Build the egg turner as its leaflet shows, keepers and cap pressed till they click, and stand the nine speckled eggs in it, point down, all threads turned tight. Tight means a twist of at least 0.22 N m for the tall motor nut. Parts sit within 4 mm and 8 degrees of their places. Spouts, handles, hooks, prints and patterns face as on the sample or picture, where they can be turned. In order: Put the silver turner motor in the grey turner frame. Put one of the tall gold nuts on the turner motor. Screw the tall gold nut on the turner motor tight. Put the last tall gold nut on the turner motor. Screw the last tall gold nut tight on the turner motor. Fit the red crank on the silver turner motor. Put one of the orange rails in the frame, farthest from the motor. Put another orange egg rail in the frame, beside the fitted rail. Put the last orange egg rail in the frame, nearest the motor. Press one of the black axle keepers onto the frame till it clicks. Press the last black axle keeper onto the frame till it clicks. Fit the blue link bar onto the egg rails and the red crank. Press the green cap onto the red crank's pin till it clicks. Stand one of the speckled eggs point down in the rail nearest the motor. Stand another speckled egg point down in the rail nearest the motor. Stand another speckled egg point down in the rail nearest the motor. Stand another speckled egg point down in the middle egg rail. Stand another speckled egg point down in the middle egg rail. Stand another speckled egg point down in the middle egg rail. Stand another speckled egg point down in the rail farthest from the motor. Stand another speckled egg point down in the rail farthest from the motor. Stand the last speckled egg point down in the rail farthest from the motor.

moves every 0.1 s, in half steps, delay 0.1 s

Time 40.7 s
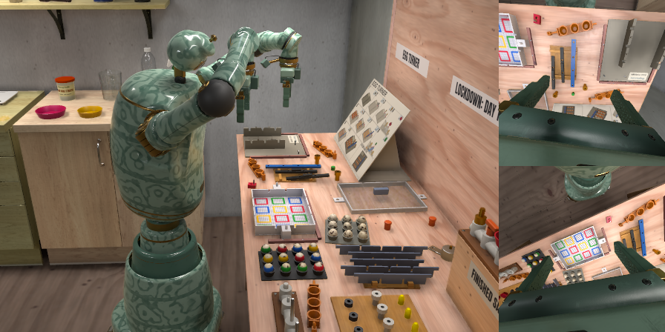C525 R498621607500600500514500599110e482586540 L535633683500600499513501599110e506594748

hold
B501498498
B504492492
R499500497 B509485483
L501500494 B513477474
B517470467
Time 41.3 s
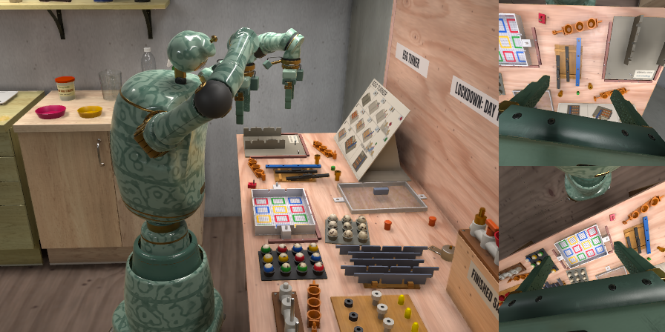C525 R498621598500600500518500598110e479586531 L539633672500600499517501598110e512594738

L499498497 B520464462
B522460457
B522457454
B523456453
B523457454
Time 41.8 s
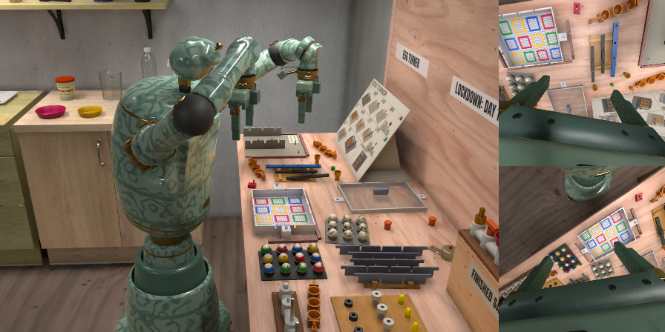C525 R497621564500600500533500594110e468586501 L549633631499600500532501595110e533594700

B522459456
B520463459
B517468465
B514475472
B510482480
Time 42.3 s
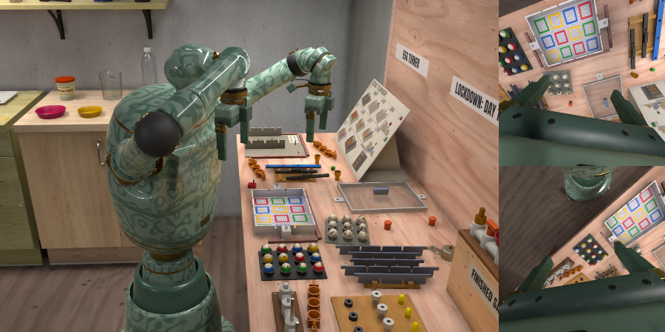C525 R491621534500600500546500589110e454586477 L552633593499600500545500589110e545594665

B506490489
B503495495
B503497497
B506495493
B510492489
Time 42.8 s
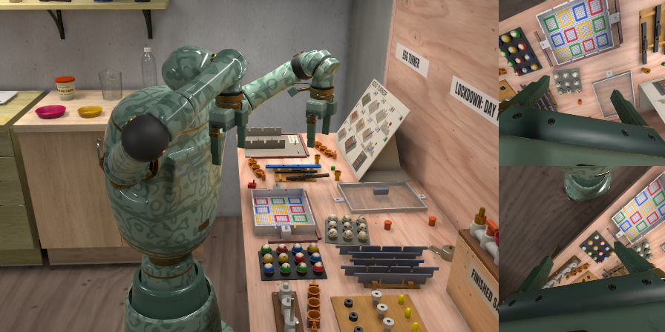C525 R490620529500600500548500588110e451586472 L553633587499600499548501588110e548594657

B513489484
B516487481
B519484478
B521482475
B523480473
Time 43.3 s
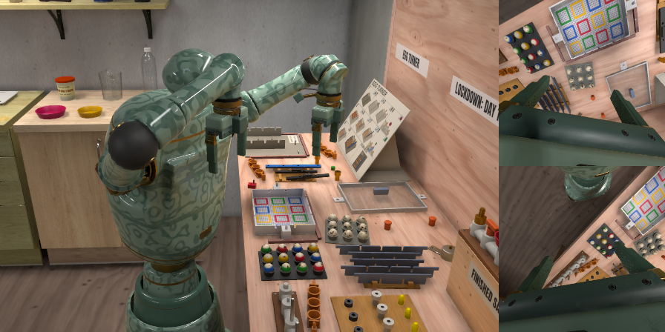C525 R489621514500600500554500584110e446586460 L556633567499600500554501584110e556594638

B525479471
B526478469
B526477468
B526477468
B526477469
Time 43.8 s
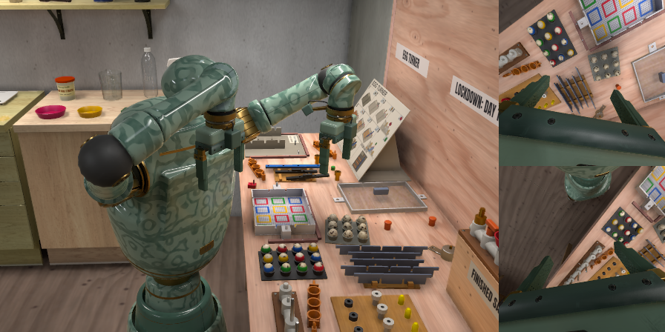C525 R486621491500600500563500577110e437586443 L558633537499600500563501578110e566594608

B526478470
B525479471
B523480473
B520482476
B518484479
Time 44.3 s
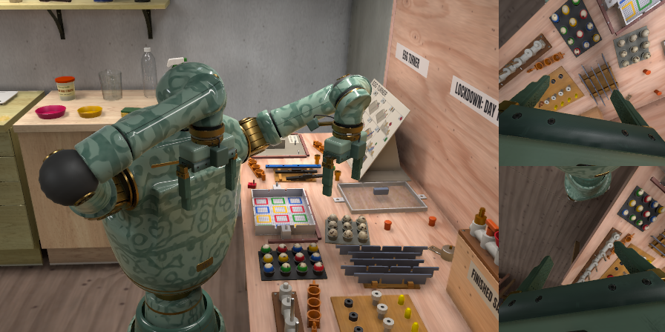C525 R480621471500600500571500571110e427586428 L556633509499600500570501571110e572594579

B515487482
B512490485
B509493489
B505496494
hold
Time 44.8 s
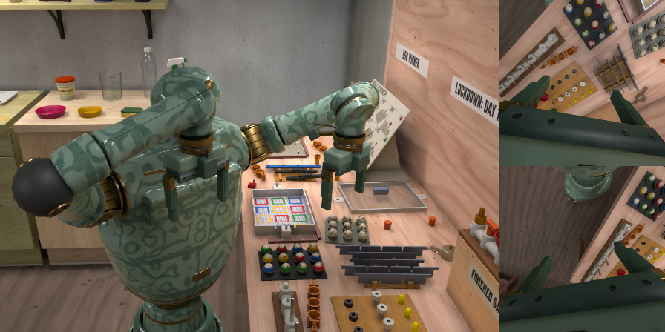C525 R477621462500600500574500567110e422586421 L555633496499600500574500568110e574594565

hold
hold
hold
hold
hold
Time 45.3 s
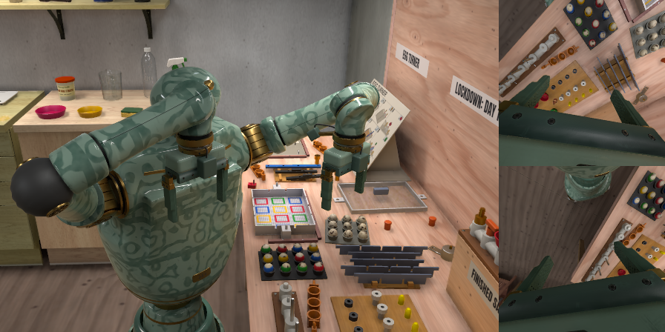C525 R477621462500600500574500567110e422586421 L555633496499600500574501568110e574594565

hold
hold
L501500498
L502502496498498499500
L505504494494496499500
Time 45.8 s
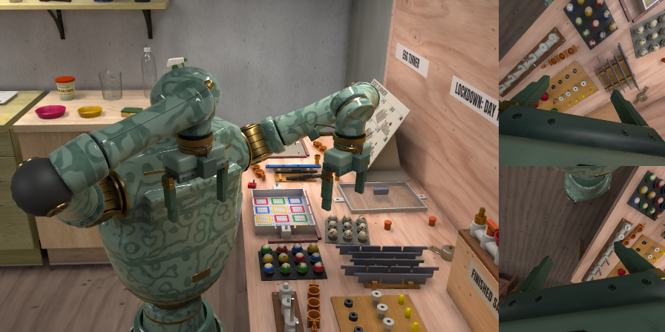C525 R477621462500600500574500567110e422586421 L555633496499600499573501568110e574594565

L508506488490496498500e502504505
L512508484488496497500e501502507
L515508478486494496500e503504508
L519508474482494496500e504508506
L523510469478494494500e506512511
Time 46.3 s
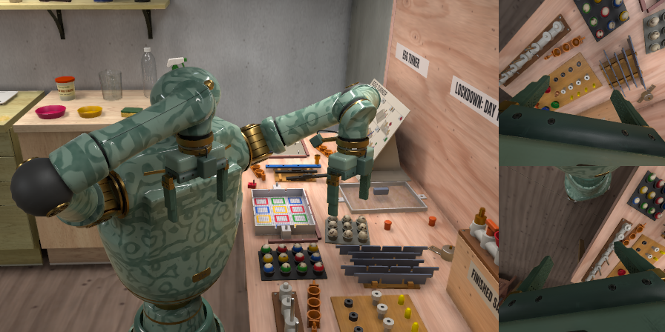C525 R477621462500600500574500567110e422586421 L559635491502599488570507571110e574595567

L529512465477494493500e507514514
L533508458472494494500e507514514
L537506453467496489500e507514519
L541502451465498486500e507516519
L544496448461500484500e507518519
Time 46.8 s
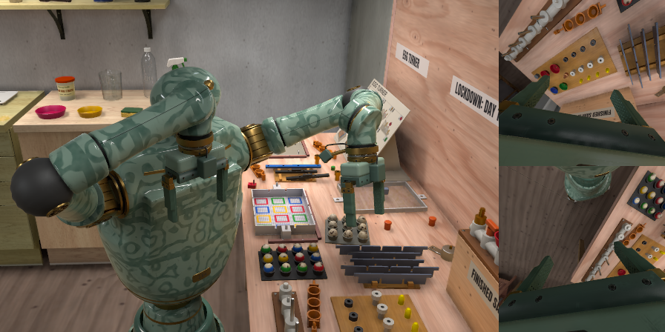C525 R477621462500600500574500567110e422586421 L568638479511593464568519571110e576599570

L547490447457504482500e506518520
L548482445457506478500e508522521
L545474446455510474500e507522523
L542466449453516469500e505520527
L533458453452522466500e504520529
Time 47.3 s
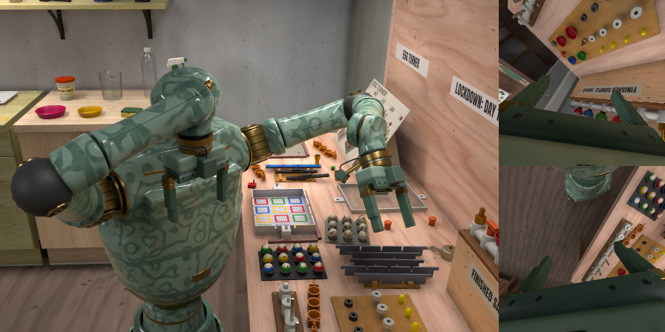C525 R477621462500600500574500567110e422586421 L580633465523569431578529555110e578604575

L523452460453526463500e504522529
L511444463454530456500e505526527
L497420463453536445500e503520517
L481394465453542431500e501510516
L464384474452544423500e499502511
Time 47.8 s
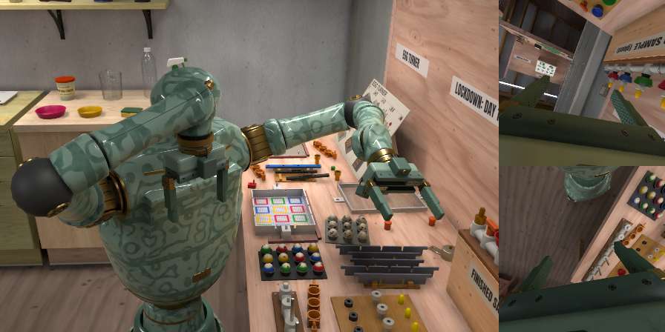C525 R477621462500600500574500567110e422586421 L582615455519524405598506520110e578608580

L446392488455546417500
L431410501461548413500
L420430511465548409500
L410452522468548408500
L410482533472546408500e502510505
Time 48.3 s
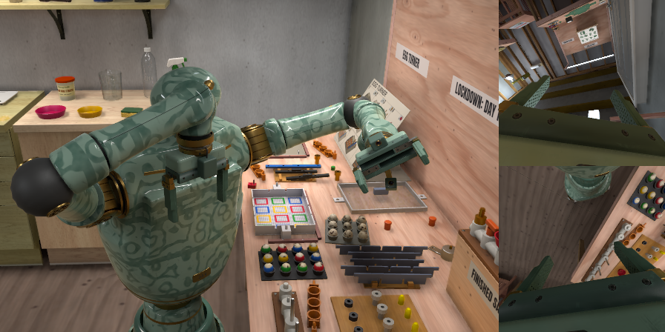C525 R477621462500600500574500567110e422586421 L564594455480490403575435491110e578608582

L415510540478546406500e502510505
L424538544484546406500e501506503
L438558548489546409500e501506503
L453576553495546412500e501506503
L475588554500544414500e500502504
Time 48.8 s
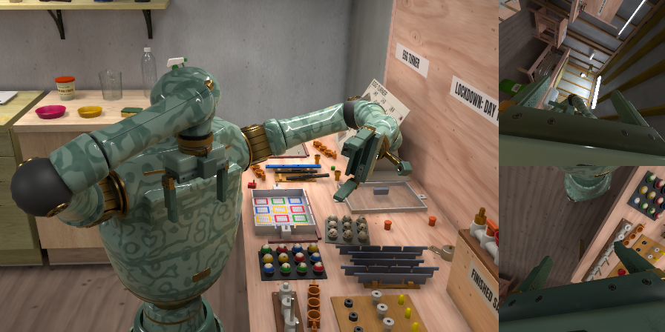C525 R477621462500600500574500567110e422586421 L546605467441512420498401487110e578610583

L495594557506542417500e500502504
L514598560510538421500e500502500
L532596559517536426500e501504503
L545588559521532432500
L557578562522528438500e499496502
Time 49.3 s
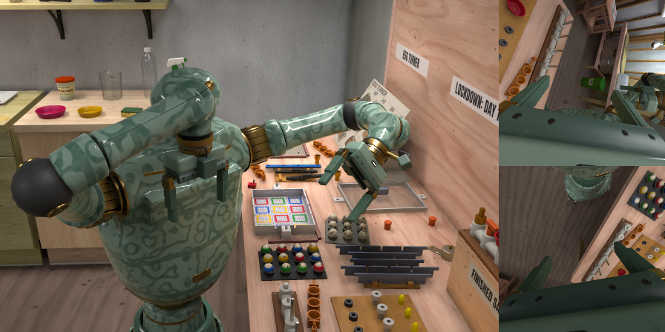C525 R477621462500600500574500567110e422586421 L551629482443560444432427490110e578610584

L563568563524524443500e500500500
L569558561526520448500e500500500
L570548559528514454500e500500500
L569534556528510458500e500500500
L564524556528508464500
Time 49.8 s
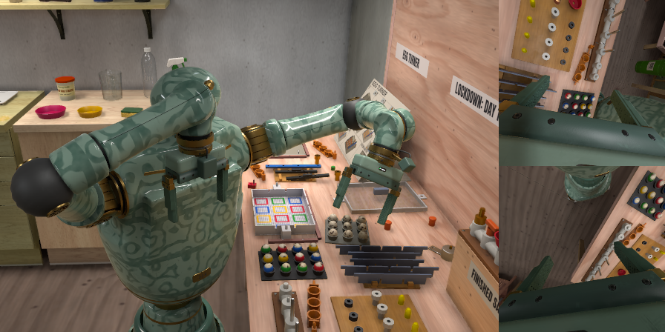C525 R477621462500600500574500567110e422586421 L568644498469590469407465491110e578611585

L560518552526506468500e501500498
L553512547523504473500e501502498
L546508544522502477500e501502498
L540504538520500481500
L533498533517498483500e501500498
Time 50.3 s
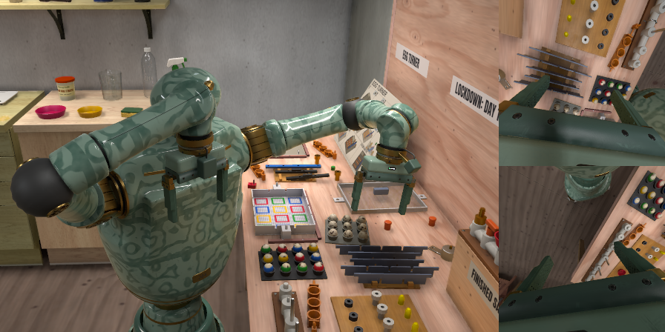C525 R477621462500600500574500567110e422586421 L581647510490599489401489490110e578611586

L529498529515498487500e501502498
L521498525511498490500e500500500
L518498519509498491500
L511496514508498493500
L507498510e502502496
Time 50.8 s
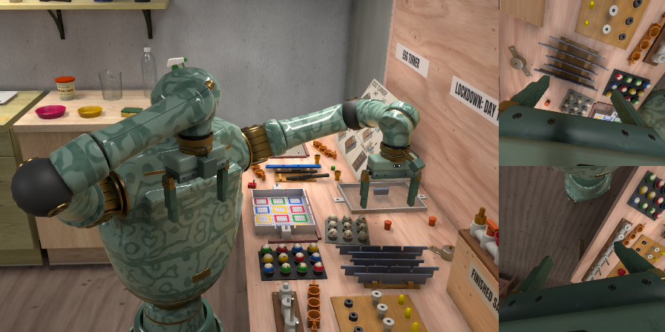C525 R477621462500600500574500567110e422586421 L587647516499600499401499487110e578611586

L503498504503498499500
L501500503
L499500502
hold
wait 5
L520510509500500500460
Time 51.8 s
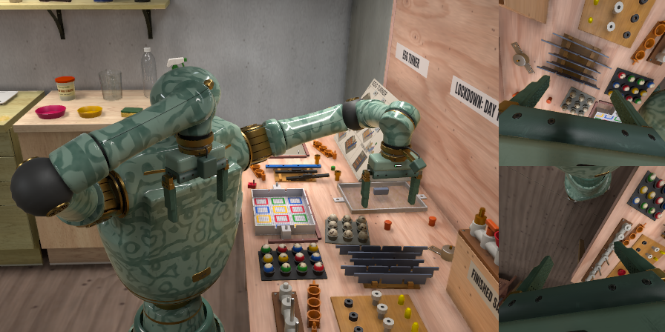C525 R477621462500600500574500567110e422586421 L587647516500600500401500486110e578611586

L544524518500500500460
L569540528500500500460
L584548533499500497484
L592552534
L594552535
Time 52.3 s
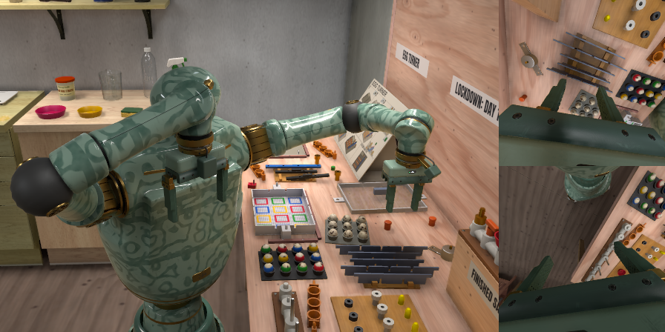C525 R477621462500600500574500567110e422586421 L603656522500600500401500486055e578616589

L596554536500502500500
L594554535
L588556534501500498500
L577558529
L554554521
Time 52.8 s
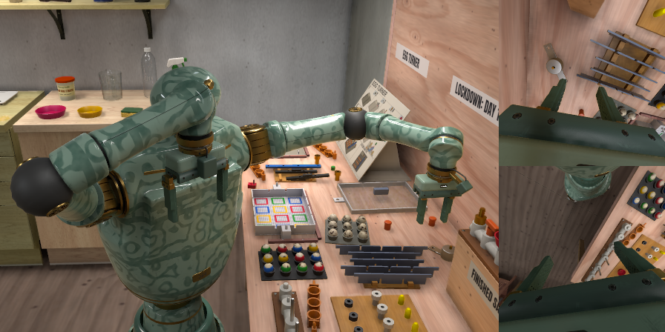C525 R477621462500600500574500567110e422586421 L626670531499600500401499487055e580621585

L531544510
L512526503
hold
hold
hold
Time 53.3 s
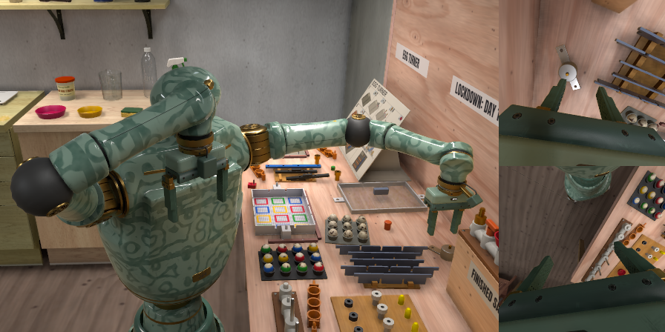C525 R477621462500600500574500567110e422586421 L632678532500600500401500487055e580623584

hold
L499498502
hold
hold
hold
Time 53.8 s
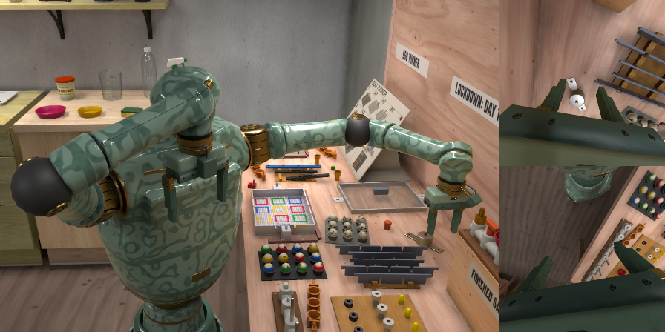C525 R477621462500600500574500567110e422586421 L632678533500600500401500487055e580623584

L497496512
L494496526
L491510549
L488528563
L487538565
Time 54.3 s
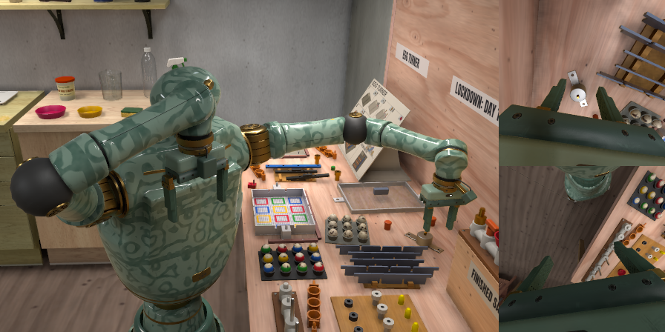C525 R477621462500600500574500567110e422586421 L631680541501600500401501487055e578625592

L489538557
L491534538
L495528520
L497516505
hold
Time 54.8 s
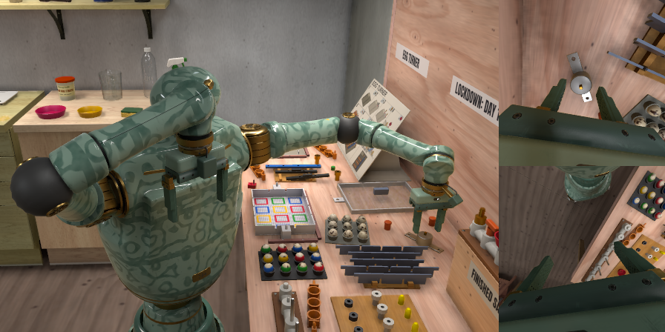C525 R477621462500600500574500567110e422586421 L629689550500600500401500486055e576628599

hold
hold
L499500502500498500500
L501504503
L500508504
L500508504
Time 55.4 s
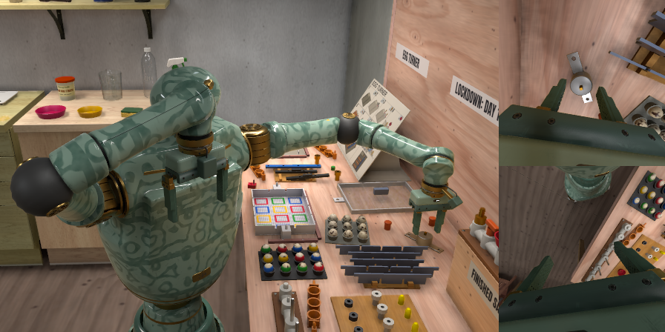C525 R477621462500600500574500567110e422586421 L629689550500600500401500486055e576628599

L500508504
L499510502
L500510500
L500510500
L500508500
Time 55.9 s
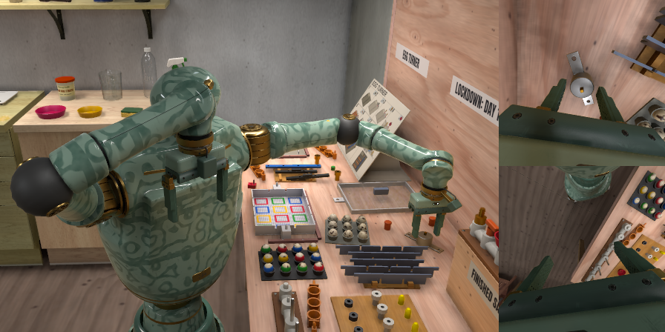C525 R477621462500600500574500567110e422586421 L629692551500600500401500486055e576629599

L497508501
L497510501
L500510500
L500506500
L500502500
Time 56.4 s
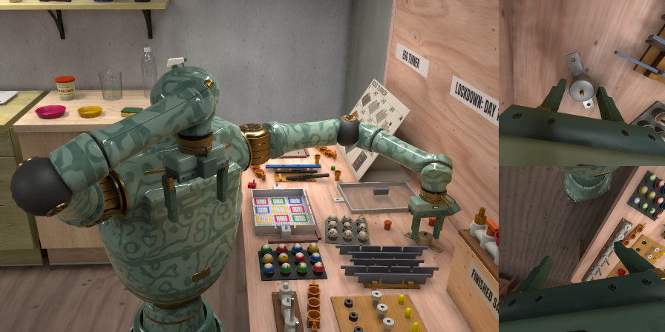C525 R477621462500600500574500567110e422586421 L629695551500600500401500486055e576629599

hold
hold
L498498499500500500460
L498498499500500500460
L500498500500500500460
L499498502500500500490
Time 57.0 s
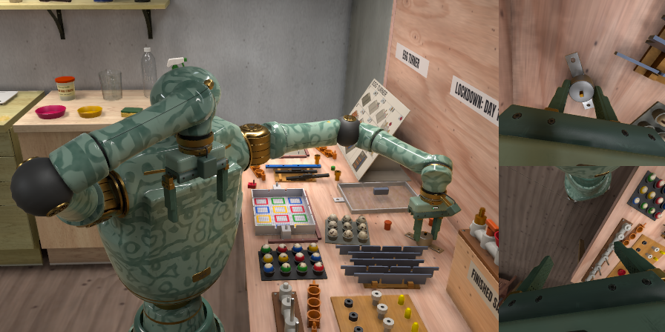C525 R477621462500600500574500567110e422586421 L629695551500600500401500486041e576629599

L499494502500500500490
L496472498500500500490
L493446492
L476422480
L460412464
L440422448
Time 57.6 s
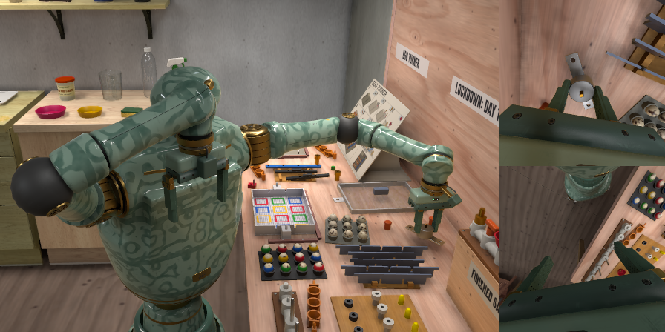C525 R477621462500600500574500567110e422586421 L626683548500600500401500486041e575626600

L428438436
L421452428
L418458424
L417462424e512478466
L415462423
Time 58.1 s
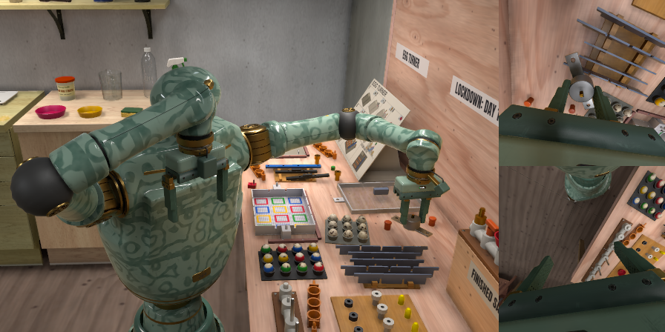C525 R477621462500600500574500567110e422586421 L608669531501600500401501486041e577622595

L415462423
L417462424498500499500
L420464425
L424466431
L439472445
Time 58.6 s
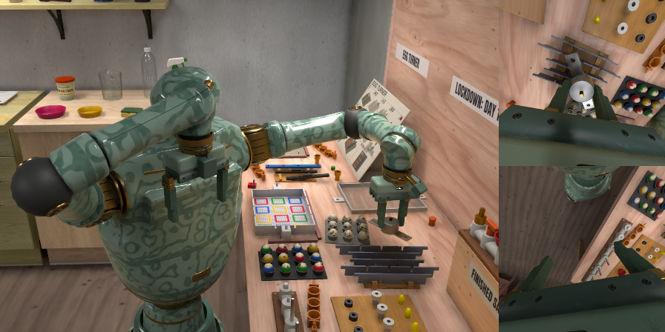C525 R477621462500600500574500567110e422586421 L587659511501600500401501486041e580616581

L456480462499500502500
L478490481
L492496494
hold
hold
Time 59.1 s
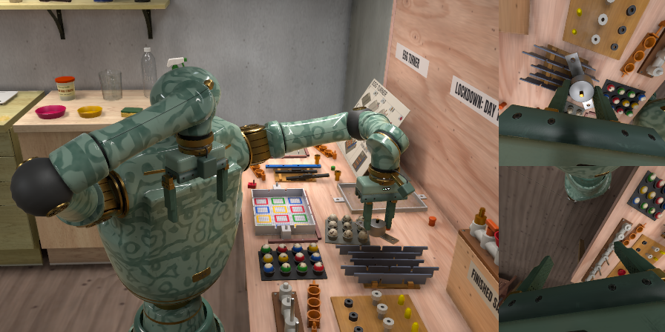C525 R477621462500600500574500567110e422586421 L579656504500600500401500486041e580615576

B498501504
B494504515
B487507531
B480511547
B474513560
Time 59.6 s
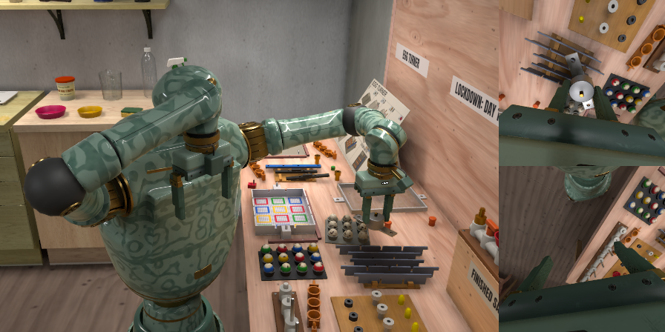C525 R482621470500600500569500573110e430586425 L580656520500600500402500478041e576615592

B470515568
B468516572
B468516572
B470515568
B474513559
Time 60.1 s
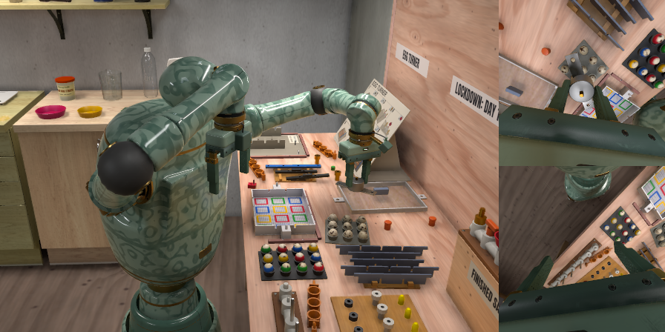C525 R493621499500600500548500588110e454586442 L576656572500600500411500454041e554615640

B480510547
B487507531
B494504515
B497504511
B495508520
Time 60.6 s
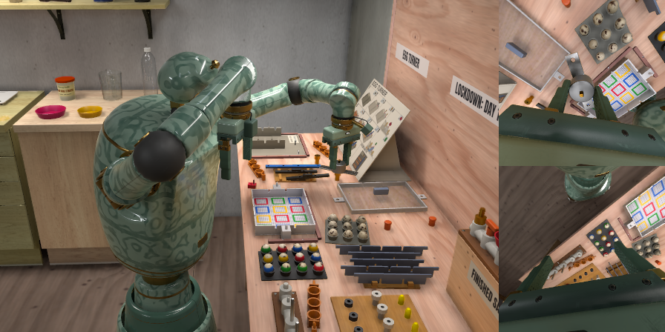C525 R496621511500600500539500592110e463586451 L570656592500600500416500445041e541615658

B490514537
B485520552
B481524563
B479527570
B479527573
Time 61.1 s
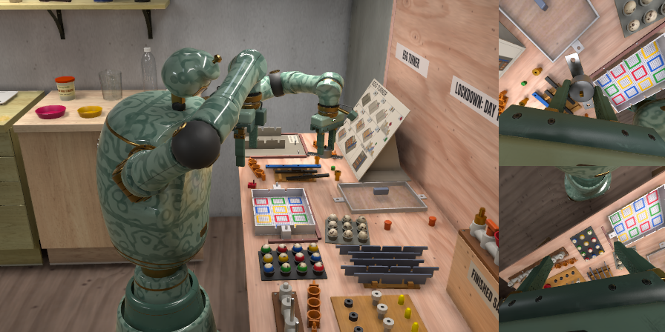C525 R503621537500600500521500598110e481586471 L560656631500600500428500430041e519615689

B479527572
B481524566
B484521556
B488516544
B492511528
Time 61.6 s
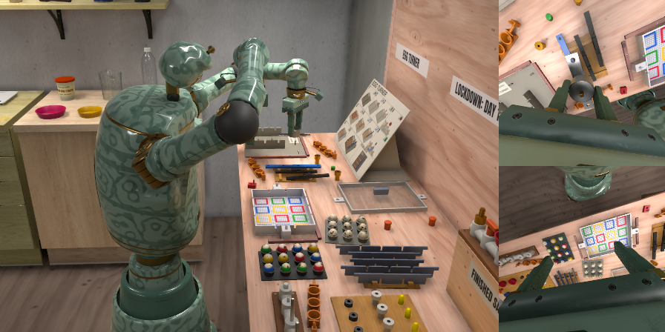C525 R503621568500600500499500600110e498586499 L539656672500600500445500416041e487615720

hold
hold
hold
hold
hold
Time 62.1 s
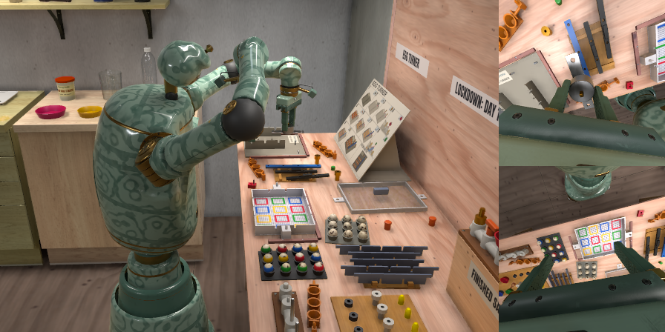C525 R503621570500600500497500600110e499586501 L537656675500600500447500415041e483615722

hold
hold
L501500503500504500500
L506508520500520500500
L515516544500538500500
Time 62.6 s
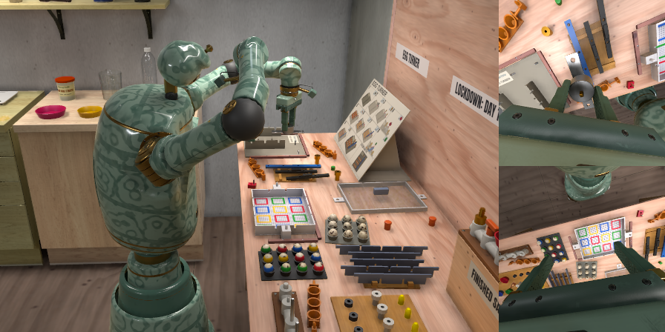C525 R503621570500600500497500600110e499586501 L538657678500600500439500421041e483615723

L523526568500560500500
L528534586500574500500
L533538595501582498500
L532538597501586498500
L532538597503588499500
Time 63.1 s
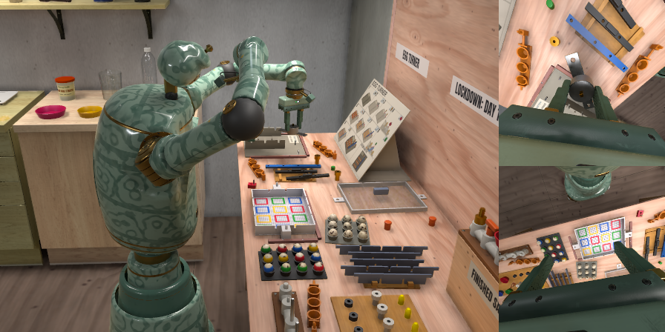C525 R503621570500600500497500600110e499586501 L545666698500600499405500470041e478617726

L533540595502586501500
L531544590502582501500
L527548579501578498500
L519544553501562498500
L511538529501542498500
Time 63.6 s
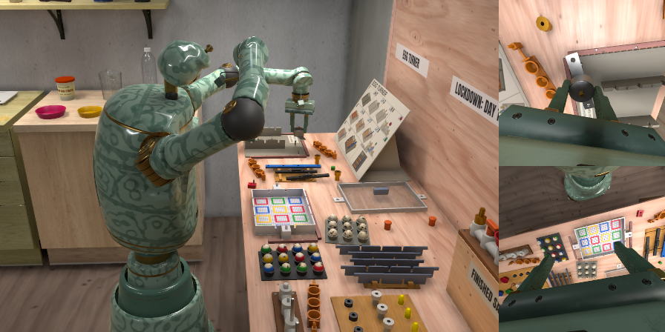C525 R503621570500600500497500600110e499586501 L553678719500600499407501538041e480621726

L505522509500522500500
L499508502500508500500
L498498499
hold
hold
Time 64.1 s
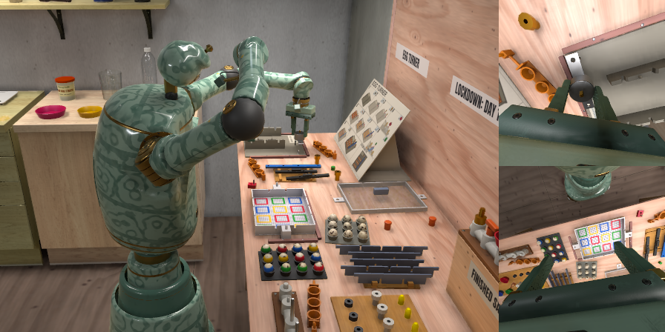C525 R503621570500600500497500600110e499586501 L553681720500600499412501547041e480622725

hold
L493510506
L489522510500498500500
L489528510
L493522506
L496512503
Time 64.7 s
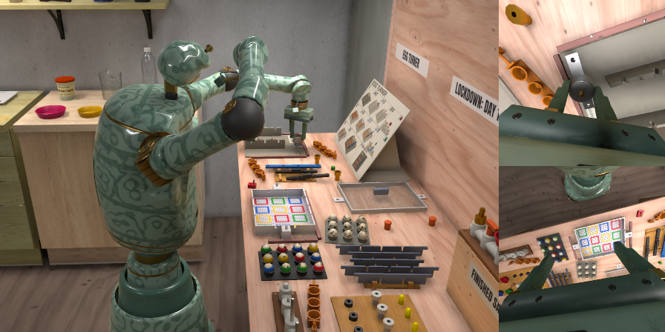C525 R503621570500600500497500600110e499586501 L552686722500600499411501546041e479624727

hold
L498498499
hold
L498500499
L500506500498500499500
L500514500497500501500
L500518500
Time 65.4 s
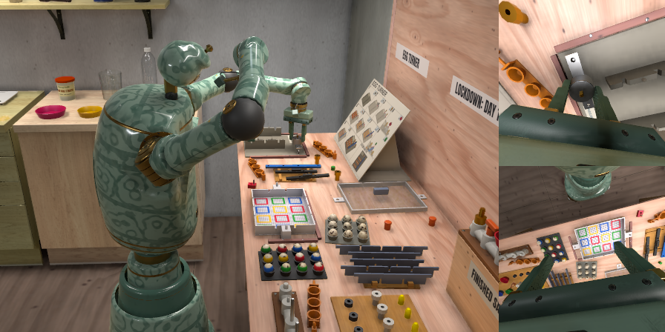C525 R503621570500600500497500600110e499586501 L551688722500600498411501546041e479625727

L498520499
L498520499
L498518499
L498512499
hold
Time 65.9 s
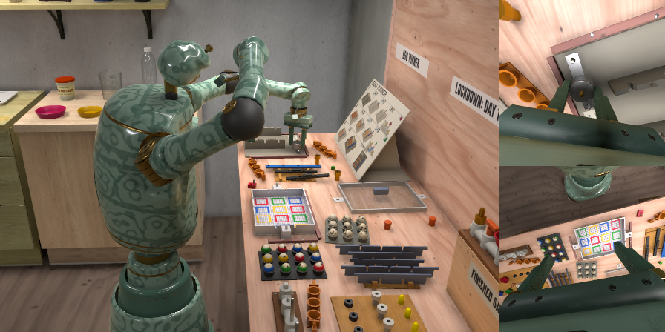C525 R503621570500600500497500600110e499586501 L551693722500600498411501546041e479627726

hold
L501498498500500500510
L501498498500500500508
hold
hold
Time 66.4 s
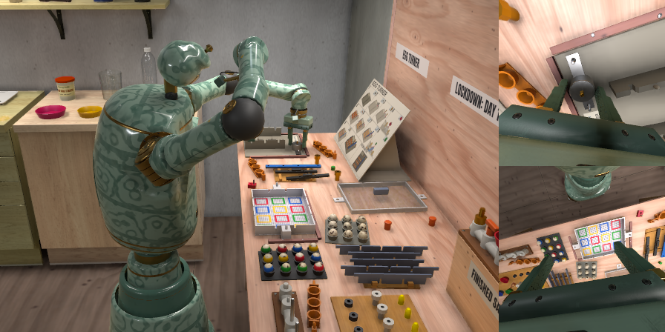C525 R503621570500600500497500600110e499586501 L552693722500600498411501546049e480627726

L498494499500496500500
L500474496500484500500
L506452487500466500500
L521446459501440498500
L537456431501418498500
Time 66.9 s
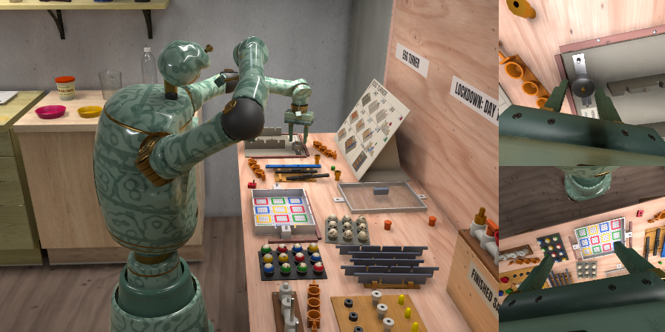C525 R503621570500600500497500600110e499586501 L553686718501600498403501523049e481624725

L547476409502406501500
L550492402502402501500
L550502402500404500500
L544508410501410498500
L530518435500428500500
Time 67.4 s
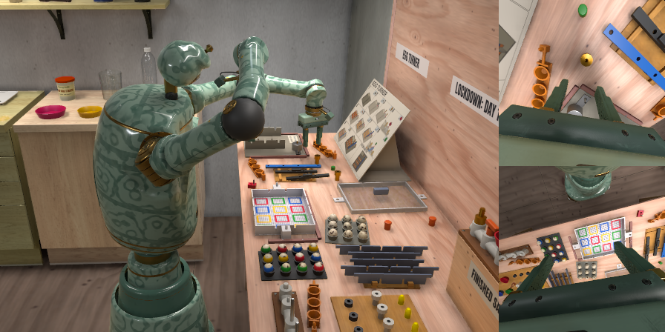C525 R503621570500600500497500600110e499586501 L566684694500600500418500443049e495625714

L520524463500450500500
L509518485501474498500
hold
L498500499
hold
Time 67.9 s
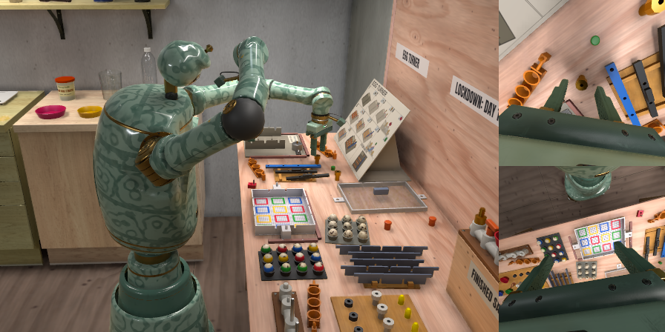C525 R503621570500600500497500600110e499586501 L568687689500600500433500426049e499627710

hold
hold
hold
L499498502
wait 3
L498500499500500500483
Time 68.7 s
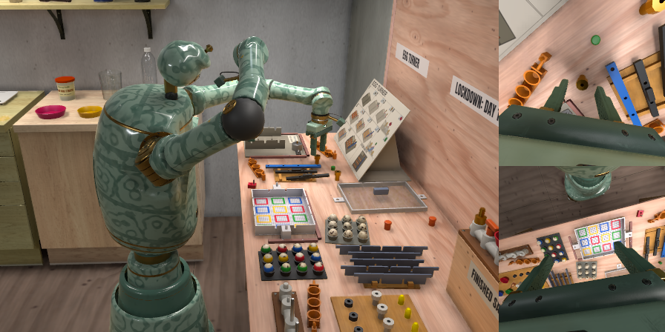C525 R503621570500600500497500600110e499586501 L568687689500600500433500426049e498627710

L498504499
L501508498
L501510498
L501510498
L500510500
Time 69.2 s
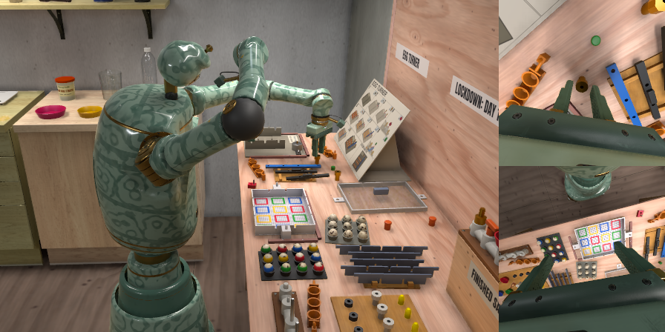C525 R503621570500600500497500600110e499586501 L569689689500600500433500426032e499629710

L498510499499500502500
L498510499
L498506499
hold
hold
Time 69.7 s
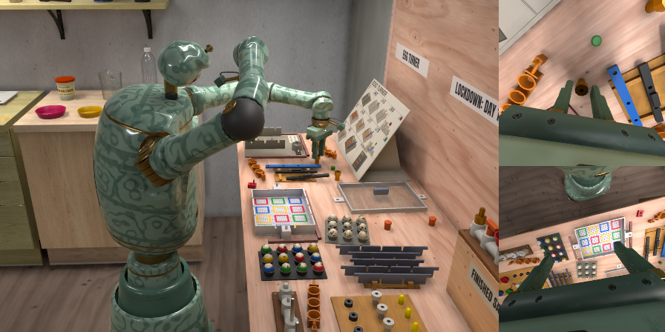C525 R503621570500600500497500600110e499586501 L569692689499600500433499426032e499630710

L500498500500500500468
hold
hold
hold
L498498499501498498500
L497490501501480498500
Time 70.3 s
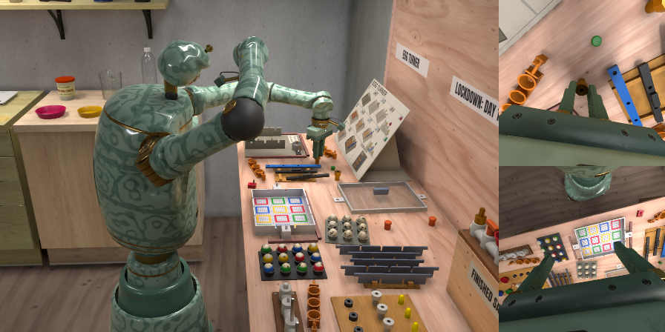C525 R503621570500600500497500600110e499586501 L569691689500600500433500425021e499630710

L497478501498460499500
L496470503498434499500
L495468506500414500500
L491470509500404500500
L489472515500400500500
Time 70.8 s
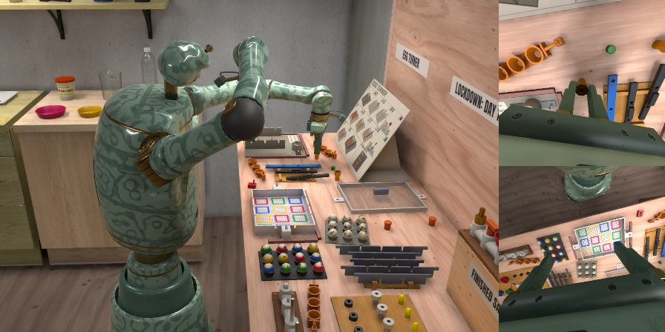C525 R503621570500600500497500600110e499586501 L568685690500600499488499401021e498628711

L485476517500400500500
L482480520500400500500
L480484524500400500500
L480488524500400500500
L479494526500400500500
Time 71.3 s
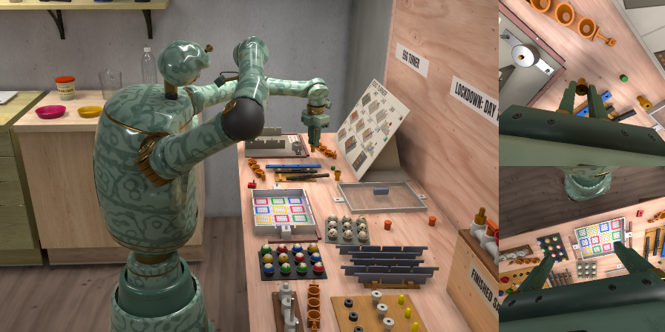C525 R503621570500600500497500600110e499586501 L563680696500600499571500429021e493628716

L477496525500402500500
L477496527500400500500
L477498527500400500500
L479500526500400500500
L479500526500400500500
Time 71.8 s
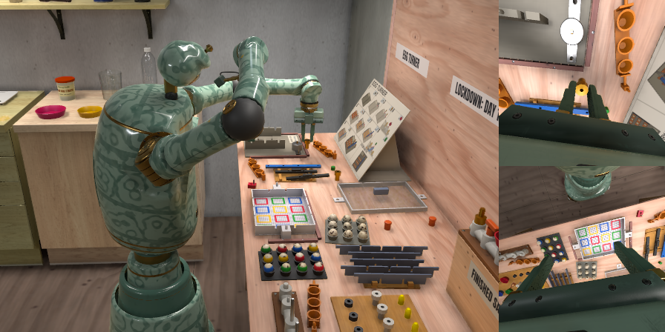C525 R503621570500600500497500600110e499586501 L558680703500600499599500511021e488631721

L479502526498400499500
L479504526498402499500
L480506524500404500500
L482508520500410500500
L487512514500428500500
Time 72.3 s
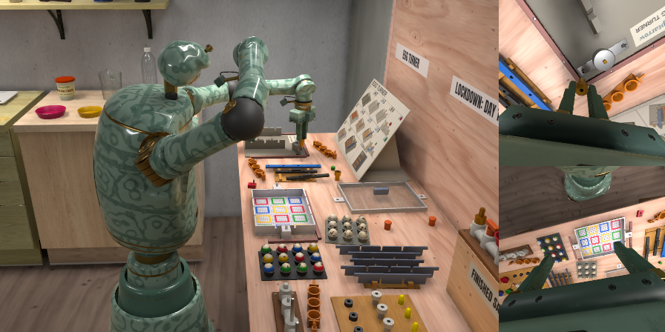C525 R503621570500600500497500600110e499586501 L553681709500600499556501583021e482635724

L492512507500450500500
L496506503500474500500
hold
hold
hold
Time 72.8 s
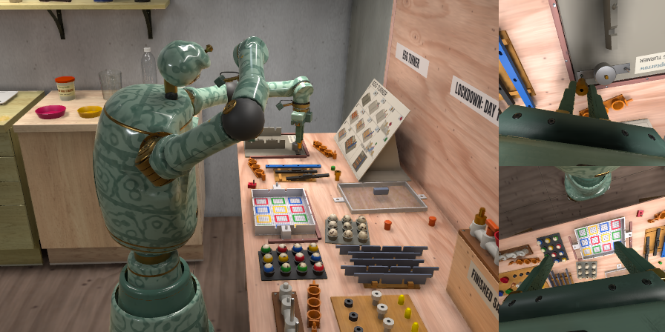C525 R503621570500600500497500600110e499586501 L552683710500600499535501594021e481636725

L500500500
L498504499
L496506500
L496506500499500502500
L497508501
L498510499
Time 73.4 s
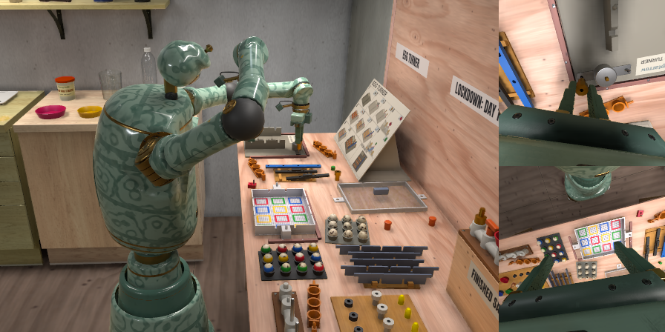C525 R503621570500600500497500600110e499586501 L552685710499600499535501594021e481637725

L498510499
L498508499
L498508499
L498510499
L498508499
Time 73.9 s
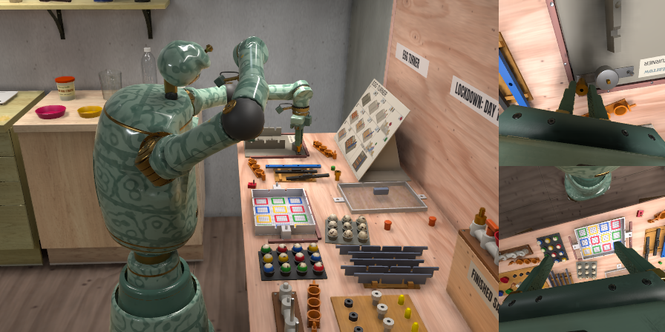C525 R503621570500600500497500600110e499586501 L552688710500600499535501594021e480638725

hold
L500500500
hold
hold
L500500500500544500500
L500500500500588500500
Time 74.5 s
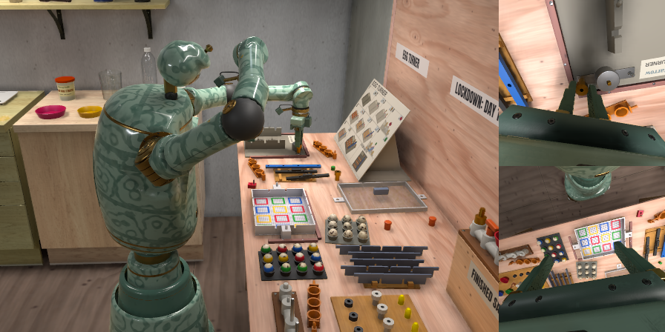C525 R503621570500600500497500600110e499586501 L551688710499600498537502593021e480638725

L500500500500610500500
L498500499500610500500
L498500499500610500500
L498500499500610500500
L498500499500610500500
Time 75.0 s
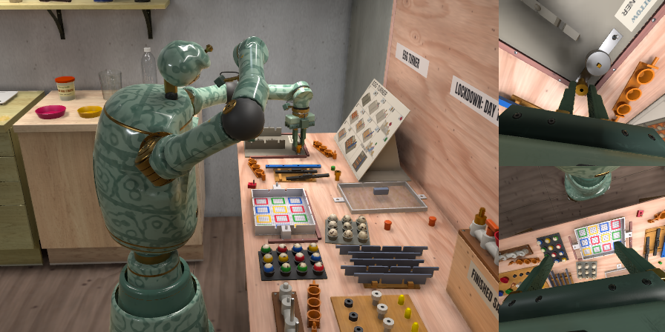C525 R503621570500600500497500600110e499586501 L552688710499600499598501522021e481635725

L496500498500610500500
L496500498500610500500
L496500498498610499500
L496502498498610499500
L496502498500610500500
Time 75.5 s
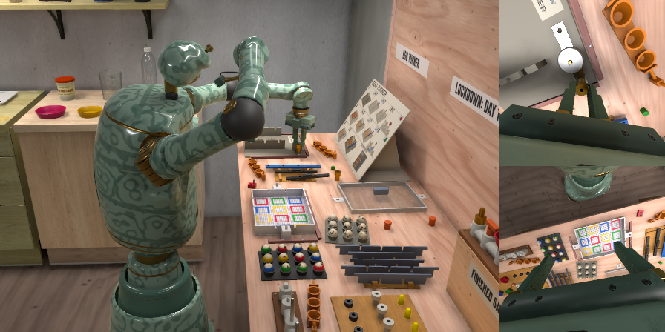C525 R503621570500600500497500600110e499586501 L552688710500600499572500430021e481632726

L496502498498608499500
L496502500497610501500
L496502500497610501500
L497502501499608502500
L497502501499610502500
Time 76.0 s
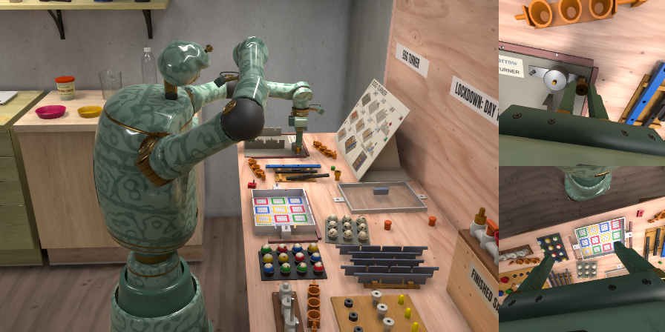C525 R503621570500600500497500600110e499586501 L552688710500600499482499402021e481630726

L497502501497610501500
L496502503497610501500
L498502504499610502500
L498502504499610502500
L499502502499610502500
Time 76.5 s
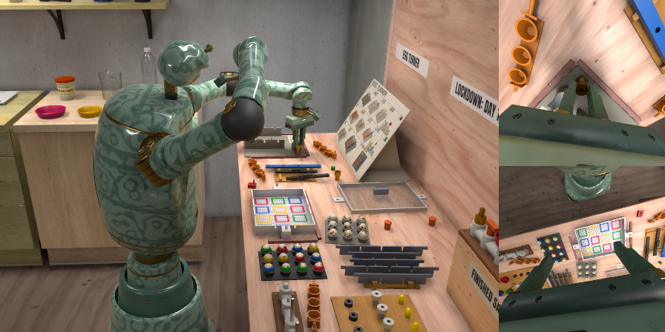C525 R503621570500600500497500600110e499586501 L552688710500600499408500461021e480628726

L499502502499608502500
L499502502499610502500
L499502502499610502500
L499502502499602502500
L499502502499566502500
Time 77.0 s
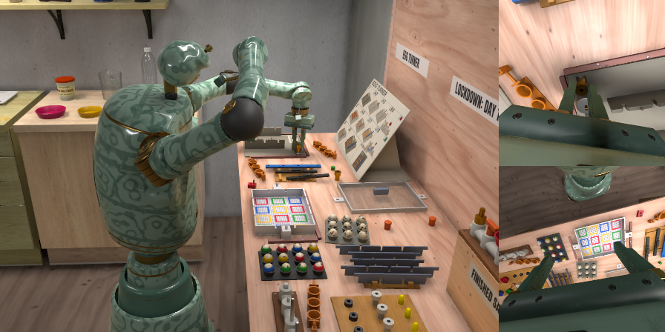C525 R503621570500600500497500600110e499586501 L551688710500600499416501554021e480626726

L500502500499526502500
hold
hold
L500500500500500500500
hold
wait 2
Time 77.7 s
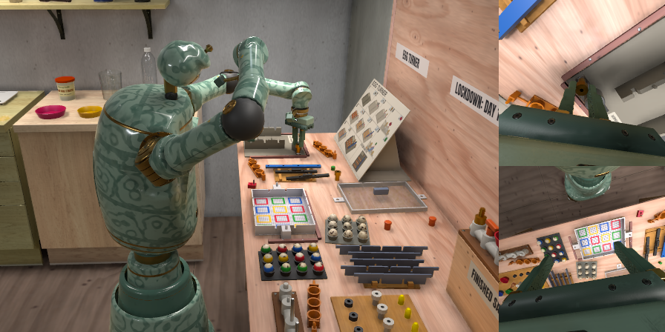C525 R503621570500600500497500600110e499586501 L551688710500600499429501570021e480626726

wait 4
L500500500500454500511
L500502500499408502500
L500502500499388502500
L500500500502386501500
L499500502502386501500
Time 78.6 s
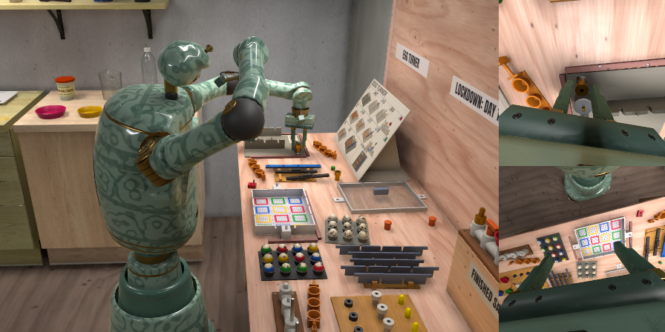C525 R503621570500600500497500600110e499586501 L551689710499600499400499506032e481627726

L500498500500386500500
L500500500500386500500
L498500499500386500500
L498500499502386501500
L500498500502386501500
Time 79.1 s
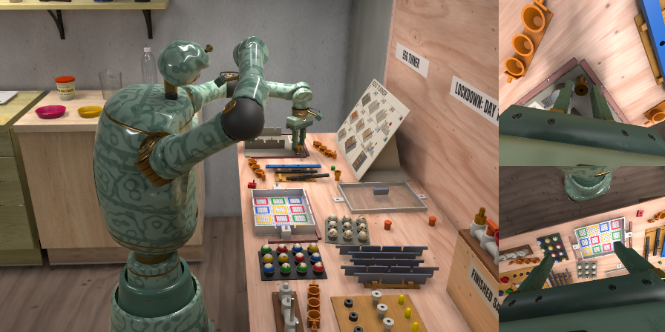C525 R503621570500600500497500600110e499586501 L551689710499600499452499412032e480630726

L500498500500386500500
L500498500501386498500
L497500501502386501500
L498500499500386500500
L500500500500386500500
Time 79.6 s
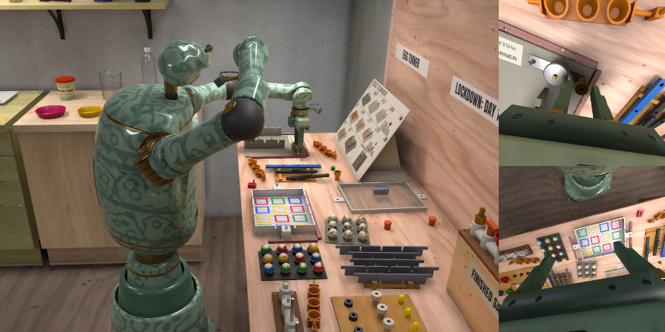C525 R503621570500600500497500600110e499586501 L551689710500600499541499409032e480633726

L500498500500386500500
L498498499502386501500
L498500499502386501500
L498500499500386500500
L500500500500386500500
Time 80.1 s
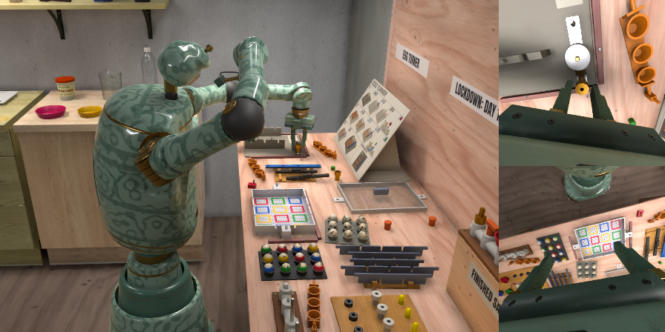C525 R503621570500600500497500600110e499586501 L551689710500600499600500498032e480636725

L500498500500386500500
L500498500500388500500
L498498499500386500500
L498500499500386500500
L498500499502386501500
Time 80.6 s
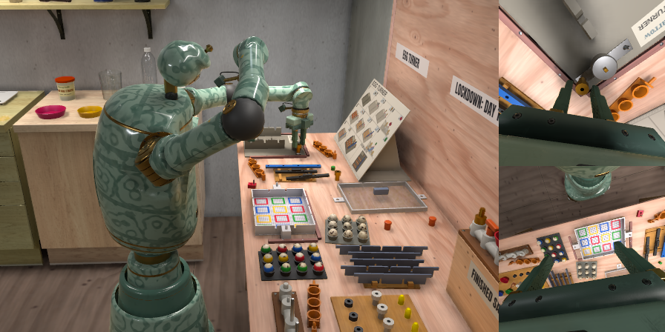C525 R503621570500600500497500600110e499586501 L551689710500600499562501578032e480639725

L500500500500394500500
L500498500500432500500
L500500500500474500500
L498498499500496500500
hold
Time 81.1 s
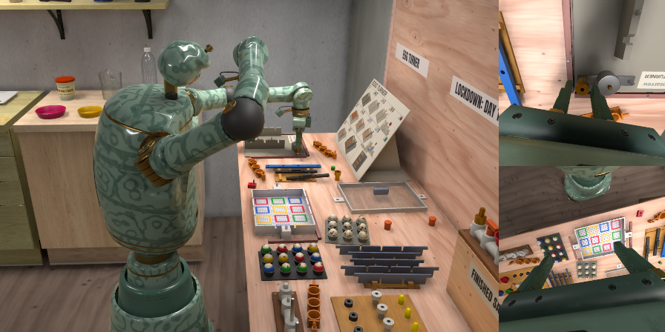C525 R503621570500600500497500600110e499586501 L552689710500600499516501599032e481641724

L498498499500508500468
L500500500500546500500
L500500500500586500500
L500500500500608500500
L500500500500612500500
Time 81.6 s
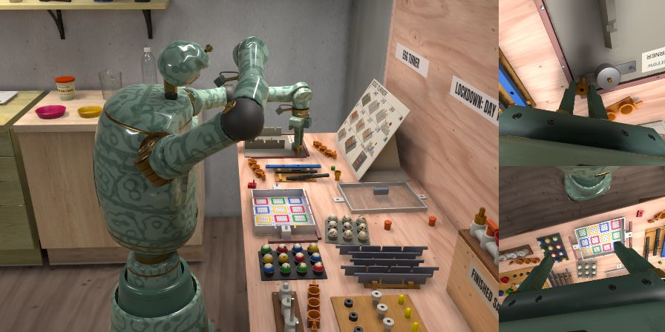C525 R503621570500600500497500600110e499586501 L551689710500600499562501578021e480639725

L500500500500614500500
L500500500500614500500
L500500500500614500500
L500500500500612500500
L500500500500612500500
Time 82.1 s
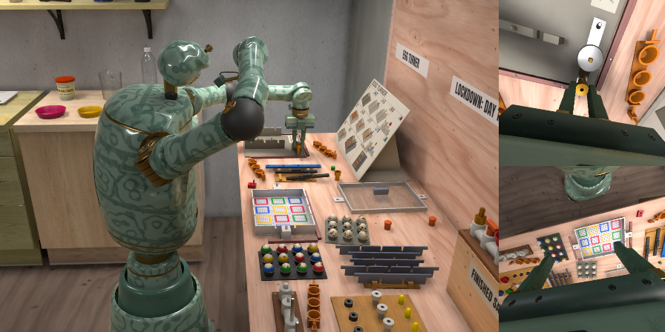C525 R503621570500600500497500600110e499586501 L551689710500600499598500478021e480636725

L500500500500614500500
L500500500500614500500
L500500500500614500500
L500500500500612500500
L500500500500614500500
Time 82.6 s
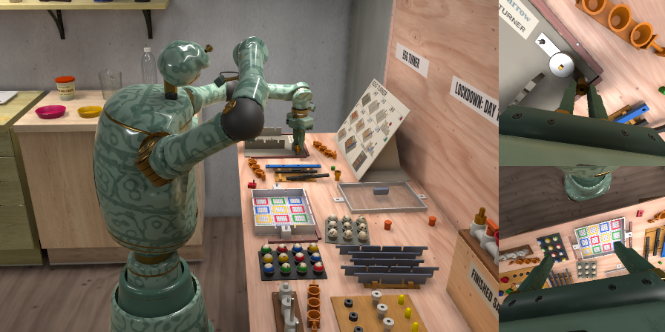C525 R503621570500600500497500600110e499586501 L551689710500600499542499409021e480633726

L500500500500614500500
L500502500500612500500
L500502500500612500500
L500502500499614502500
L500502500499614502500
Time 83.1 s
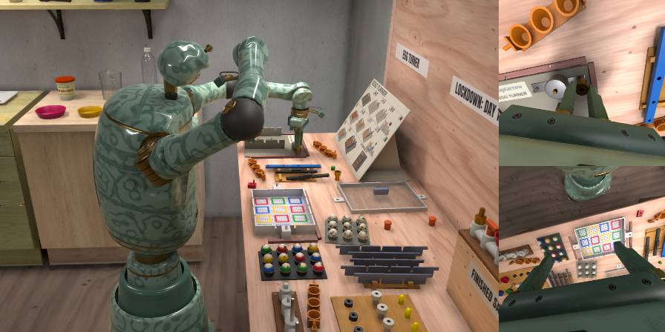C525 R503621570500600500497500600110e499586501 L552689710500600499445499416021e480630726

L500502500500614500500
L498502499500612500500
L498502499499612502500
L498502499499614502500
L498502499500614500500
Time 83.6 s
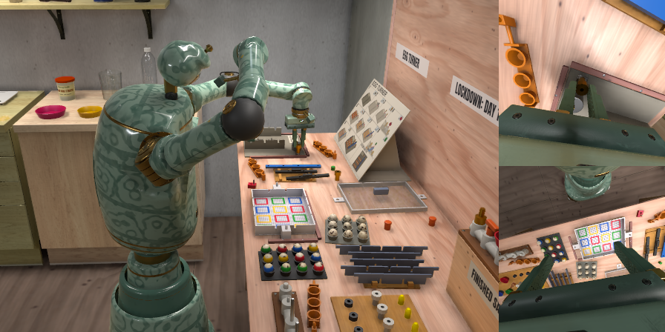C525 R503621570500600500497500600110e499586501 L552689710500600499400500503021e480628726

L498502499499614502500
L498502499499606502500
L498502499500568500500
L498502499500526500500
hold
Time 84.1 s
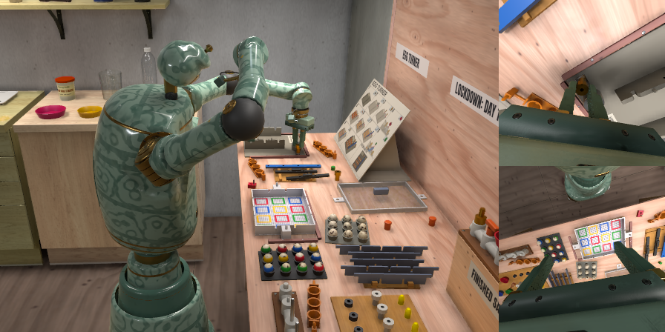C525 R503621570500600500497500600110e499586501 L552689710500600499426501567021e480627726

hold
L500500500500500500500
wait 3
L498500499500454500511
L498502499500408500500
L497502501500386500500
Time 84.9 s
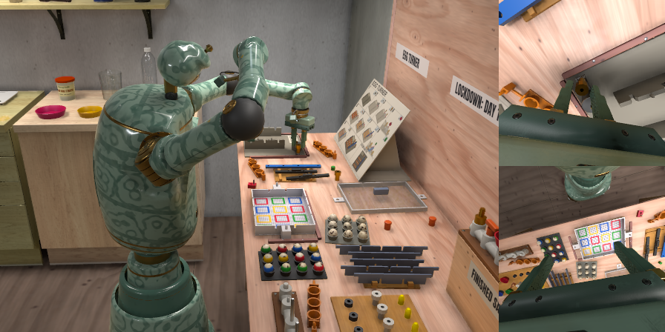C525 R503621570500600500497500600110e499586501 L551689710500600499409500542032e480628726

L499498502500386500500
L498498499500386500500
L501498498500388500500
L500500500500388500500
L500498500500386500500
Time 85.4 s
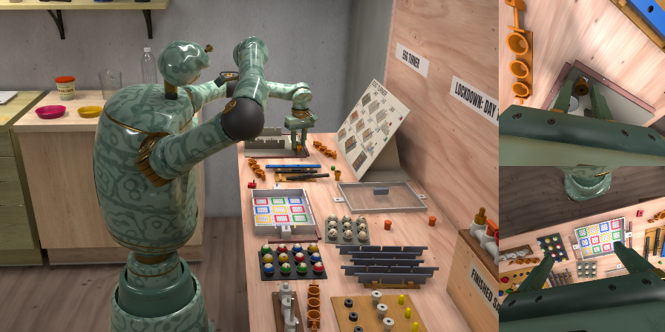C525 R503621570500600500497500600110e499586501 L552689710500600499417499445032e480630726

L498500499500386500500
L498498499500388500500
L498500499502388501500
L500498500502386501500
L500500500500386500500
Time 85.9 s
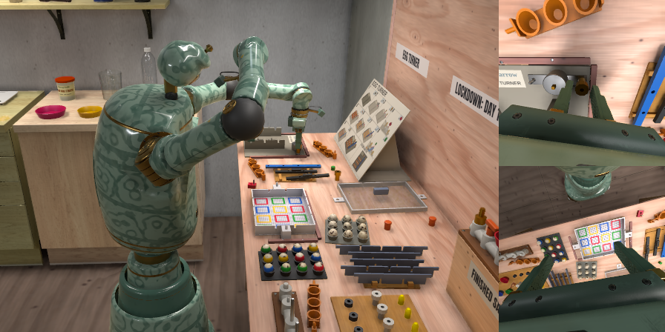C525 R503621570500600500497500600110e499586501 L551689710499600499504499400032e480633726

L500498500500388500500
L498498499500386500500
L498498499500386500500
L498500499502386501500
L498500499502388501500
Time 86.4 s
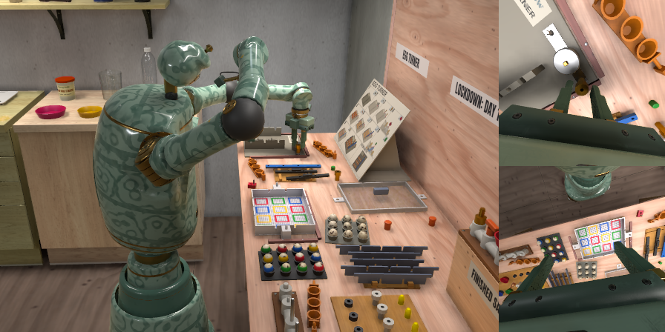C525 R503621570500600500497500600110e499586501 L551689710499600499592500460032e480636725

L500498500500388500500
L500498500500386500500
L500498500500386500500
L498500499502388501500
L498500499500388500500
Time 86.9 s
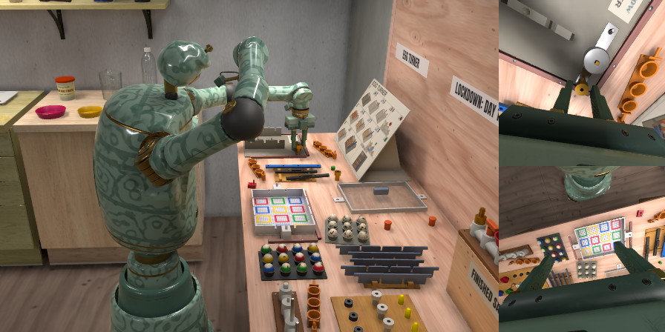C525 R503621570500600500497500600110e499586501 L551689710499600499588501548032e480639725

L498500499500388500500
L500498500500386500500
L501498498500394500500
L500498500500432500500
L498500499
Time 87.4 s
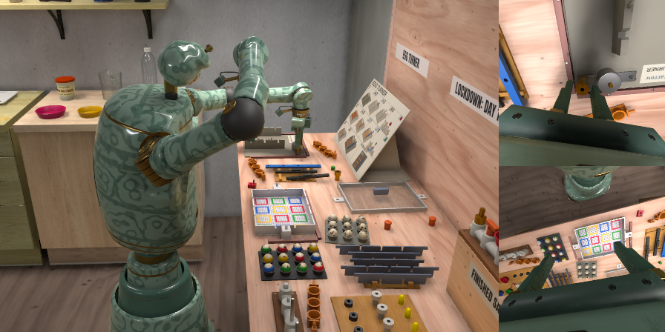C525 R503621570500600500497500600110e499586501 L551689710500600498518502598032e481642724

L500498500500496500500
hold
L500498500500508500468
L497500501500546500500
L497500501500586500500
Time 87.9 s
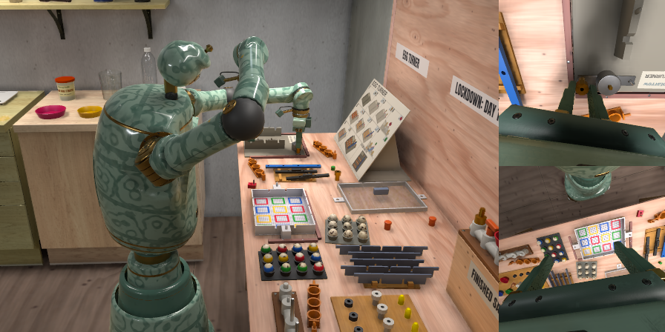C525 R503621570500600500497500600110e499586501 L552689710499600498528502596022e481642724

L497500501500608500500
L497500501500612500500
L497500501500614500500
L499500502500614500500
L499500502500612500500
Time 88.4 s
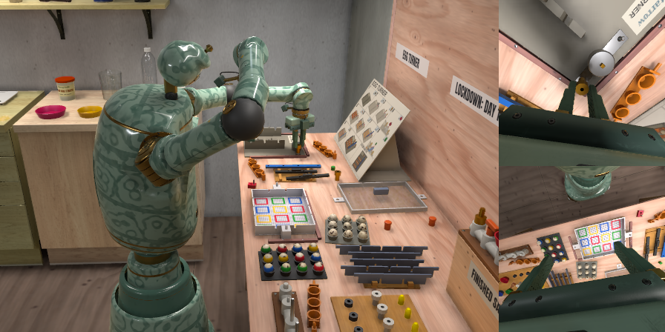C525 R503621570500600500497500600110e499586501 L551689710499600499596501529022e481638725

L499500502498612499500
L499500502498614499500
L499500502498614499500
L500500500498612499500
L500500500498612499500
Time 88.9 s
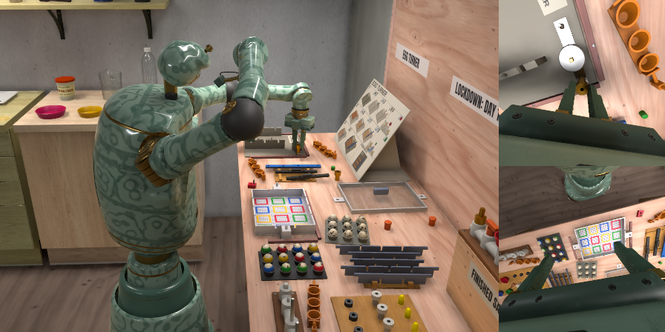C525 R503621570500600500497500600110e499586501 L551689710500600499575500434022e480635725

L500500500498614499500
L500502500498614499500
L498502499497612501500
L498502499497612501500
L499502497497614501500
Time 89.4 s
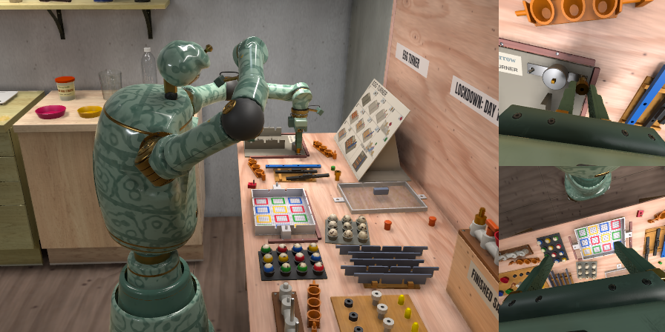C525 R503621570500600500497500600110e499586501 L551689710500600499484499401022e480632726

L499502497499614502500
L499502497499614502500
L499502497499614502500
L499502497499612502500
L497502496499612502500
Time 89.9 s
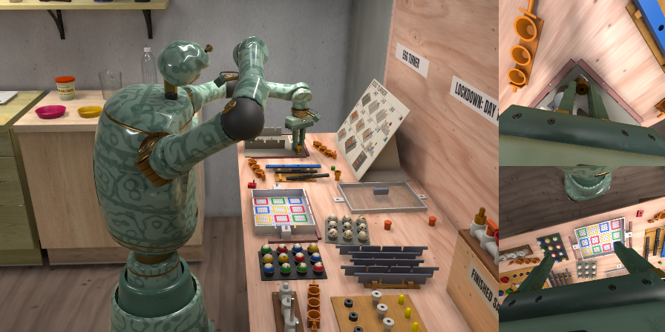C525 R503621570500600500497500600110e499586501 L552689710500600499408500461022e480630726

L497502496499614502500
L497502496499614502500
L497502496499614502500
L497502496499606502500
L497502496499568502500
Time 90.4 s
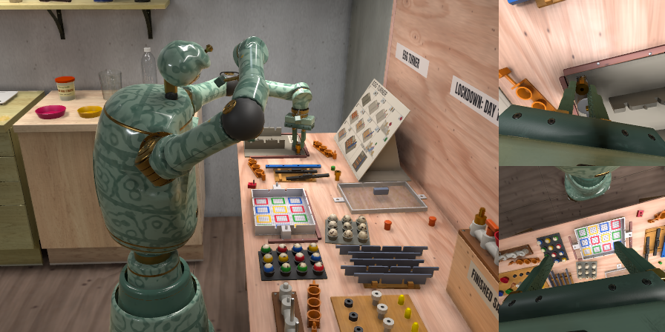C525 R503621570500600500497500600110e499586501 L552689710500600499418501557022e480628726

hold
hold
hold
L498498499500500500500
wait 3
L498500499499454502510
L496502498499410502500
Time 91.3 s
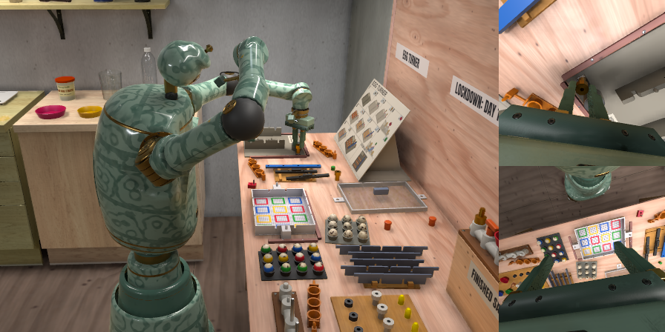C525 R503621570500600500497500600110e499586501 L552689710500600499423501564022e480628726

L498502499502388501500
L498500499502388501500
L499498497500386500500
L498498499500386500500
L500498500500386500500
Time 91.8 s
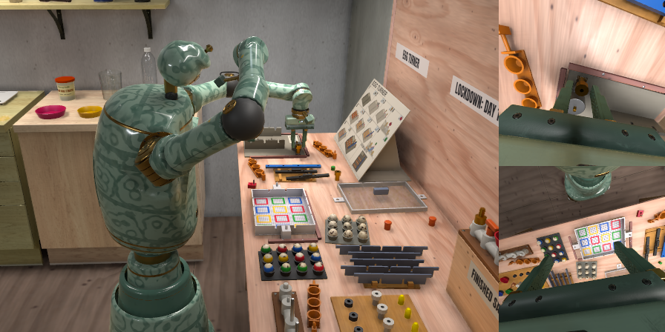C525 R503621570500600500497500600110e499586501 L551689710499600499408499461032e480630726

L500500500500388500500
L498500499500388500500
L498500499502386501500
L500498500502386501500
L500498500500388500500
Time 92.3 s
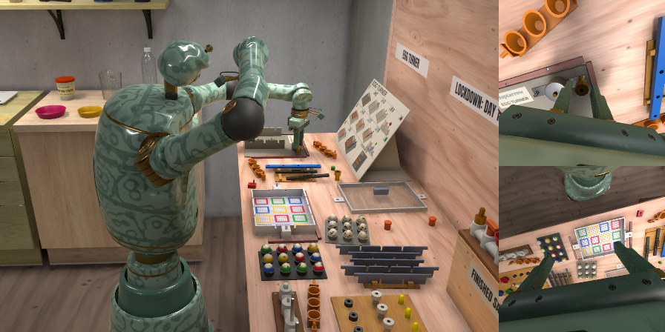C525 R503621570500600500497500600110e499586501 L551689710499600499475499403032e480633726

L500498500500388500500
L498500499500386500500
L498500499502386501500
L498500499502388501500
L498498499500388500500
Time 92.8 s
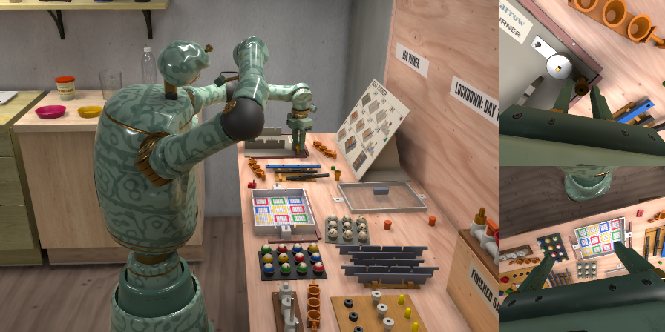C525 R503621570500600500497500600110e499586501 L551689710499600499569500427032e480636725

L500498500500386500500
L500498500500386500500
L500500500502388501500
L498500499502388501500
L498498499500386500500
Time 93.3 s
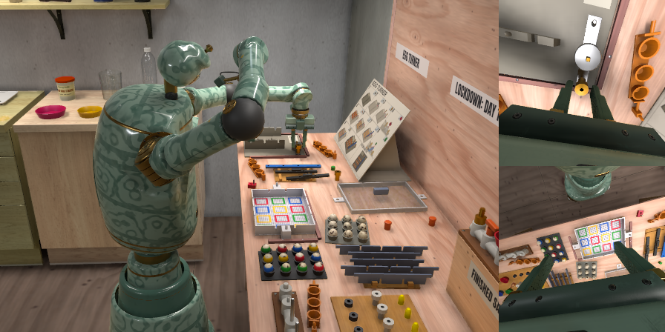C525 R503621570500600500497500600110e499586501 L551690710499600499596501530032e480639725

L499498497500386500500
L500500500500388500500
L500500500500388500500
L498498499500394500500
L498498499500432500500
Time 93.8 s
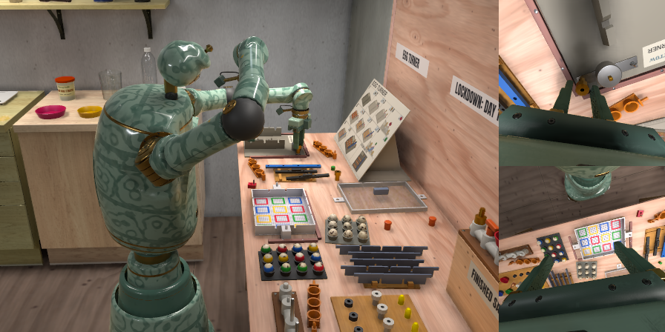C525 R503621570500600500497500600110e499586501 L551690710500600498535502594032e480643724

hold
L498500499500496500500
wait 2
L500498500
hold
L500498500500524500468
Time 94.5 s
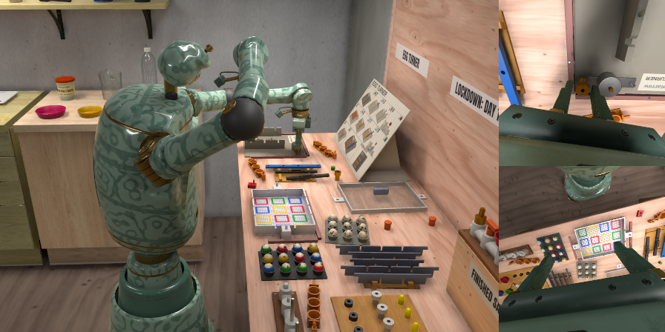C525 R503621570500600500497500600110e499586501 L551689710500600499515502599032e480643724

L498500499500568500500
L498500499500600500500
L498500499500612500500
L498500499500614500500
L498500499500614500500
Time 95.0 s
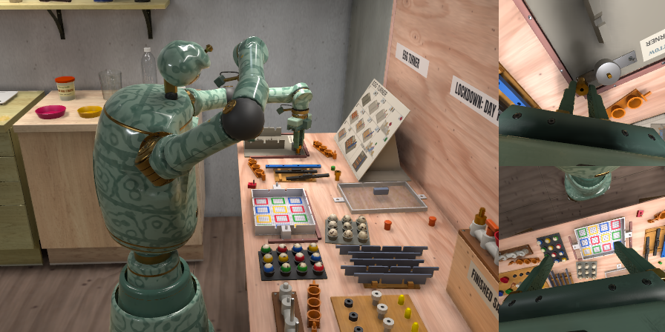C525 R503621570500600500497500600110e499586501 L551689710500600499576501565021e480640725

L498500499500614500500
L498500499500614500500
L498500499500612500500
L500500500500612500500
L500500500500614500500
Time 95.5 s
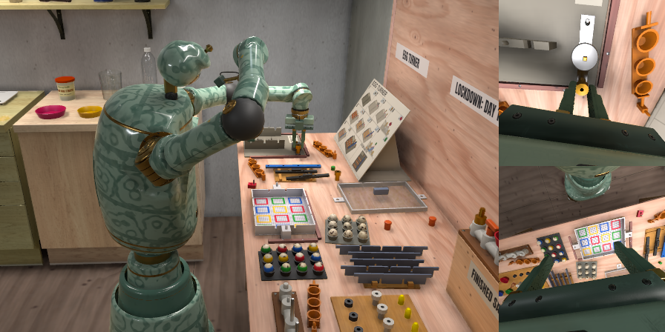C525 R503621570500600500497500600110e499586501 L551689710500600499595500470021e480636725

L500500500500614500500
L500500500500614500500
L501500498500612500500
L501500498500612500500
L501500498500614500500
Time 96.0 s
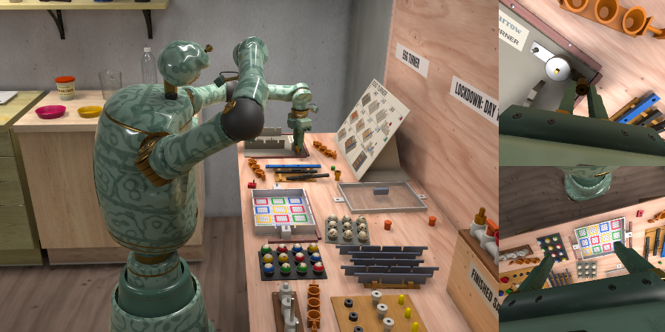C525 R503621570500600500497500600110e499586501 L551689710500600499515499401021e480633726

L501502498500614500500
L501502498500614500500
L499502497499614502500
L499502497499614502500
L499502497499614502500
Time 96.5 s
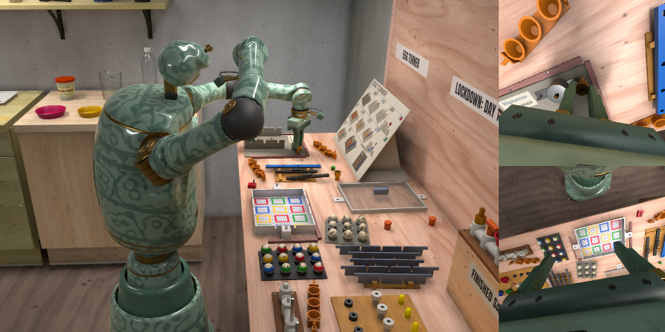C525 R503621570500600500497500600110e499586501 L551689710500600499430499428021e480631726

L499502497499612502500
L499502497499612502500
L499502497499614502500
L499502497499614502500
L499502497499614502500
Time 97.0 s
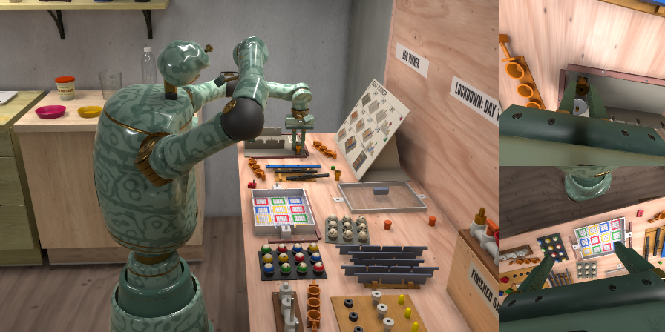C525 R503621570500600500497500600110e499586501 L551689710500600499402500521021e480628726

L497502496499588502500
L497502496499546502500
hold
hold
hold
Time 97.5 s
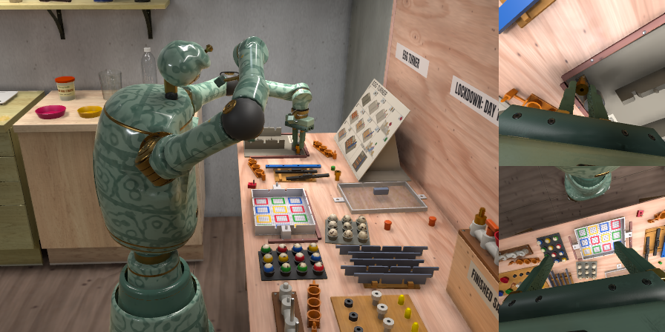C525 R503621570500600500497500600110e499586501 L551689710500600499425501566021e480628726

L498498499500500500500
hold
hold
hold
L498498499500500500500
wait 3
L498500499499454502511
L497502496499408502500
L497502496500388500500
L499500497500386500500
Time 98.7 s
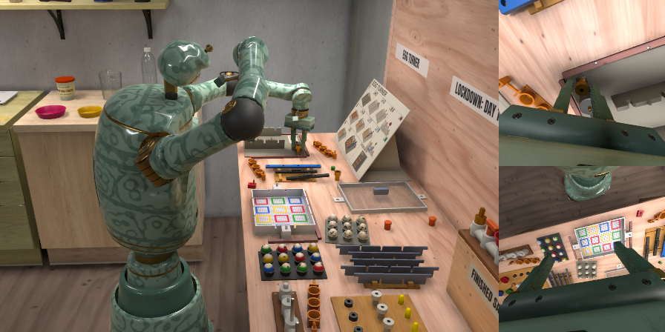C525 R503621570500600500497500600110e499586501 L551690710499600499405500531032e480629726

L500498500500386500500
L500498500500386500500
L498498499500388500500
L498498499500388500500
L498500499500388500500
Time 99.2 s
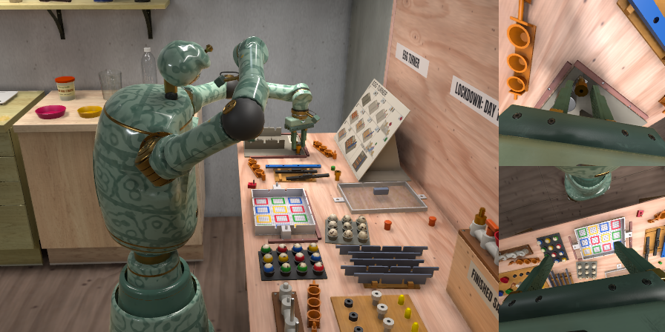C525 R503621570500600500497500600110e499586501 L551690710500600499423499436032e480631726

L500500500502386501500
L500500500502386501500
L500498500500386500500
L498498499500388500500
L498498499500388500500
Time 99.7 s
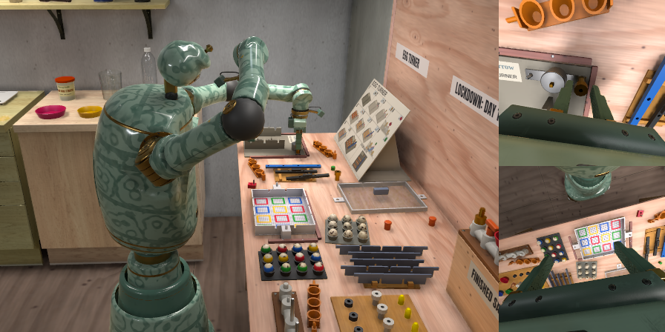C525 R503621570500600500497500600110e499586501 L551690710500600499515499401032e480634726

L498500499500388500500
L500500500502386501500
L500498500502386501500
L500498500500388500500
L498498499500388500500
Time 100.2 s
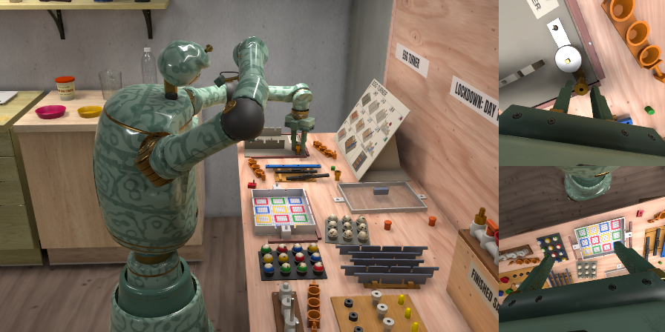C525 R503621570500600500497500600110e499586501 L551690710499600499592500460032e480637725

L498500499500386500500
L498500499502386501500
L500500500502388501500
L498498499500388500500
L498498499500386500500
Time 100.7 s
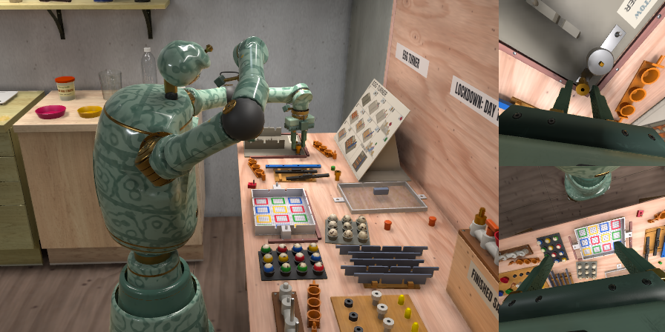C525 R503621570500600500497500600110e499586501 L551690710499600499582501557032e480641725

L498500499500386500500
L500500500500396500500
L500498500500434500500
L498498499500474500500
hold
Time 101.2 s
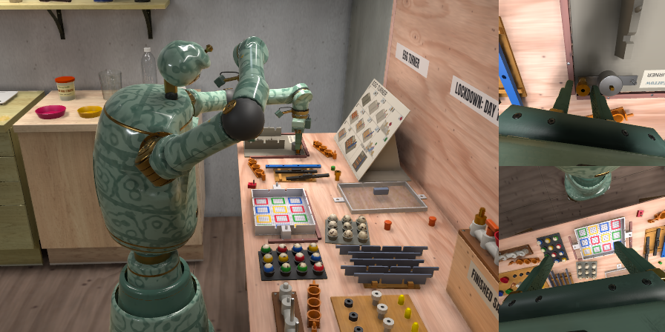C525 R503621570500600500497500600110e499586501 L551690709499600498516502599032e480644724

hold
L500500500500546500468
L500500500500590500500
L497500496500612500500
L497500496500614500500
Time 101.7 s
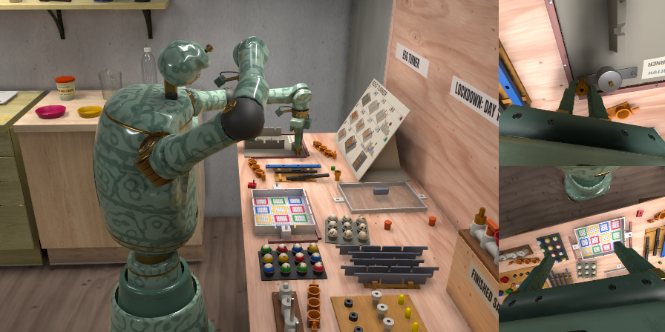C525 R503621570500600500497500600110e499586501 L551690710500600499553501585022e480642725

L497500496499614502500
L499500497499614502500
L499500497500614500500
L499500497500614500500
L499500497499614502500
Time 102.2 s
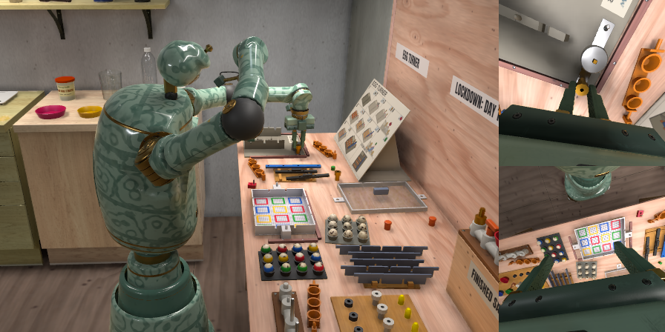C525 R503621570500600500497500600110e499586501 L551690710500600499600500500022e480638725

L499500497500614500500
L499500497500614500500
L499500497500614500500
L499500497500614500500
L499500497500614500500
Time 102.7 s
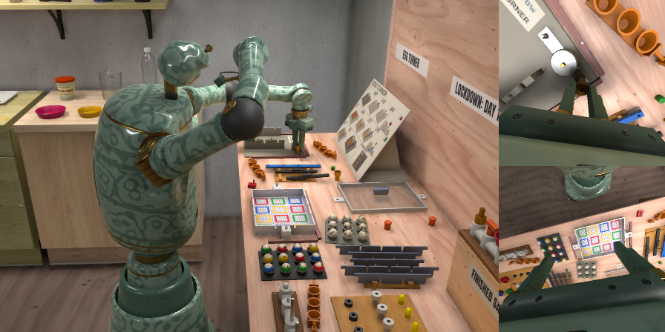C525 R503621570500600500497500600110e499586501 L551690710500600499553499415022e480635726

L500500496500614500500
L500500496500614500500
L500500496500614500500
L500500496500614500500
L500500496500614500500
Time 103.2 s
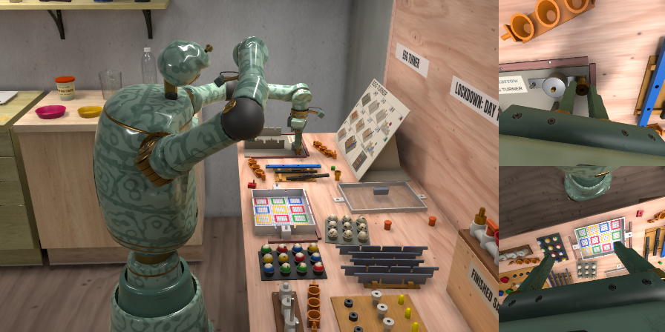C525 R503621570500600500497500600110e499586501 L551690710500600499456499410022e480632726

L500502496500614500500
L500502496500614500500
L500502496500614500500
L498502495500614500500
L498502495500614500500
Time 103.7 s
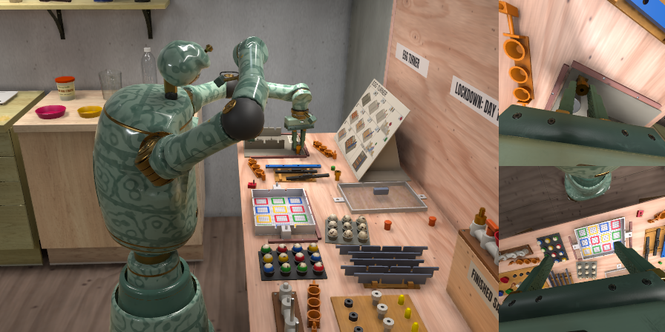C525 R503621570500600500497500600110e499586501 L551690710500600499400500490022e480630726

L498502495500614500500
L498502495500606500500
L498502495500568500500
L498502495499528502500
hold
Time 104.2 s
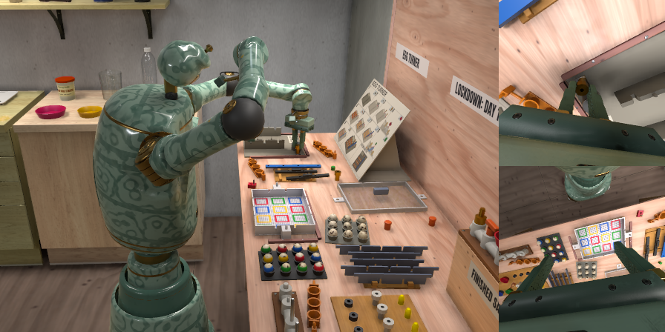C525 R503621570500600500497500600110e499586501 L551690710500600499424500565022e480628726

hold
L500498500500500500500
hold
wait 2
L497500496500454500510
L498500495500406500500
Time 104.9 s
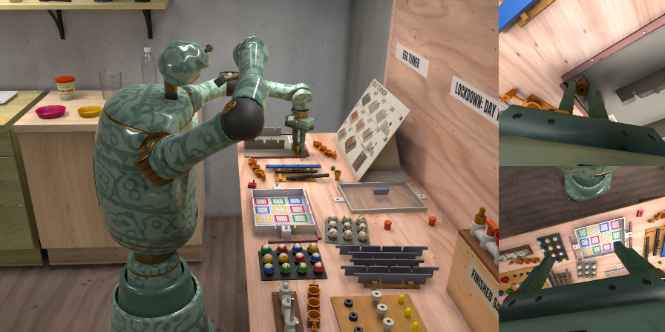C525 R503621570500600500497500600110e499586501 L551690710500600499418500557024e480628726

L498500495500384500500
L499500497500384500500
L498500499500384500500
L498498499500382500500
L498498499500382500500
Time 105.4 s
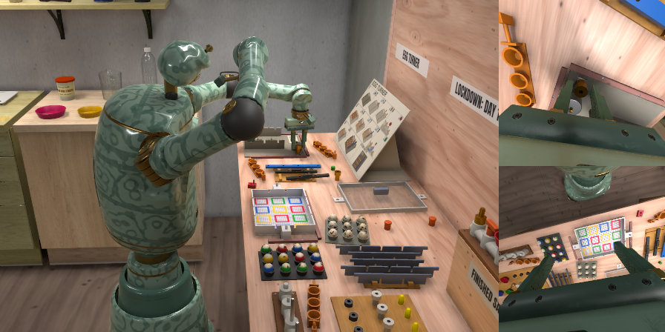C525 R503621570500600500497500600110e499586501 L551690709499600499410499457032e480631726

L498498499500384500500
L500498500500384500500
L500498500500392500500
L498500499500430500500
L498500499500472500500
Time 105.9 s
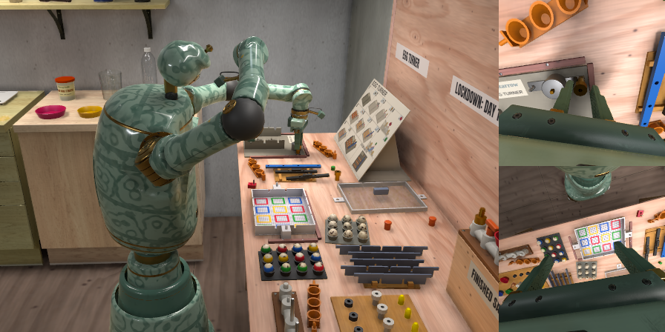C525 R503621570500600500497500600110e499586501 L551690709499600498479498402032e480633726

hold
hold
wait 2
L499498497
hold
hold
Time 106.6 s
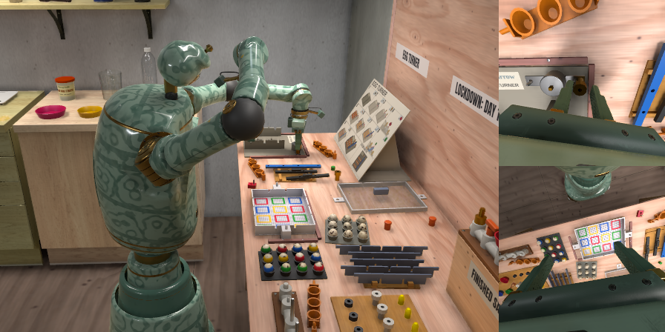C525 R503621570500600500497500600110e499586501 L551690709500600498481498402032e480633726

hold
L500500500500542500468
L500500500500584500500
L499500493500604500500
L499500493500606500500
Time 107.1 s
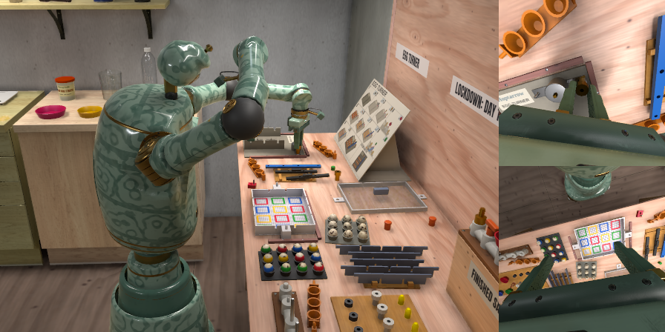C525 R503621570500600500497500600110e499586501 L551690710500600499439499421022e480632726

L499500493500606500500
L499500493500606500500
L499500493500608500500
L499498497500484500500
hold
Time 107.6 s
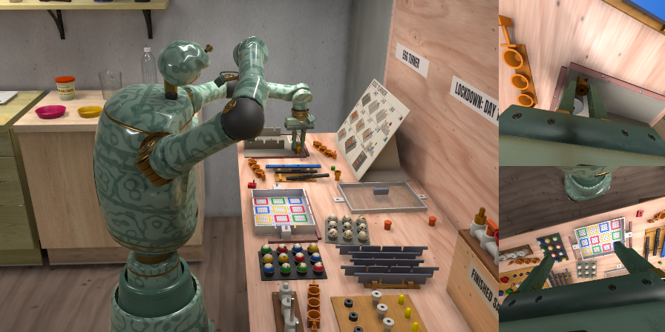C525 R503621570500600500497500600110e499586501 L551690710499600499404499473022e480630726

hold
hold
hold
L498498499500500500500
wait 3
L498498499500500500510
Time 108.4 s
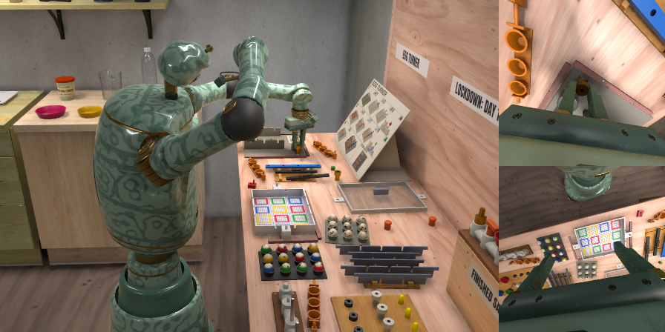C525 R503621570500600500497500600110e499586501 L551690710499600499409499459022e480631726

hold
L500498500
L502482496500488500500
L505460489500474500500
L518452466501456498500
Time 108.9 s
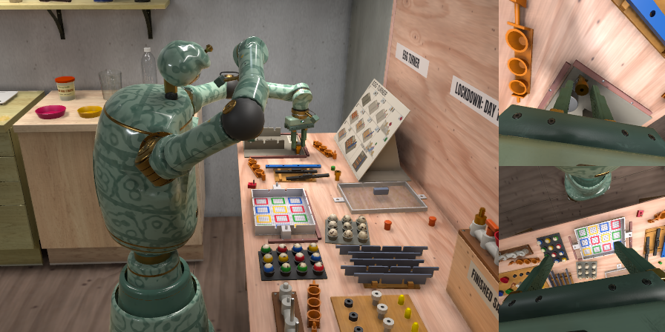C525 R503621570500600500497500600110e499586501 L551687709499600499412499453032e481629725

L532458440501442498500
L544472419500434500500
L548486412500430500500
L549496408501428498500
L549500408501428498500
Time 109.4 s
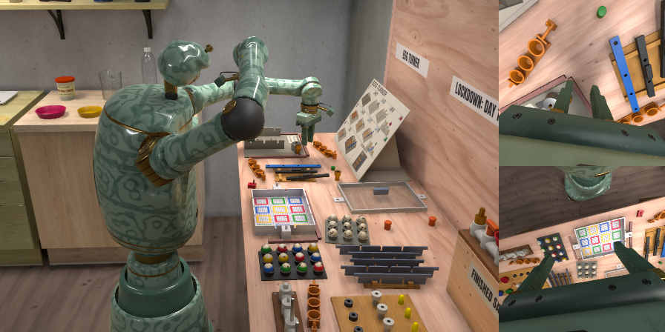C525 R503621570500600500497500600110e499586501 L561680692499600499449499414032e494629715

L550498406501428498500
L549498408501430498500
L551498409499430497500
L551500409499430497500
L547508414501430498500
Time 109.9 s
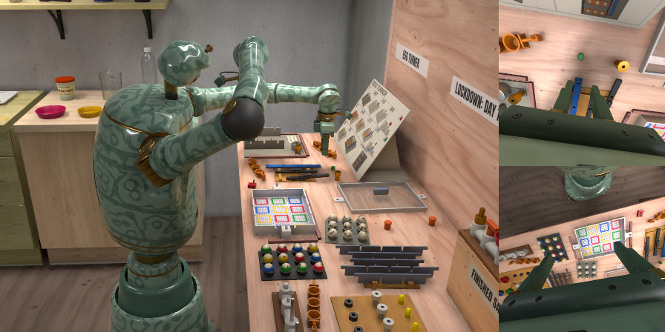C525 R503621570500600500497500600110e499586501 L574680668500600499510499401032e509631695

L541520422501436498500
L529532447501448498500
L515536474501464498500
L505526494499480497500
hold
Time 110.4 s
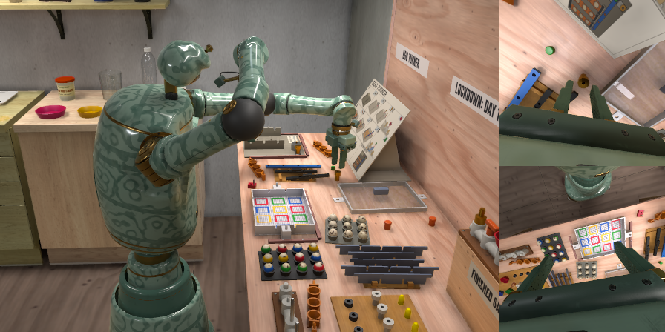C525 R503621570500600500497500600110e499586501 L582687653500600500553500415032e514635680

hold
hold
hold
L500502500
L500506500
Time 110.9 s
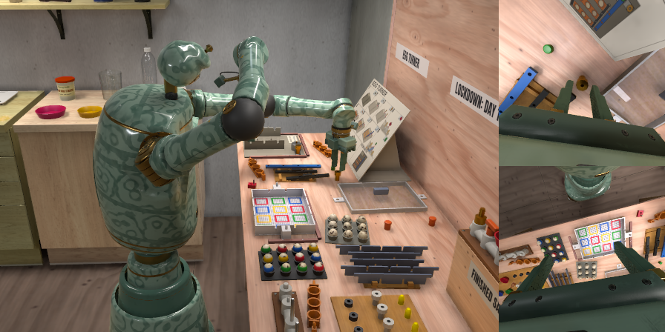C525 R503621570500600500497500600110e499586501 L582688654501600500555499416032e514635680

L499510497502502501500
L499510497
L499510497
L498510499
L498512499
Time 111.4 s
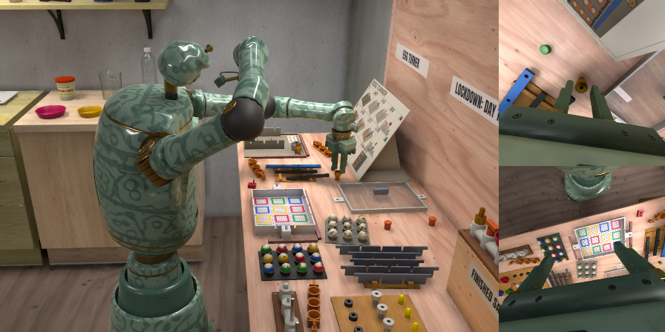C525 R503621570500600500497500600110e499586501 L582690653500600500554500416032e514636679

L499510502
L500506500
hold
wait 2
L499498502500500500468
hold
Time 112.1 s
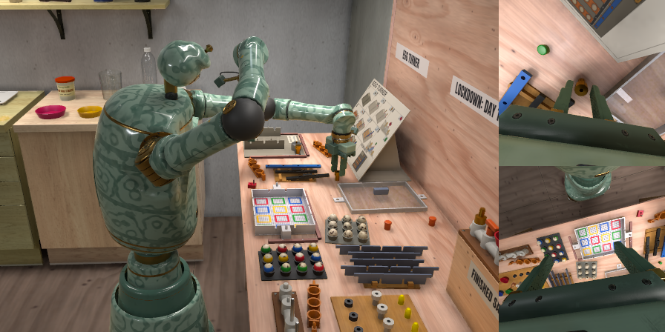C525 R503621570500600500497500600110e499586501 L582692653500600500554500416032e514637679

hold
hold
L498490499500494500500
L496468503500480500500
L493444514500462500500
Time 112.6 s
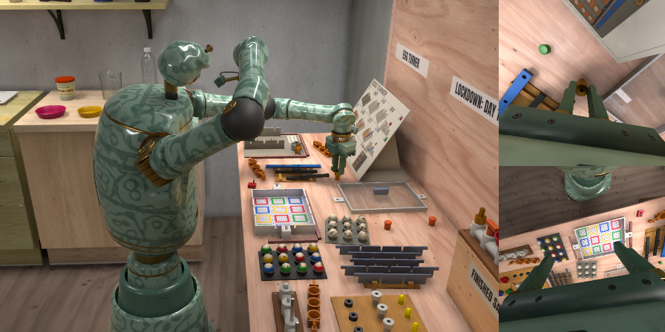C525 R503621570500600500497500600110e499586501 L582690653500600500559500419022e514636680

L483430536500444500500
L474434561500430500500
L466456583500422500500
L460478596500420500500
L457492601500420500500
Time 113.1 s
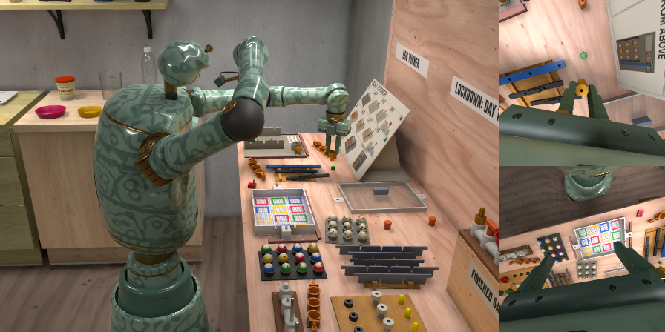C525 R503621570500600500497500600110e499586501 L576676670500600501595500468022e508631696

L458496604500420500500e454502576
L457498601499420502500e450498569
L457500601499420502500e451500563
L457500601500420500500
L459500602500420500500
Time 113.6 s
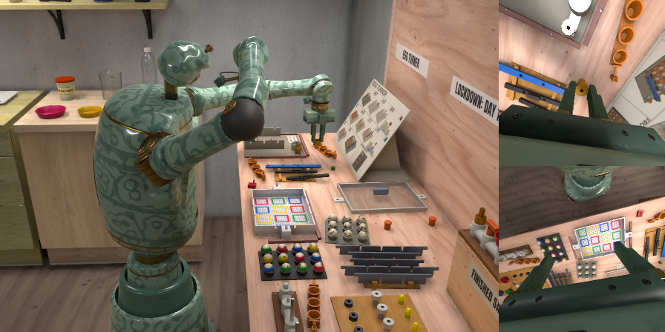C525 R503621570500600500497500600110e499586501 L565676697499600500592501539022e496632713

L459498602500420500500
L457498601500420500500
L457500601500420500500
L461504599502422501500e460496530
L463514593502424501500
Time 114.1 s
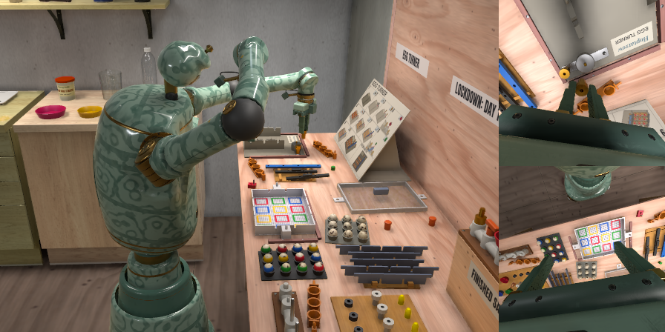C525 R503621570500600500497500600110e499586501 L555677723499600499543501590022e484633724

L469524576500434500500
L479536545500450500500
L491534520500468500500
hold
hold
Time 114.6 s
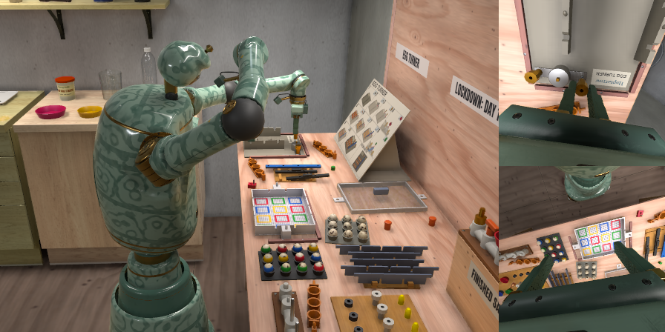C525 R503621570500600500497500600110e499586501 L550684734498600499505502600022e479636726

L499498497
L498500499500500500500
hold
hold
L498502499501500498500
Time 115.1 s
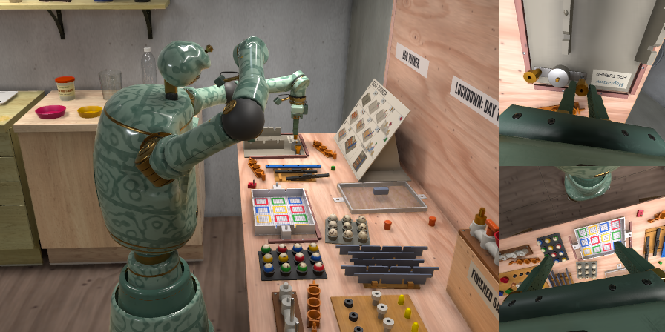C525 R503621570500600500497500600110e499586501 L550684734499600499505502600022e479636726

L496504500
L496506500501500498500
L497506501
L497508501
L497510501
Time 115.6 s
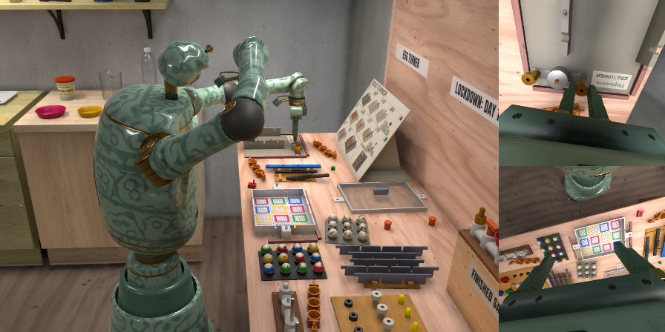C525 R503621570500600500497500600110e499586501 L550686734500600499505501600022e478638727

L498510499
L500508500
L500508500
L500508500
hold
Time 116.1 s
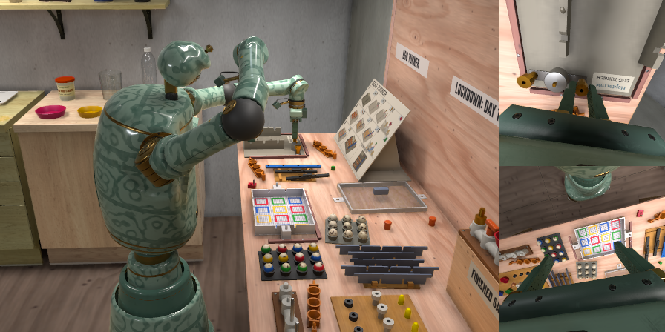C525 R503621570500600500497500600110e499586501 L550689734499600499505501600022e478639727

hold
hold
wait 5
L499498497501544498500
L499498497501588498500
L499498497501608498500
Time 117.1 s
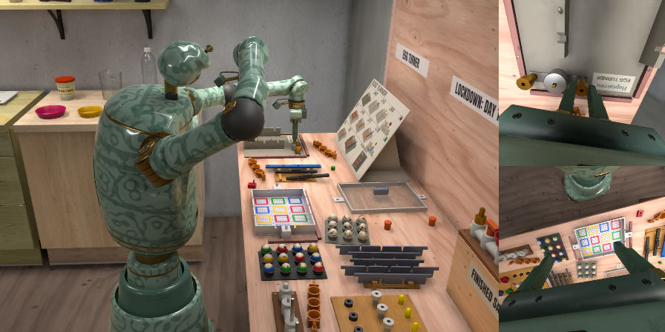C525 R503621570500600500497500600110e499586501 L550689735499600499534501594022e478638727

L499498497501610498500
L499498497501610498500
L499498497501610498500
L499498497501612498500
L498498495499612497500
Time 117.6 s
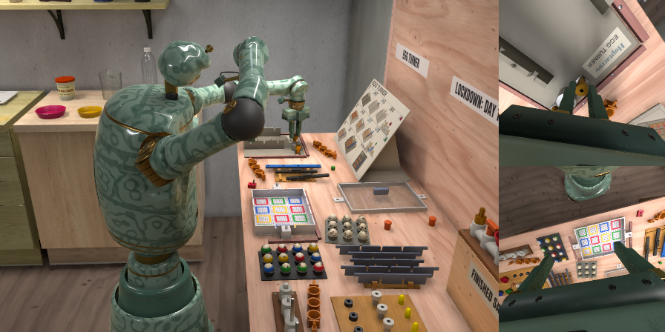C525 R503621570500600500497500600110e499586501 L550689735500600499594501534022e478635727

L498500495498610499500
L498500495498610499500
L498500495498612499500
L497500496498612499500
L497500496498610499500
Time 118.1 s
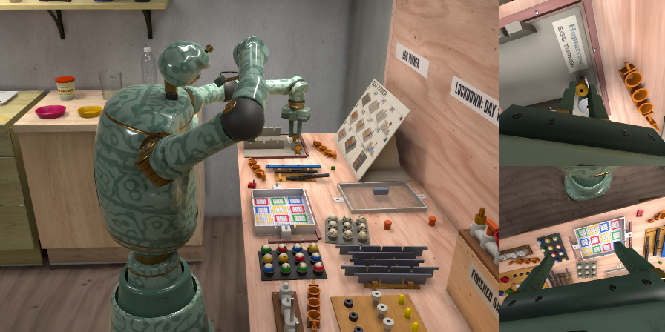C525 R503621570500600500497500600110e499586501 L550689735500600500580500440022e477633727

L495500496498610499500
L495500496500610500500
L495500496500612500500
L496500498499610502500
L496500498499610502500
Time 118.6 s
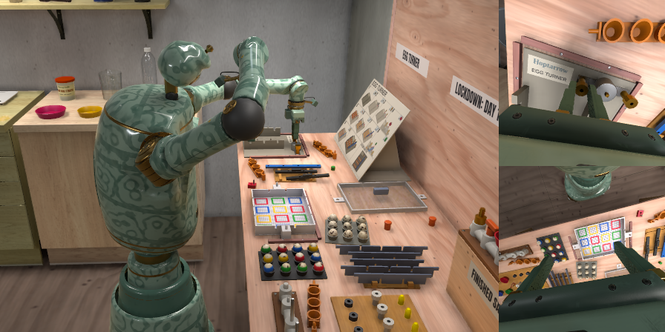C525 R503621570500600500497500600110e499586501 L550689734501600500494500400022e477632728

L496500498500610500500
L496500500499610502500
L496500500499610502500
L496500500500610500500
L497500501502608501500
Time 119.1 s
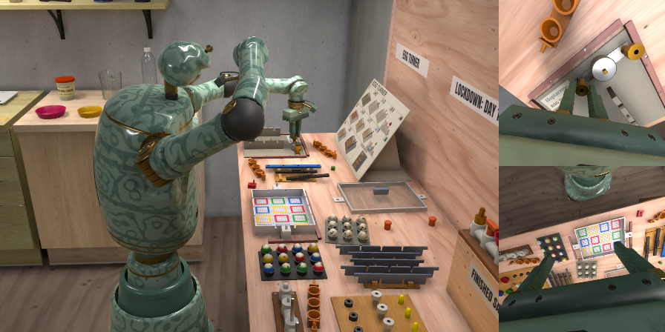C525 R503621570500600500497500600110e499586501 L550689734501600499414500449022e477630728

L497500501502608501500
L499500502502610501500
L499500502502604501500
L499500502500566500500
L500500500502526501500
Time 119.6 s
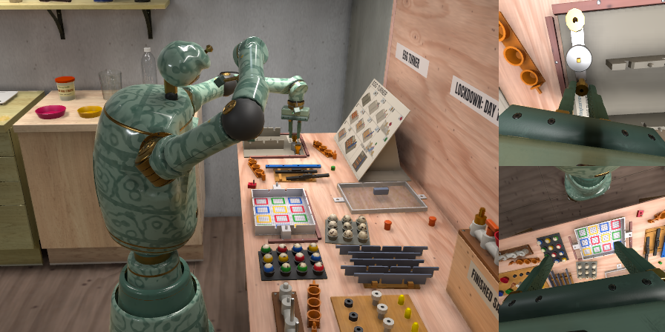C525 R503621570500600500497500600110e499586501 L550689734500600499408501539022e477629728

hold
hold
L499500502500454500510
L499500502500408500500
L499500502502386501500
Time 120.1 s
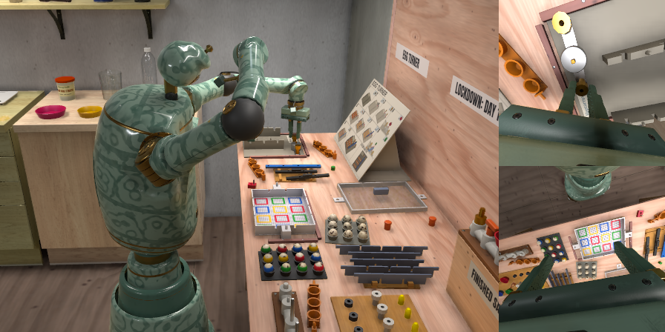C525 R503621570500600500497500600110e499586501 L550689734500600498403501524032e477629728

L500500500502386501500
L501498498500386500500
L498498499500386500500
L498498499500386500500
L498500499500386500500
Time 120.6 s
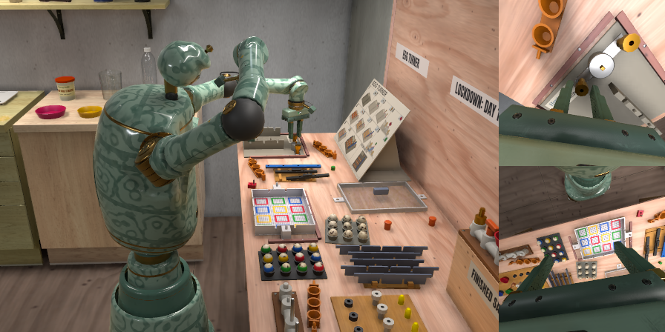C525 R503621570500600500497500600110e499586501 L550689734500600499429499430032e477631728

L500500500500386500500
L500498500500384500500
L498498499500384500500
L498498499500386500500
L500500500500386500500
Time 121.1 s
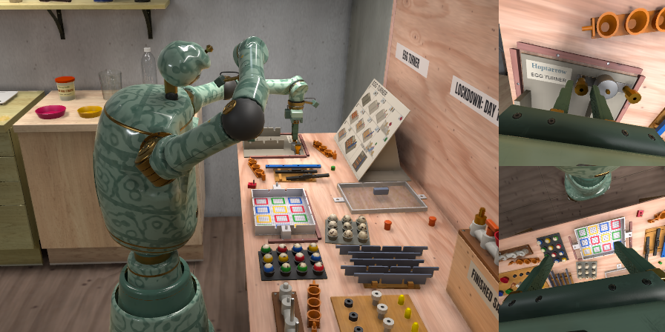C525 R503621570500600500497500600110e499586501 L550689734500600499524499403032e477633728

L500500500500386500500
L500498500500386500500
L498498499502386501500
L498498499500386500500
L498500499500386500500
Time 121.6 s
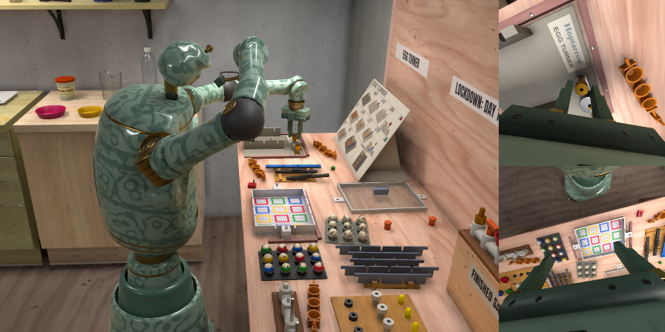C525 R503621570500600500497500600110e499586501 L550689734500600499595500470032e477635727

L500500500500386500500
L500500500500386500500
L500498500500386500500
L498498499500386500500
L498498499500386500500
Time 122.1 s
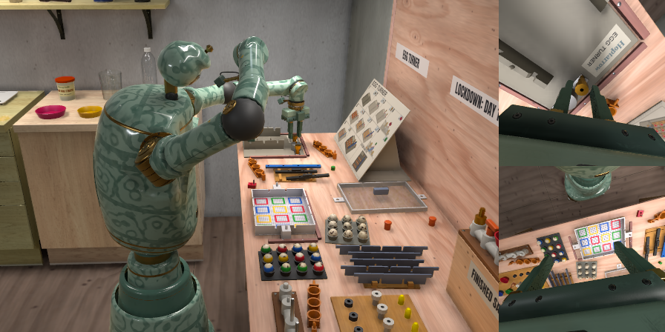C525 R503621570500600500497500600110e499586501 L550689734500600499575500566032e477638727

L500500500500386500500
L500498500500386500500
L500498500500394500500
L498498499500430500500
hold
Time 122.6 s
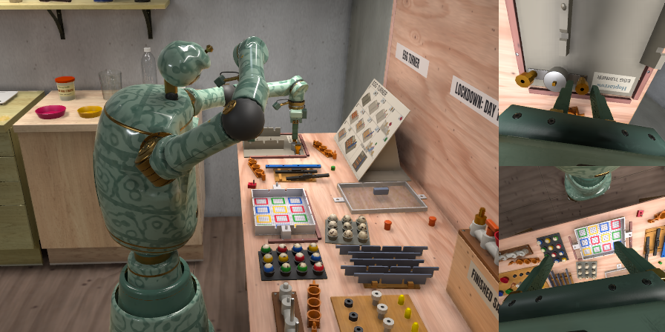C525 R503621570500600500497500600110e499586501 L550689734500600499488501599032e478640726

hold
hold
L500500500500546500468
L500500500500590500500
L498498499500612500500
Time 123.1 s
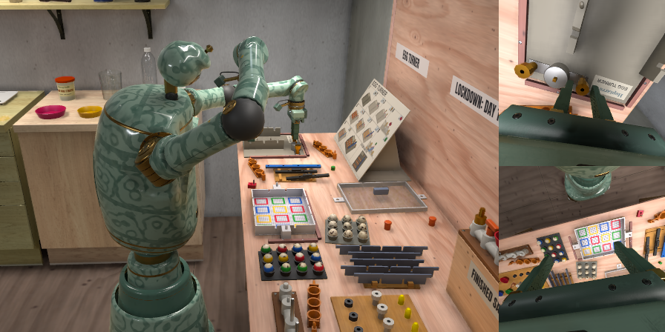C525 R503621570500600500497500600110e499586501 L550689734500600499504501600022e478639727

L498498499500614500500
L498498499500614500500
L498500499500614500500
L498500499500614500500
L498500499500614500500
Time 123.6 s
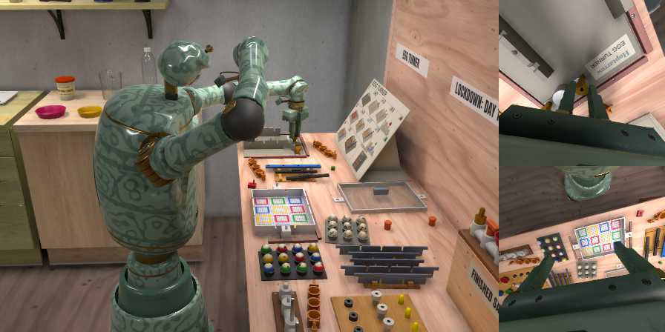C525 R503621570500600500497500600110e499586501 L550689734500600499587500549022e477637727

L498500499500614500500
L498500499500614500500
L500500500500614500500
L500500500500614500500
L500500500500614500500
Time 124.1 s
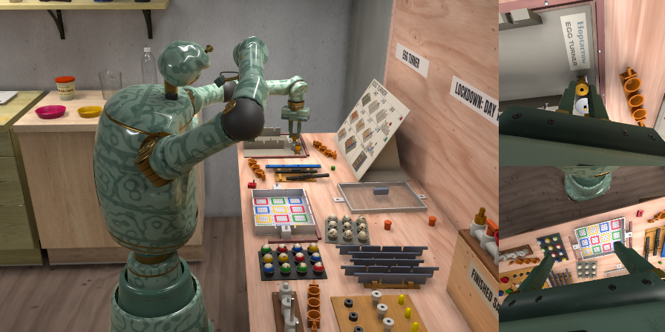C525 R503621570500600500497500600110e499586501 L550689734500600499587499452022e477634727

L498500499500616500500
L498500499500614500500
L498500499500614500500
L498500499500614500500
L499500497500616500500
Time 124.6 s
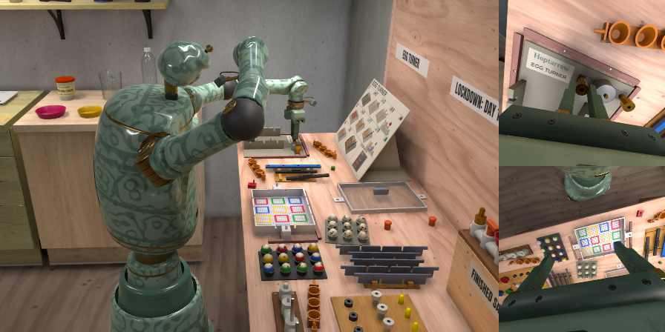C525 R503621570500600500497500600110e499586501 L550689734500600499504499400022e477632728

L499500497500614500500
L499500497500614500500
L499500497500614500500
L499500497500614500500
L499500497500614500500
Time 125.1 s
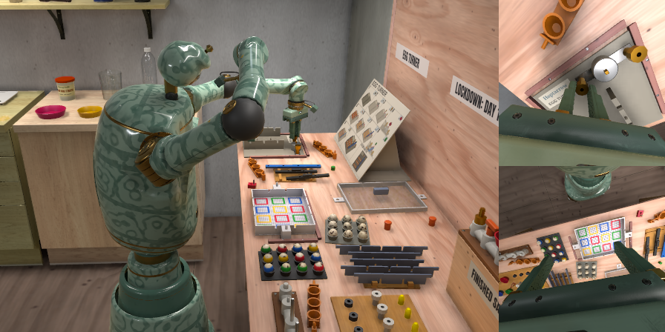C525 R503621570500600500497500600110e499586501 L550689734500600499417499445022e477630728

L499502497500616500500
L499502497500616500500
L499502497500606500500
L499502497500568500500
L499502497500528500500
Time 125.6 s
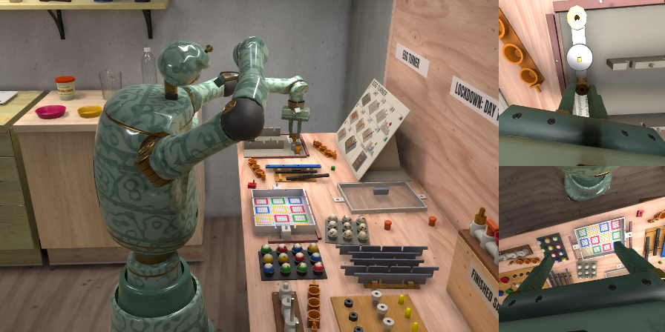C525 R503621570500600500497500600110e499586501 L550689734500600499407500538022e477629728

hold
hold
L500498500500500500500
hold
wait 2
L499500497500452500510
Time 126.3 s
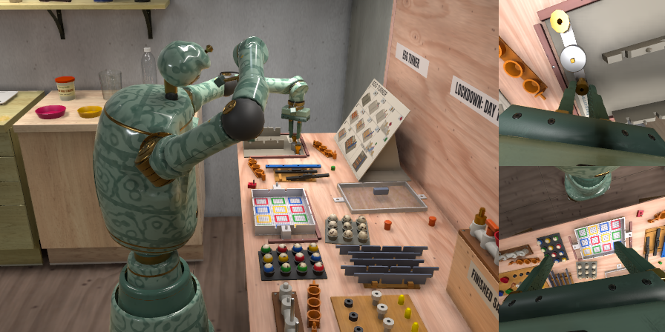C525 R503621570500600500497500600110e499586501 L550689734500600499409500541025e478629727

L499500497501406498500
L498500499501386498500
L497500501500386500500
L498500499498386499500
L500498500500386500500
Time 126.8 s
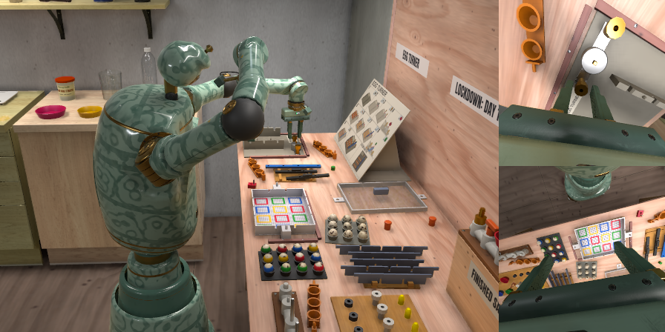C525 R503621570500600500497500600110e499586501 L550689734500600499411500454032e477631728

L500498500500386500500
L500500500500386500500
L498500499501386498500
L498498499500386500500
L498498499500386500500
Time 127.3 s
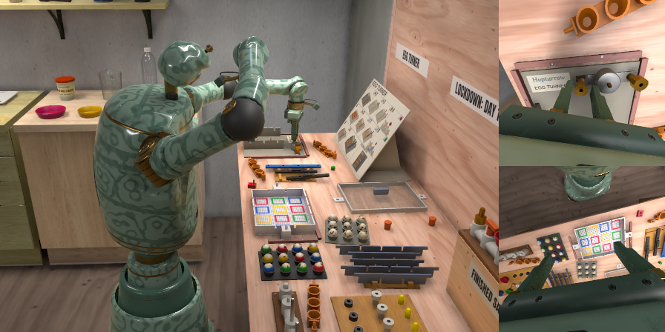C525 R503621570500600500497500600110e499586501 L550689734500600499494499400032e477633728

L500498500500386500500
L500500500500386500500
L498498499500386500500
L498500499500386500500
L500498500500386500500
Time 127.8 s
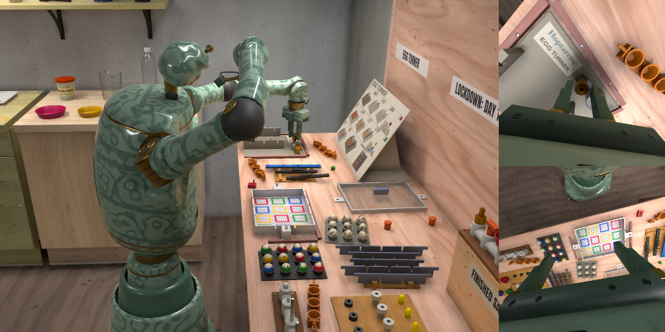C525 R503621570500600500497500600110e499586501 L550689734500600499582499443032e477635728

L500500500500386500500
L501498498500386500500
L498500499500386500500
L498498499500386500500
L498498499500386500500
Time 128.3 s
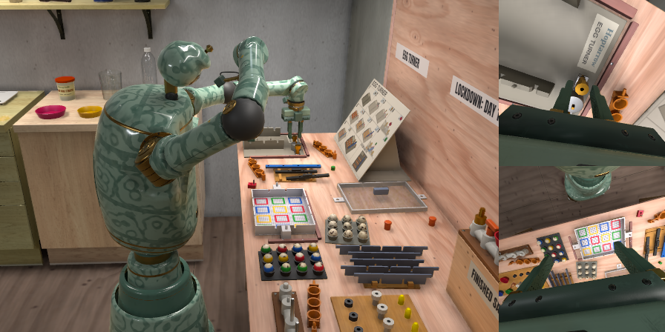C525 R503621570500600500497500600110e499586501 L550689734500600499591500541032e477637727

L501498498500386500500
L501500498500386500500
L500500500500386500500
L497498501500386500500
L498498499500392500500
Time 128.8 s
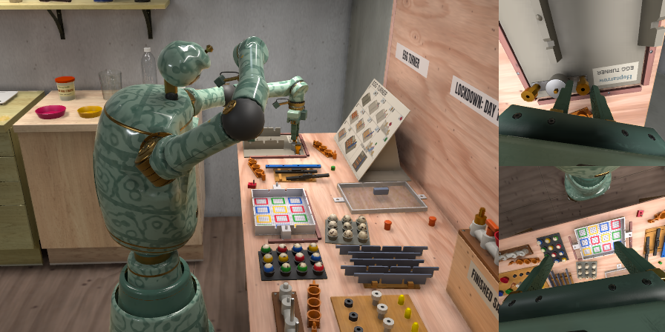C525 R503621570500600500497500600110e499586501 L550689734500600499503501600032e478640727

L498498499500430500500
hold
hold
hold
L500500500500546500468
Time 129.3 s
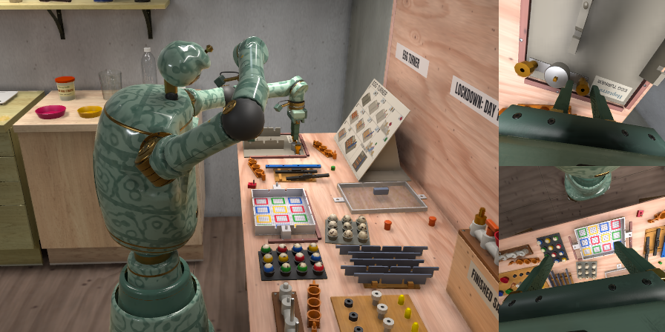C525 R503621570500600500497500600110e499586501 L550689734500600499482501598032e478641726

L500500500500590500500
L498500499500612500500
L499500497500616500500
L499500497500616500500
L499500497500614500500
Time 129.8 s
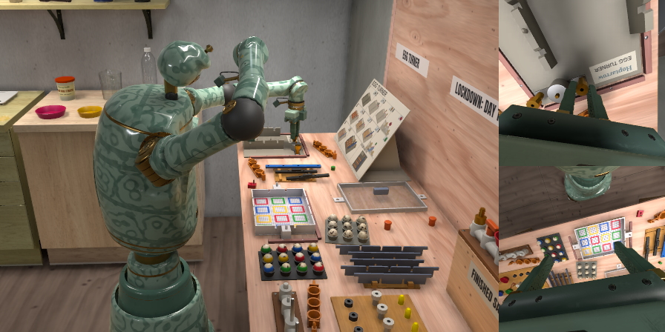C525 R503621570500600500497500600110e499586501 L550689734500600499568500574021e477638727

L499500497500614500500
L499500497500614500500
L499500497500614500500
L499500497500614500500
L499500497500616500500
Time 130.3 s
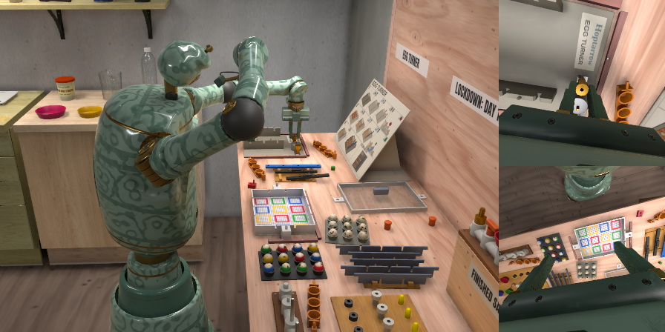C525 R503621570500600500497500600110e499586501 L550689734501600499598499481021e477636728

L499500497502616501500
L499500497502614501500
L499500497502614501500
L499500497500614500500
L499500497502614501500
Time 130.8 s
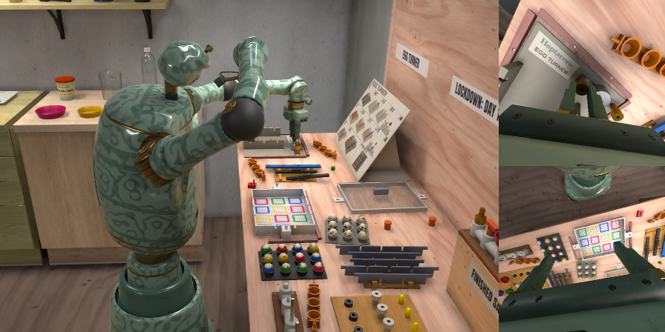C525 R503621570500600500497500600110e499586501 L550689734500600498534498406021e477633728

L499500497503614499500
L499502497501616498500
L499502497501616498500
L500502496501614498500
L500502496501614498500
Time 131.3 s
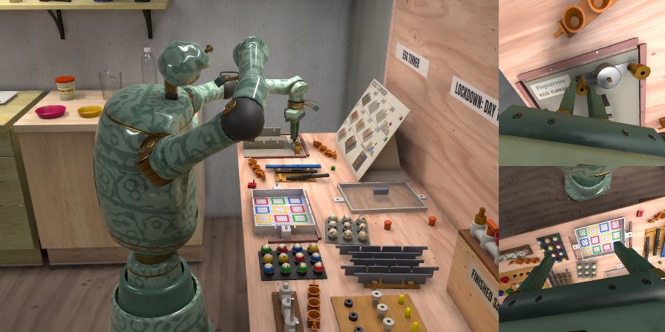C525 R503621570500600500497500600110e499586501 L550689734500600499438499422021e477631728

L500502496501614498500
L500502496501616498500
L500502496501616498500
L500502496501616498500
L500502496501608498500
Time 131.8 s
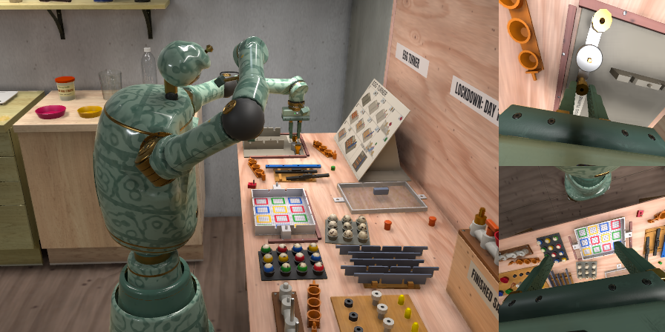C525 R503621570500600500497500600110e499586501 L550689734500600499401500513021e477630728

L500502496499568497500
L500502496498528499500
hold
hold
L500498500500500500500
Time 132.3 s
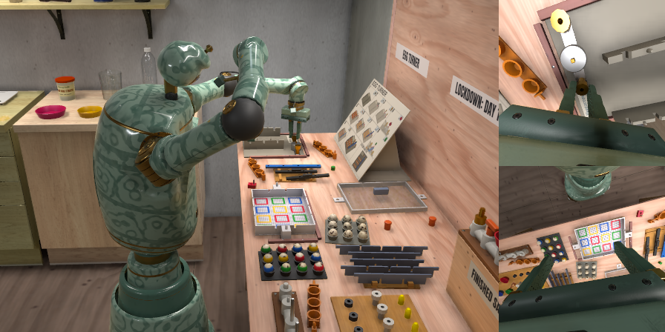C525 R503621570500600500497500600110e499586501 L550689734500600499410500543021e478629727

hold
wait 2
L499500497501452498511
L498502495499408497500
L499502497498386499500
L498500499500386500500
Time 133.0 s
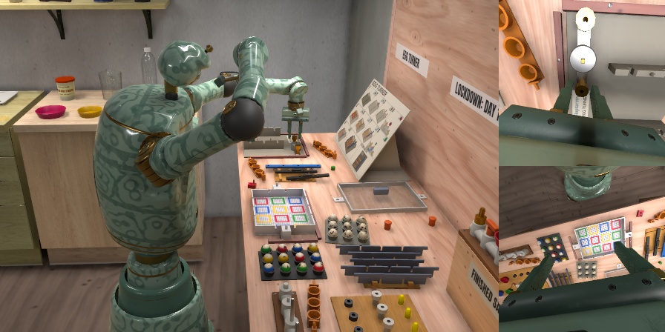C525 R503621570500600500497500600110e499586501 L550689734500600499400500493032e477630728

L500498500500386500500
L500498500500386500500
L498498499500386500500
L498500499500386500500
L498500499500386500500
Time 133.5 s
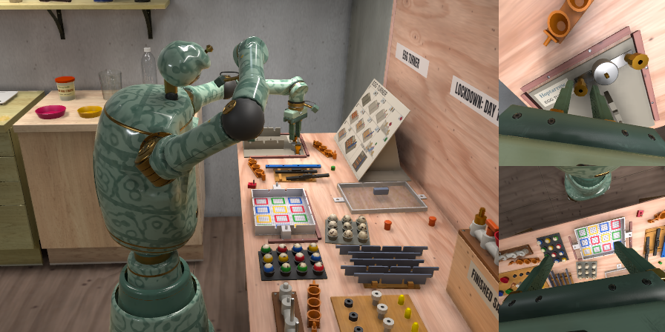C525 R503621570500600500497500600110e499586501 L550689734500600499455499411032e477632728

L500498500500386500500
L500498500500386500500
L500500500500386500500
L498498499500386500500
L498498499500386500500
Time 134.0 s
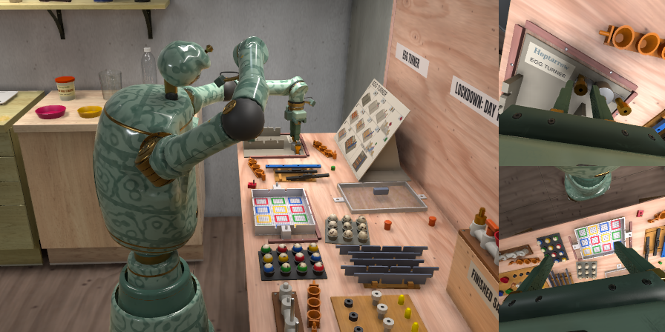C525 R503621570500600500497500600110e499586501 L550689734500600499552499415032e477634727

L500498500500386500500
L500500500500386500500
L498500499500386500500
L498500499500386500500
L500498500500386500500
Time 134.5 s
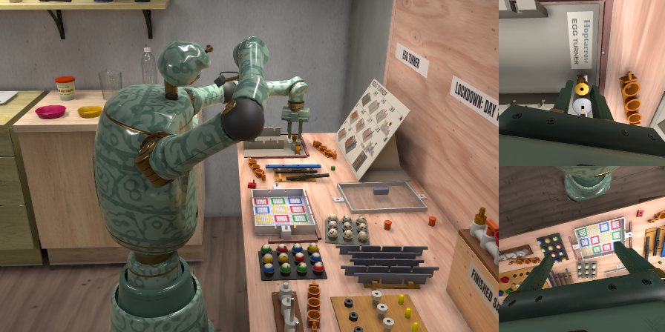C525 R503621570500600500497500600110e499586501 L550689734500600499600500500032e477637727

L501498498500384500500
L501498498500386500500
L498500499500386500500
L498498499500386500500
L498498499500386500500
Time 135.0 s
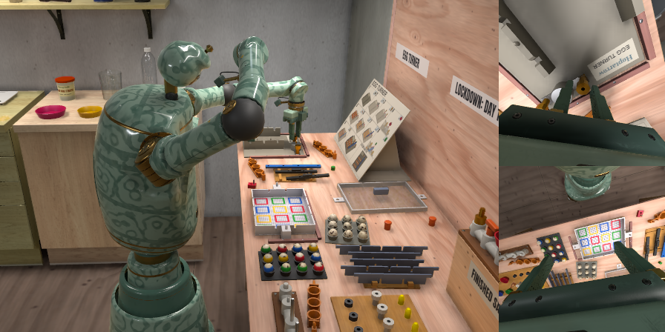C525 R503621570500600500497500600110e499586501 L550689734500600499551501586032e477639727

L500498500500386500500
L500500500500394500500
L498500499500432500500
L498500499500472500500
hold
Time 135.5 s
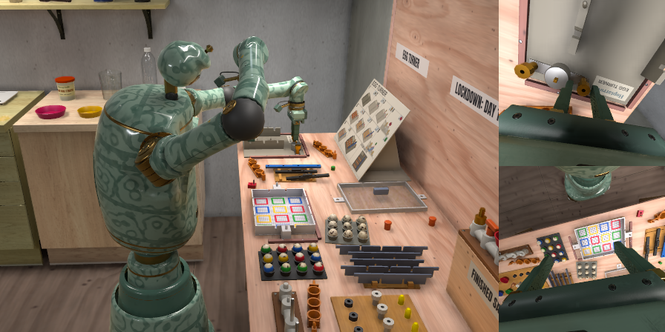C525 R503621570500600500497500600110e499586501 L550690734500600499482501598032e478641726

hold
L500498500500548500468
L500498500500592500500
L500498496500614500500
L500498496499616502500
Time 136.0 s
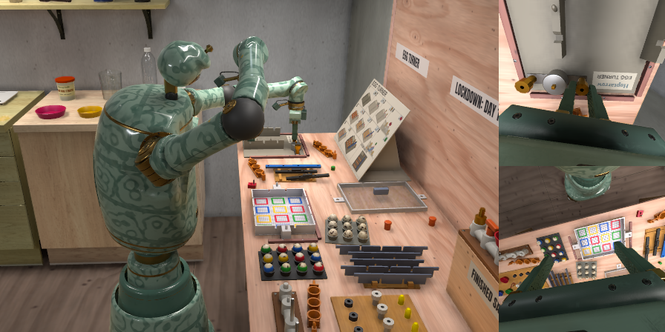C525 R503621570500600500497500600110e499586501 L550690734500600500532500595022e477640727

L500498496499616502500
L498498495499616502500
L498498495499616502500
L498500495499616502500
L500500496499616502500
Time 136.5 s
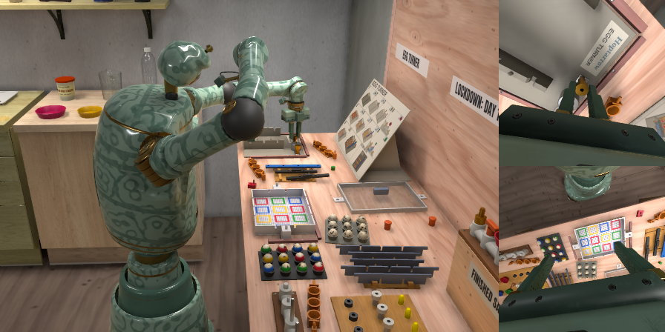C525 R503621570500600500497500600110e499586501 L550690734501600499598499522022e477637727

L500500496501616503500
L500500496502618501500
L500500496502618501500
L500500496502616501500
L500500496502616501500
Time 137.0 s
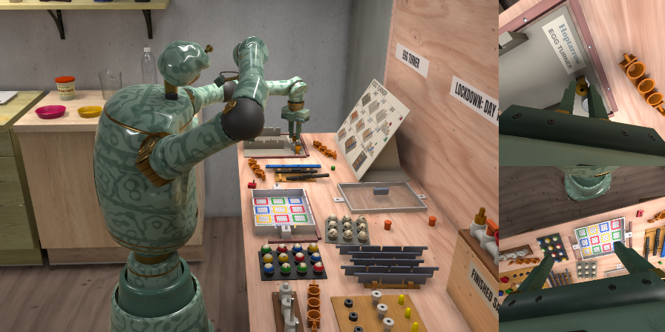C525 R503621570500600500497500600110e499586501 L550690734501600498569498428022e477635728

L500500496502616501500
L500500496502616501500
L500500496503616499500
L500500496503616499500
L500500496503616499500
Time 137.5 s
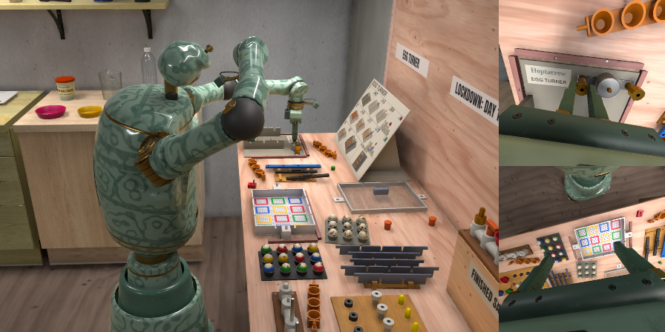C525 R503621570500600500497500600110e499586501 L550690734500600498474498403022e477632728

L501500494501616498500
L501500494501616498500
L501500494501616498500
L499500493501616498500
L499500493501618498500
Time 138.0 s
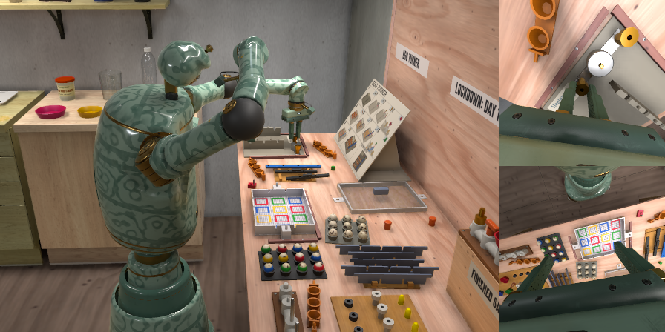C525 R503621570500600500497500600110e499586501 L550690735499600499404499472022e478631727

L499500493499618497500
L499500493499610497500
L499500493499570497500
L499500493499528497500
hold
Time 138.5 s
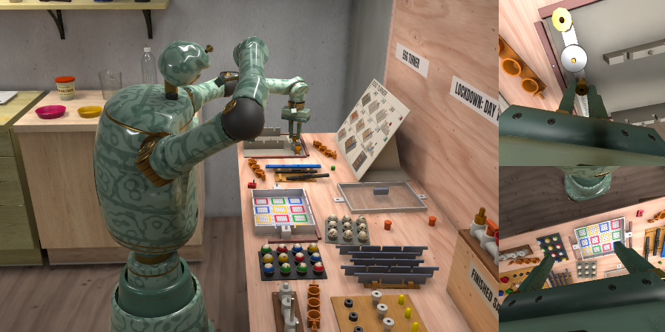C525 R503621570500600500497500600110e499586501 L550690735499600500409500542022e478629727

hold
L498498499500500500500
hold
hold
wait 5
L498498499500492500510
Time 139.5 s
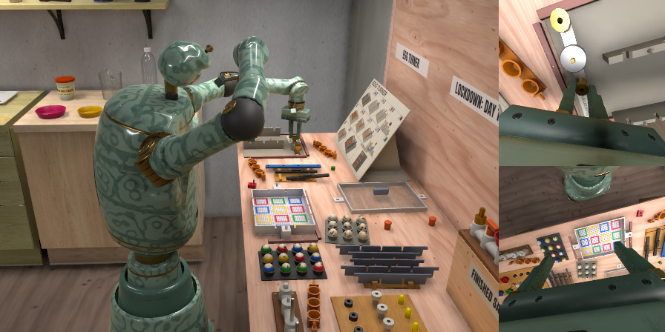C525 R503621570500600500497500600110e499586501 L550690735499600500410500543022e478629727

L499500497499456497500
L500500496499414497500
L499500497498392499500
L499500497500386500500
L498500499500386500500
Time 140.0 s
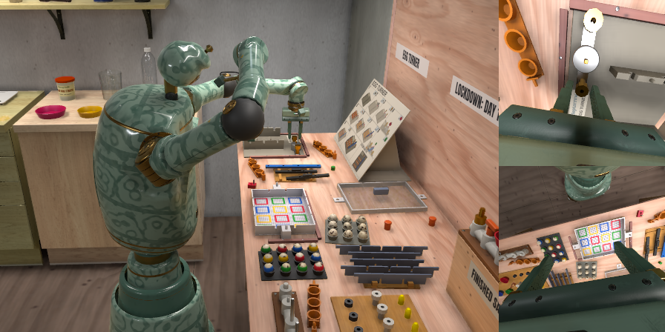C525 R503621570500600500497500600110e499586501 L550690734500600499401500483032e477631728

L498500499500386500500
L498498499500386500500
L500498500500386500500
L500500500500386500500
L500498500500386500500
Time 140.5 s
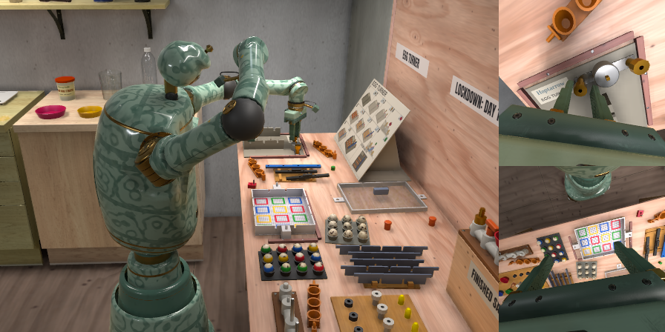C525 R503621570500600500497500600110e499586501 L550690734500600499463499407032e477633728

L498498499500386500500
L498498499500386500500
L500500500500386500500
L500500500500386500500
L500498500500386500500
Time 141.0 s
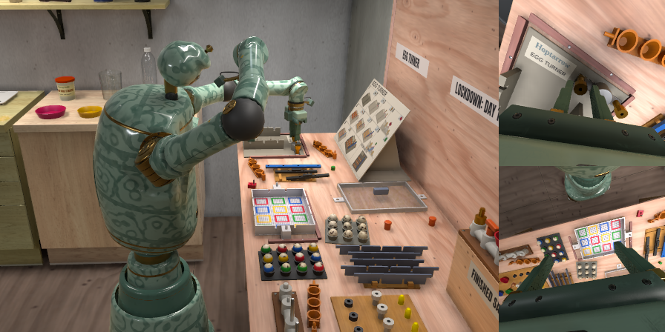C525 R503621570500600500497500600110e499586501 L550690734500600499560499420032e477635727

L498498499500386500500
L498498499500386500500
L499500497500386500500
L501500498500386500500
L500498500500386500500
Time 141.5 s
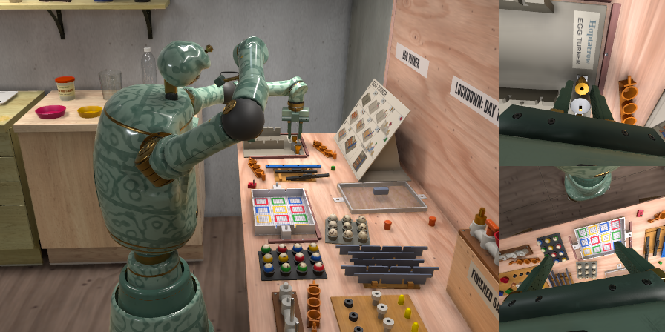C525 R503621570500600500497500600110e499586501 L550690734501600499600500510032e477637727

L498498499500386500500
L498498499500386500500
L498500499500386500500
L500500500500386500500
L500500500500386500500
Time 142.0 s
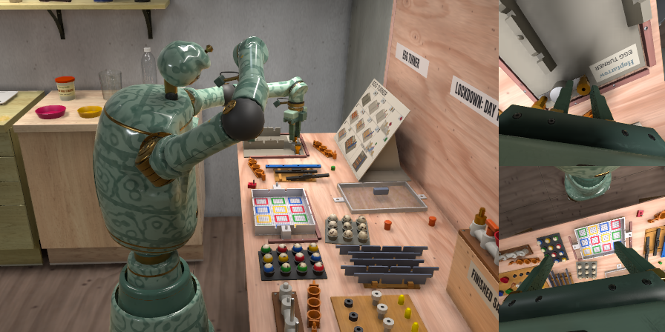C525 R503621570500600500497500600110e499586501 L550690734500600499534501594032e477640727

L500498500500394500500
L498498499500432500500
hold
L498498499500496500500
hold
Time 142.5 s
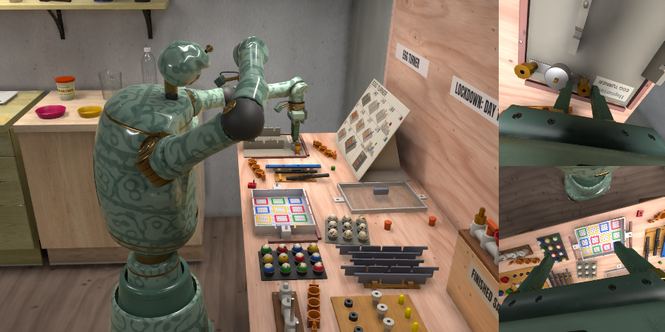C525 R503621570500600500497500600110e499586501 L550690734500600499484501599032e477642726

L500500500500508500468
L500500500500546500500
L501500494498588499500
L501500494497610501500
L501500494499616502500
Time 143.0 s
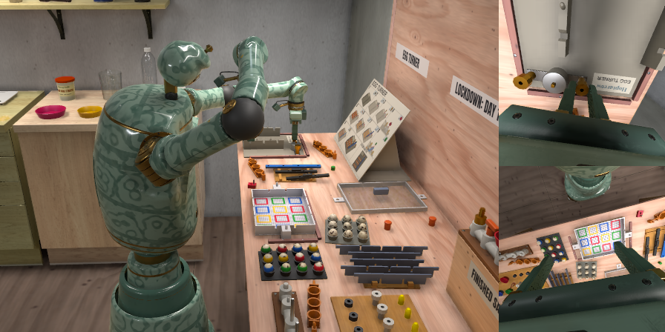C525 R503621570500600500497500600110e499586501 L549690734500600500523500597022e477640727

L501500494499618502500
L499500493499616502500
L499500493499616502500
L499500493499616502500
L499500493501616503500
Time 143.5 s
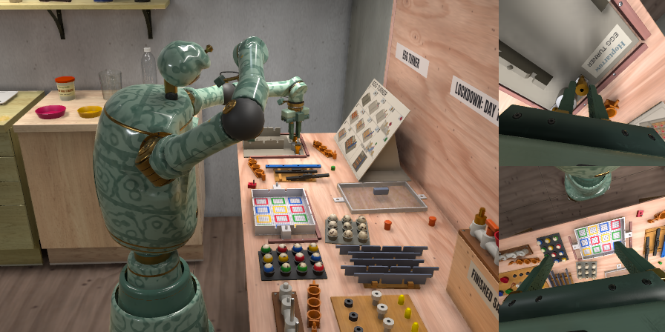C525 R503621570500600500497500600110e499586501 L550690734501600499595499531022e477637728

L499500493501616503500
L501500494501616503500
L501500494501618503500
L499502493502618501500
L499502493502616501500
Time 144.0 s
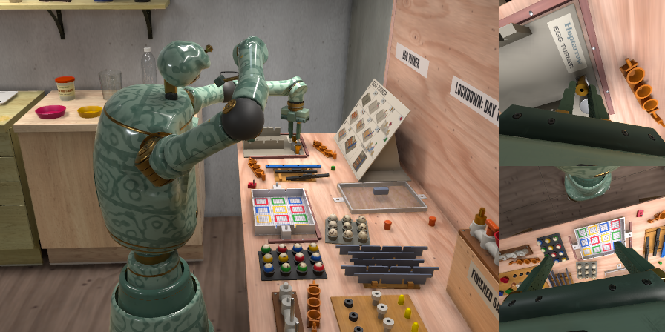C525 R503621570500600500497500600110e499586501 L550690734501600499576498435022e477635728

L499502493502616501500
L501502494502616501500
L501502494502616501500
L501502494503616499500
L501502494503616499500
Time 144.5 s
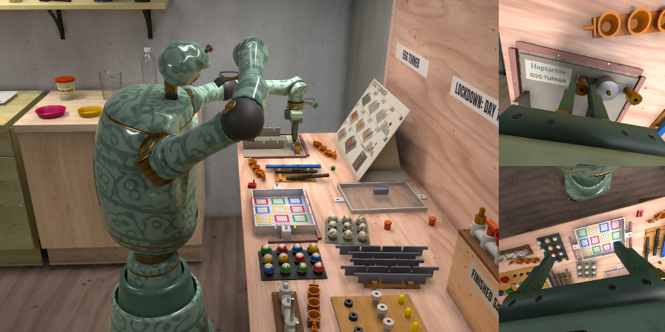C525 R503621570500600500497500600110e499586501 L550690734500600498484498401022e477633728

L501502494503618499500
L501502494503618499500
L501502494501616498500
L501502494501616498500
L501502494501616498500
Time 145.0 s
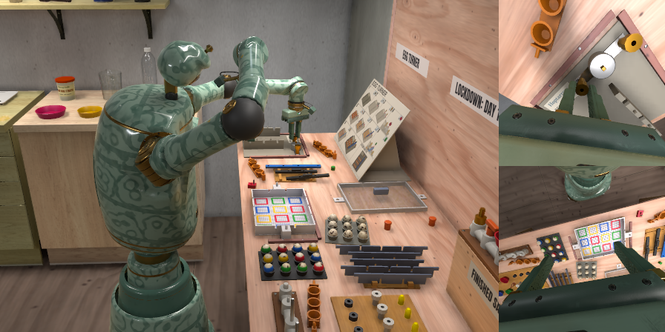C525 R503621570500600500497500600110e499586501 L550690734499600499404499472022e478631727

L501502494501616498500
L501502494499610497500
L499502493499572497500
L499502493499530497500
hold
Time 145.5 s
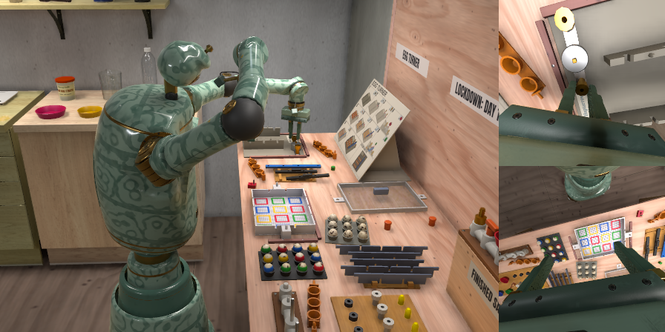C525 R503621570500600500497500600110e499586501 L550690734499600499409499542022e478629727

hold
L498498499500500500500
hold
hold
hold
L498498499
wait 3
L498498499501492498510
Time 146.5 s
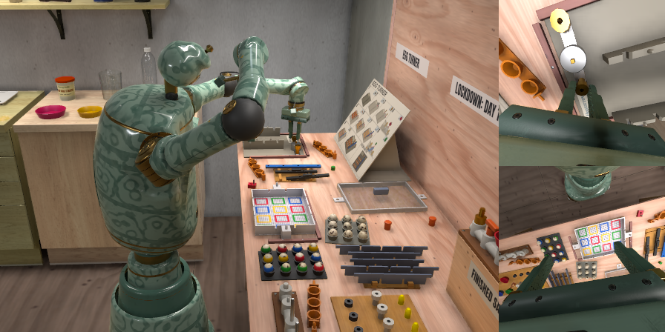C525 R503621570500600500497500600110e499586501 L550690734499600499409499542022e478629727

L500500496499454497500
L501502494499412497500
L500502496498390499500
L499500497500384500500
L498498499500382500500
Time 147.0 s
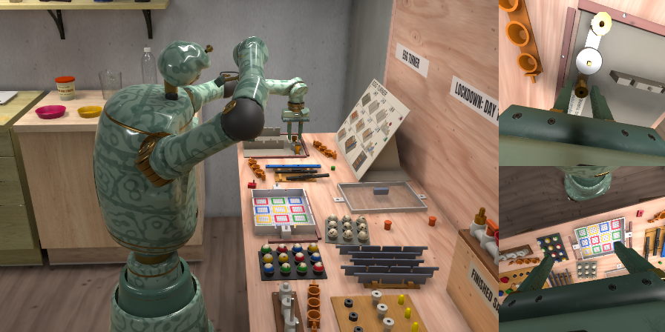C525 R503621570500600500497500600110e499586501 L550690733500600499404500471032e477631728

L498500499500382500500
L500500500500384500500
L500498500500384500500
L500498500500384500500
L498498499500384500500
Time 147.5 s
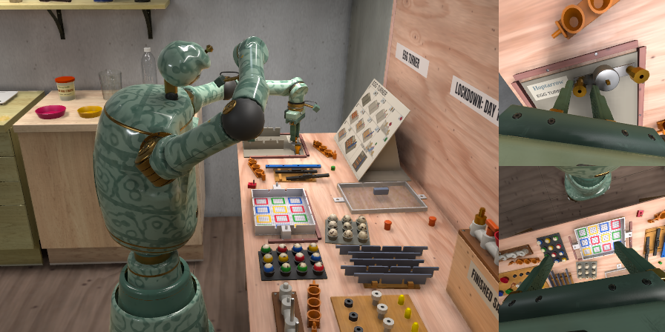C525 R503621570500600500497500600110e499586501 L550690734500600499477499403032e477633728

L498500499500384500500
L500498500500382500500
L500500500500382500500
L500498500500384500500
L498500499500384500500
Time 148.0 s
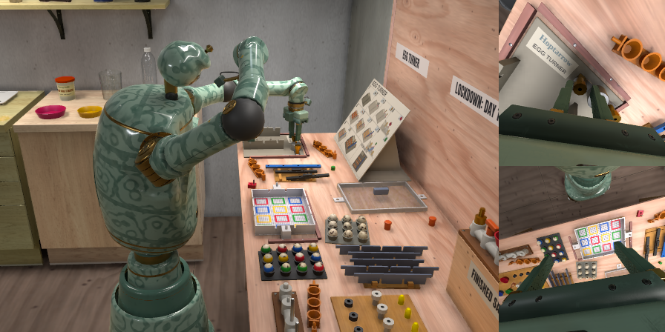C525 R503621570500600500497500600110e499586501 L550690733500600499573499431032e477635728

L498498499500384500500
L498500499500382500500
L501498498500390500500
L501500498500430500500
hold
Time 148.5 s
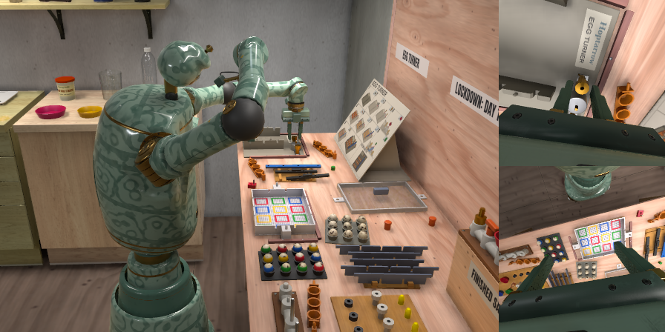C525 R503621570500600500497500600110e499586501 L550690733501600499599500517032e477637727

L498498499500496500500
L498498499
hold
L500500500500508500468
L500500500500544500500
L498498499500582500500
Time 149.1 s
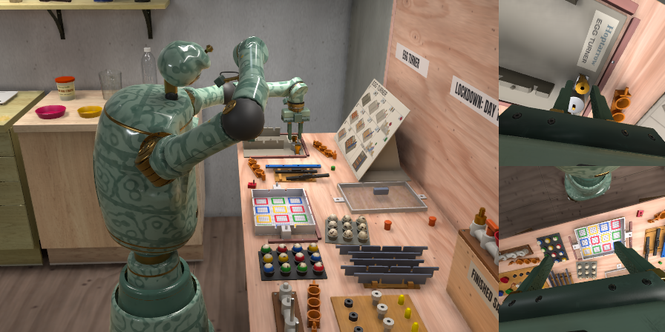C525 R503621570500600500497500600110e499586501 L550690733501600499600500507022e477637727

L500500500500604500500
L500500500502608501500
L500500500502608501500
L500498500500496500500
hold
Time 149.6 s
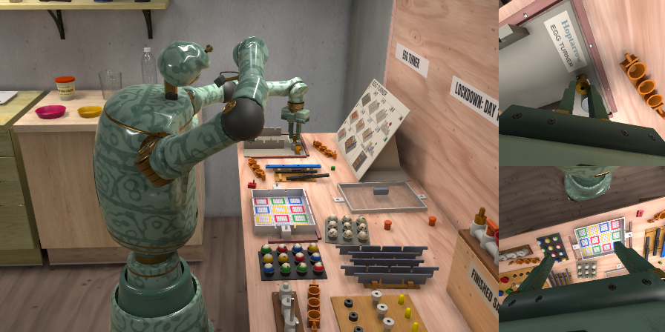C525 R503621570500600500497500600110e499586501 L549690734500600499576499435022e477636728

hold
hold
hold
hold
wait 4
R507510479500510500500 L498498499500498500510
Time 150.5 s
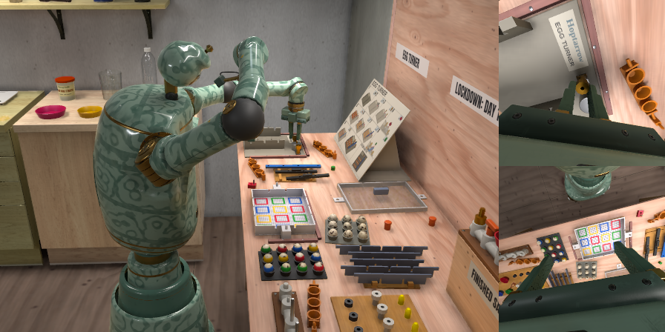C525 R503621570500600500497500600110e499586501 L550690734501600499589499455022e477636727

R516520457500520500500 L497496496500500500509
R526532430500530500500 L495478491500506500500
R532538418500536500500 L490458480500514500500
R535542410500540500500 L476458451500522500500
R536542409500542500500 L461470422500530500500
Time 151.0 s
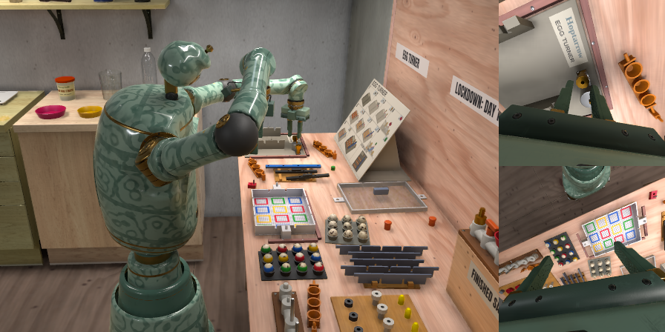C525 R509628555500600500520500598110e492595486 L548685731501600499586499449031e474633729

R537542407498542499500 L454486406500534500500
R537542407498542499500 L452496400499536502500
R539542408499542497500 L453500398499536502500
R539542408499542497500 L451500398499536502500
R538544405498542499500 L451500398499536502500
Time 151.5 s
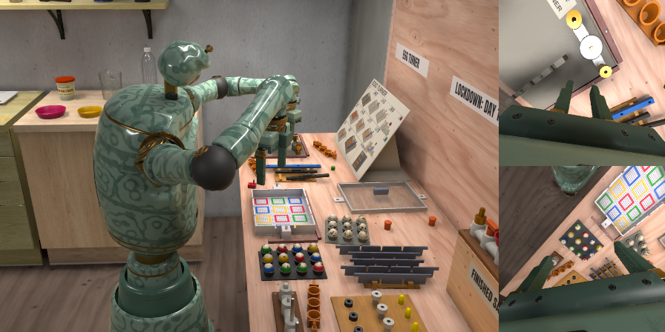C525 R519639531500600501555499584110e480607472 L537682706501600500567499425031e468633732

R538544405498542499500 L451500398499536502500
R539542408498542499500 L453502398497538501500
R540542409498542499500 L453502398497538501500
R539542412500540500500 L451500398499536502500
R534538417499538497500 L451500398500536500500
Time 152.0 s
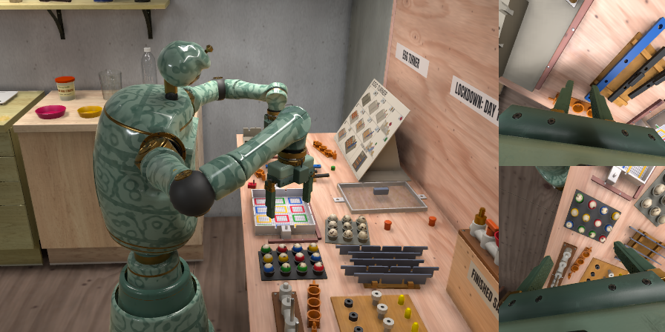C525 R529651507499600500582500558110e472616466 L524682680500600500539500408031e473635730

R527530433499530497500 L453500398500536500500
R519518454498522499500 L453500398499536502500
R511508476 L453500398499536502500
R506502492 L453502398497536501500
R501500498 L454512404498536499500
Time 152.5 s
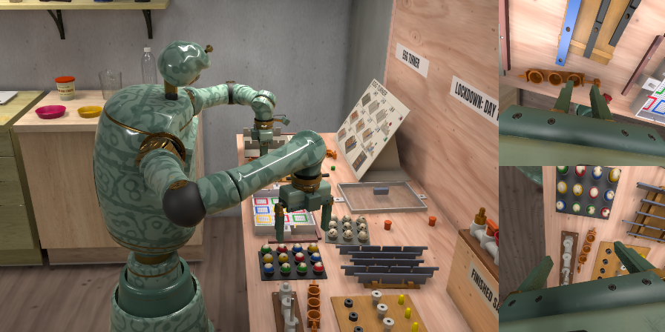C525 R534657495499600500591501540110e470618465 L512682654500600500508500400031e488637720

L459524417500532500500
L472534443499526502500
L485536471499518502500
L495524491
L498508499498502499500
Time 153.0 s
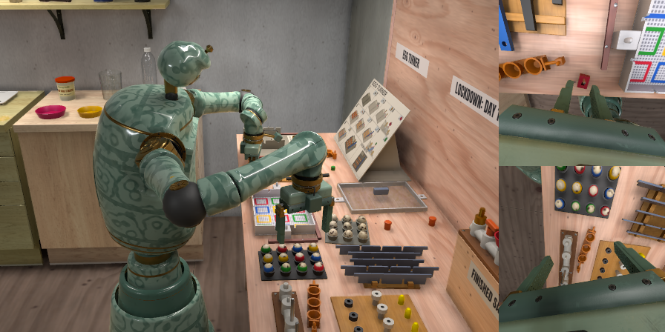C525 R534657494500600500591500541110e470618465 L505689639500600501485501401031e497642711

hold
hold
L500500500
L498504499
L496508498
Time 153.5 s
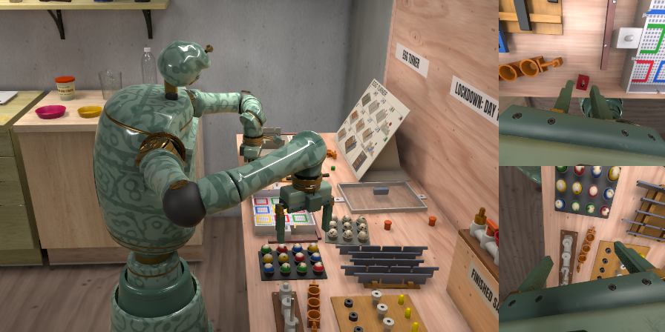C525 R534657495500600500591500541110e470618465 L505690639500600500485500401031e496643711

L496510498
L499512497500498500500
L498512499
L498510499
L498510499
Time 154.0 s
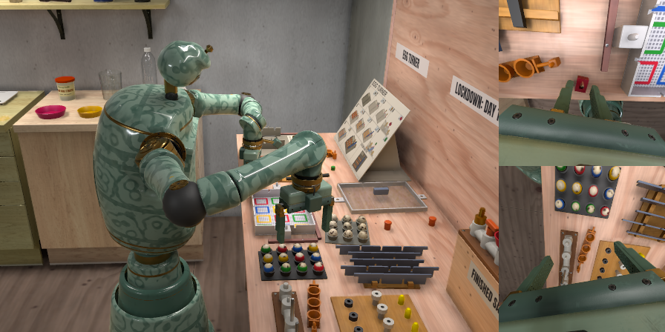C525 R534657495500600500591500541110e470618465 L504693639500600500486500401031e496645711

L498512499
L500512500
L499510502
L499510502
L498510499
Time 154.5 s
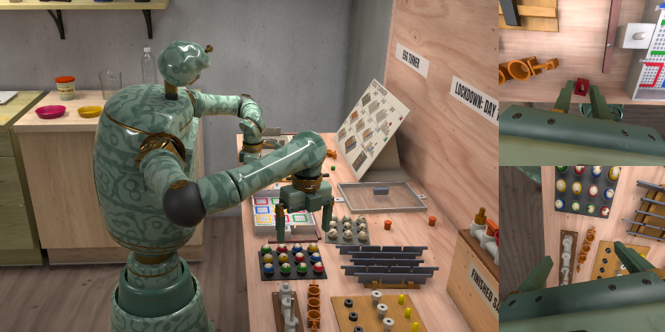C525 R534657495500600500591500541110e470618465 L504696639500600500486500401031e496646711

L500506500
L500502500
hold
hold
L498500499500500500469
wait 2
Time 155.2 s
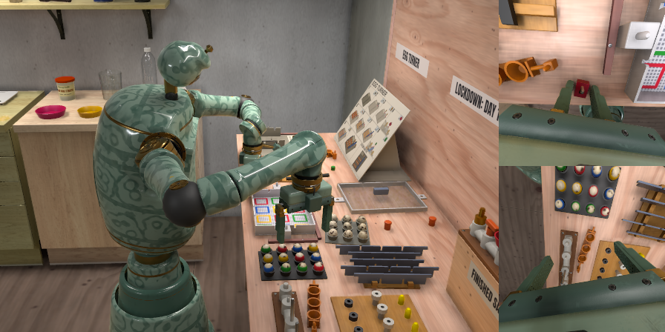C525 R534657495500600500591500541110e470618465 L504697638500600500486500401021e495647711

L499498502
L501484503500506500500
L504460506500512500500
L513442524500522500500
L528436553500534500500
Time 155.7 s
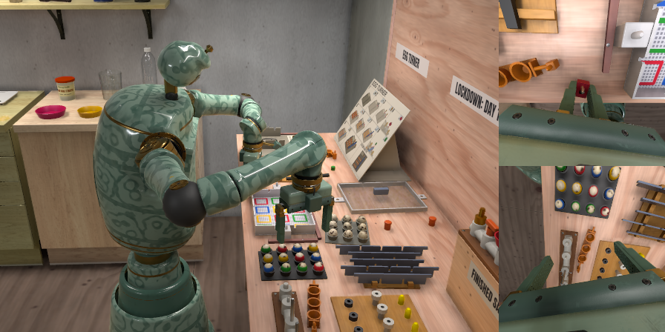C525 R534657494500600500591500541110e470618465 L505692639500600500480500402021e495642712

L541448577500540500500
L552468593502542501500
L555484601502542501500
L556490601500542500500
L556490601501544498500
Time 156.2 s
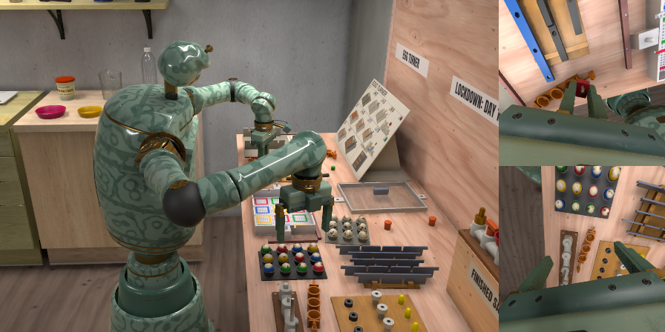C525 R534657494500600500591500541110e470618465 L517682661499600499446499416021e480631726

L556490601501544498500
L556490601503544499500
L556492601503542499500
L556492601503544499500
L556492601501544498500
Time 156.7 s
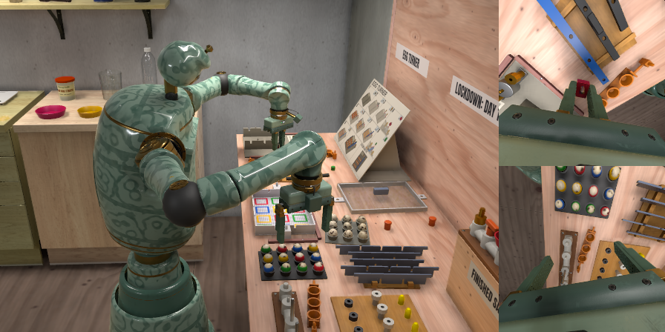C525 R534657495500600500591500541110e470618465 L532680687500600499419500442021e472628730

L556492601501544498500
L558492602503542499500
L555496599503542499500
L553506595503542499500
L542520575503536499500
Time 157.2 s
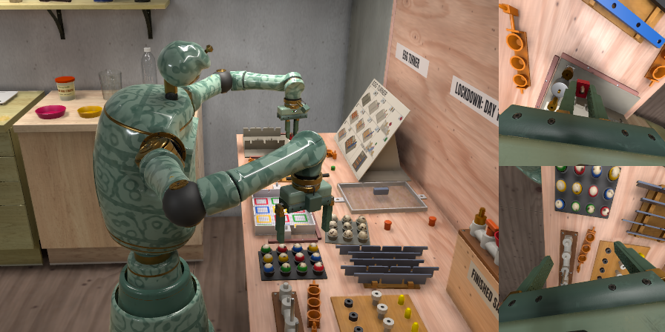C525 R534657495500600500591500541110e470618465 L546679713500600498403500477021e475626729

L526534543503528499500
L512534517502516501500
L503520504502508501500
hold
hold
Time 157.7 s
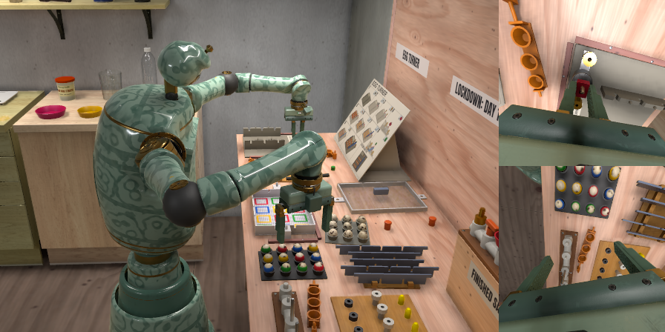C525 R534657495500600500591500541110e470618465 L551685722500600499400500494021e478628727

hold
hold
L499502497
L498504495498500499500
L498504495
L497504496
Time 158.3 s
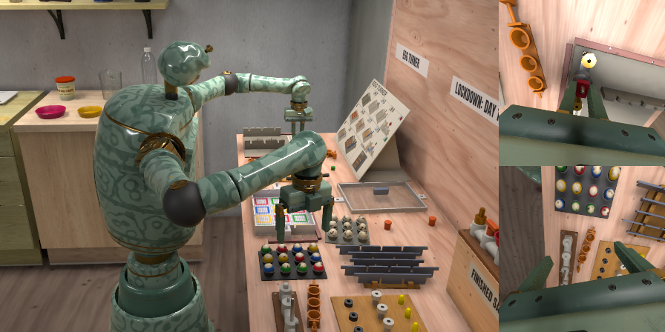C525 R534657495500600500591500541110e470618465 L551685721501600499400501494021e478628727

L498506499
L500508500
L500508500
L500506500
L500500500
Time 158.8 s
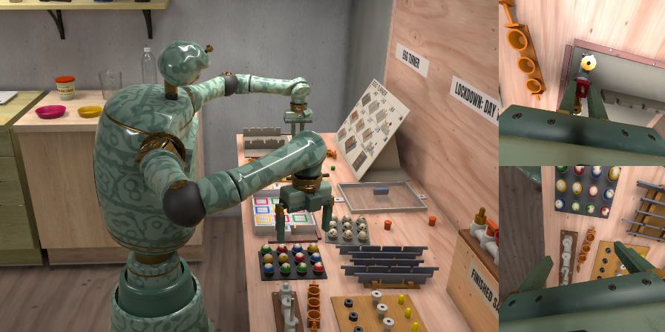C525 R534657495500600500591500541110e470618465 L551687721501600499400501494021e478629727

L498498499
hold
hold
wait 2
L498500499
L498512499
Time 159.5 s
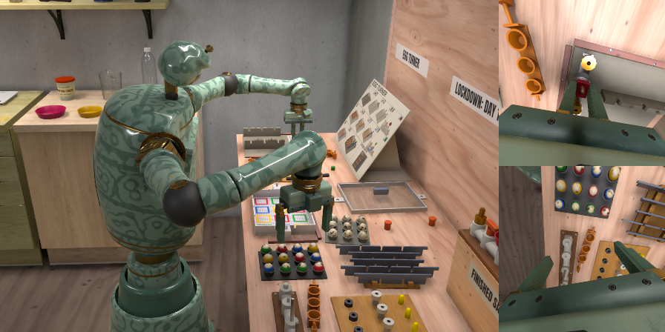C525 R534657495500600500591500541110e470618465 L551687721501600499400501494021e478629727

L498524499
L498530499
L498532499
L498536499
L498542499
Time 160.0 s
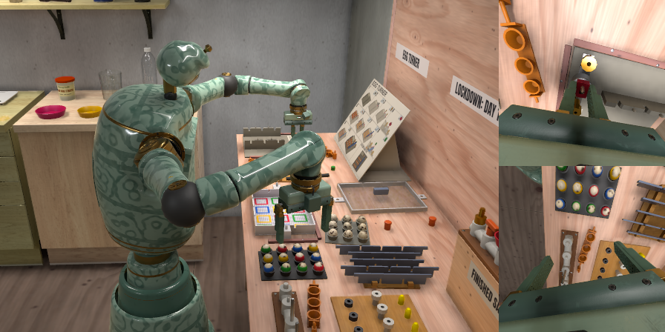C525 R533657494500600500591500541110e470618465 L551689721501600499400501494021e478629727

hold
hold
L498532499
L498522499
L498512499
L498504499
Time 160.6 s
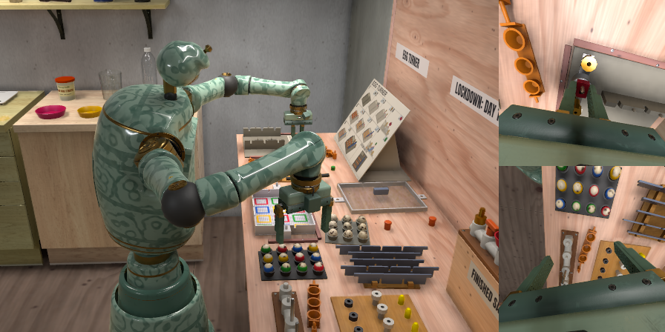C525 R534657494500600500591500541110e470618465 L551689721501600499400501494021e478629727

L498502499
hold
hold
L498502499500500500510
L498502499500500500507
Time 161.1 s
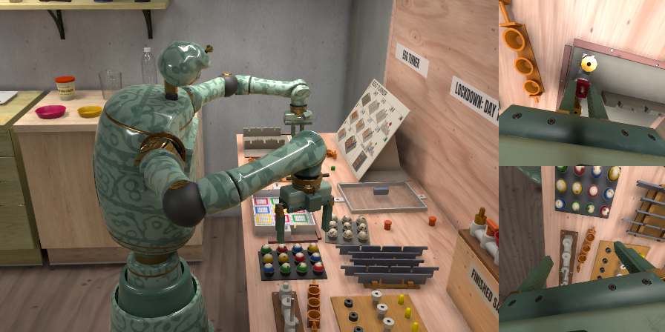C525 R534657494500600500591500541110e470618465 L551689721501600499400501494031e478629727

L498498499
L499478497
L497458492
L488446468
L481442442
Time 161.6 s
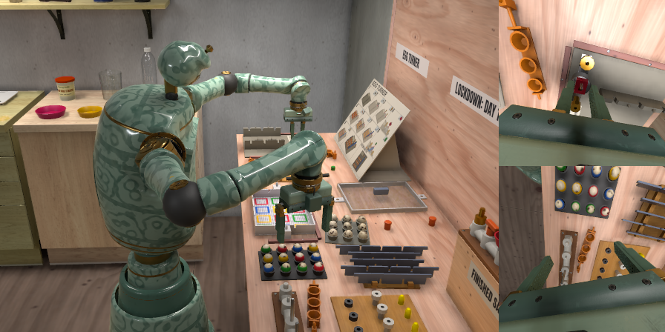C525 R534657495500600500591500541110e470618465 L550681717501600499400501494028e477627728

L476444423
L475450416
L474454413
L474452413
L473452412
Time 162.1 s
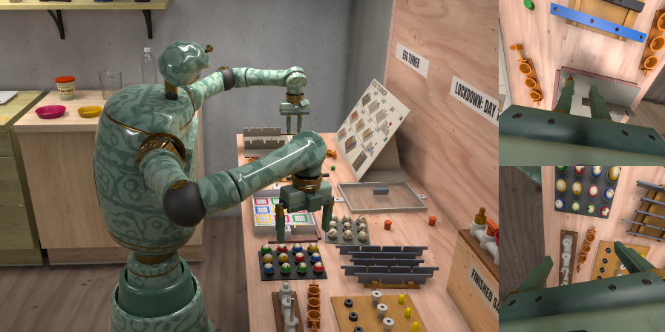C525 R534657495500600500591500541110e470618465 L544669697501600499400501494028e477622727

L473452412501500503500
L475454417
L477458425
L481468441
L486478458
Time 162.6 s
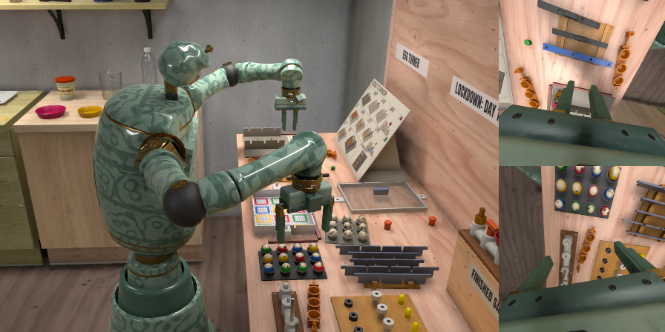C525 R534657494500600500591500541110e470618465 L538658677500600500400500494028e483617723

L492488479
hold
hold
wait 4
L499500502
hold
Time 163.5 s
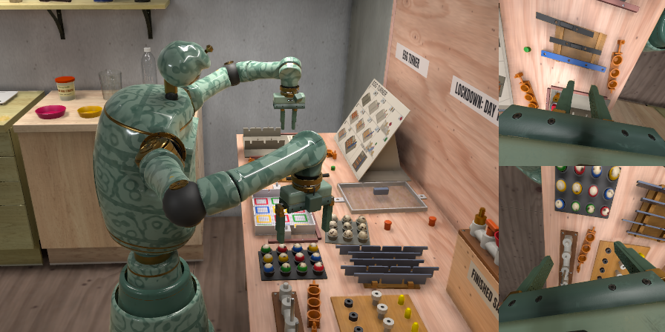C525 R534657495500600500591500541110e470618465 L537657675500600500400500494028e484617722

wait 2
B500500497
B500500489
B500500476
B500501463
B500501452
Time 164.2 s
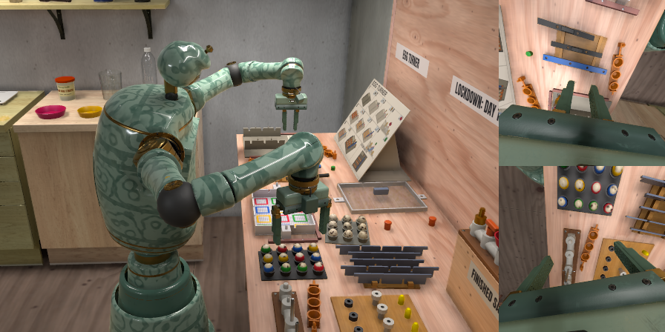C525 R529657490500600500593500536110e462618463 L540657670500600500400500498028e491617718

B501501442
B501501433
B501502426
B500502422
B500501420
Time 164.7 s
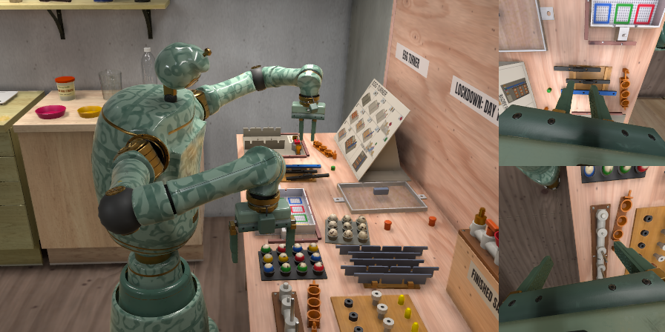C525 R498657466500600500599500511110e428618457 L555657637500600500403500524028e519617698

B501501420
B501501422
L500500500 B501502427
B500501433
B500501441
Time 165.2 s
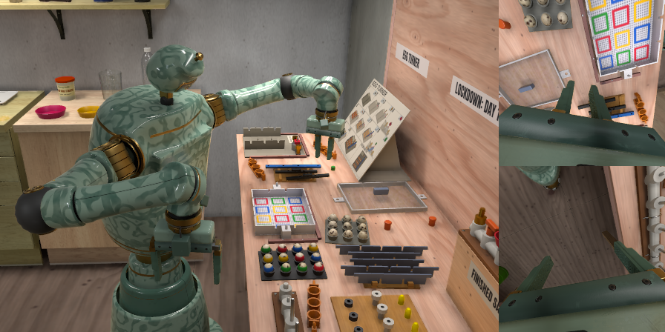C525 R463657451500600500599500486110e390618461 L561657603500600500412499548028e543617668

B500501451
B501501463
B500500475
B500500488
hold
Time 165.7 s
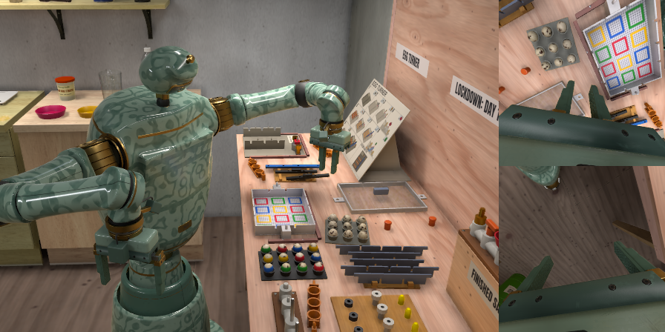C525 R442657447500600500596500472110e374618466 L560657583500600500420499560028e550617653

hold
hold
hold
hold
L494506480497496501517
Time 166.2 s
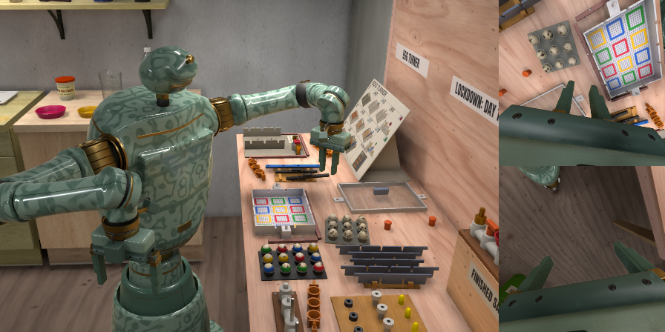C525 R442657447500600500596500472110e374618465 L560657583500600500420500560028e550617653

L489514453496492503500
L484520426494488504500
L479524408491486505500
L475528402489486504500
L476530400489484504500
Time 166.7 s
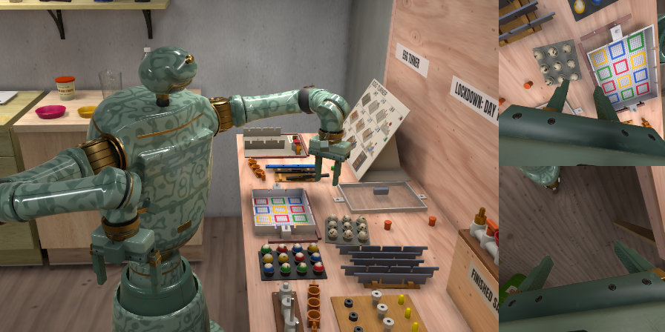C525 R442657447500600500596500472110e374618465 L557661566496600495415499552045e553621638

L477528399489484506500
L476528396489484506500
L476528396489484504500
L478530397488484503500
L478528397488484503500
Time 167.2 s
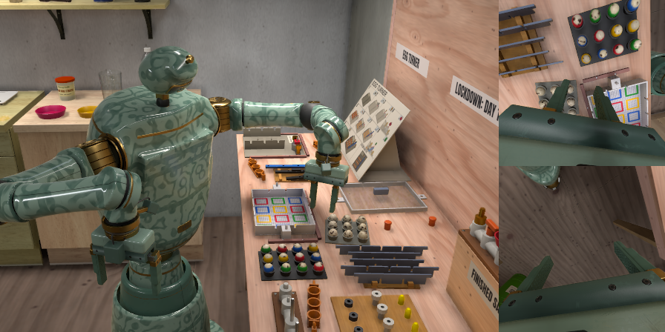C525 R442657447500600500596500472110e374618465 L550669540493599487408499539045e552628617

L478528397488482503500
L478528397488482501500
L478530397487484500500
L478532397487484500500e460536424
L480534400487484500500
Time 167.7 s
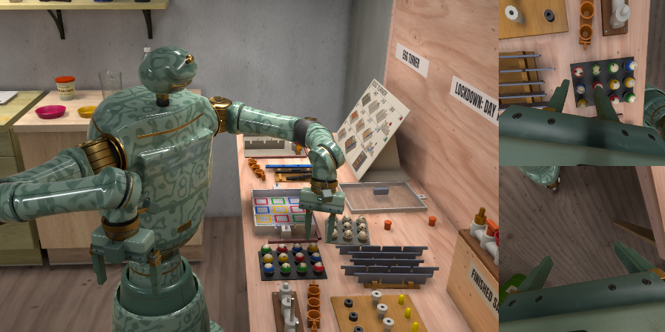C525 R442657447500600500596500472110e374618465 L545677513493597476403499525045e544635597

L481542409488484501500
L484544420488486501500
L490544445489488499500
L495536469492492498500
L499520488
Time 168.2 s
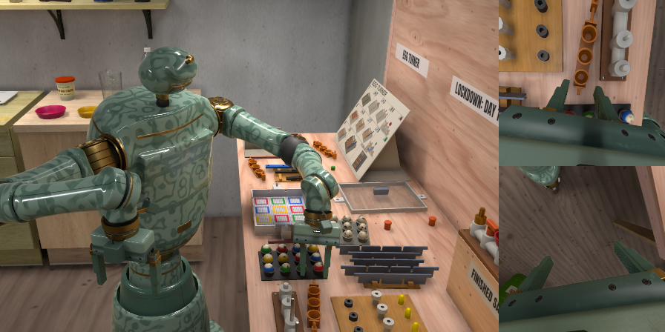C525 R442657447500600500596500472110e374618465 L541688494495594468401499513045e534642584

L501508498498498499500
hold
hold
hold
hold
L499494497484500501500
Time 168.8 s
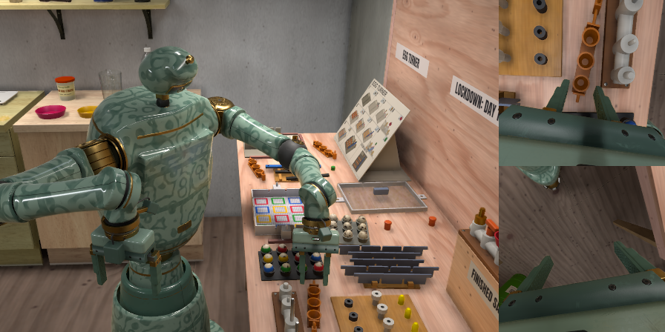C525 R442657447500600500596500472110e374618465 L541690493496594465401500512045e534643584

L498492495470500504500
L500498496464500505500
L500504496467500504500
L500506496479500503500
hold
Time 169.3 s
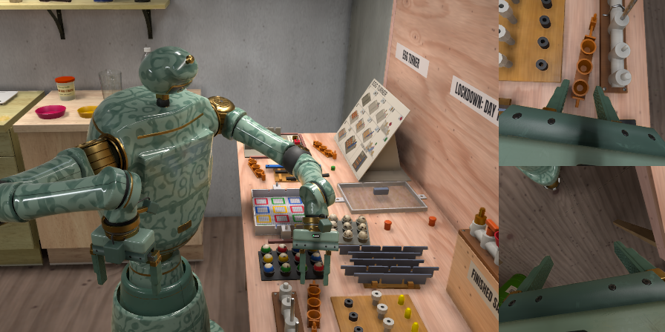C525 R442657447500600500596500472110e374618465 L541690492494582444401500511045e539653595

L498498499
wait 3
L499502502
L501504503
L501508503
L501510503498500499500
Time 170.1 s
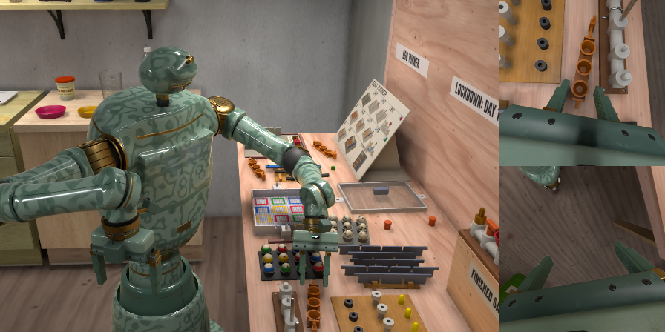C525 R442657447500600500596500472110e374618465 L541691492493582443401500511045e539654595

L499510502
L499510502
L500510500
L500510500
L500508500
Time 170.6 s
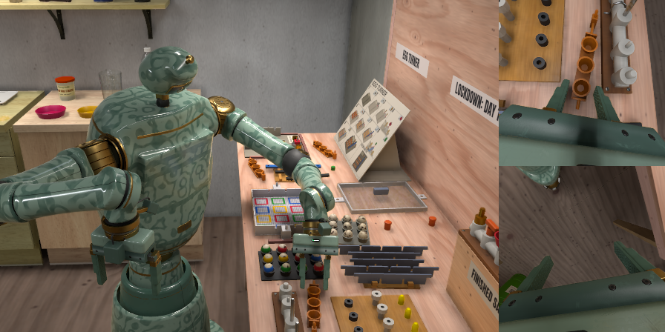C525 R442657447500600500596500472110e374618465 L541694492494582443401500511045e538656595

L499508502
L499506502
hold
hold
hold
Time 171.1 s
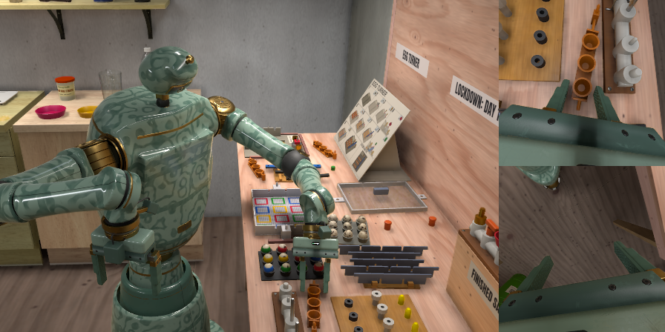C525 R442657447500600500596500472110e374618465 L541695492494582443401500511045e538656595

L499500502500500500460
L499500502500500500460
L500498500500500500460
L498498499500500500490
L498484499500500500490
L499460502500500500490
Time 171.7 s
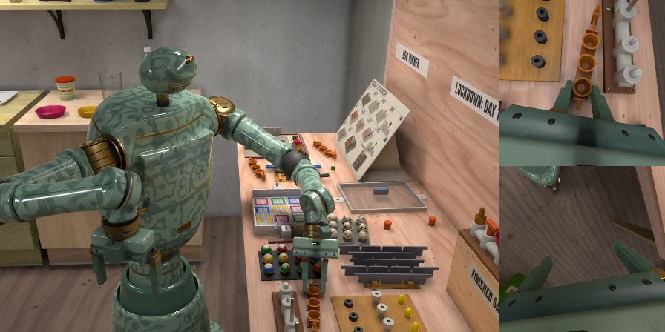C525 R442657447500600500596500472110e374618465 L541695492493582443401500511032e538656595

L499428502
L499404502
L499390502e511444492
L500386504e509442491
L502406529500508500500
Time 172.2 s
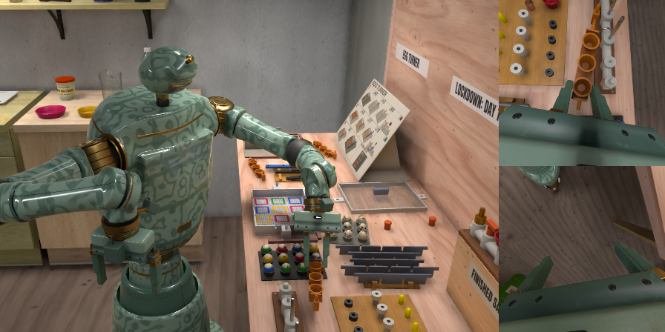C525 R442657447500600500596500472110e374618465 L541671492494582443401500512032e541643594

L503438570500520500500
L506466605502528501500
L507478618502530501500
L505484617501530503500
L503488616501532503500
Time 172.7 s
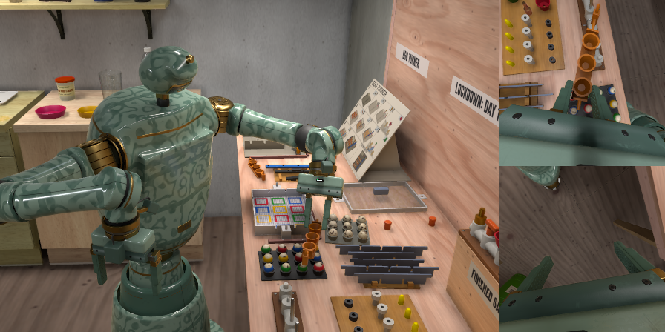C525 R442657447500600500596500472110e374618465 L542660516482582445405501533032e550640614

L505490617502532501500
L506490620502530501500
L506490620502530501500
L507490618502532501500
L506492615502532501500
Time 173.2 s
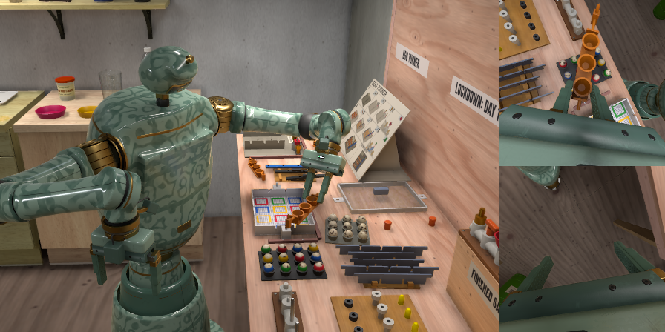C525 R442657447500600500596500472110e374618465 L544657546468582452418501557032e553638639

L505492613502530501500
L504492599502526501500
L504494577502520501500
L503496546502512501500
L501500521
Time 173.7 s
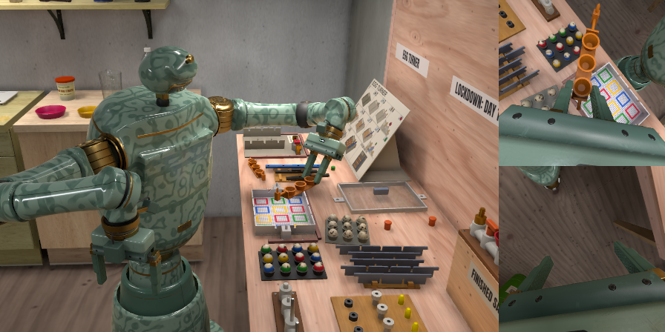C525 R442657447500600500596500472110e374618465 L545655568459582460431501572032e550635656

hold
hold
hold
B500500502
B500500508
B500500517
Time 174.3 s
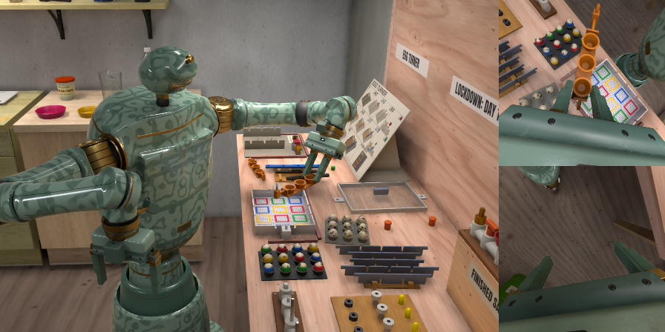C525 R442657447500600500596500473110e375618465 L545655569459582460431500572032e550635657

B500500527
B500500537
B500500546
B500500553
B500499560
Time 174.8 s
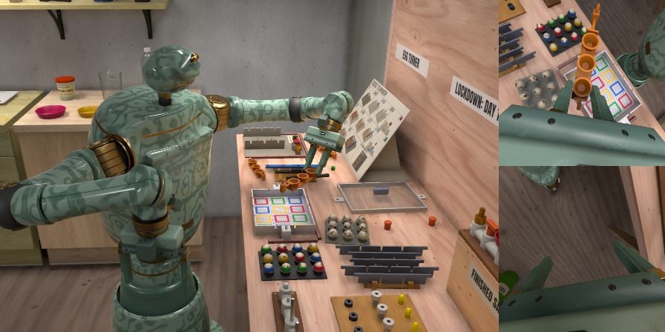C525 R461657451500600500599500485110e395618460 L548655584464582455422500563032e540635675

B500499567
B500500573
B500500577
B500500581
B499500584
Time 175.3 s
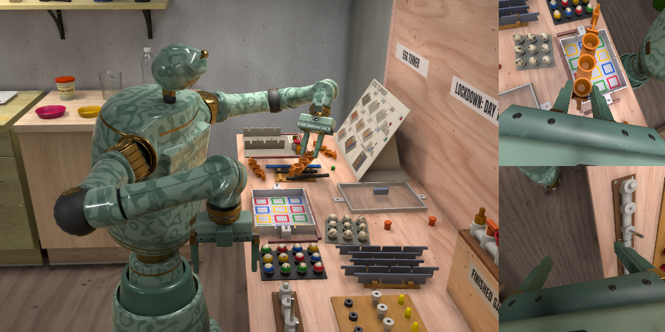C525 R497657466500600500599500510110e432618458 L548656617477582448409500541032e516635703

B499500585
B500499585
B500499584
B500500583
B500500580
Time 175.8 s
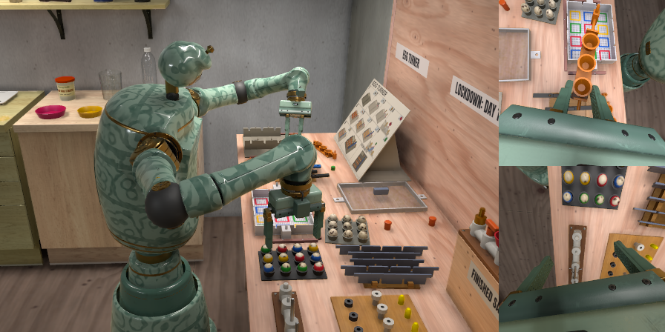C525 R537657498499600500590500543110e474618468 L535655658495582443400500509032e480635727

B500500576
B500499570
B500499564
B500500558
B500500550
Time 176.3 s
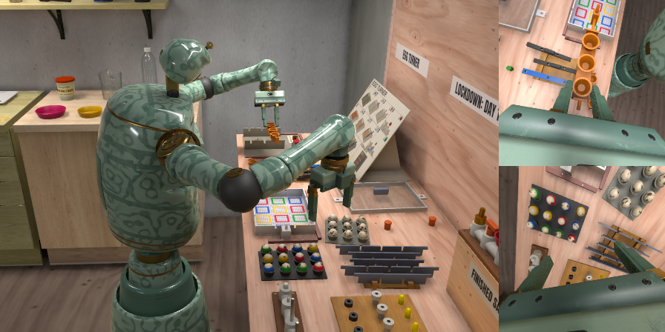C525 R557657527500600500578500562110e505618485 L518655682508582443401500486032e447635737

B500500542
B500500533
B500500524
B500500514
hold
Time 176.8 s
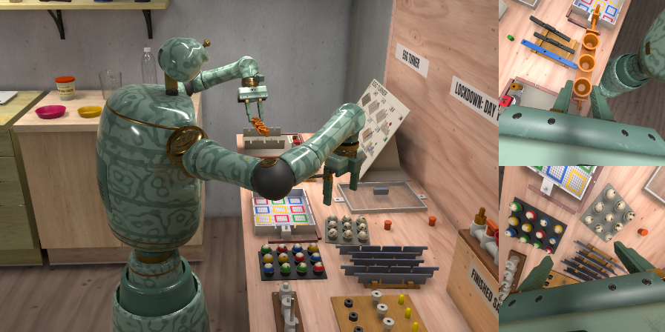C525 R565657545500600500570500571110e517618495 L507655694516582445404500473032e431635739

hold
hold
hold
hold
L511514496500478500500
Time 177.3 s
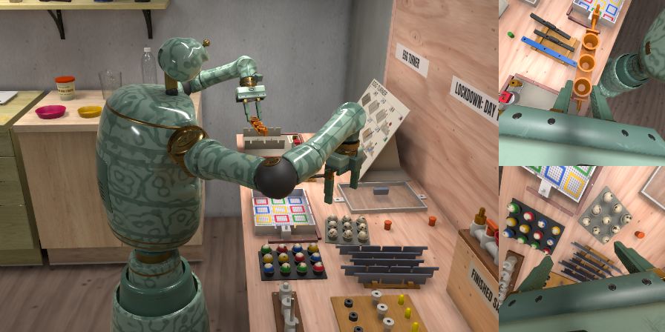C525 R565657546500600500570500572110e517618495 L507655694516582445404500473032e431635740

L523530493500454500500
L536546490501430498500
L542554491499414497500
L546560491499406497500
L545560493499404497500
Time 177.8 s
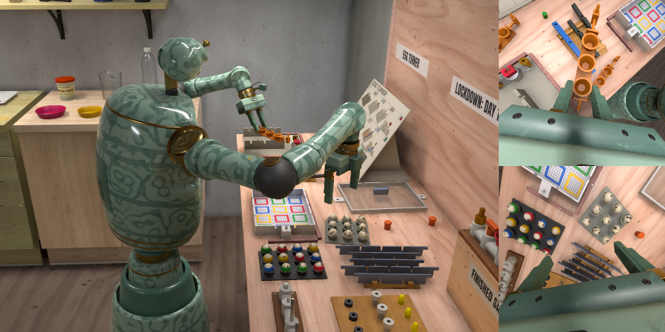C525 R565657545500600500570500572110e517618495 L516668692544582465438500422032e427642739

L541560493500406496500
L536556495502412496500
L525546498502430496500
L515532500501450498500
L506516501501474498500
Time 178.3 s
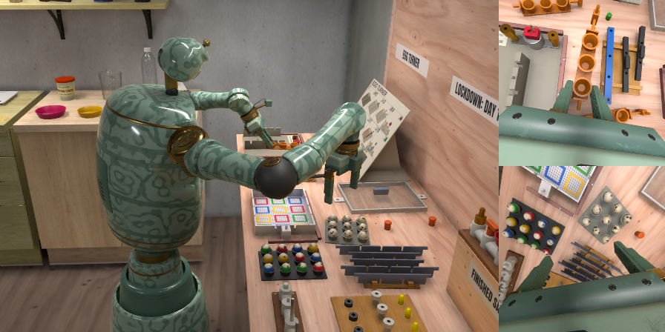C525 R565657545500600500570500572110e517618495 L524681691558582501502500400032e436650735

hold
L498500499500498500500
hold
hold
L500512500
L500526500
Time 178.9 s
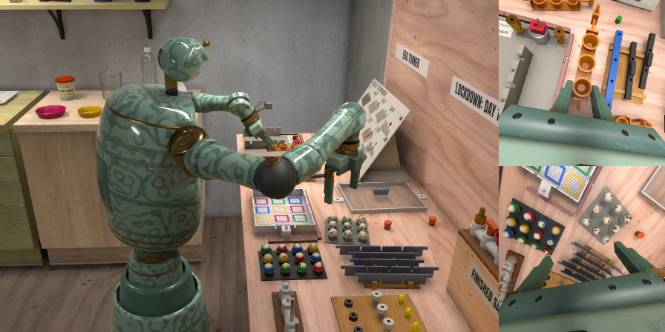C525 R565657545500600500570500572110e517618495 L524682691558581504506500400032e437651735

L498534499
L498534499
L498530499
L498526499
L498514499
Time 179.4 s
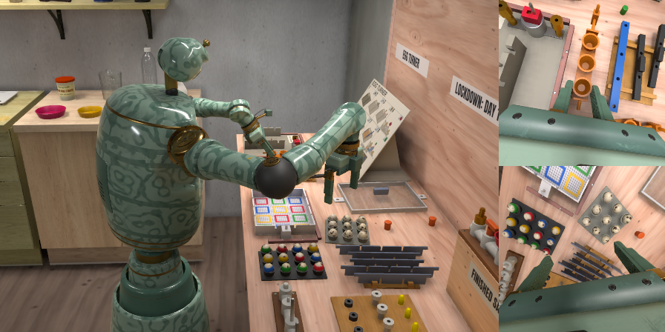C525 R565657545500600500570500572110e517618495 L524690691558582504506500400032e436655734

hold
hold
L500500500
hold
L500502500
L500504500
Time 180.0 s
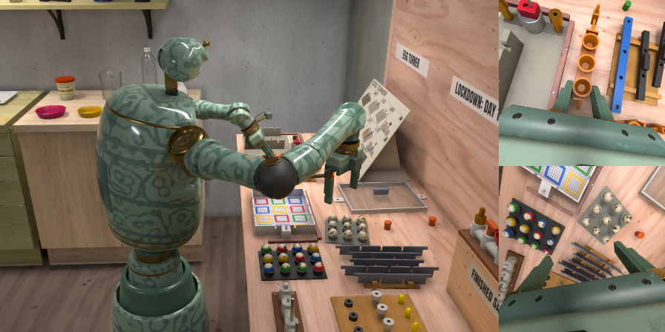C525 R565657545500600500570500572110e517618495 L524692691558582504506500400032e436656734

L500508500
L498510499
L498510499
L498510499
L500510500
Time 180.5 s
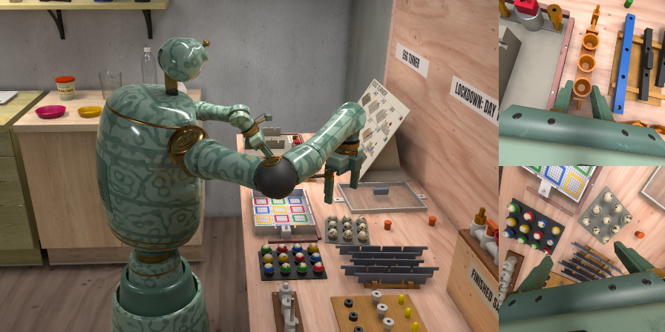C525 R565657545500600500570500572110e517618495 L524694691558581504506500400032e435657733

L500510500
L500510500501502498500
L498498499500500500500
hold
hold
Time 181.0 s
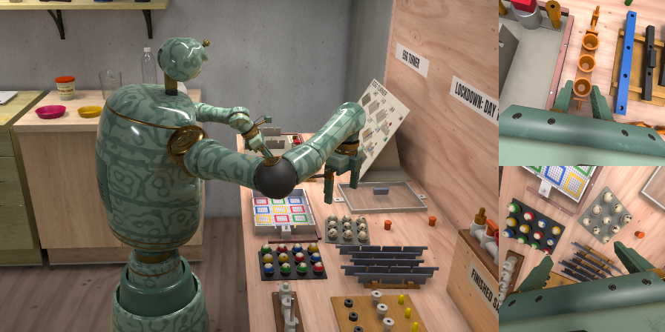C525 R565657545500600500570500572110e517618495 L524695691558581504506500400032e435657733

hold
hold
hold
L499500502500500500512
hold
hold
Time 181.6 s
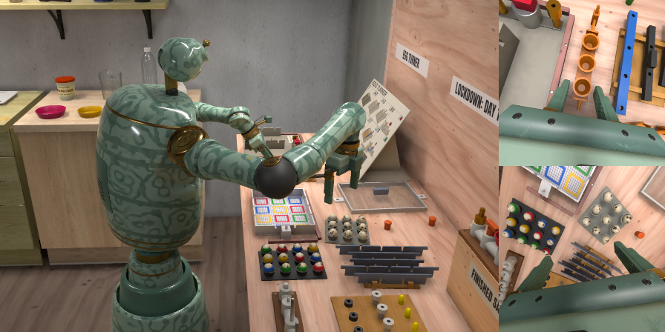C525 R565657545500600500570500572110e517618495 L524696691558581504506500400044e435658733

hold
L500498500
L502484501500500515500
L506468501497500534500
L528468502496500556500
L548482505496498571500
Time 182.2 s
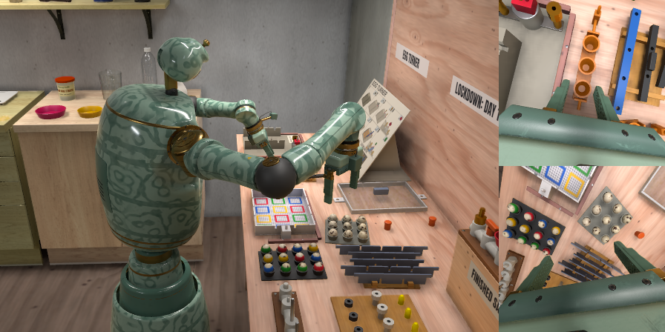C525 R565657545500600500570500572110e517618495 L527691692539592502506500400044e446651732

L549494503496498569500
L536504499498498552500
L519506502499498530500
hold
hold
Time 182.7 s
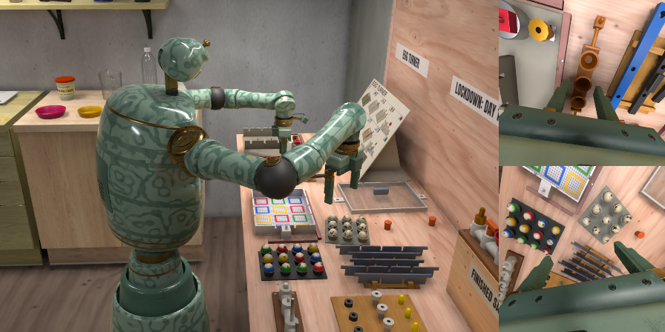C525 R565657545500600500570500572110e517618495 L535692692500600500506500400044e468641720

hold
hold
L501502498
L504506497
L504510497
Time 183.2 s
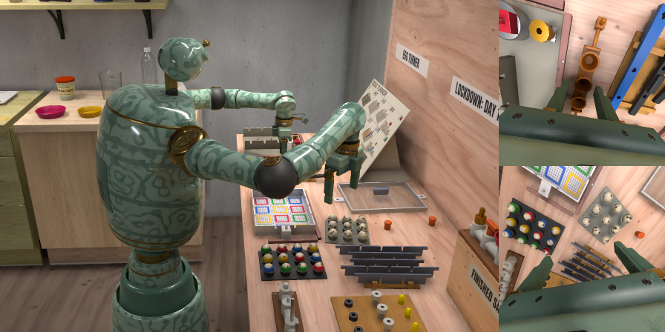C525 R565657545500600500570500572110e517618495 L535692692500600500507500400044e468641720

L501510498
L501510498
L500510500
L500512500
L498512499
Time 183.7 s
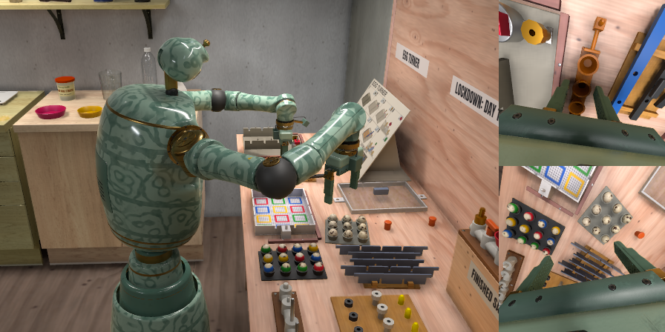C525 R565657545500600500570500572110e517618495 L536695692500600500507500400044e468643720

L498510499500502500500
L498510499
L500510500
L500510500
L499506502
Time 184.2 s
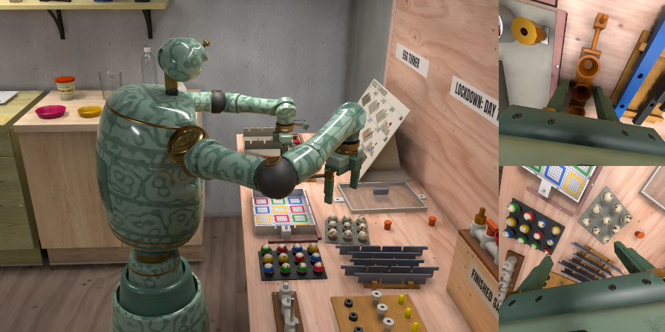C525 R565657545500600500570500572110e517618495 L536699691500600500506500400044e468645719

hold
L498500499
hold
L498500499500500500460
L498500499500500500460
L498500499500500500465
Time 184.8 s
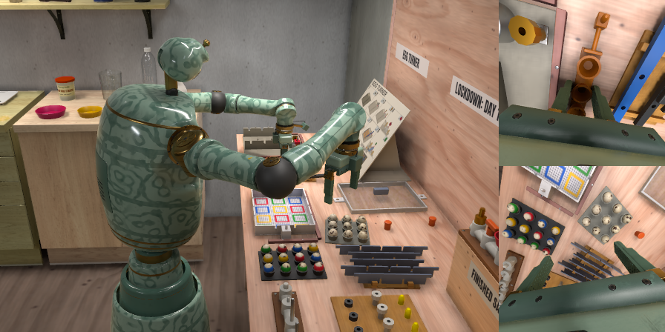C525 R565657545500600500570500572110e517618495 L535699691500600500506500400033e468645719

hold
hold
L499482502500506500500
L496458505500516500500
L483436523500536500500
L467430547500558500500
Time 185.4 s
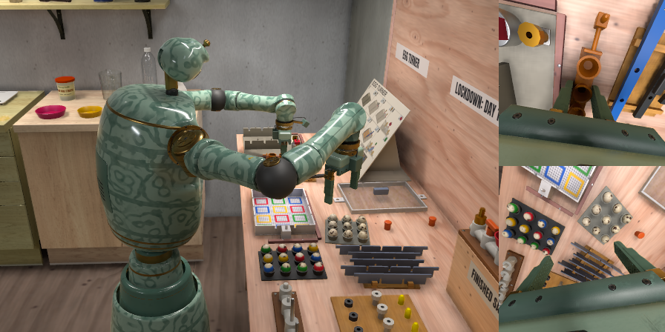C525 R565657545500600500570500572110e517618495 L534692693501600500493500400032e467640722

L450442569500574500500
L439464584499578502500
L435478591499578502500
L435482593501578503500
L435484591502578501500
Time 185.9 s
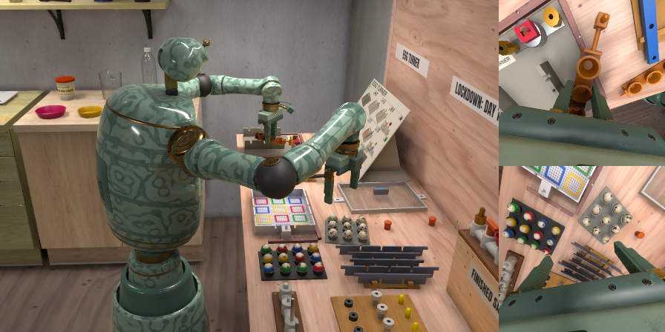C525 R565657546500600500570500572110e517618495 L520682714501600500431500427032e449630734

L435484591500578500500
L437490588500576500500
L441500585500572500500
L455516563501560503500
L474528536501544503500
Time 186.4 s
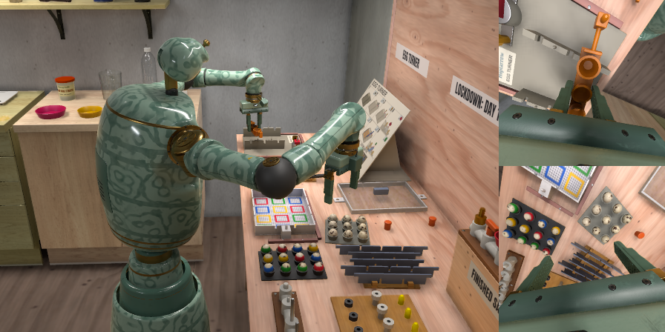C525 R565657546500600500570500572110e517618495 L505681736502600499402501483032e431626740

L489526515502526501500
L496512505500512500500
hold
hold
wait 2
L497504512
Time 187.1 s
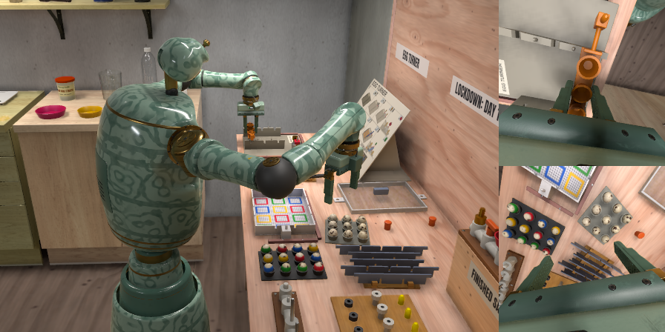C525 R565657545500600500570500572110e517618495 L503685738501600499400501495032e430627740

L494508522
L494506517
hold
hold
hold
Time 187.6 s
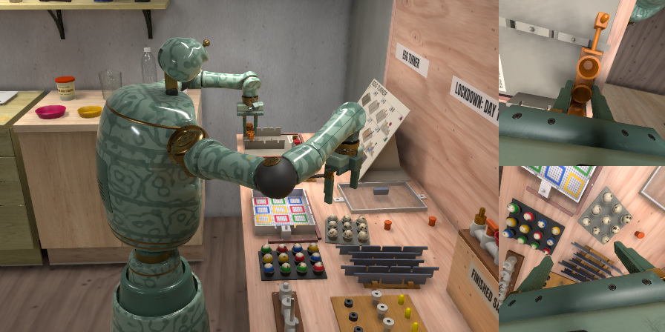C525 R565657546500600500570500572110e517618495 L503686741501600499400501495032e429628740

hold
hold
L500508500
L500518500
L500526500
L498526499
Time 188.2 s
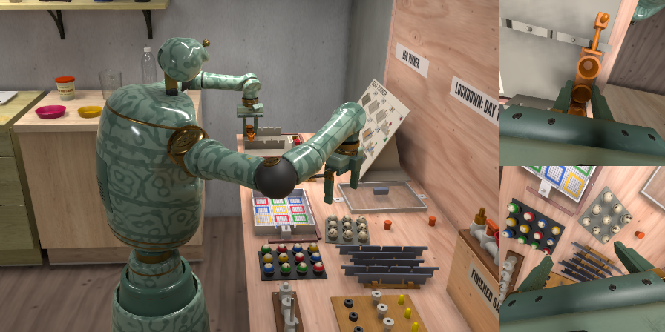C525 R565657545500600500570500572110e517618495 L503689741501600499400501495032e429629740

L498526499
L498522499
L500514500
hold
hold
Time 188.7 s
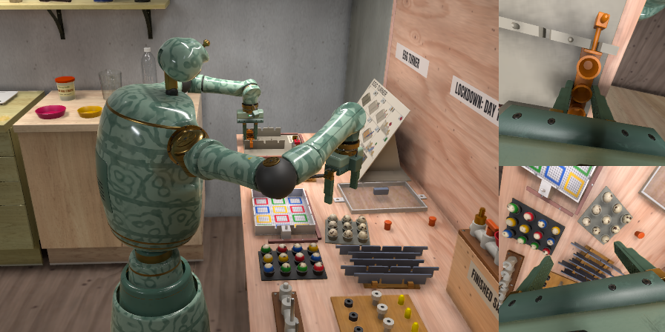C525 R565657545500600500570500572110e517618495 L503694741501600499400501495032e430631740

hold
hold
L498500499500498500512
hold
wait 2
L500494500
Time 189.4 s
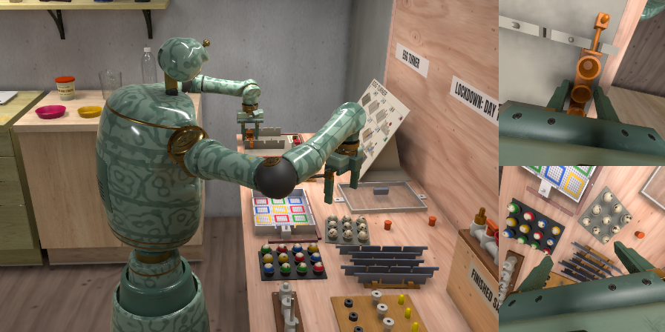C525 R565657545500600500570500572110e517618495 L503694741501600499400501494044e430631740

L500474496
L500452487500498500500
L504442458502494501500
L508446426502492501500
L510466403500492500500
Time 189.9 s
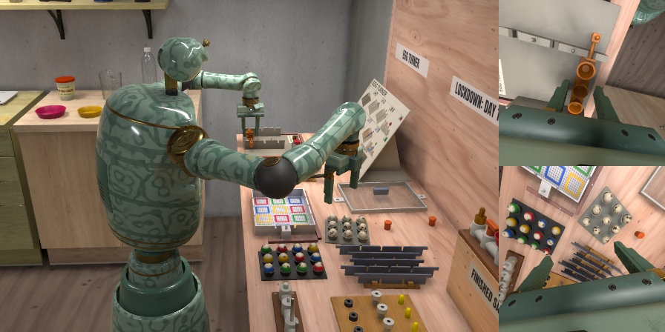C525 R565657546500600500570500572110e517618495 L504683733501600500400501491044e431627740

L510486394500492500500
L511496391500492500500
L512500389500492500500
L512500389498492499500
L512500389498494499500e558516479
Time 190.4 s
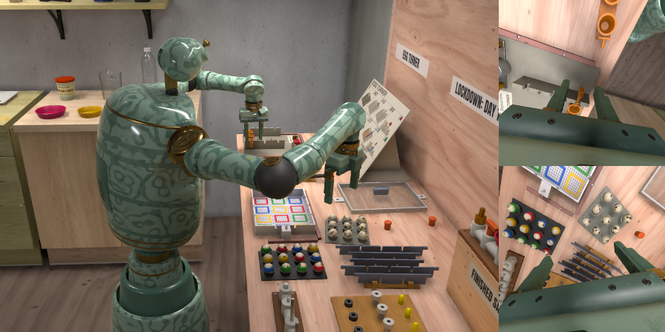C525 R565657545500600500570500572110e517618495 L507682702501600500402501483044e441628737

L511500391499494502500
L510500388499492502500
L512500389500492500500
L511502391498492499500
L510518399498492499500
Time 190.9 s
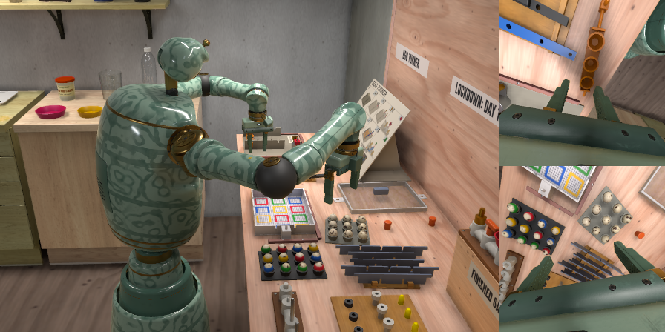C525 R565657545500600500570500572110e517618495 L510682676500600500403500477044e459631728

L509534414500494500500
L506542445500496500500
L502540477498496499500
L498526495
hold
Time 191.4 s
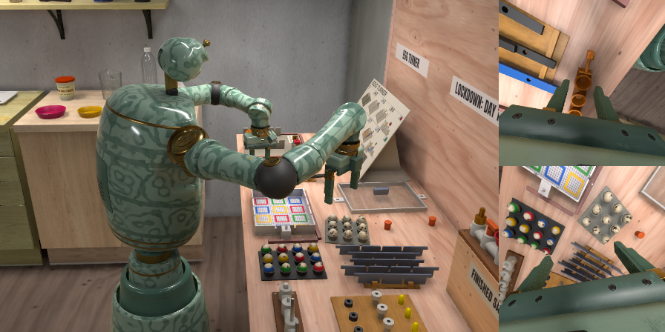C525 R565657546500600500570500572110e517618495 L511691663500600500404500472044e467637721

hold
hold
L498502499
L499506497
L499508497
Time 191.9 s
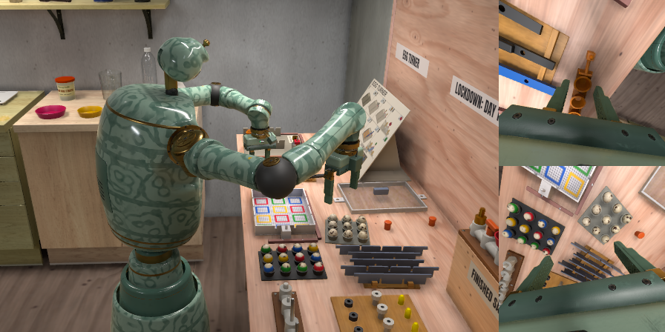C525 R565657545500600500570500572110e517618495 L511692663500600500404500472044e467637721

L499510497
L499510497
L499510497
L500510500
L500512500
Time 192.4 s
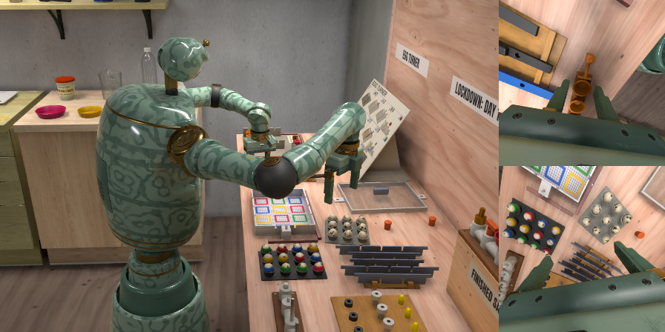C525 R565657545500600500570500572110e517618495 L511695662500600500404500472044e467639721

hold
L498504499
hold
hold
hold
L500498500503500499460
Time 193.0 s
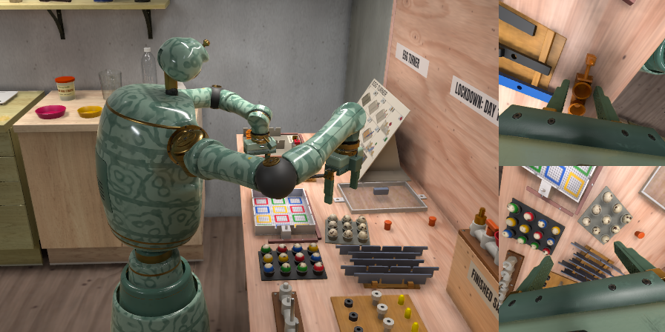C525 R565657545500600500570500572110e517618495 L511696662500600500404500472044e467640721

L500498500503500499460
L498498499500500500467
hold
L499486502
L500460504500502500500
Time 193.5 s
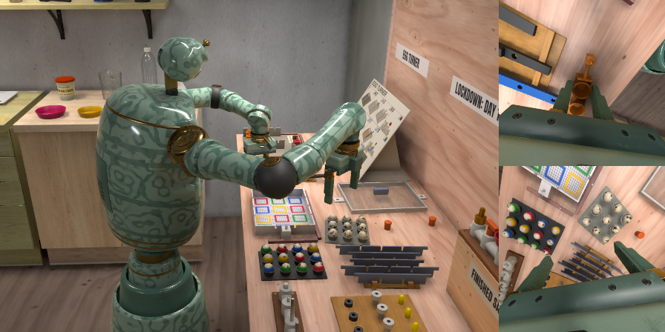C525 R565657545500600500570500572110e517618495 L511696662500600500404500472032e468639721

L501436522500506500500e491466514
L503424550500508500500
L506432578500508500500
L507452598500508500500
L508474610500508500500
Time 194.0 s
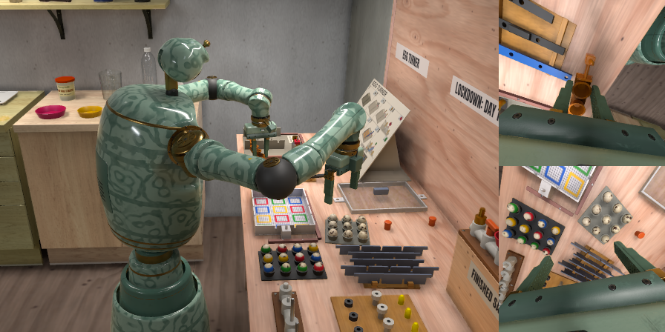C525 R565657545500600500570500572110e517618495 L512680674501600500402501478032e460629728

L508486614500508500500
L510492615502510501500
L510492615502510501500
L509492617502508501500
L508490614500508500500
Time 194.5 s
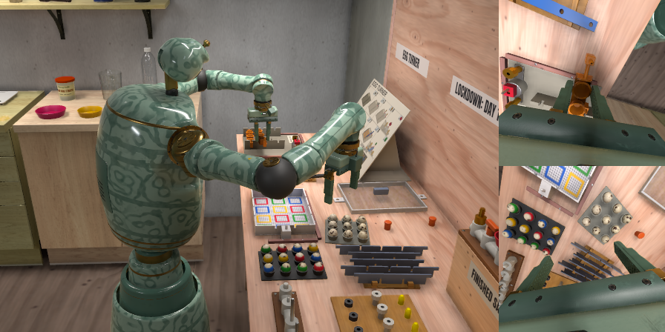C525 R565657545500600500570500572110e517618495 L515677704500600499401500486032e447625735

L507498612500510500500
L509508608502510501500
L507522585502508501500
L505534551
L501534521503502499500
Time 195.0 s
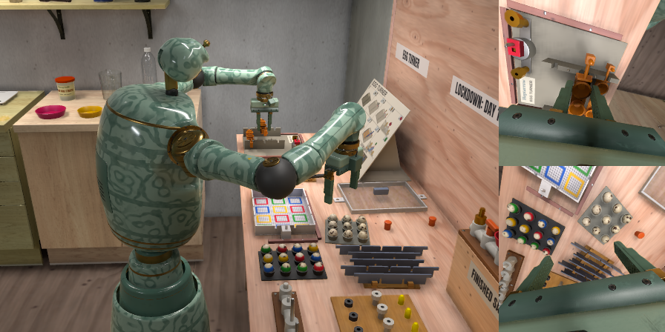C525 R565657546500600500570500572110e517618495 L517679730500600499400500493032e444625736

hold
hold
hold
hold
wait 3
L499506497500502500500
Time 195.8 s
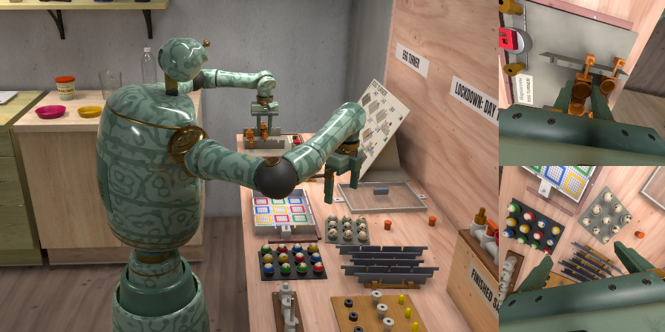C525 R565657545500600500570500572110e517618495 L517683731500600500400500494032e444626736

L500512496
L500516496498502499500
L501518498
L498520499
L498522499
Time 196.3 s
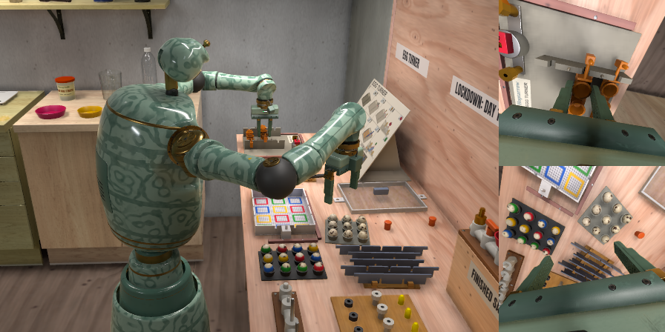C525 R565657545500600500570500572110e517618495 L517687731500600499400500495032e444628736

L500522500
L500520500
L498512499
hold
hold
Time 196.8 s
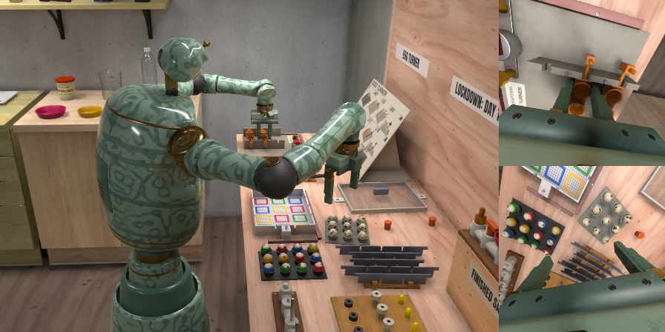C525 R565657546500600500570500572110e517618495 L517691731500600499400500495032e444630736

hold
L500498500500500500510
hold
hold
hold
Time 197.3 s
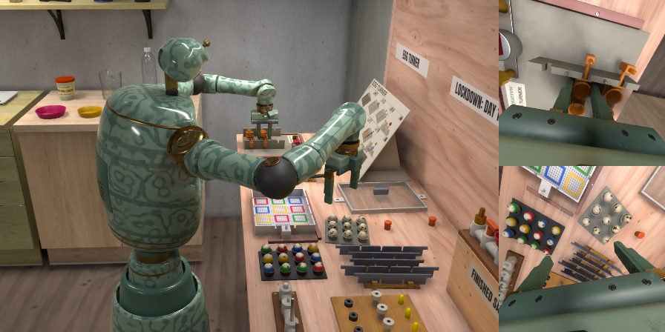C525 R565657545500600500570500572110e517618495 L517691731500600499400500495032e445630736

hold
hold
L498496499
L492478494
L484456486
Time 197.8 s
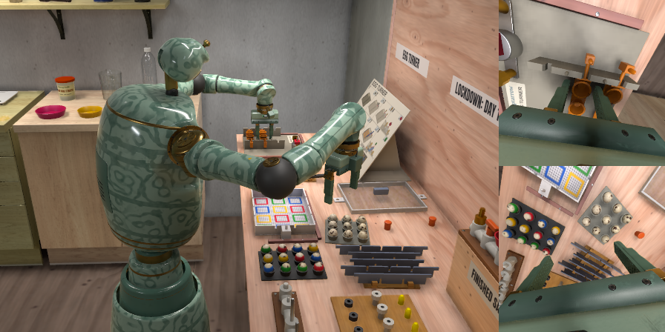C525 R565657546500600500570500572110e517618495 L517690730500600499400500495042e444630736

L472434474
L462422463
L456416457
L454414456
L456416457501500503500
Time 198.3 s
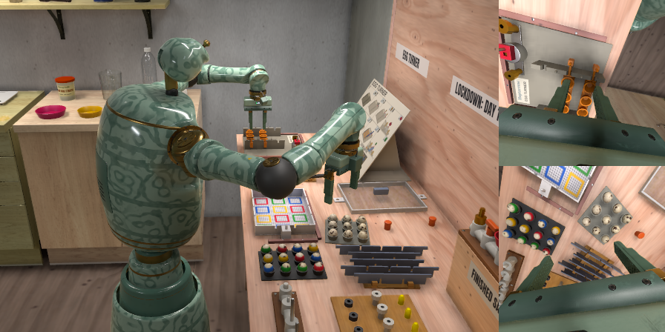C525 R565657545500600500570500572110e517618495 L508670721501600500400501495042e436621738

L459424461
L467440467
L475456477
L488476488
L495492496
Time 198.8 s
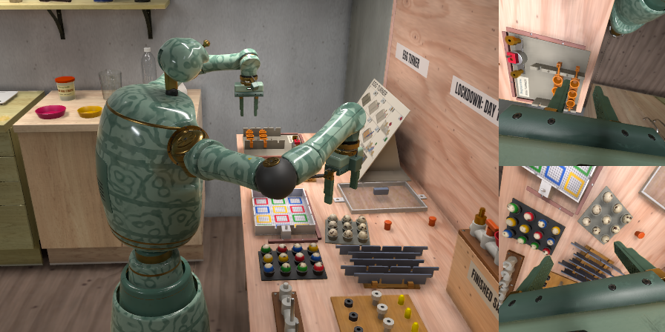C525 R565657545500600500570500572110e517618495 L500656714500600500400500495042e433615738

hold
hold
hold
hold
B500499498
B502497491
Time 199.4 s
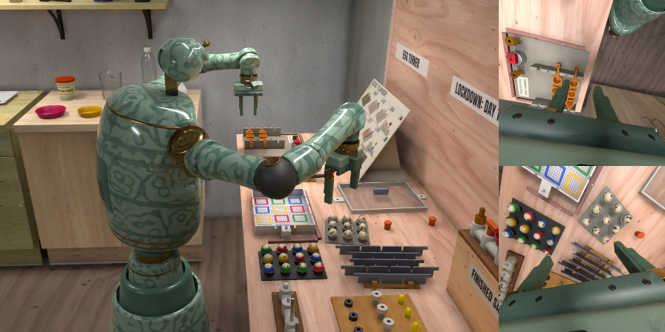C525 R565657545500600500570500572110e517618494 L500656714500600500400500495042e433615738

B505492478
B509487462
B511482449
B513479438
B514476430
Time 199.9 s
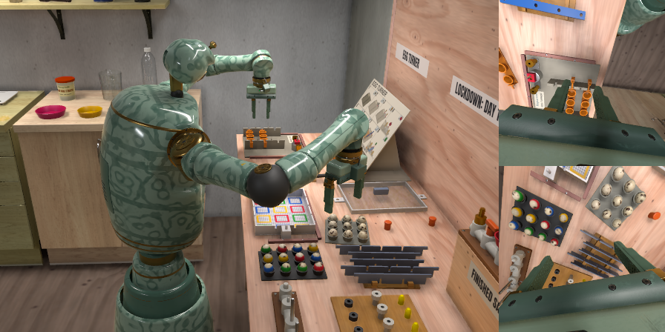C525 R564657524500600500578500563110e508618477 L520657700500600500400500507042e460615730

B516474425
B516472423
B516473424
B515474428
B514477435
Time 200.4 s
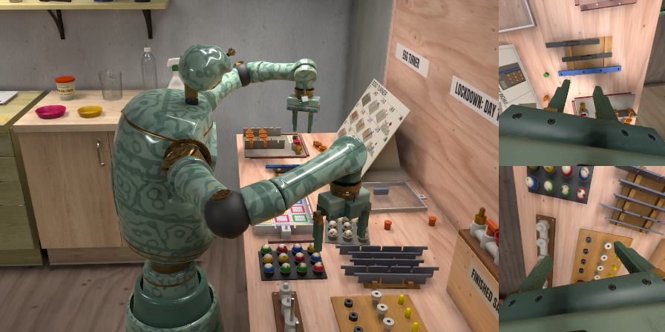C525 R551657479500600500592500540110e484618448 L556657659499600500406499534042e506614704

B512481444
B509485456
B506490470
B503495485
hold
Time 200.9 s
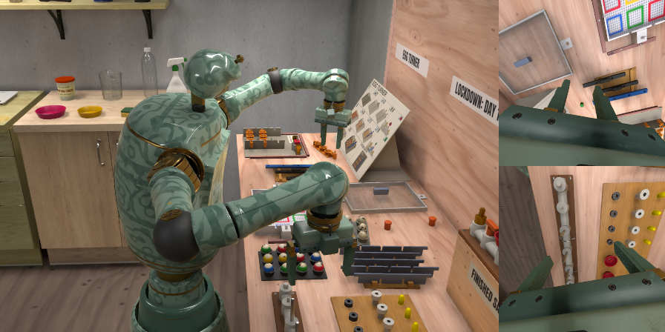C525 R537657453500600500597500524110e469618436 L571656631500600501413499549042e527614687

hold
hold
hold
L502506525500494500503
L503516554500486500500
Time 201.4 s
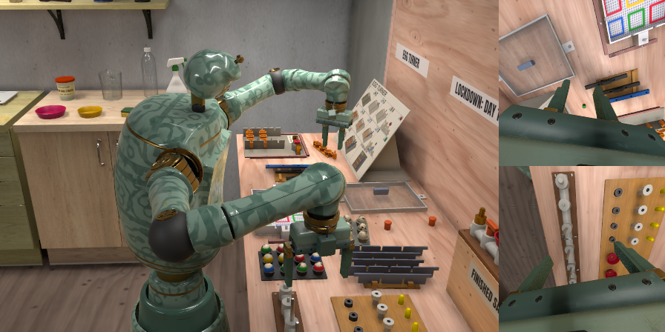C525 R537657453500600500597500524110e469618436 L571657631500600500413500549043e526615688

L504526586500478500500
L505530602500472500500
L508532610500470500500
L509534612500470500500
L507534612500470500500
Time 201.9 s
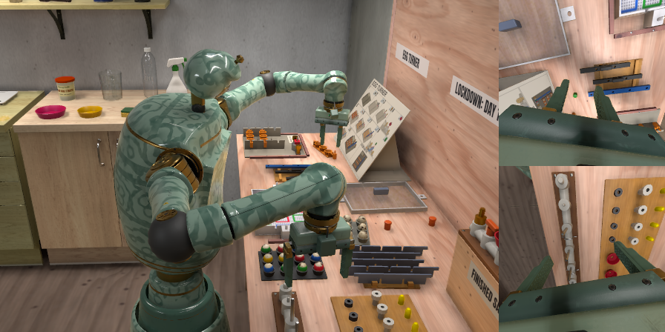C525 R537657453500600500597500524110e469618436 L573664655500600500404500528045e514621698

L507534612503470499500
L507532612503470499500
L507532612500470500500
L509532612500470500500
L509534612503470499500
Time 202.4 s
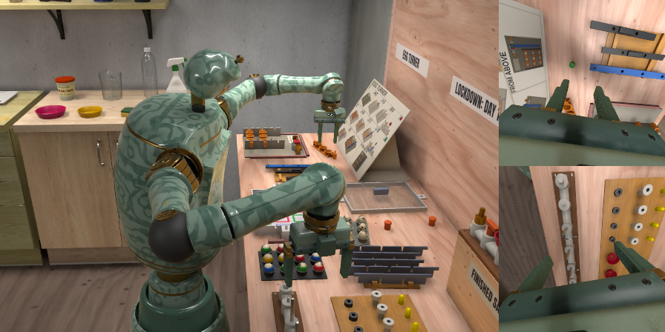C525 R537657453500600500597500524110e469618436 L576673684499600499400499501045e505625703

L508536610503470499500
L508540610503470499500
L509544604501470498500
L508550592501472498500
L505548564503478499500
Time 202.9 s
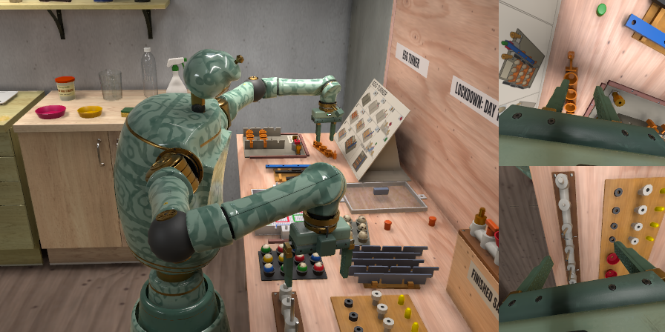C525 R537657453500600500597500524110e469618436 L578684712500600499403499474045e506628703

L504542535503486499500
L503524512501492498500
hold
hold
hold
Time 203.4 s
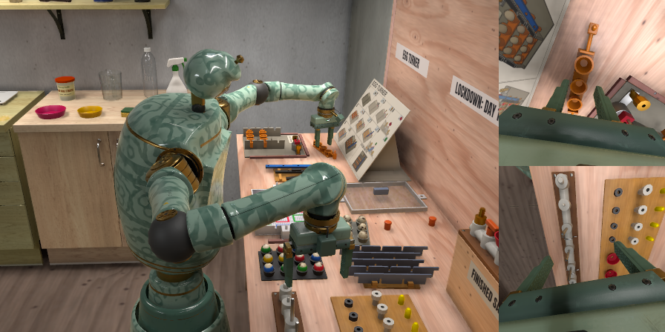C525 R537657453500600500597500524110e469618436 L578691719500600500406500465045e508630702

L500500500
L501502503
L502506505
L504508506
L502508505
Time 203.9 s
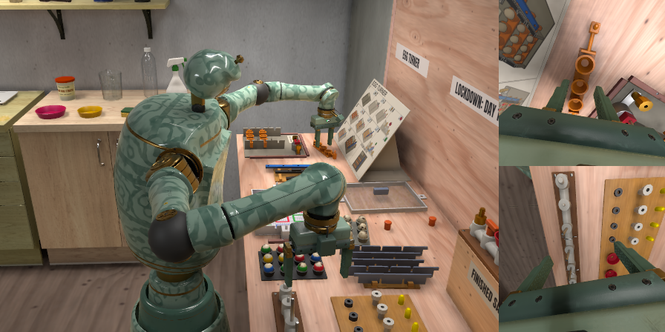C525 R537657453500600500597500524110e469618436 L579692720500600500406500465045e509630701

L503508504
L501508503
L499510502
L499510502
L499510502
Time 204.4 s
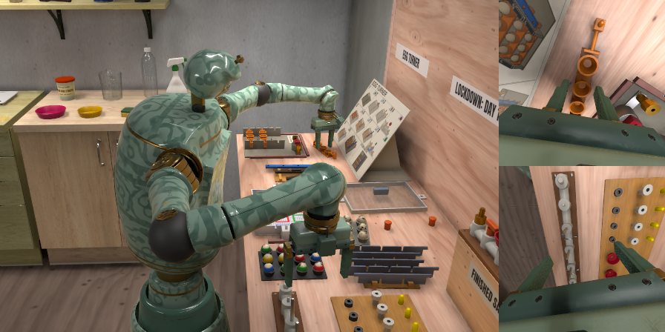C525 R537657453500600500597500524110e469618436 L579695721500600500406500465045e510631701

L498510499
L498510499
L500510500
L500510500
L498508499
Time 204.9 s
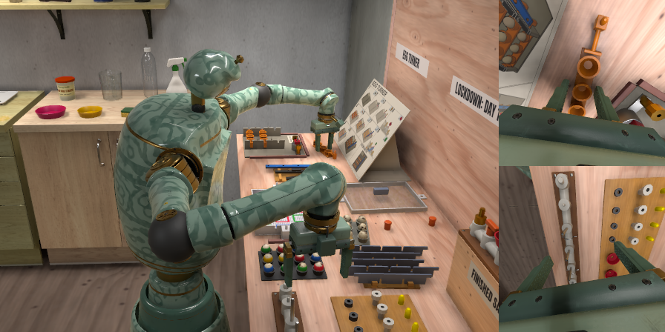C525 R537657453500600500597500524110e469618436 L579698721500600500406500465045e510632701

L498504499
hold
L500500500
hold
L500500500500500500460
L499500502500500500460
L497498501500500500466
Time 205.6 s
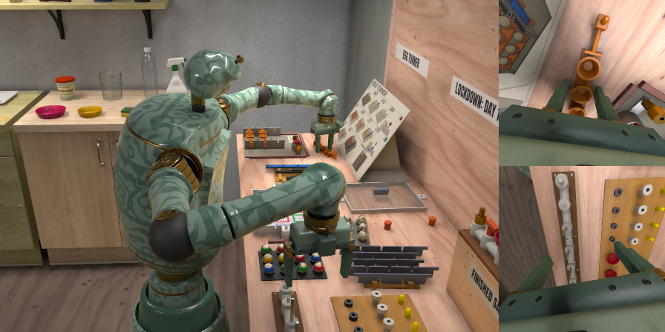C525 R537657453500600500597500524110e469618436 L579699720500600500406500465033e510632701

hold
L500496500
L500476500
L495452502500504500500
L475430511500508500500
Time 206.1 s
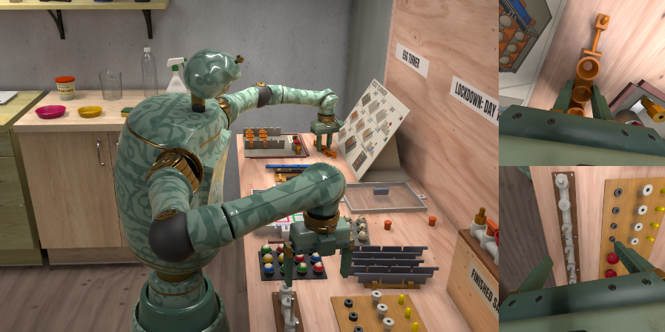C525 R537657453500600500597500524110e469618436 L579695721500600500406500465032e509631701

L453424520500512500500
L431436530499514502500
L414458537499516502500
L405476544499516502500
L401488547499516502500
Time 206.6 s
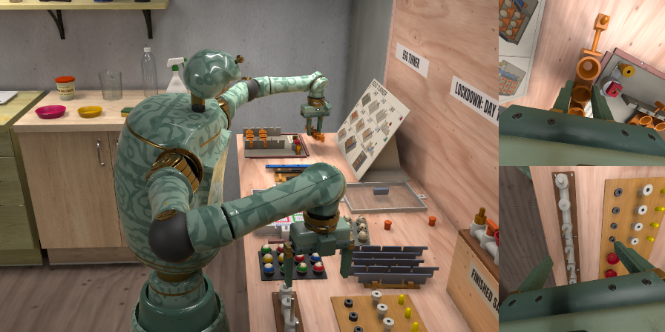C525 R537657453500600500597500524110e469618436 L564680728500600500403501477032e491628708

L401492547499516502500
L399496546499516502500e418518510
L405502544499514502500e424520507
L415512540500514500500e433518502
L442522526500510500500
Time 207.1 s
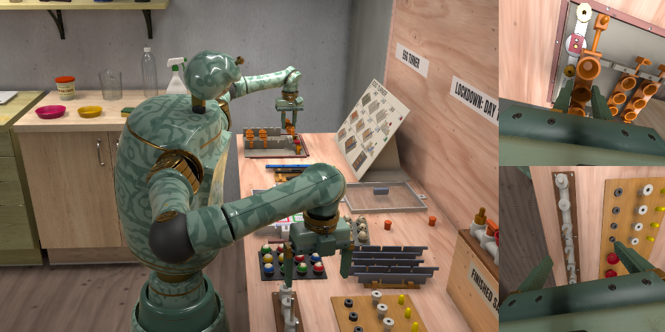C525 R537657453500600500597500524110e469618436 L537680740500600500400500492032e471632710

L467530513499508502500
L489522504
hold
hold
hold
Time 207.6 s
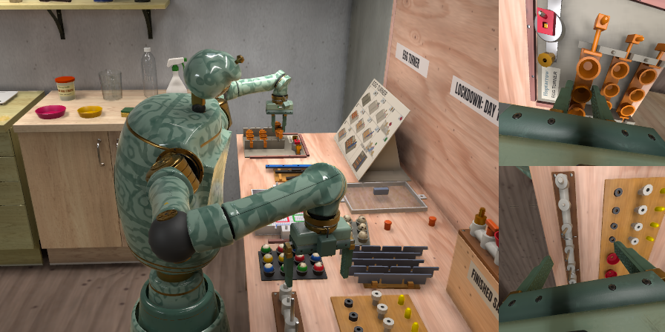C525 R537657453500600500597500524110e469618436 L533684742500600500400500496032e468633710

L492510503501498498500
L489518506
L489518504503498499500
L496514503
L500516500
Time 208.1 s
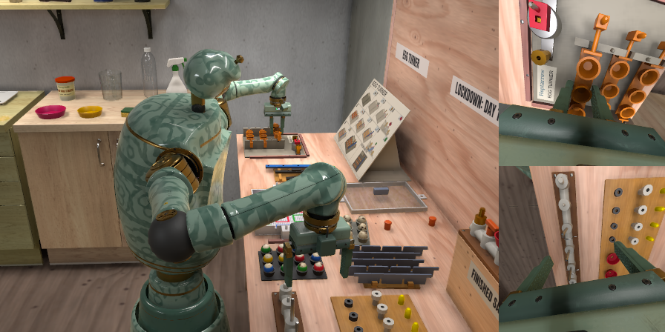C525 R537657453500600500597500524110e469618436 L531687743500600501400500494032e466634710

L500522500
L498526499
L500524500
L500514500
L500504500
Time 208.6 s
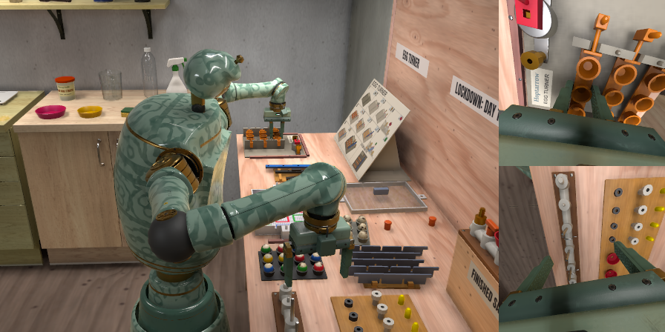C525 R537657453500600500597500524110e469618436 L531693743500600501400500494032e466635710

hold
hold
L500500500500500500510
hold
hold
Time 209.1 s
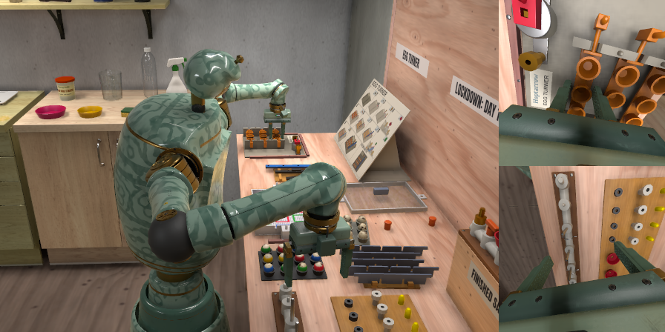C525 R537657453500600500597500524110e469618436 L531693743500600501400500494042e466635710

hold
L499484497498496499500
L501460494498486499500e496500500
L505442476498474499500e494500499
L513436444498462499500e495500497
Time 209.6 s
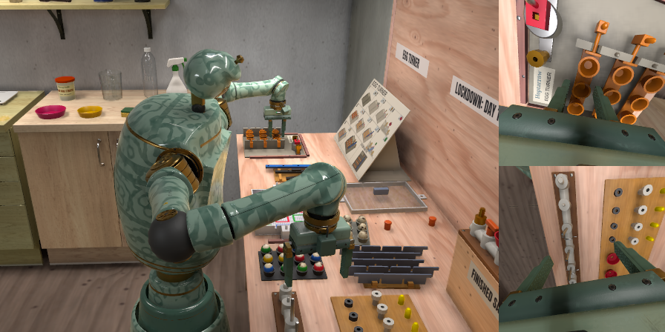C525 R537657453500600500597500524110e469618436 L532686741501600500401501485042e465635710

L519448416498456499500
L526470397496452498500
L528488387496452500500
L529498386494452499500e512514499
L529500386495452497500e521516499
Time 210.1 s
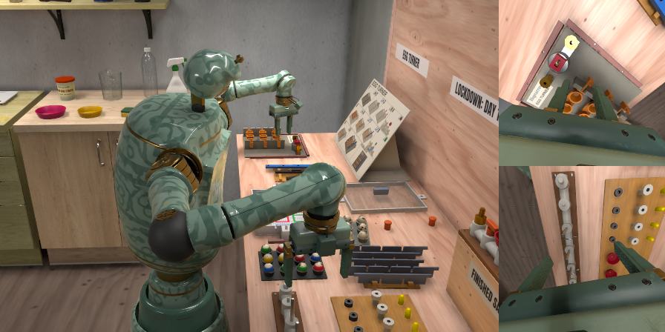C525 R537657453500600500597500524110e469619436 L538679715502600499416501446042e466636710

L529500386495452497500e524512500
L528500383497454496500e533506500
L528502383497454496500e542504500
L529500386495452496500
L529500386495452497500
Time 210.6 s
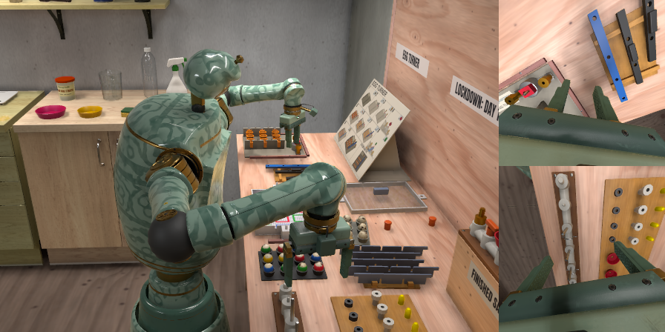C525 R537657453500600500597500524110e469618436 L546679686505600498446502416042e475637710

L527500385495452497500
L529500386497452496500
L527508391497454496500
L525524399497454496500
L518538423497460496500
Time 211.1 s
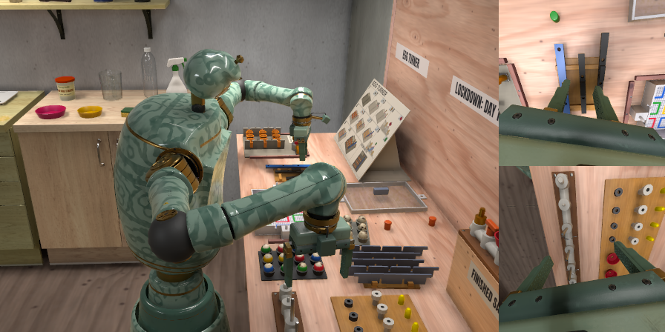C525 R537657453500600500597500524110e469618436 L553681658508600500485501401042e494626707

L510546456497472496500
L503538484497484496500
L500520496496492498500
hold
hold
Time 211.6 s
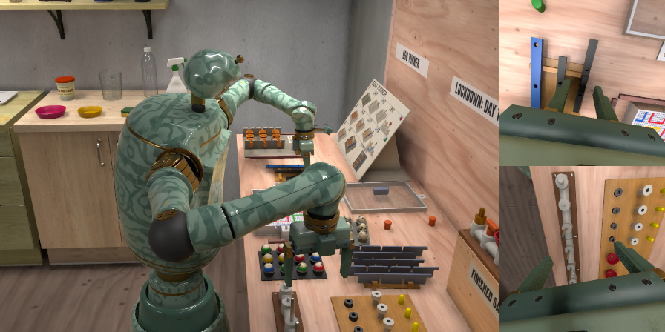C525 R537657453500600500597500524110e469618436 L554689652510600500500500400042e500625705

hold
L500502500500500500478
L501504498
L503506499502500501500
L503508499
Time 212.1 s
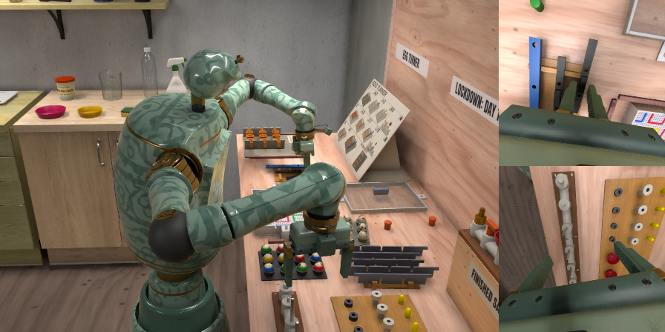C525 R537657453500600500597500524110e469618436 L555689652510600500500500400020e500625705

L501508498
L501508498
L500508500
L500508500
L500506500
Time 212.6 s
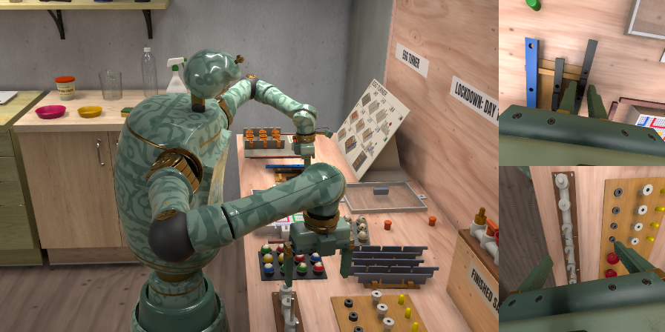C525 R537657453500600500597500524110e469618436 L555692652509600501500501400020e501625705

hold
hold
hold
L497500501501498498480
hold
L498500499500500500500
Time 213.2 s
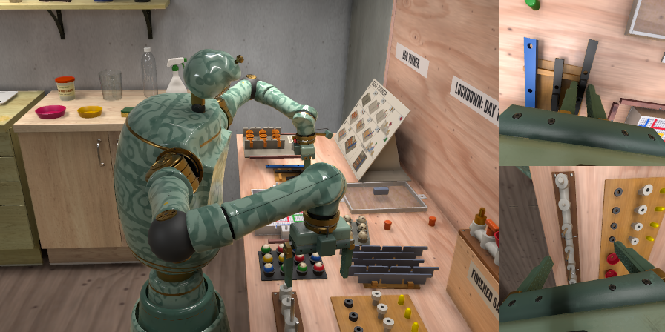C525 R537657453500600500597500524110e469618436 L555692652510599501501501400010e501625705

L500500500
L498488504
L496464509
L485448526499498502500
L469450556500498504500
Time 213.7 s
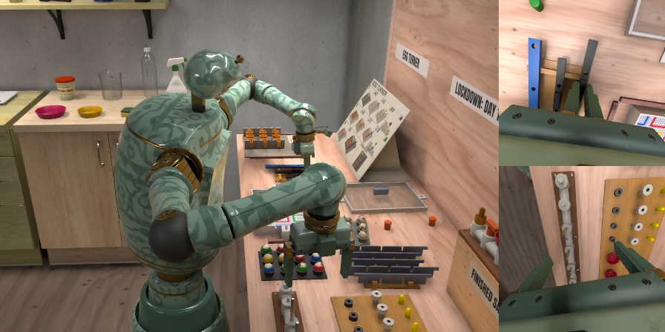C525 R537657453500600500597500524110e469618436 L555688653510599501500501400010e498626706

L457462582500498504500
L450476594500498504500
L449484600500498504500
L448486602502498505500
L448488602502498505500e419536498
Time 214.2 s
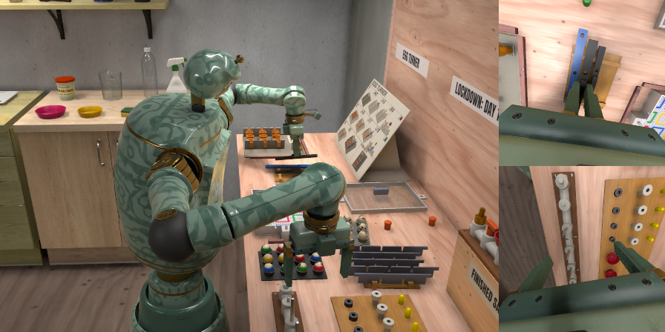C525 R537657453500600500597500524110e469618436 L542679678507600500502499400010e474637710

L448486602502498505500
L448486602500498504500
L445486603500498504500
L447488603502498505500e444496492
L448486602502498505500e457494493
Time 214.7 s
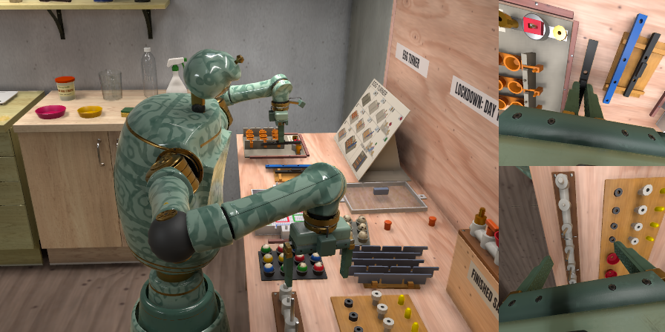C525 R537657453500600500597500524110e469618436 L530676701504600499504499400010e456639708

L449492600502498505500
L451504596
L461520574501498503500
L477532544501498503500
L491530520501500503500
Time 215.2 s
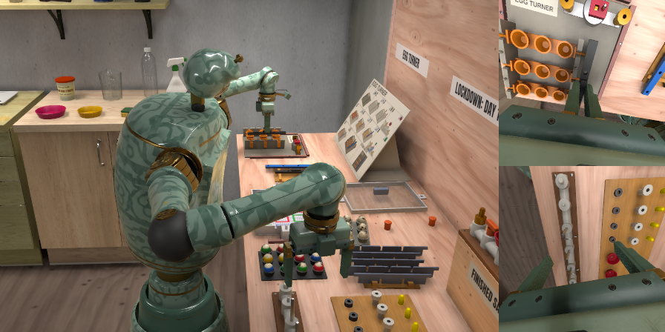C525 R537657453500600500597500524110e469618436 L519677723501600499506499400010e449638706

L497516507
hold
hold
hold
L499504502502500501500
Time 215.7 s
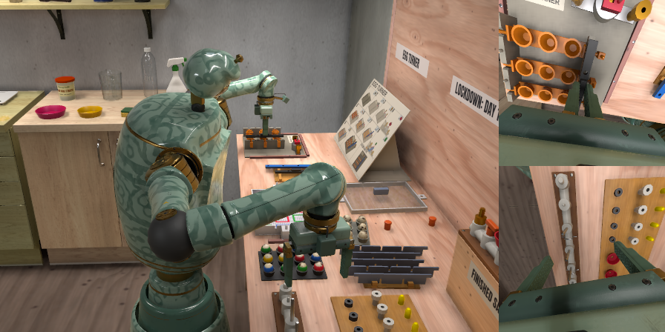C525 R537657453500600500597500524110e469618436 L518680725500600499506499400010e449638706

L499510502
L499514502
L500516500e503514499
L500516500
L500516500
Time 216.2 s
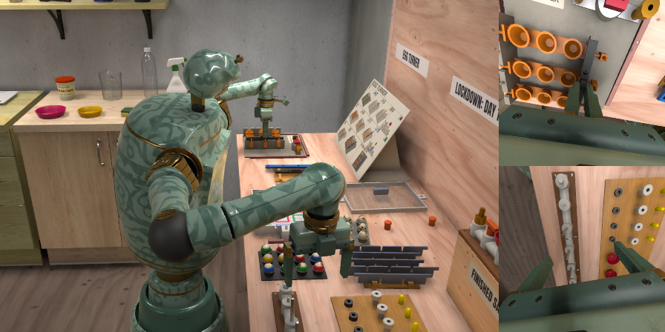C525 R537657453500600500597500524110e469619436 L518684725500600500506500400010e449640706

L500518500
L500522500
L500526500
L500530500
hold
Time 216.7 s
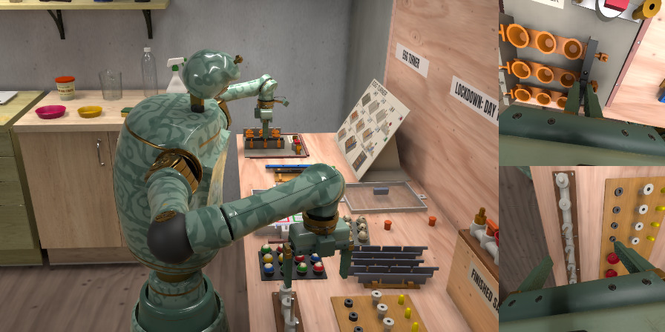C525 R536657453500600500597500524110e469618436 L518684725500600501506501400010e449640706

hold
L500524500
L500516500
L500508500
L500502500
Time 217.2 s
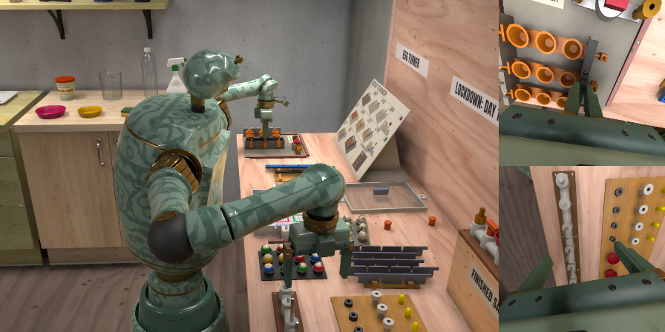C525 R536657453500600500597500524110e469619436 L518684725500600501506501400010e449640706

hold
hold
hold
L500502500500500500510
L500502500500500500507
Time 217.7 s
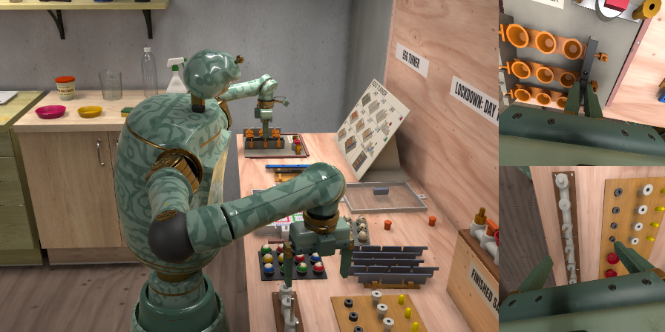C525 R536657453500600500597500524110e469618436 L518684725500600501506501400010e449640706

hold
hold
L501486494
L506466487
L516458466e511490505
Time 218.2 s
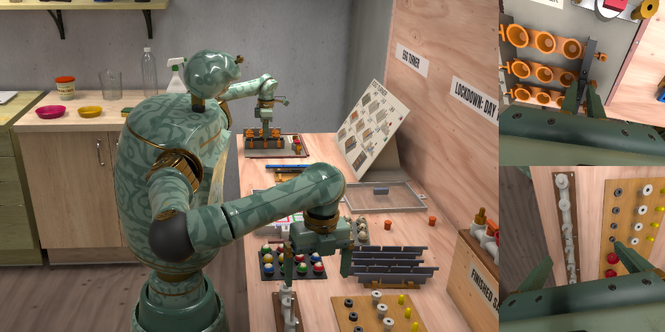C525 R537657453500600500597500524110e469618436 L519681724500600501506501400017e449639706

L529468434e525498507
L538482410500502500500e533504509
L542492400e541502512
L543498399e547502509
L546500398e555504510
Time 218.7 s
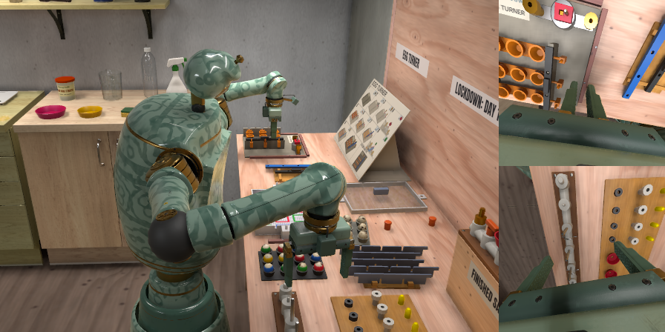C525 R537657453500600500597500524110e469618436 L528677702500600501505501400017e458639708

L546500398e566500509
L544500397498502499500
L544500397
L544502397
L540518404
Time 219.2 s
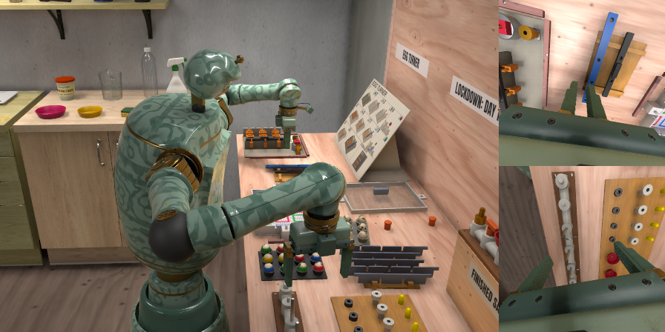C525 R537657453500600500597500524110e469618436 L541677673500600501504501400017e477635710

L535540419
L524554443
L513552468496502498500
L503538488
L499518497
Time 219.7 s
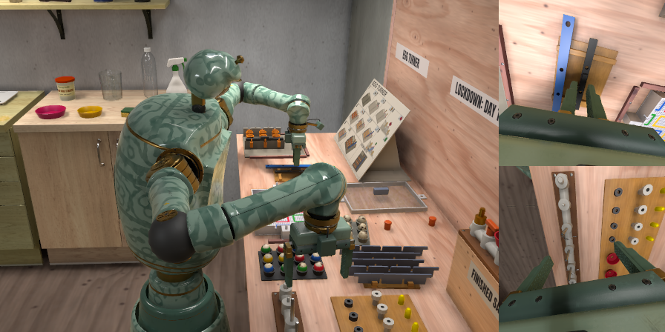C525 R537657453500600500597500524110e469618436 L545688663500600500503500400017e489630709

hold
hold
hold
L500502500500500500503
L502506501
L503510499500498500500
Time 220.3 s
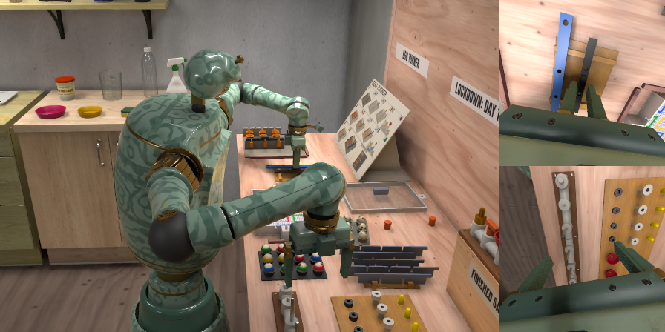C525 R537657453500600500597500524110e469618436 L545689663500600500503500400020e489630709

L503512499
L500512500
L500510500
L500508500
hold
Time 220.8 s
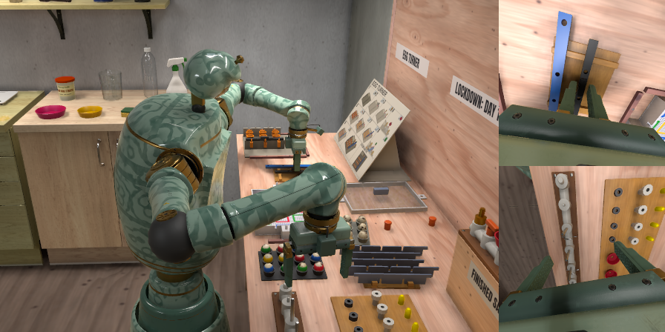C525 R537657453500600500597500524110e469618436 L546692663500600500504500400020e489630708

hold
hold
L500498500500500500480
hold
hold
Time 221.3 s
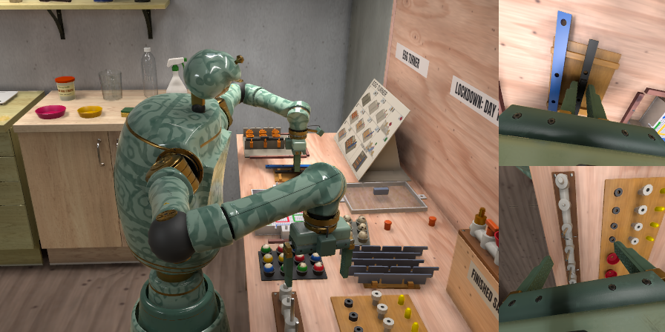C525 R537657453500600500597500524110e469618436 L546692663500600500504500400010e489630708

hold
L496488503
L496464509
L491450529
L481452560
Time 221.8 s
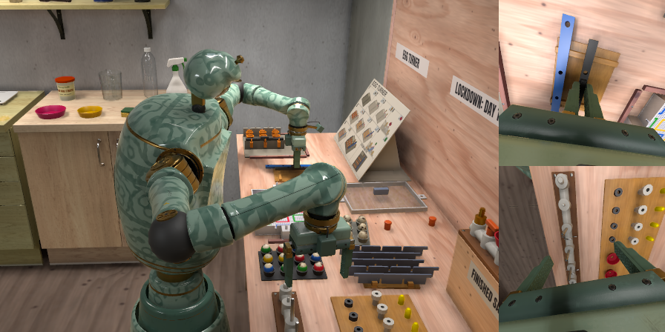C525 R537657453500600500597500524110e469618436 L545686665500600500504500400010e486631709

L473464587e431532505
L469478600502498501500e428534504
L467488604e432530499
L466490606e437518497
L468490606e444510496
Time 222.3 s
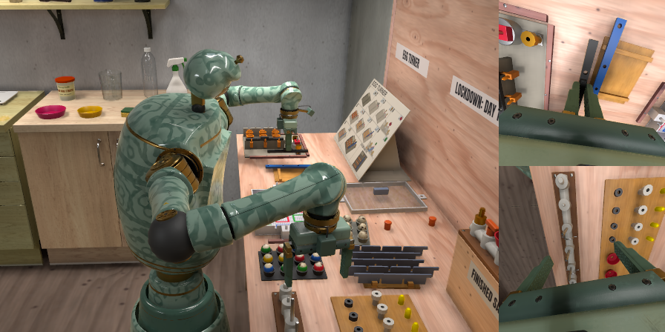C525 R537657453500600500597500524110e469618436 L537680690501600500505500400010e468638710

L468490606e453502496
L468490606e462498496
L467490608e468492498
L465490607e475490497
L465490607502498501500e484484497
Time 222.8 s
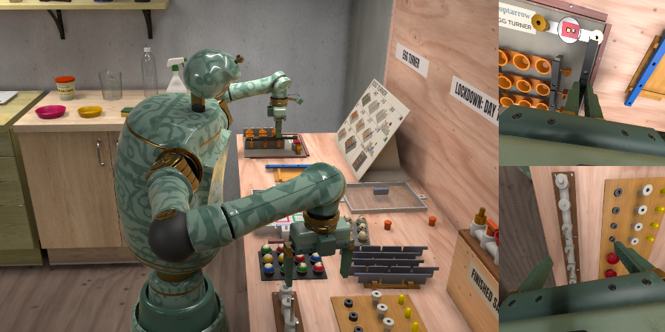C525 R537657453500600500597500524110e469618436 L529677717501600500505500400010e458638708

L468488606e491482500
L467488608e499482502
L467488608e512486503
L467490608
L470496603504500502500
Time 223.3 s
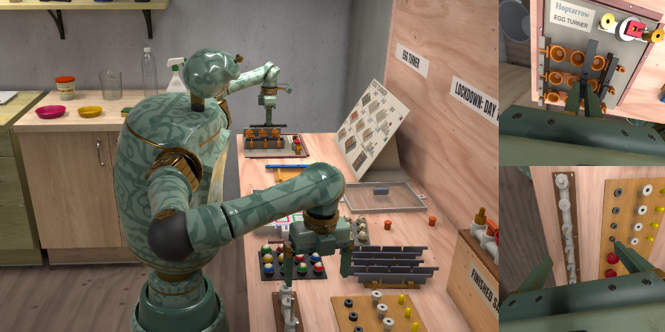C525 R536657453500600500597500524110e469619436 L521674744501600499506499400010e459634709

L472506597
L474522579
L485534546
L495530520
L499516506
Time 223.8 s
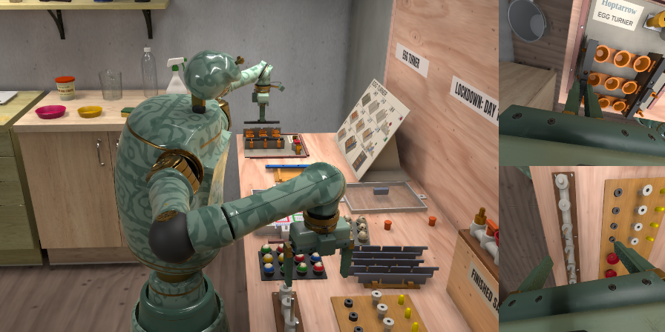C525 R537657453500600500597500524110e469619436 L516680761500600500506500400010e464632710

hold
hold
L504504502498500499500
L505510503
L504512502
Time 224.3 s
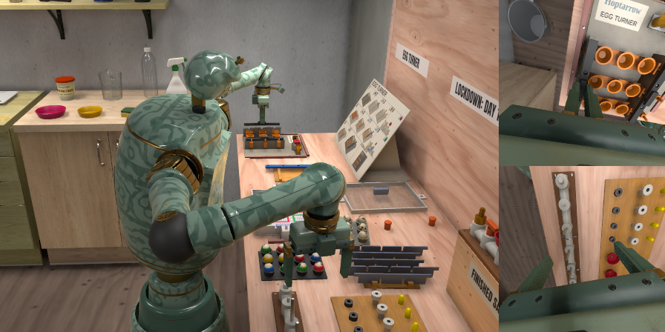C525 R537657453500600500597500524110e469619436 L517681761501600500506500400010e465633710

L500508500
L498506499501500498500
L498508499
L500512500
Re501500498 L500516500e503512499
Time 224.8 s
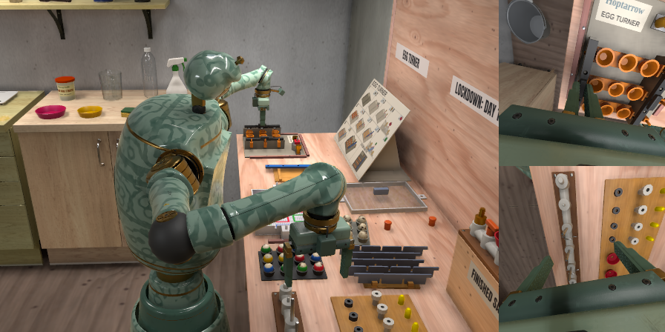C525 R537657453500600500597500524110e469619436 L517684761501600500506500400010e464634710

L500516500
L500522500
L500526500
L500528500
L500530500
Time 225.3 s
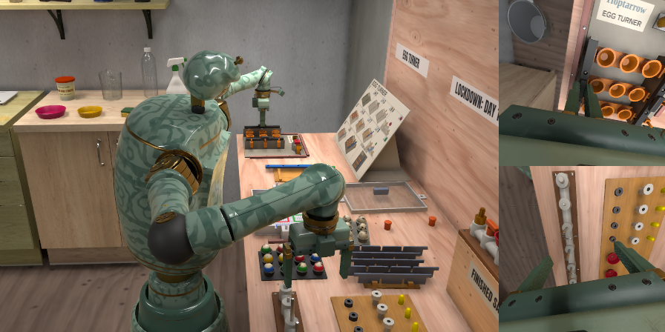C525 R536657453500600500597500524110e469619436 L517684761501600501506501400010e465634710

L500528500
L500522500
L500514500
L500508500
L500502500
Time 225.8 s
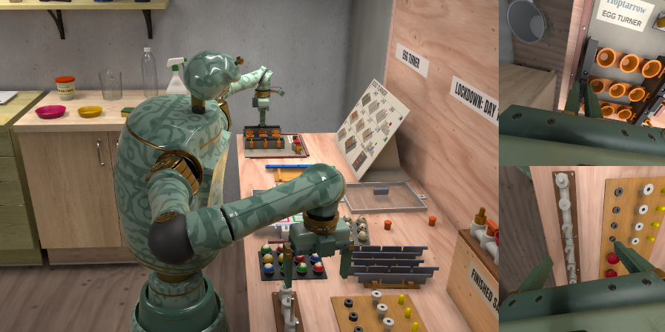C525 R536657453500600500597500524110e469619436 L517684761501600500506500400010e465634710

L500500500498500499500
hold
hold
hold
hold
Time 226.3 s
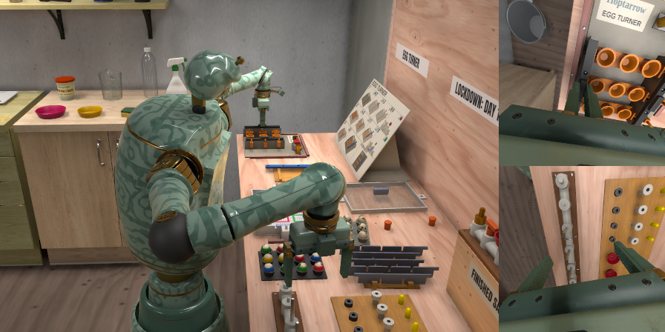C525 R537657453500600500597500524110e469619436 L517684761501600500506500400010e464634710

hold
hold
hold
hold
hold
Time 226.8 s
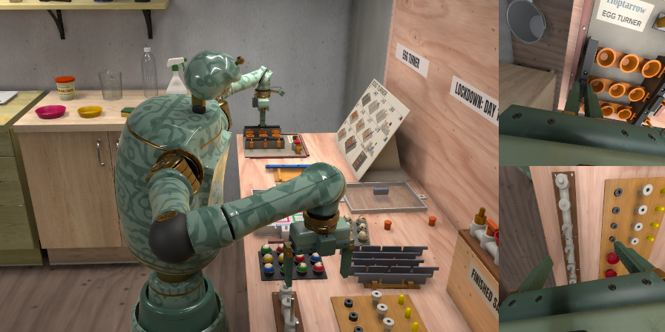C525 R537657453500600500597500524110e469619436 L517684761501600500506500400010e464634710

hold
hold
L500500500500500500516
hold
hold
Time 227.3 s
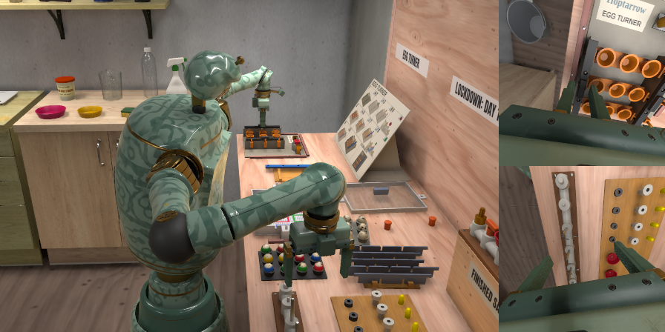C525 R537657453500600500597500524110e469619436 L517684761501600500506500400026e464634710

hold
L502494496
L506472487
L514458471
L529462438e488500501
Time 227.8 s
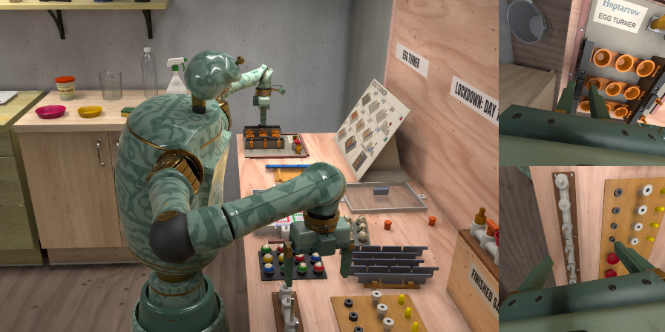C525 R537657453500600500597500524110e469619436 L518679758501600500506500400026e463633710

L543478412e486510498
L550490398498502499500e494512499
L550500393
L553500392
L552498394
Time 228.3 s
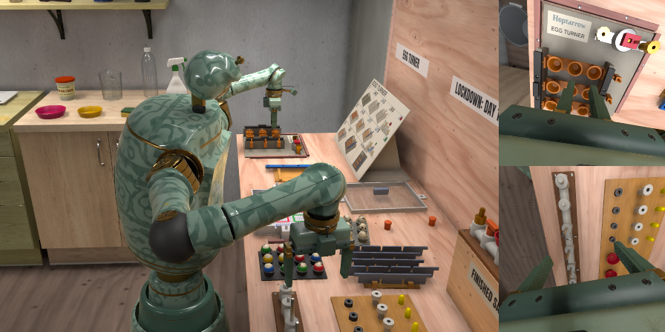C525 R537657453500600500597500524110e469619436 L530677733501600500505500400026e462635709

L552498394499502502500
Re501500498 L553500392e539504503
L553500392498502499500
L553498392
L550500393
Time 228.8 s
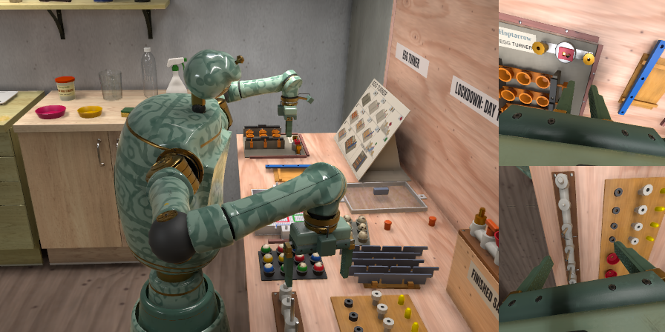C525 R537657453500600500597500524110e469619436 L544676706500600500504500400026e472634710

L552500394
L552504394497502501500
L550516398
L543540412
L532558431498502499500
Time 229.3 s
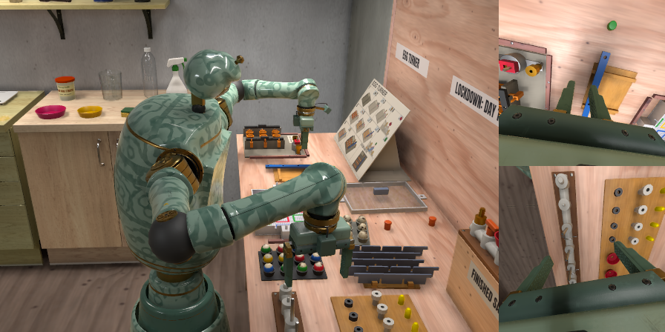C525 R537657453500600500597500524110e469619436 L556680680499600500503500400026e489629708

L518562462
L508548484
L502526496
hold
hold
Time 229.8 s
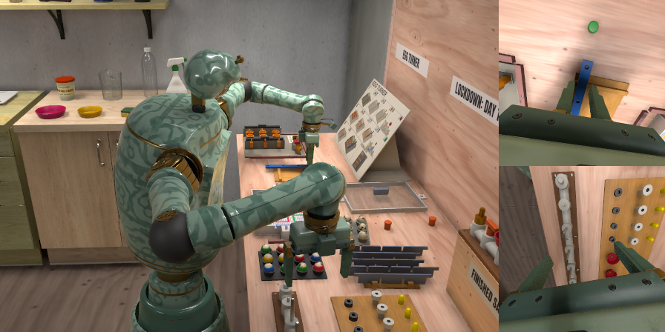C525 R537657453500600500597500524110e469619436 L559690675500600499502499400026e494629707

hold
hold
hold
L499500502
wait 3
L500500500
L501504498
L503508499502498501500
L503510499
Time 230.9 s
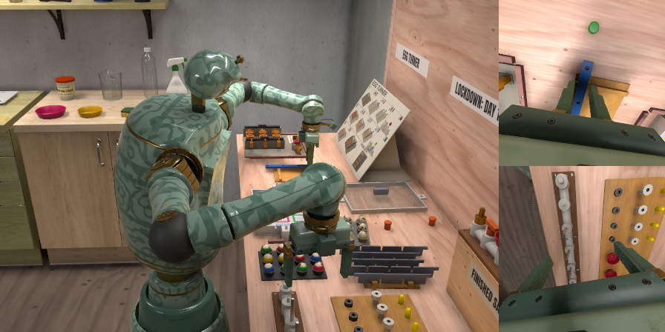C525 R537657453500600500597500524110e469619436 L559691675500600499502499400026e494629707

L503512499
L501512498501500498500
L500510500
hold
hold
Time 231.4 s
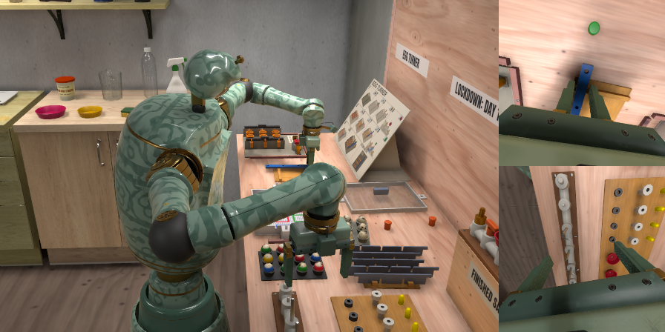C525 R537657453500600500597500524110e469619436 L560694674500600500503500400026e495629707

hold
L498498499500500500474
hold
hold
hold
L498494504
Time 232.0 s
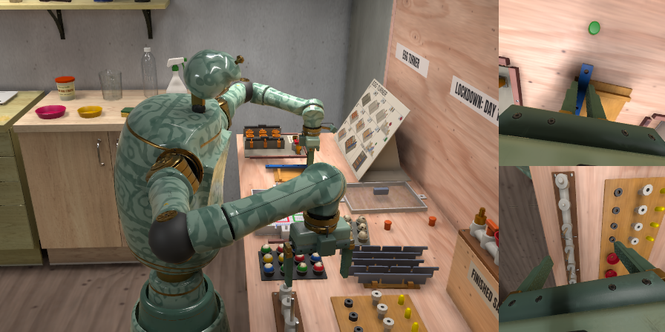C525 R537657453500600500597500524110e469619436 L559694674500600500503500400016e495629707

L496474514
L490456531
L479452559500498500500
L470456583
L465462598
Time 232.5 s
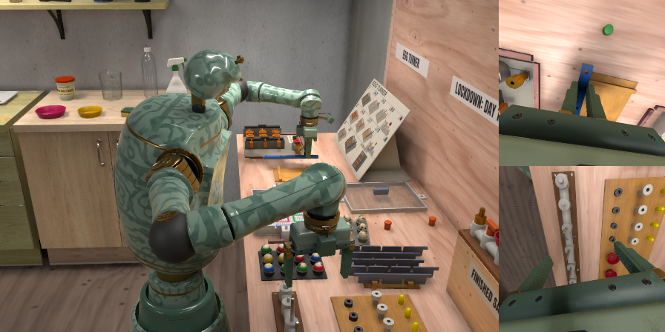C525 R537657453500600500597500524110e469619436 L556685686501600500504500400016e486630709

Re501500498 L463464602500498500500e446520508
L463466602e453518502
L463470602502498501500e462514502
L464476600
L468488591502498501500
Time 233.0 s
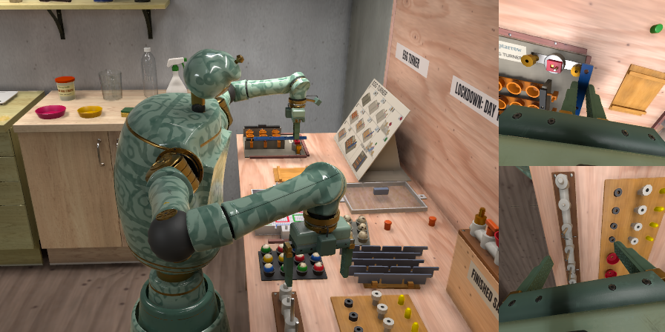C525 R536657453500600500597500524110e469618436 L547676712501600500505500400016e474634710

L479508563
L488520534
L494516513
L498506504
hold
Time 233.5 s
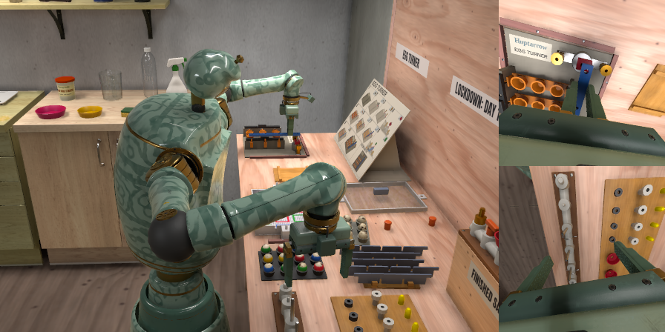C525 R537657453500600500597500524110e469618436 L544679721501600500506500400016e472634710

hold
L500506496
L499512493
L498512495499500502500
L499510497
L500510500
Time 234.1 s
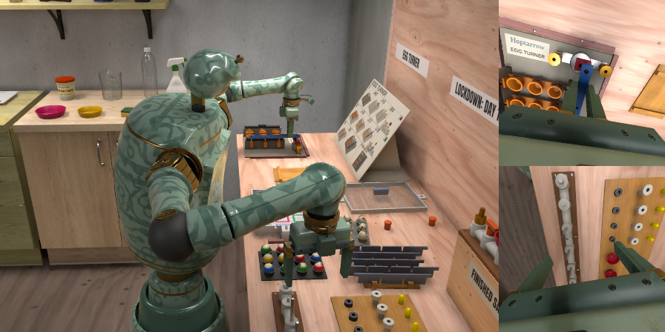C525 R537657453500600500597500524110e469618436 L544681720500600500506500400016e472634710

L500514500
L498516499
L498518499
hold
L500504500
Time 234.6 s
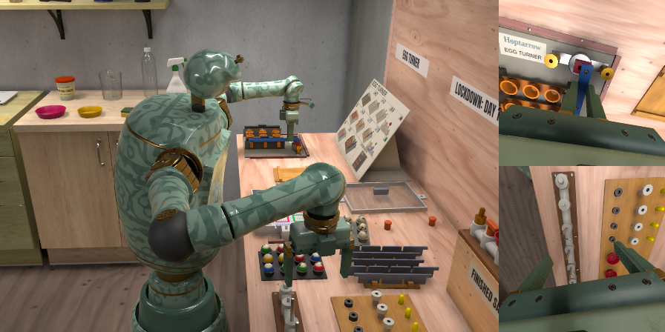C525 R537657453500600500597500524110e469618436 L544685720500600500506500400016e472635710

hold
hold
hold
hold
hold
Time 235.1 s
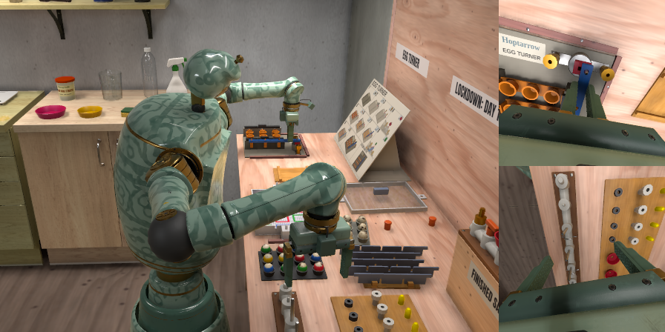C525 R537657453500600500597500524110e469618436 L544685720500600500506500400016e472635710

hold
hold
L499500502500500500510
L499500502500500500509
hold
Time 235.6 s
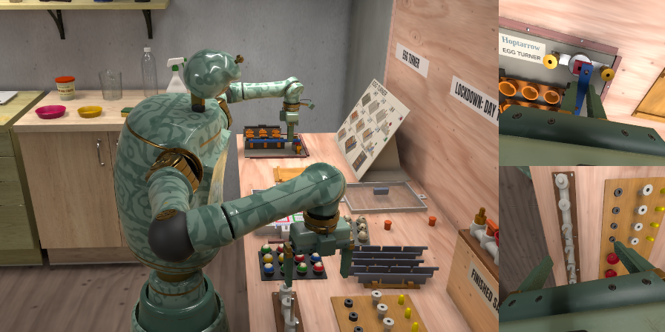C525 R537657453500600500597500524110e469618436 L544685720500600500506500400026e472635710

hold
L502490496
L507470490500498500500
L521458474500494500500
L544464448500490500500
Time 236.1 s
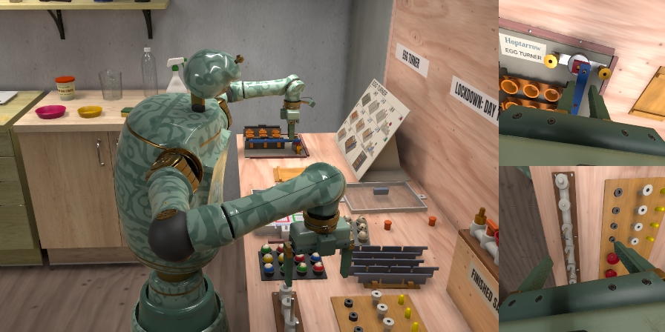C525 R537657453500600500597500524110e469618436 L546681718500600500508500400025e474633710

L564480424500488500500
L573492415500488500500
L574498413501488498500
L574500413501488498500
L574502413500488500500
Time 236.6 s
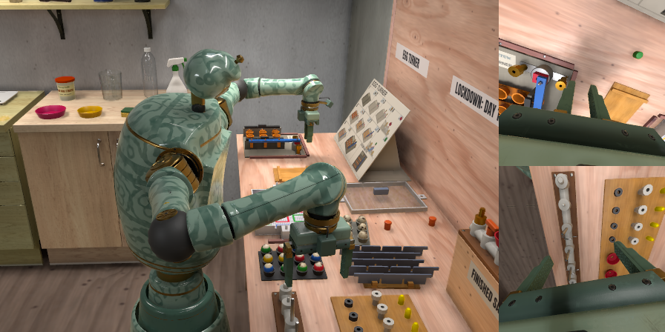C525 R537657453500600500597500524110e469618436 L564678696500600501518501402025e492628708

L576506414498488499500e586474472
L571520418499488497500e580478467
L558542432499488497500
L541560451499490497500
L523560475499492497500
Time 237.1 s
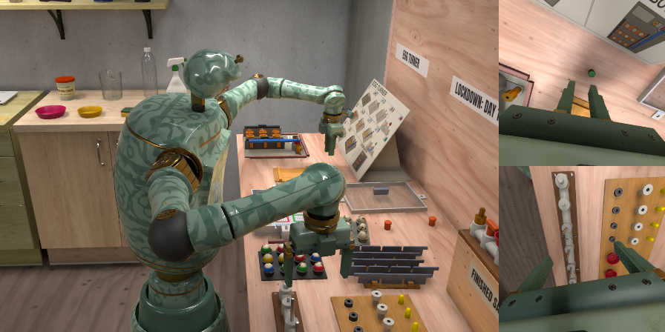C525 R537657453500600500597500524110e469618436 L581688676500600500529500404025e511625700

L509544491
L502522501500498500500
hold
hold
hold
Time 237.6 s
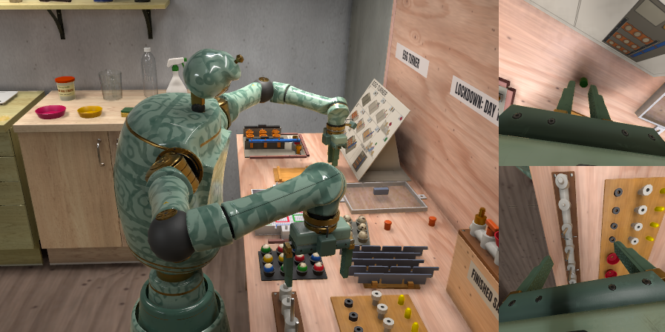C525 R537657453500600500597500524110e469618436 L581693676500600500531500405025e513626699

L500502500
L503506499
L505508498
L505508498
L503510499
L502510501
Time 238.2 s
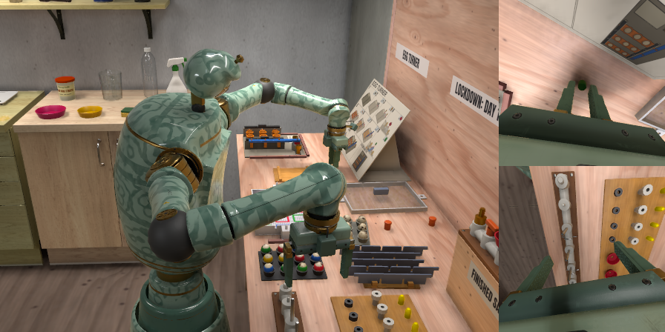C525 R537657453500600500597500524110e469618436 L582695676500600500531500405025e514627698

L500510500
L500508500
L498506499
hold
hold
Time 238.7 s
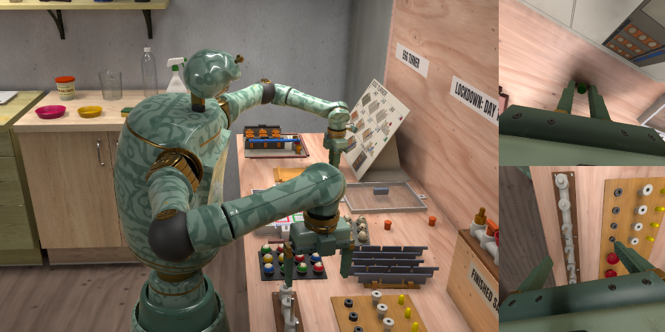C525 R537657453500600500597500524110e469618436 L583697676500600500531500405025e515628698

hold
L500498500498500499475
hold
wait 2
L496492503500498500500
L493472510500488500500
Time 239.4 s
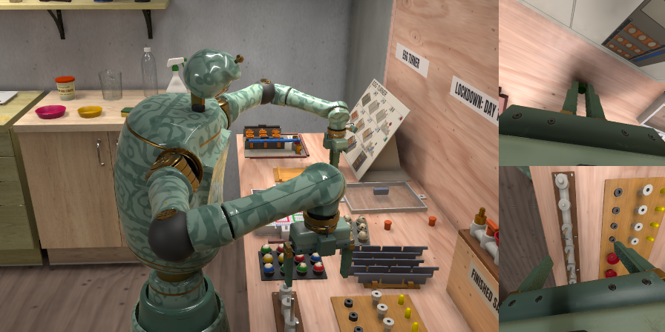C525 R537657453500600500597500524110e469618436 L583697676500600499531499405014e514628698

L483456523501476498500
L465450546500464500500
L452454566499454502500
L446460578499450502500
L442466581500450500500
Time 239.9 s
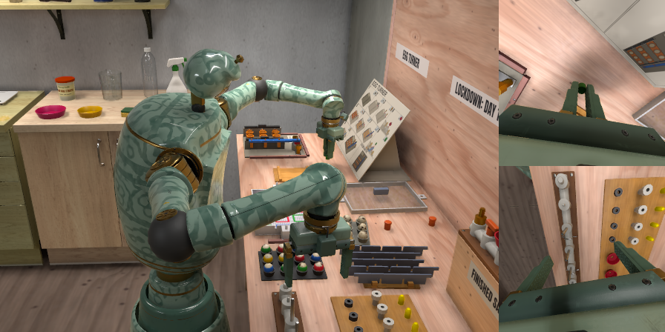C525 R537657453500600500597500524110e469618436 L575686687501600499557499418014e502626704

L441468583500450500500
L441468585499448502500
L441468583499448502500
L441472583501450503500
L445478580502452501500
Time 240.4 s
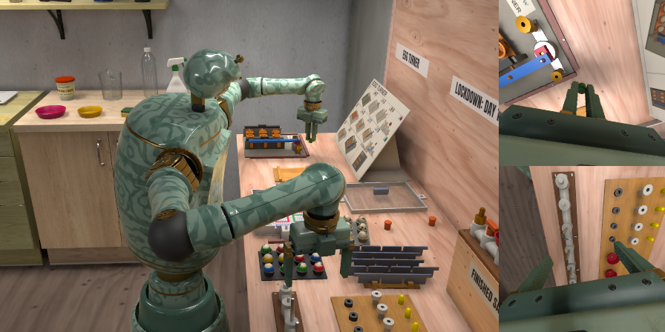C525 R537657453500600500597500524110e469618436 L560677708501600499587499451014e486629709

L453492568500458500500e463514503
L468514545500468500500e476514500
L485526522501480503500e489510499
L495516506502490501500
hold
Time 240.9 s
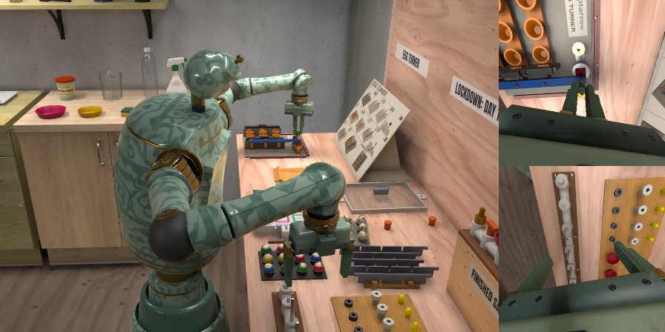C525 R537657453500600500597500524110e469618436 L552679721500600499598500478014e480632710

hold
L500500500
L500502500
L499504502501500498500
L497508501
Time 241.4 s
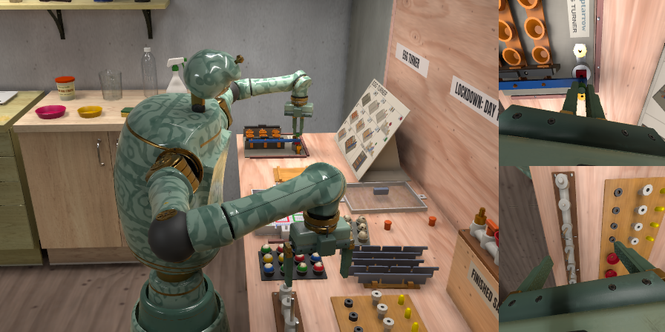C525 R537657453500600500597500524110e469618436 L552679721501600500598499479014e479632710

L498514499
L500518500
L500520500
L500518500
L498520499
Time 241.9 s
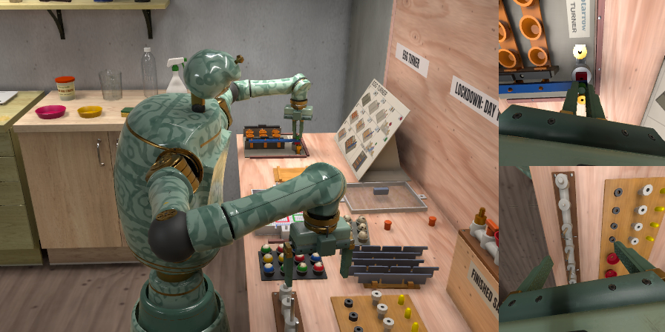C525 R537657453500600500597500524110e469618436 L552682721502600501598499479014e479632710

L498526499
L498532499499500502500
L498536499
hold
L497532501
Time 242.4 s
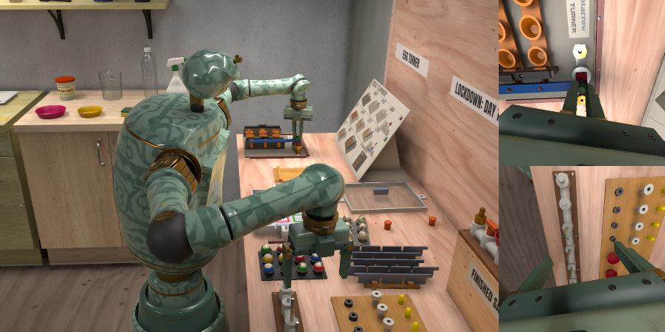C525 R536657453500600500597500524110e469618436 L552682721502600502598498479014e479632710

L497524501
L497516501
L499512502
L500508500
hold
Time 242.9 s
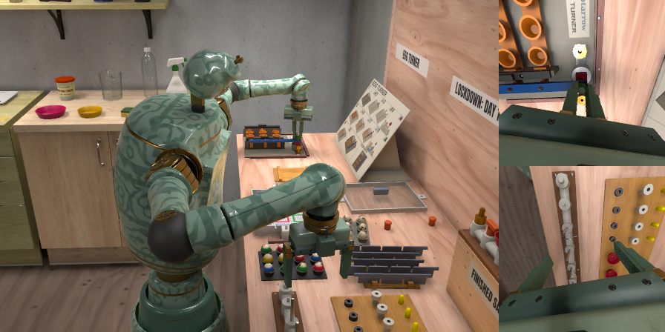C525 R536657453500600500597500524110e469618436 L552682721501600501598499479014e479632710

L500506500
hold
hold
L500500500
hold
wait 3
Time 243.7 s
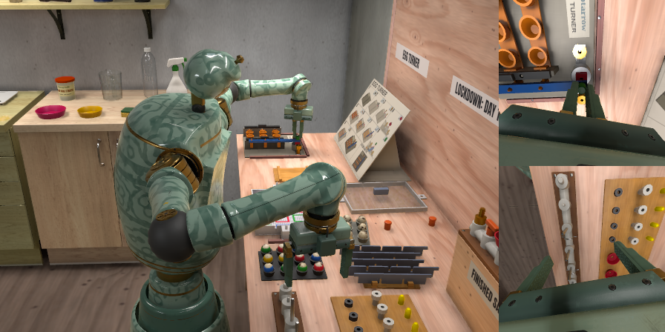C525 R537657453500600500597500524110e469618436 L552682721501600501598499479014e479632710

L500500500500500500517
hold
hold
hold
L500490496
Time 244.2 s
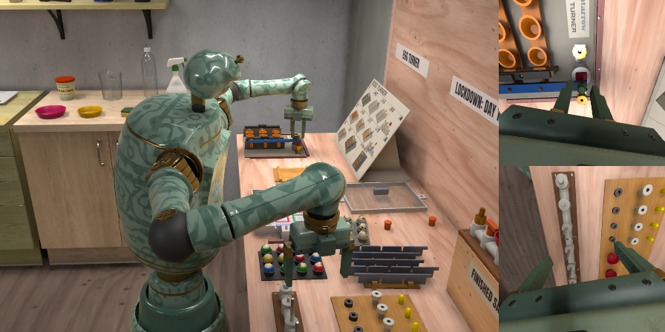C525 R537657453500600500597500524110e469618436 L552682721501600501598499479031e479632710

L500470485
L506462459
L514470423
L520484397500498500500
L521492388
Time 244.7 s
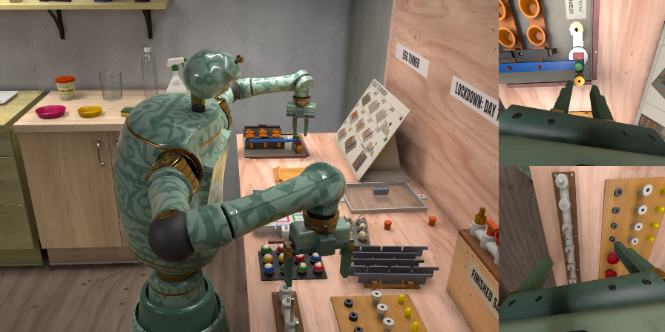C525 R537657453500600500597500524110e469618436 L554676706501600501598499479031e481631710

L520498386
L520500386
L521500384497498501500
L521498384
L521498384
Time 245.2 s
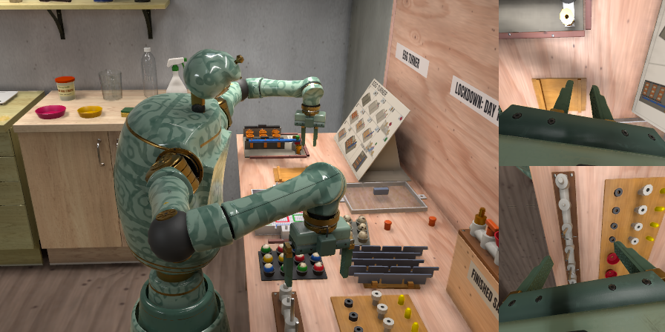C525 R537657453500600500597500524110e469618436 L560676677501600501598499481031e494627707

L521498384e574478475
L523498385498498499500e574476468
L523498385e578476461
L521500384
L523500385
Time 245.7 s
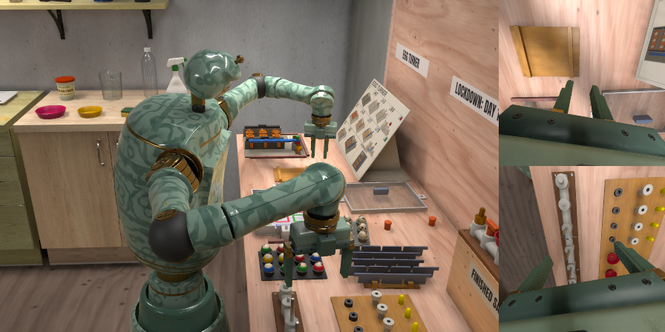C525 R537657453500600500597500524110e469618436 L565676647500600501598500482031e513622698

L523498385
L523498385498498499500
L523498385
L523500385
L523500385
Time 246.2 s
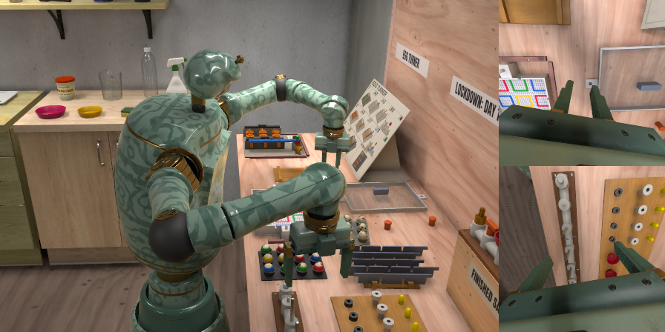C525 R537657453500600500597500524110e469618436 L571676617500600501598500482031e534620680

L523498385498498499500
L523498385e552494403
L523498385
L523498385
L523500385498498499500
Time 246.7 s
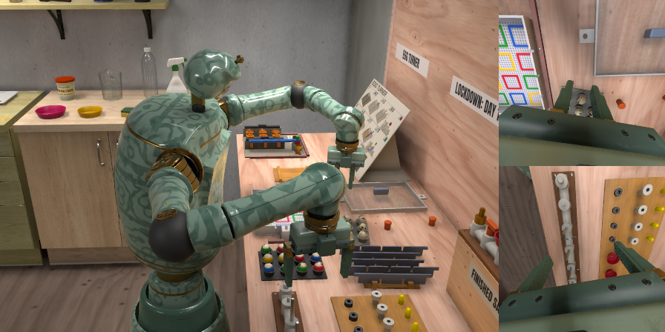C525 R537657453500600500597500524110e469618436 L577675585500600500599500483031e547619654

L525500386
L525498386
L522510391
L520532401499498497500
L516548428
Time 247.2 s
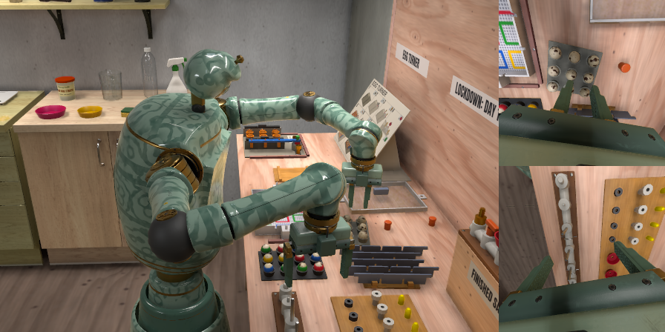C525 R537657453500600500597500524110e469618436 L582678559499600500599501485031e550622625

L510550460
L504538486
hold
L502502501
hold
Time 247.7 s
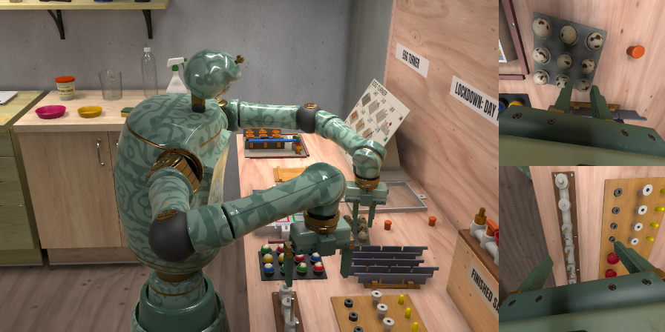C525 R537657453500600500597500524110e469618436 L583686554500600500599500485031e550626619

hold
L500502500
L500504496
L501508494
L502508492
L501508494500498500500
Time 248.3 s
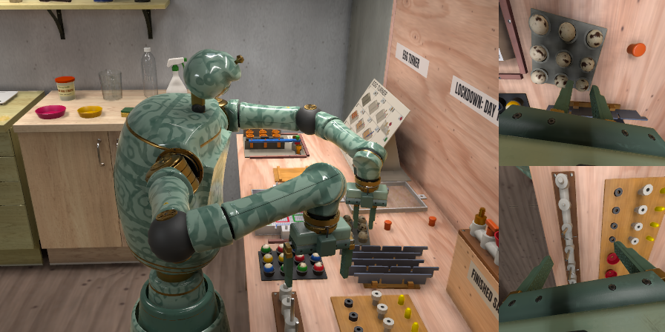C525 R537657453500600500597500524110e469618436 L583688553500600500599500485031e549627617

L501508494
L501508494
L502508496
L500510500
L499510502
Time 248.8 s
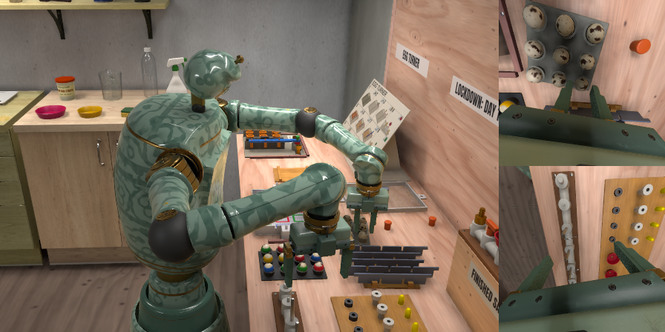C525 R537657453500600500597500524110e469618436 L584690551500600500599500486031e549629616

L499510502
L500510500
L498508499
L498504499
hold
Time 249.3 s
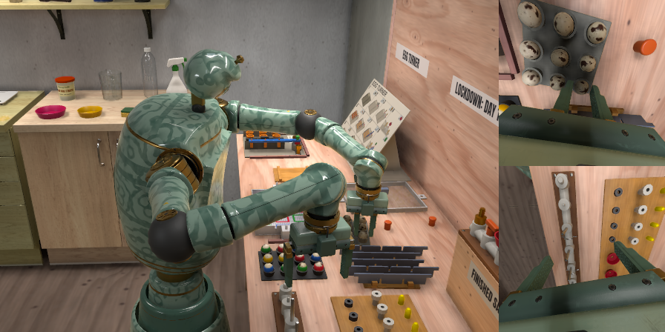C525 R537657453500600500597500524110e469618436 L584693551500600500599500486031e549630616

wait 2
L499498502502500501497
L499498502502500501496
L500498500500500500500
L498500499498500499497
hold
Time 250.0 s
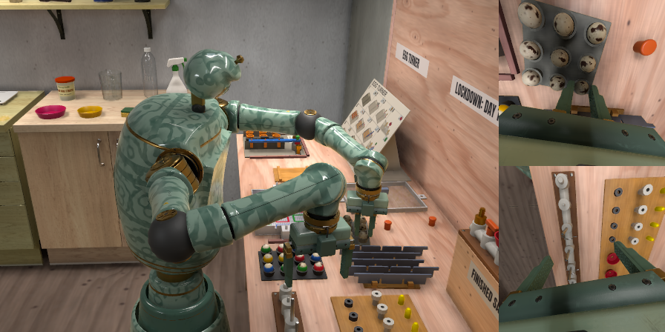C525 R537657453500600500597500524110e469618436 L584692551500600500599500486025e549630615

L499500502500500500497
hold
hold
L499486502500500500496
L498460504500498500509
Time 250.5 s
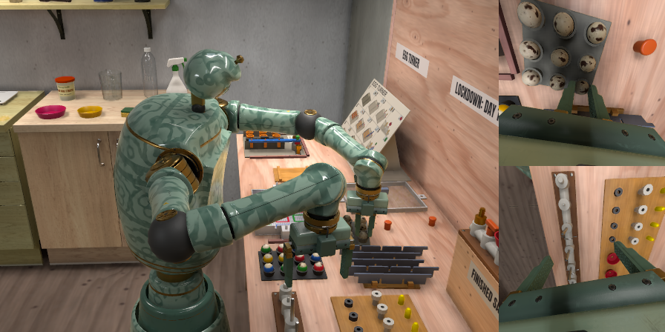C525 R537657453500600500597500524110e469618436 L584692552500600500599500486024e549630616

L493434519
L484420543500498500500
L477428573500498500500
L471452595502496501500
L467476608501496503500
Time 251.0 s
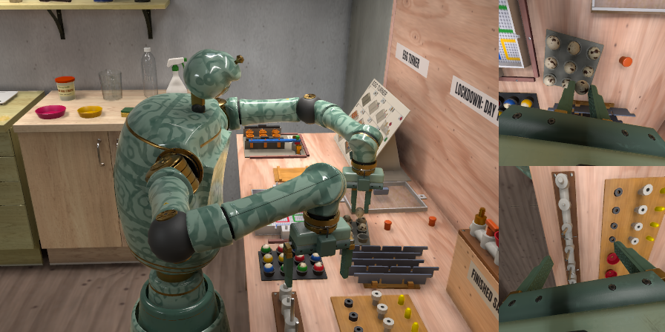C525 R537657453500600500597500524110e469618436 L580675565501600500599499488025e550620632

L465490612501496503500
L464498616
L464500616502496501500
L466500615
L466500615501496503500
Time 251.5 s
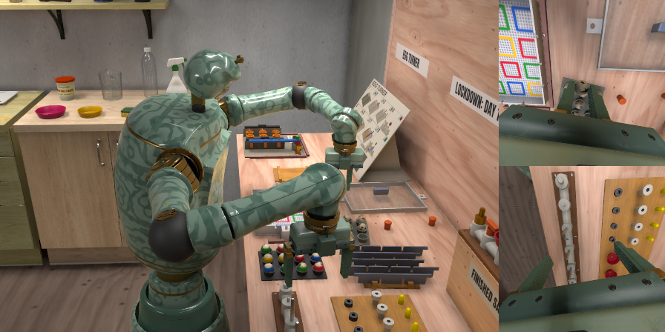C525 R537657453500600500597500524110e469618436 L572674594502600500600498491025e544619662

L465500614499496502500
L465500614
L465500614502498501500
L466500615502496501500
L466500615502496501500
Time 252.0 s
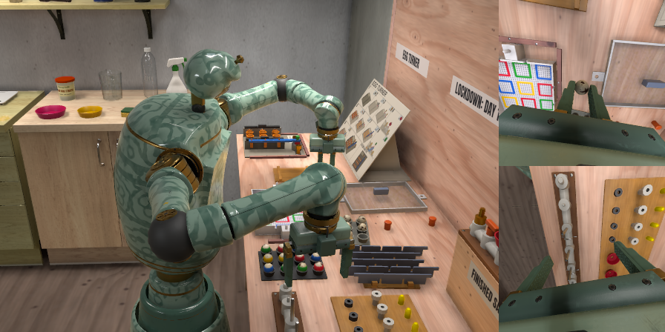C525 R537657453500600500597500524110e469618436 L563674623502600500600498494025e527620687

L466500615502496501500
L466500615
L466500615502496501500
L465502614
L465500614500496500500
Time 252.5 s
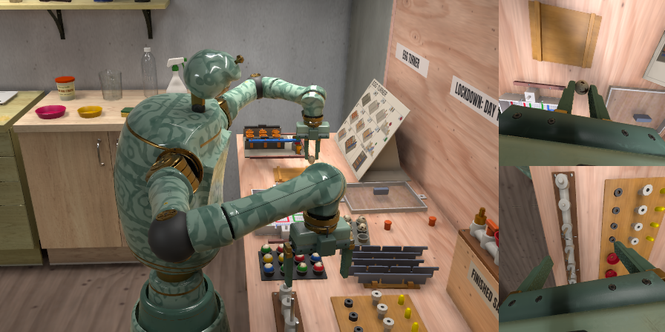C525 R537657453500600500597500524110e469618436 L555674652502600500600498497025e503625704

L466500615
L466500615502496501500
L468500615
L468500615502496501500e421524509
L466502616502496501500e426524507
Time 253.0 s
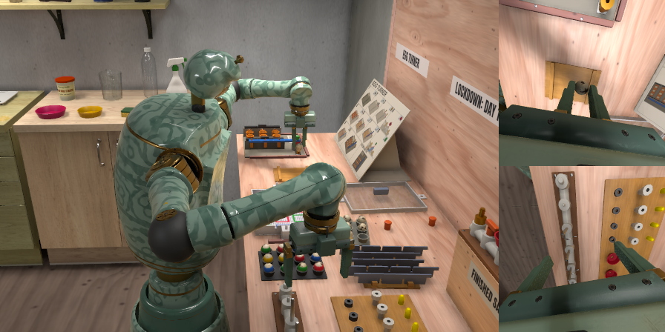C525 R537657453500600500597500524110e469618436 L547674682502600500600498500025e479631710

L466502616502496501500e435518503
L466500615e446512501
L466498615502496501500e453506498
L466500616e460502497
L466502616502496501500e470498497
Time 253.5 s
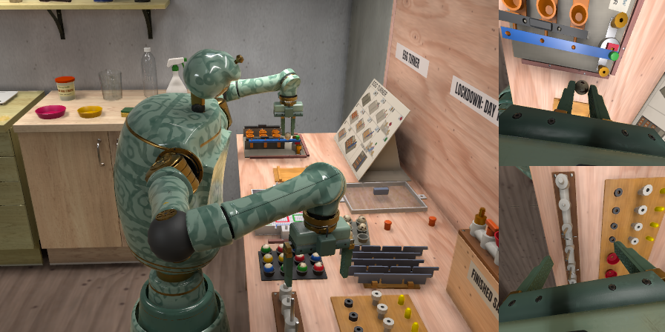C525 R537657453500600500597500524110e469618436 L538674711502600500600498503025e466634710

L468510611503496499500e477500498
L472526602e487502499
L477540578502498501500
L487548542502498501500
L495538515
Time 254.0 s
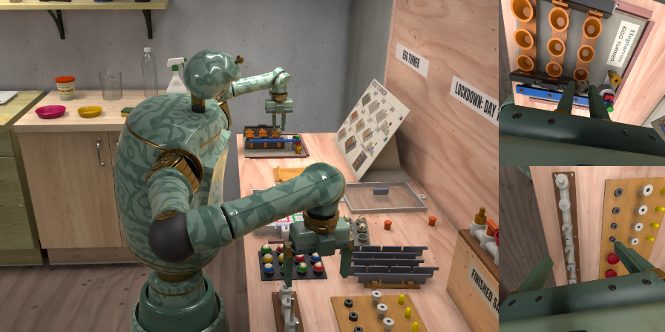C525 R537657453500600500597500524110e469619436 L532681732502600500600498506025e462635709

L498520504
hold
hold
hold
L498512499504500502500
L498526499505500503500
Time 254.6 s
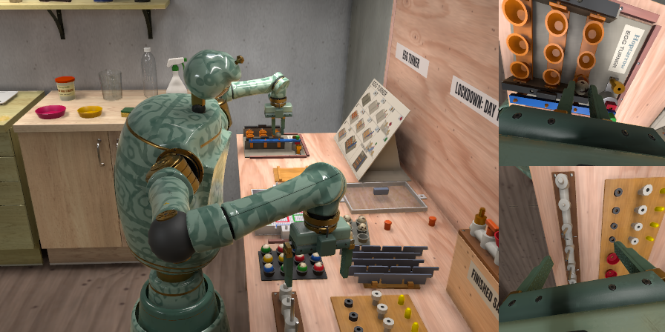C525 R537657453500600500597500524110e469618436 L532684733503600501600497506025e462635709

L497522501505500503500
hold
hold
hold
L500498500500500500510
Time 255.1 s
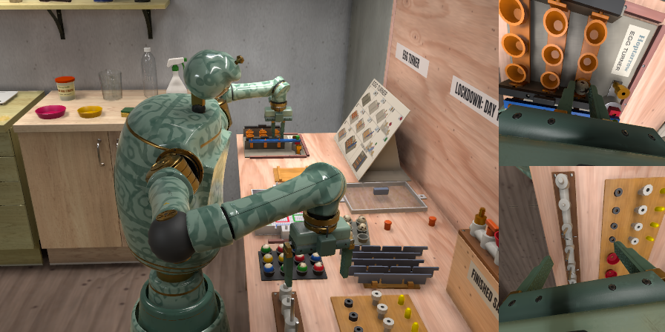C525 R537657453500600500597500524110e469618436 L532687733501600504600499506025e462636709

L500498500500500500507
hold
hold
L500486496
L502464490
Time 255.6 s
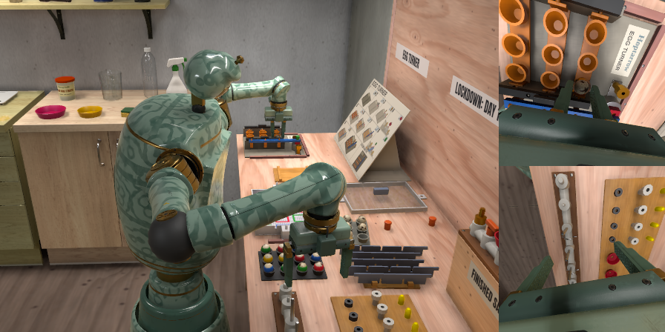C525 R537657453500600500597500524110e469619436 L532686733501600504600499506032e462635709

L509452467500502500500e504494502
L521458432e513498501
L531472406497504501500e519498502
L534488394497504501500e525498503
L534498390e531498504
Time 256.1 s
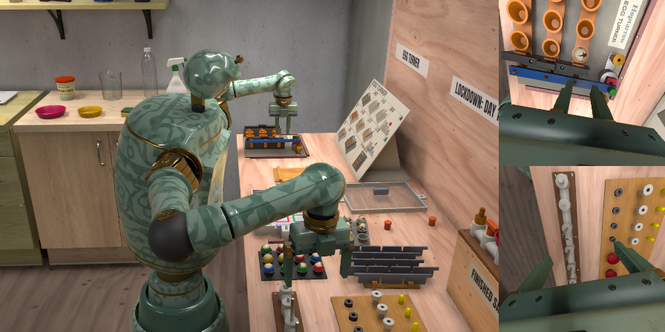C525 R537657453500600500597500524110e469618436 L538678715501600504600499503032e465634710

L533500387498504499500e540496505
L533500387e548492500
L534500390497504501500e557488500
L534500390497504501500e565484497
L535498388e571480494
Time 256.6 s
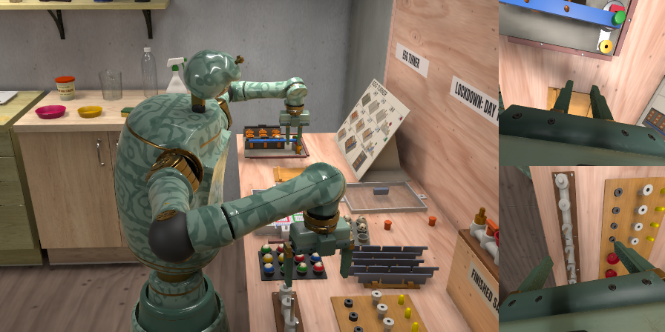C525 R537657453500600500597500524110e469618436 L546678686501600503600499500032e478632710

L535498388498504499500
L535498388
L534500390497504501500
L534500390e594472469
L534500390498504499500e594470460
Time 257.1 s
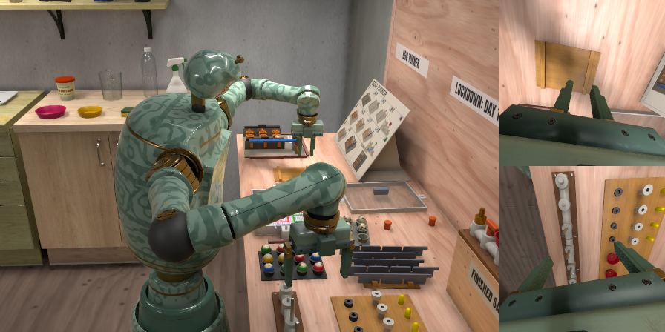C525 R537657453500600500597500524110e469618436 L556678655500600503600500497032e501626705

L536498389498504499500
L535500388
L536500389496502500500
L536500389496504498500
L536498389498504499500
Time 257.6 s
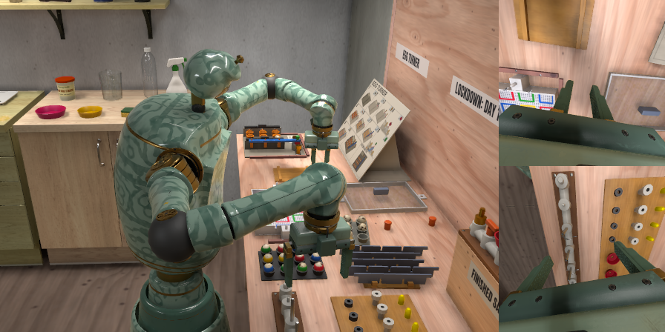C525 R537657453500600500597500524110e469618436 L564678629500600502600500494032e525621690

L535500388498504499500
L535500388e568492410
L535500388498504499500
L536498389
L536500389498504499500
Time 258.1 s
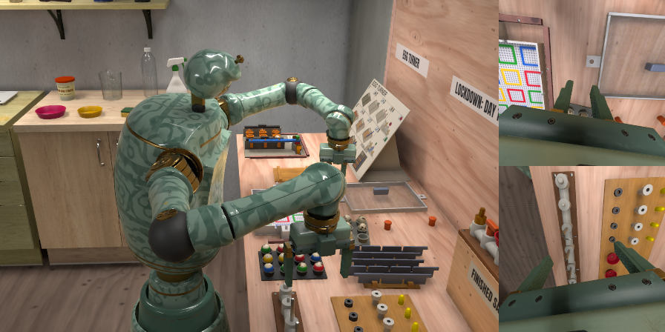C525 R537657453500600500597500524110e469618436 L573678601500600502600500491032e542619666

L536500389
L535500388496504498500
L535498388
L534508394498504499500
L532526402
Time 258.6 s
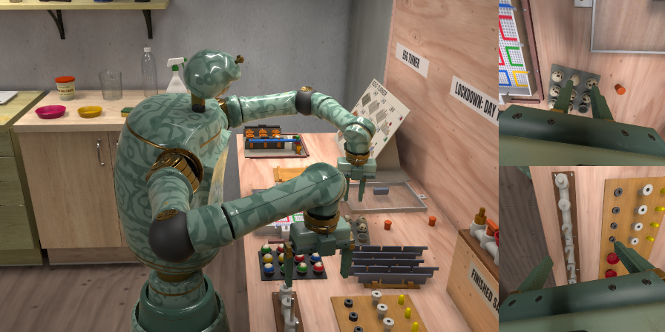C525 R537657453500600500597500524110e469618436 L582678572500600501599501488032e550620638

L525542428498502499500
L514546460
L507538486499502497500
hold
L500504500
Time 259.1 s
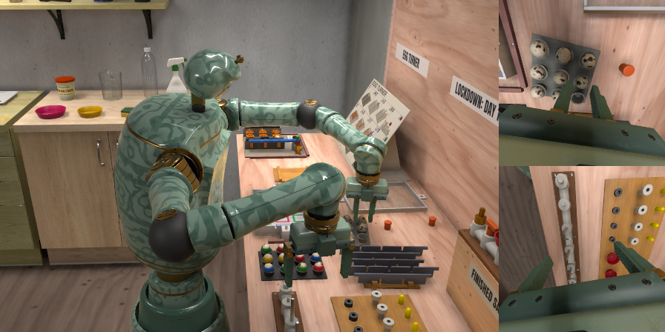C525 R537657453500600500597500524110e469618436 L585687562500600500599500486032e550626626

hold
hold
L500502500
L500504500
L500508500
L499508502
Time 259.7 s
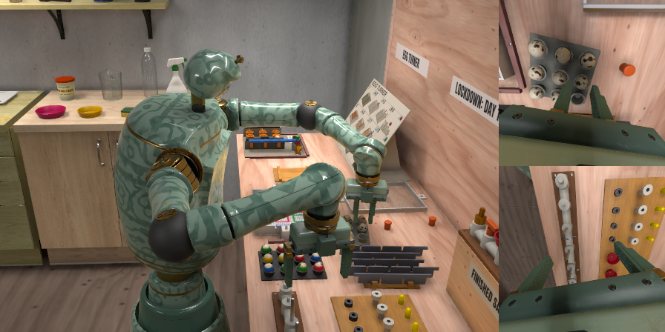C525 R537657453500600500597500524110e469618436 L585688562500600500599500486032e551626626

L499508502
L499508502
L499510502
L499510502
L500508500
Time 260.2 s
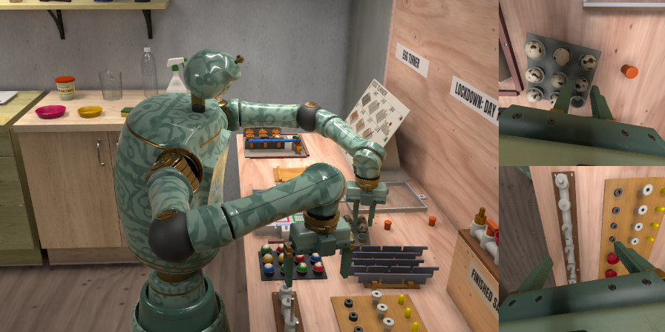C525 R537657453500600500597500524110e469618436 L585691562500600500599500486032e551628626

L500508500
hold
L497502501
hold
hold
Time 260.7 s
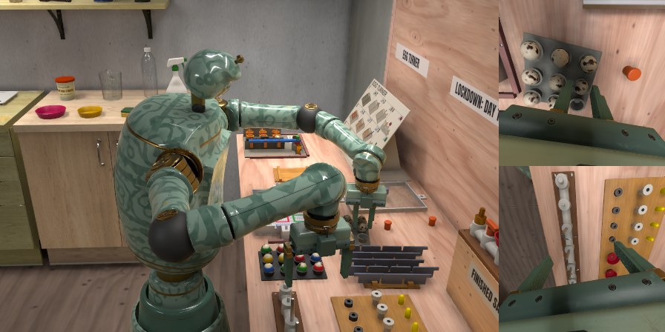C525 R537657453500600500597500524110e469618436 L585692562500600500599500486032e551629626

hold
L500498500498500499497
hold
L500500500500500500497
hold
L500500500500500500497
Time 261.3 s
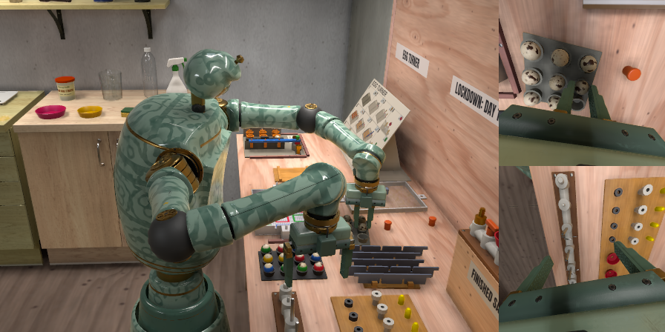C525 R537657453500600500597500524110e469618436 L585692562500600500599500486026e551629626

hold
L499500502
hold
L499486502
L498462504
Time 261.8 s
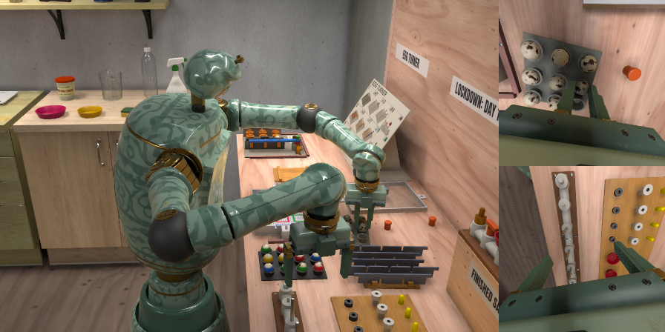C525 R537657453500600500597500524110e469618436 L585692562500600500599500486024e551629626

L493436514500498500500
L488422536
L479428563500496500500
L473448587
L469470600499496502500
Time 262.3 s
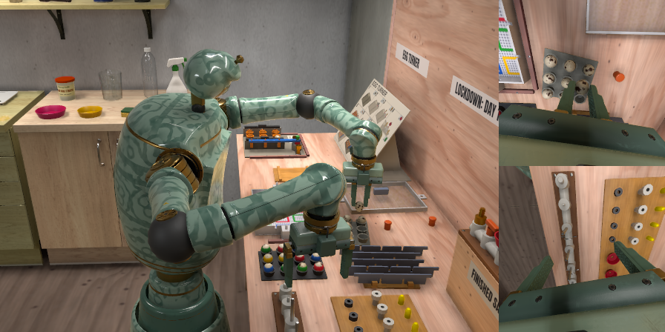C525 R537657453500600500597500524110e469618436 L582676574501600500599499488024e550619640

L467488608
L464496609501496503500
L464500609
L465500607502498501500
L467502608502498501500
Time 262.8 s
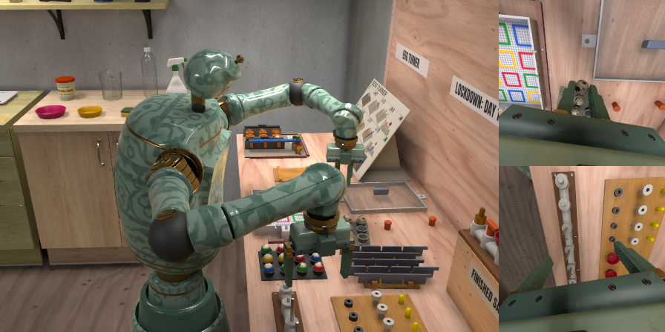C525 R537657453500600500597500524110e469618436 L574674602501600499600499491024e541618668

L466502610502496501500
L464502609499496502500
L465500607499496502500
L467500608
L467500608502498501500
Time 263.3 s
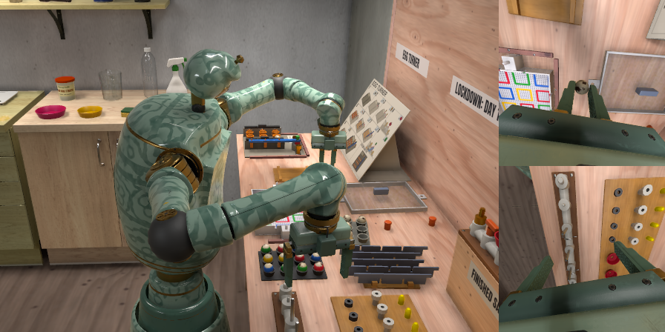C525 R537657453500600500597500524110e469618436 L565674629501600499600499494024e524620690

L466502610502496501500
L466502610
L466502610502496501500
L465500607
L465502607502498501500
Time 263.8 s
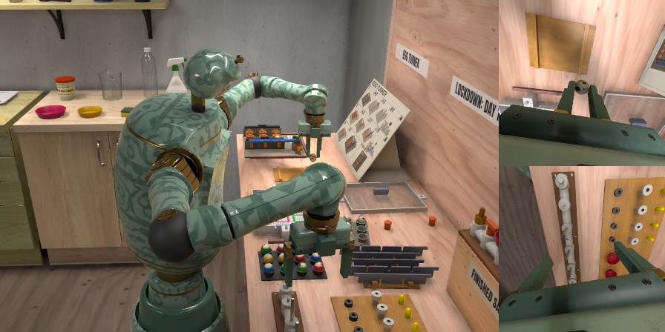C525 R537657453500600500597500524110e469618436 L557674657501600499600499497024e501625705

L466502610502496501500
L466500610
L466500610502496501500
L466502610e430526509
L466502610502496501500e436526505
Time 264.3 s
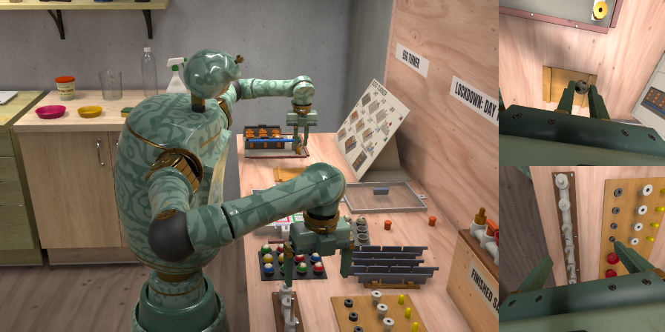C525 R537657453500600500597500524110e469618436 L548674688501600500600499500024e480631710

L469500609e443522500
L469500609502496501500e451514501
L466500610e458508500
L465502612502496501500e465504499
L466502610e471502500
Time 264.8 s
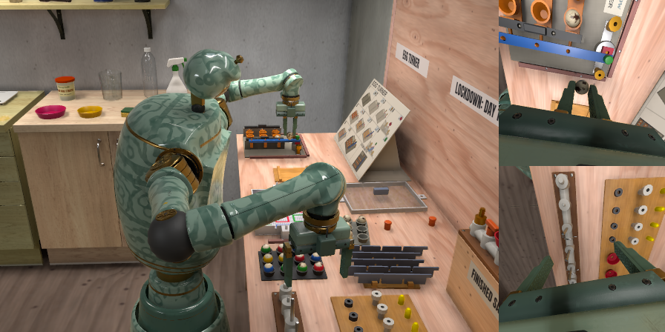C525 R537657453500600500597500524110e469618436 L540674716501600499600499503024e468635710

L466502610502496501500
L465502612
L469512605503498499500
L472532593503498499500
L479544568502496501500
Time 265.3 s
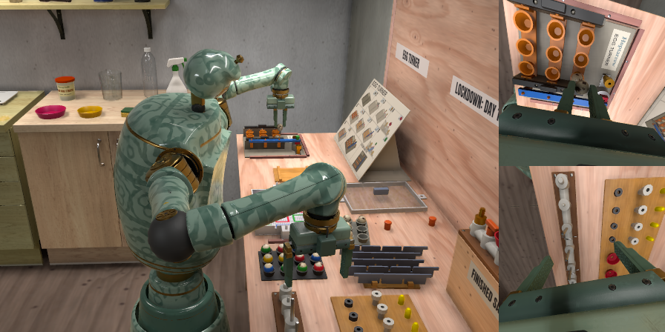C525 R537657453500600500597500524110e469618436 L533677739502600499600498505024e466634710

L488548536e500514500
L497536512e497514501
L499518502e498508499
Le497500501
L497500501
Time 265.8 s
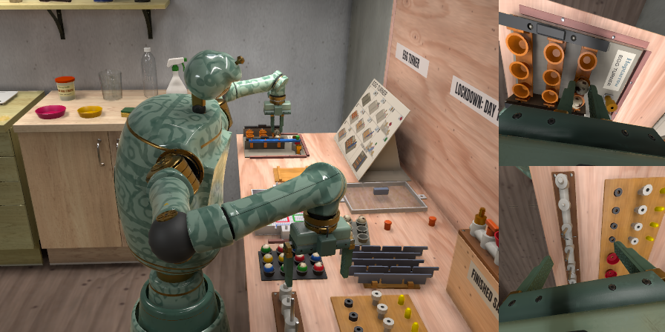C525 R537657453500600500597500524110e469619436 L531685744501600500600499506024e466636710

hold
L499502502504500502500
L500504500508500506500
L500508500509500509500
L500512500507500508500
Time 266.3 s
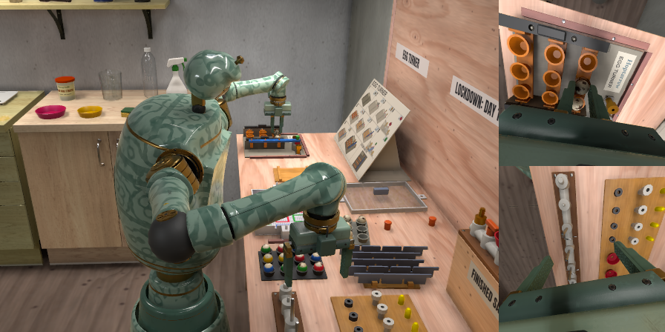C525 R537657453500600500597500524110e469619436 L531686744498600504600502506024e467635710

L500510500505500504500
L498504499
hold
hold
L500500500
L500500500500500500507
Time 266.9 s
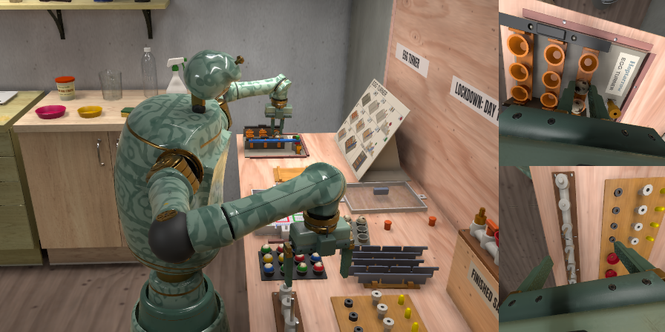C525 R537657453500600500597500524110e469619436 L531687744496600506600504507024e467635710

hold
hold
hold
L500488496500504500500
L504466486500510500500
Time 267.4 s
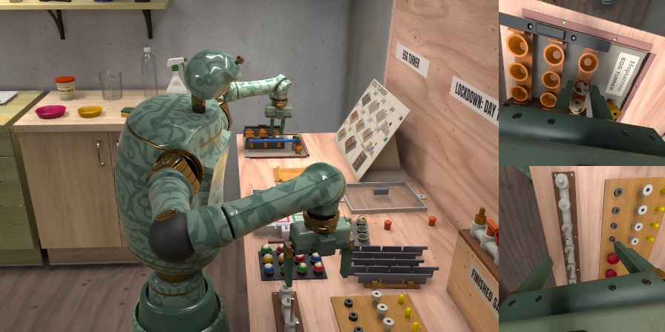C525 R537657453500600500597500524110e469619436 L531687744496600506600504506031e467635710

L511458461500516500500
L525466428500524500500e499500502
L531482404498528499500
L536492395498530499500
L536498391497532501500
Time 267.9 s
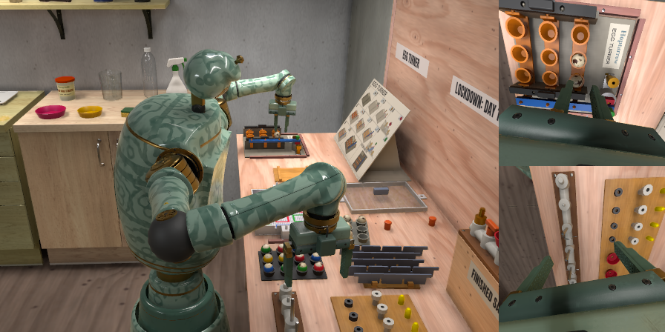C525 R537657453500600500597500524110e469618436 L537680725498600507599504485031e467634710

L536500389496532500500
L535500388496532500500e532498502
L534500390498532499500e540498499
L536500391498530499500
L536498389496530500500
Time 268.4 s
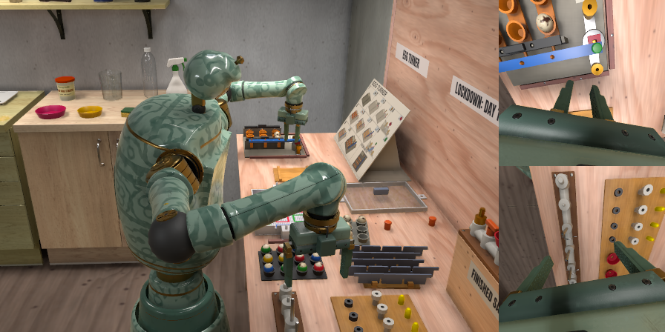C525 R537657453500600500597500524110e469619436 L546680700499600507592504460031e476632710

L536498389496532500500
L536500391498532499500
L536500391498532499500
L536498389496532500500e583476479
L536498391496530500500e585470474
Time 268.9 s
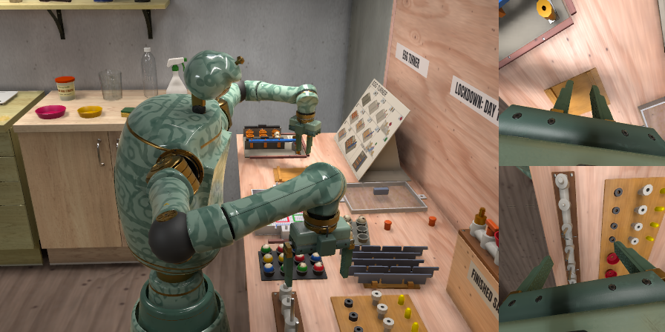C525 R537657453500600500597500524110e469619436 L555680671500600505577503436031e495628707

L536498391498530499500
L536500391498530499500
L536500389497532501500
L536498391497532501500
L536498391498532499500
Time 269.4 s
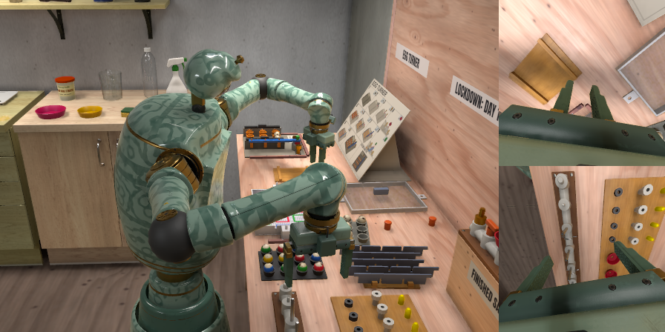C525 R537657453500600500597500524110e469618436 L564680643501600504556503417031e519622695

L536500391498530499500
L536498391496530498500
L536498391496532500500
L536498391497532501500
L538498390498532499500
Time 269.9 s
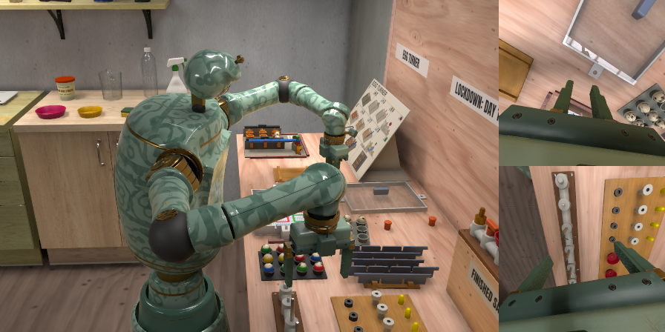C525 R537657453500600500597500524110e469618436 L573680615501600502531502405031e538620675

L536500389498530499500
L536500391498530499500
L536498391498532499500
L537504393498532499500
L533518401500530500500
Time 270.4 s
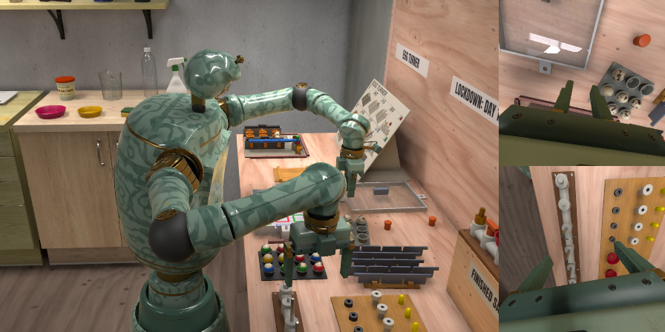C525 R537657453500600500597500524110e469618436 L582680586500600501503501400031e549620648

L527532424500524500500
L516540457498518499500
L508532484498512499500
L504516497
hold
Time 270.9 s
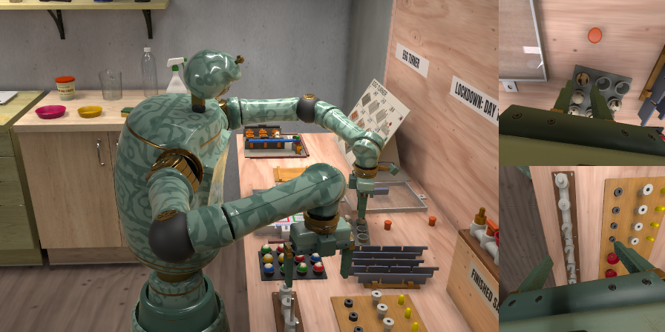C525 R537657453500600500597500524110e469618436 L586688573499600501486500401031e551624635

L500500500
hold
L500502500
L503504499498500499500
L504508500
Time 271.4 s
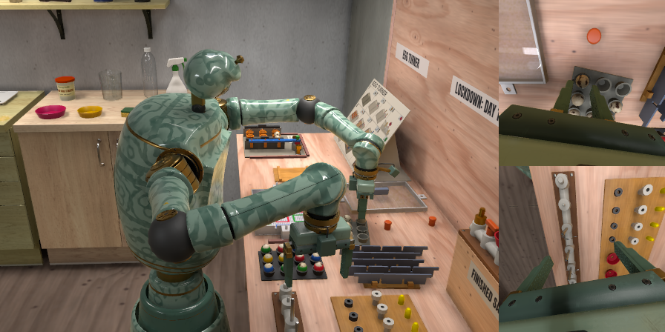C525 R537657453500600500597500524110e469618436 L586688573500600500486500401031e551625635

L504508500
L502510501
L500510500
L499510502
L500510500
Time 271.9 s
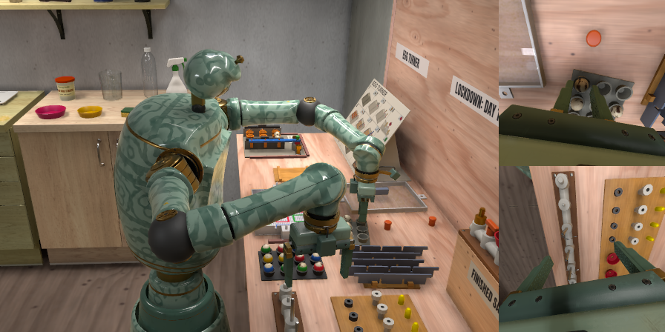C525 R537657453500600500597500524110e469618436 L587691572500600500486500401031e551627635

L500508500
hold
hold
hold
L497500501500500500497
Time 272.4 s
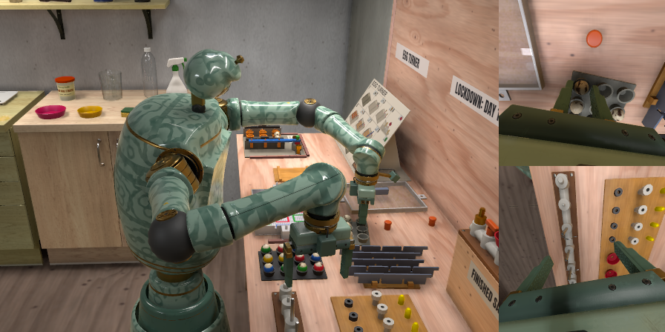C525 R537657453500600500597500524110e469618436 L587693572500600500486500401031e551627635

L497500501500500500496
hold
L500498500500500500497
hold
L500498500500500500497
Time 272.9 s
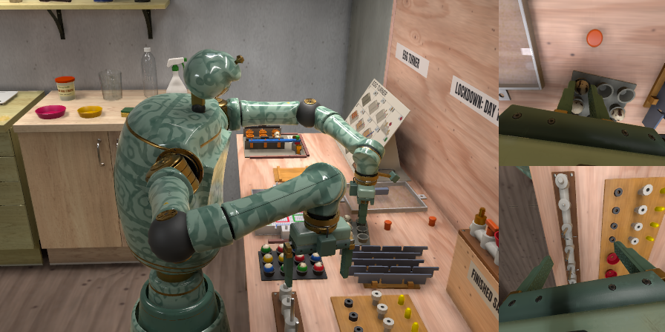C525 R537657453500600500597500524110e469618436 L587693572500600500486500401024e551627635

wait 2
L497486501500498500496
L496462503500494500509
L494438517498488499500
L486426540500480500500
L477434569500474500500
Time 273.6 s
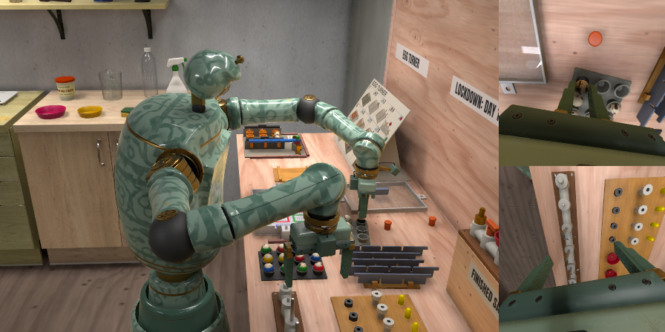C525 R537657453500600500597500524110e469618436 L587684575501600499492499400024e550621640

L469456589500472500500
L465478603499472502500
L463492607501472503500
L465498607501472503500
L465500607502472501500
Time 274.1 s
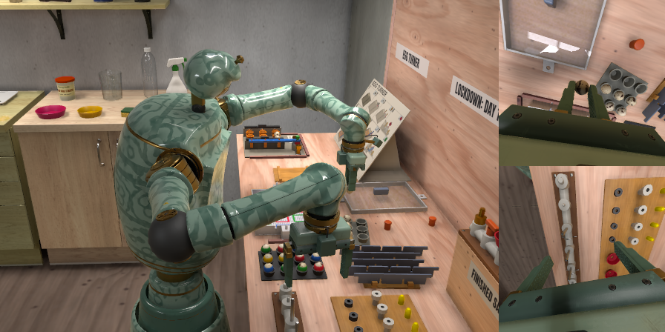C525 R537657453500600500597500524110e469618436 L579676599501600499517499401024e542618666

L464500609500472500500
L463500608500470500500
L463502608501470503500
L465502607501472503500
L465500607501472503500
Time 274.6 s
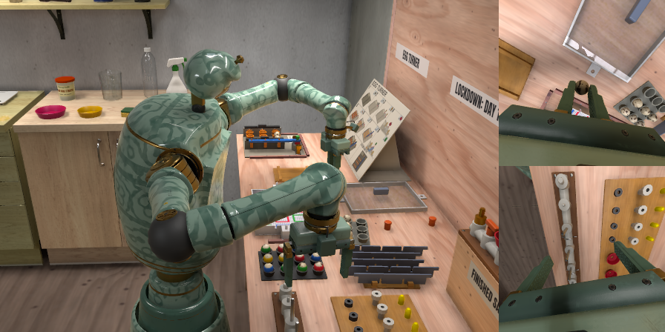C525 R537657453500600500597500524110e469618436 L570676626501600499542499409024e526620689

L464500609502472501500
L463502608502472501500
L464502609500472500500
L465500607500472500500
L465500607502472501500
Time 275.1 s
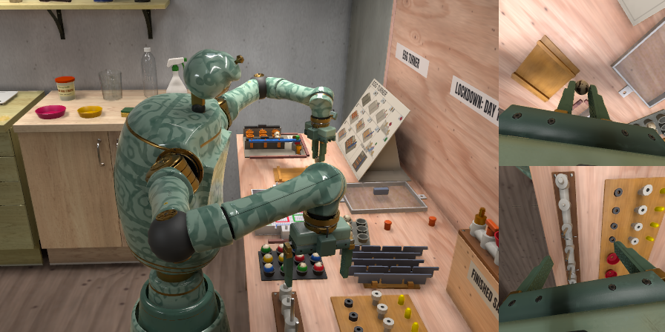C525 R537657453500600500597500524110e469618436 L562676654501600499563498422024e504625704

L464502609501470503500
L464502609501470503500
L464500609502472501500
L465500607502472501500
Re501500498 L465500607502472501500e437524508
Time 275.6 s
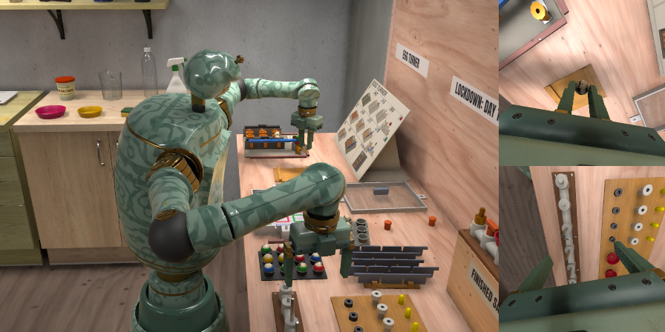C525 R537657453500600500597500524110e469618436 L553676682501600499580499440024e483630710

L466502610502472501500e446524503
L466502610502472501500
L464500609502472501500
L464500609502472501500
L464500609502470501500
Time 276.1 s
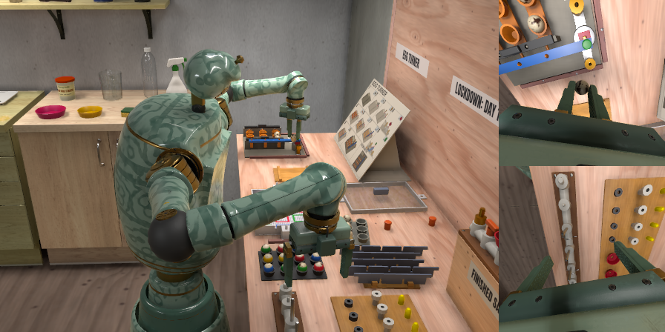C525 R537657453500600500597500524110e469618436 L544676709501600500593499462024e471634710

L464500609502470501500e482502500
L464500609502472501500e488504501
L467500608502472501500
L466500610502472501500
L467510604502472501500
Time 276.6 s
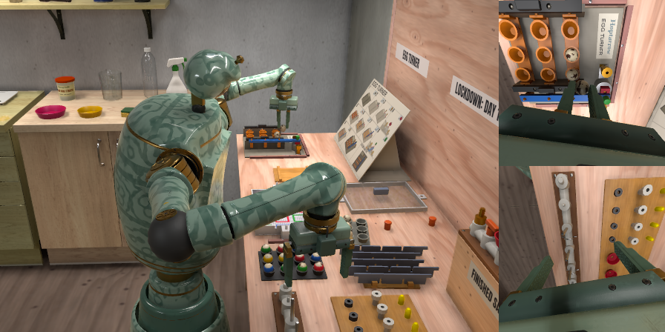C525 R537657453500600500597500524110e469618436 L534676740501600499600499490024e469633710

L469524594502474501500
L478538571504478502500
Re501500498 L489544537e509512500
L497534512503496499500
L499516502
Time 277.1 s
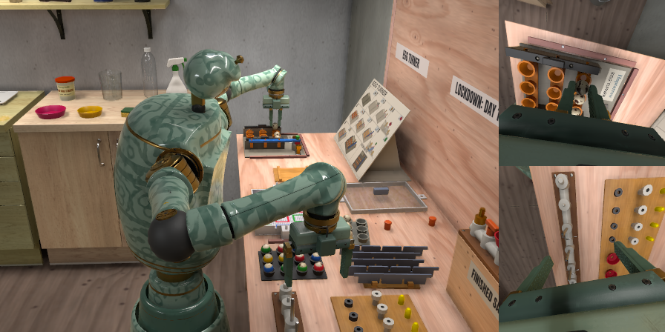C525 R537657453500600500597500524110e469618436 L530684754500600500600500505024e472634710

L500504500500498500500
hold
hold
L502510501
L503518499
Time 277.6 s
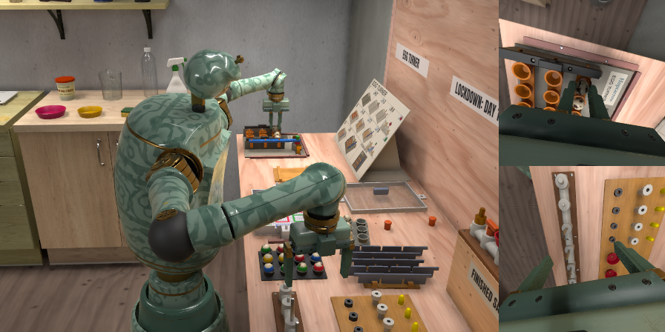C525 R537657453500600500597500524110e469618436 L530685754500600500600500506024e472634710

L503514499
hold
L500500500
hold
L500500500502500501510
L500500500502500501508
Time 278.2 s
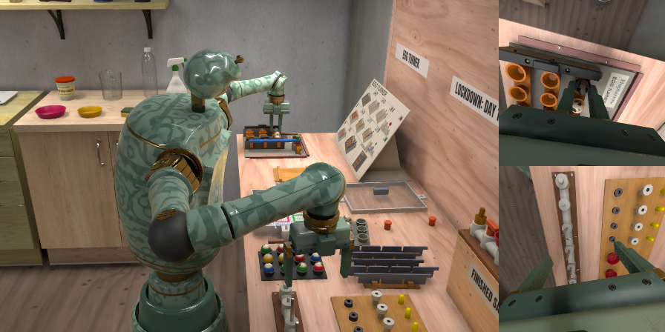C525 R537657453500600500597500524110e469618436 L531688754500600500600500506024e473635710

hold
hold
L498494499
L500474491
L503456479500502500500
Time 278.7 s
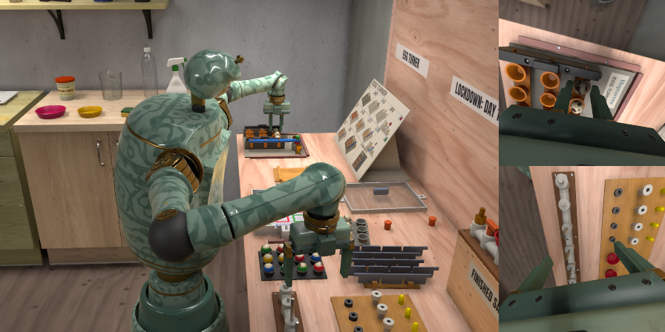C525 R537657453500600500597500524110e469618436 L531687754500600501600500506032e472634710

L512458446
L519474412500504500500e471508500
L522488391e474514499
L525496386498504499500e482514496
L523500385e493510497
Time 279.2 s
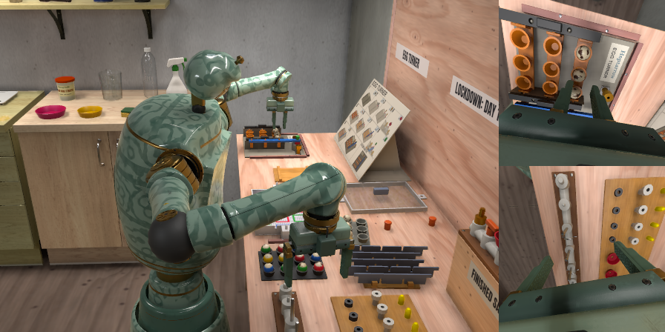C525 R537657453500600500597500524110e469619436 L535680735500600502600500504032e467636710

L523500385e505510498
L524500383498502499500
L526500384498504499500
L526502384497504501500
L526500384497504501500
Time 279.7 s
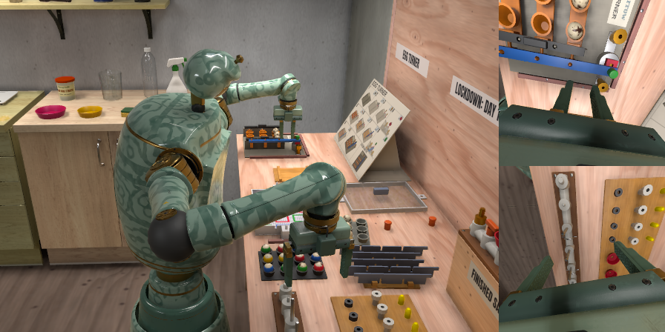C525 R537657453500600500597500524110e469618436 L541680706500600502600500501032e470636710

L523500385
L523500385496504498500
L524500383
L524500383498504499500
L523500385
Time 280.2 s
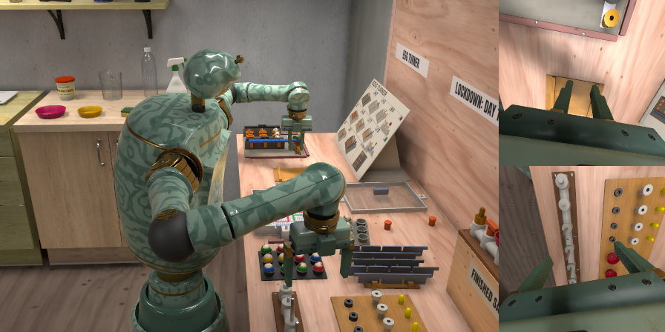C525 R537657453500600500597500524110e469618436 L547680676500600501600500498032e485631709

L525500386497504501500
Re499500502 L525500386e594456469
L524500383498504499500e597454462
L523498385e596458450
L525500386498504499500
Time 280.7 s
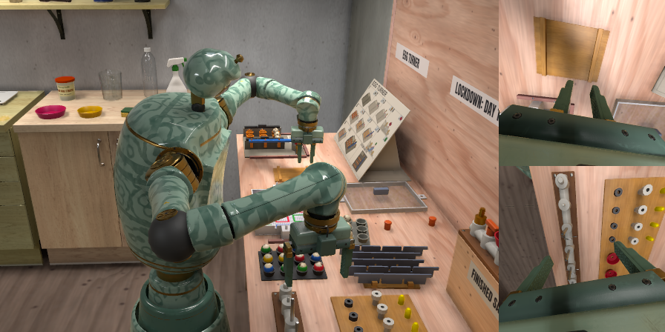C525 R537657453500600500597500524110e469619436 L553680647500600502600500495032e509620701

L526500387
L525500386
L524498383498502499500
L524500383498504499500
L526500384498504499500e572486403
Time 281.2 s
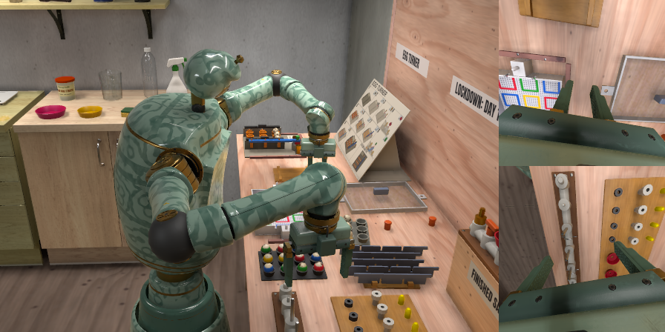C525 R537657453500600500597500524110e469619436 L560680618500600502600500493032e532616681

L526500384498504499500
L526498384
L525500386498502499500
L525500386498504499500
L526500384
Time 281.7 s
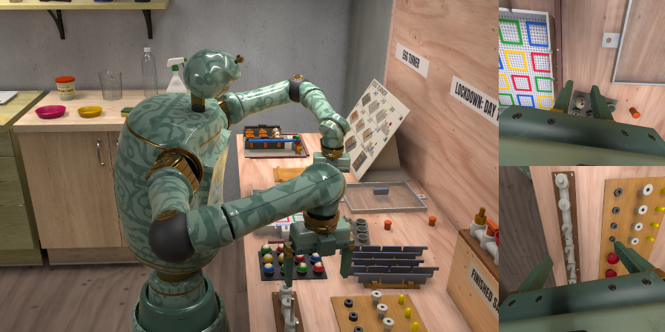C525 R537657453500600500597500524110e469618436 L566680588500600501599500490032e546615654

L526500384498504499500
L525502386
L524510392499502497500
L522522402499502497500
L516532432
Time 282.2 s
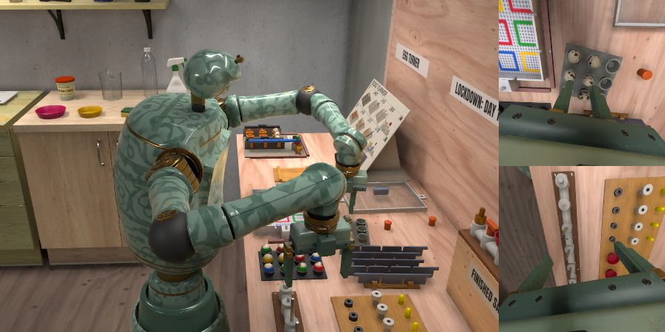C525 R537657453500600500597500524110e469618436 L572682560499600501599501487032e550618625

L507538466498502499500
L505526489
hold
L500500500
hold
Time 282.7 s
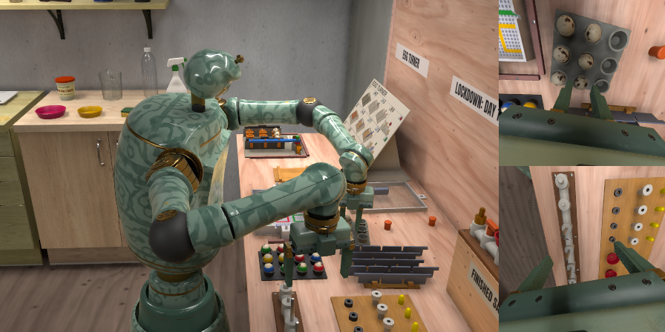C525 R537657453500600500597500524110e469618436 L574688553500600500599501486032e550622621

hold
L497502501
L495506502
L495508502
L499510502
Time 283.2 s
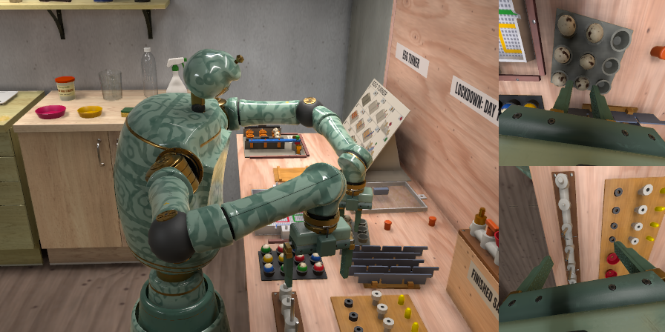C525 R537657453500600500597500524110e469618436 L573690553500600500599500486032e550622621

L500510500
L500510500
L497510501
L497510501
hold
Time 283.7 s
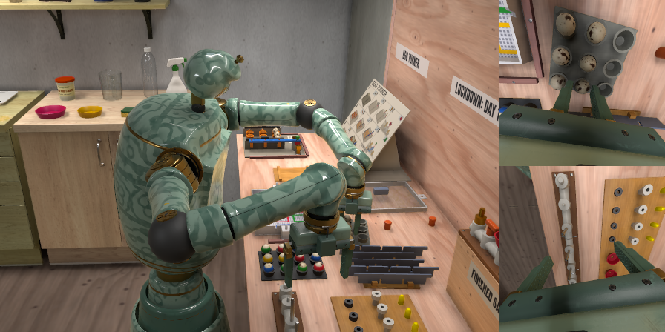C525 R537657453500600500597500524110e469618436 L573692553500600500599500486032e550624621

hold
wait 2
L500500500498500499497
L500500500498500499496
hold
L499498502500500500497
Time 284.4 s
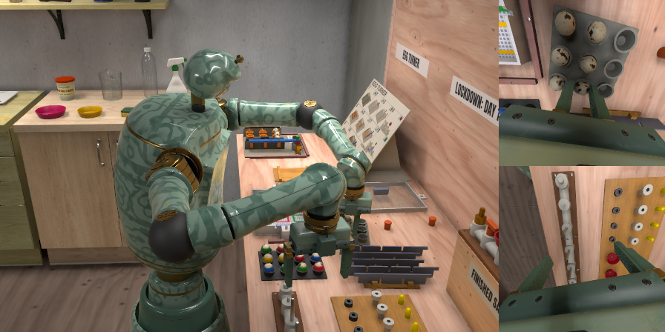C525 R537657453500600500597500524110e469618436 L573693553500600500599500486028e550624621

hold
L500498500501500498497
hold
L498500499500500500500
L497494501
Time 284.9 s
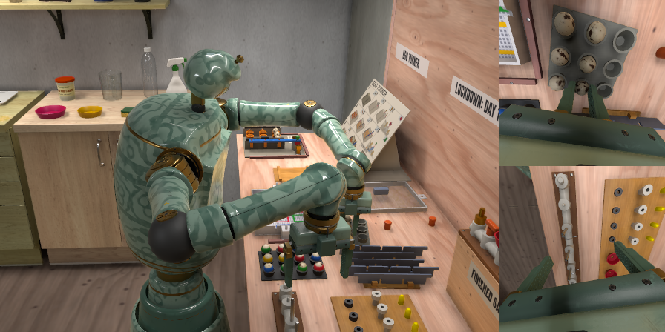C525 R537657453500600500597500524110e469618436 L573693553501600500599499486024e550624621

L498472504
L496446509
L487428532500498500500
L478426561
L472444588500496500500
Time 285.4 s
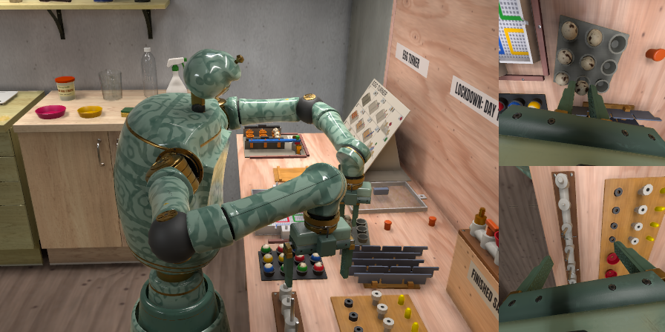C525 R537657453500600500597500524110e469618436 L571681557501600500599499487024e550616629

L469470605
L465488614501496503500
L462496615501496503500
L462498615502496501500
L464500616502496501500
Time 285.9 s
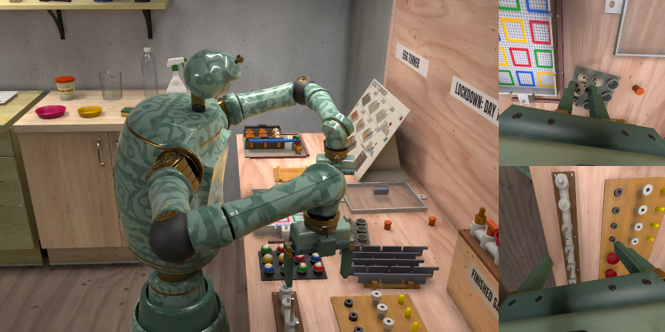C525 R537657453500600500597500524110e469619436 L563675584501600499599499490024e545613658

L464500616
L464500616501496503500e441500603
L465498614502496501500e432498598
L463498613502496501500
L463500613
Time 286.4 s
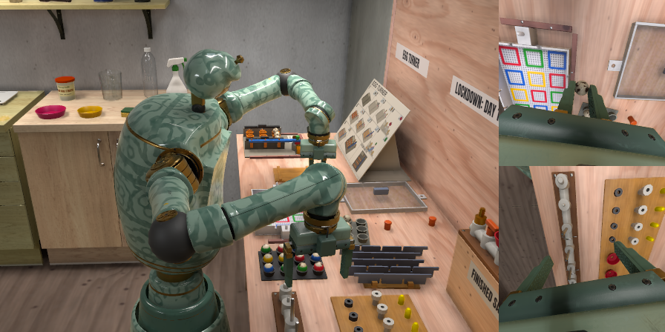C525 R537657453500600500597500524110e469618436 L555675614501600500600499493024e528613685

L462500615502496501500
L465500614
L465500614502496501500
L465500614
L464500616502496501500
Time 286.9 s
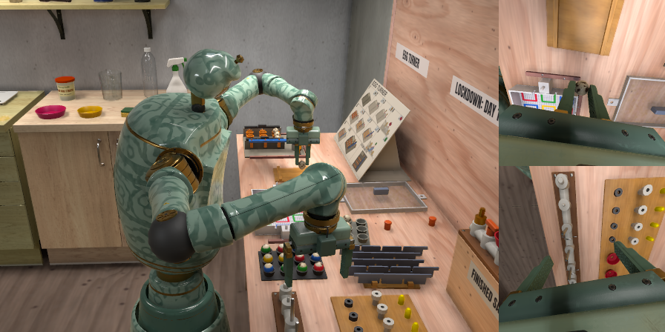C525 R537657453500600500597500524110e469619436 L546675643502600500600498496024e501622705

L464500616
L465500614502496501500
L465500614e400560511
L464500616502496501500e409554502
L464500616502496501500
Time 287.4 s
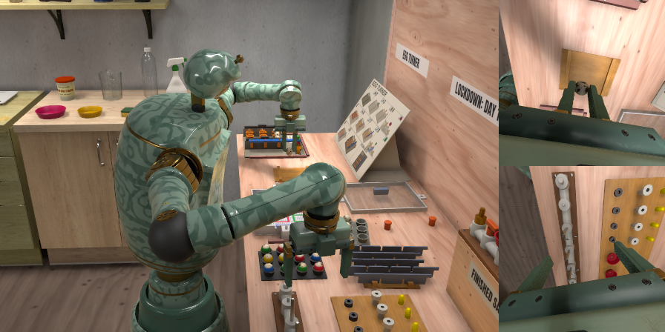C525 R537657453500600500597500524110e469619436 L536674675502600500600498499024e473638710

L464500616504496502500
L464500616504496502500
L464498616
L463498617502496501500
L463500617502496501500
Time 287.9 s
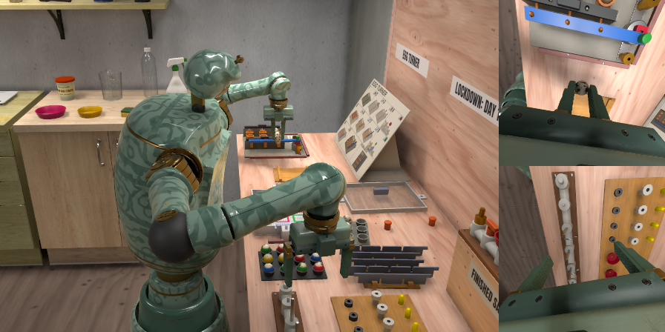C525 R537657453500600500597500524110e469619436 L528674701502600500600498502024e456639708

L465500618502496501500
L465504614502496501500
L469522600e488502497
L475540581504498502500e493512497
L486550549
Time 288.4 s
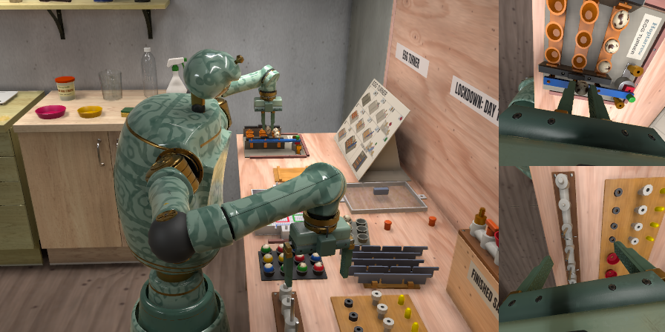C525 R537657453500600500597500524110e469619436 L520677728502600500600498505024e451638707

L493548519503498499500
L498530504
hold
L500502500
hold
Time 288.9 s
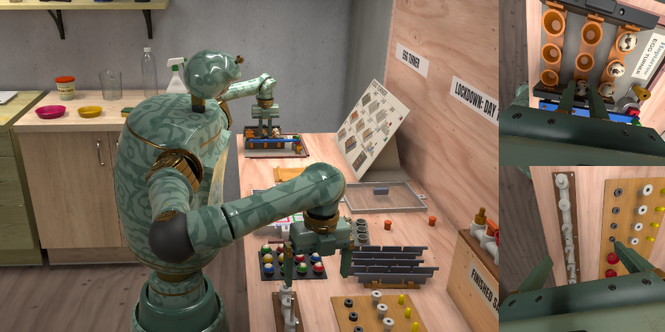C525 R537657453500600500597500524110e469619436 L519685732502600501600498506024e450640706

L497502501
L494510499501500498500
L493518497504500497500
L495514497
L498506499
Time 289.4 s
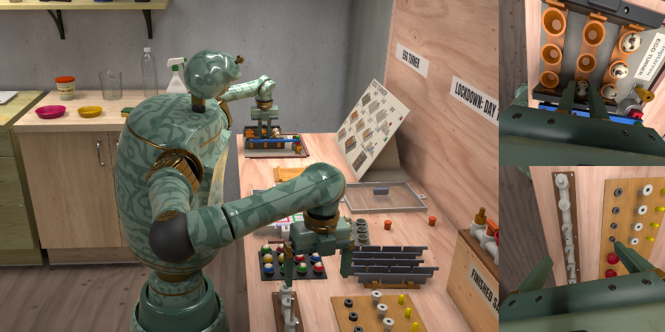C525 R537657453500600500597500524110e469619436 L518687732503600503600497506024e448642705

hold
hold
hold
hold
hold
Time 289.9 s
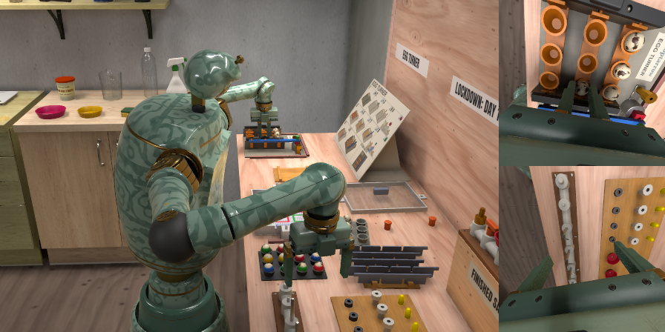C525 R537657453500600500597500524110e469619436 L518688732503600503600497506024e448642705

L500498500500500500508
hold
L500496500
L497476501
L499452497
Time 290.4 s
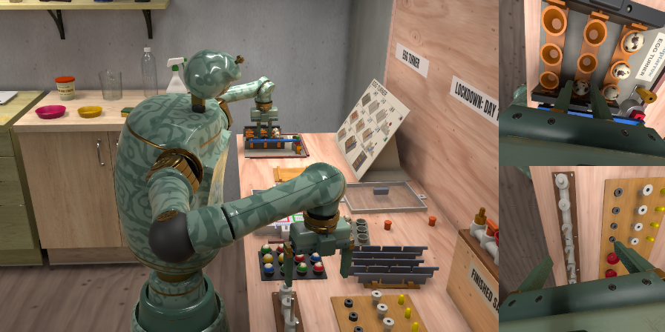C525 R537657453500600500597500524110e469619436 L518687732503600503600497506032e448641705

L512448466500502500500e503484504
L524458430e509494504
L533476405500504500500e514502504
L536492395497504501500e523508507
L536502389497504501500e533508509
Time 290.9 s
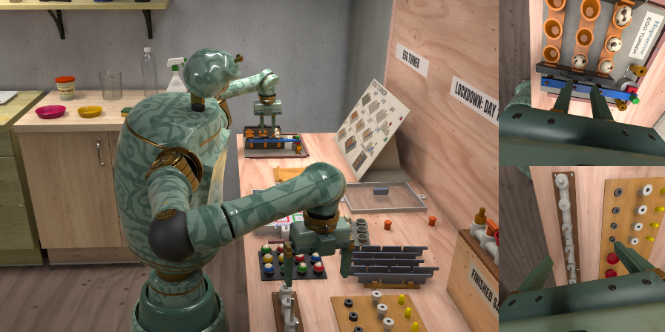C525 R536657453500600500597500524110e469619436 L523677718503600503600497504032e451639707

L537502387e543508507
L536500389497504501500e550504510
L536500389e564500510
L536502389498504499500
L537502387498504499500
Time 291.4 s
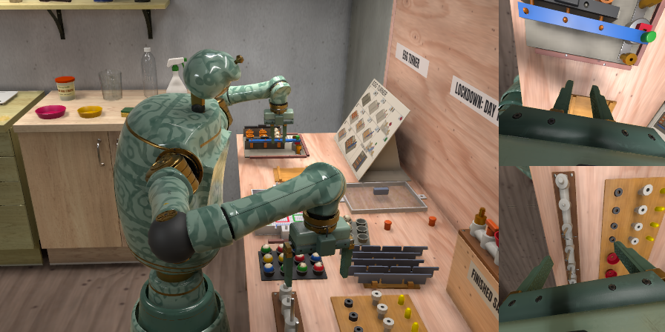C525 R537657453500600500597500524110e469619436 L532678689502600502600498501032e465639709

L536500389497504501500
L536500389497504501500
L536502389
L536502389498504499500
L536500389
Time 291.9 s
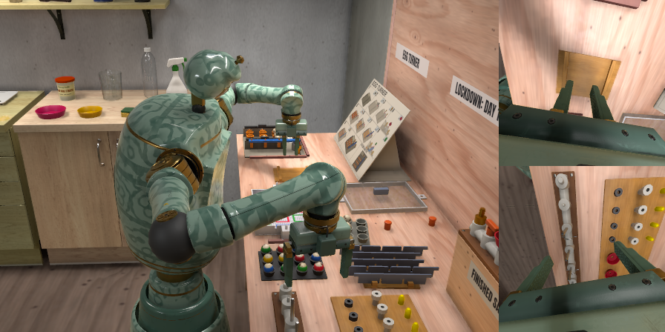C525 R537657453500600500597500524110e469619436 L542679661502600502600499498032e491628708

L536500389497504501500e612442459
L538500390e611446446
L538502390496504500500e607454437
L536502389e600464428
L536502389498504499500e594472418
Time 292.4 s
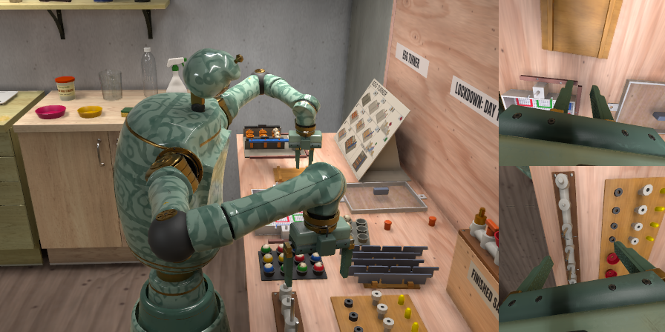C525 R537657453500600500597500524110e469619436 L551679632501600501600499494032e519616694

L536500389
L538500390498504499500
L538502390
L539502388498504499500
L538500390
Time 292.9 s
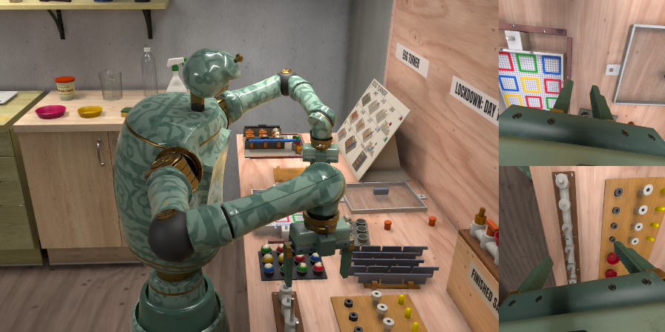C525 R537657453500600500597500524110e469618436 L561679604500600502600500491032e540613669

L538500390498504499500
L538500390
L538502390498504499500
L537512393
L532522402498504499500
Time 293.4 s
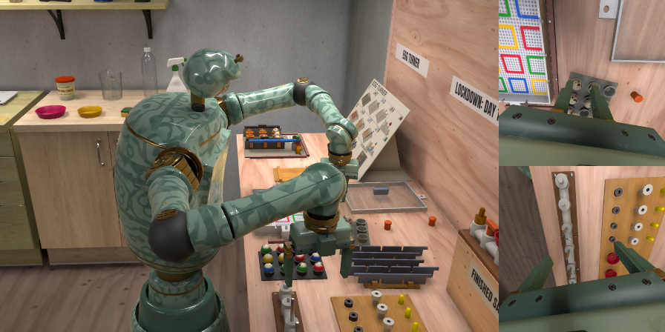C525 R537657453500600500597500524110e469618436 L570680576500600501599501488032e549615641

L522534433
L513538467
L505528489496500498500
L502510496
hold
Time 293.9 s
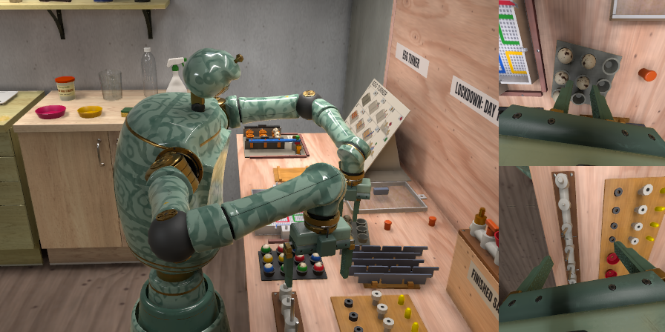C525 R537657453500600500597500524110e469618436 L574688564499600500599501486032e550620632

hold
hold
hold
L502504501
L504508502
L501510503
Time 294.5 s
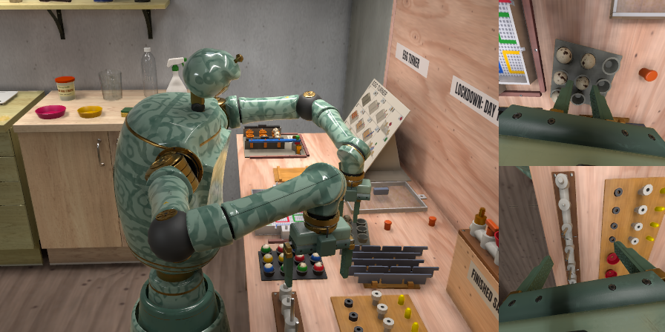C525 R537657453500600500597500524110e469618436 L574689564500600500599500486032e550621632

L501510503
L499510502503502499500
L500510500
L498512499500500500500
L499512502
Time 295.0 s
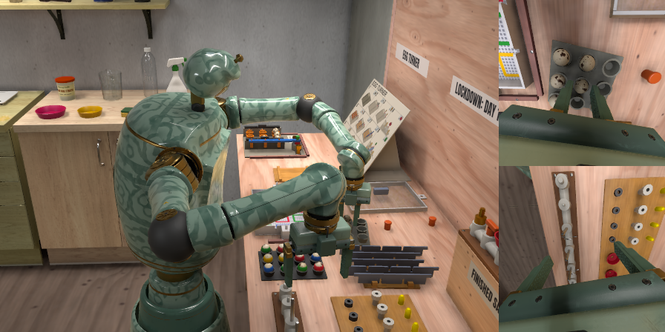C525 R537657453500600500597500524110e469618436 L575692564500600500599500486032e550622631

hold
hold
hold
hold
L498500499500500500497
L498500499500500500496
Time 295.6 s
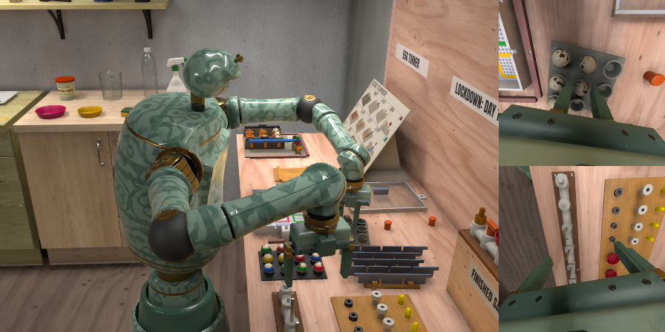C525 R537657453500600500597500524110e469618436 L575692564500600500599500486029e550623631

hold
L499498502500500500497
hold
L500498500500500500497
hold
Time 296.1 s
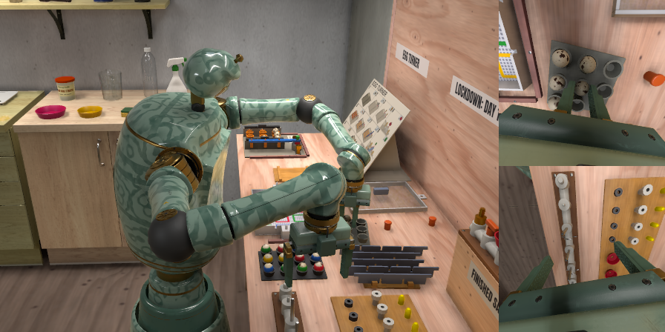C525 R537657453500600500597500524110e469618436 L575692564500600500599500486024e550623631

hold
L499496502500500500496
L498476504500500500509
L497448505
L490426526500498500500
L480420552500496500500
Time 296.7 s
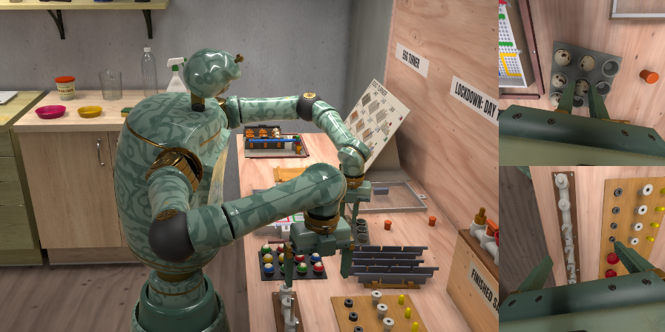C525 R537657453500600500597500524110e469618436 L574686565500600500599500486024e550617634

L471436581500496500500
L467460599e478464600
L464482609500496500500
L463494613501496503500
L460498614501496503500
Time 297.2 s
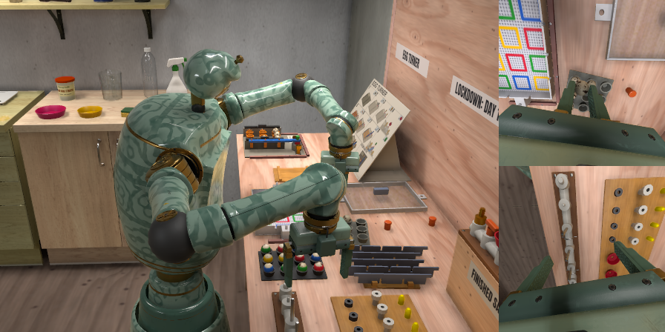C525 R537657453500600500597500524110e469619436 L566674590501600500599499490024e543610660

L460500614
L462500615502496501500
L462500615
L460502614502496501500
L463500613
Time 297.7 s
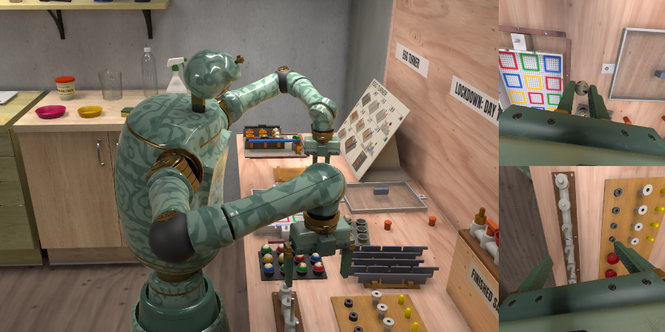C525 R537657453500600500597500524110e469619436 L558674617501600500600499492024e527612686

L463500613501496503500
L463500613
L462502615502498501500
L462502615502496501500
L461502612
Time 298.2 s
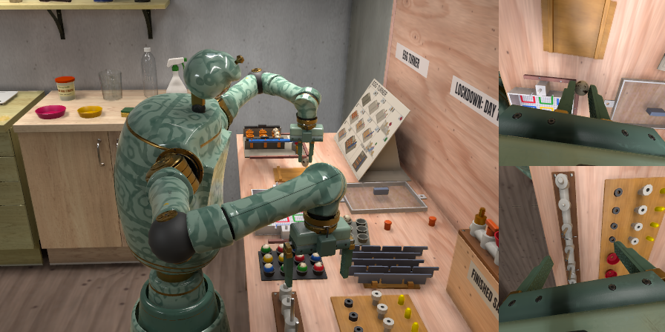C525 R537657453500600500597500524110e469619436 L548674646501600500600499495024e500622705

L461502612502496501500
L463500613
L465500614502496501500e404562512
L462502615502496501500e412552503
L463502613e421534499
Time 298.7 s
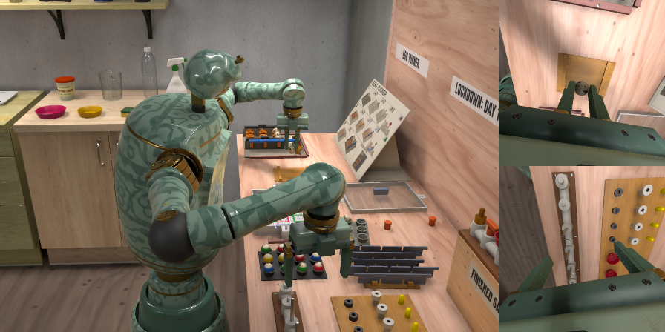C525 R537657453500600500597500524110e469619436 L539674675501600499600499498024e475638710

L462502615502496501500e422512497
L463500617e434496496
L463500617504496502500e440486496
L461500616504496502500
L462500615
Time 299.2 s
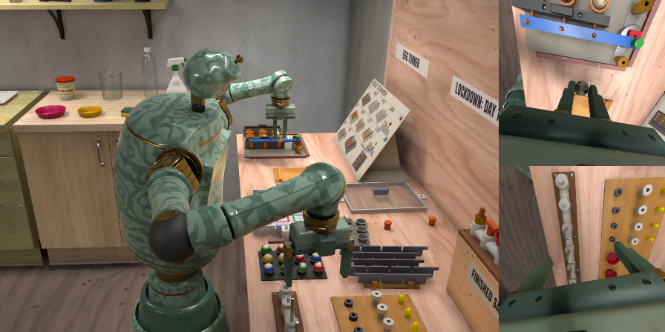C525 R537657453500600500597500524110e469619436 L529674707501600499600499501024e458638708

L461500616503496499500
L461500616
L464502616502496501500e492492498
L465518607
L469536594502496501500
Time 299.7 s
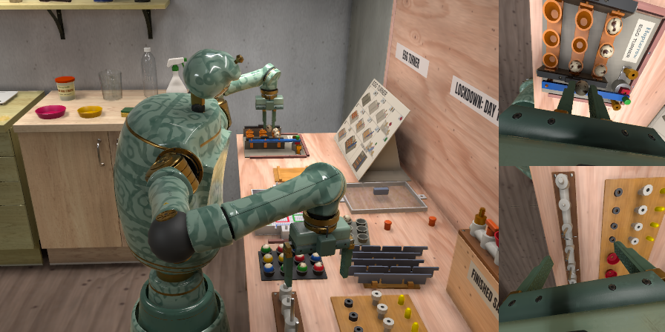C525 R536657453500600500597500524110e469619436 L521674733501600499600499504024e453635708

L478546561
L489548528
L498532508
hold
hold
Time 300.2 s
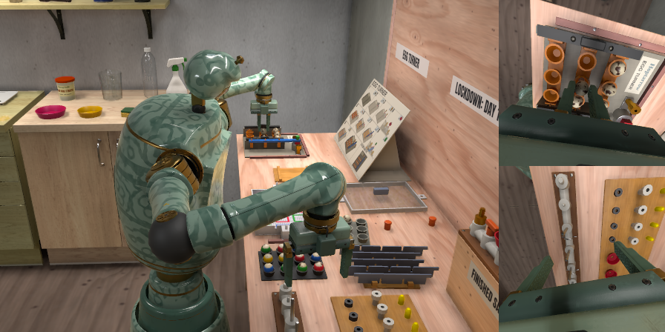C525 R537657453500600500597500524110e469619436 L517684743501600500600499505024e454637708

hold
L498504499495500506500
L496510498490500513500
L498514499488500512500
L498516499491500509500
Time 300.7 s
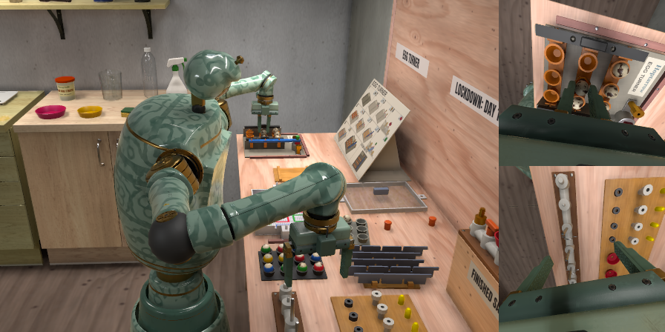C525 R537657453500600500597500524110e469619436 L517686743495600494600506505024e457635709

L498510499
L498504499499500502500
hold
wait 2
L500496500
L502494501
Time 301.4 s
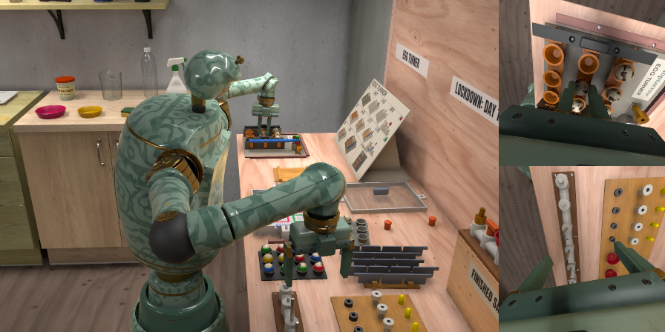C525 R537657453500600500597500524110e469619436 L517687743493599492600508505024e459635709

L502498501
L500502500
hold
hold
hold
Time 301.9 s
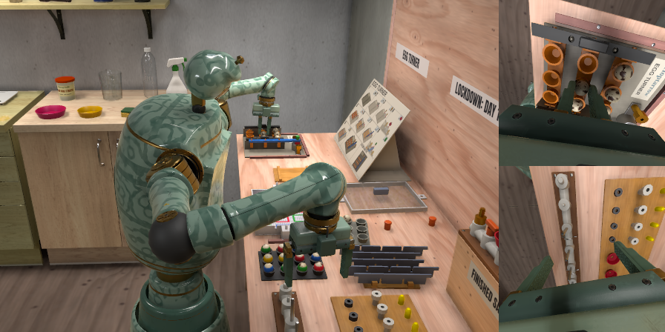C525 R537657453500600500597500524110e469619436 L517687743493599492600508505024e459635709

L499500502500500500510
L499500502500500500507
hold
hold
L500486496500504500500
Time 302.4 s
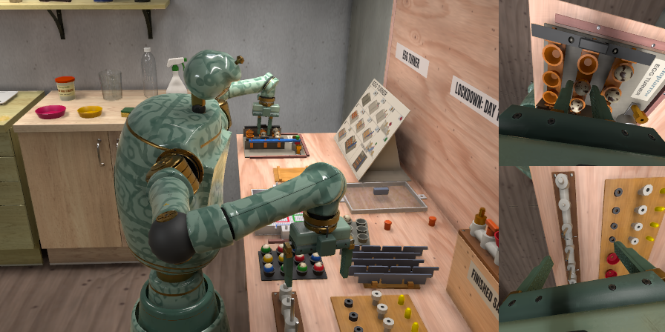C525 R537657453500600500597500524110e469619436 L517687743493599492600508505031e459635709

L502462492500508500500e500494500
Re497494501 L510450469500514500500
L524458434501522498500
L532474407501530498500e494500499
L534490394501532498500
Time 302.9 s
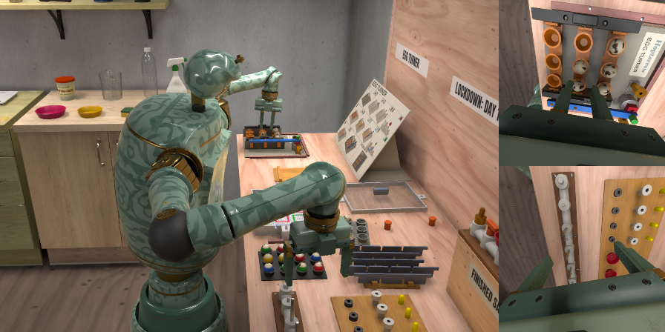C525 R536657453500600500597500524110e469618436 L521678731492600495599507489031e458633709

L537496392501530498500
L538498390498530499500
L538500390498532499500
L538500390499532497500e540504505
L538500390499532497500e546508506
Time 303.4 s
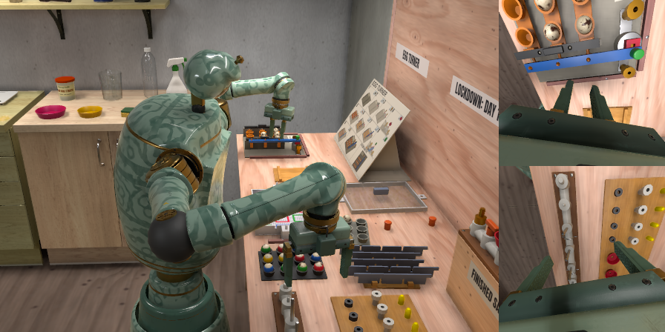C525 R537657453500600500597500524110e469618436 L531678703492600498592507462031e463634710

L538498390499530497500
L538498390499530497500
L538498390498532499500
L538500390496532498500
L538500390497530496500
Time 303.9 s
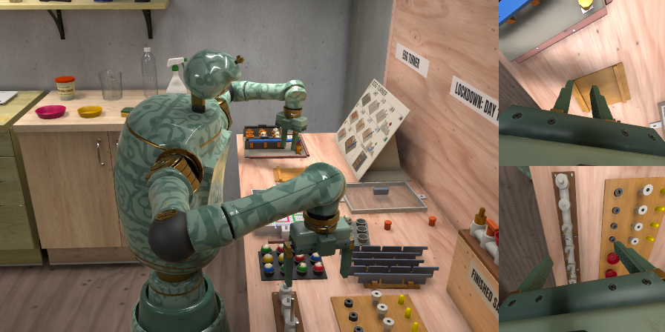C525 R537657453500600500597500524110e469618436 L541678675493600500578506438031e481631710

L536500389499530497500
L536498389499532497500
L538498390497532496500e603470464
L540498391497532496500
L540498391499530497500
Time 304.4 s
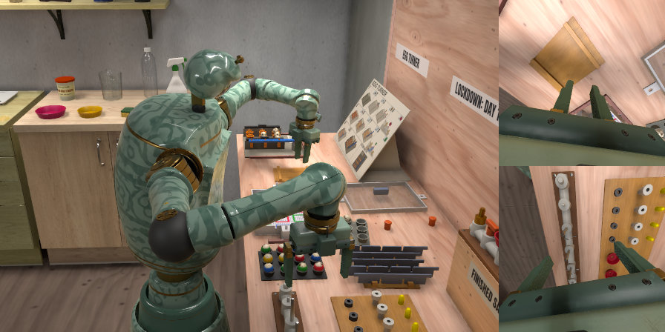C525 R537657453500600500597500524110e469618436 L550678647495600502558504419031e507624702

L538500390498530499500
L539500388496532498500
L540498391497532496500
L538498390497532496500
L539498388499530497500
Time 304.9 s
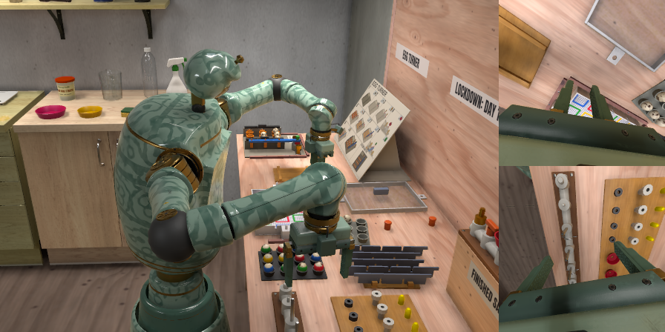C525 R537657453500600500597500524110e469618436 L560678619497600502533503406031e531620684

L541500389499530497500e568484402
L541498389497532496500e557484401
L541498389497532496500e550490398
L539500388497532496500e543502399
L538510394496530498500e535504397
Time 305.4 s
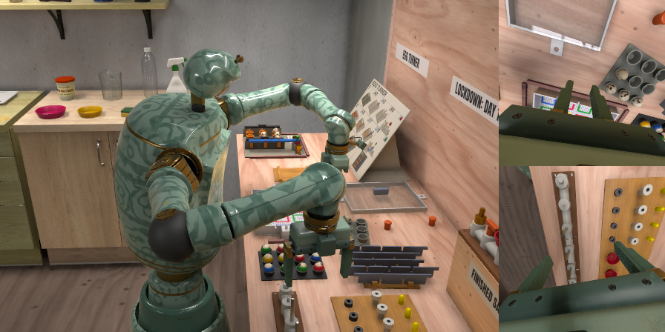C525 R537657453500600500597500524110e469618436 L570678590499600502506502400031e546618658

L534524403496530498500e526514406
L525538428497526496500
L515546458499518497500
L509536485499512497500
L502518496
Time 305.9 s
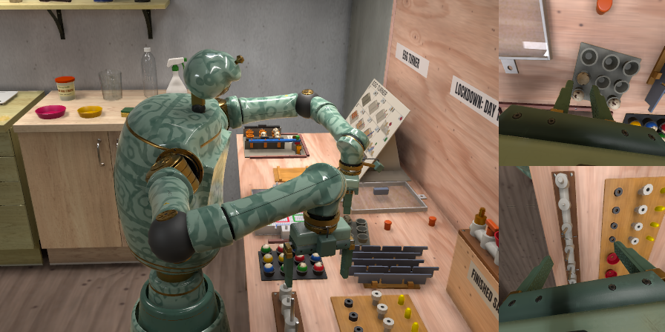C525 R537657453500600500597500524110e469618436 L576687574499600501486500401031e550623642

L500504500
hold
hold
L500500500
L503504499
L504506500
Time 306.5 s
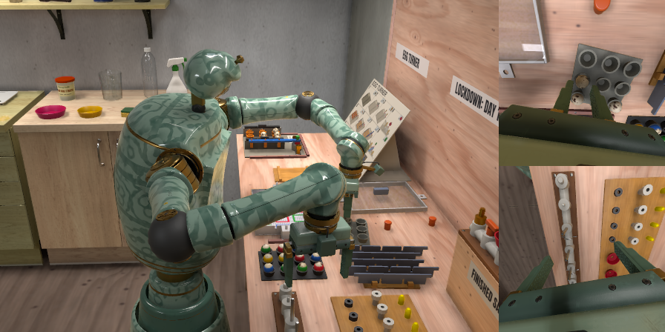C525 R537657453500600500597500524110e469618436 L576688574500600500486500401031e550623642

L504508500
L504508502
L502508501
L500508500
L498508499
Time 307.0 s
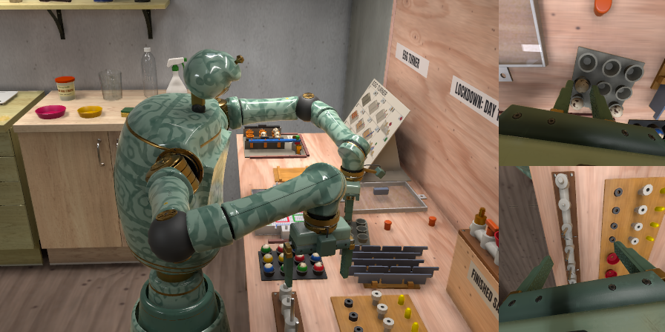C525 R537657453500600500597500524110e469618436 L577691574500600500486500401031e550625641

L497508501
L497508501
L499506502
hold
L500500500
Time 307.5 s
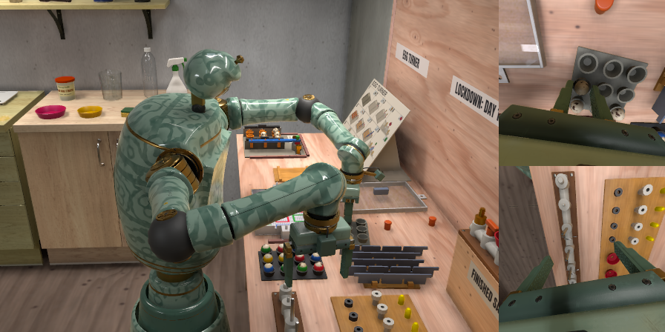C525 R537657453500600500597500524110e469618436 L577692574500600500486500401031e550626641

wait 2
L498498499500498500497
L498498499500498500496
hold
L499500502500500500497
hold
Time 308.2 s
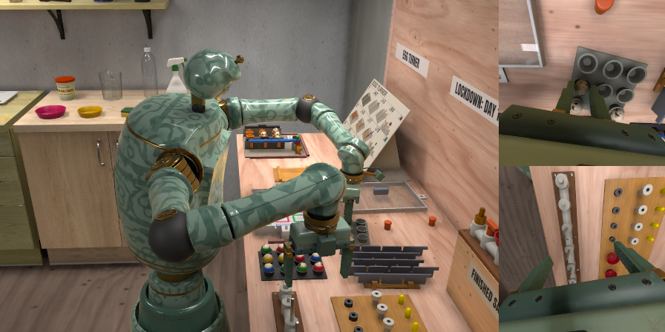C525 R537657453500600500597500524110e469618436 L577692574500600500487500401025e550626641

L499500502500500500497
hold
hold
L499486502500498500496
L498460504500494500509
L493434519500488500500
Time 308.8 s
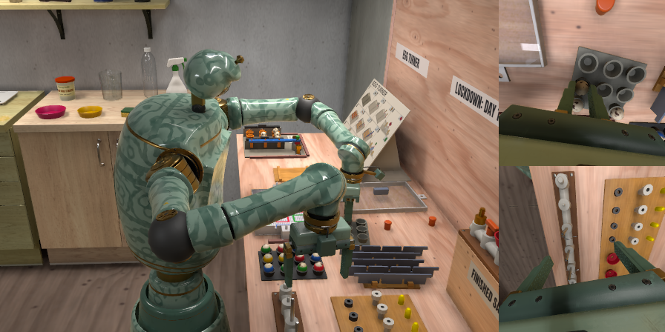C525 R537657453500600500597500524110e469618436 L577689574500600500488500401023e550624642

L483424545500480500500
L474434574500472500500
L466458597499470502500
L461480608499470502500
L459494611499470502500
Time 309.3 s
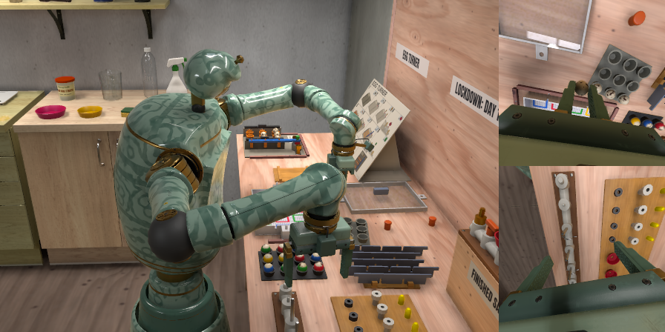C525 R537657453500600500597500524110e469618436 L570675594501600499511499401024e544617662

L458500613501470503500
L460500614501470503500
L461500612502470501500
L461500612502470501500
L458502613502470501500
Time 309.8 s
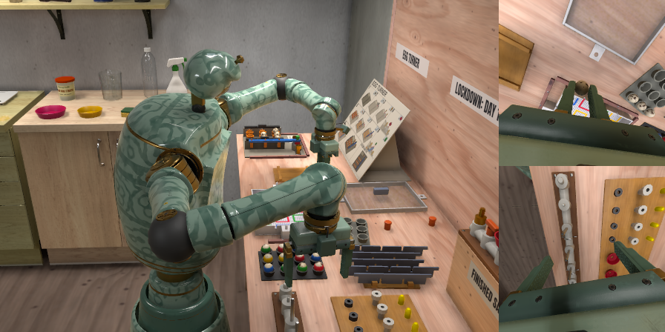C525 R537657453500600500597500524110e469618436 L560675622500600499537499407024e527619688

L460502614502470501500
L461500612501470503500
L461500612499470502500
L461500612500470500500
L460500614502470501500
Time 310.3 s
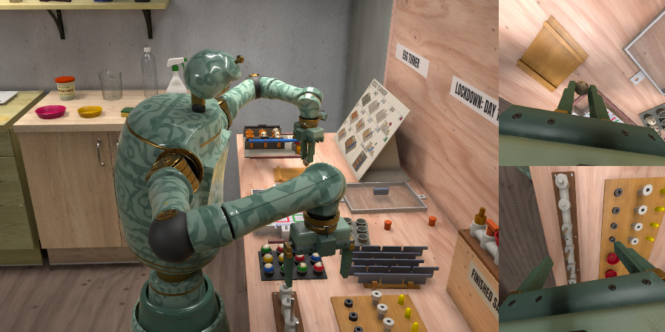C525 R537657453500600500597500524110e469618436 L551675651500600499560499420024e501625705

L461500612502470501500
L460502614502470501500
L460502614502470501500
L460502614502470501500e415528507
L461500612502470501500e423524504
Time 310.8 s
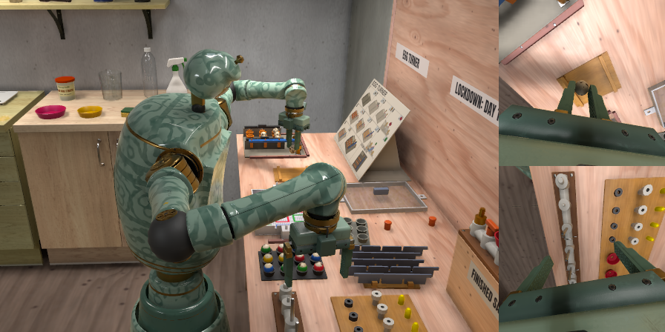C525 R537657453500600500597500524110e469619436 L541675680501600499579499439024e475633710

L463500613501470503500e430518498
L460500614501470503500e440512496
L459502616502470501500e448510493
L462502615502470501500
L461500616504468502500
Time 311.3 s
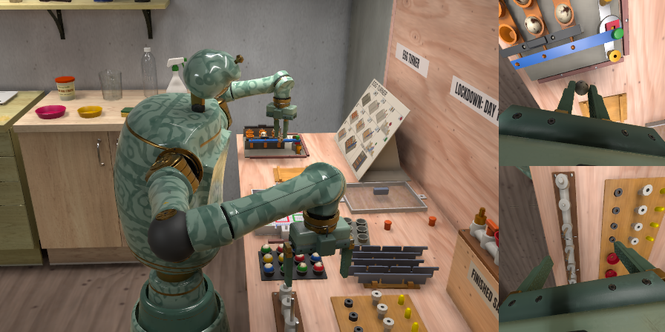C525 R537657453500600500597500524110e469618436 L531675709500600499593499462024e460636709

L459500616504468502500
L459500616502470501500e486496498
L460500614502470501500e492496498
L460500614502470501500e500492500
L462508610504470502500e510494502
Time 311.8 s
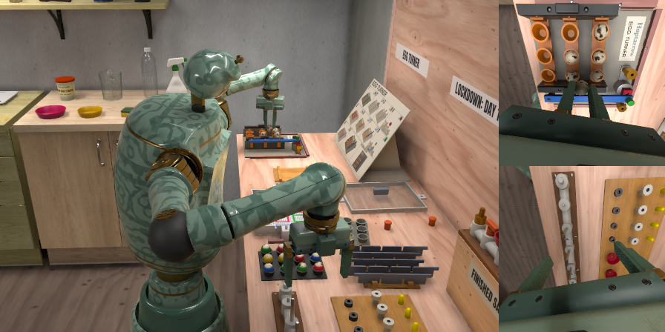C525 R537657453500600500597500524110e469618436 L521675738500600499599500489024e456634708

L465522603502472501500e520500505
L473536578502478501500e517512501
L485546542502486501500e507518499
L496538514
L501516503502498501500
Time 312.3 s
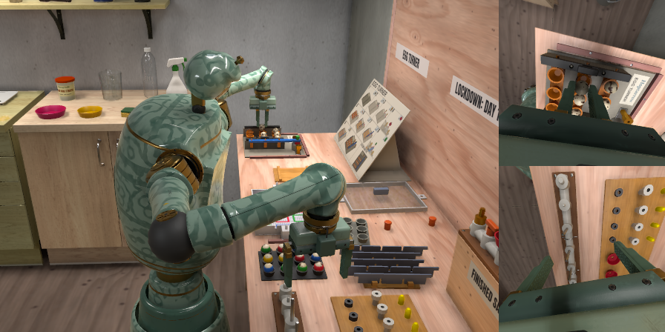C525 R537657453500600500597500524110e469618436 L516684753500600499600501505024e459636709

hold
L499500502
hold
L500506500499500497500
L502516501497500492500
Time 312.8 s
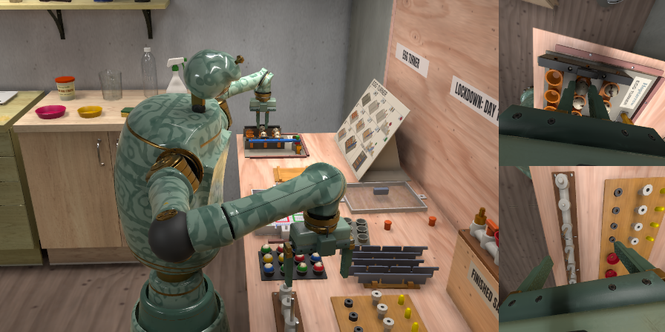C525 R537657453500600500597500524110e469618436 L516685754501600499600500505024e459637709

L504518502495500491500
L502510501
L500502500
hold
hold
L500500500500500500510
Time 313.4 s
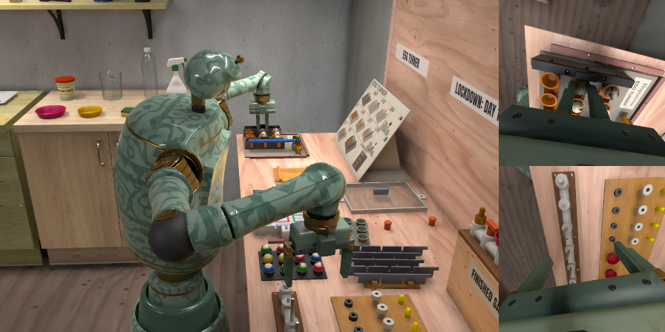C525 R537657453500600500597500524110e469618436 L516687754504600497600496506024e459638709

L500500500500500500508
hold
hold
L499486497
L500462491
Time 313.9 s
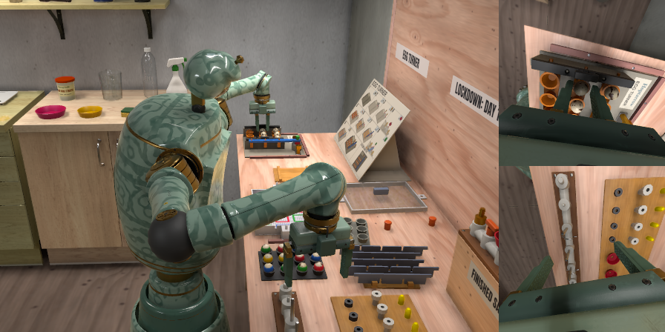C525 R537657453500600500597500524110e469618436 L517687754504600497600496505032e459638709

L507450466
L517458431500502500500
L523474403500504500500e472506494
L525488390e477518493
L527498385499504502500e489520495
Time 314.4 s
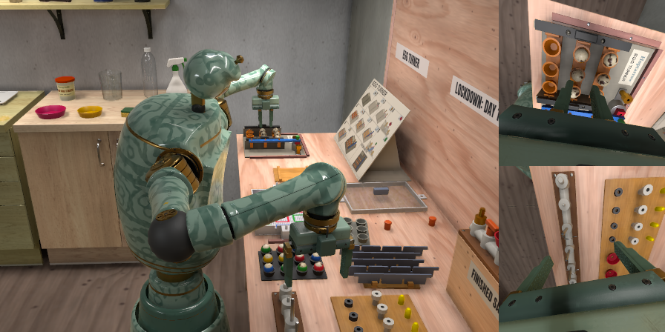C525 R537657453500600500597500524110e469618436 L521678736504600498600496504032e453638707

L527500385e496514498
L528500383497504501500e504516497
L527498385498504499500e511514501
L526500384e521512503
L527500385498504499500e535506505
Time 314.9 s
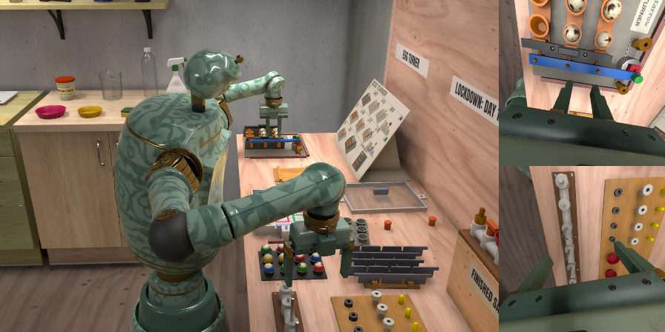C525 R537657453500600500597500524110e469618436 L528678706503600499600497501032e455641707

L528500383e543504507
L528500383497504501500e556498508
L527498385e565496508
L527498385500504500500
L527498385500504500500
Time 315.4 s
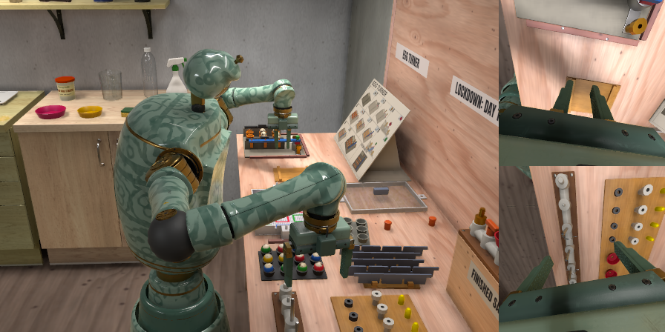C525 R537657453500600500597500524110e469618436 L535678677502600499600498498032e470640710

L526500384
L527498385498504499500
L526498387
L526498387
L525500386497502501500
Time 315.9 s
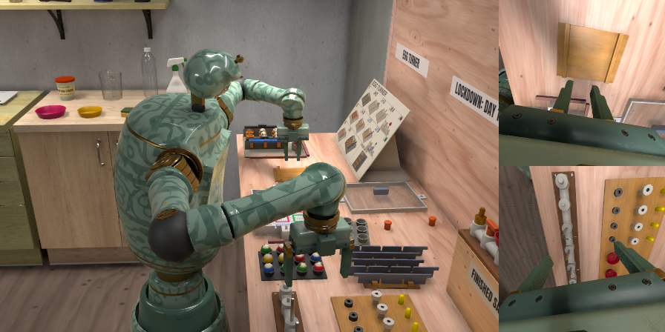C525 R537657453500600500597500524110e469618436 L542678648502600500600498496032e497624706

L527498385497504501500
L527498385e610442425
L527500385498504499500e605454417
L527498385e598470409
L526498384498504499500e589480405
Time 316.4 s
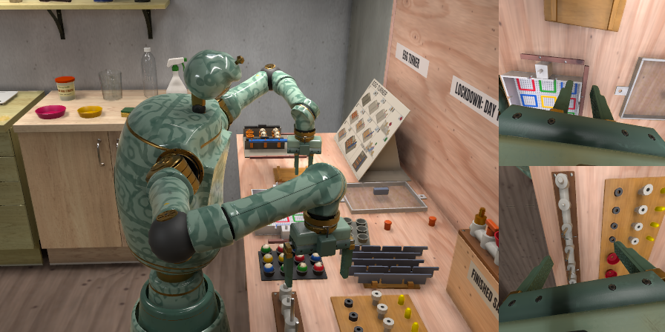C525 R537657453500600500597500524110e469618436 L549678618501600500600499492032e526611687

L526500387e579484398
L529500386500504500500
L530498384
L527498385498504499500
L527498385
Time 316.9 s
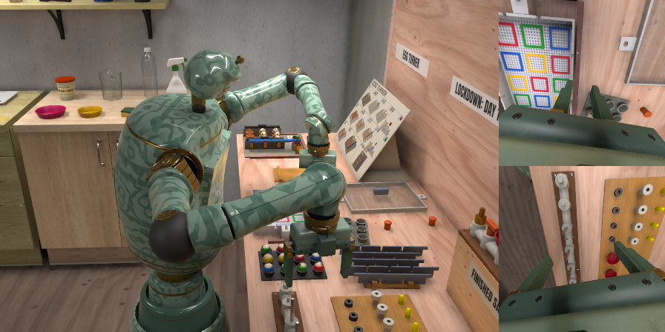C525 R537657453500600500597500524110e469618436 L555678589500600500599500490032e543608659

L527500385498502499500
L528498383498504499500
L527508389
L525524399500502500500
L518538423500502500500
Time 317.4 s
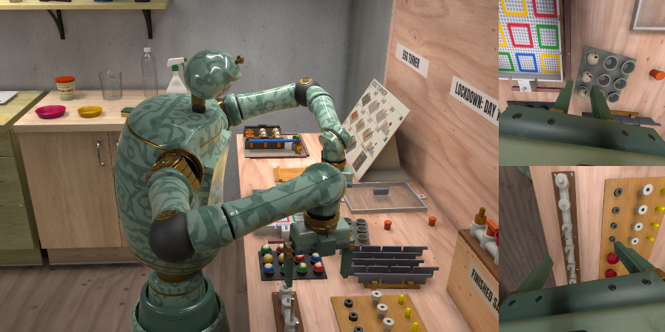C525 R537657453500600500597500524110e469618436 L562680560499600501599501487032e549612631

L511546457
L505536485499502497500
L502518496
hold
hold
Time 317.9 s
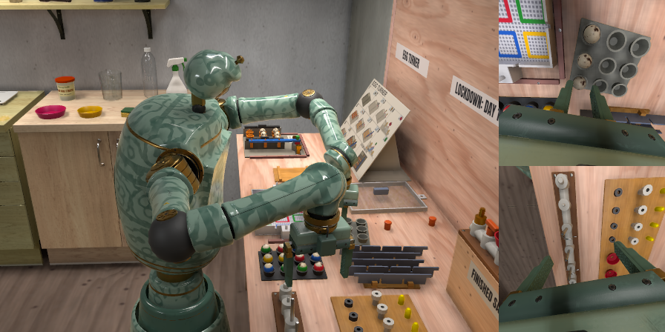C525 R537657453500600500597500524110e469618436 L563688555500600501599500486032e549616624

hold
L499502502
L495504502498500499500
L493506501
L494506499
L496508500
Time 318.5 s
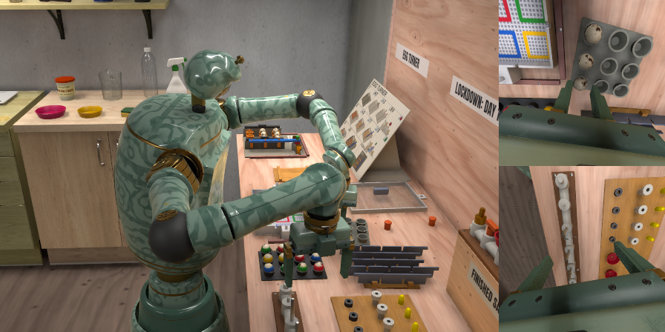C525 R537657453500600500597500524110e469618436 L563689555500600500599500486032e550617625

L497510501
L499510502
L500508500
L500508500
L500508500
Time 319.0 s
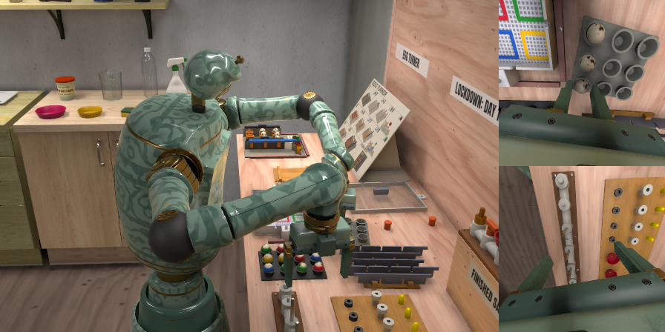C525 R537657453500600500597500524110e469618436 L562691555500600500599500486032e550619625

L499508502
hold
hold
hold
L498498499500500500497
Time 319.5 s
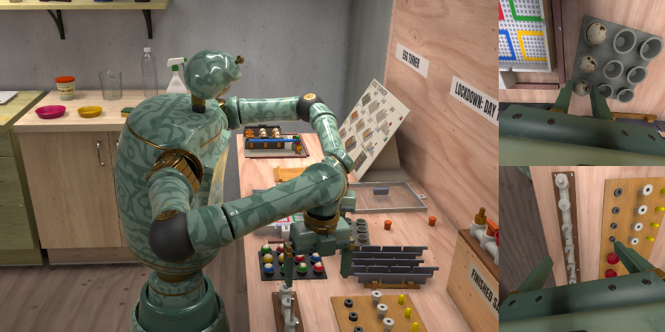C525 R537657453500600500597500524110e469618436 L562693555500600500599500486032e550620625

L498498499500500500496
hold
L500498500500500500497
hold
L499500502500500500497
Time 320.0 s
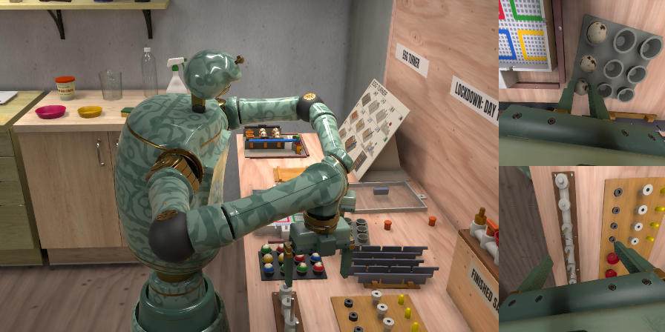C525 R537657453500600500597500524110e469618436 L562692555500600500599500486025e550619624

hold
hold
L499484502500500500496
L498460504500500500509
L493438521500498500500
L482428549500496500500
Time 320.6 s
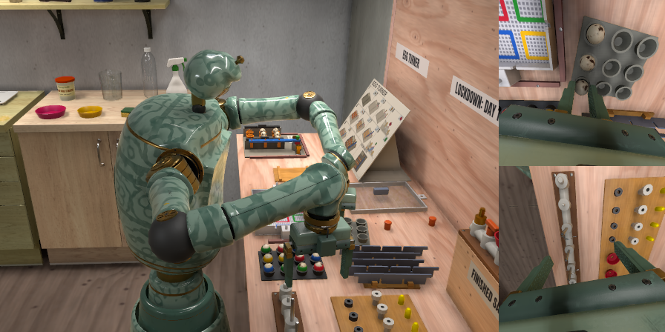C525 R537657453500600500597500524110e469618436 L562687555500600500599500486025e549615627

L473438576
L467460595500496500500e486464597
L463482607e481478602
L462494610502496501500e475486605
L461500612
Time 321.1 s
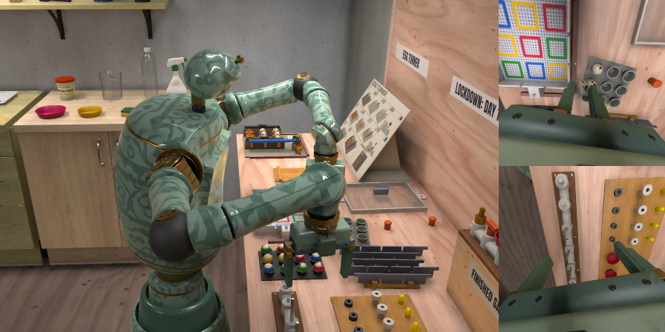C525 R537657453500600500597500524110e469618436 L555676577501600499599499489025e545607652

L461500612501496503500
L461500612
L462500610502496501500
L462500610502496501500
L461500612
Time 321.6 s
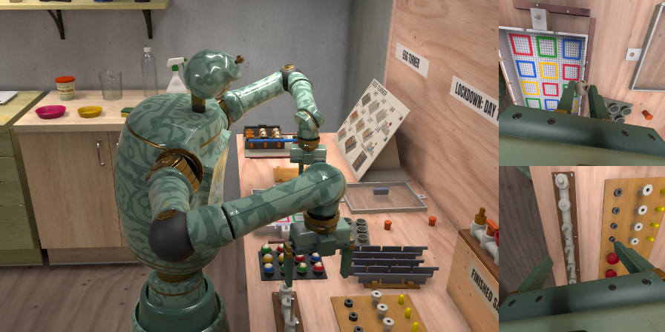C525 R537657453500600500597500524110e469618436 L546676606501600499600499492025e531609680

L461500612502496501500
L461500612
L462500610502496501500
L462502610
L462502610502496501500
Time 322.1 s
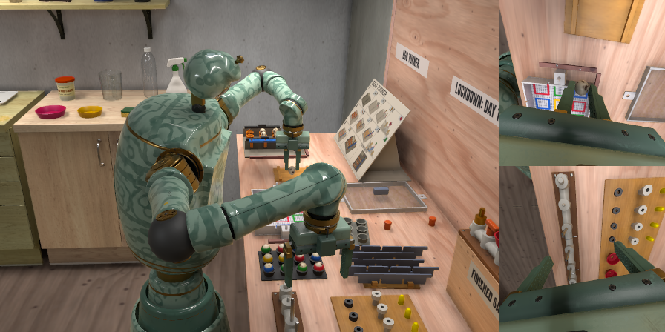C525 R537657453500600500597500524110e469618436 L536676634501600499600499495025e503620703

L462502610
L462502610502496501500
L462500610e379588508
L462500610502496501500
L462502610502496501500
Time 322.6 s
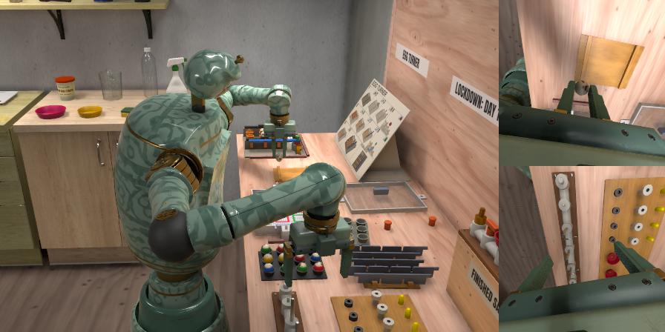C525 R537657453500600500597500524110e469618436 L527676662502600498600498498025e470642709

L460502614504496502500e391506487
L460500614504496502500e399482486
L462500615504496502500
L462500615
L462500615503496499500
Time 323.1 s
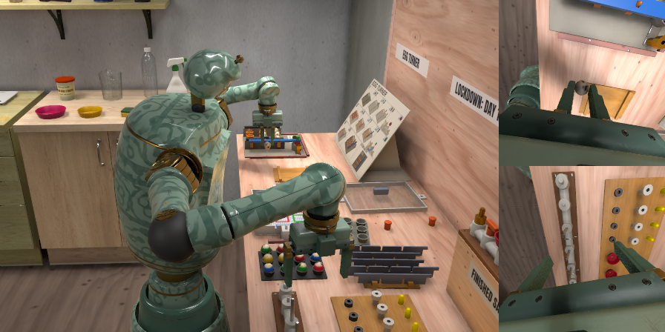C525 R537657453500600500597500524110e469618436 L517676691502600499600499501025e446640705

L460500614503496499500
L460500614502496501500e468484487
L463500613502496501500e477484492
L464508609e489492495
L466522601504496502500
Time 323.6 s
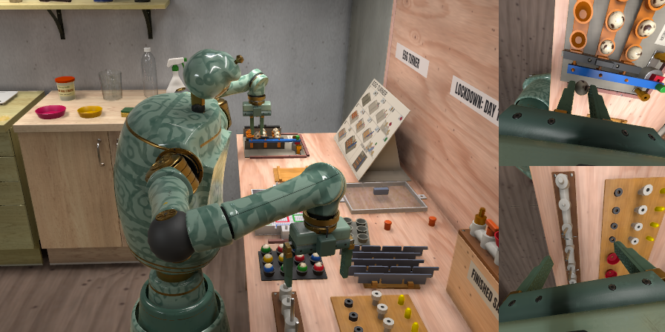C525 R537657453500600500597500524110e469618436 L508676719502600499600498504025e437637702

L473536576
L486544540
L494538513
hold
L499504502
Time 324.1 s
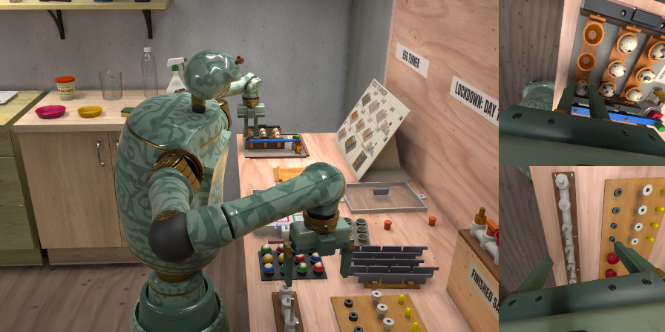C525 R537657453500600500597500524110e469619436 L504685732501600500600499506025e437639701

hold
hold
L499504497494500499500
L497508496489500499500
L497512496490500498500
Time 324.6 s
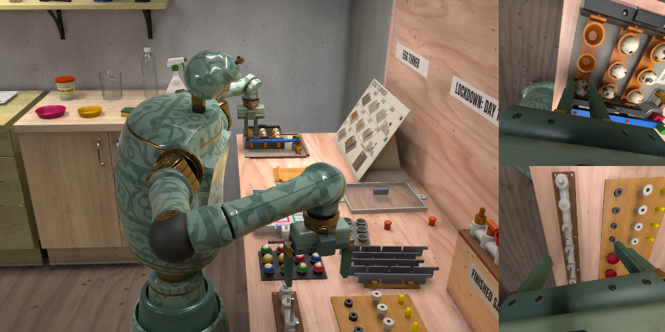C525 R537657453500600500597500524110e469619436 L503686732502600498600498506025e438639701

L498512499494500499500
L500508500
hold
hold
hold
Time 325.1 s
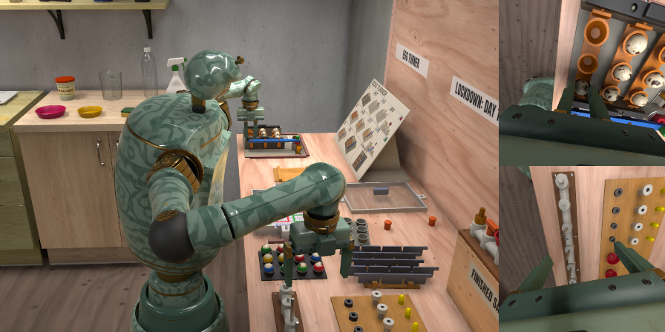C525 R537657453500600500597500524110e469619436 L503688732502600494600498506025e438640701

L498500499500500500510
L498500499500500500507
hold
hold
L500486500
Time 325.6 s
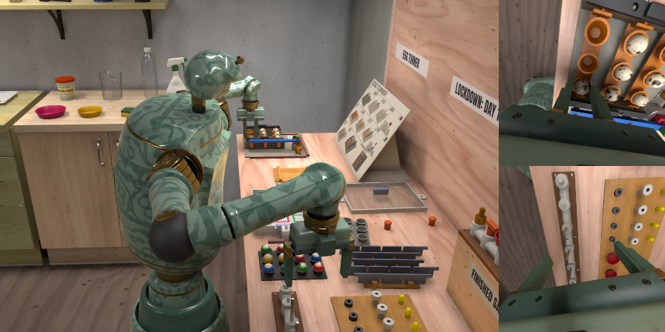C525 R537657453500600500597500524110e469619436 L503688731502600494600498506032e438640701

L500460500e501486503
L507448479e501486503
L520454443500502500500
L533472411500504500500
L537488396500504500500
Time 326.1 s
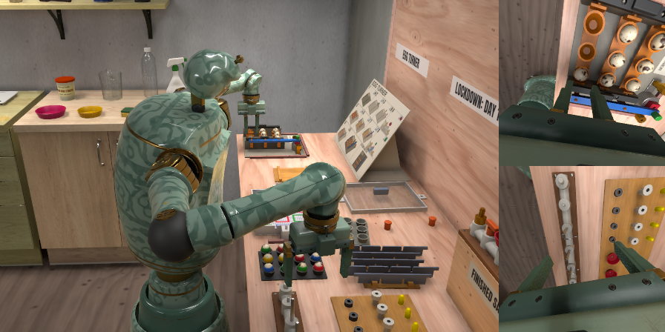C525 R536657453500600500597500524110e469618436 L506679724502600494600498505032e438637702

L539498392500504500500e519518507
L539500392500504500500e526524510
L540500391500504500500e540522514
L540500391500504500500e549514518
L540502391e562510518
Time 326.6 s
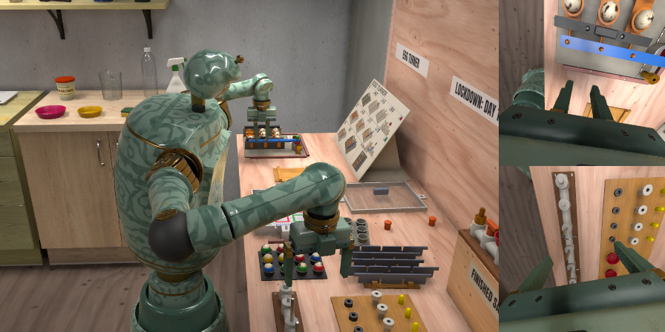C525 R537657453500600500597500524110e469618436 L516678696501600496600499502032e446641705

L540502391498504499500e573510519
L538500390498504499500e586502518
L538500390500504500500e597488519
L540500391500504500500e611478512
L542500392498504499500
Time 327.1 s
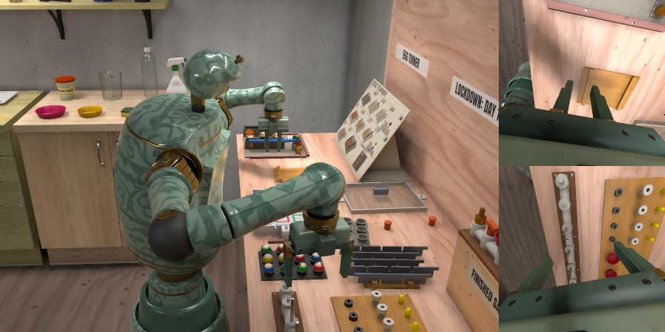C525 R537657453500600500597500524110e469618436 L526679668501600497600499498032e470640710

L539498392498504499500
L537500392500504500500
L539500392
L540500391498502499500
L540500391498504499500
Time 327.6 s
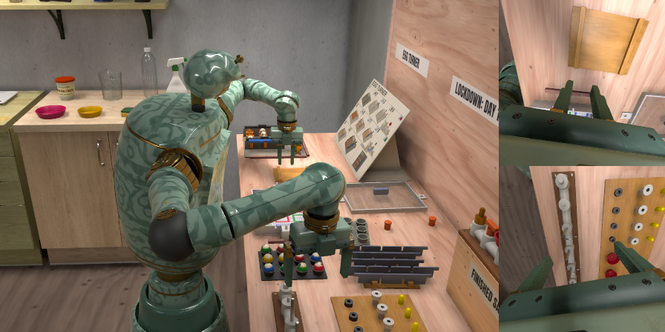C525 R537657453500600500597500524110e469618436 L536679641501600498600499495032e503620704

L540500391
L540500391498504499500
L540500391498504499500
L540502391498504499500
L540502391498504499500e577484397
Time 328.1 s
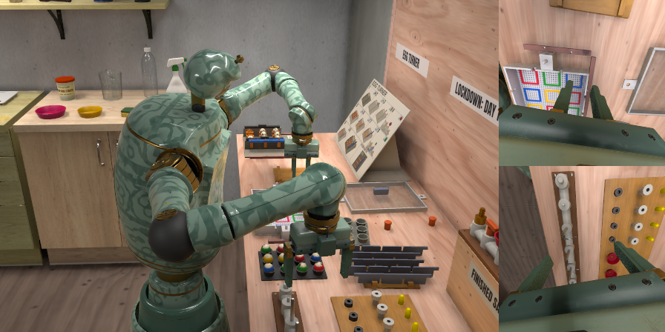C525 R537657453500600500597500524110e469618436 L546679613500600499600500492032e531611681

L540500391500504500500
L541500389
L540500391501502498500
L540500391499504497500
L540506395499504497500
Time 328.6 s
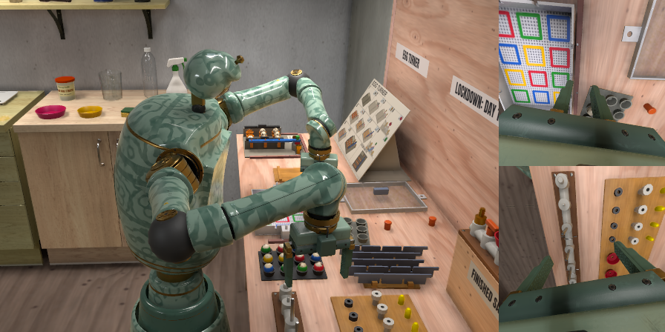C525 R537657453500600500597500524110e469618436 L556680585500600500599500489032e546610653

L538518399499504497500
L530530421
L518538453498502499500
L508532482
L503518495
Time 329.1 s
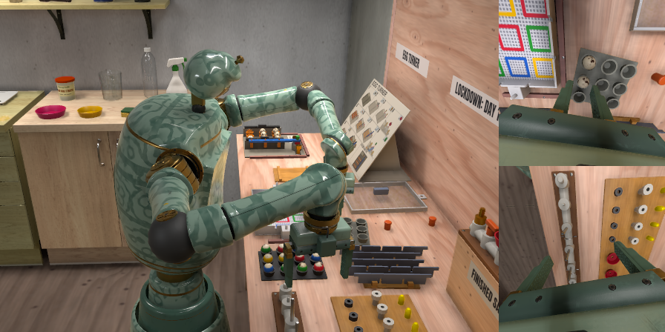C525 R537657453500600500597500524110e469618436 L563686566500600500599500486032e550615635

hold
hold
hold
L502500501
L502506501
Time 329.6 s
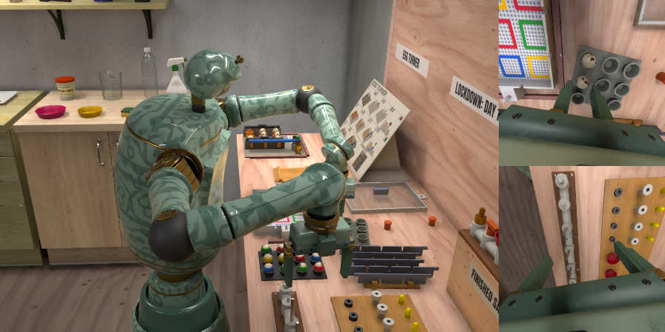C525 R537657453500600500597500524110e469618436 L564688565500600499599500486032e550616635

L499510502
L499510502502502501500
L499510502
L500510500
L500512500
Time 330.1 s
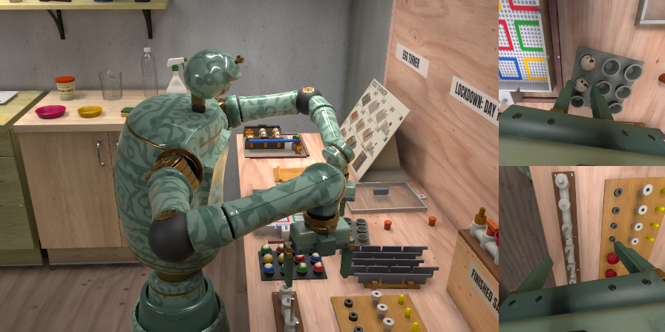C525 R537657453500600500597500524110e469618436 L564690565500600500599500485032e550617635

L500510500
L500508500
hold
hold
hold
L497498501500500500497
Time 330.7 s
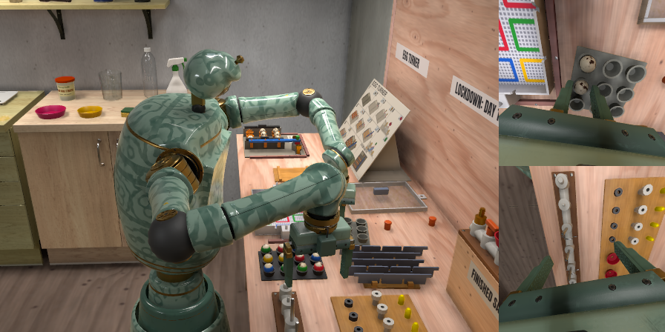C525 R537657453500600500597500524110e469618436 L564692565500600500599500485032e550619635

L497498501500500500496
hold
L500500500501500498497
hold
L500500500500500500497
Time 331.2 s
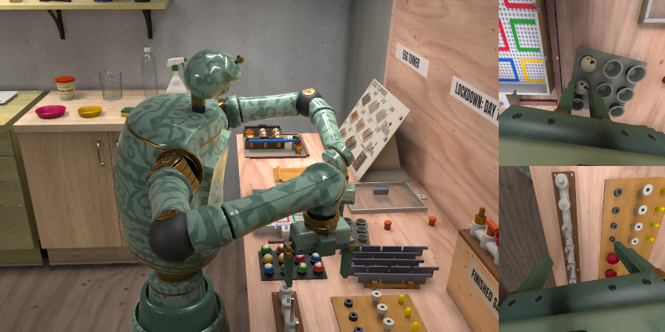C525 R537657453500600500597500524110e469618436 L564692565500600501599500485025e550618634

hold
hold
L499486502
L498460504
L492434516500498500500
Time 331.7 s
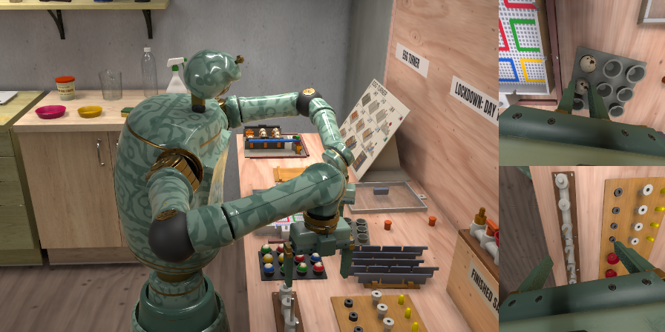C525 R537657453500600500597500524110e469618436 L564690566500600500599500486024e550616635

L483420541500496500500
L474426570
L466450592500498500500e473460596
L462474606500496500500
L462490610
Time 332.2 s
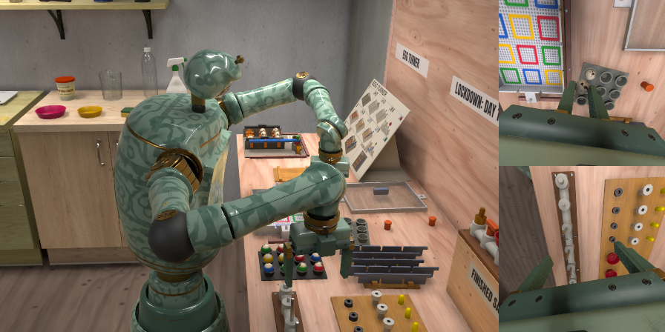C525 R537657453500600500597500524110e469619436 L558674581501600500599499488024e544606655

L461498612501496503500
L459500611
L458500613502496501500
L458500613
L459500611502496501500
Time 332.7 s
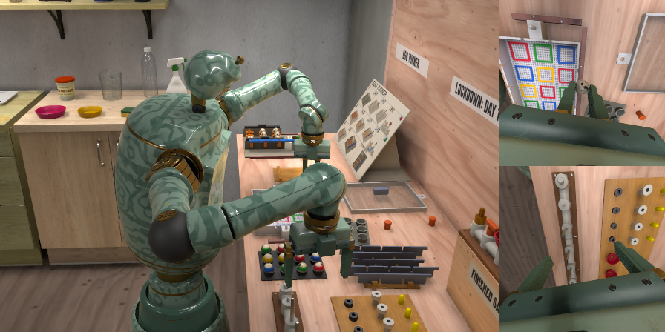C525 R537657453500600500597500524110e469619436 L549673610501600500600499491024e529608683

L459500611e405522595
L461500612500496500500
L459500611
L459502611502496501500
L461502612
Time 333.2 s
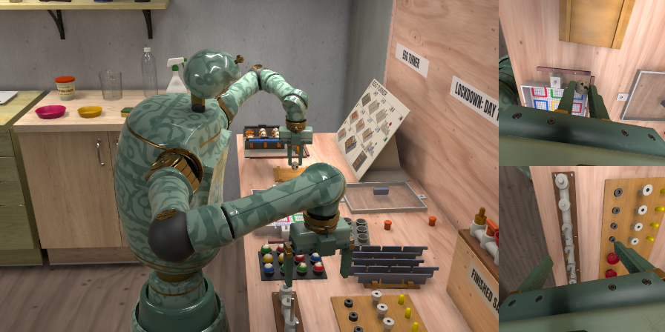C525 R537657453500600500597500524110e469618436 L539673638502600499600498494024e500620705

L461502612
L461502612501496503500
L461502612
L459502611504496502500
L458502613504496502500
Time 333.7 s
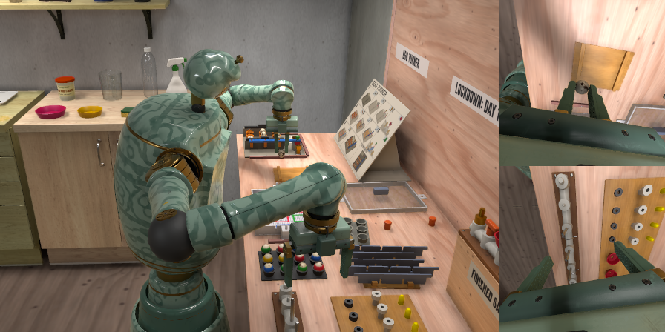C525 R537657453500600500597500524110e469618436 L529673667501600499600499496024e470641709

L459500616504496502500e396494491
Re499498502 L459500616504496502500e405476486
L459500616504496502500
L460500614
L460500614502496501500
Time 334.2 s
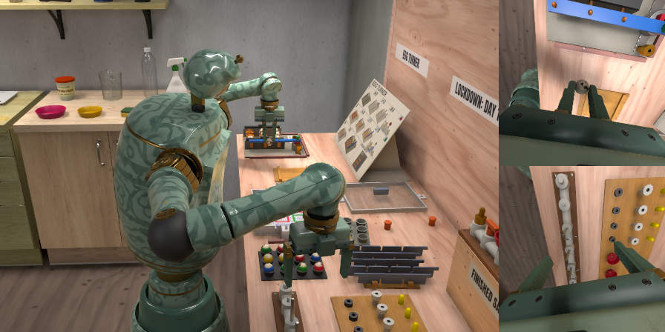C525 R537657453500600500597500524110e469618436 L519674696501600499600499500024e448638706

L459500616503496499500e460486486
L459500616503496499500e472490489
L460500614502496501500e481486493
L460502614e488480497
L462512610502496501500e498490499
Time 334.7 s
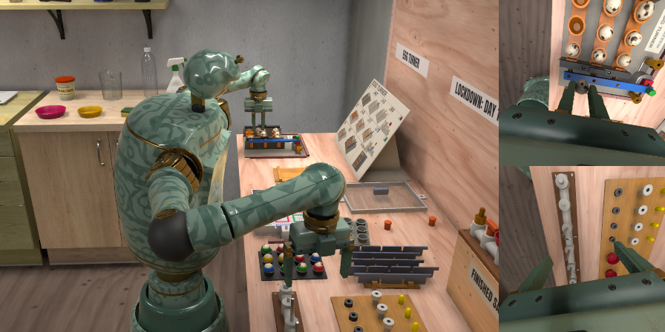C525 R537657453500600500597500524110e469618436 L509674724501600499600499503024e440634703

L464530600
L474544574
L486548540
L494538513
L496518503503498499500
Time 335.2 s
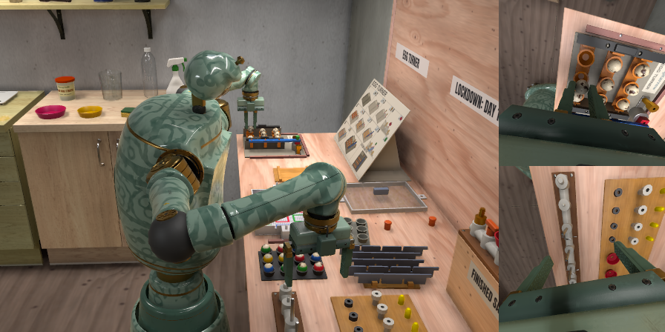C525 R537657453500600500597500524110e469619436 L503683742501600499600499504024e441636703

hold
hold
hold
L501504498506500507500
L501510498509500513500
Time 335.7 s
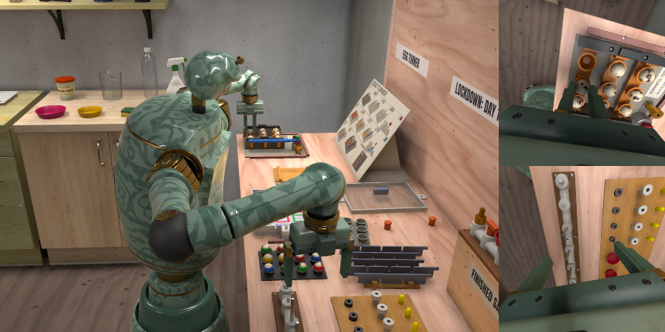C525 R537657453500600500597500524110e469619436 L503684742500600501600500505024e441637703

L501514498507500512500
L501516498503500508500
L500510500
L500504500
hold
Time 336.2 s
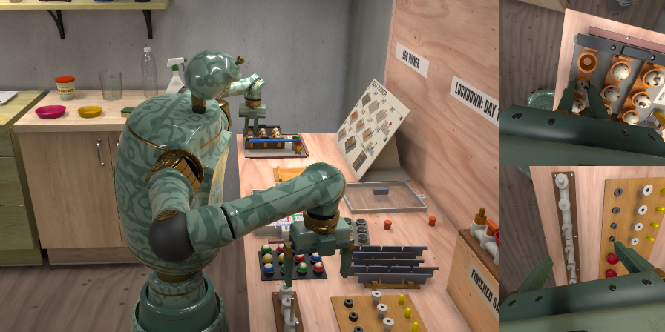C525 R537657453500600500597500524110e469619436 L503687742493600505600506505024e443636704

hold
hold
L500500500500500500508
hold
hold
hold
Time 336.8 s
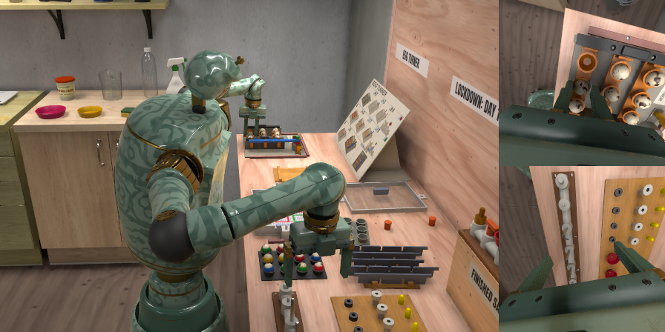C525 R537657453500600500597500524110e469619436 L503687742493600505600506505032e443636704

L498494499
L500474496e496498498
L505454485500502500500
L518454453
L531466420501504498500
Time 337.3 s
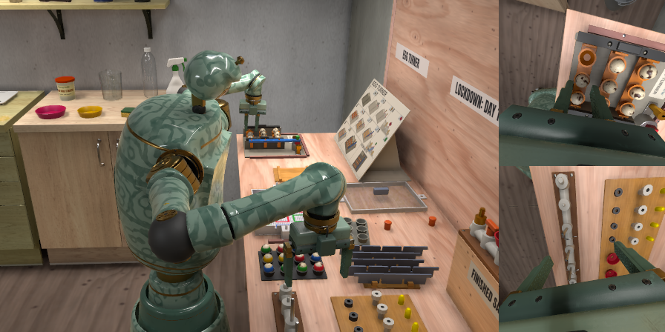C525 R537657453500600500597500524110e469619436 L505680738494600505600506504032e443634704

L538482401
L538494394498502499500e507514503
L540500391496504498500e519518507
L540500391e531514510
L540500391496504498500e539516511
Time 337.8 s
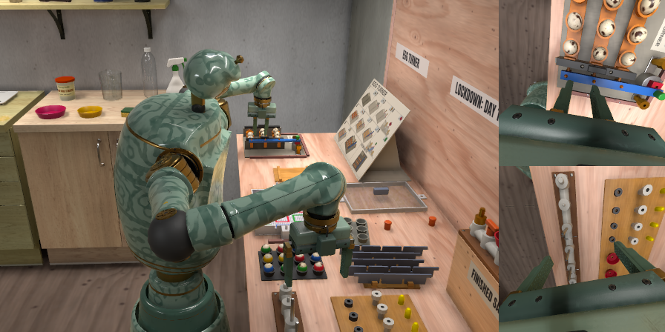C525 R537657453500600500597500524110e469618436 L515678711495600505600505501032e446636705

L542500392
L542500392498504499500
L540500391498504499500
L538500390496504498500
L540500391e589500508
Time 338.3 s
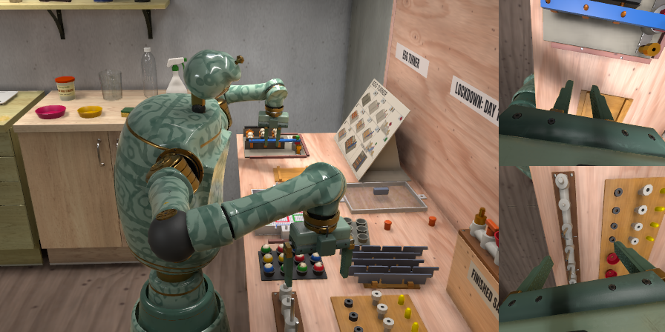C525 R537657453500600500597500524110e469618436 L525678683496600505600504498032e461637709

L540500391496504498500
L542498392
L540500391496504498500
L540500391
L540500391496504498500
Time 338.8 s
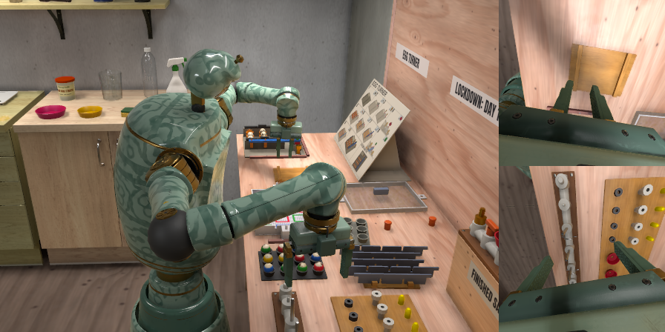C525 R537657453500600500597500524110e469618436 L535678655497600504600503495032e490628708

L540498391
L540498391496504498500
L542500392
L542500392496504498500
L542500392e597472415
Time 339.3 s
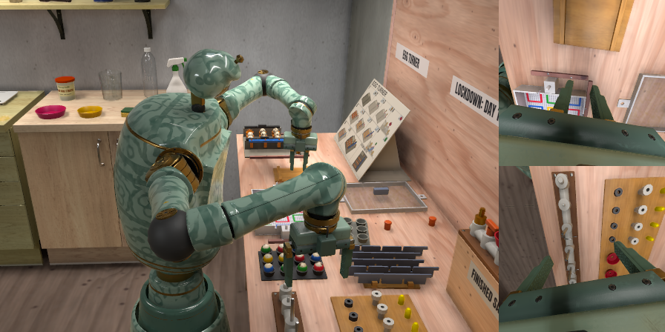C525 R537657453500600500597500524110e469618436 L546678628498600503600503492032e520618693

L541500389497504496500e589476409
L540500391
L540500391496502498500
L542498392496504498500
L542500392
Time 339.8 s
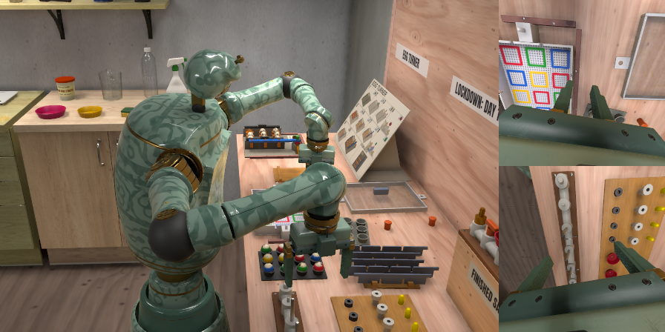C525 R537657453500600500597500524110e469618436 L556678600498600502599502489032e540614669

L542502392497504496500
L538518399
L533536414
L521546446498502499500
L509544476
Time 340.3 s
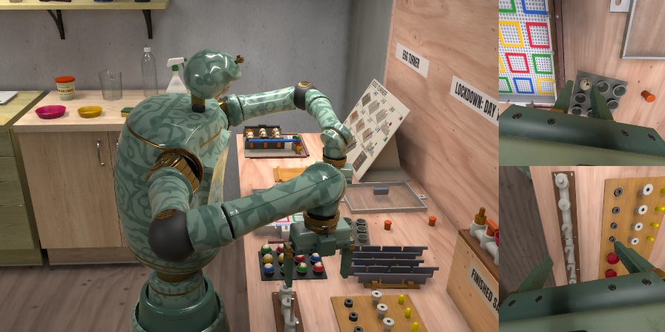C525 R537657453500600500597500524110e469618436 L564685577499600501599501486032e549619647

L503528493
L501510498499500497500
hold
hold
hold
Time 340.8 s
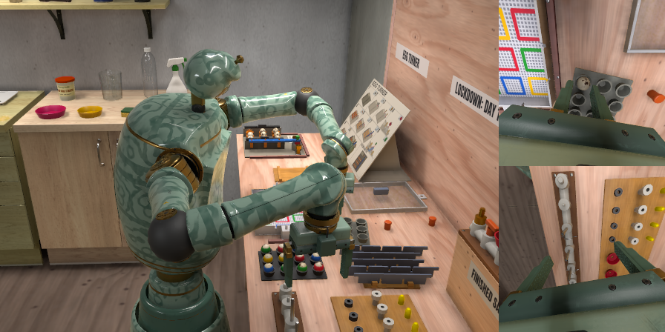C525 R537657453500600500597500524110e469618436 L565688576500600501599500486032e549621646

L502502501498502499500
L504506502
L503508504
L501510503
L500510500
L498510499
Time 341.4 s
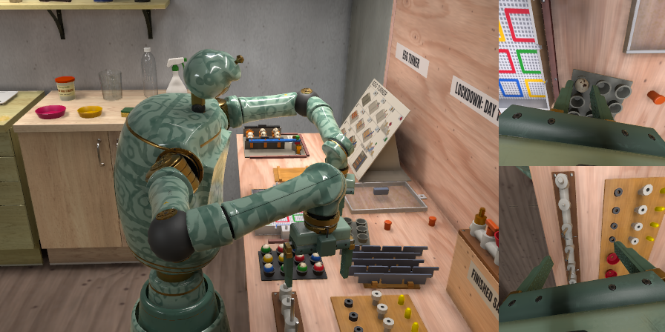C525 R537657453500600500597500524110e469618436 L566690576500600500599500485032e549622646

L498508499
L497508501
hold
L500502500
hold
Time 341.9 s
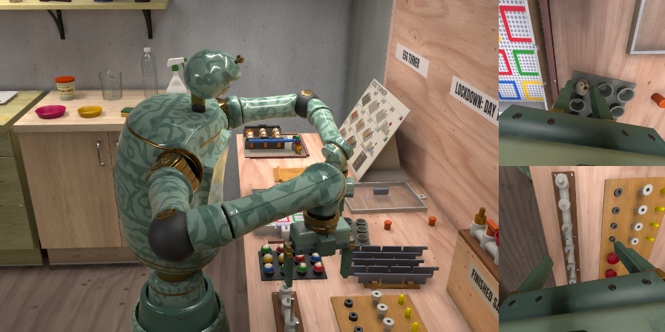C525 R537657453500600500597500524110e469618436 L566692576500600500599500485032e549623646

hold
L499498502500500500497
L499498502500500500496
hold
L498500499500500500497
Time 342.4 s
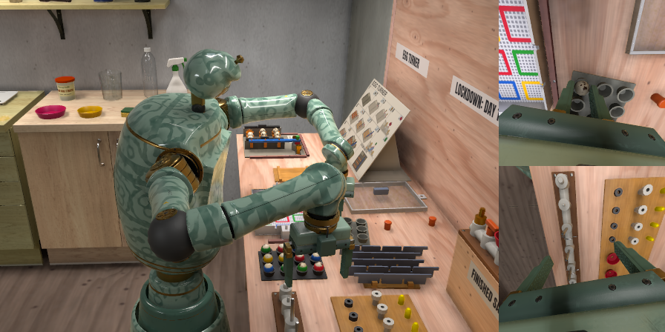C525 R537657453500600500597500524110e469618436 L566692576500600500599500485028e549623646

hold
L500500500500500500497
hold
hold
L497496501500500500496
L496472503500498500509
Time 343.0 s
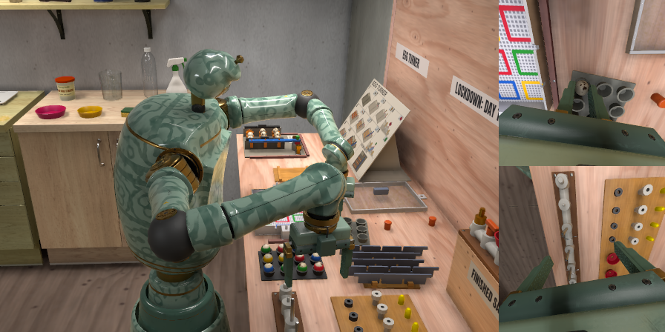C525 R537657453500600500597500524110e469618436 L566692576500600500599500485024e549623646

L496446509
L487426532500498500500
L478424556500498500500
L470440583500496500500
L462464599
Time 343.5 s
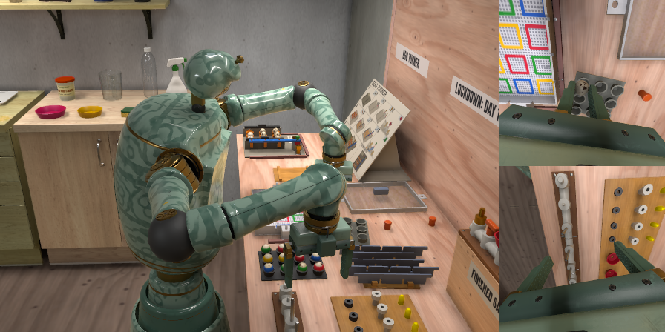C525 R537657453500600500597500524110e469618436 L563677584501600500599499487024e545614658

L460484609499496502500
L459496611e441496603
L458500613502496501500
L457500610502496501500
L456500612502496501500
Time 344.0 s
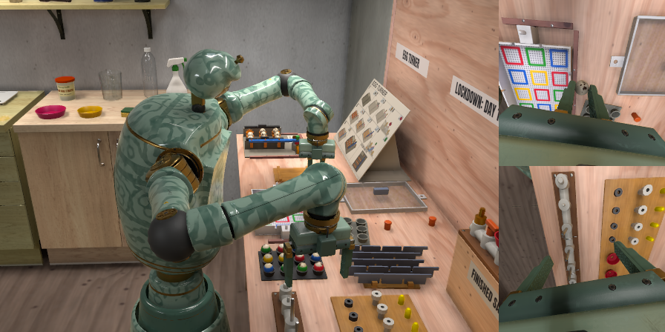C525 R537657453500600500597500524110e469618436 L553674612501600499600499490024e529614685

L459502611
L457502610502496501500
L459500611
L458500613502496501500
L459500611
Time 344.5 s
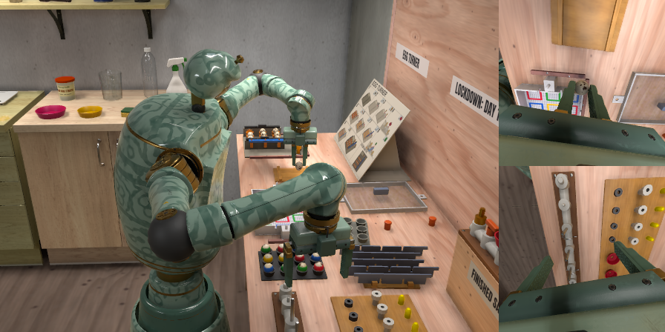C525 R537657453500600500597500524110e469618436 L543674641501600499600499493024e501623705

L457502610502496501500
L459502611
L459502611502496501500e390560508
L458502613
L459502611502496501500
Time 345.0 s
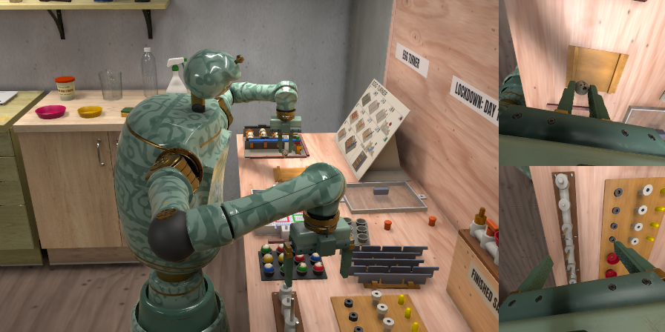C525 R537657453500600500597500524110e469618436 L532674669502600499600498496024e471638710

L458500613504496502500
L458500613504496502500
L458500613502496501500e430500485
L459500616502496501500e439498485
L459502616e451496486
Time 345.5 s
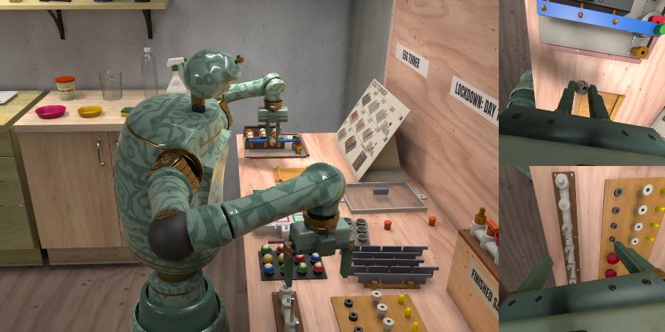C525 R537657453500600500597500524110e469618436 L522674697501600499600499499024e450639706

L458502613502496501500
L458500613
L457500615502496501500
L457500615e492486498
L457500615504496500500
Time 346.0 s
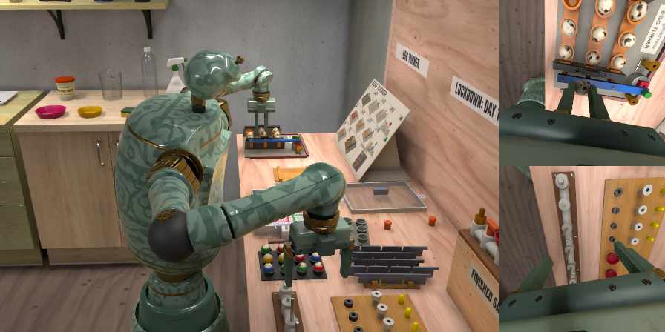C525 R537657453500600500597500524110e469618436 L511675729501600499600499502024e444636704

L459504611
L461518603502496501500
L467534590502496501500
L479546559
L490546526e504522500
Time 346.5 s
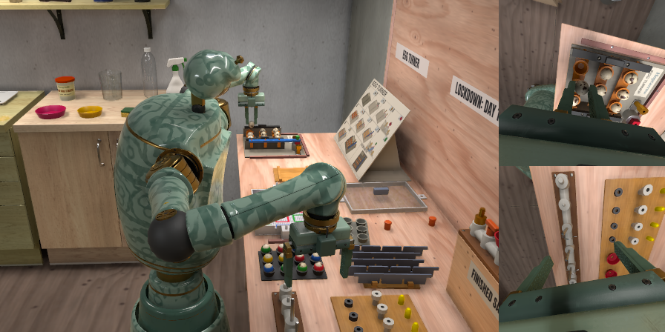C525 R537657453500600500597500524110e469618436 L503680752502600499600498505024e447634706

L497528505e501524498
Le502508501
hold
hold
L499510502502500496500
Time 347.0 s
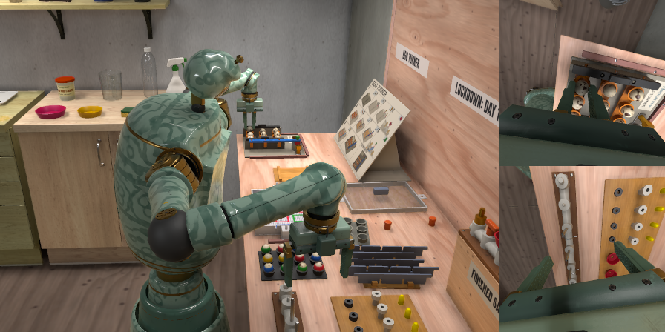C525 R537657453500600500597500524110e469618436 L502685753501600500600499505024e447637706

L499520502505500494500
L499516502
hold
hold
hold
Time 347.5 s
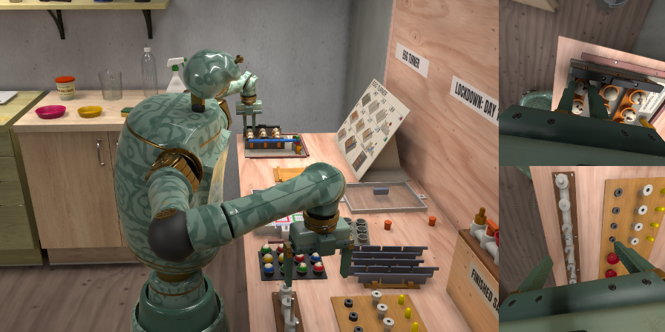C525 R537657453500600500597500524110e469618436 L502687753504600502600496505024e445639705

L498496499
L498494499
L498498499
L500502500
hold
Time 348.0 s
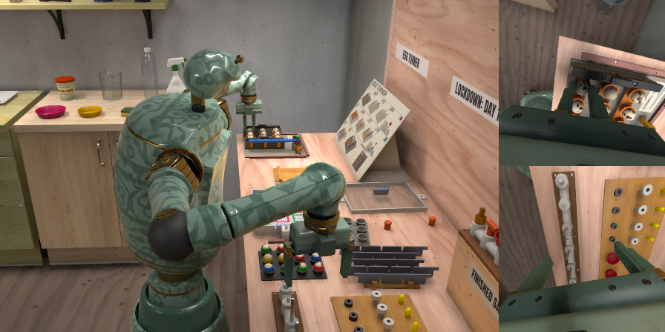C525 R537657453500600500597500524110e469618436 L502687753504600503600496505024e445639705

hold
hold
L498500499500500500510
L498500499500500500507
L500500500
hold
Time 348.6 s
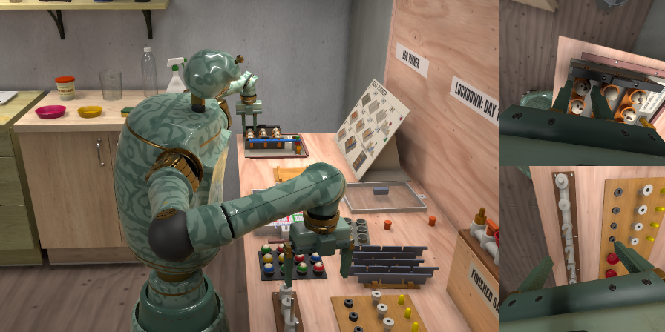C525 R537657453500600500597500524110e469618436 L502687753504600502600496505031e445639705

L500490500
L498474499
L498456499
L500444500e505476504
L500450500e502482501
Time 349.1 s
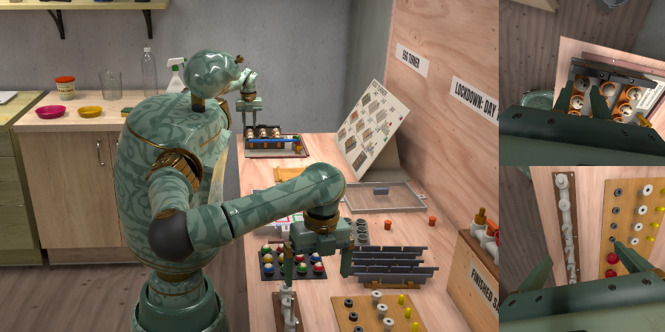C525 R537657453500600500597500524110e469618436 L502681753504600503600496505031e445635705

L500474500
hold
L499498502
hold
hold
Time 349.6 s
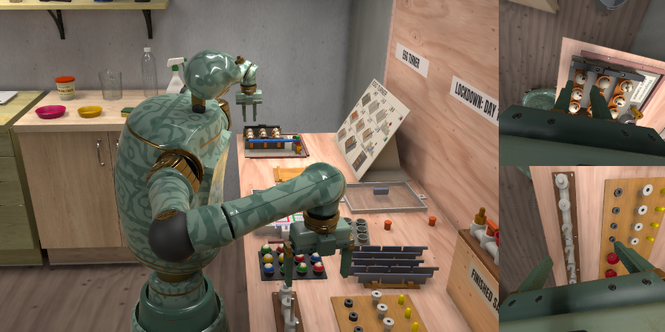C525 R537657453500600500597500524110e469618436 L502676753504600502600496505031e445634705

hold
L504476491
L511456476
L530456446
L545470417
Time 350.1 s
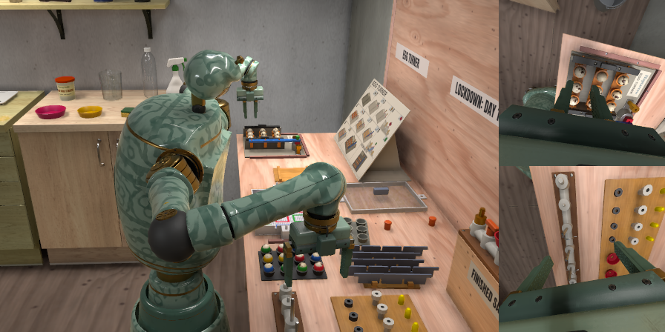C525 R537657453500600500597500524110e469618436 L505669748504600503600496505031e445631705

L555484402e505508503
L556492398e517518506
L557494396497500501500e523504508
L557494396e531494510
L557494396
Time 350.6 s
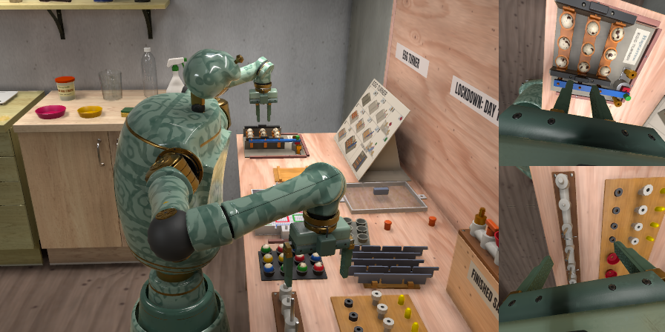C525 R537657453500600500597500524110e469618436 L519667722503600503600497505031e449632707

L557496396
L559494397
L558494395497500501500
L558494395
L560494395
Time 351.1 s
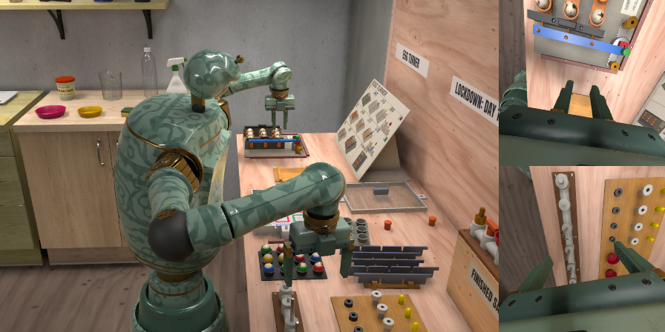C525 R537657453500600500597500524110e469618436 L534665695502600502600498505031e465631710

L559492397
L557492396497500501500
L557494396
L557494396
L557494396
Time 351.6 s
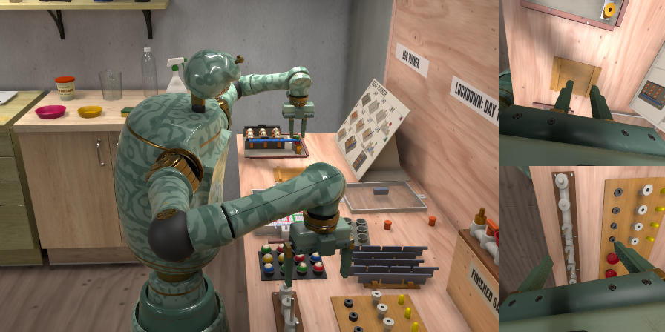C525 R537657453500600500597500524110e469618436 L549664669501600502600499505031e490627708

L560492395e605474465
L560492395497500501500e604472456
L559492397
L557494401
L553492406
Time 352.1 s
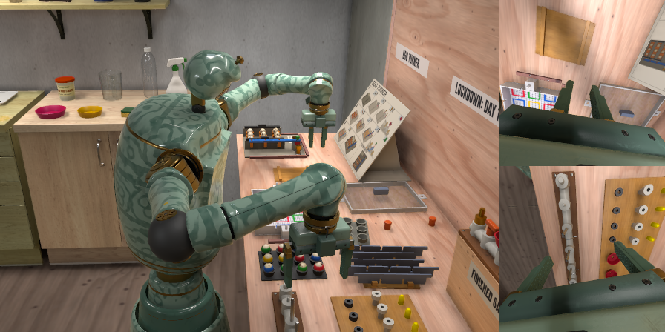C525 R537657453500600500597500524110e469618436 L564663643500600501600500505031e517621696

L542494425
L530496446
L517498473498500499500
hold
hold
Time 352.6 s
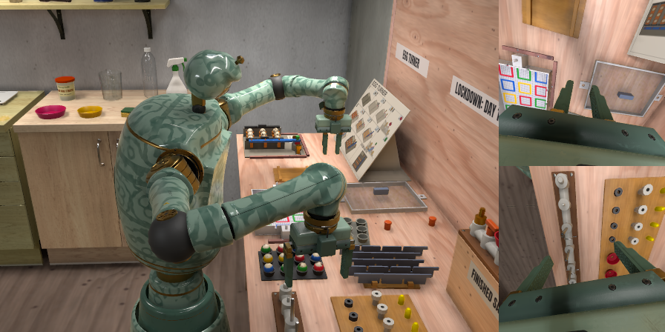C525 R537657453500600500597500524110e469618436 L571662631500600500600500505031e527620688

hold
L500500500500500500540
L500500500500500500540
L498500499500500500540
L498498499500500500540
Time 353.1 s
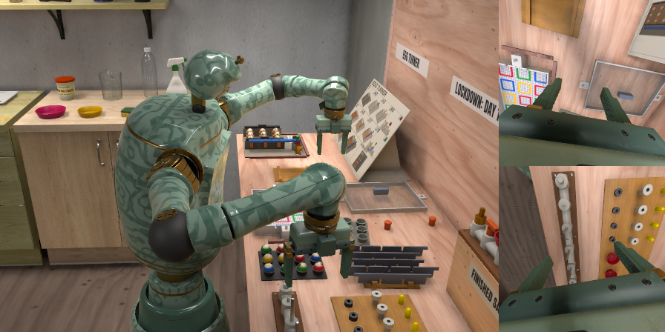C525 R537657453500600500597500524110e469618436 L571662631500600500600500505074e527620688

hold
hold
hold
hold
hold
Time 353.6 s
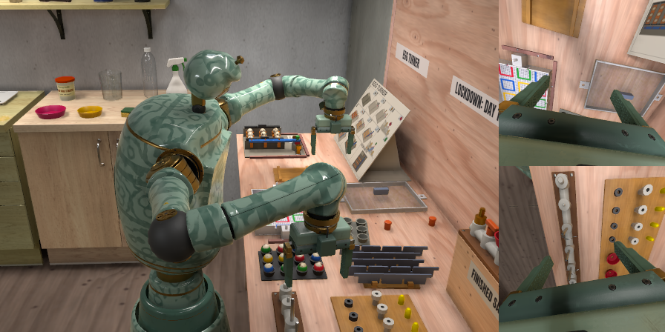C525 R537657453500600500597500524110e469618436 L571662630500600500600500505110e527620687

hold
hold
hold
hold
hold
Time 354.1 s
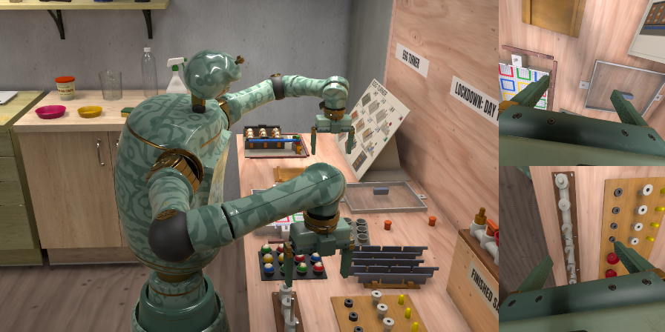C525 R537657453500600500597500524110e469618436 L571662630500600500600500505110e527620687

done
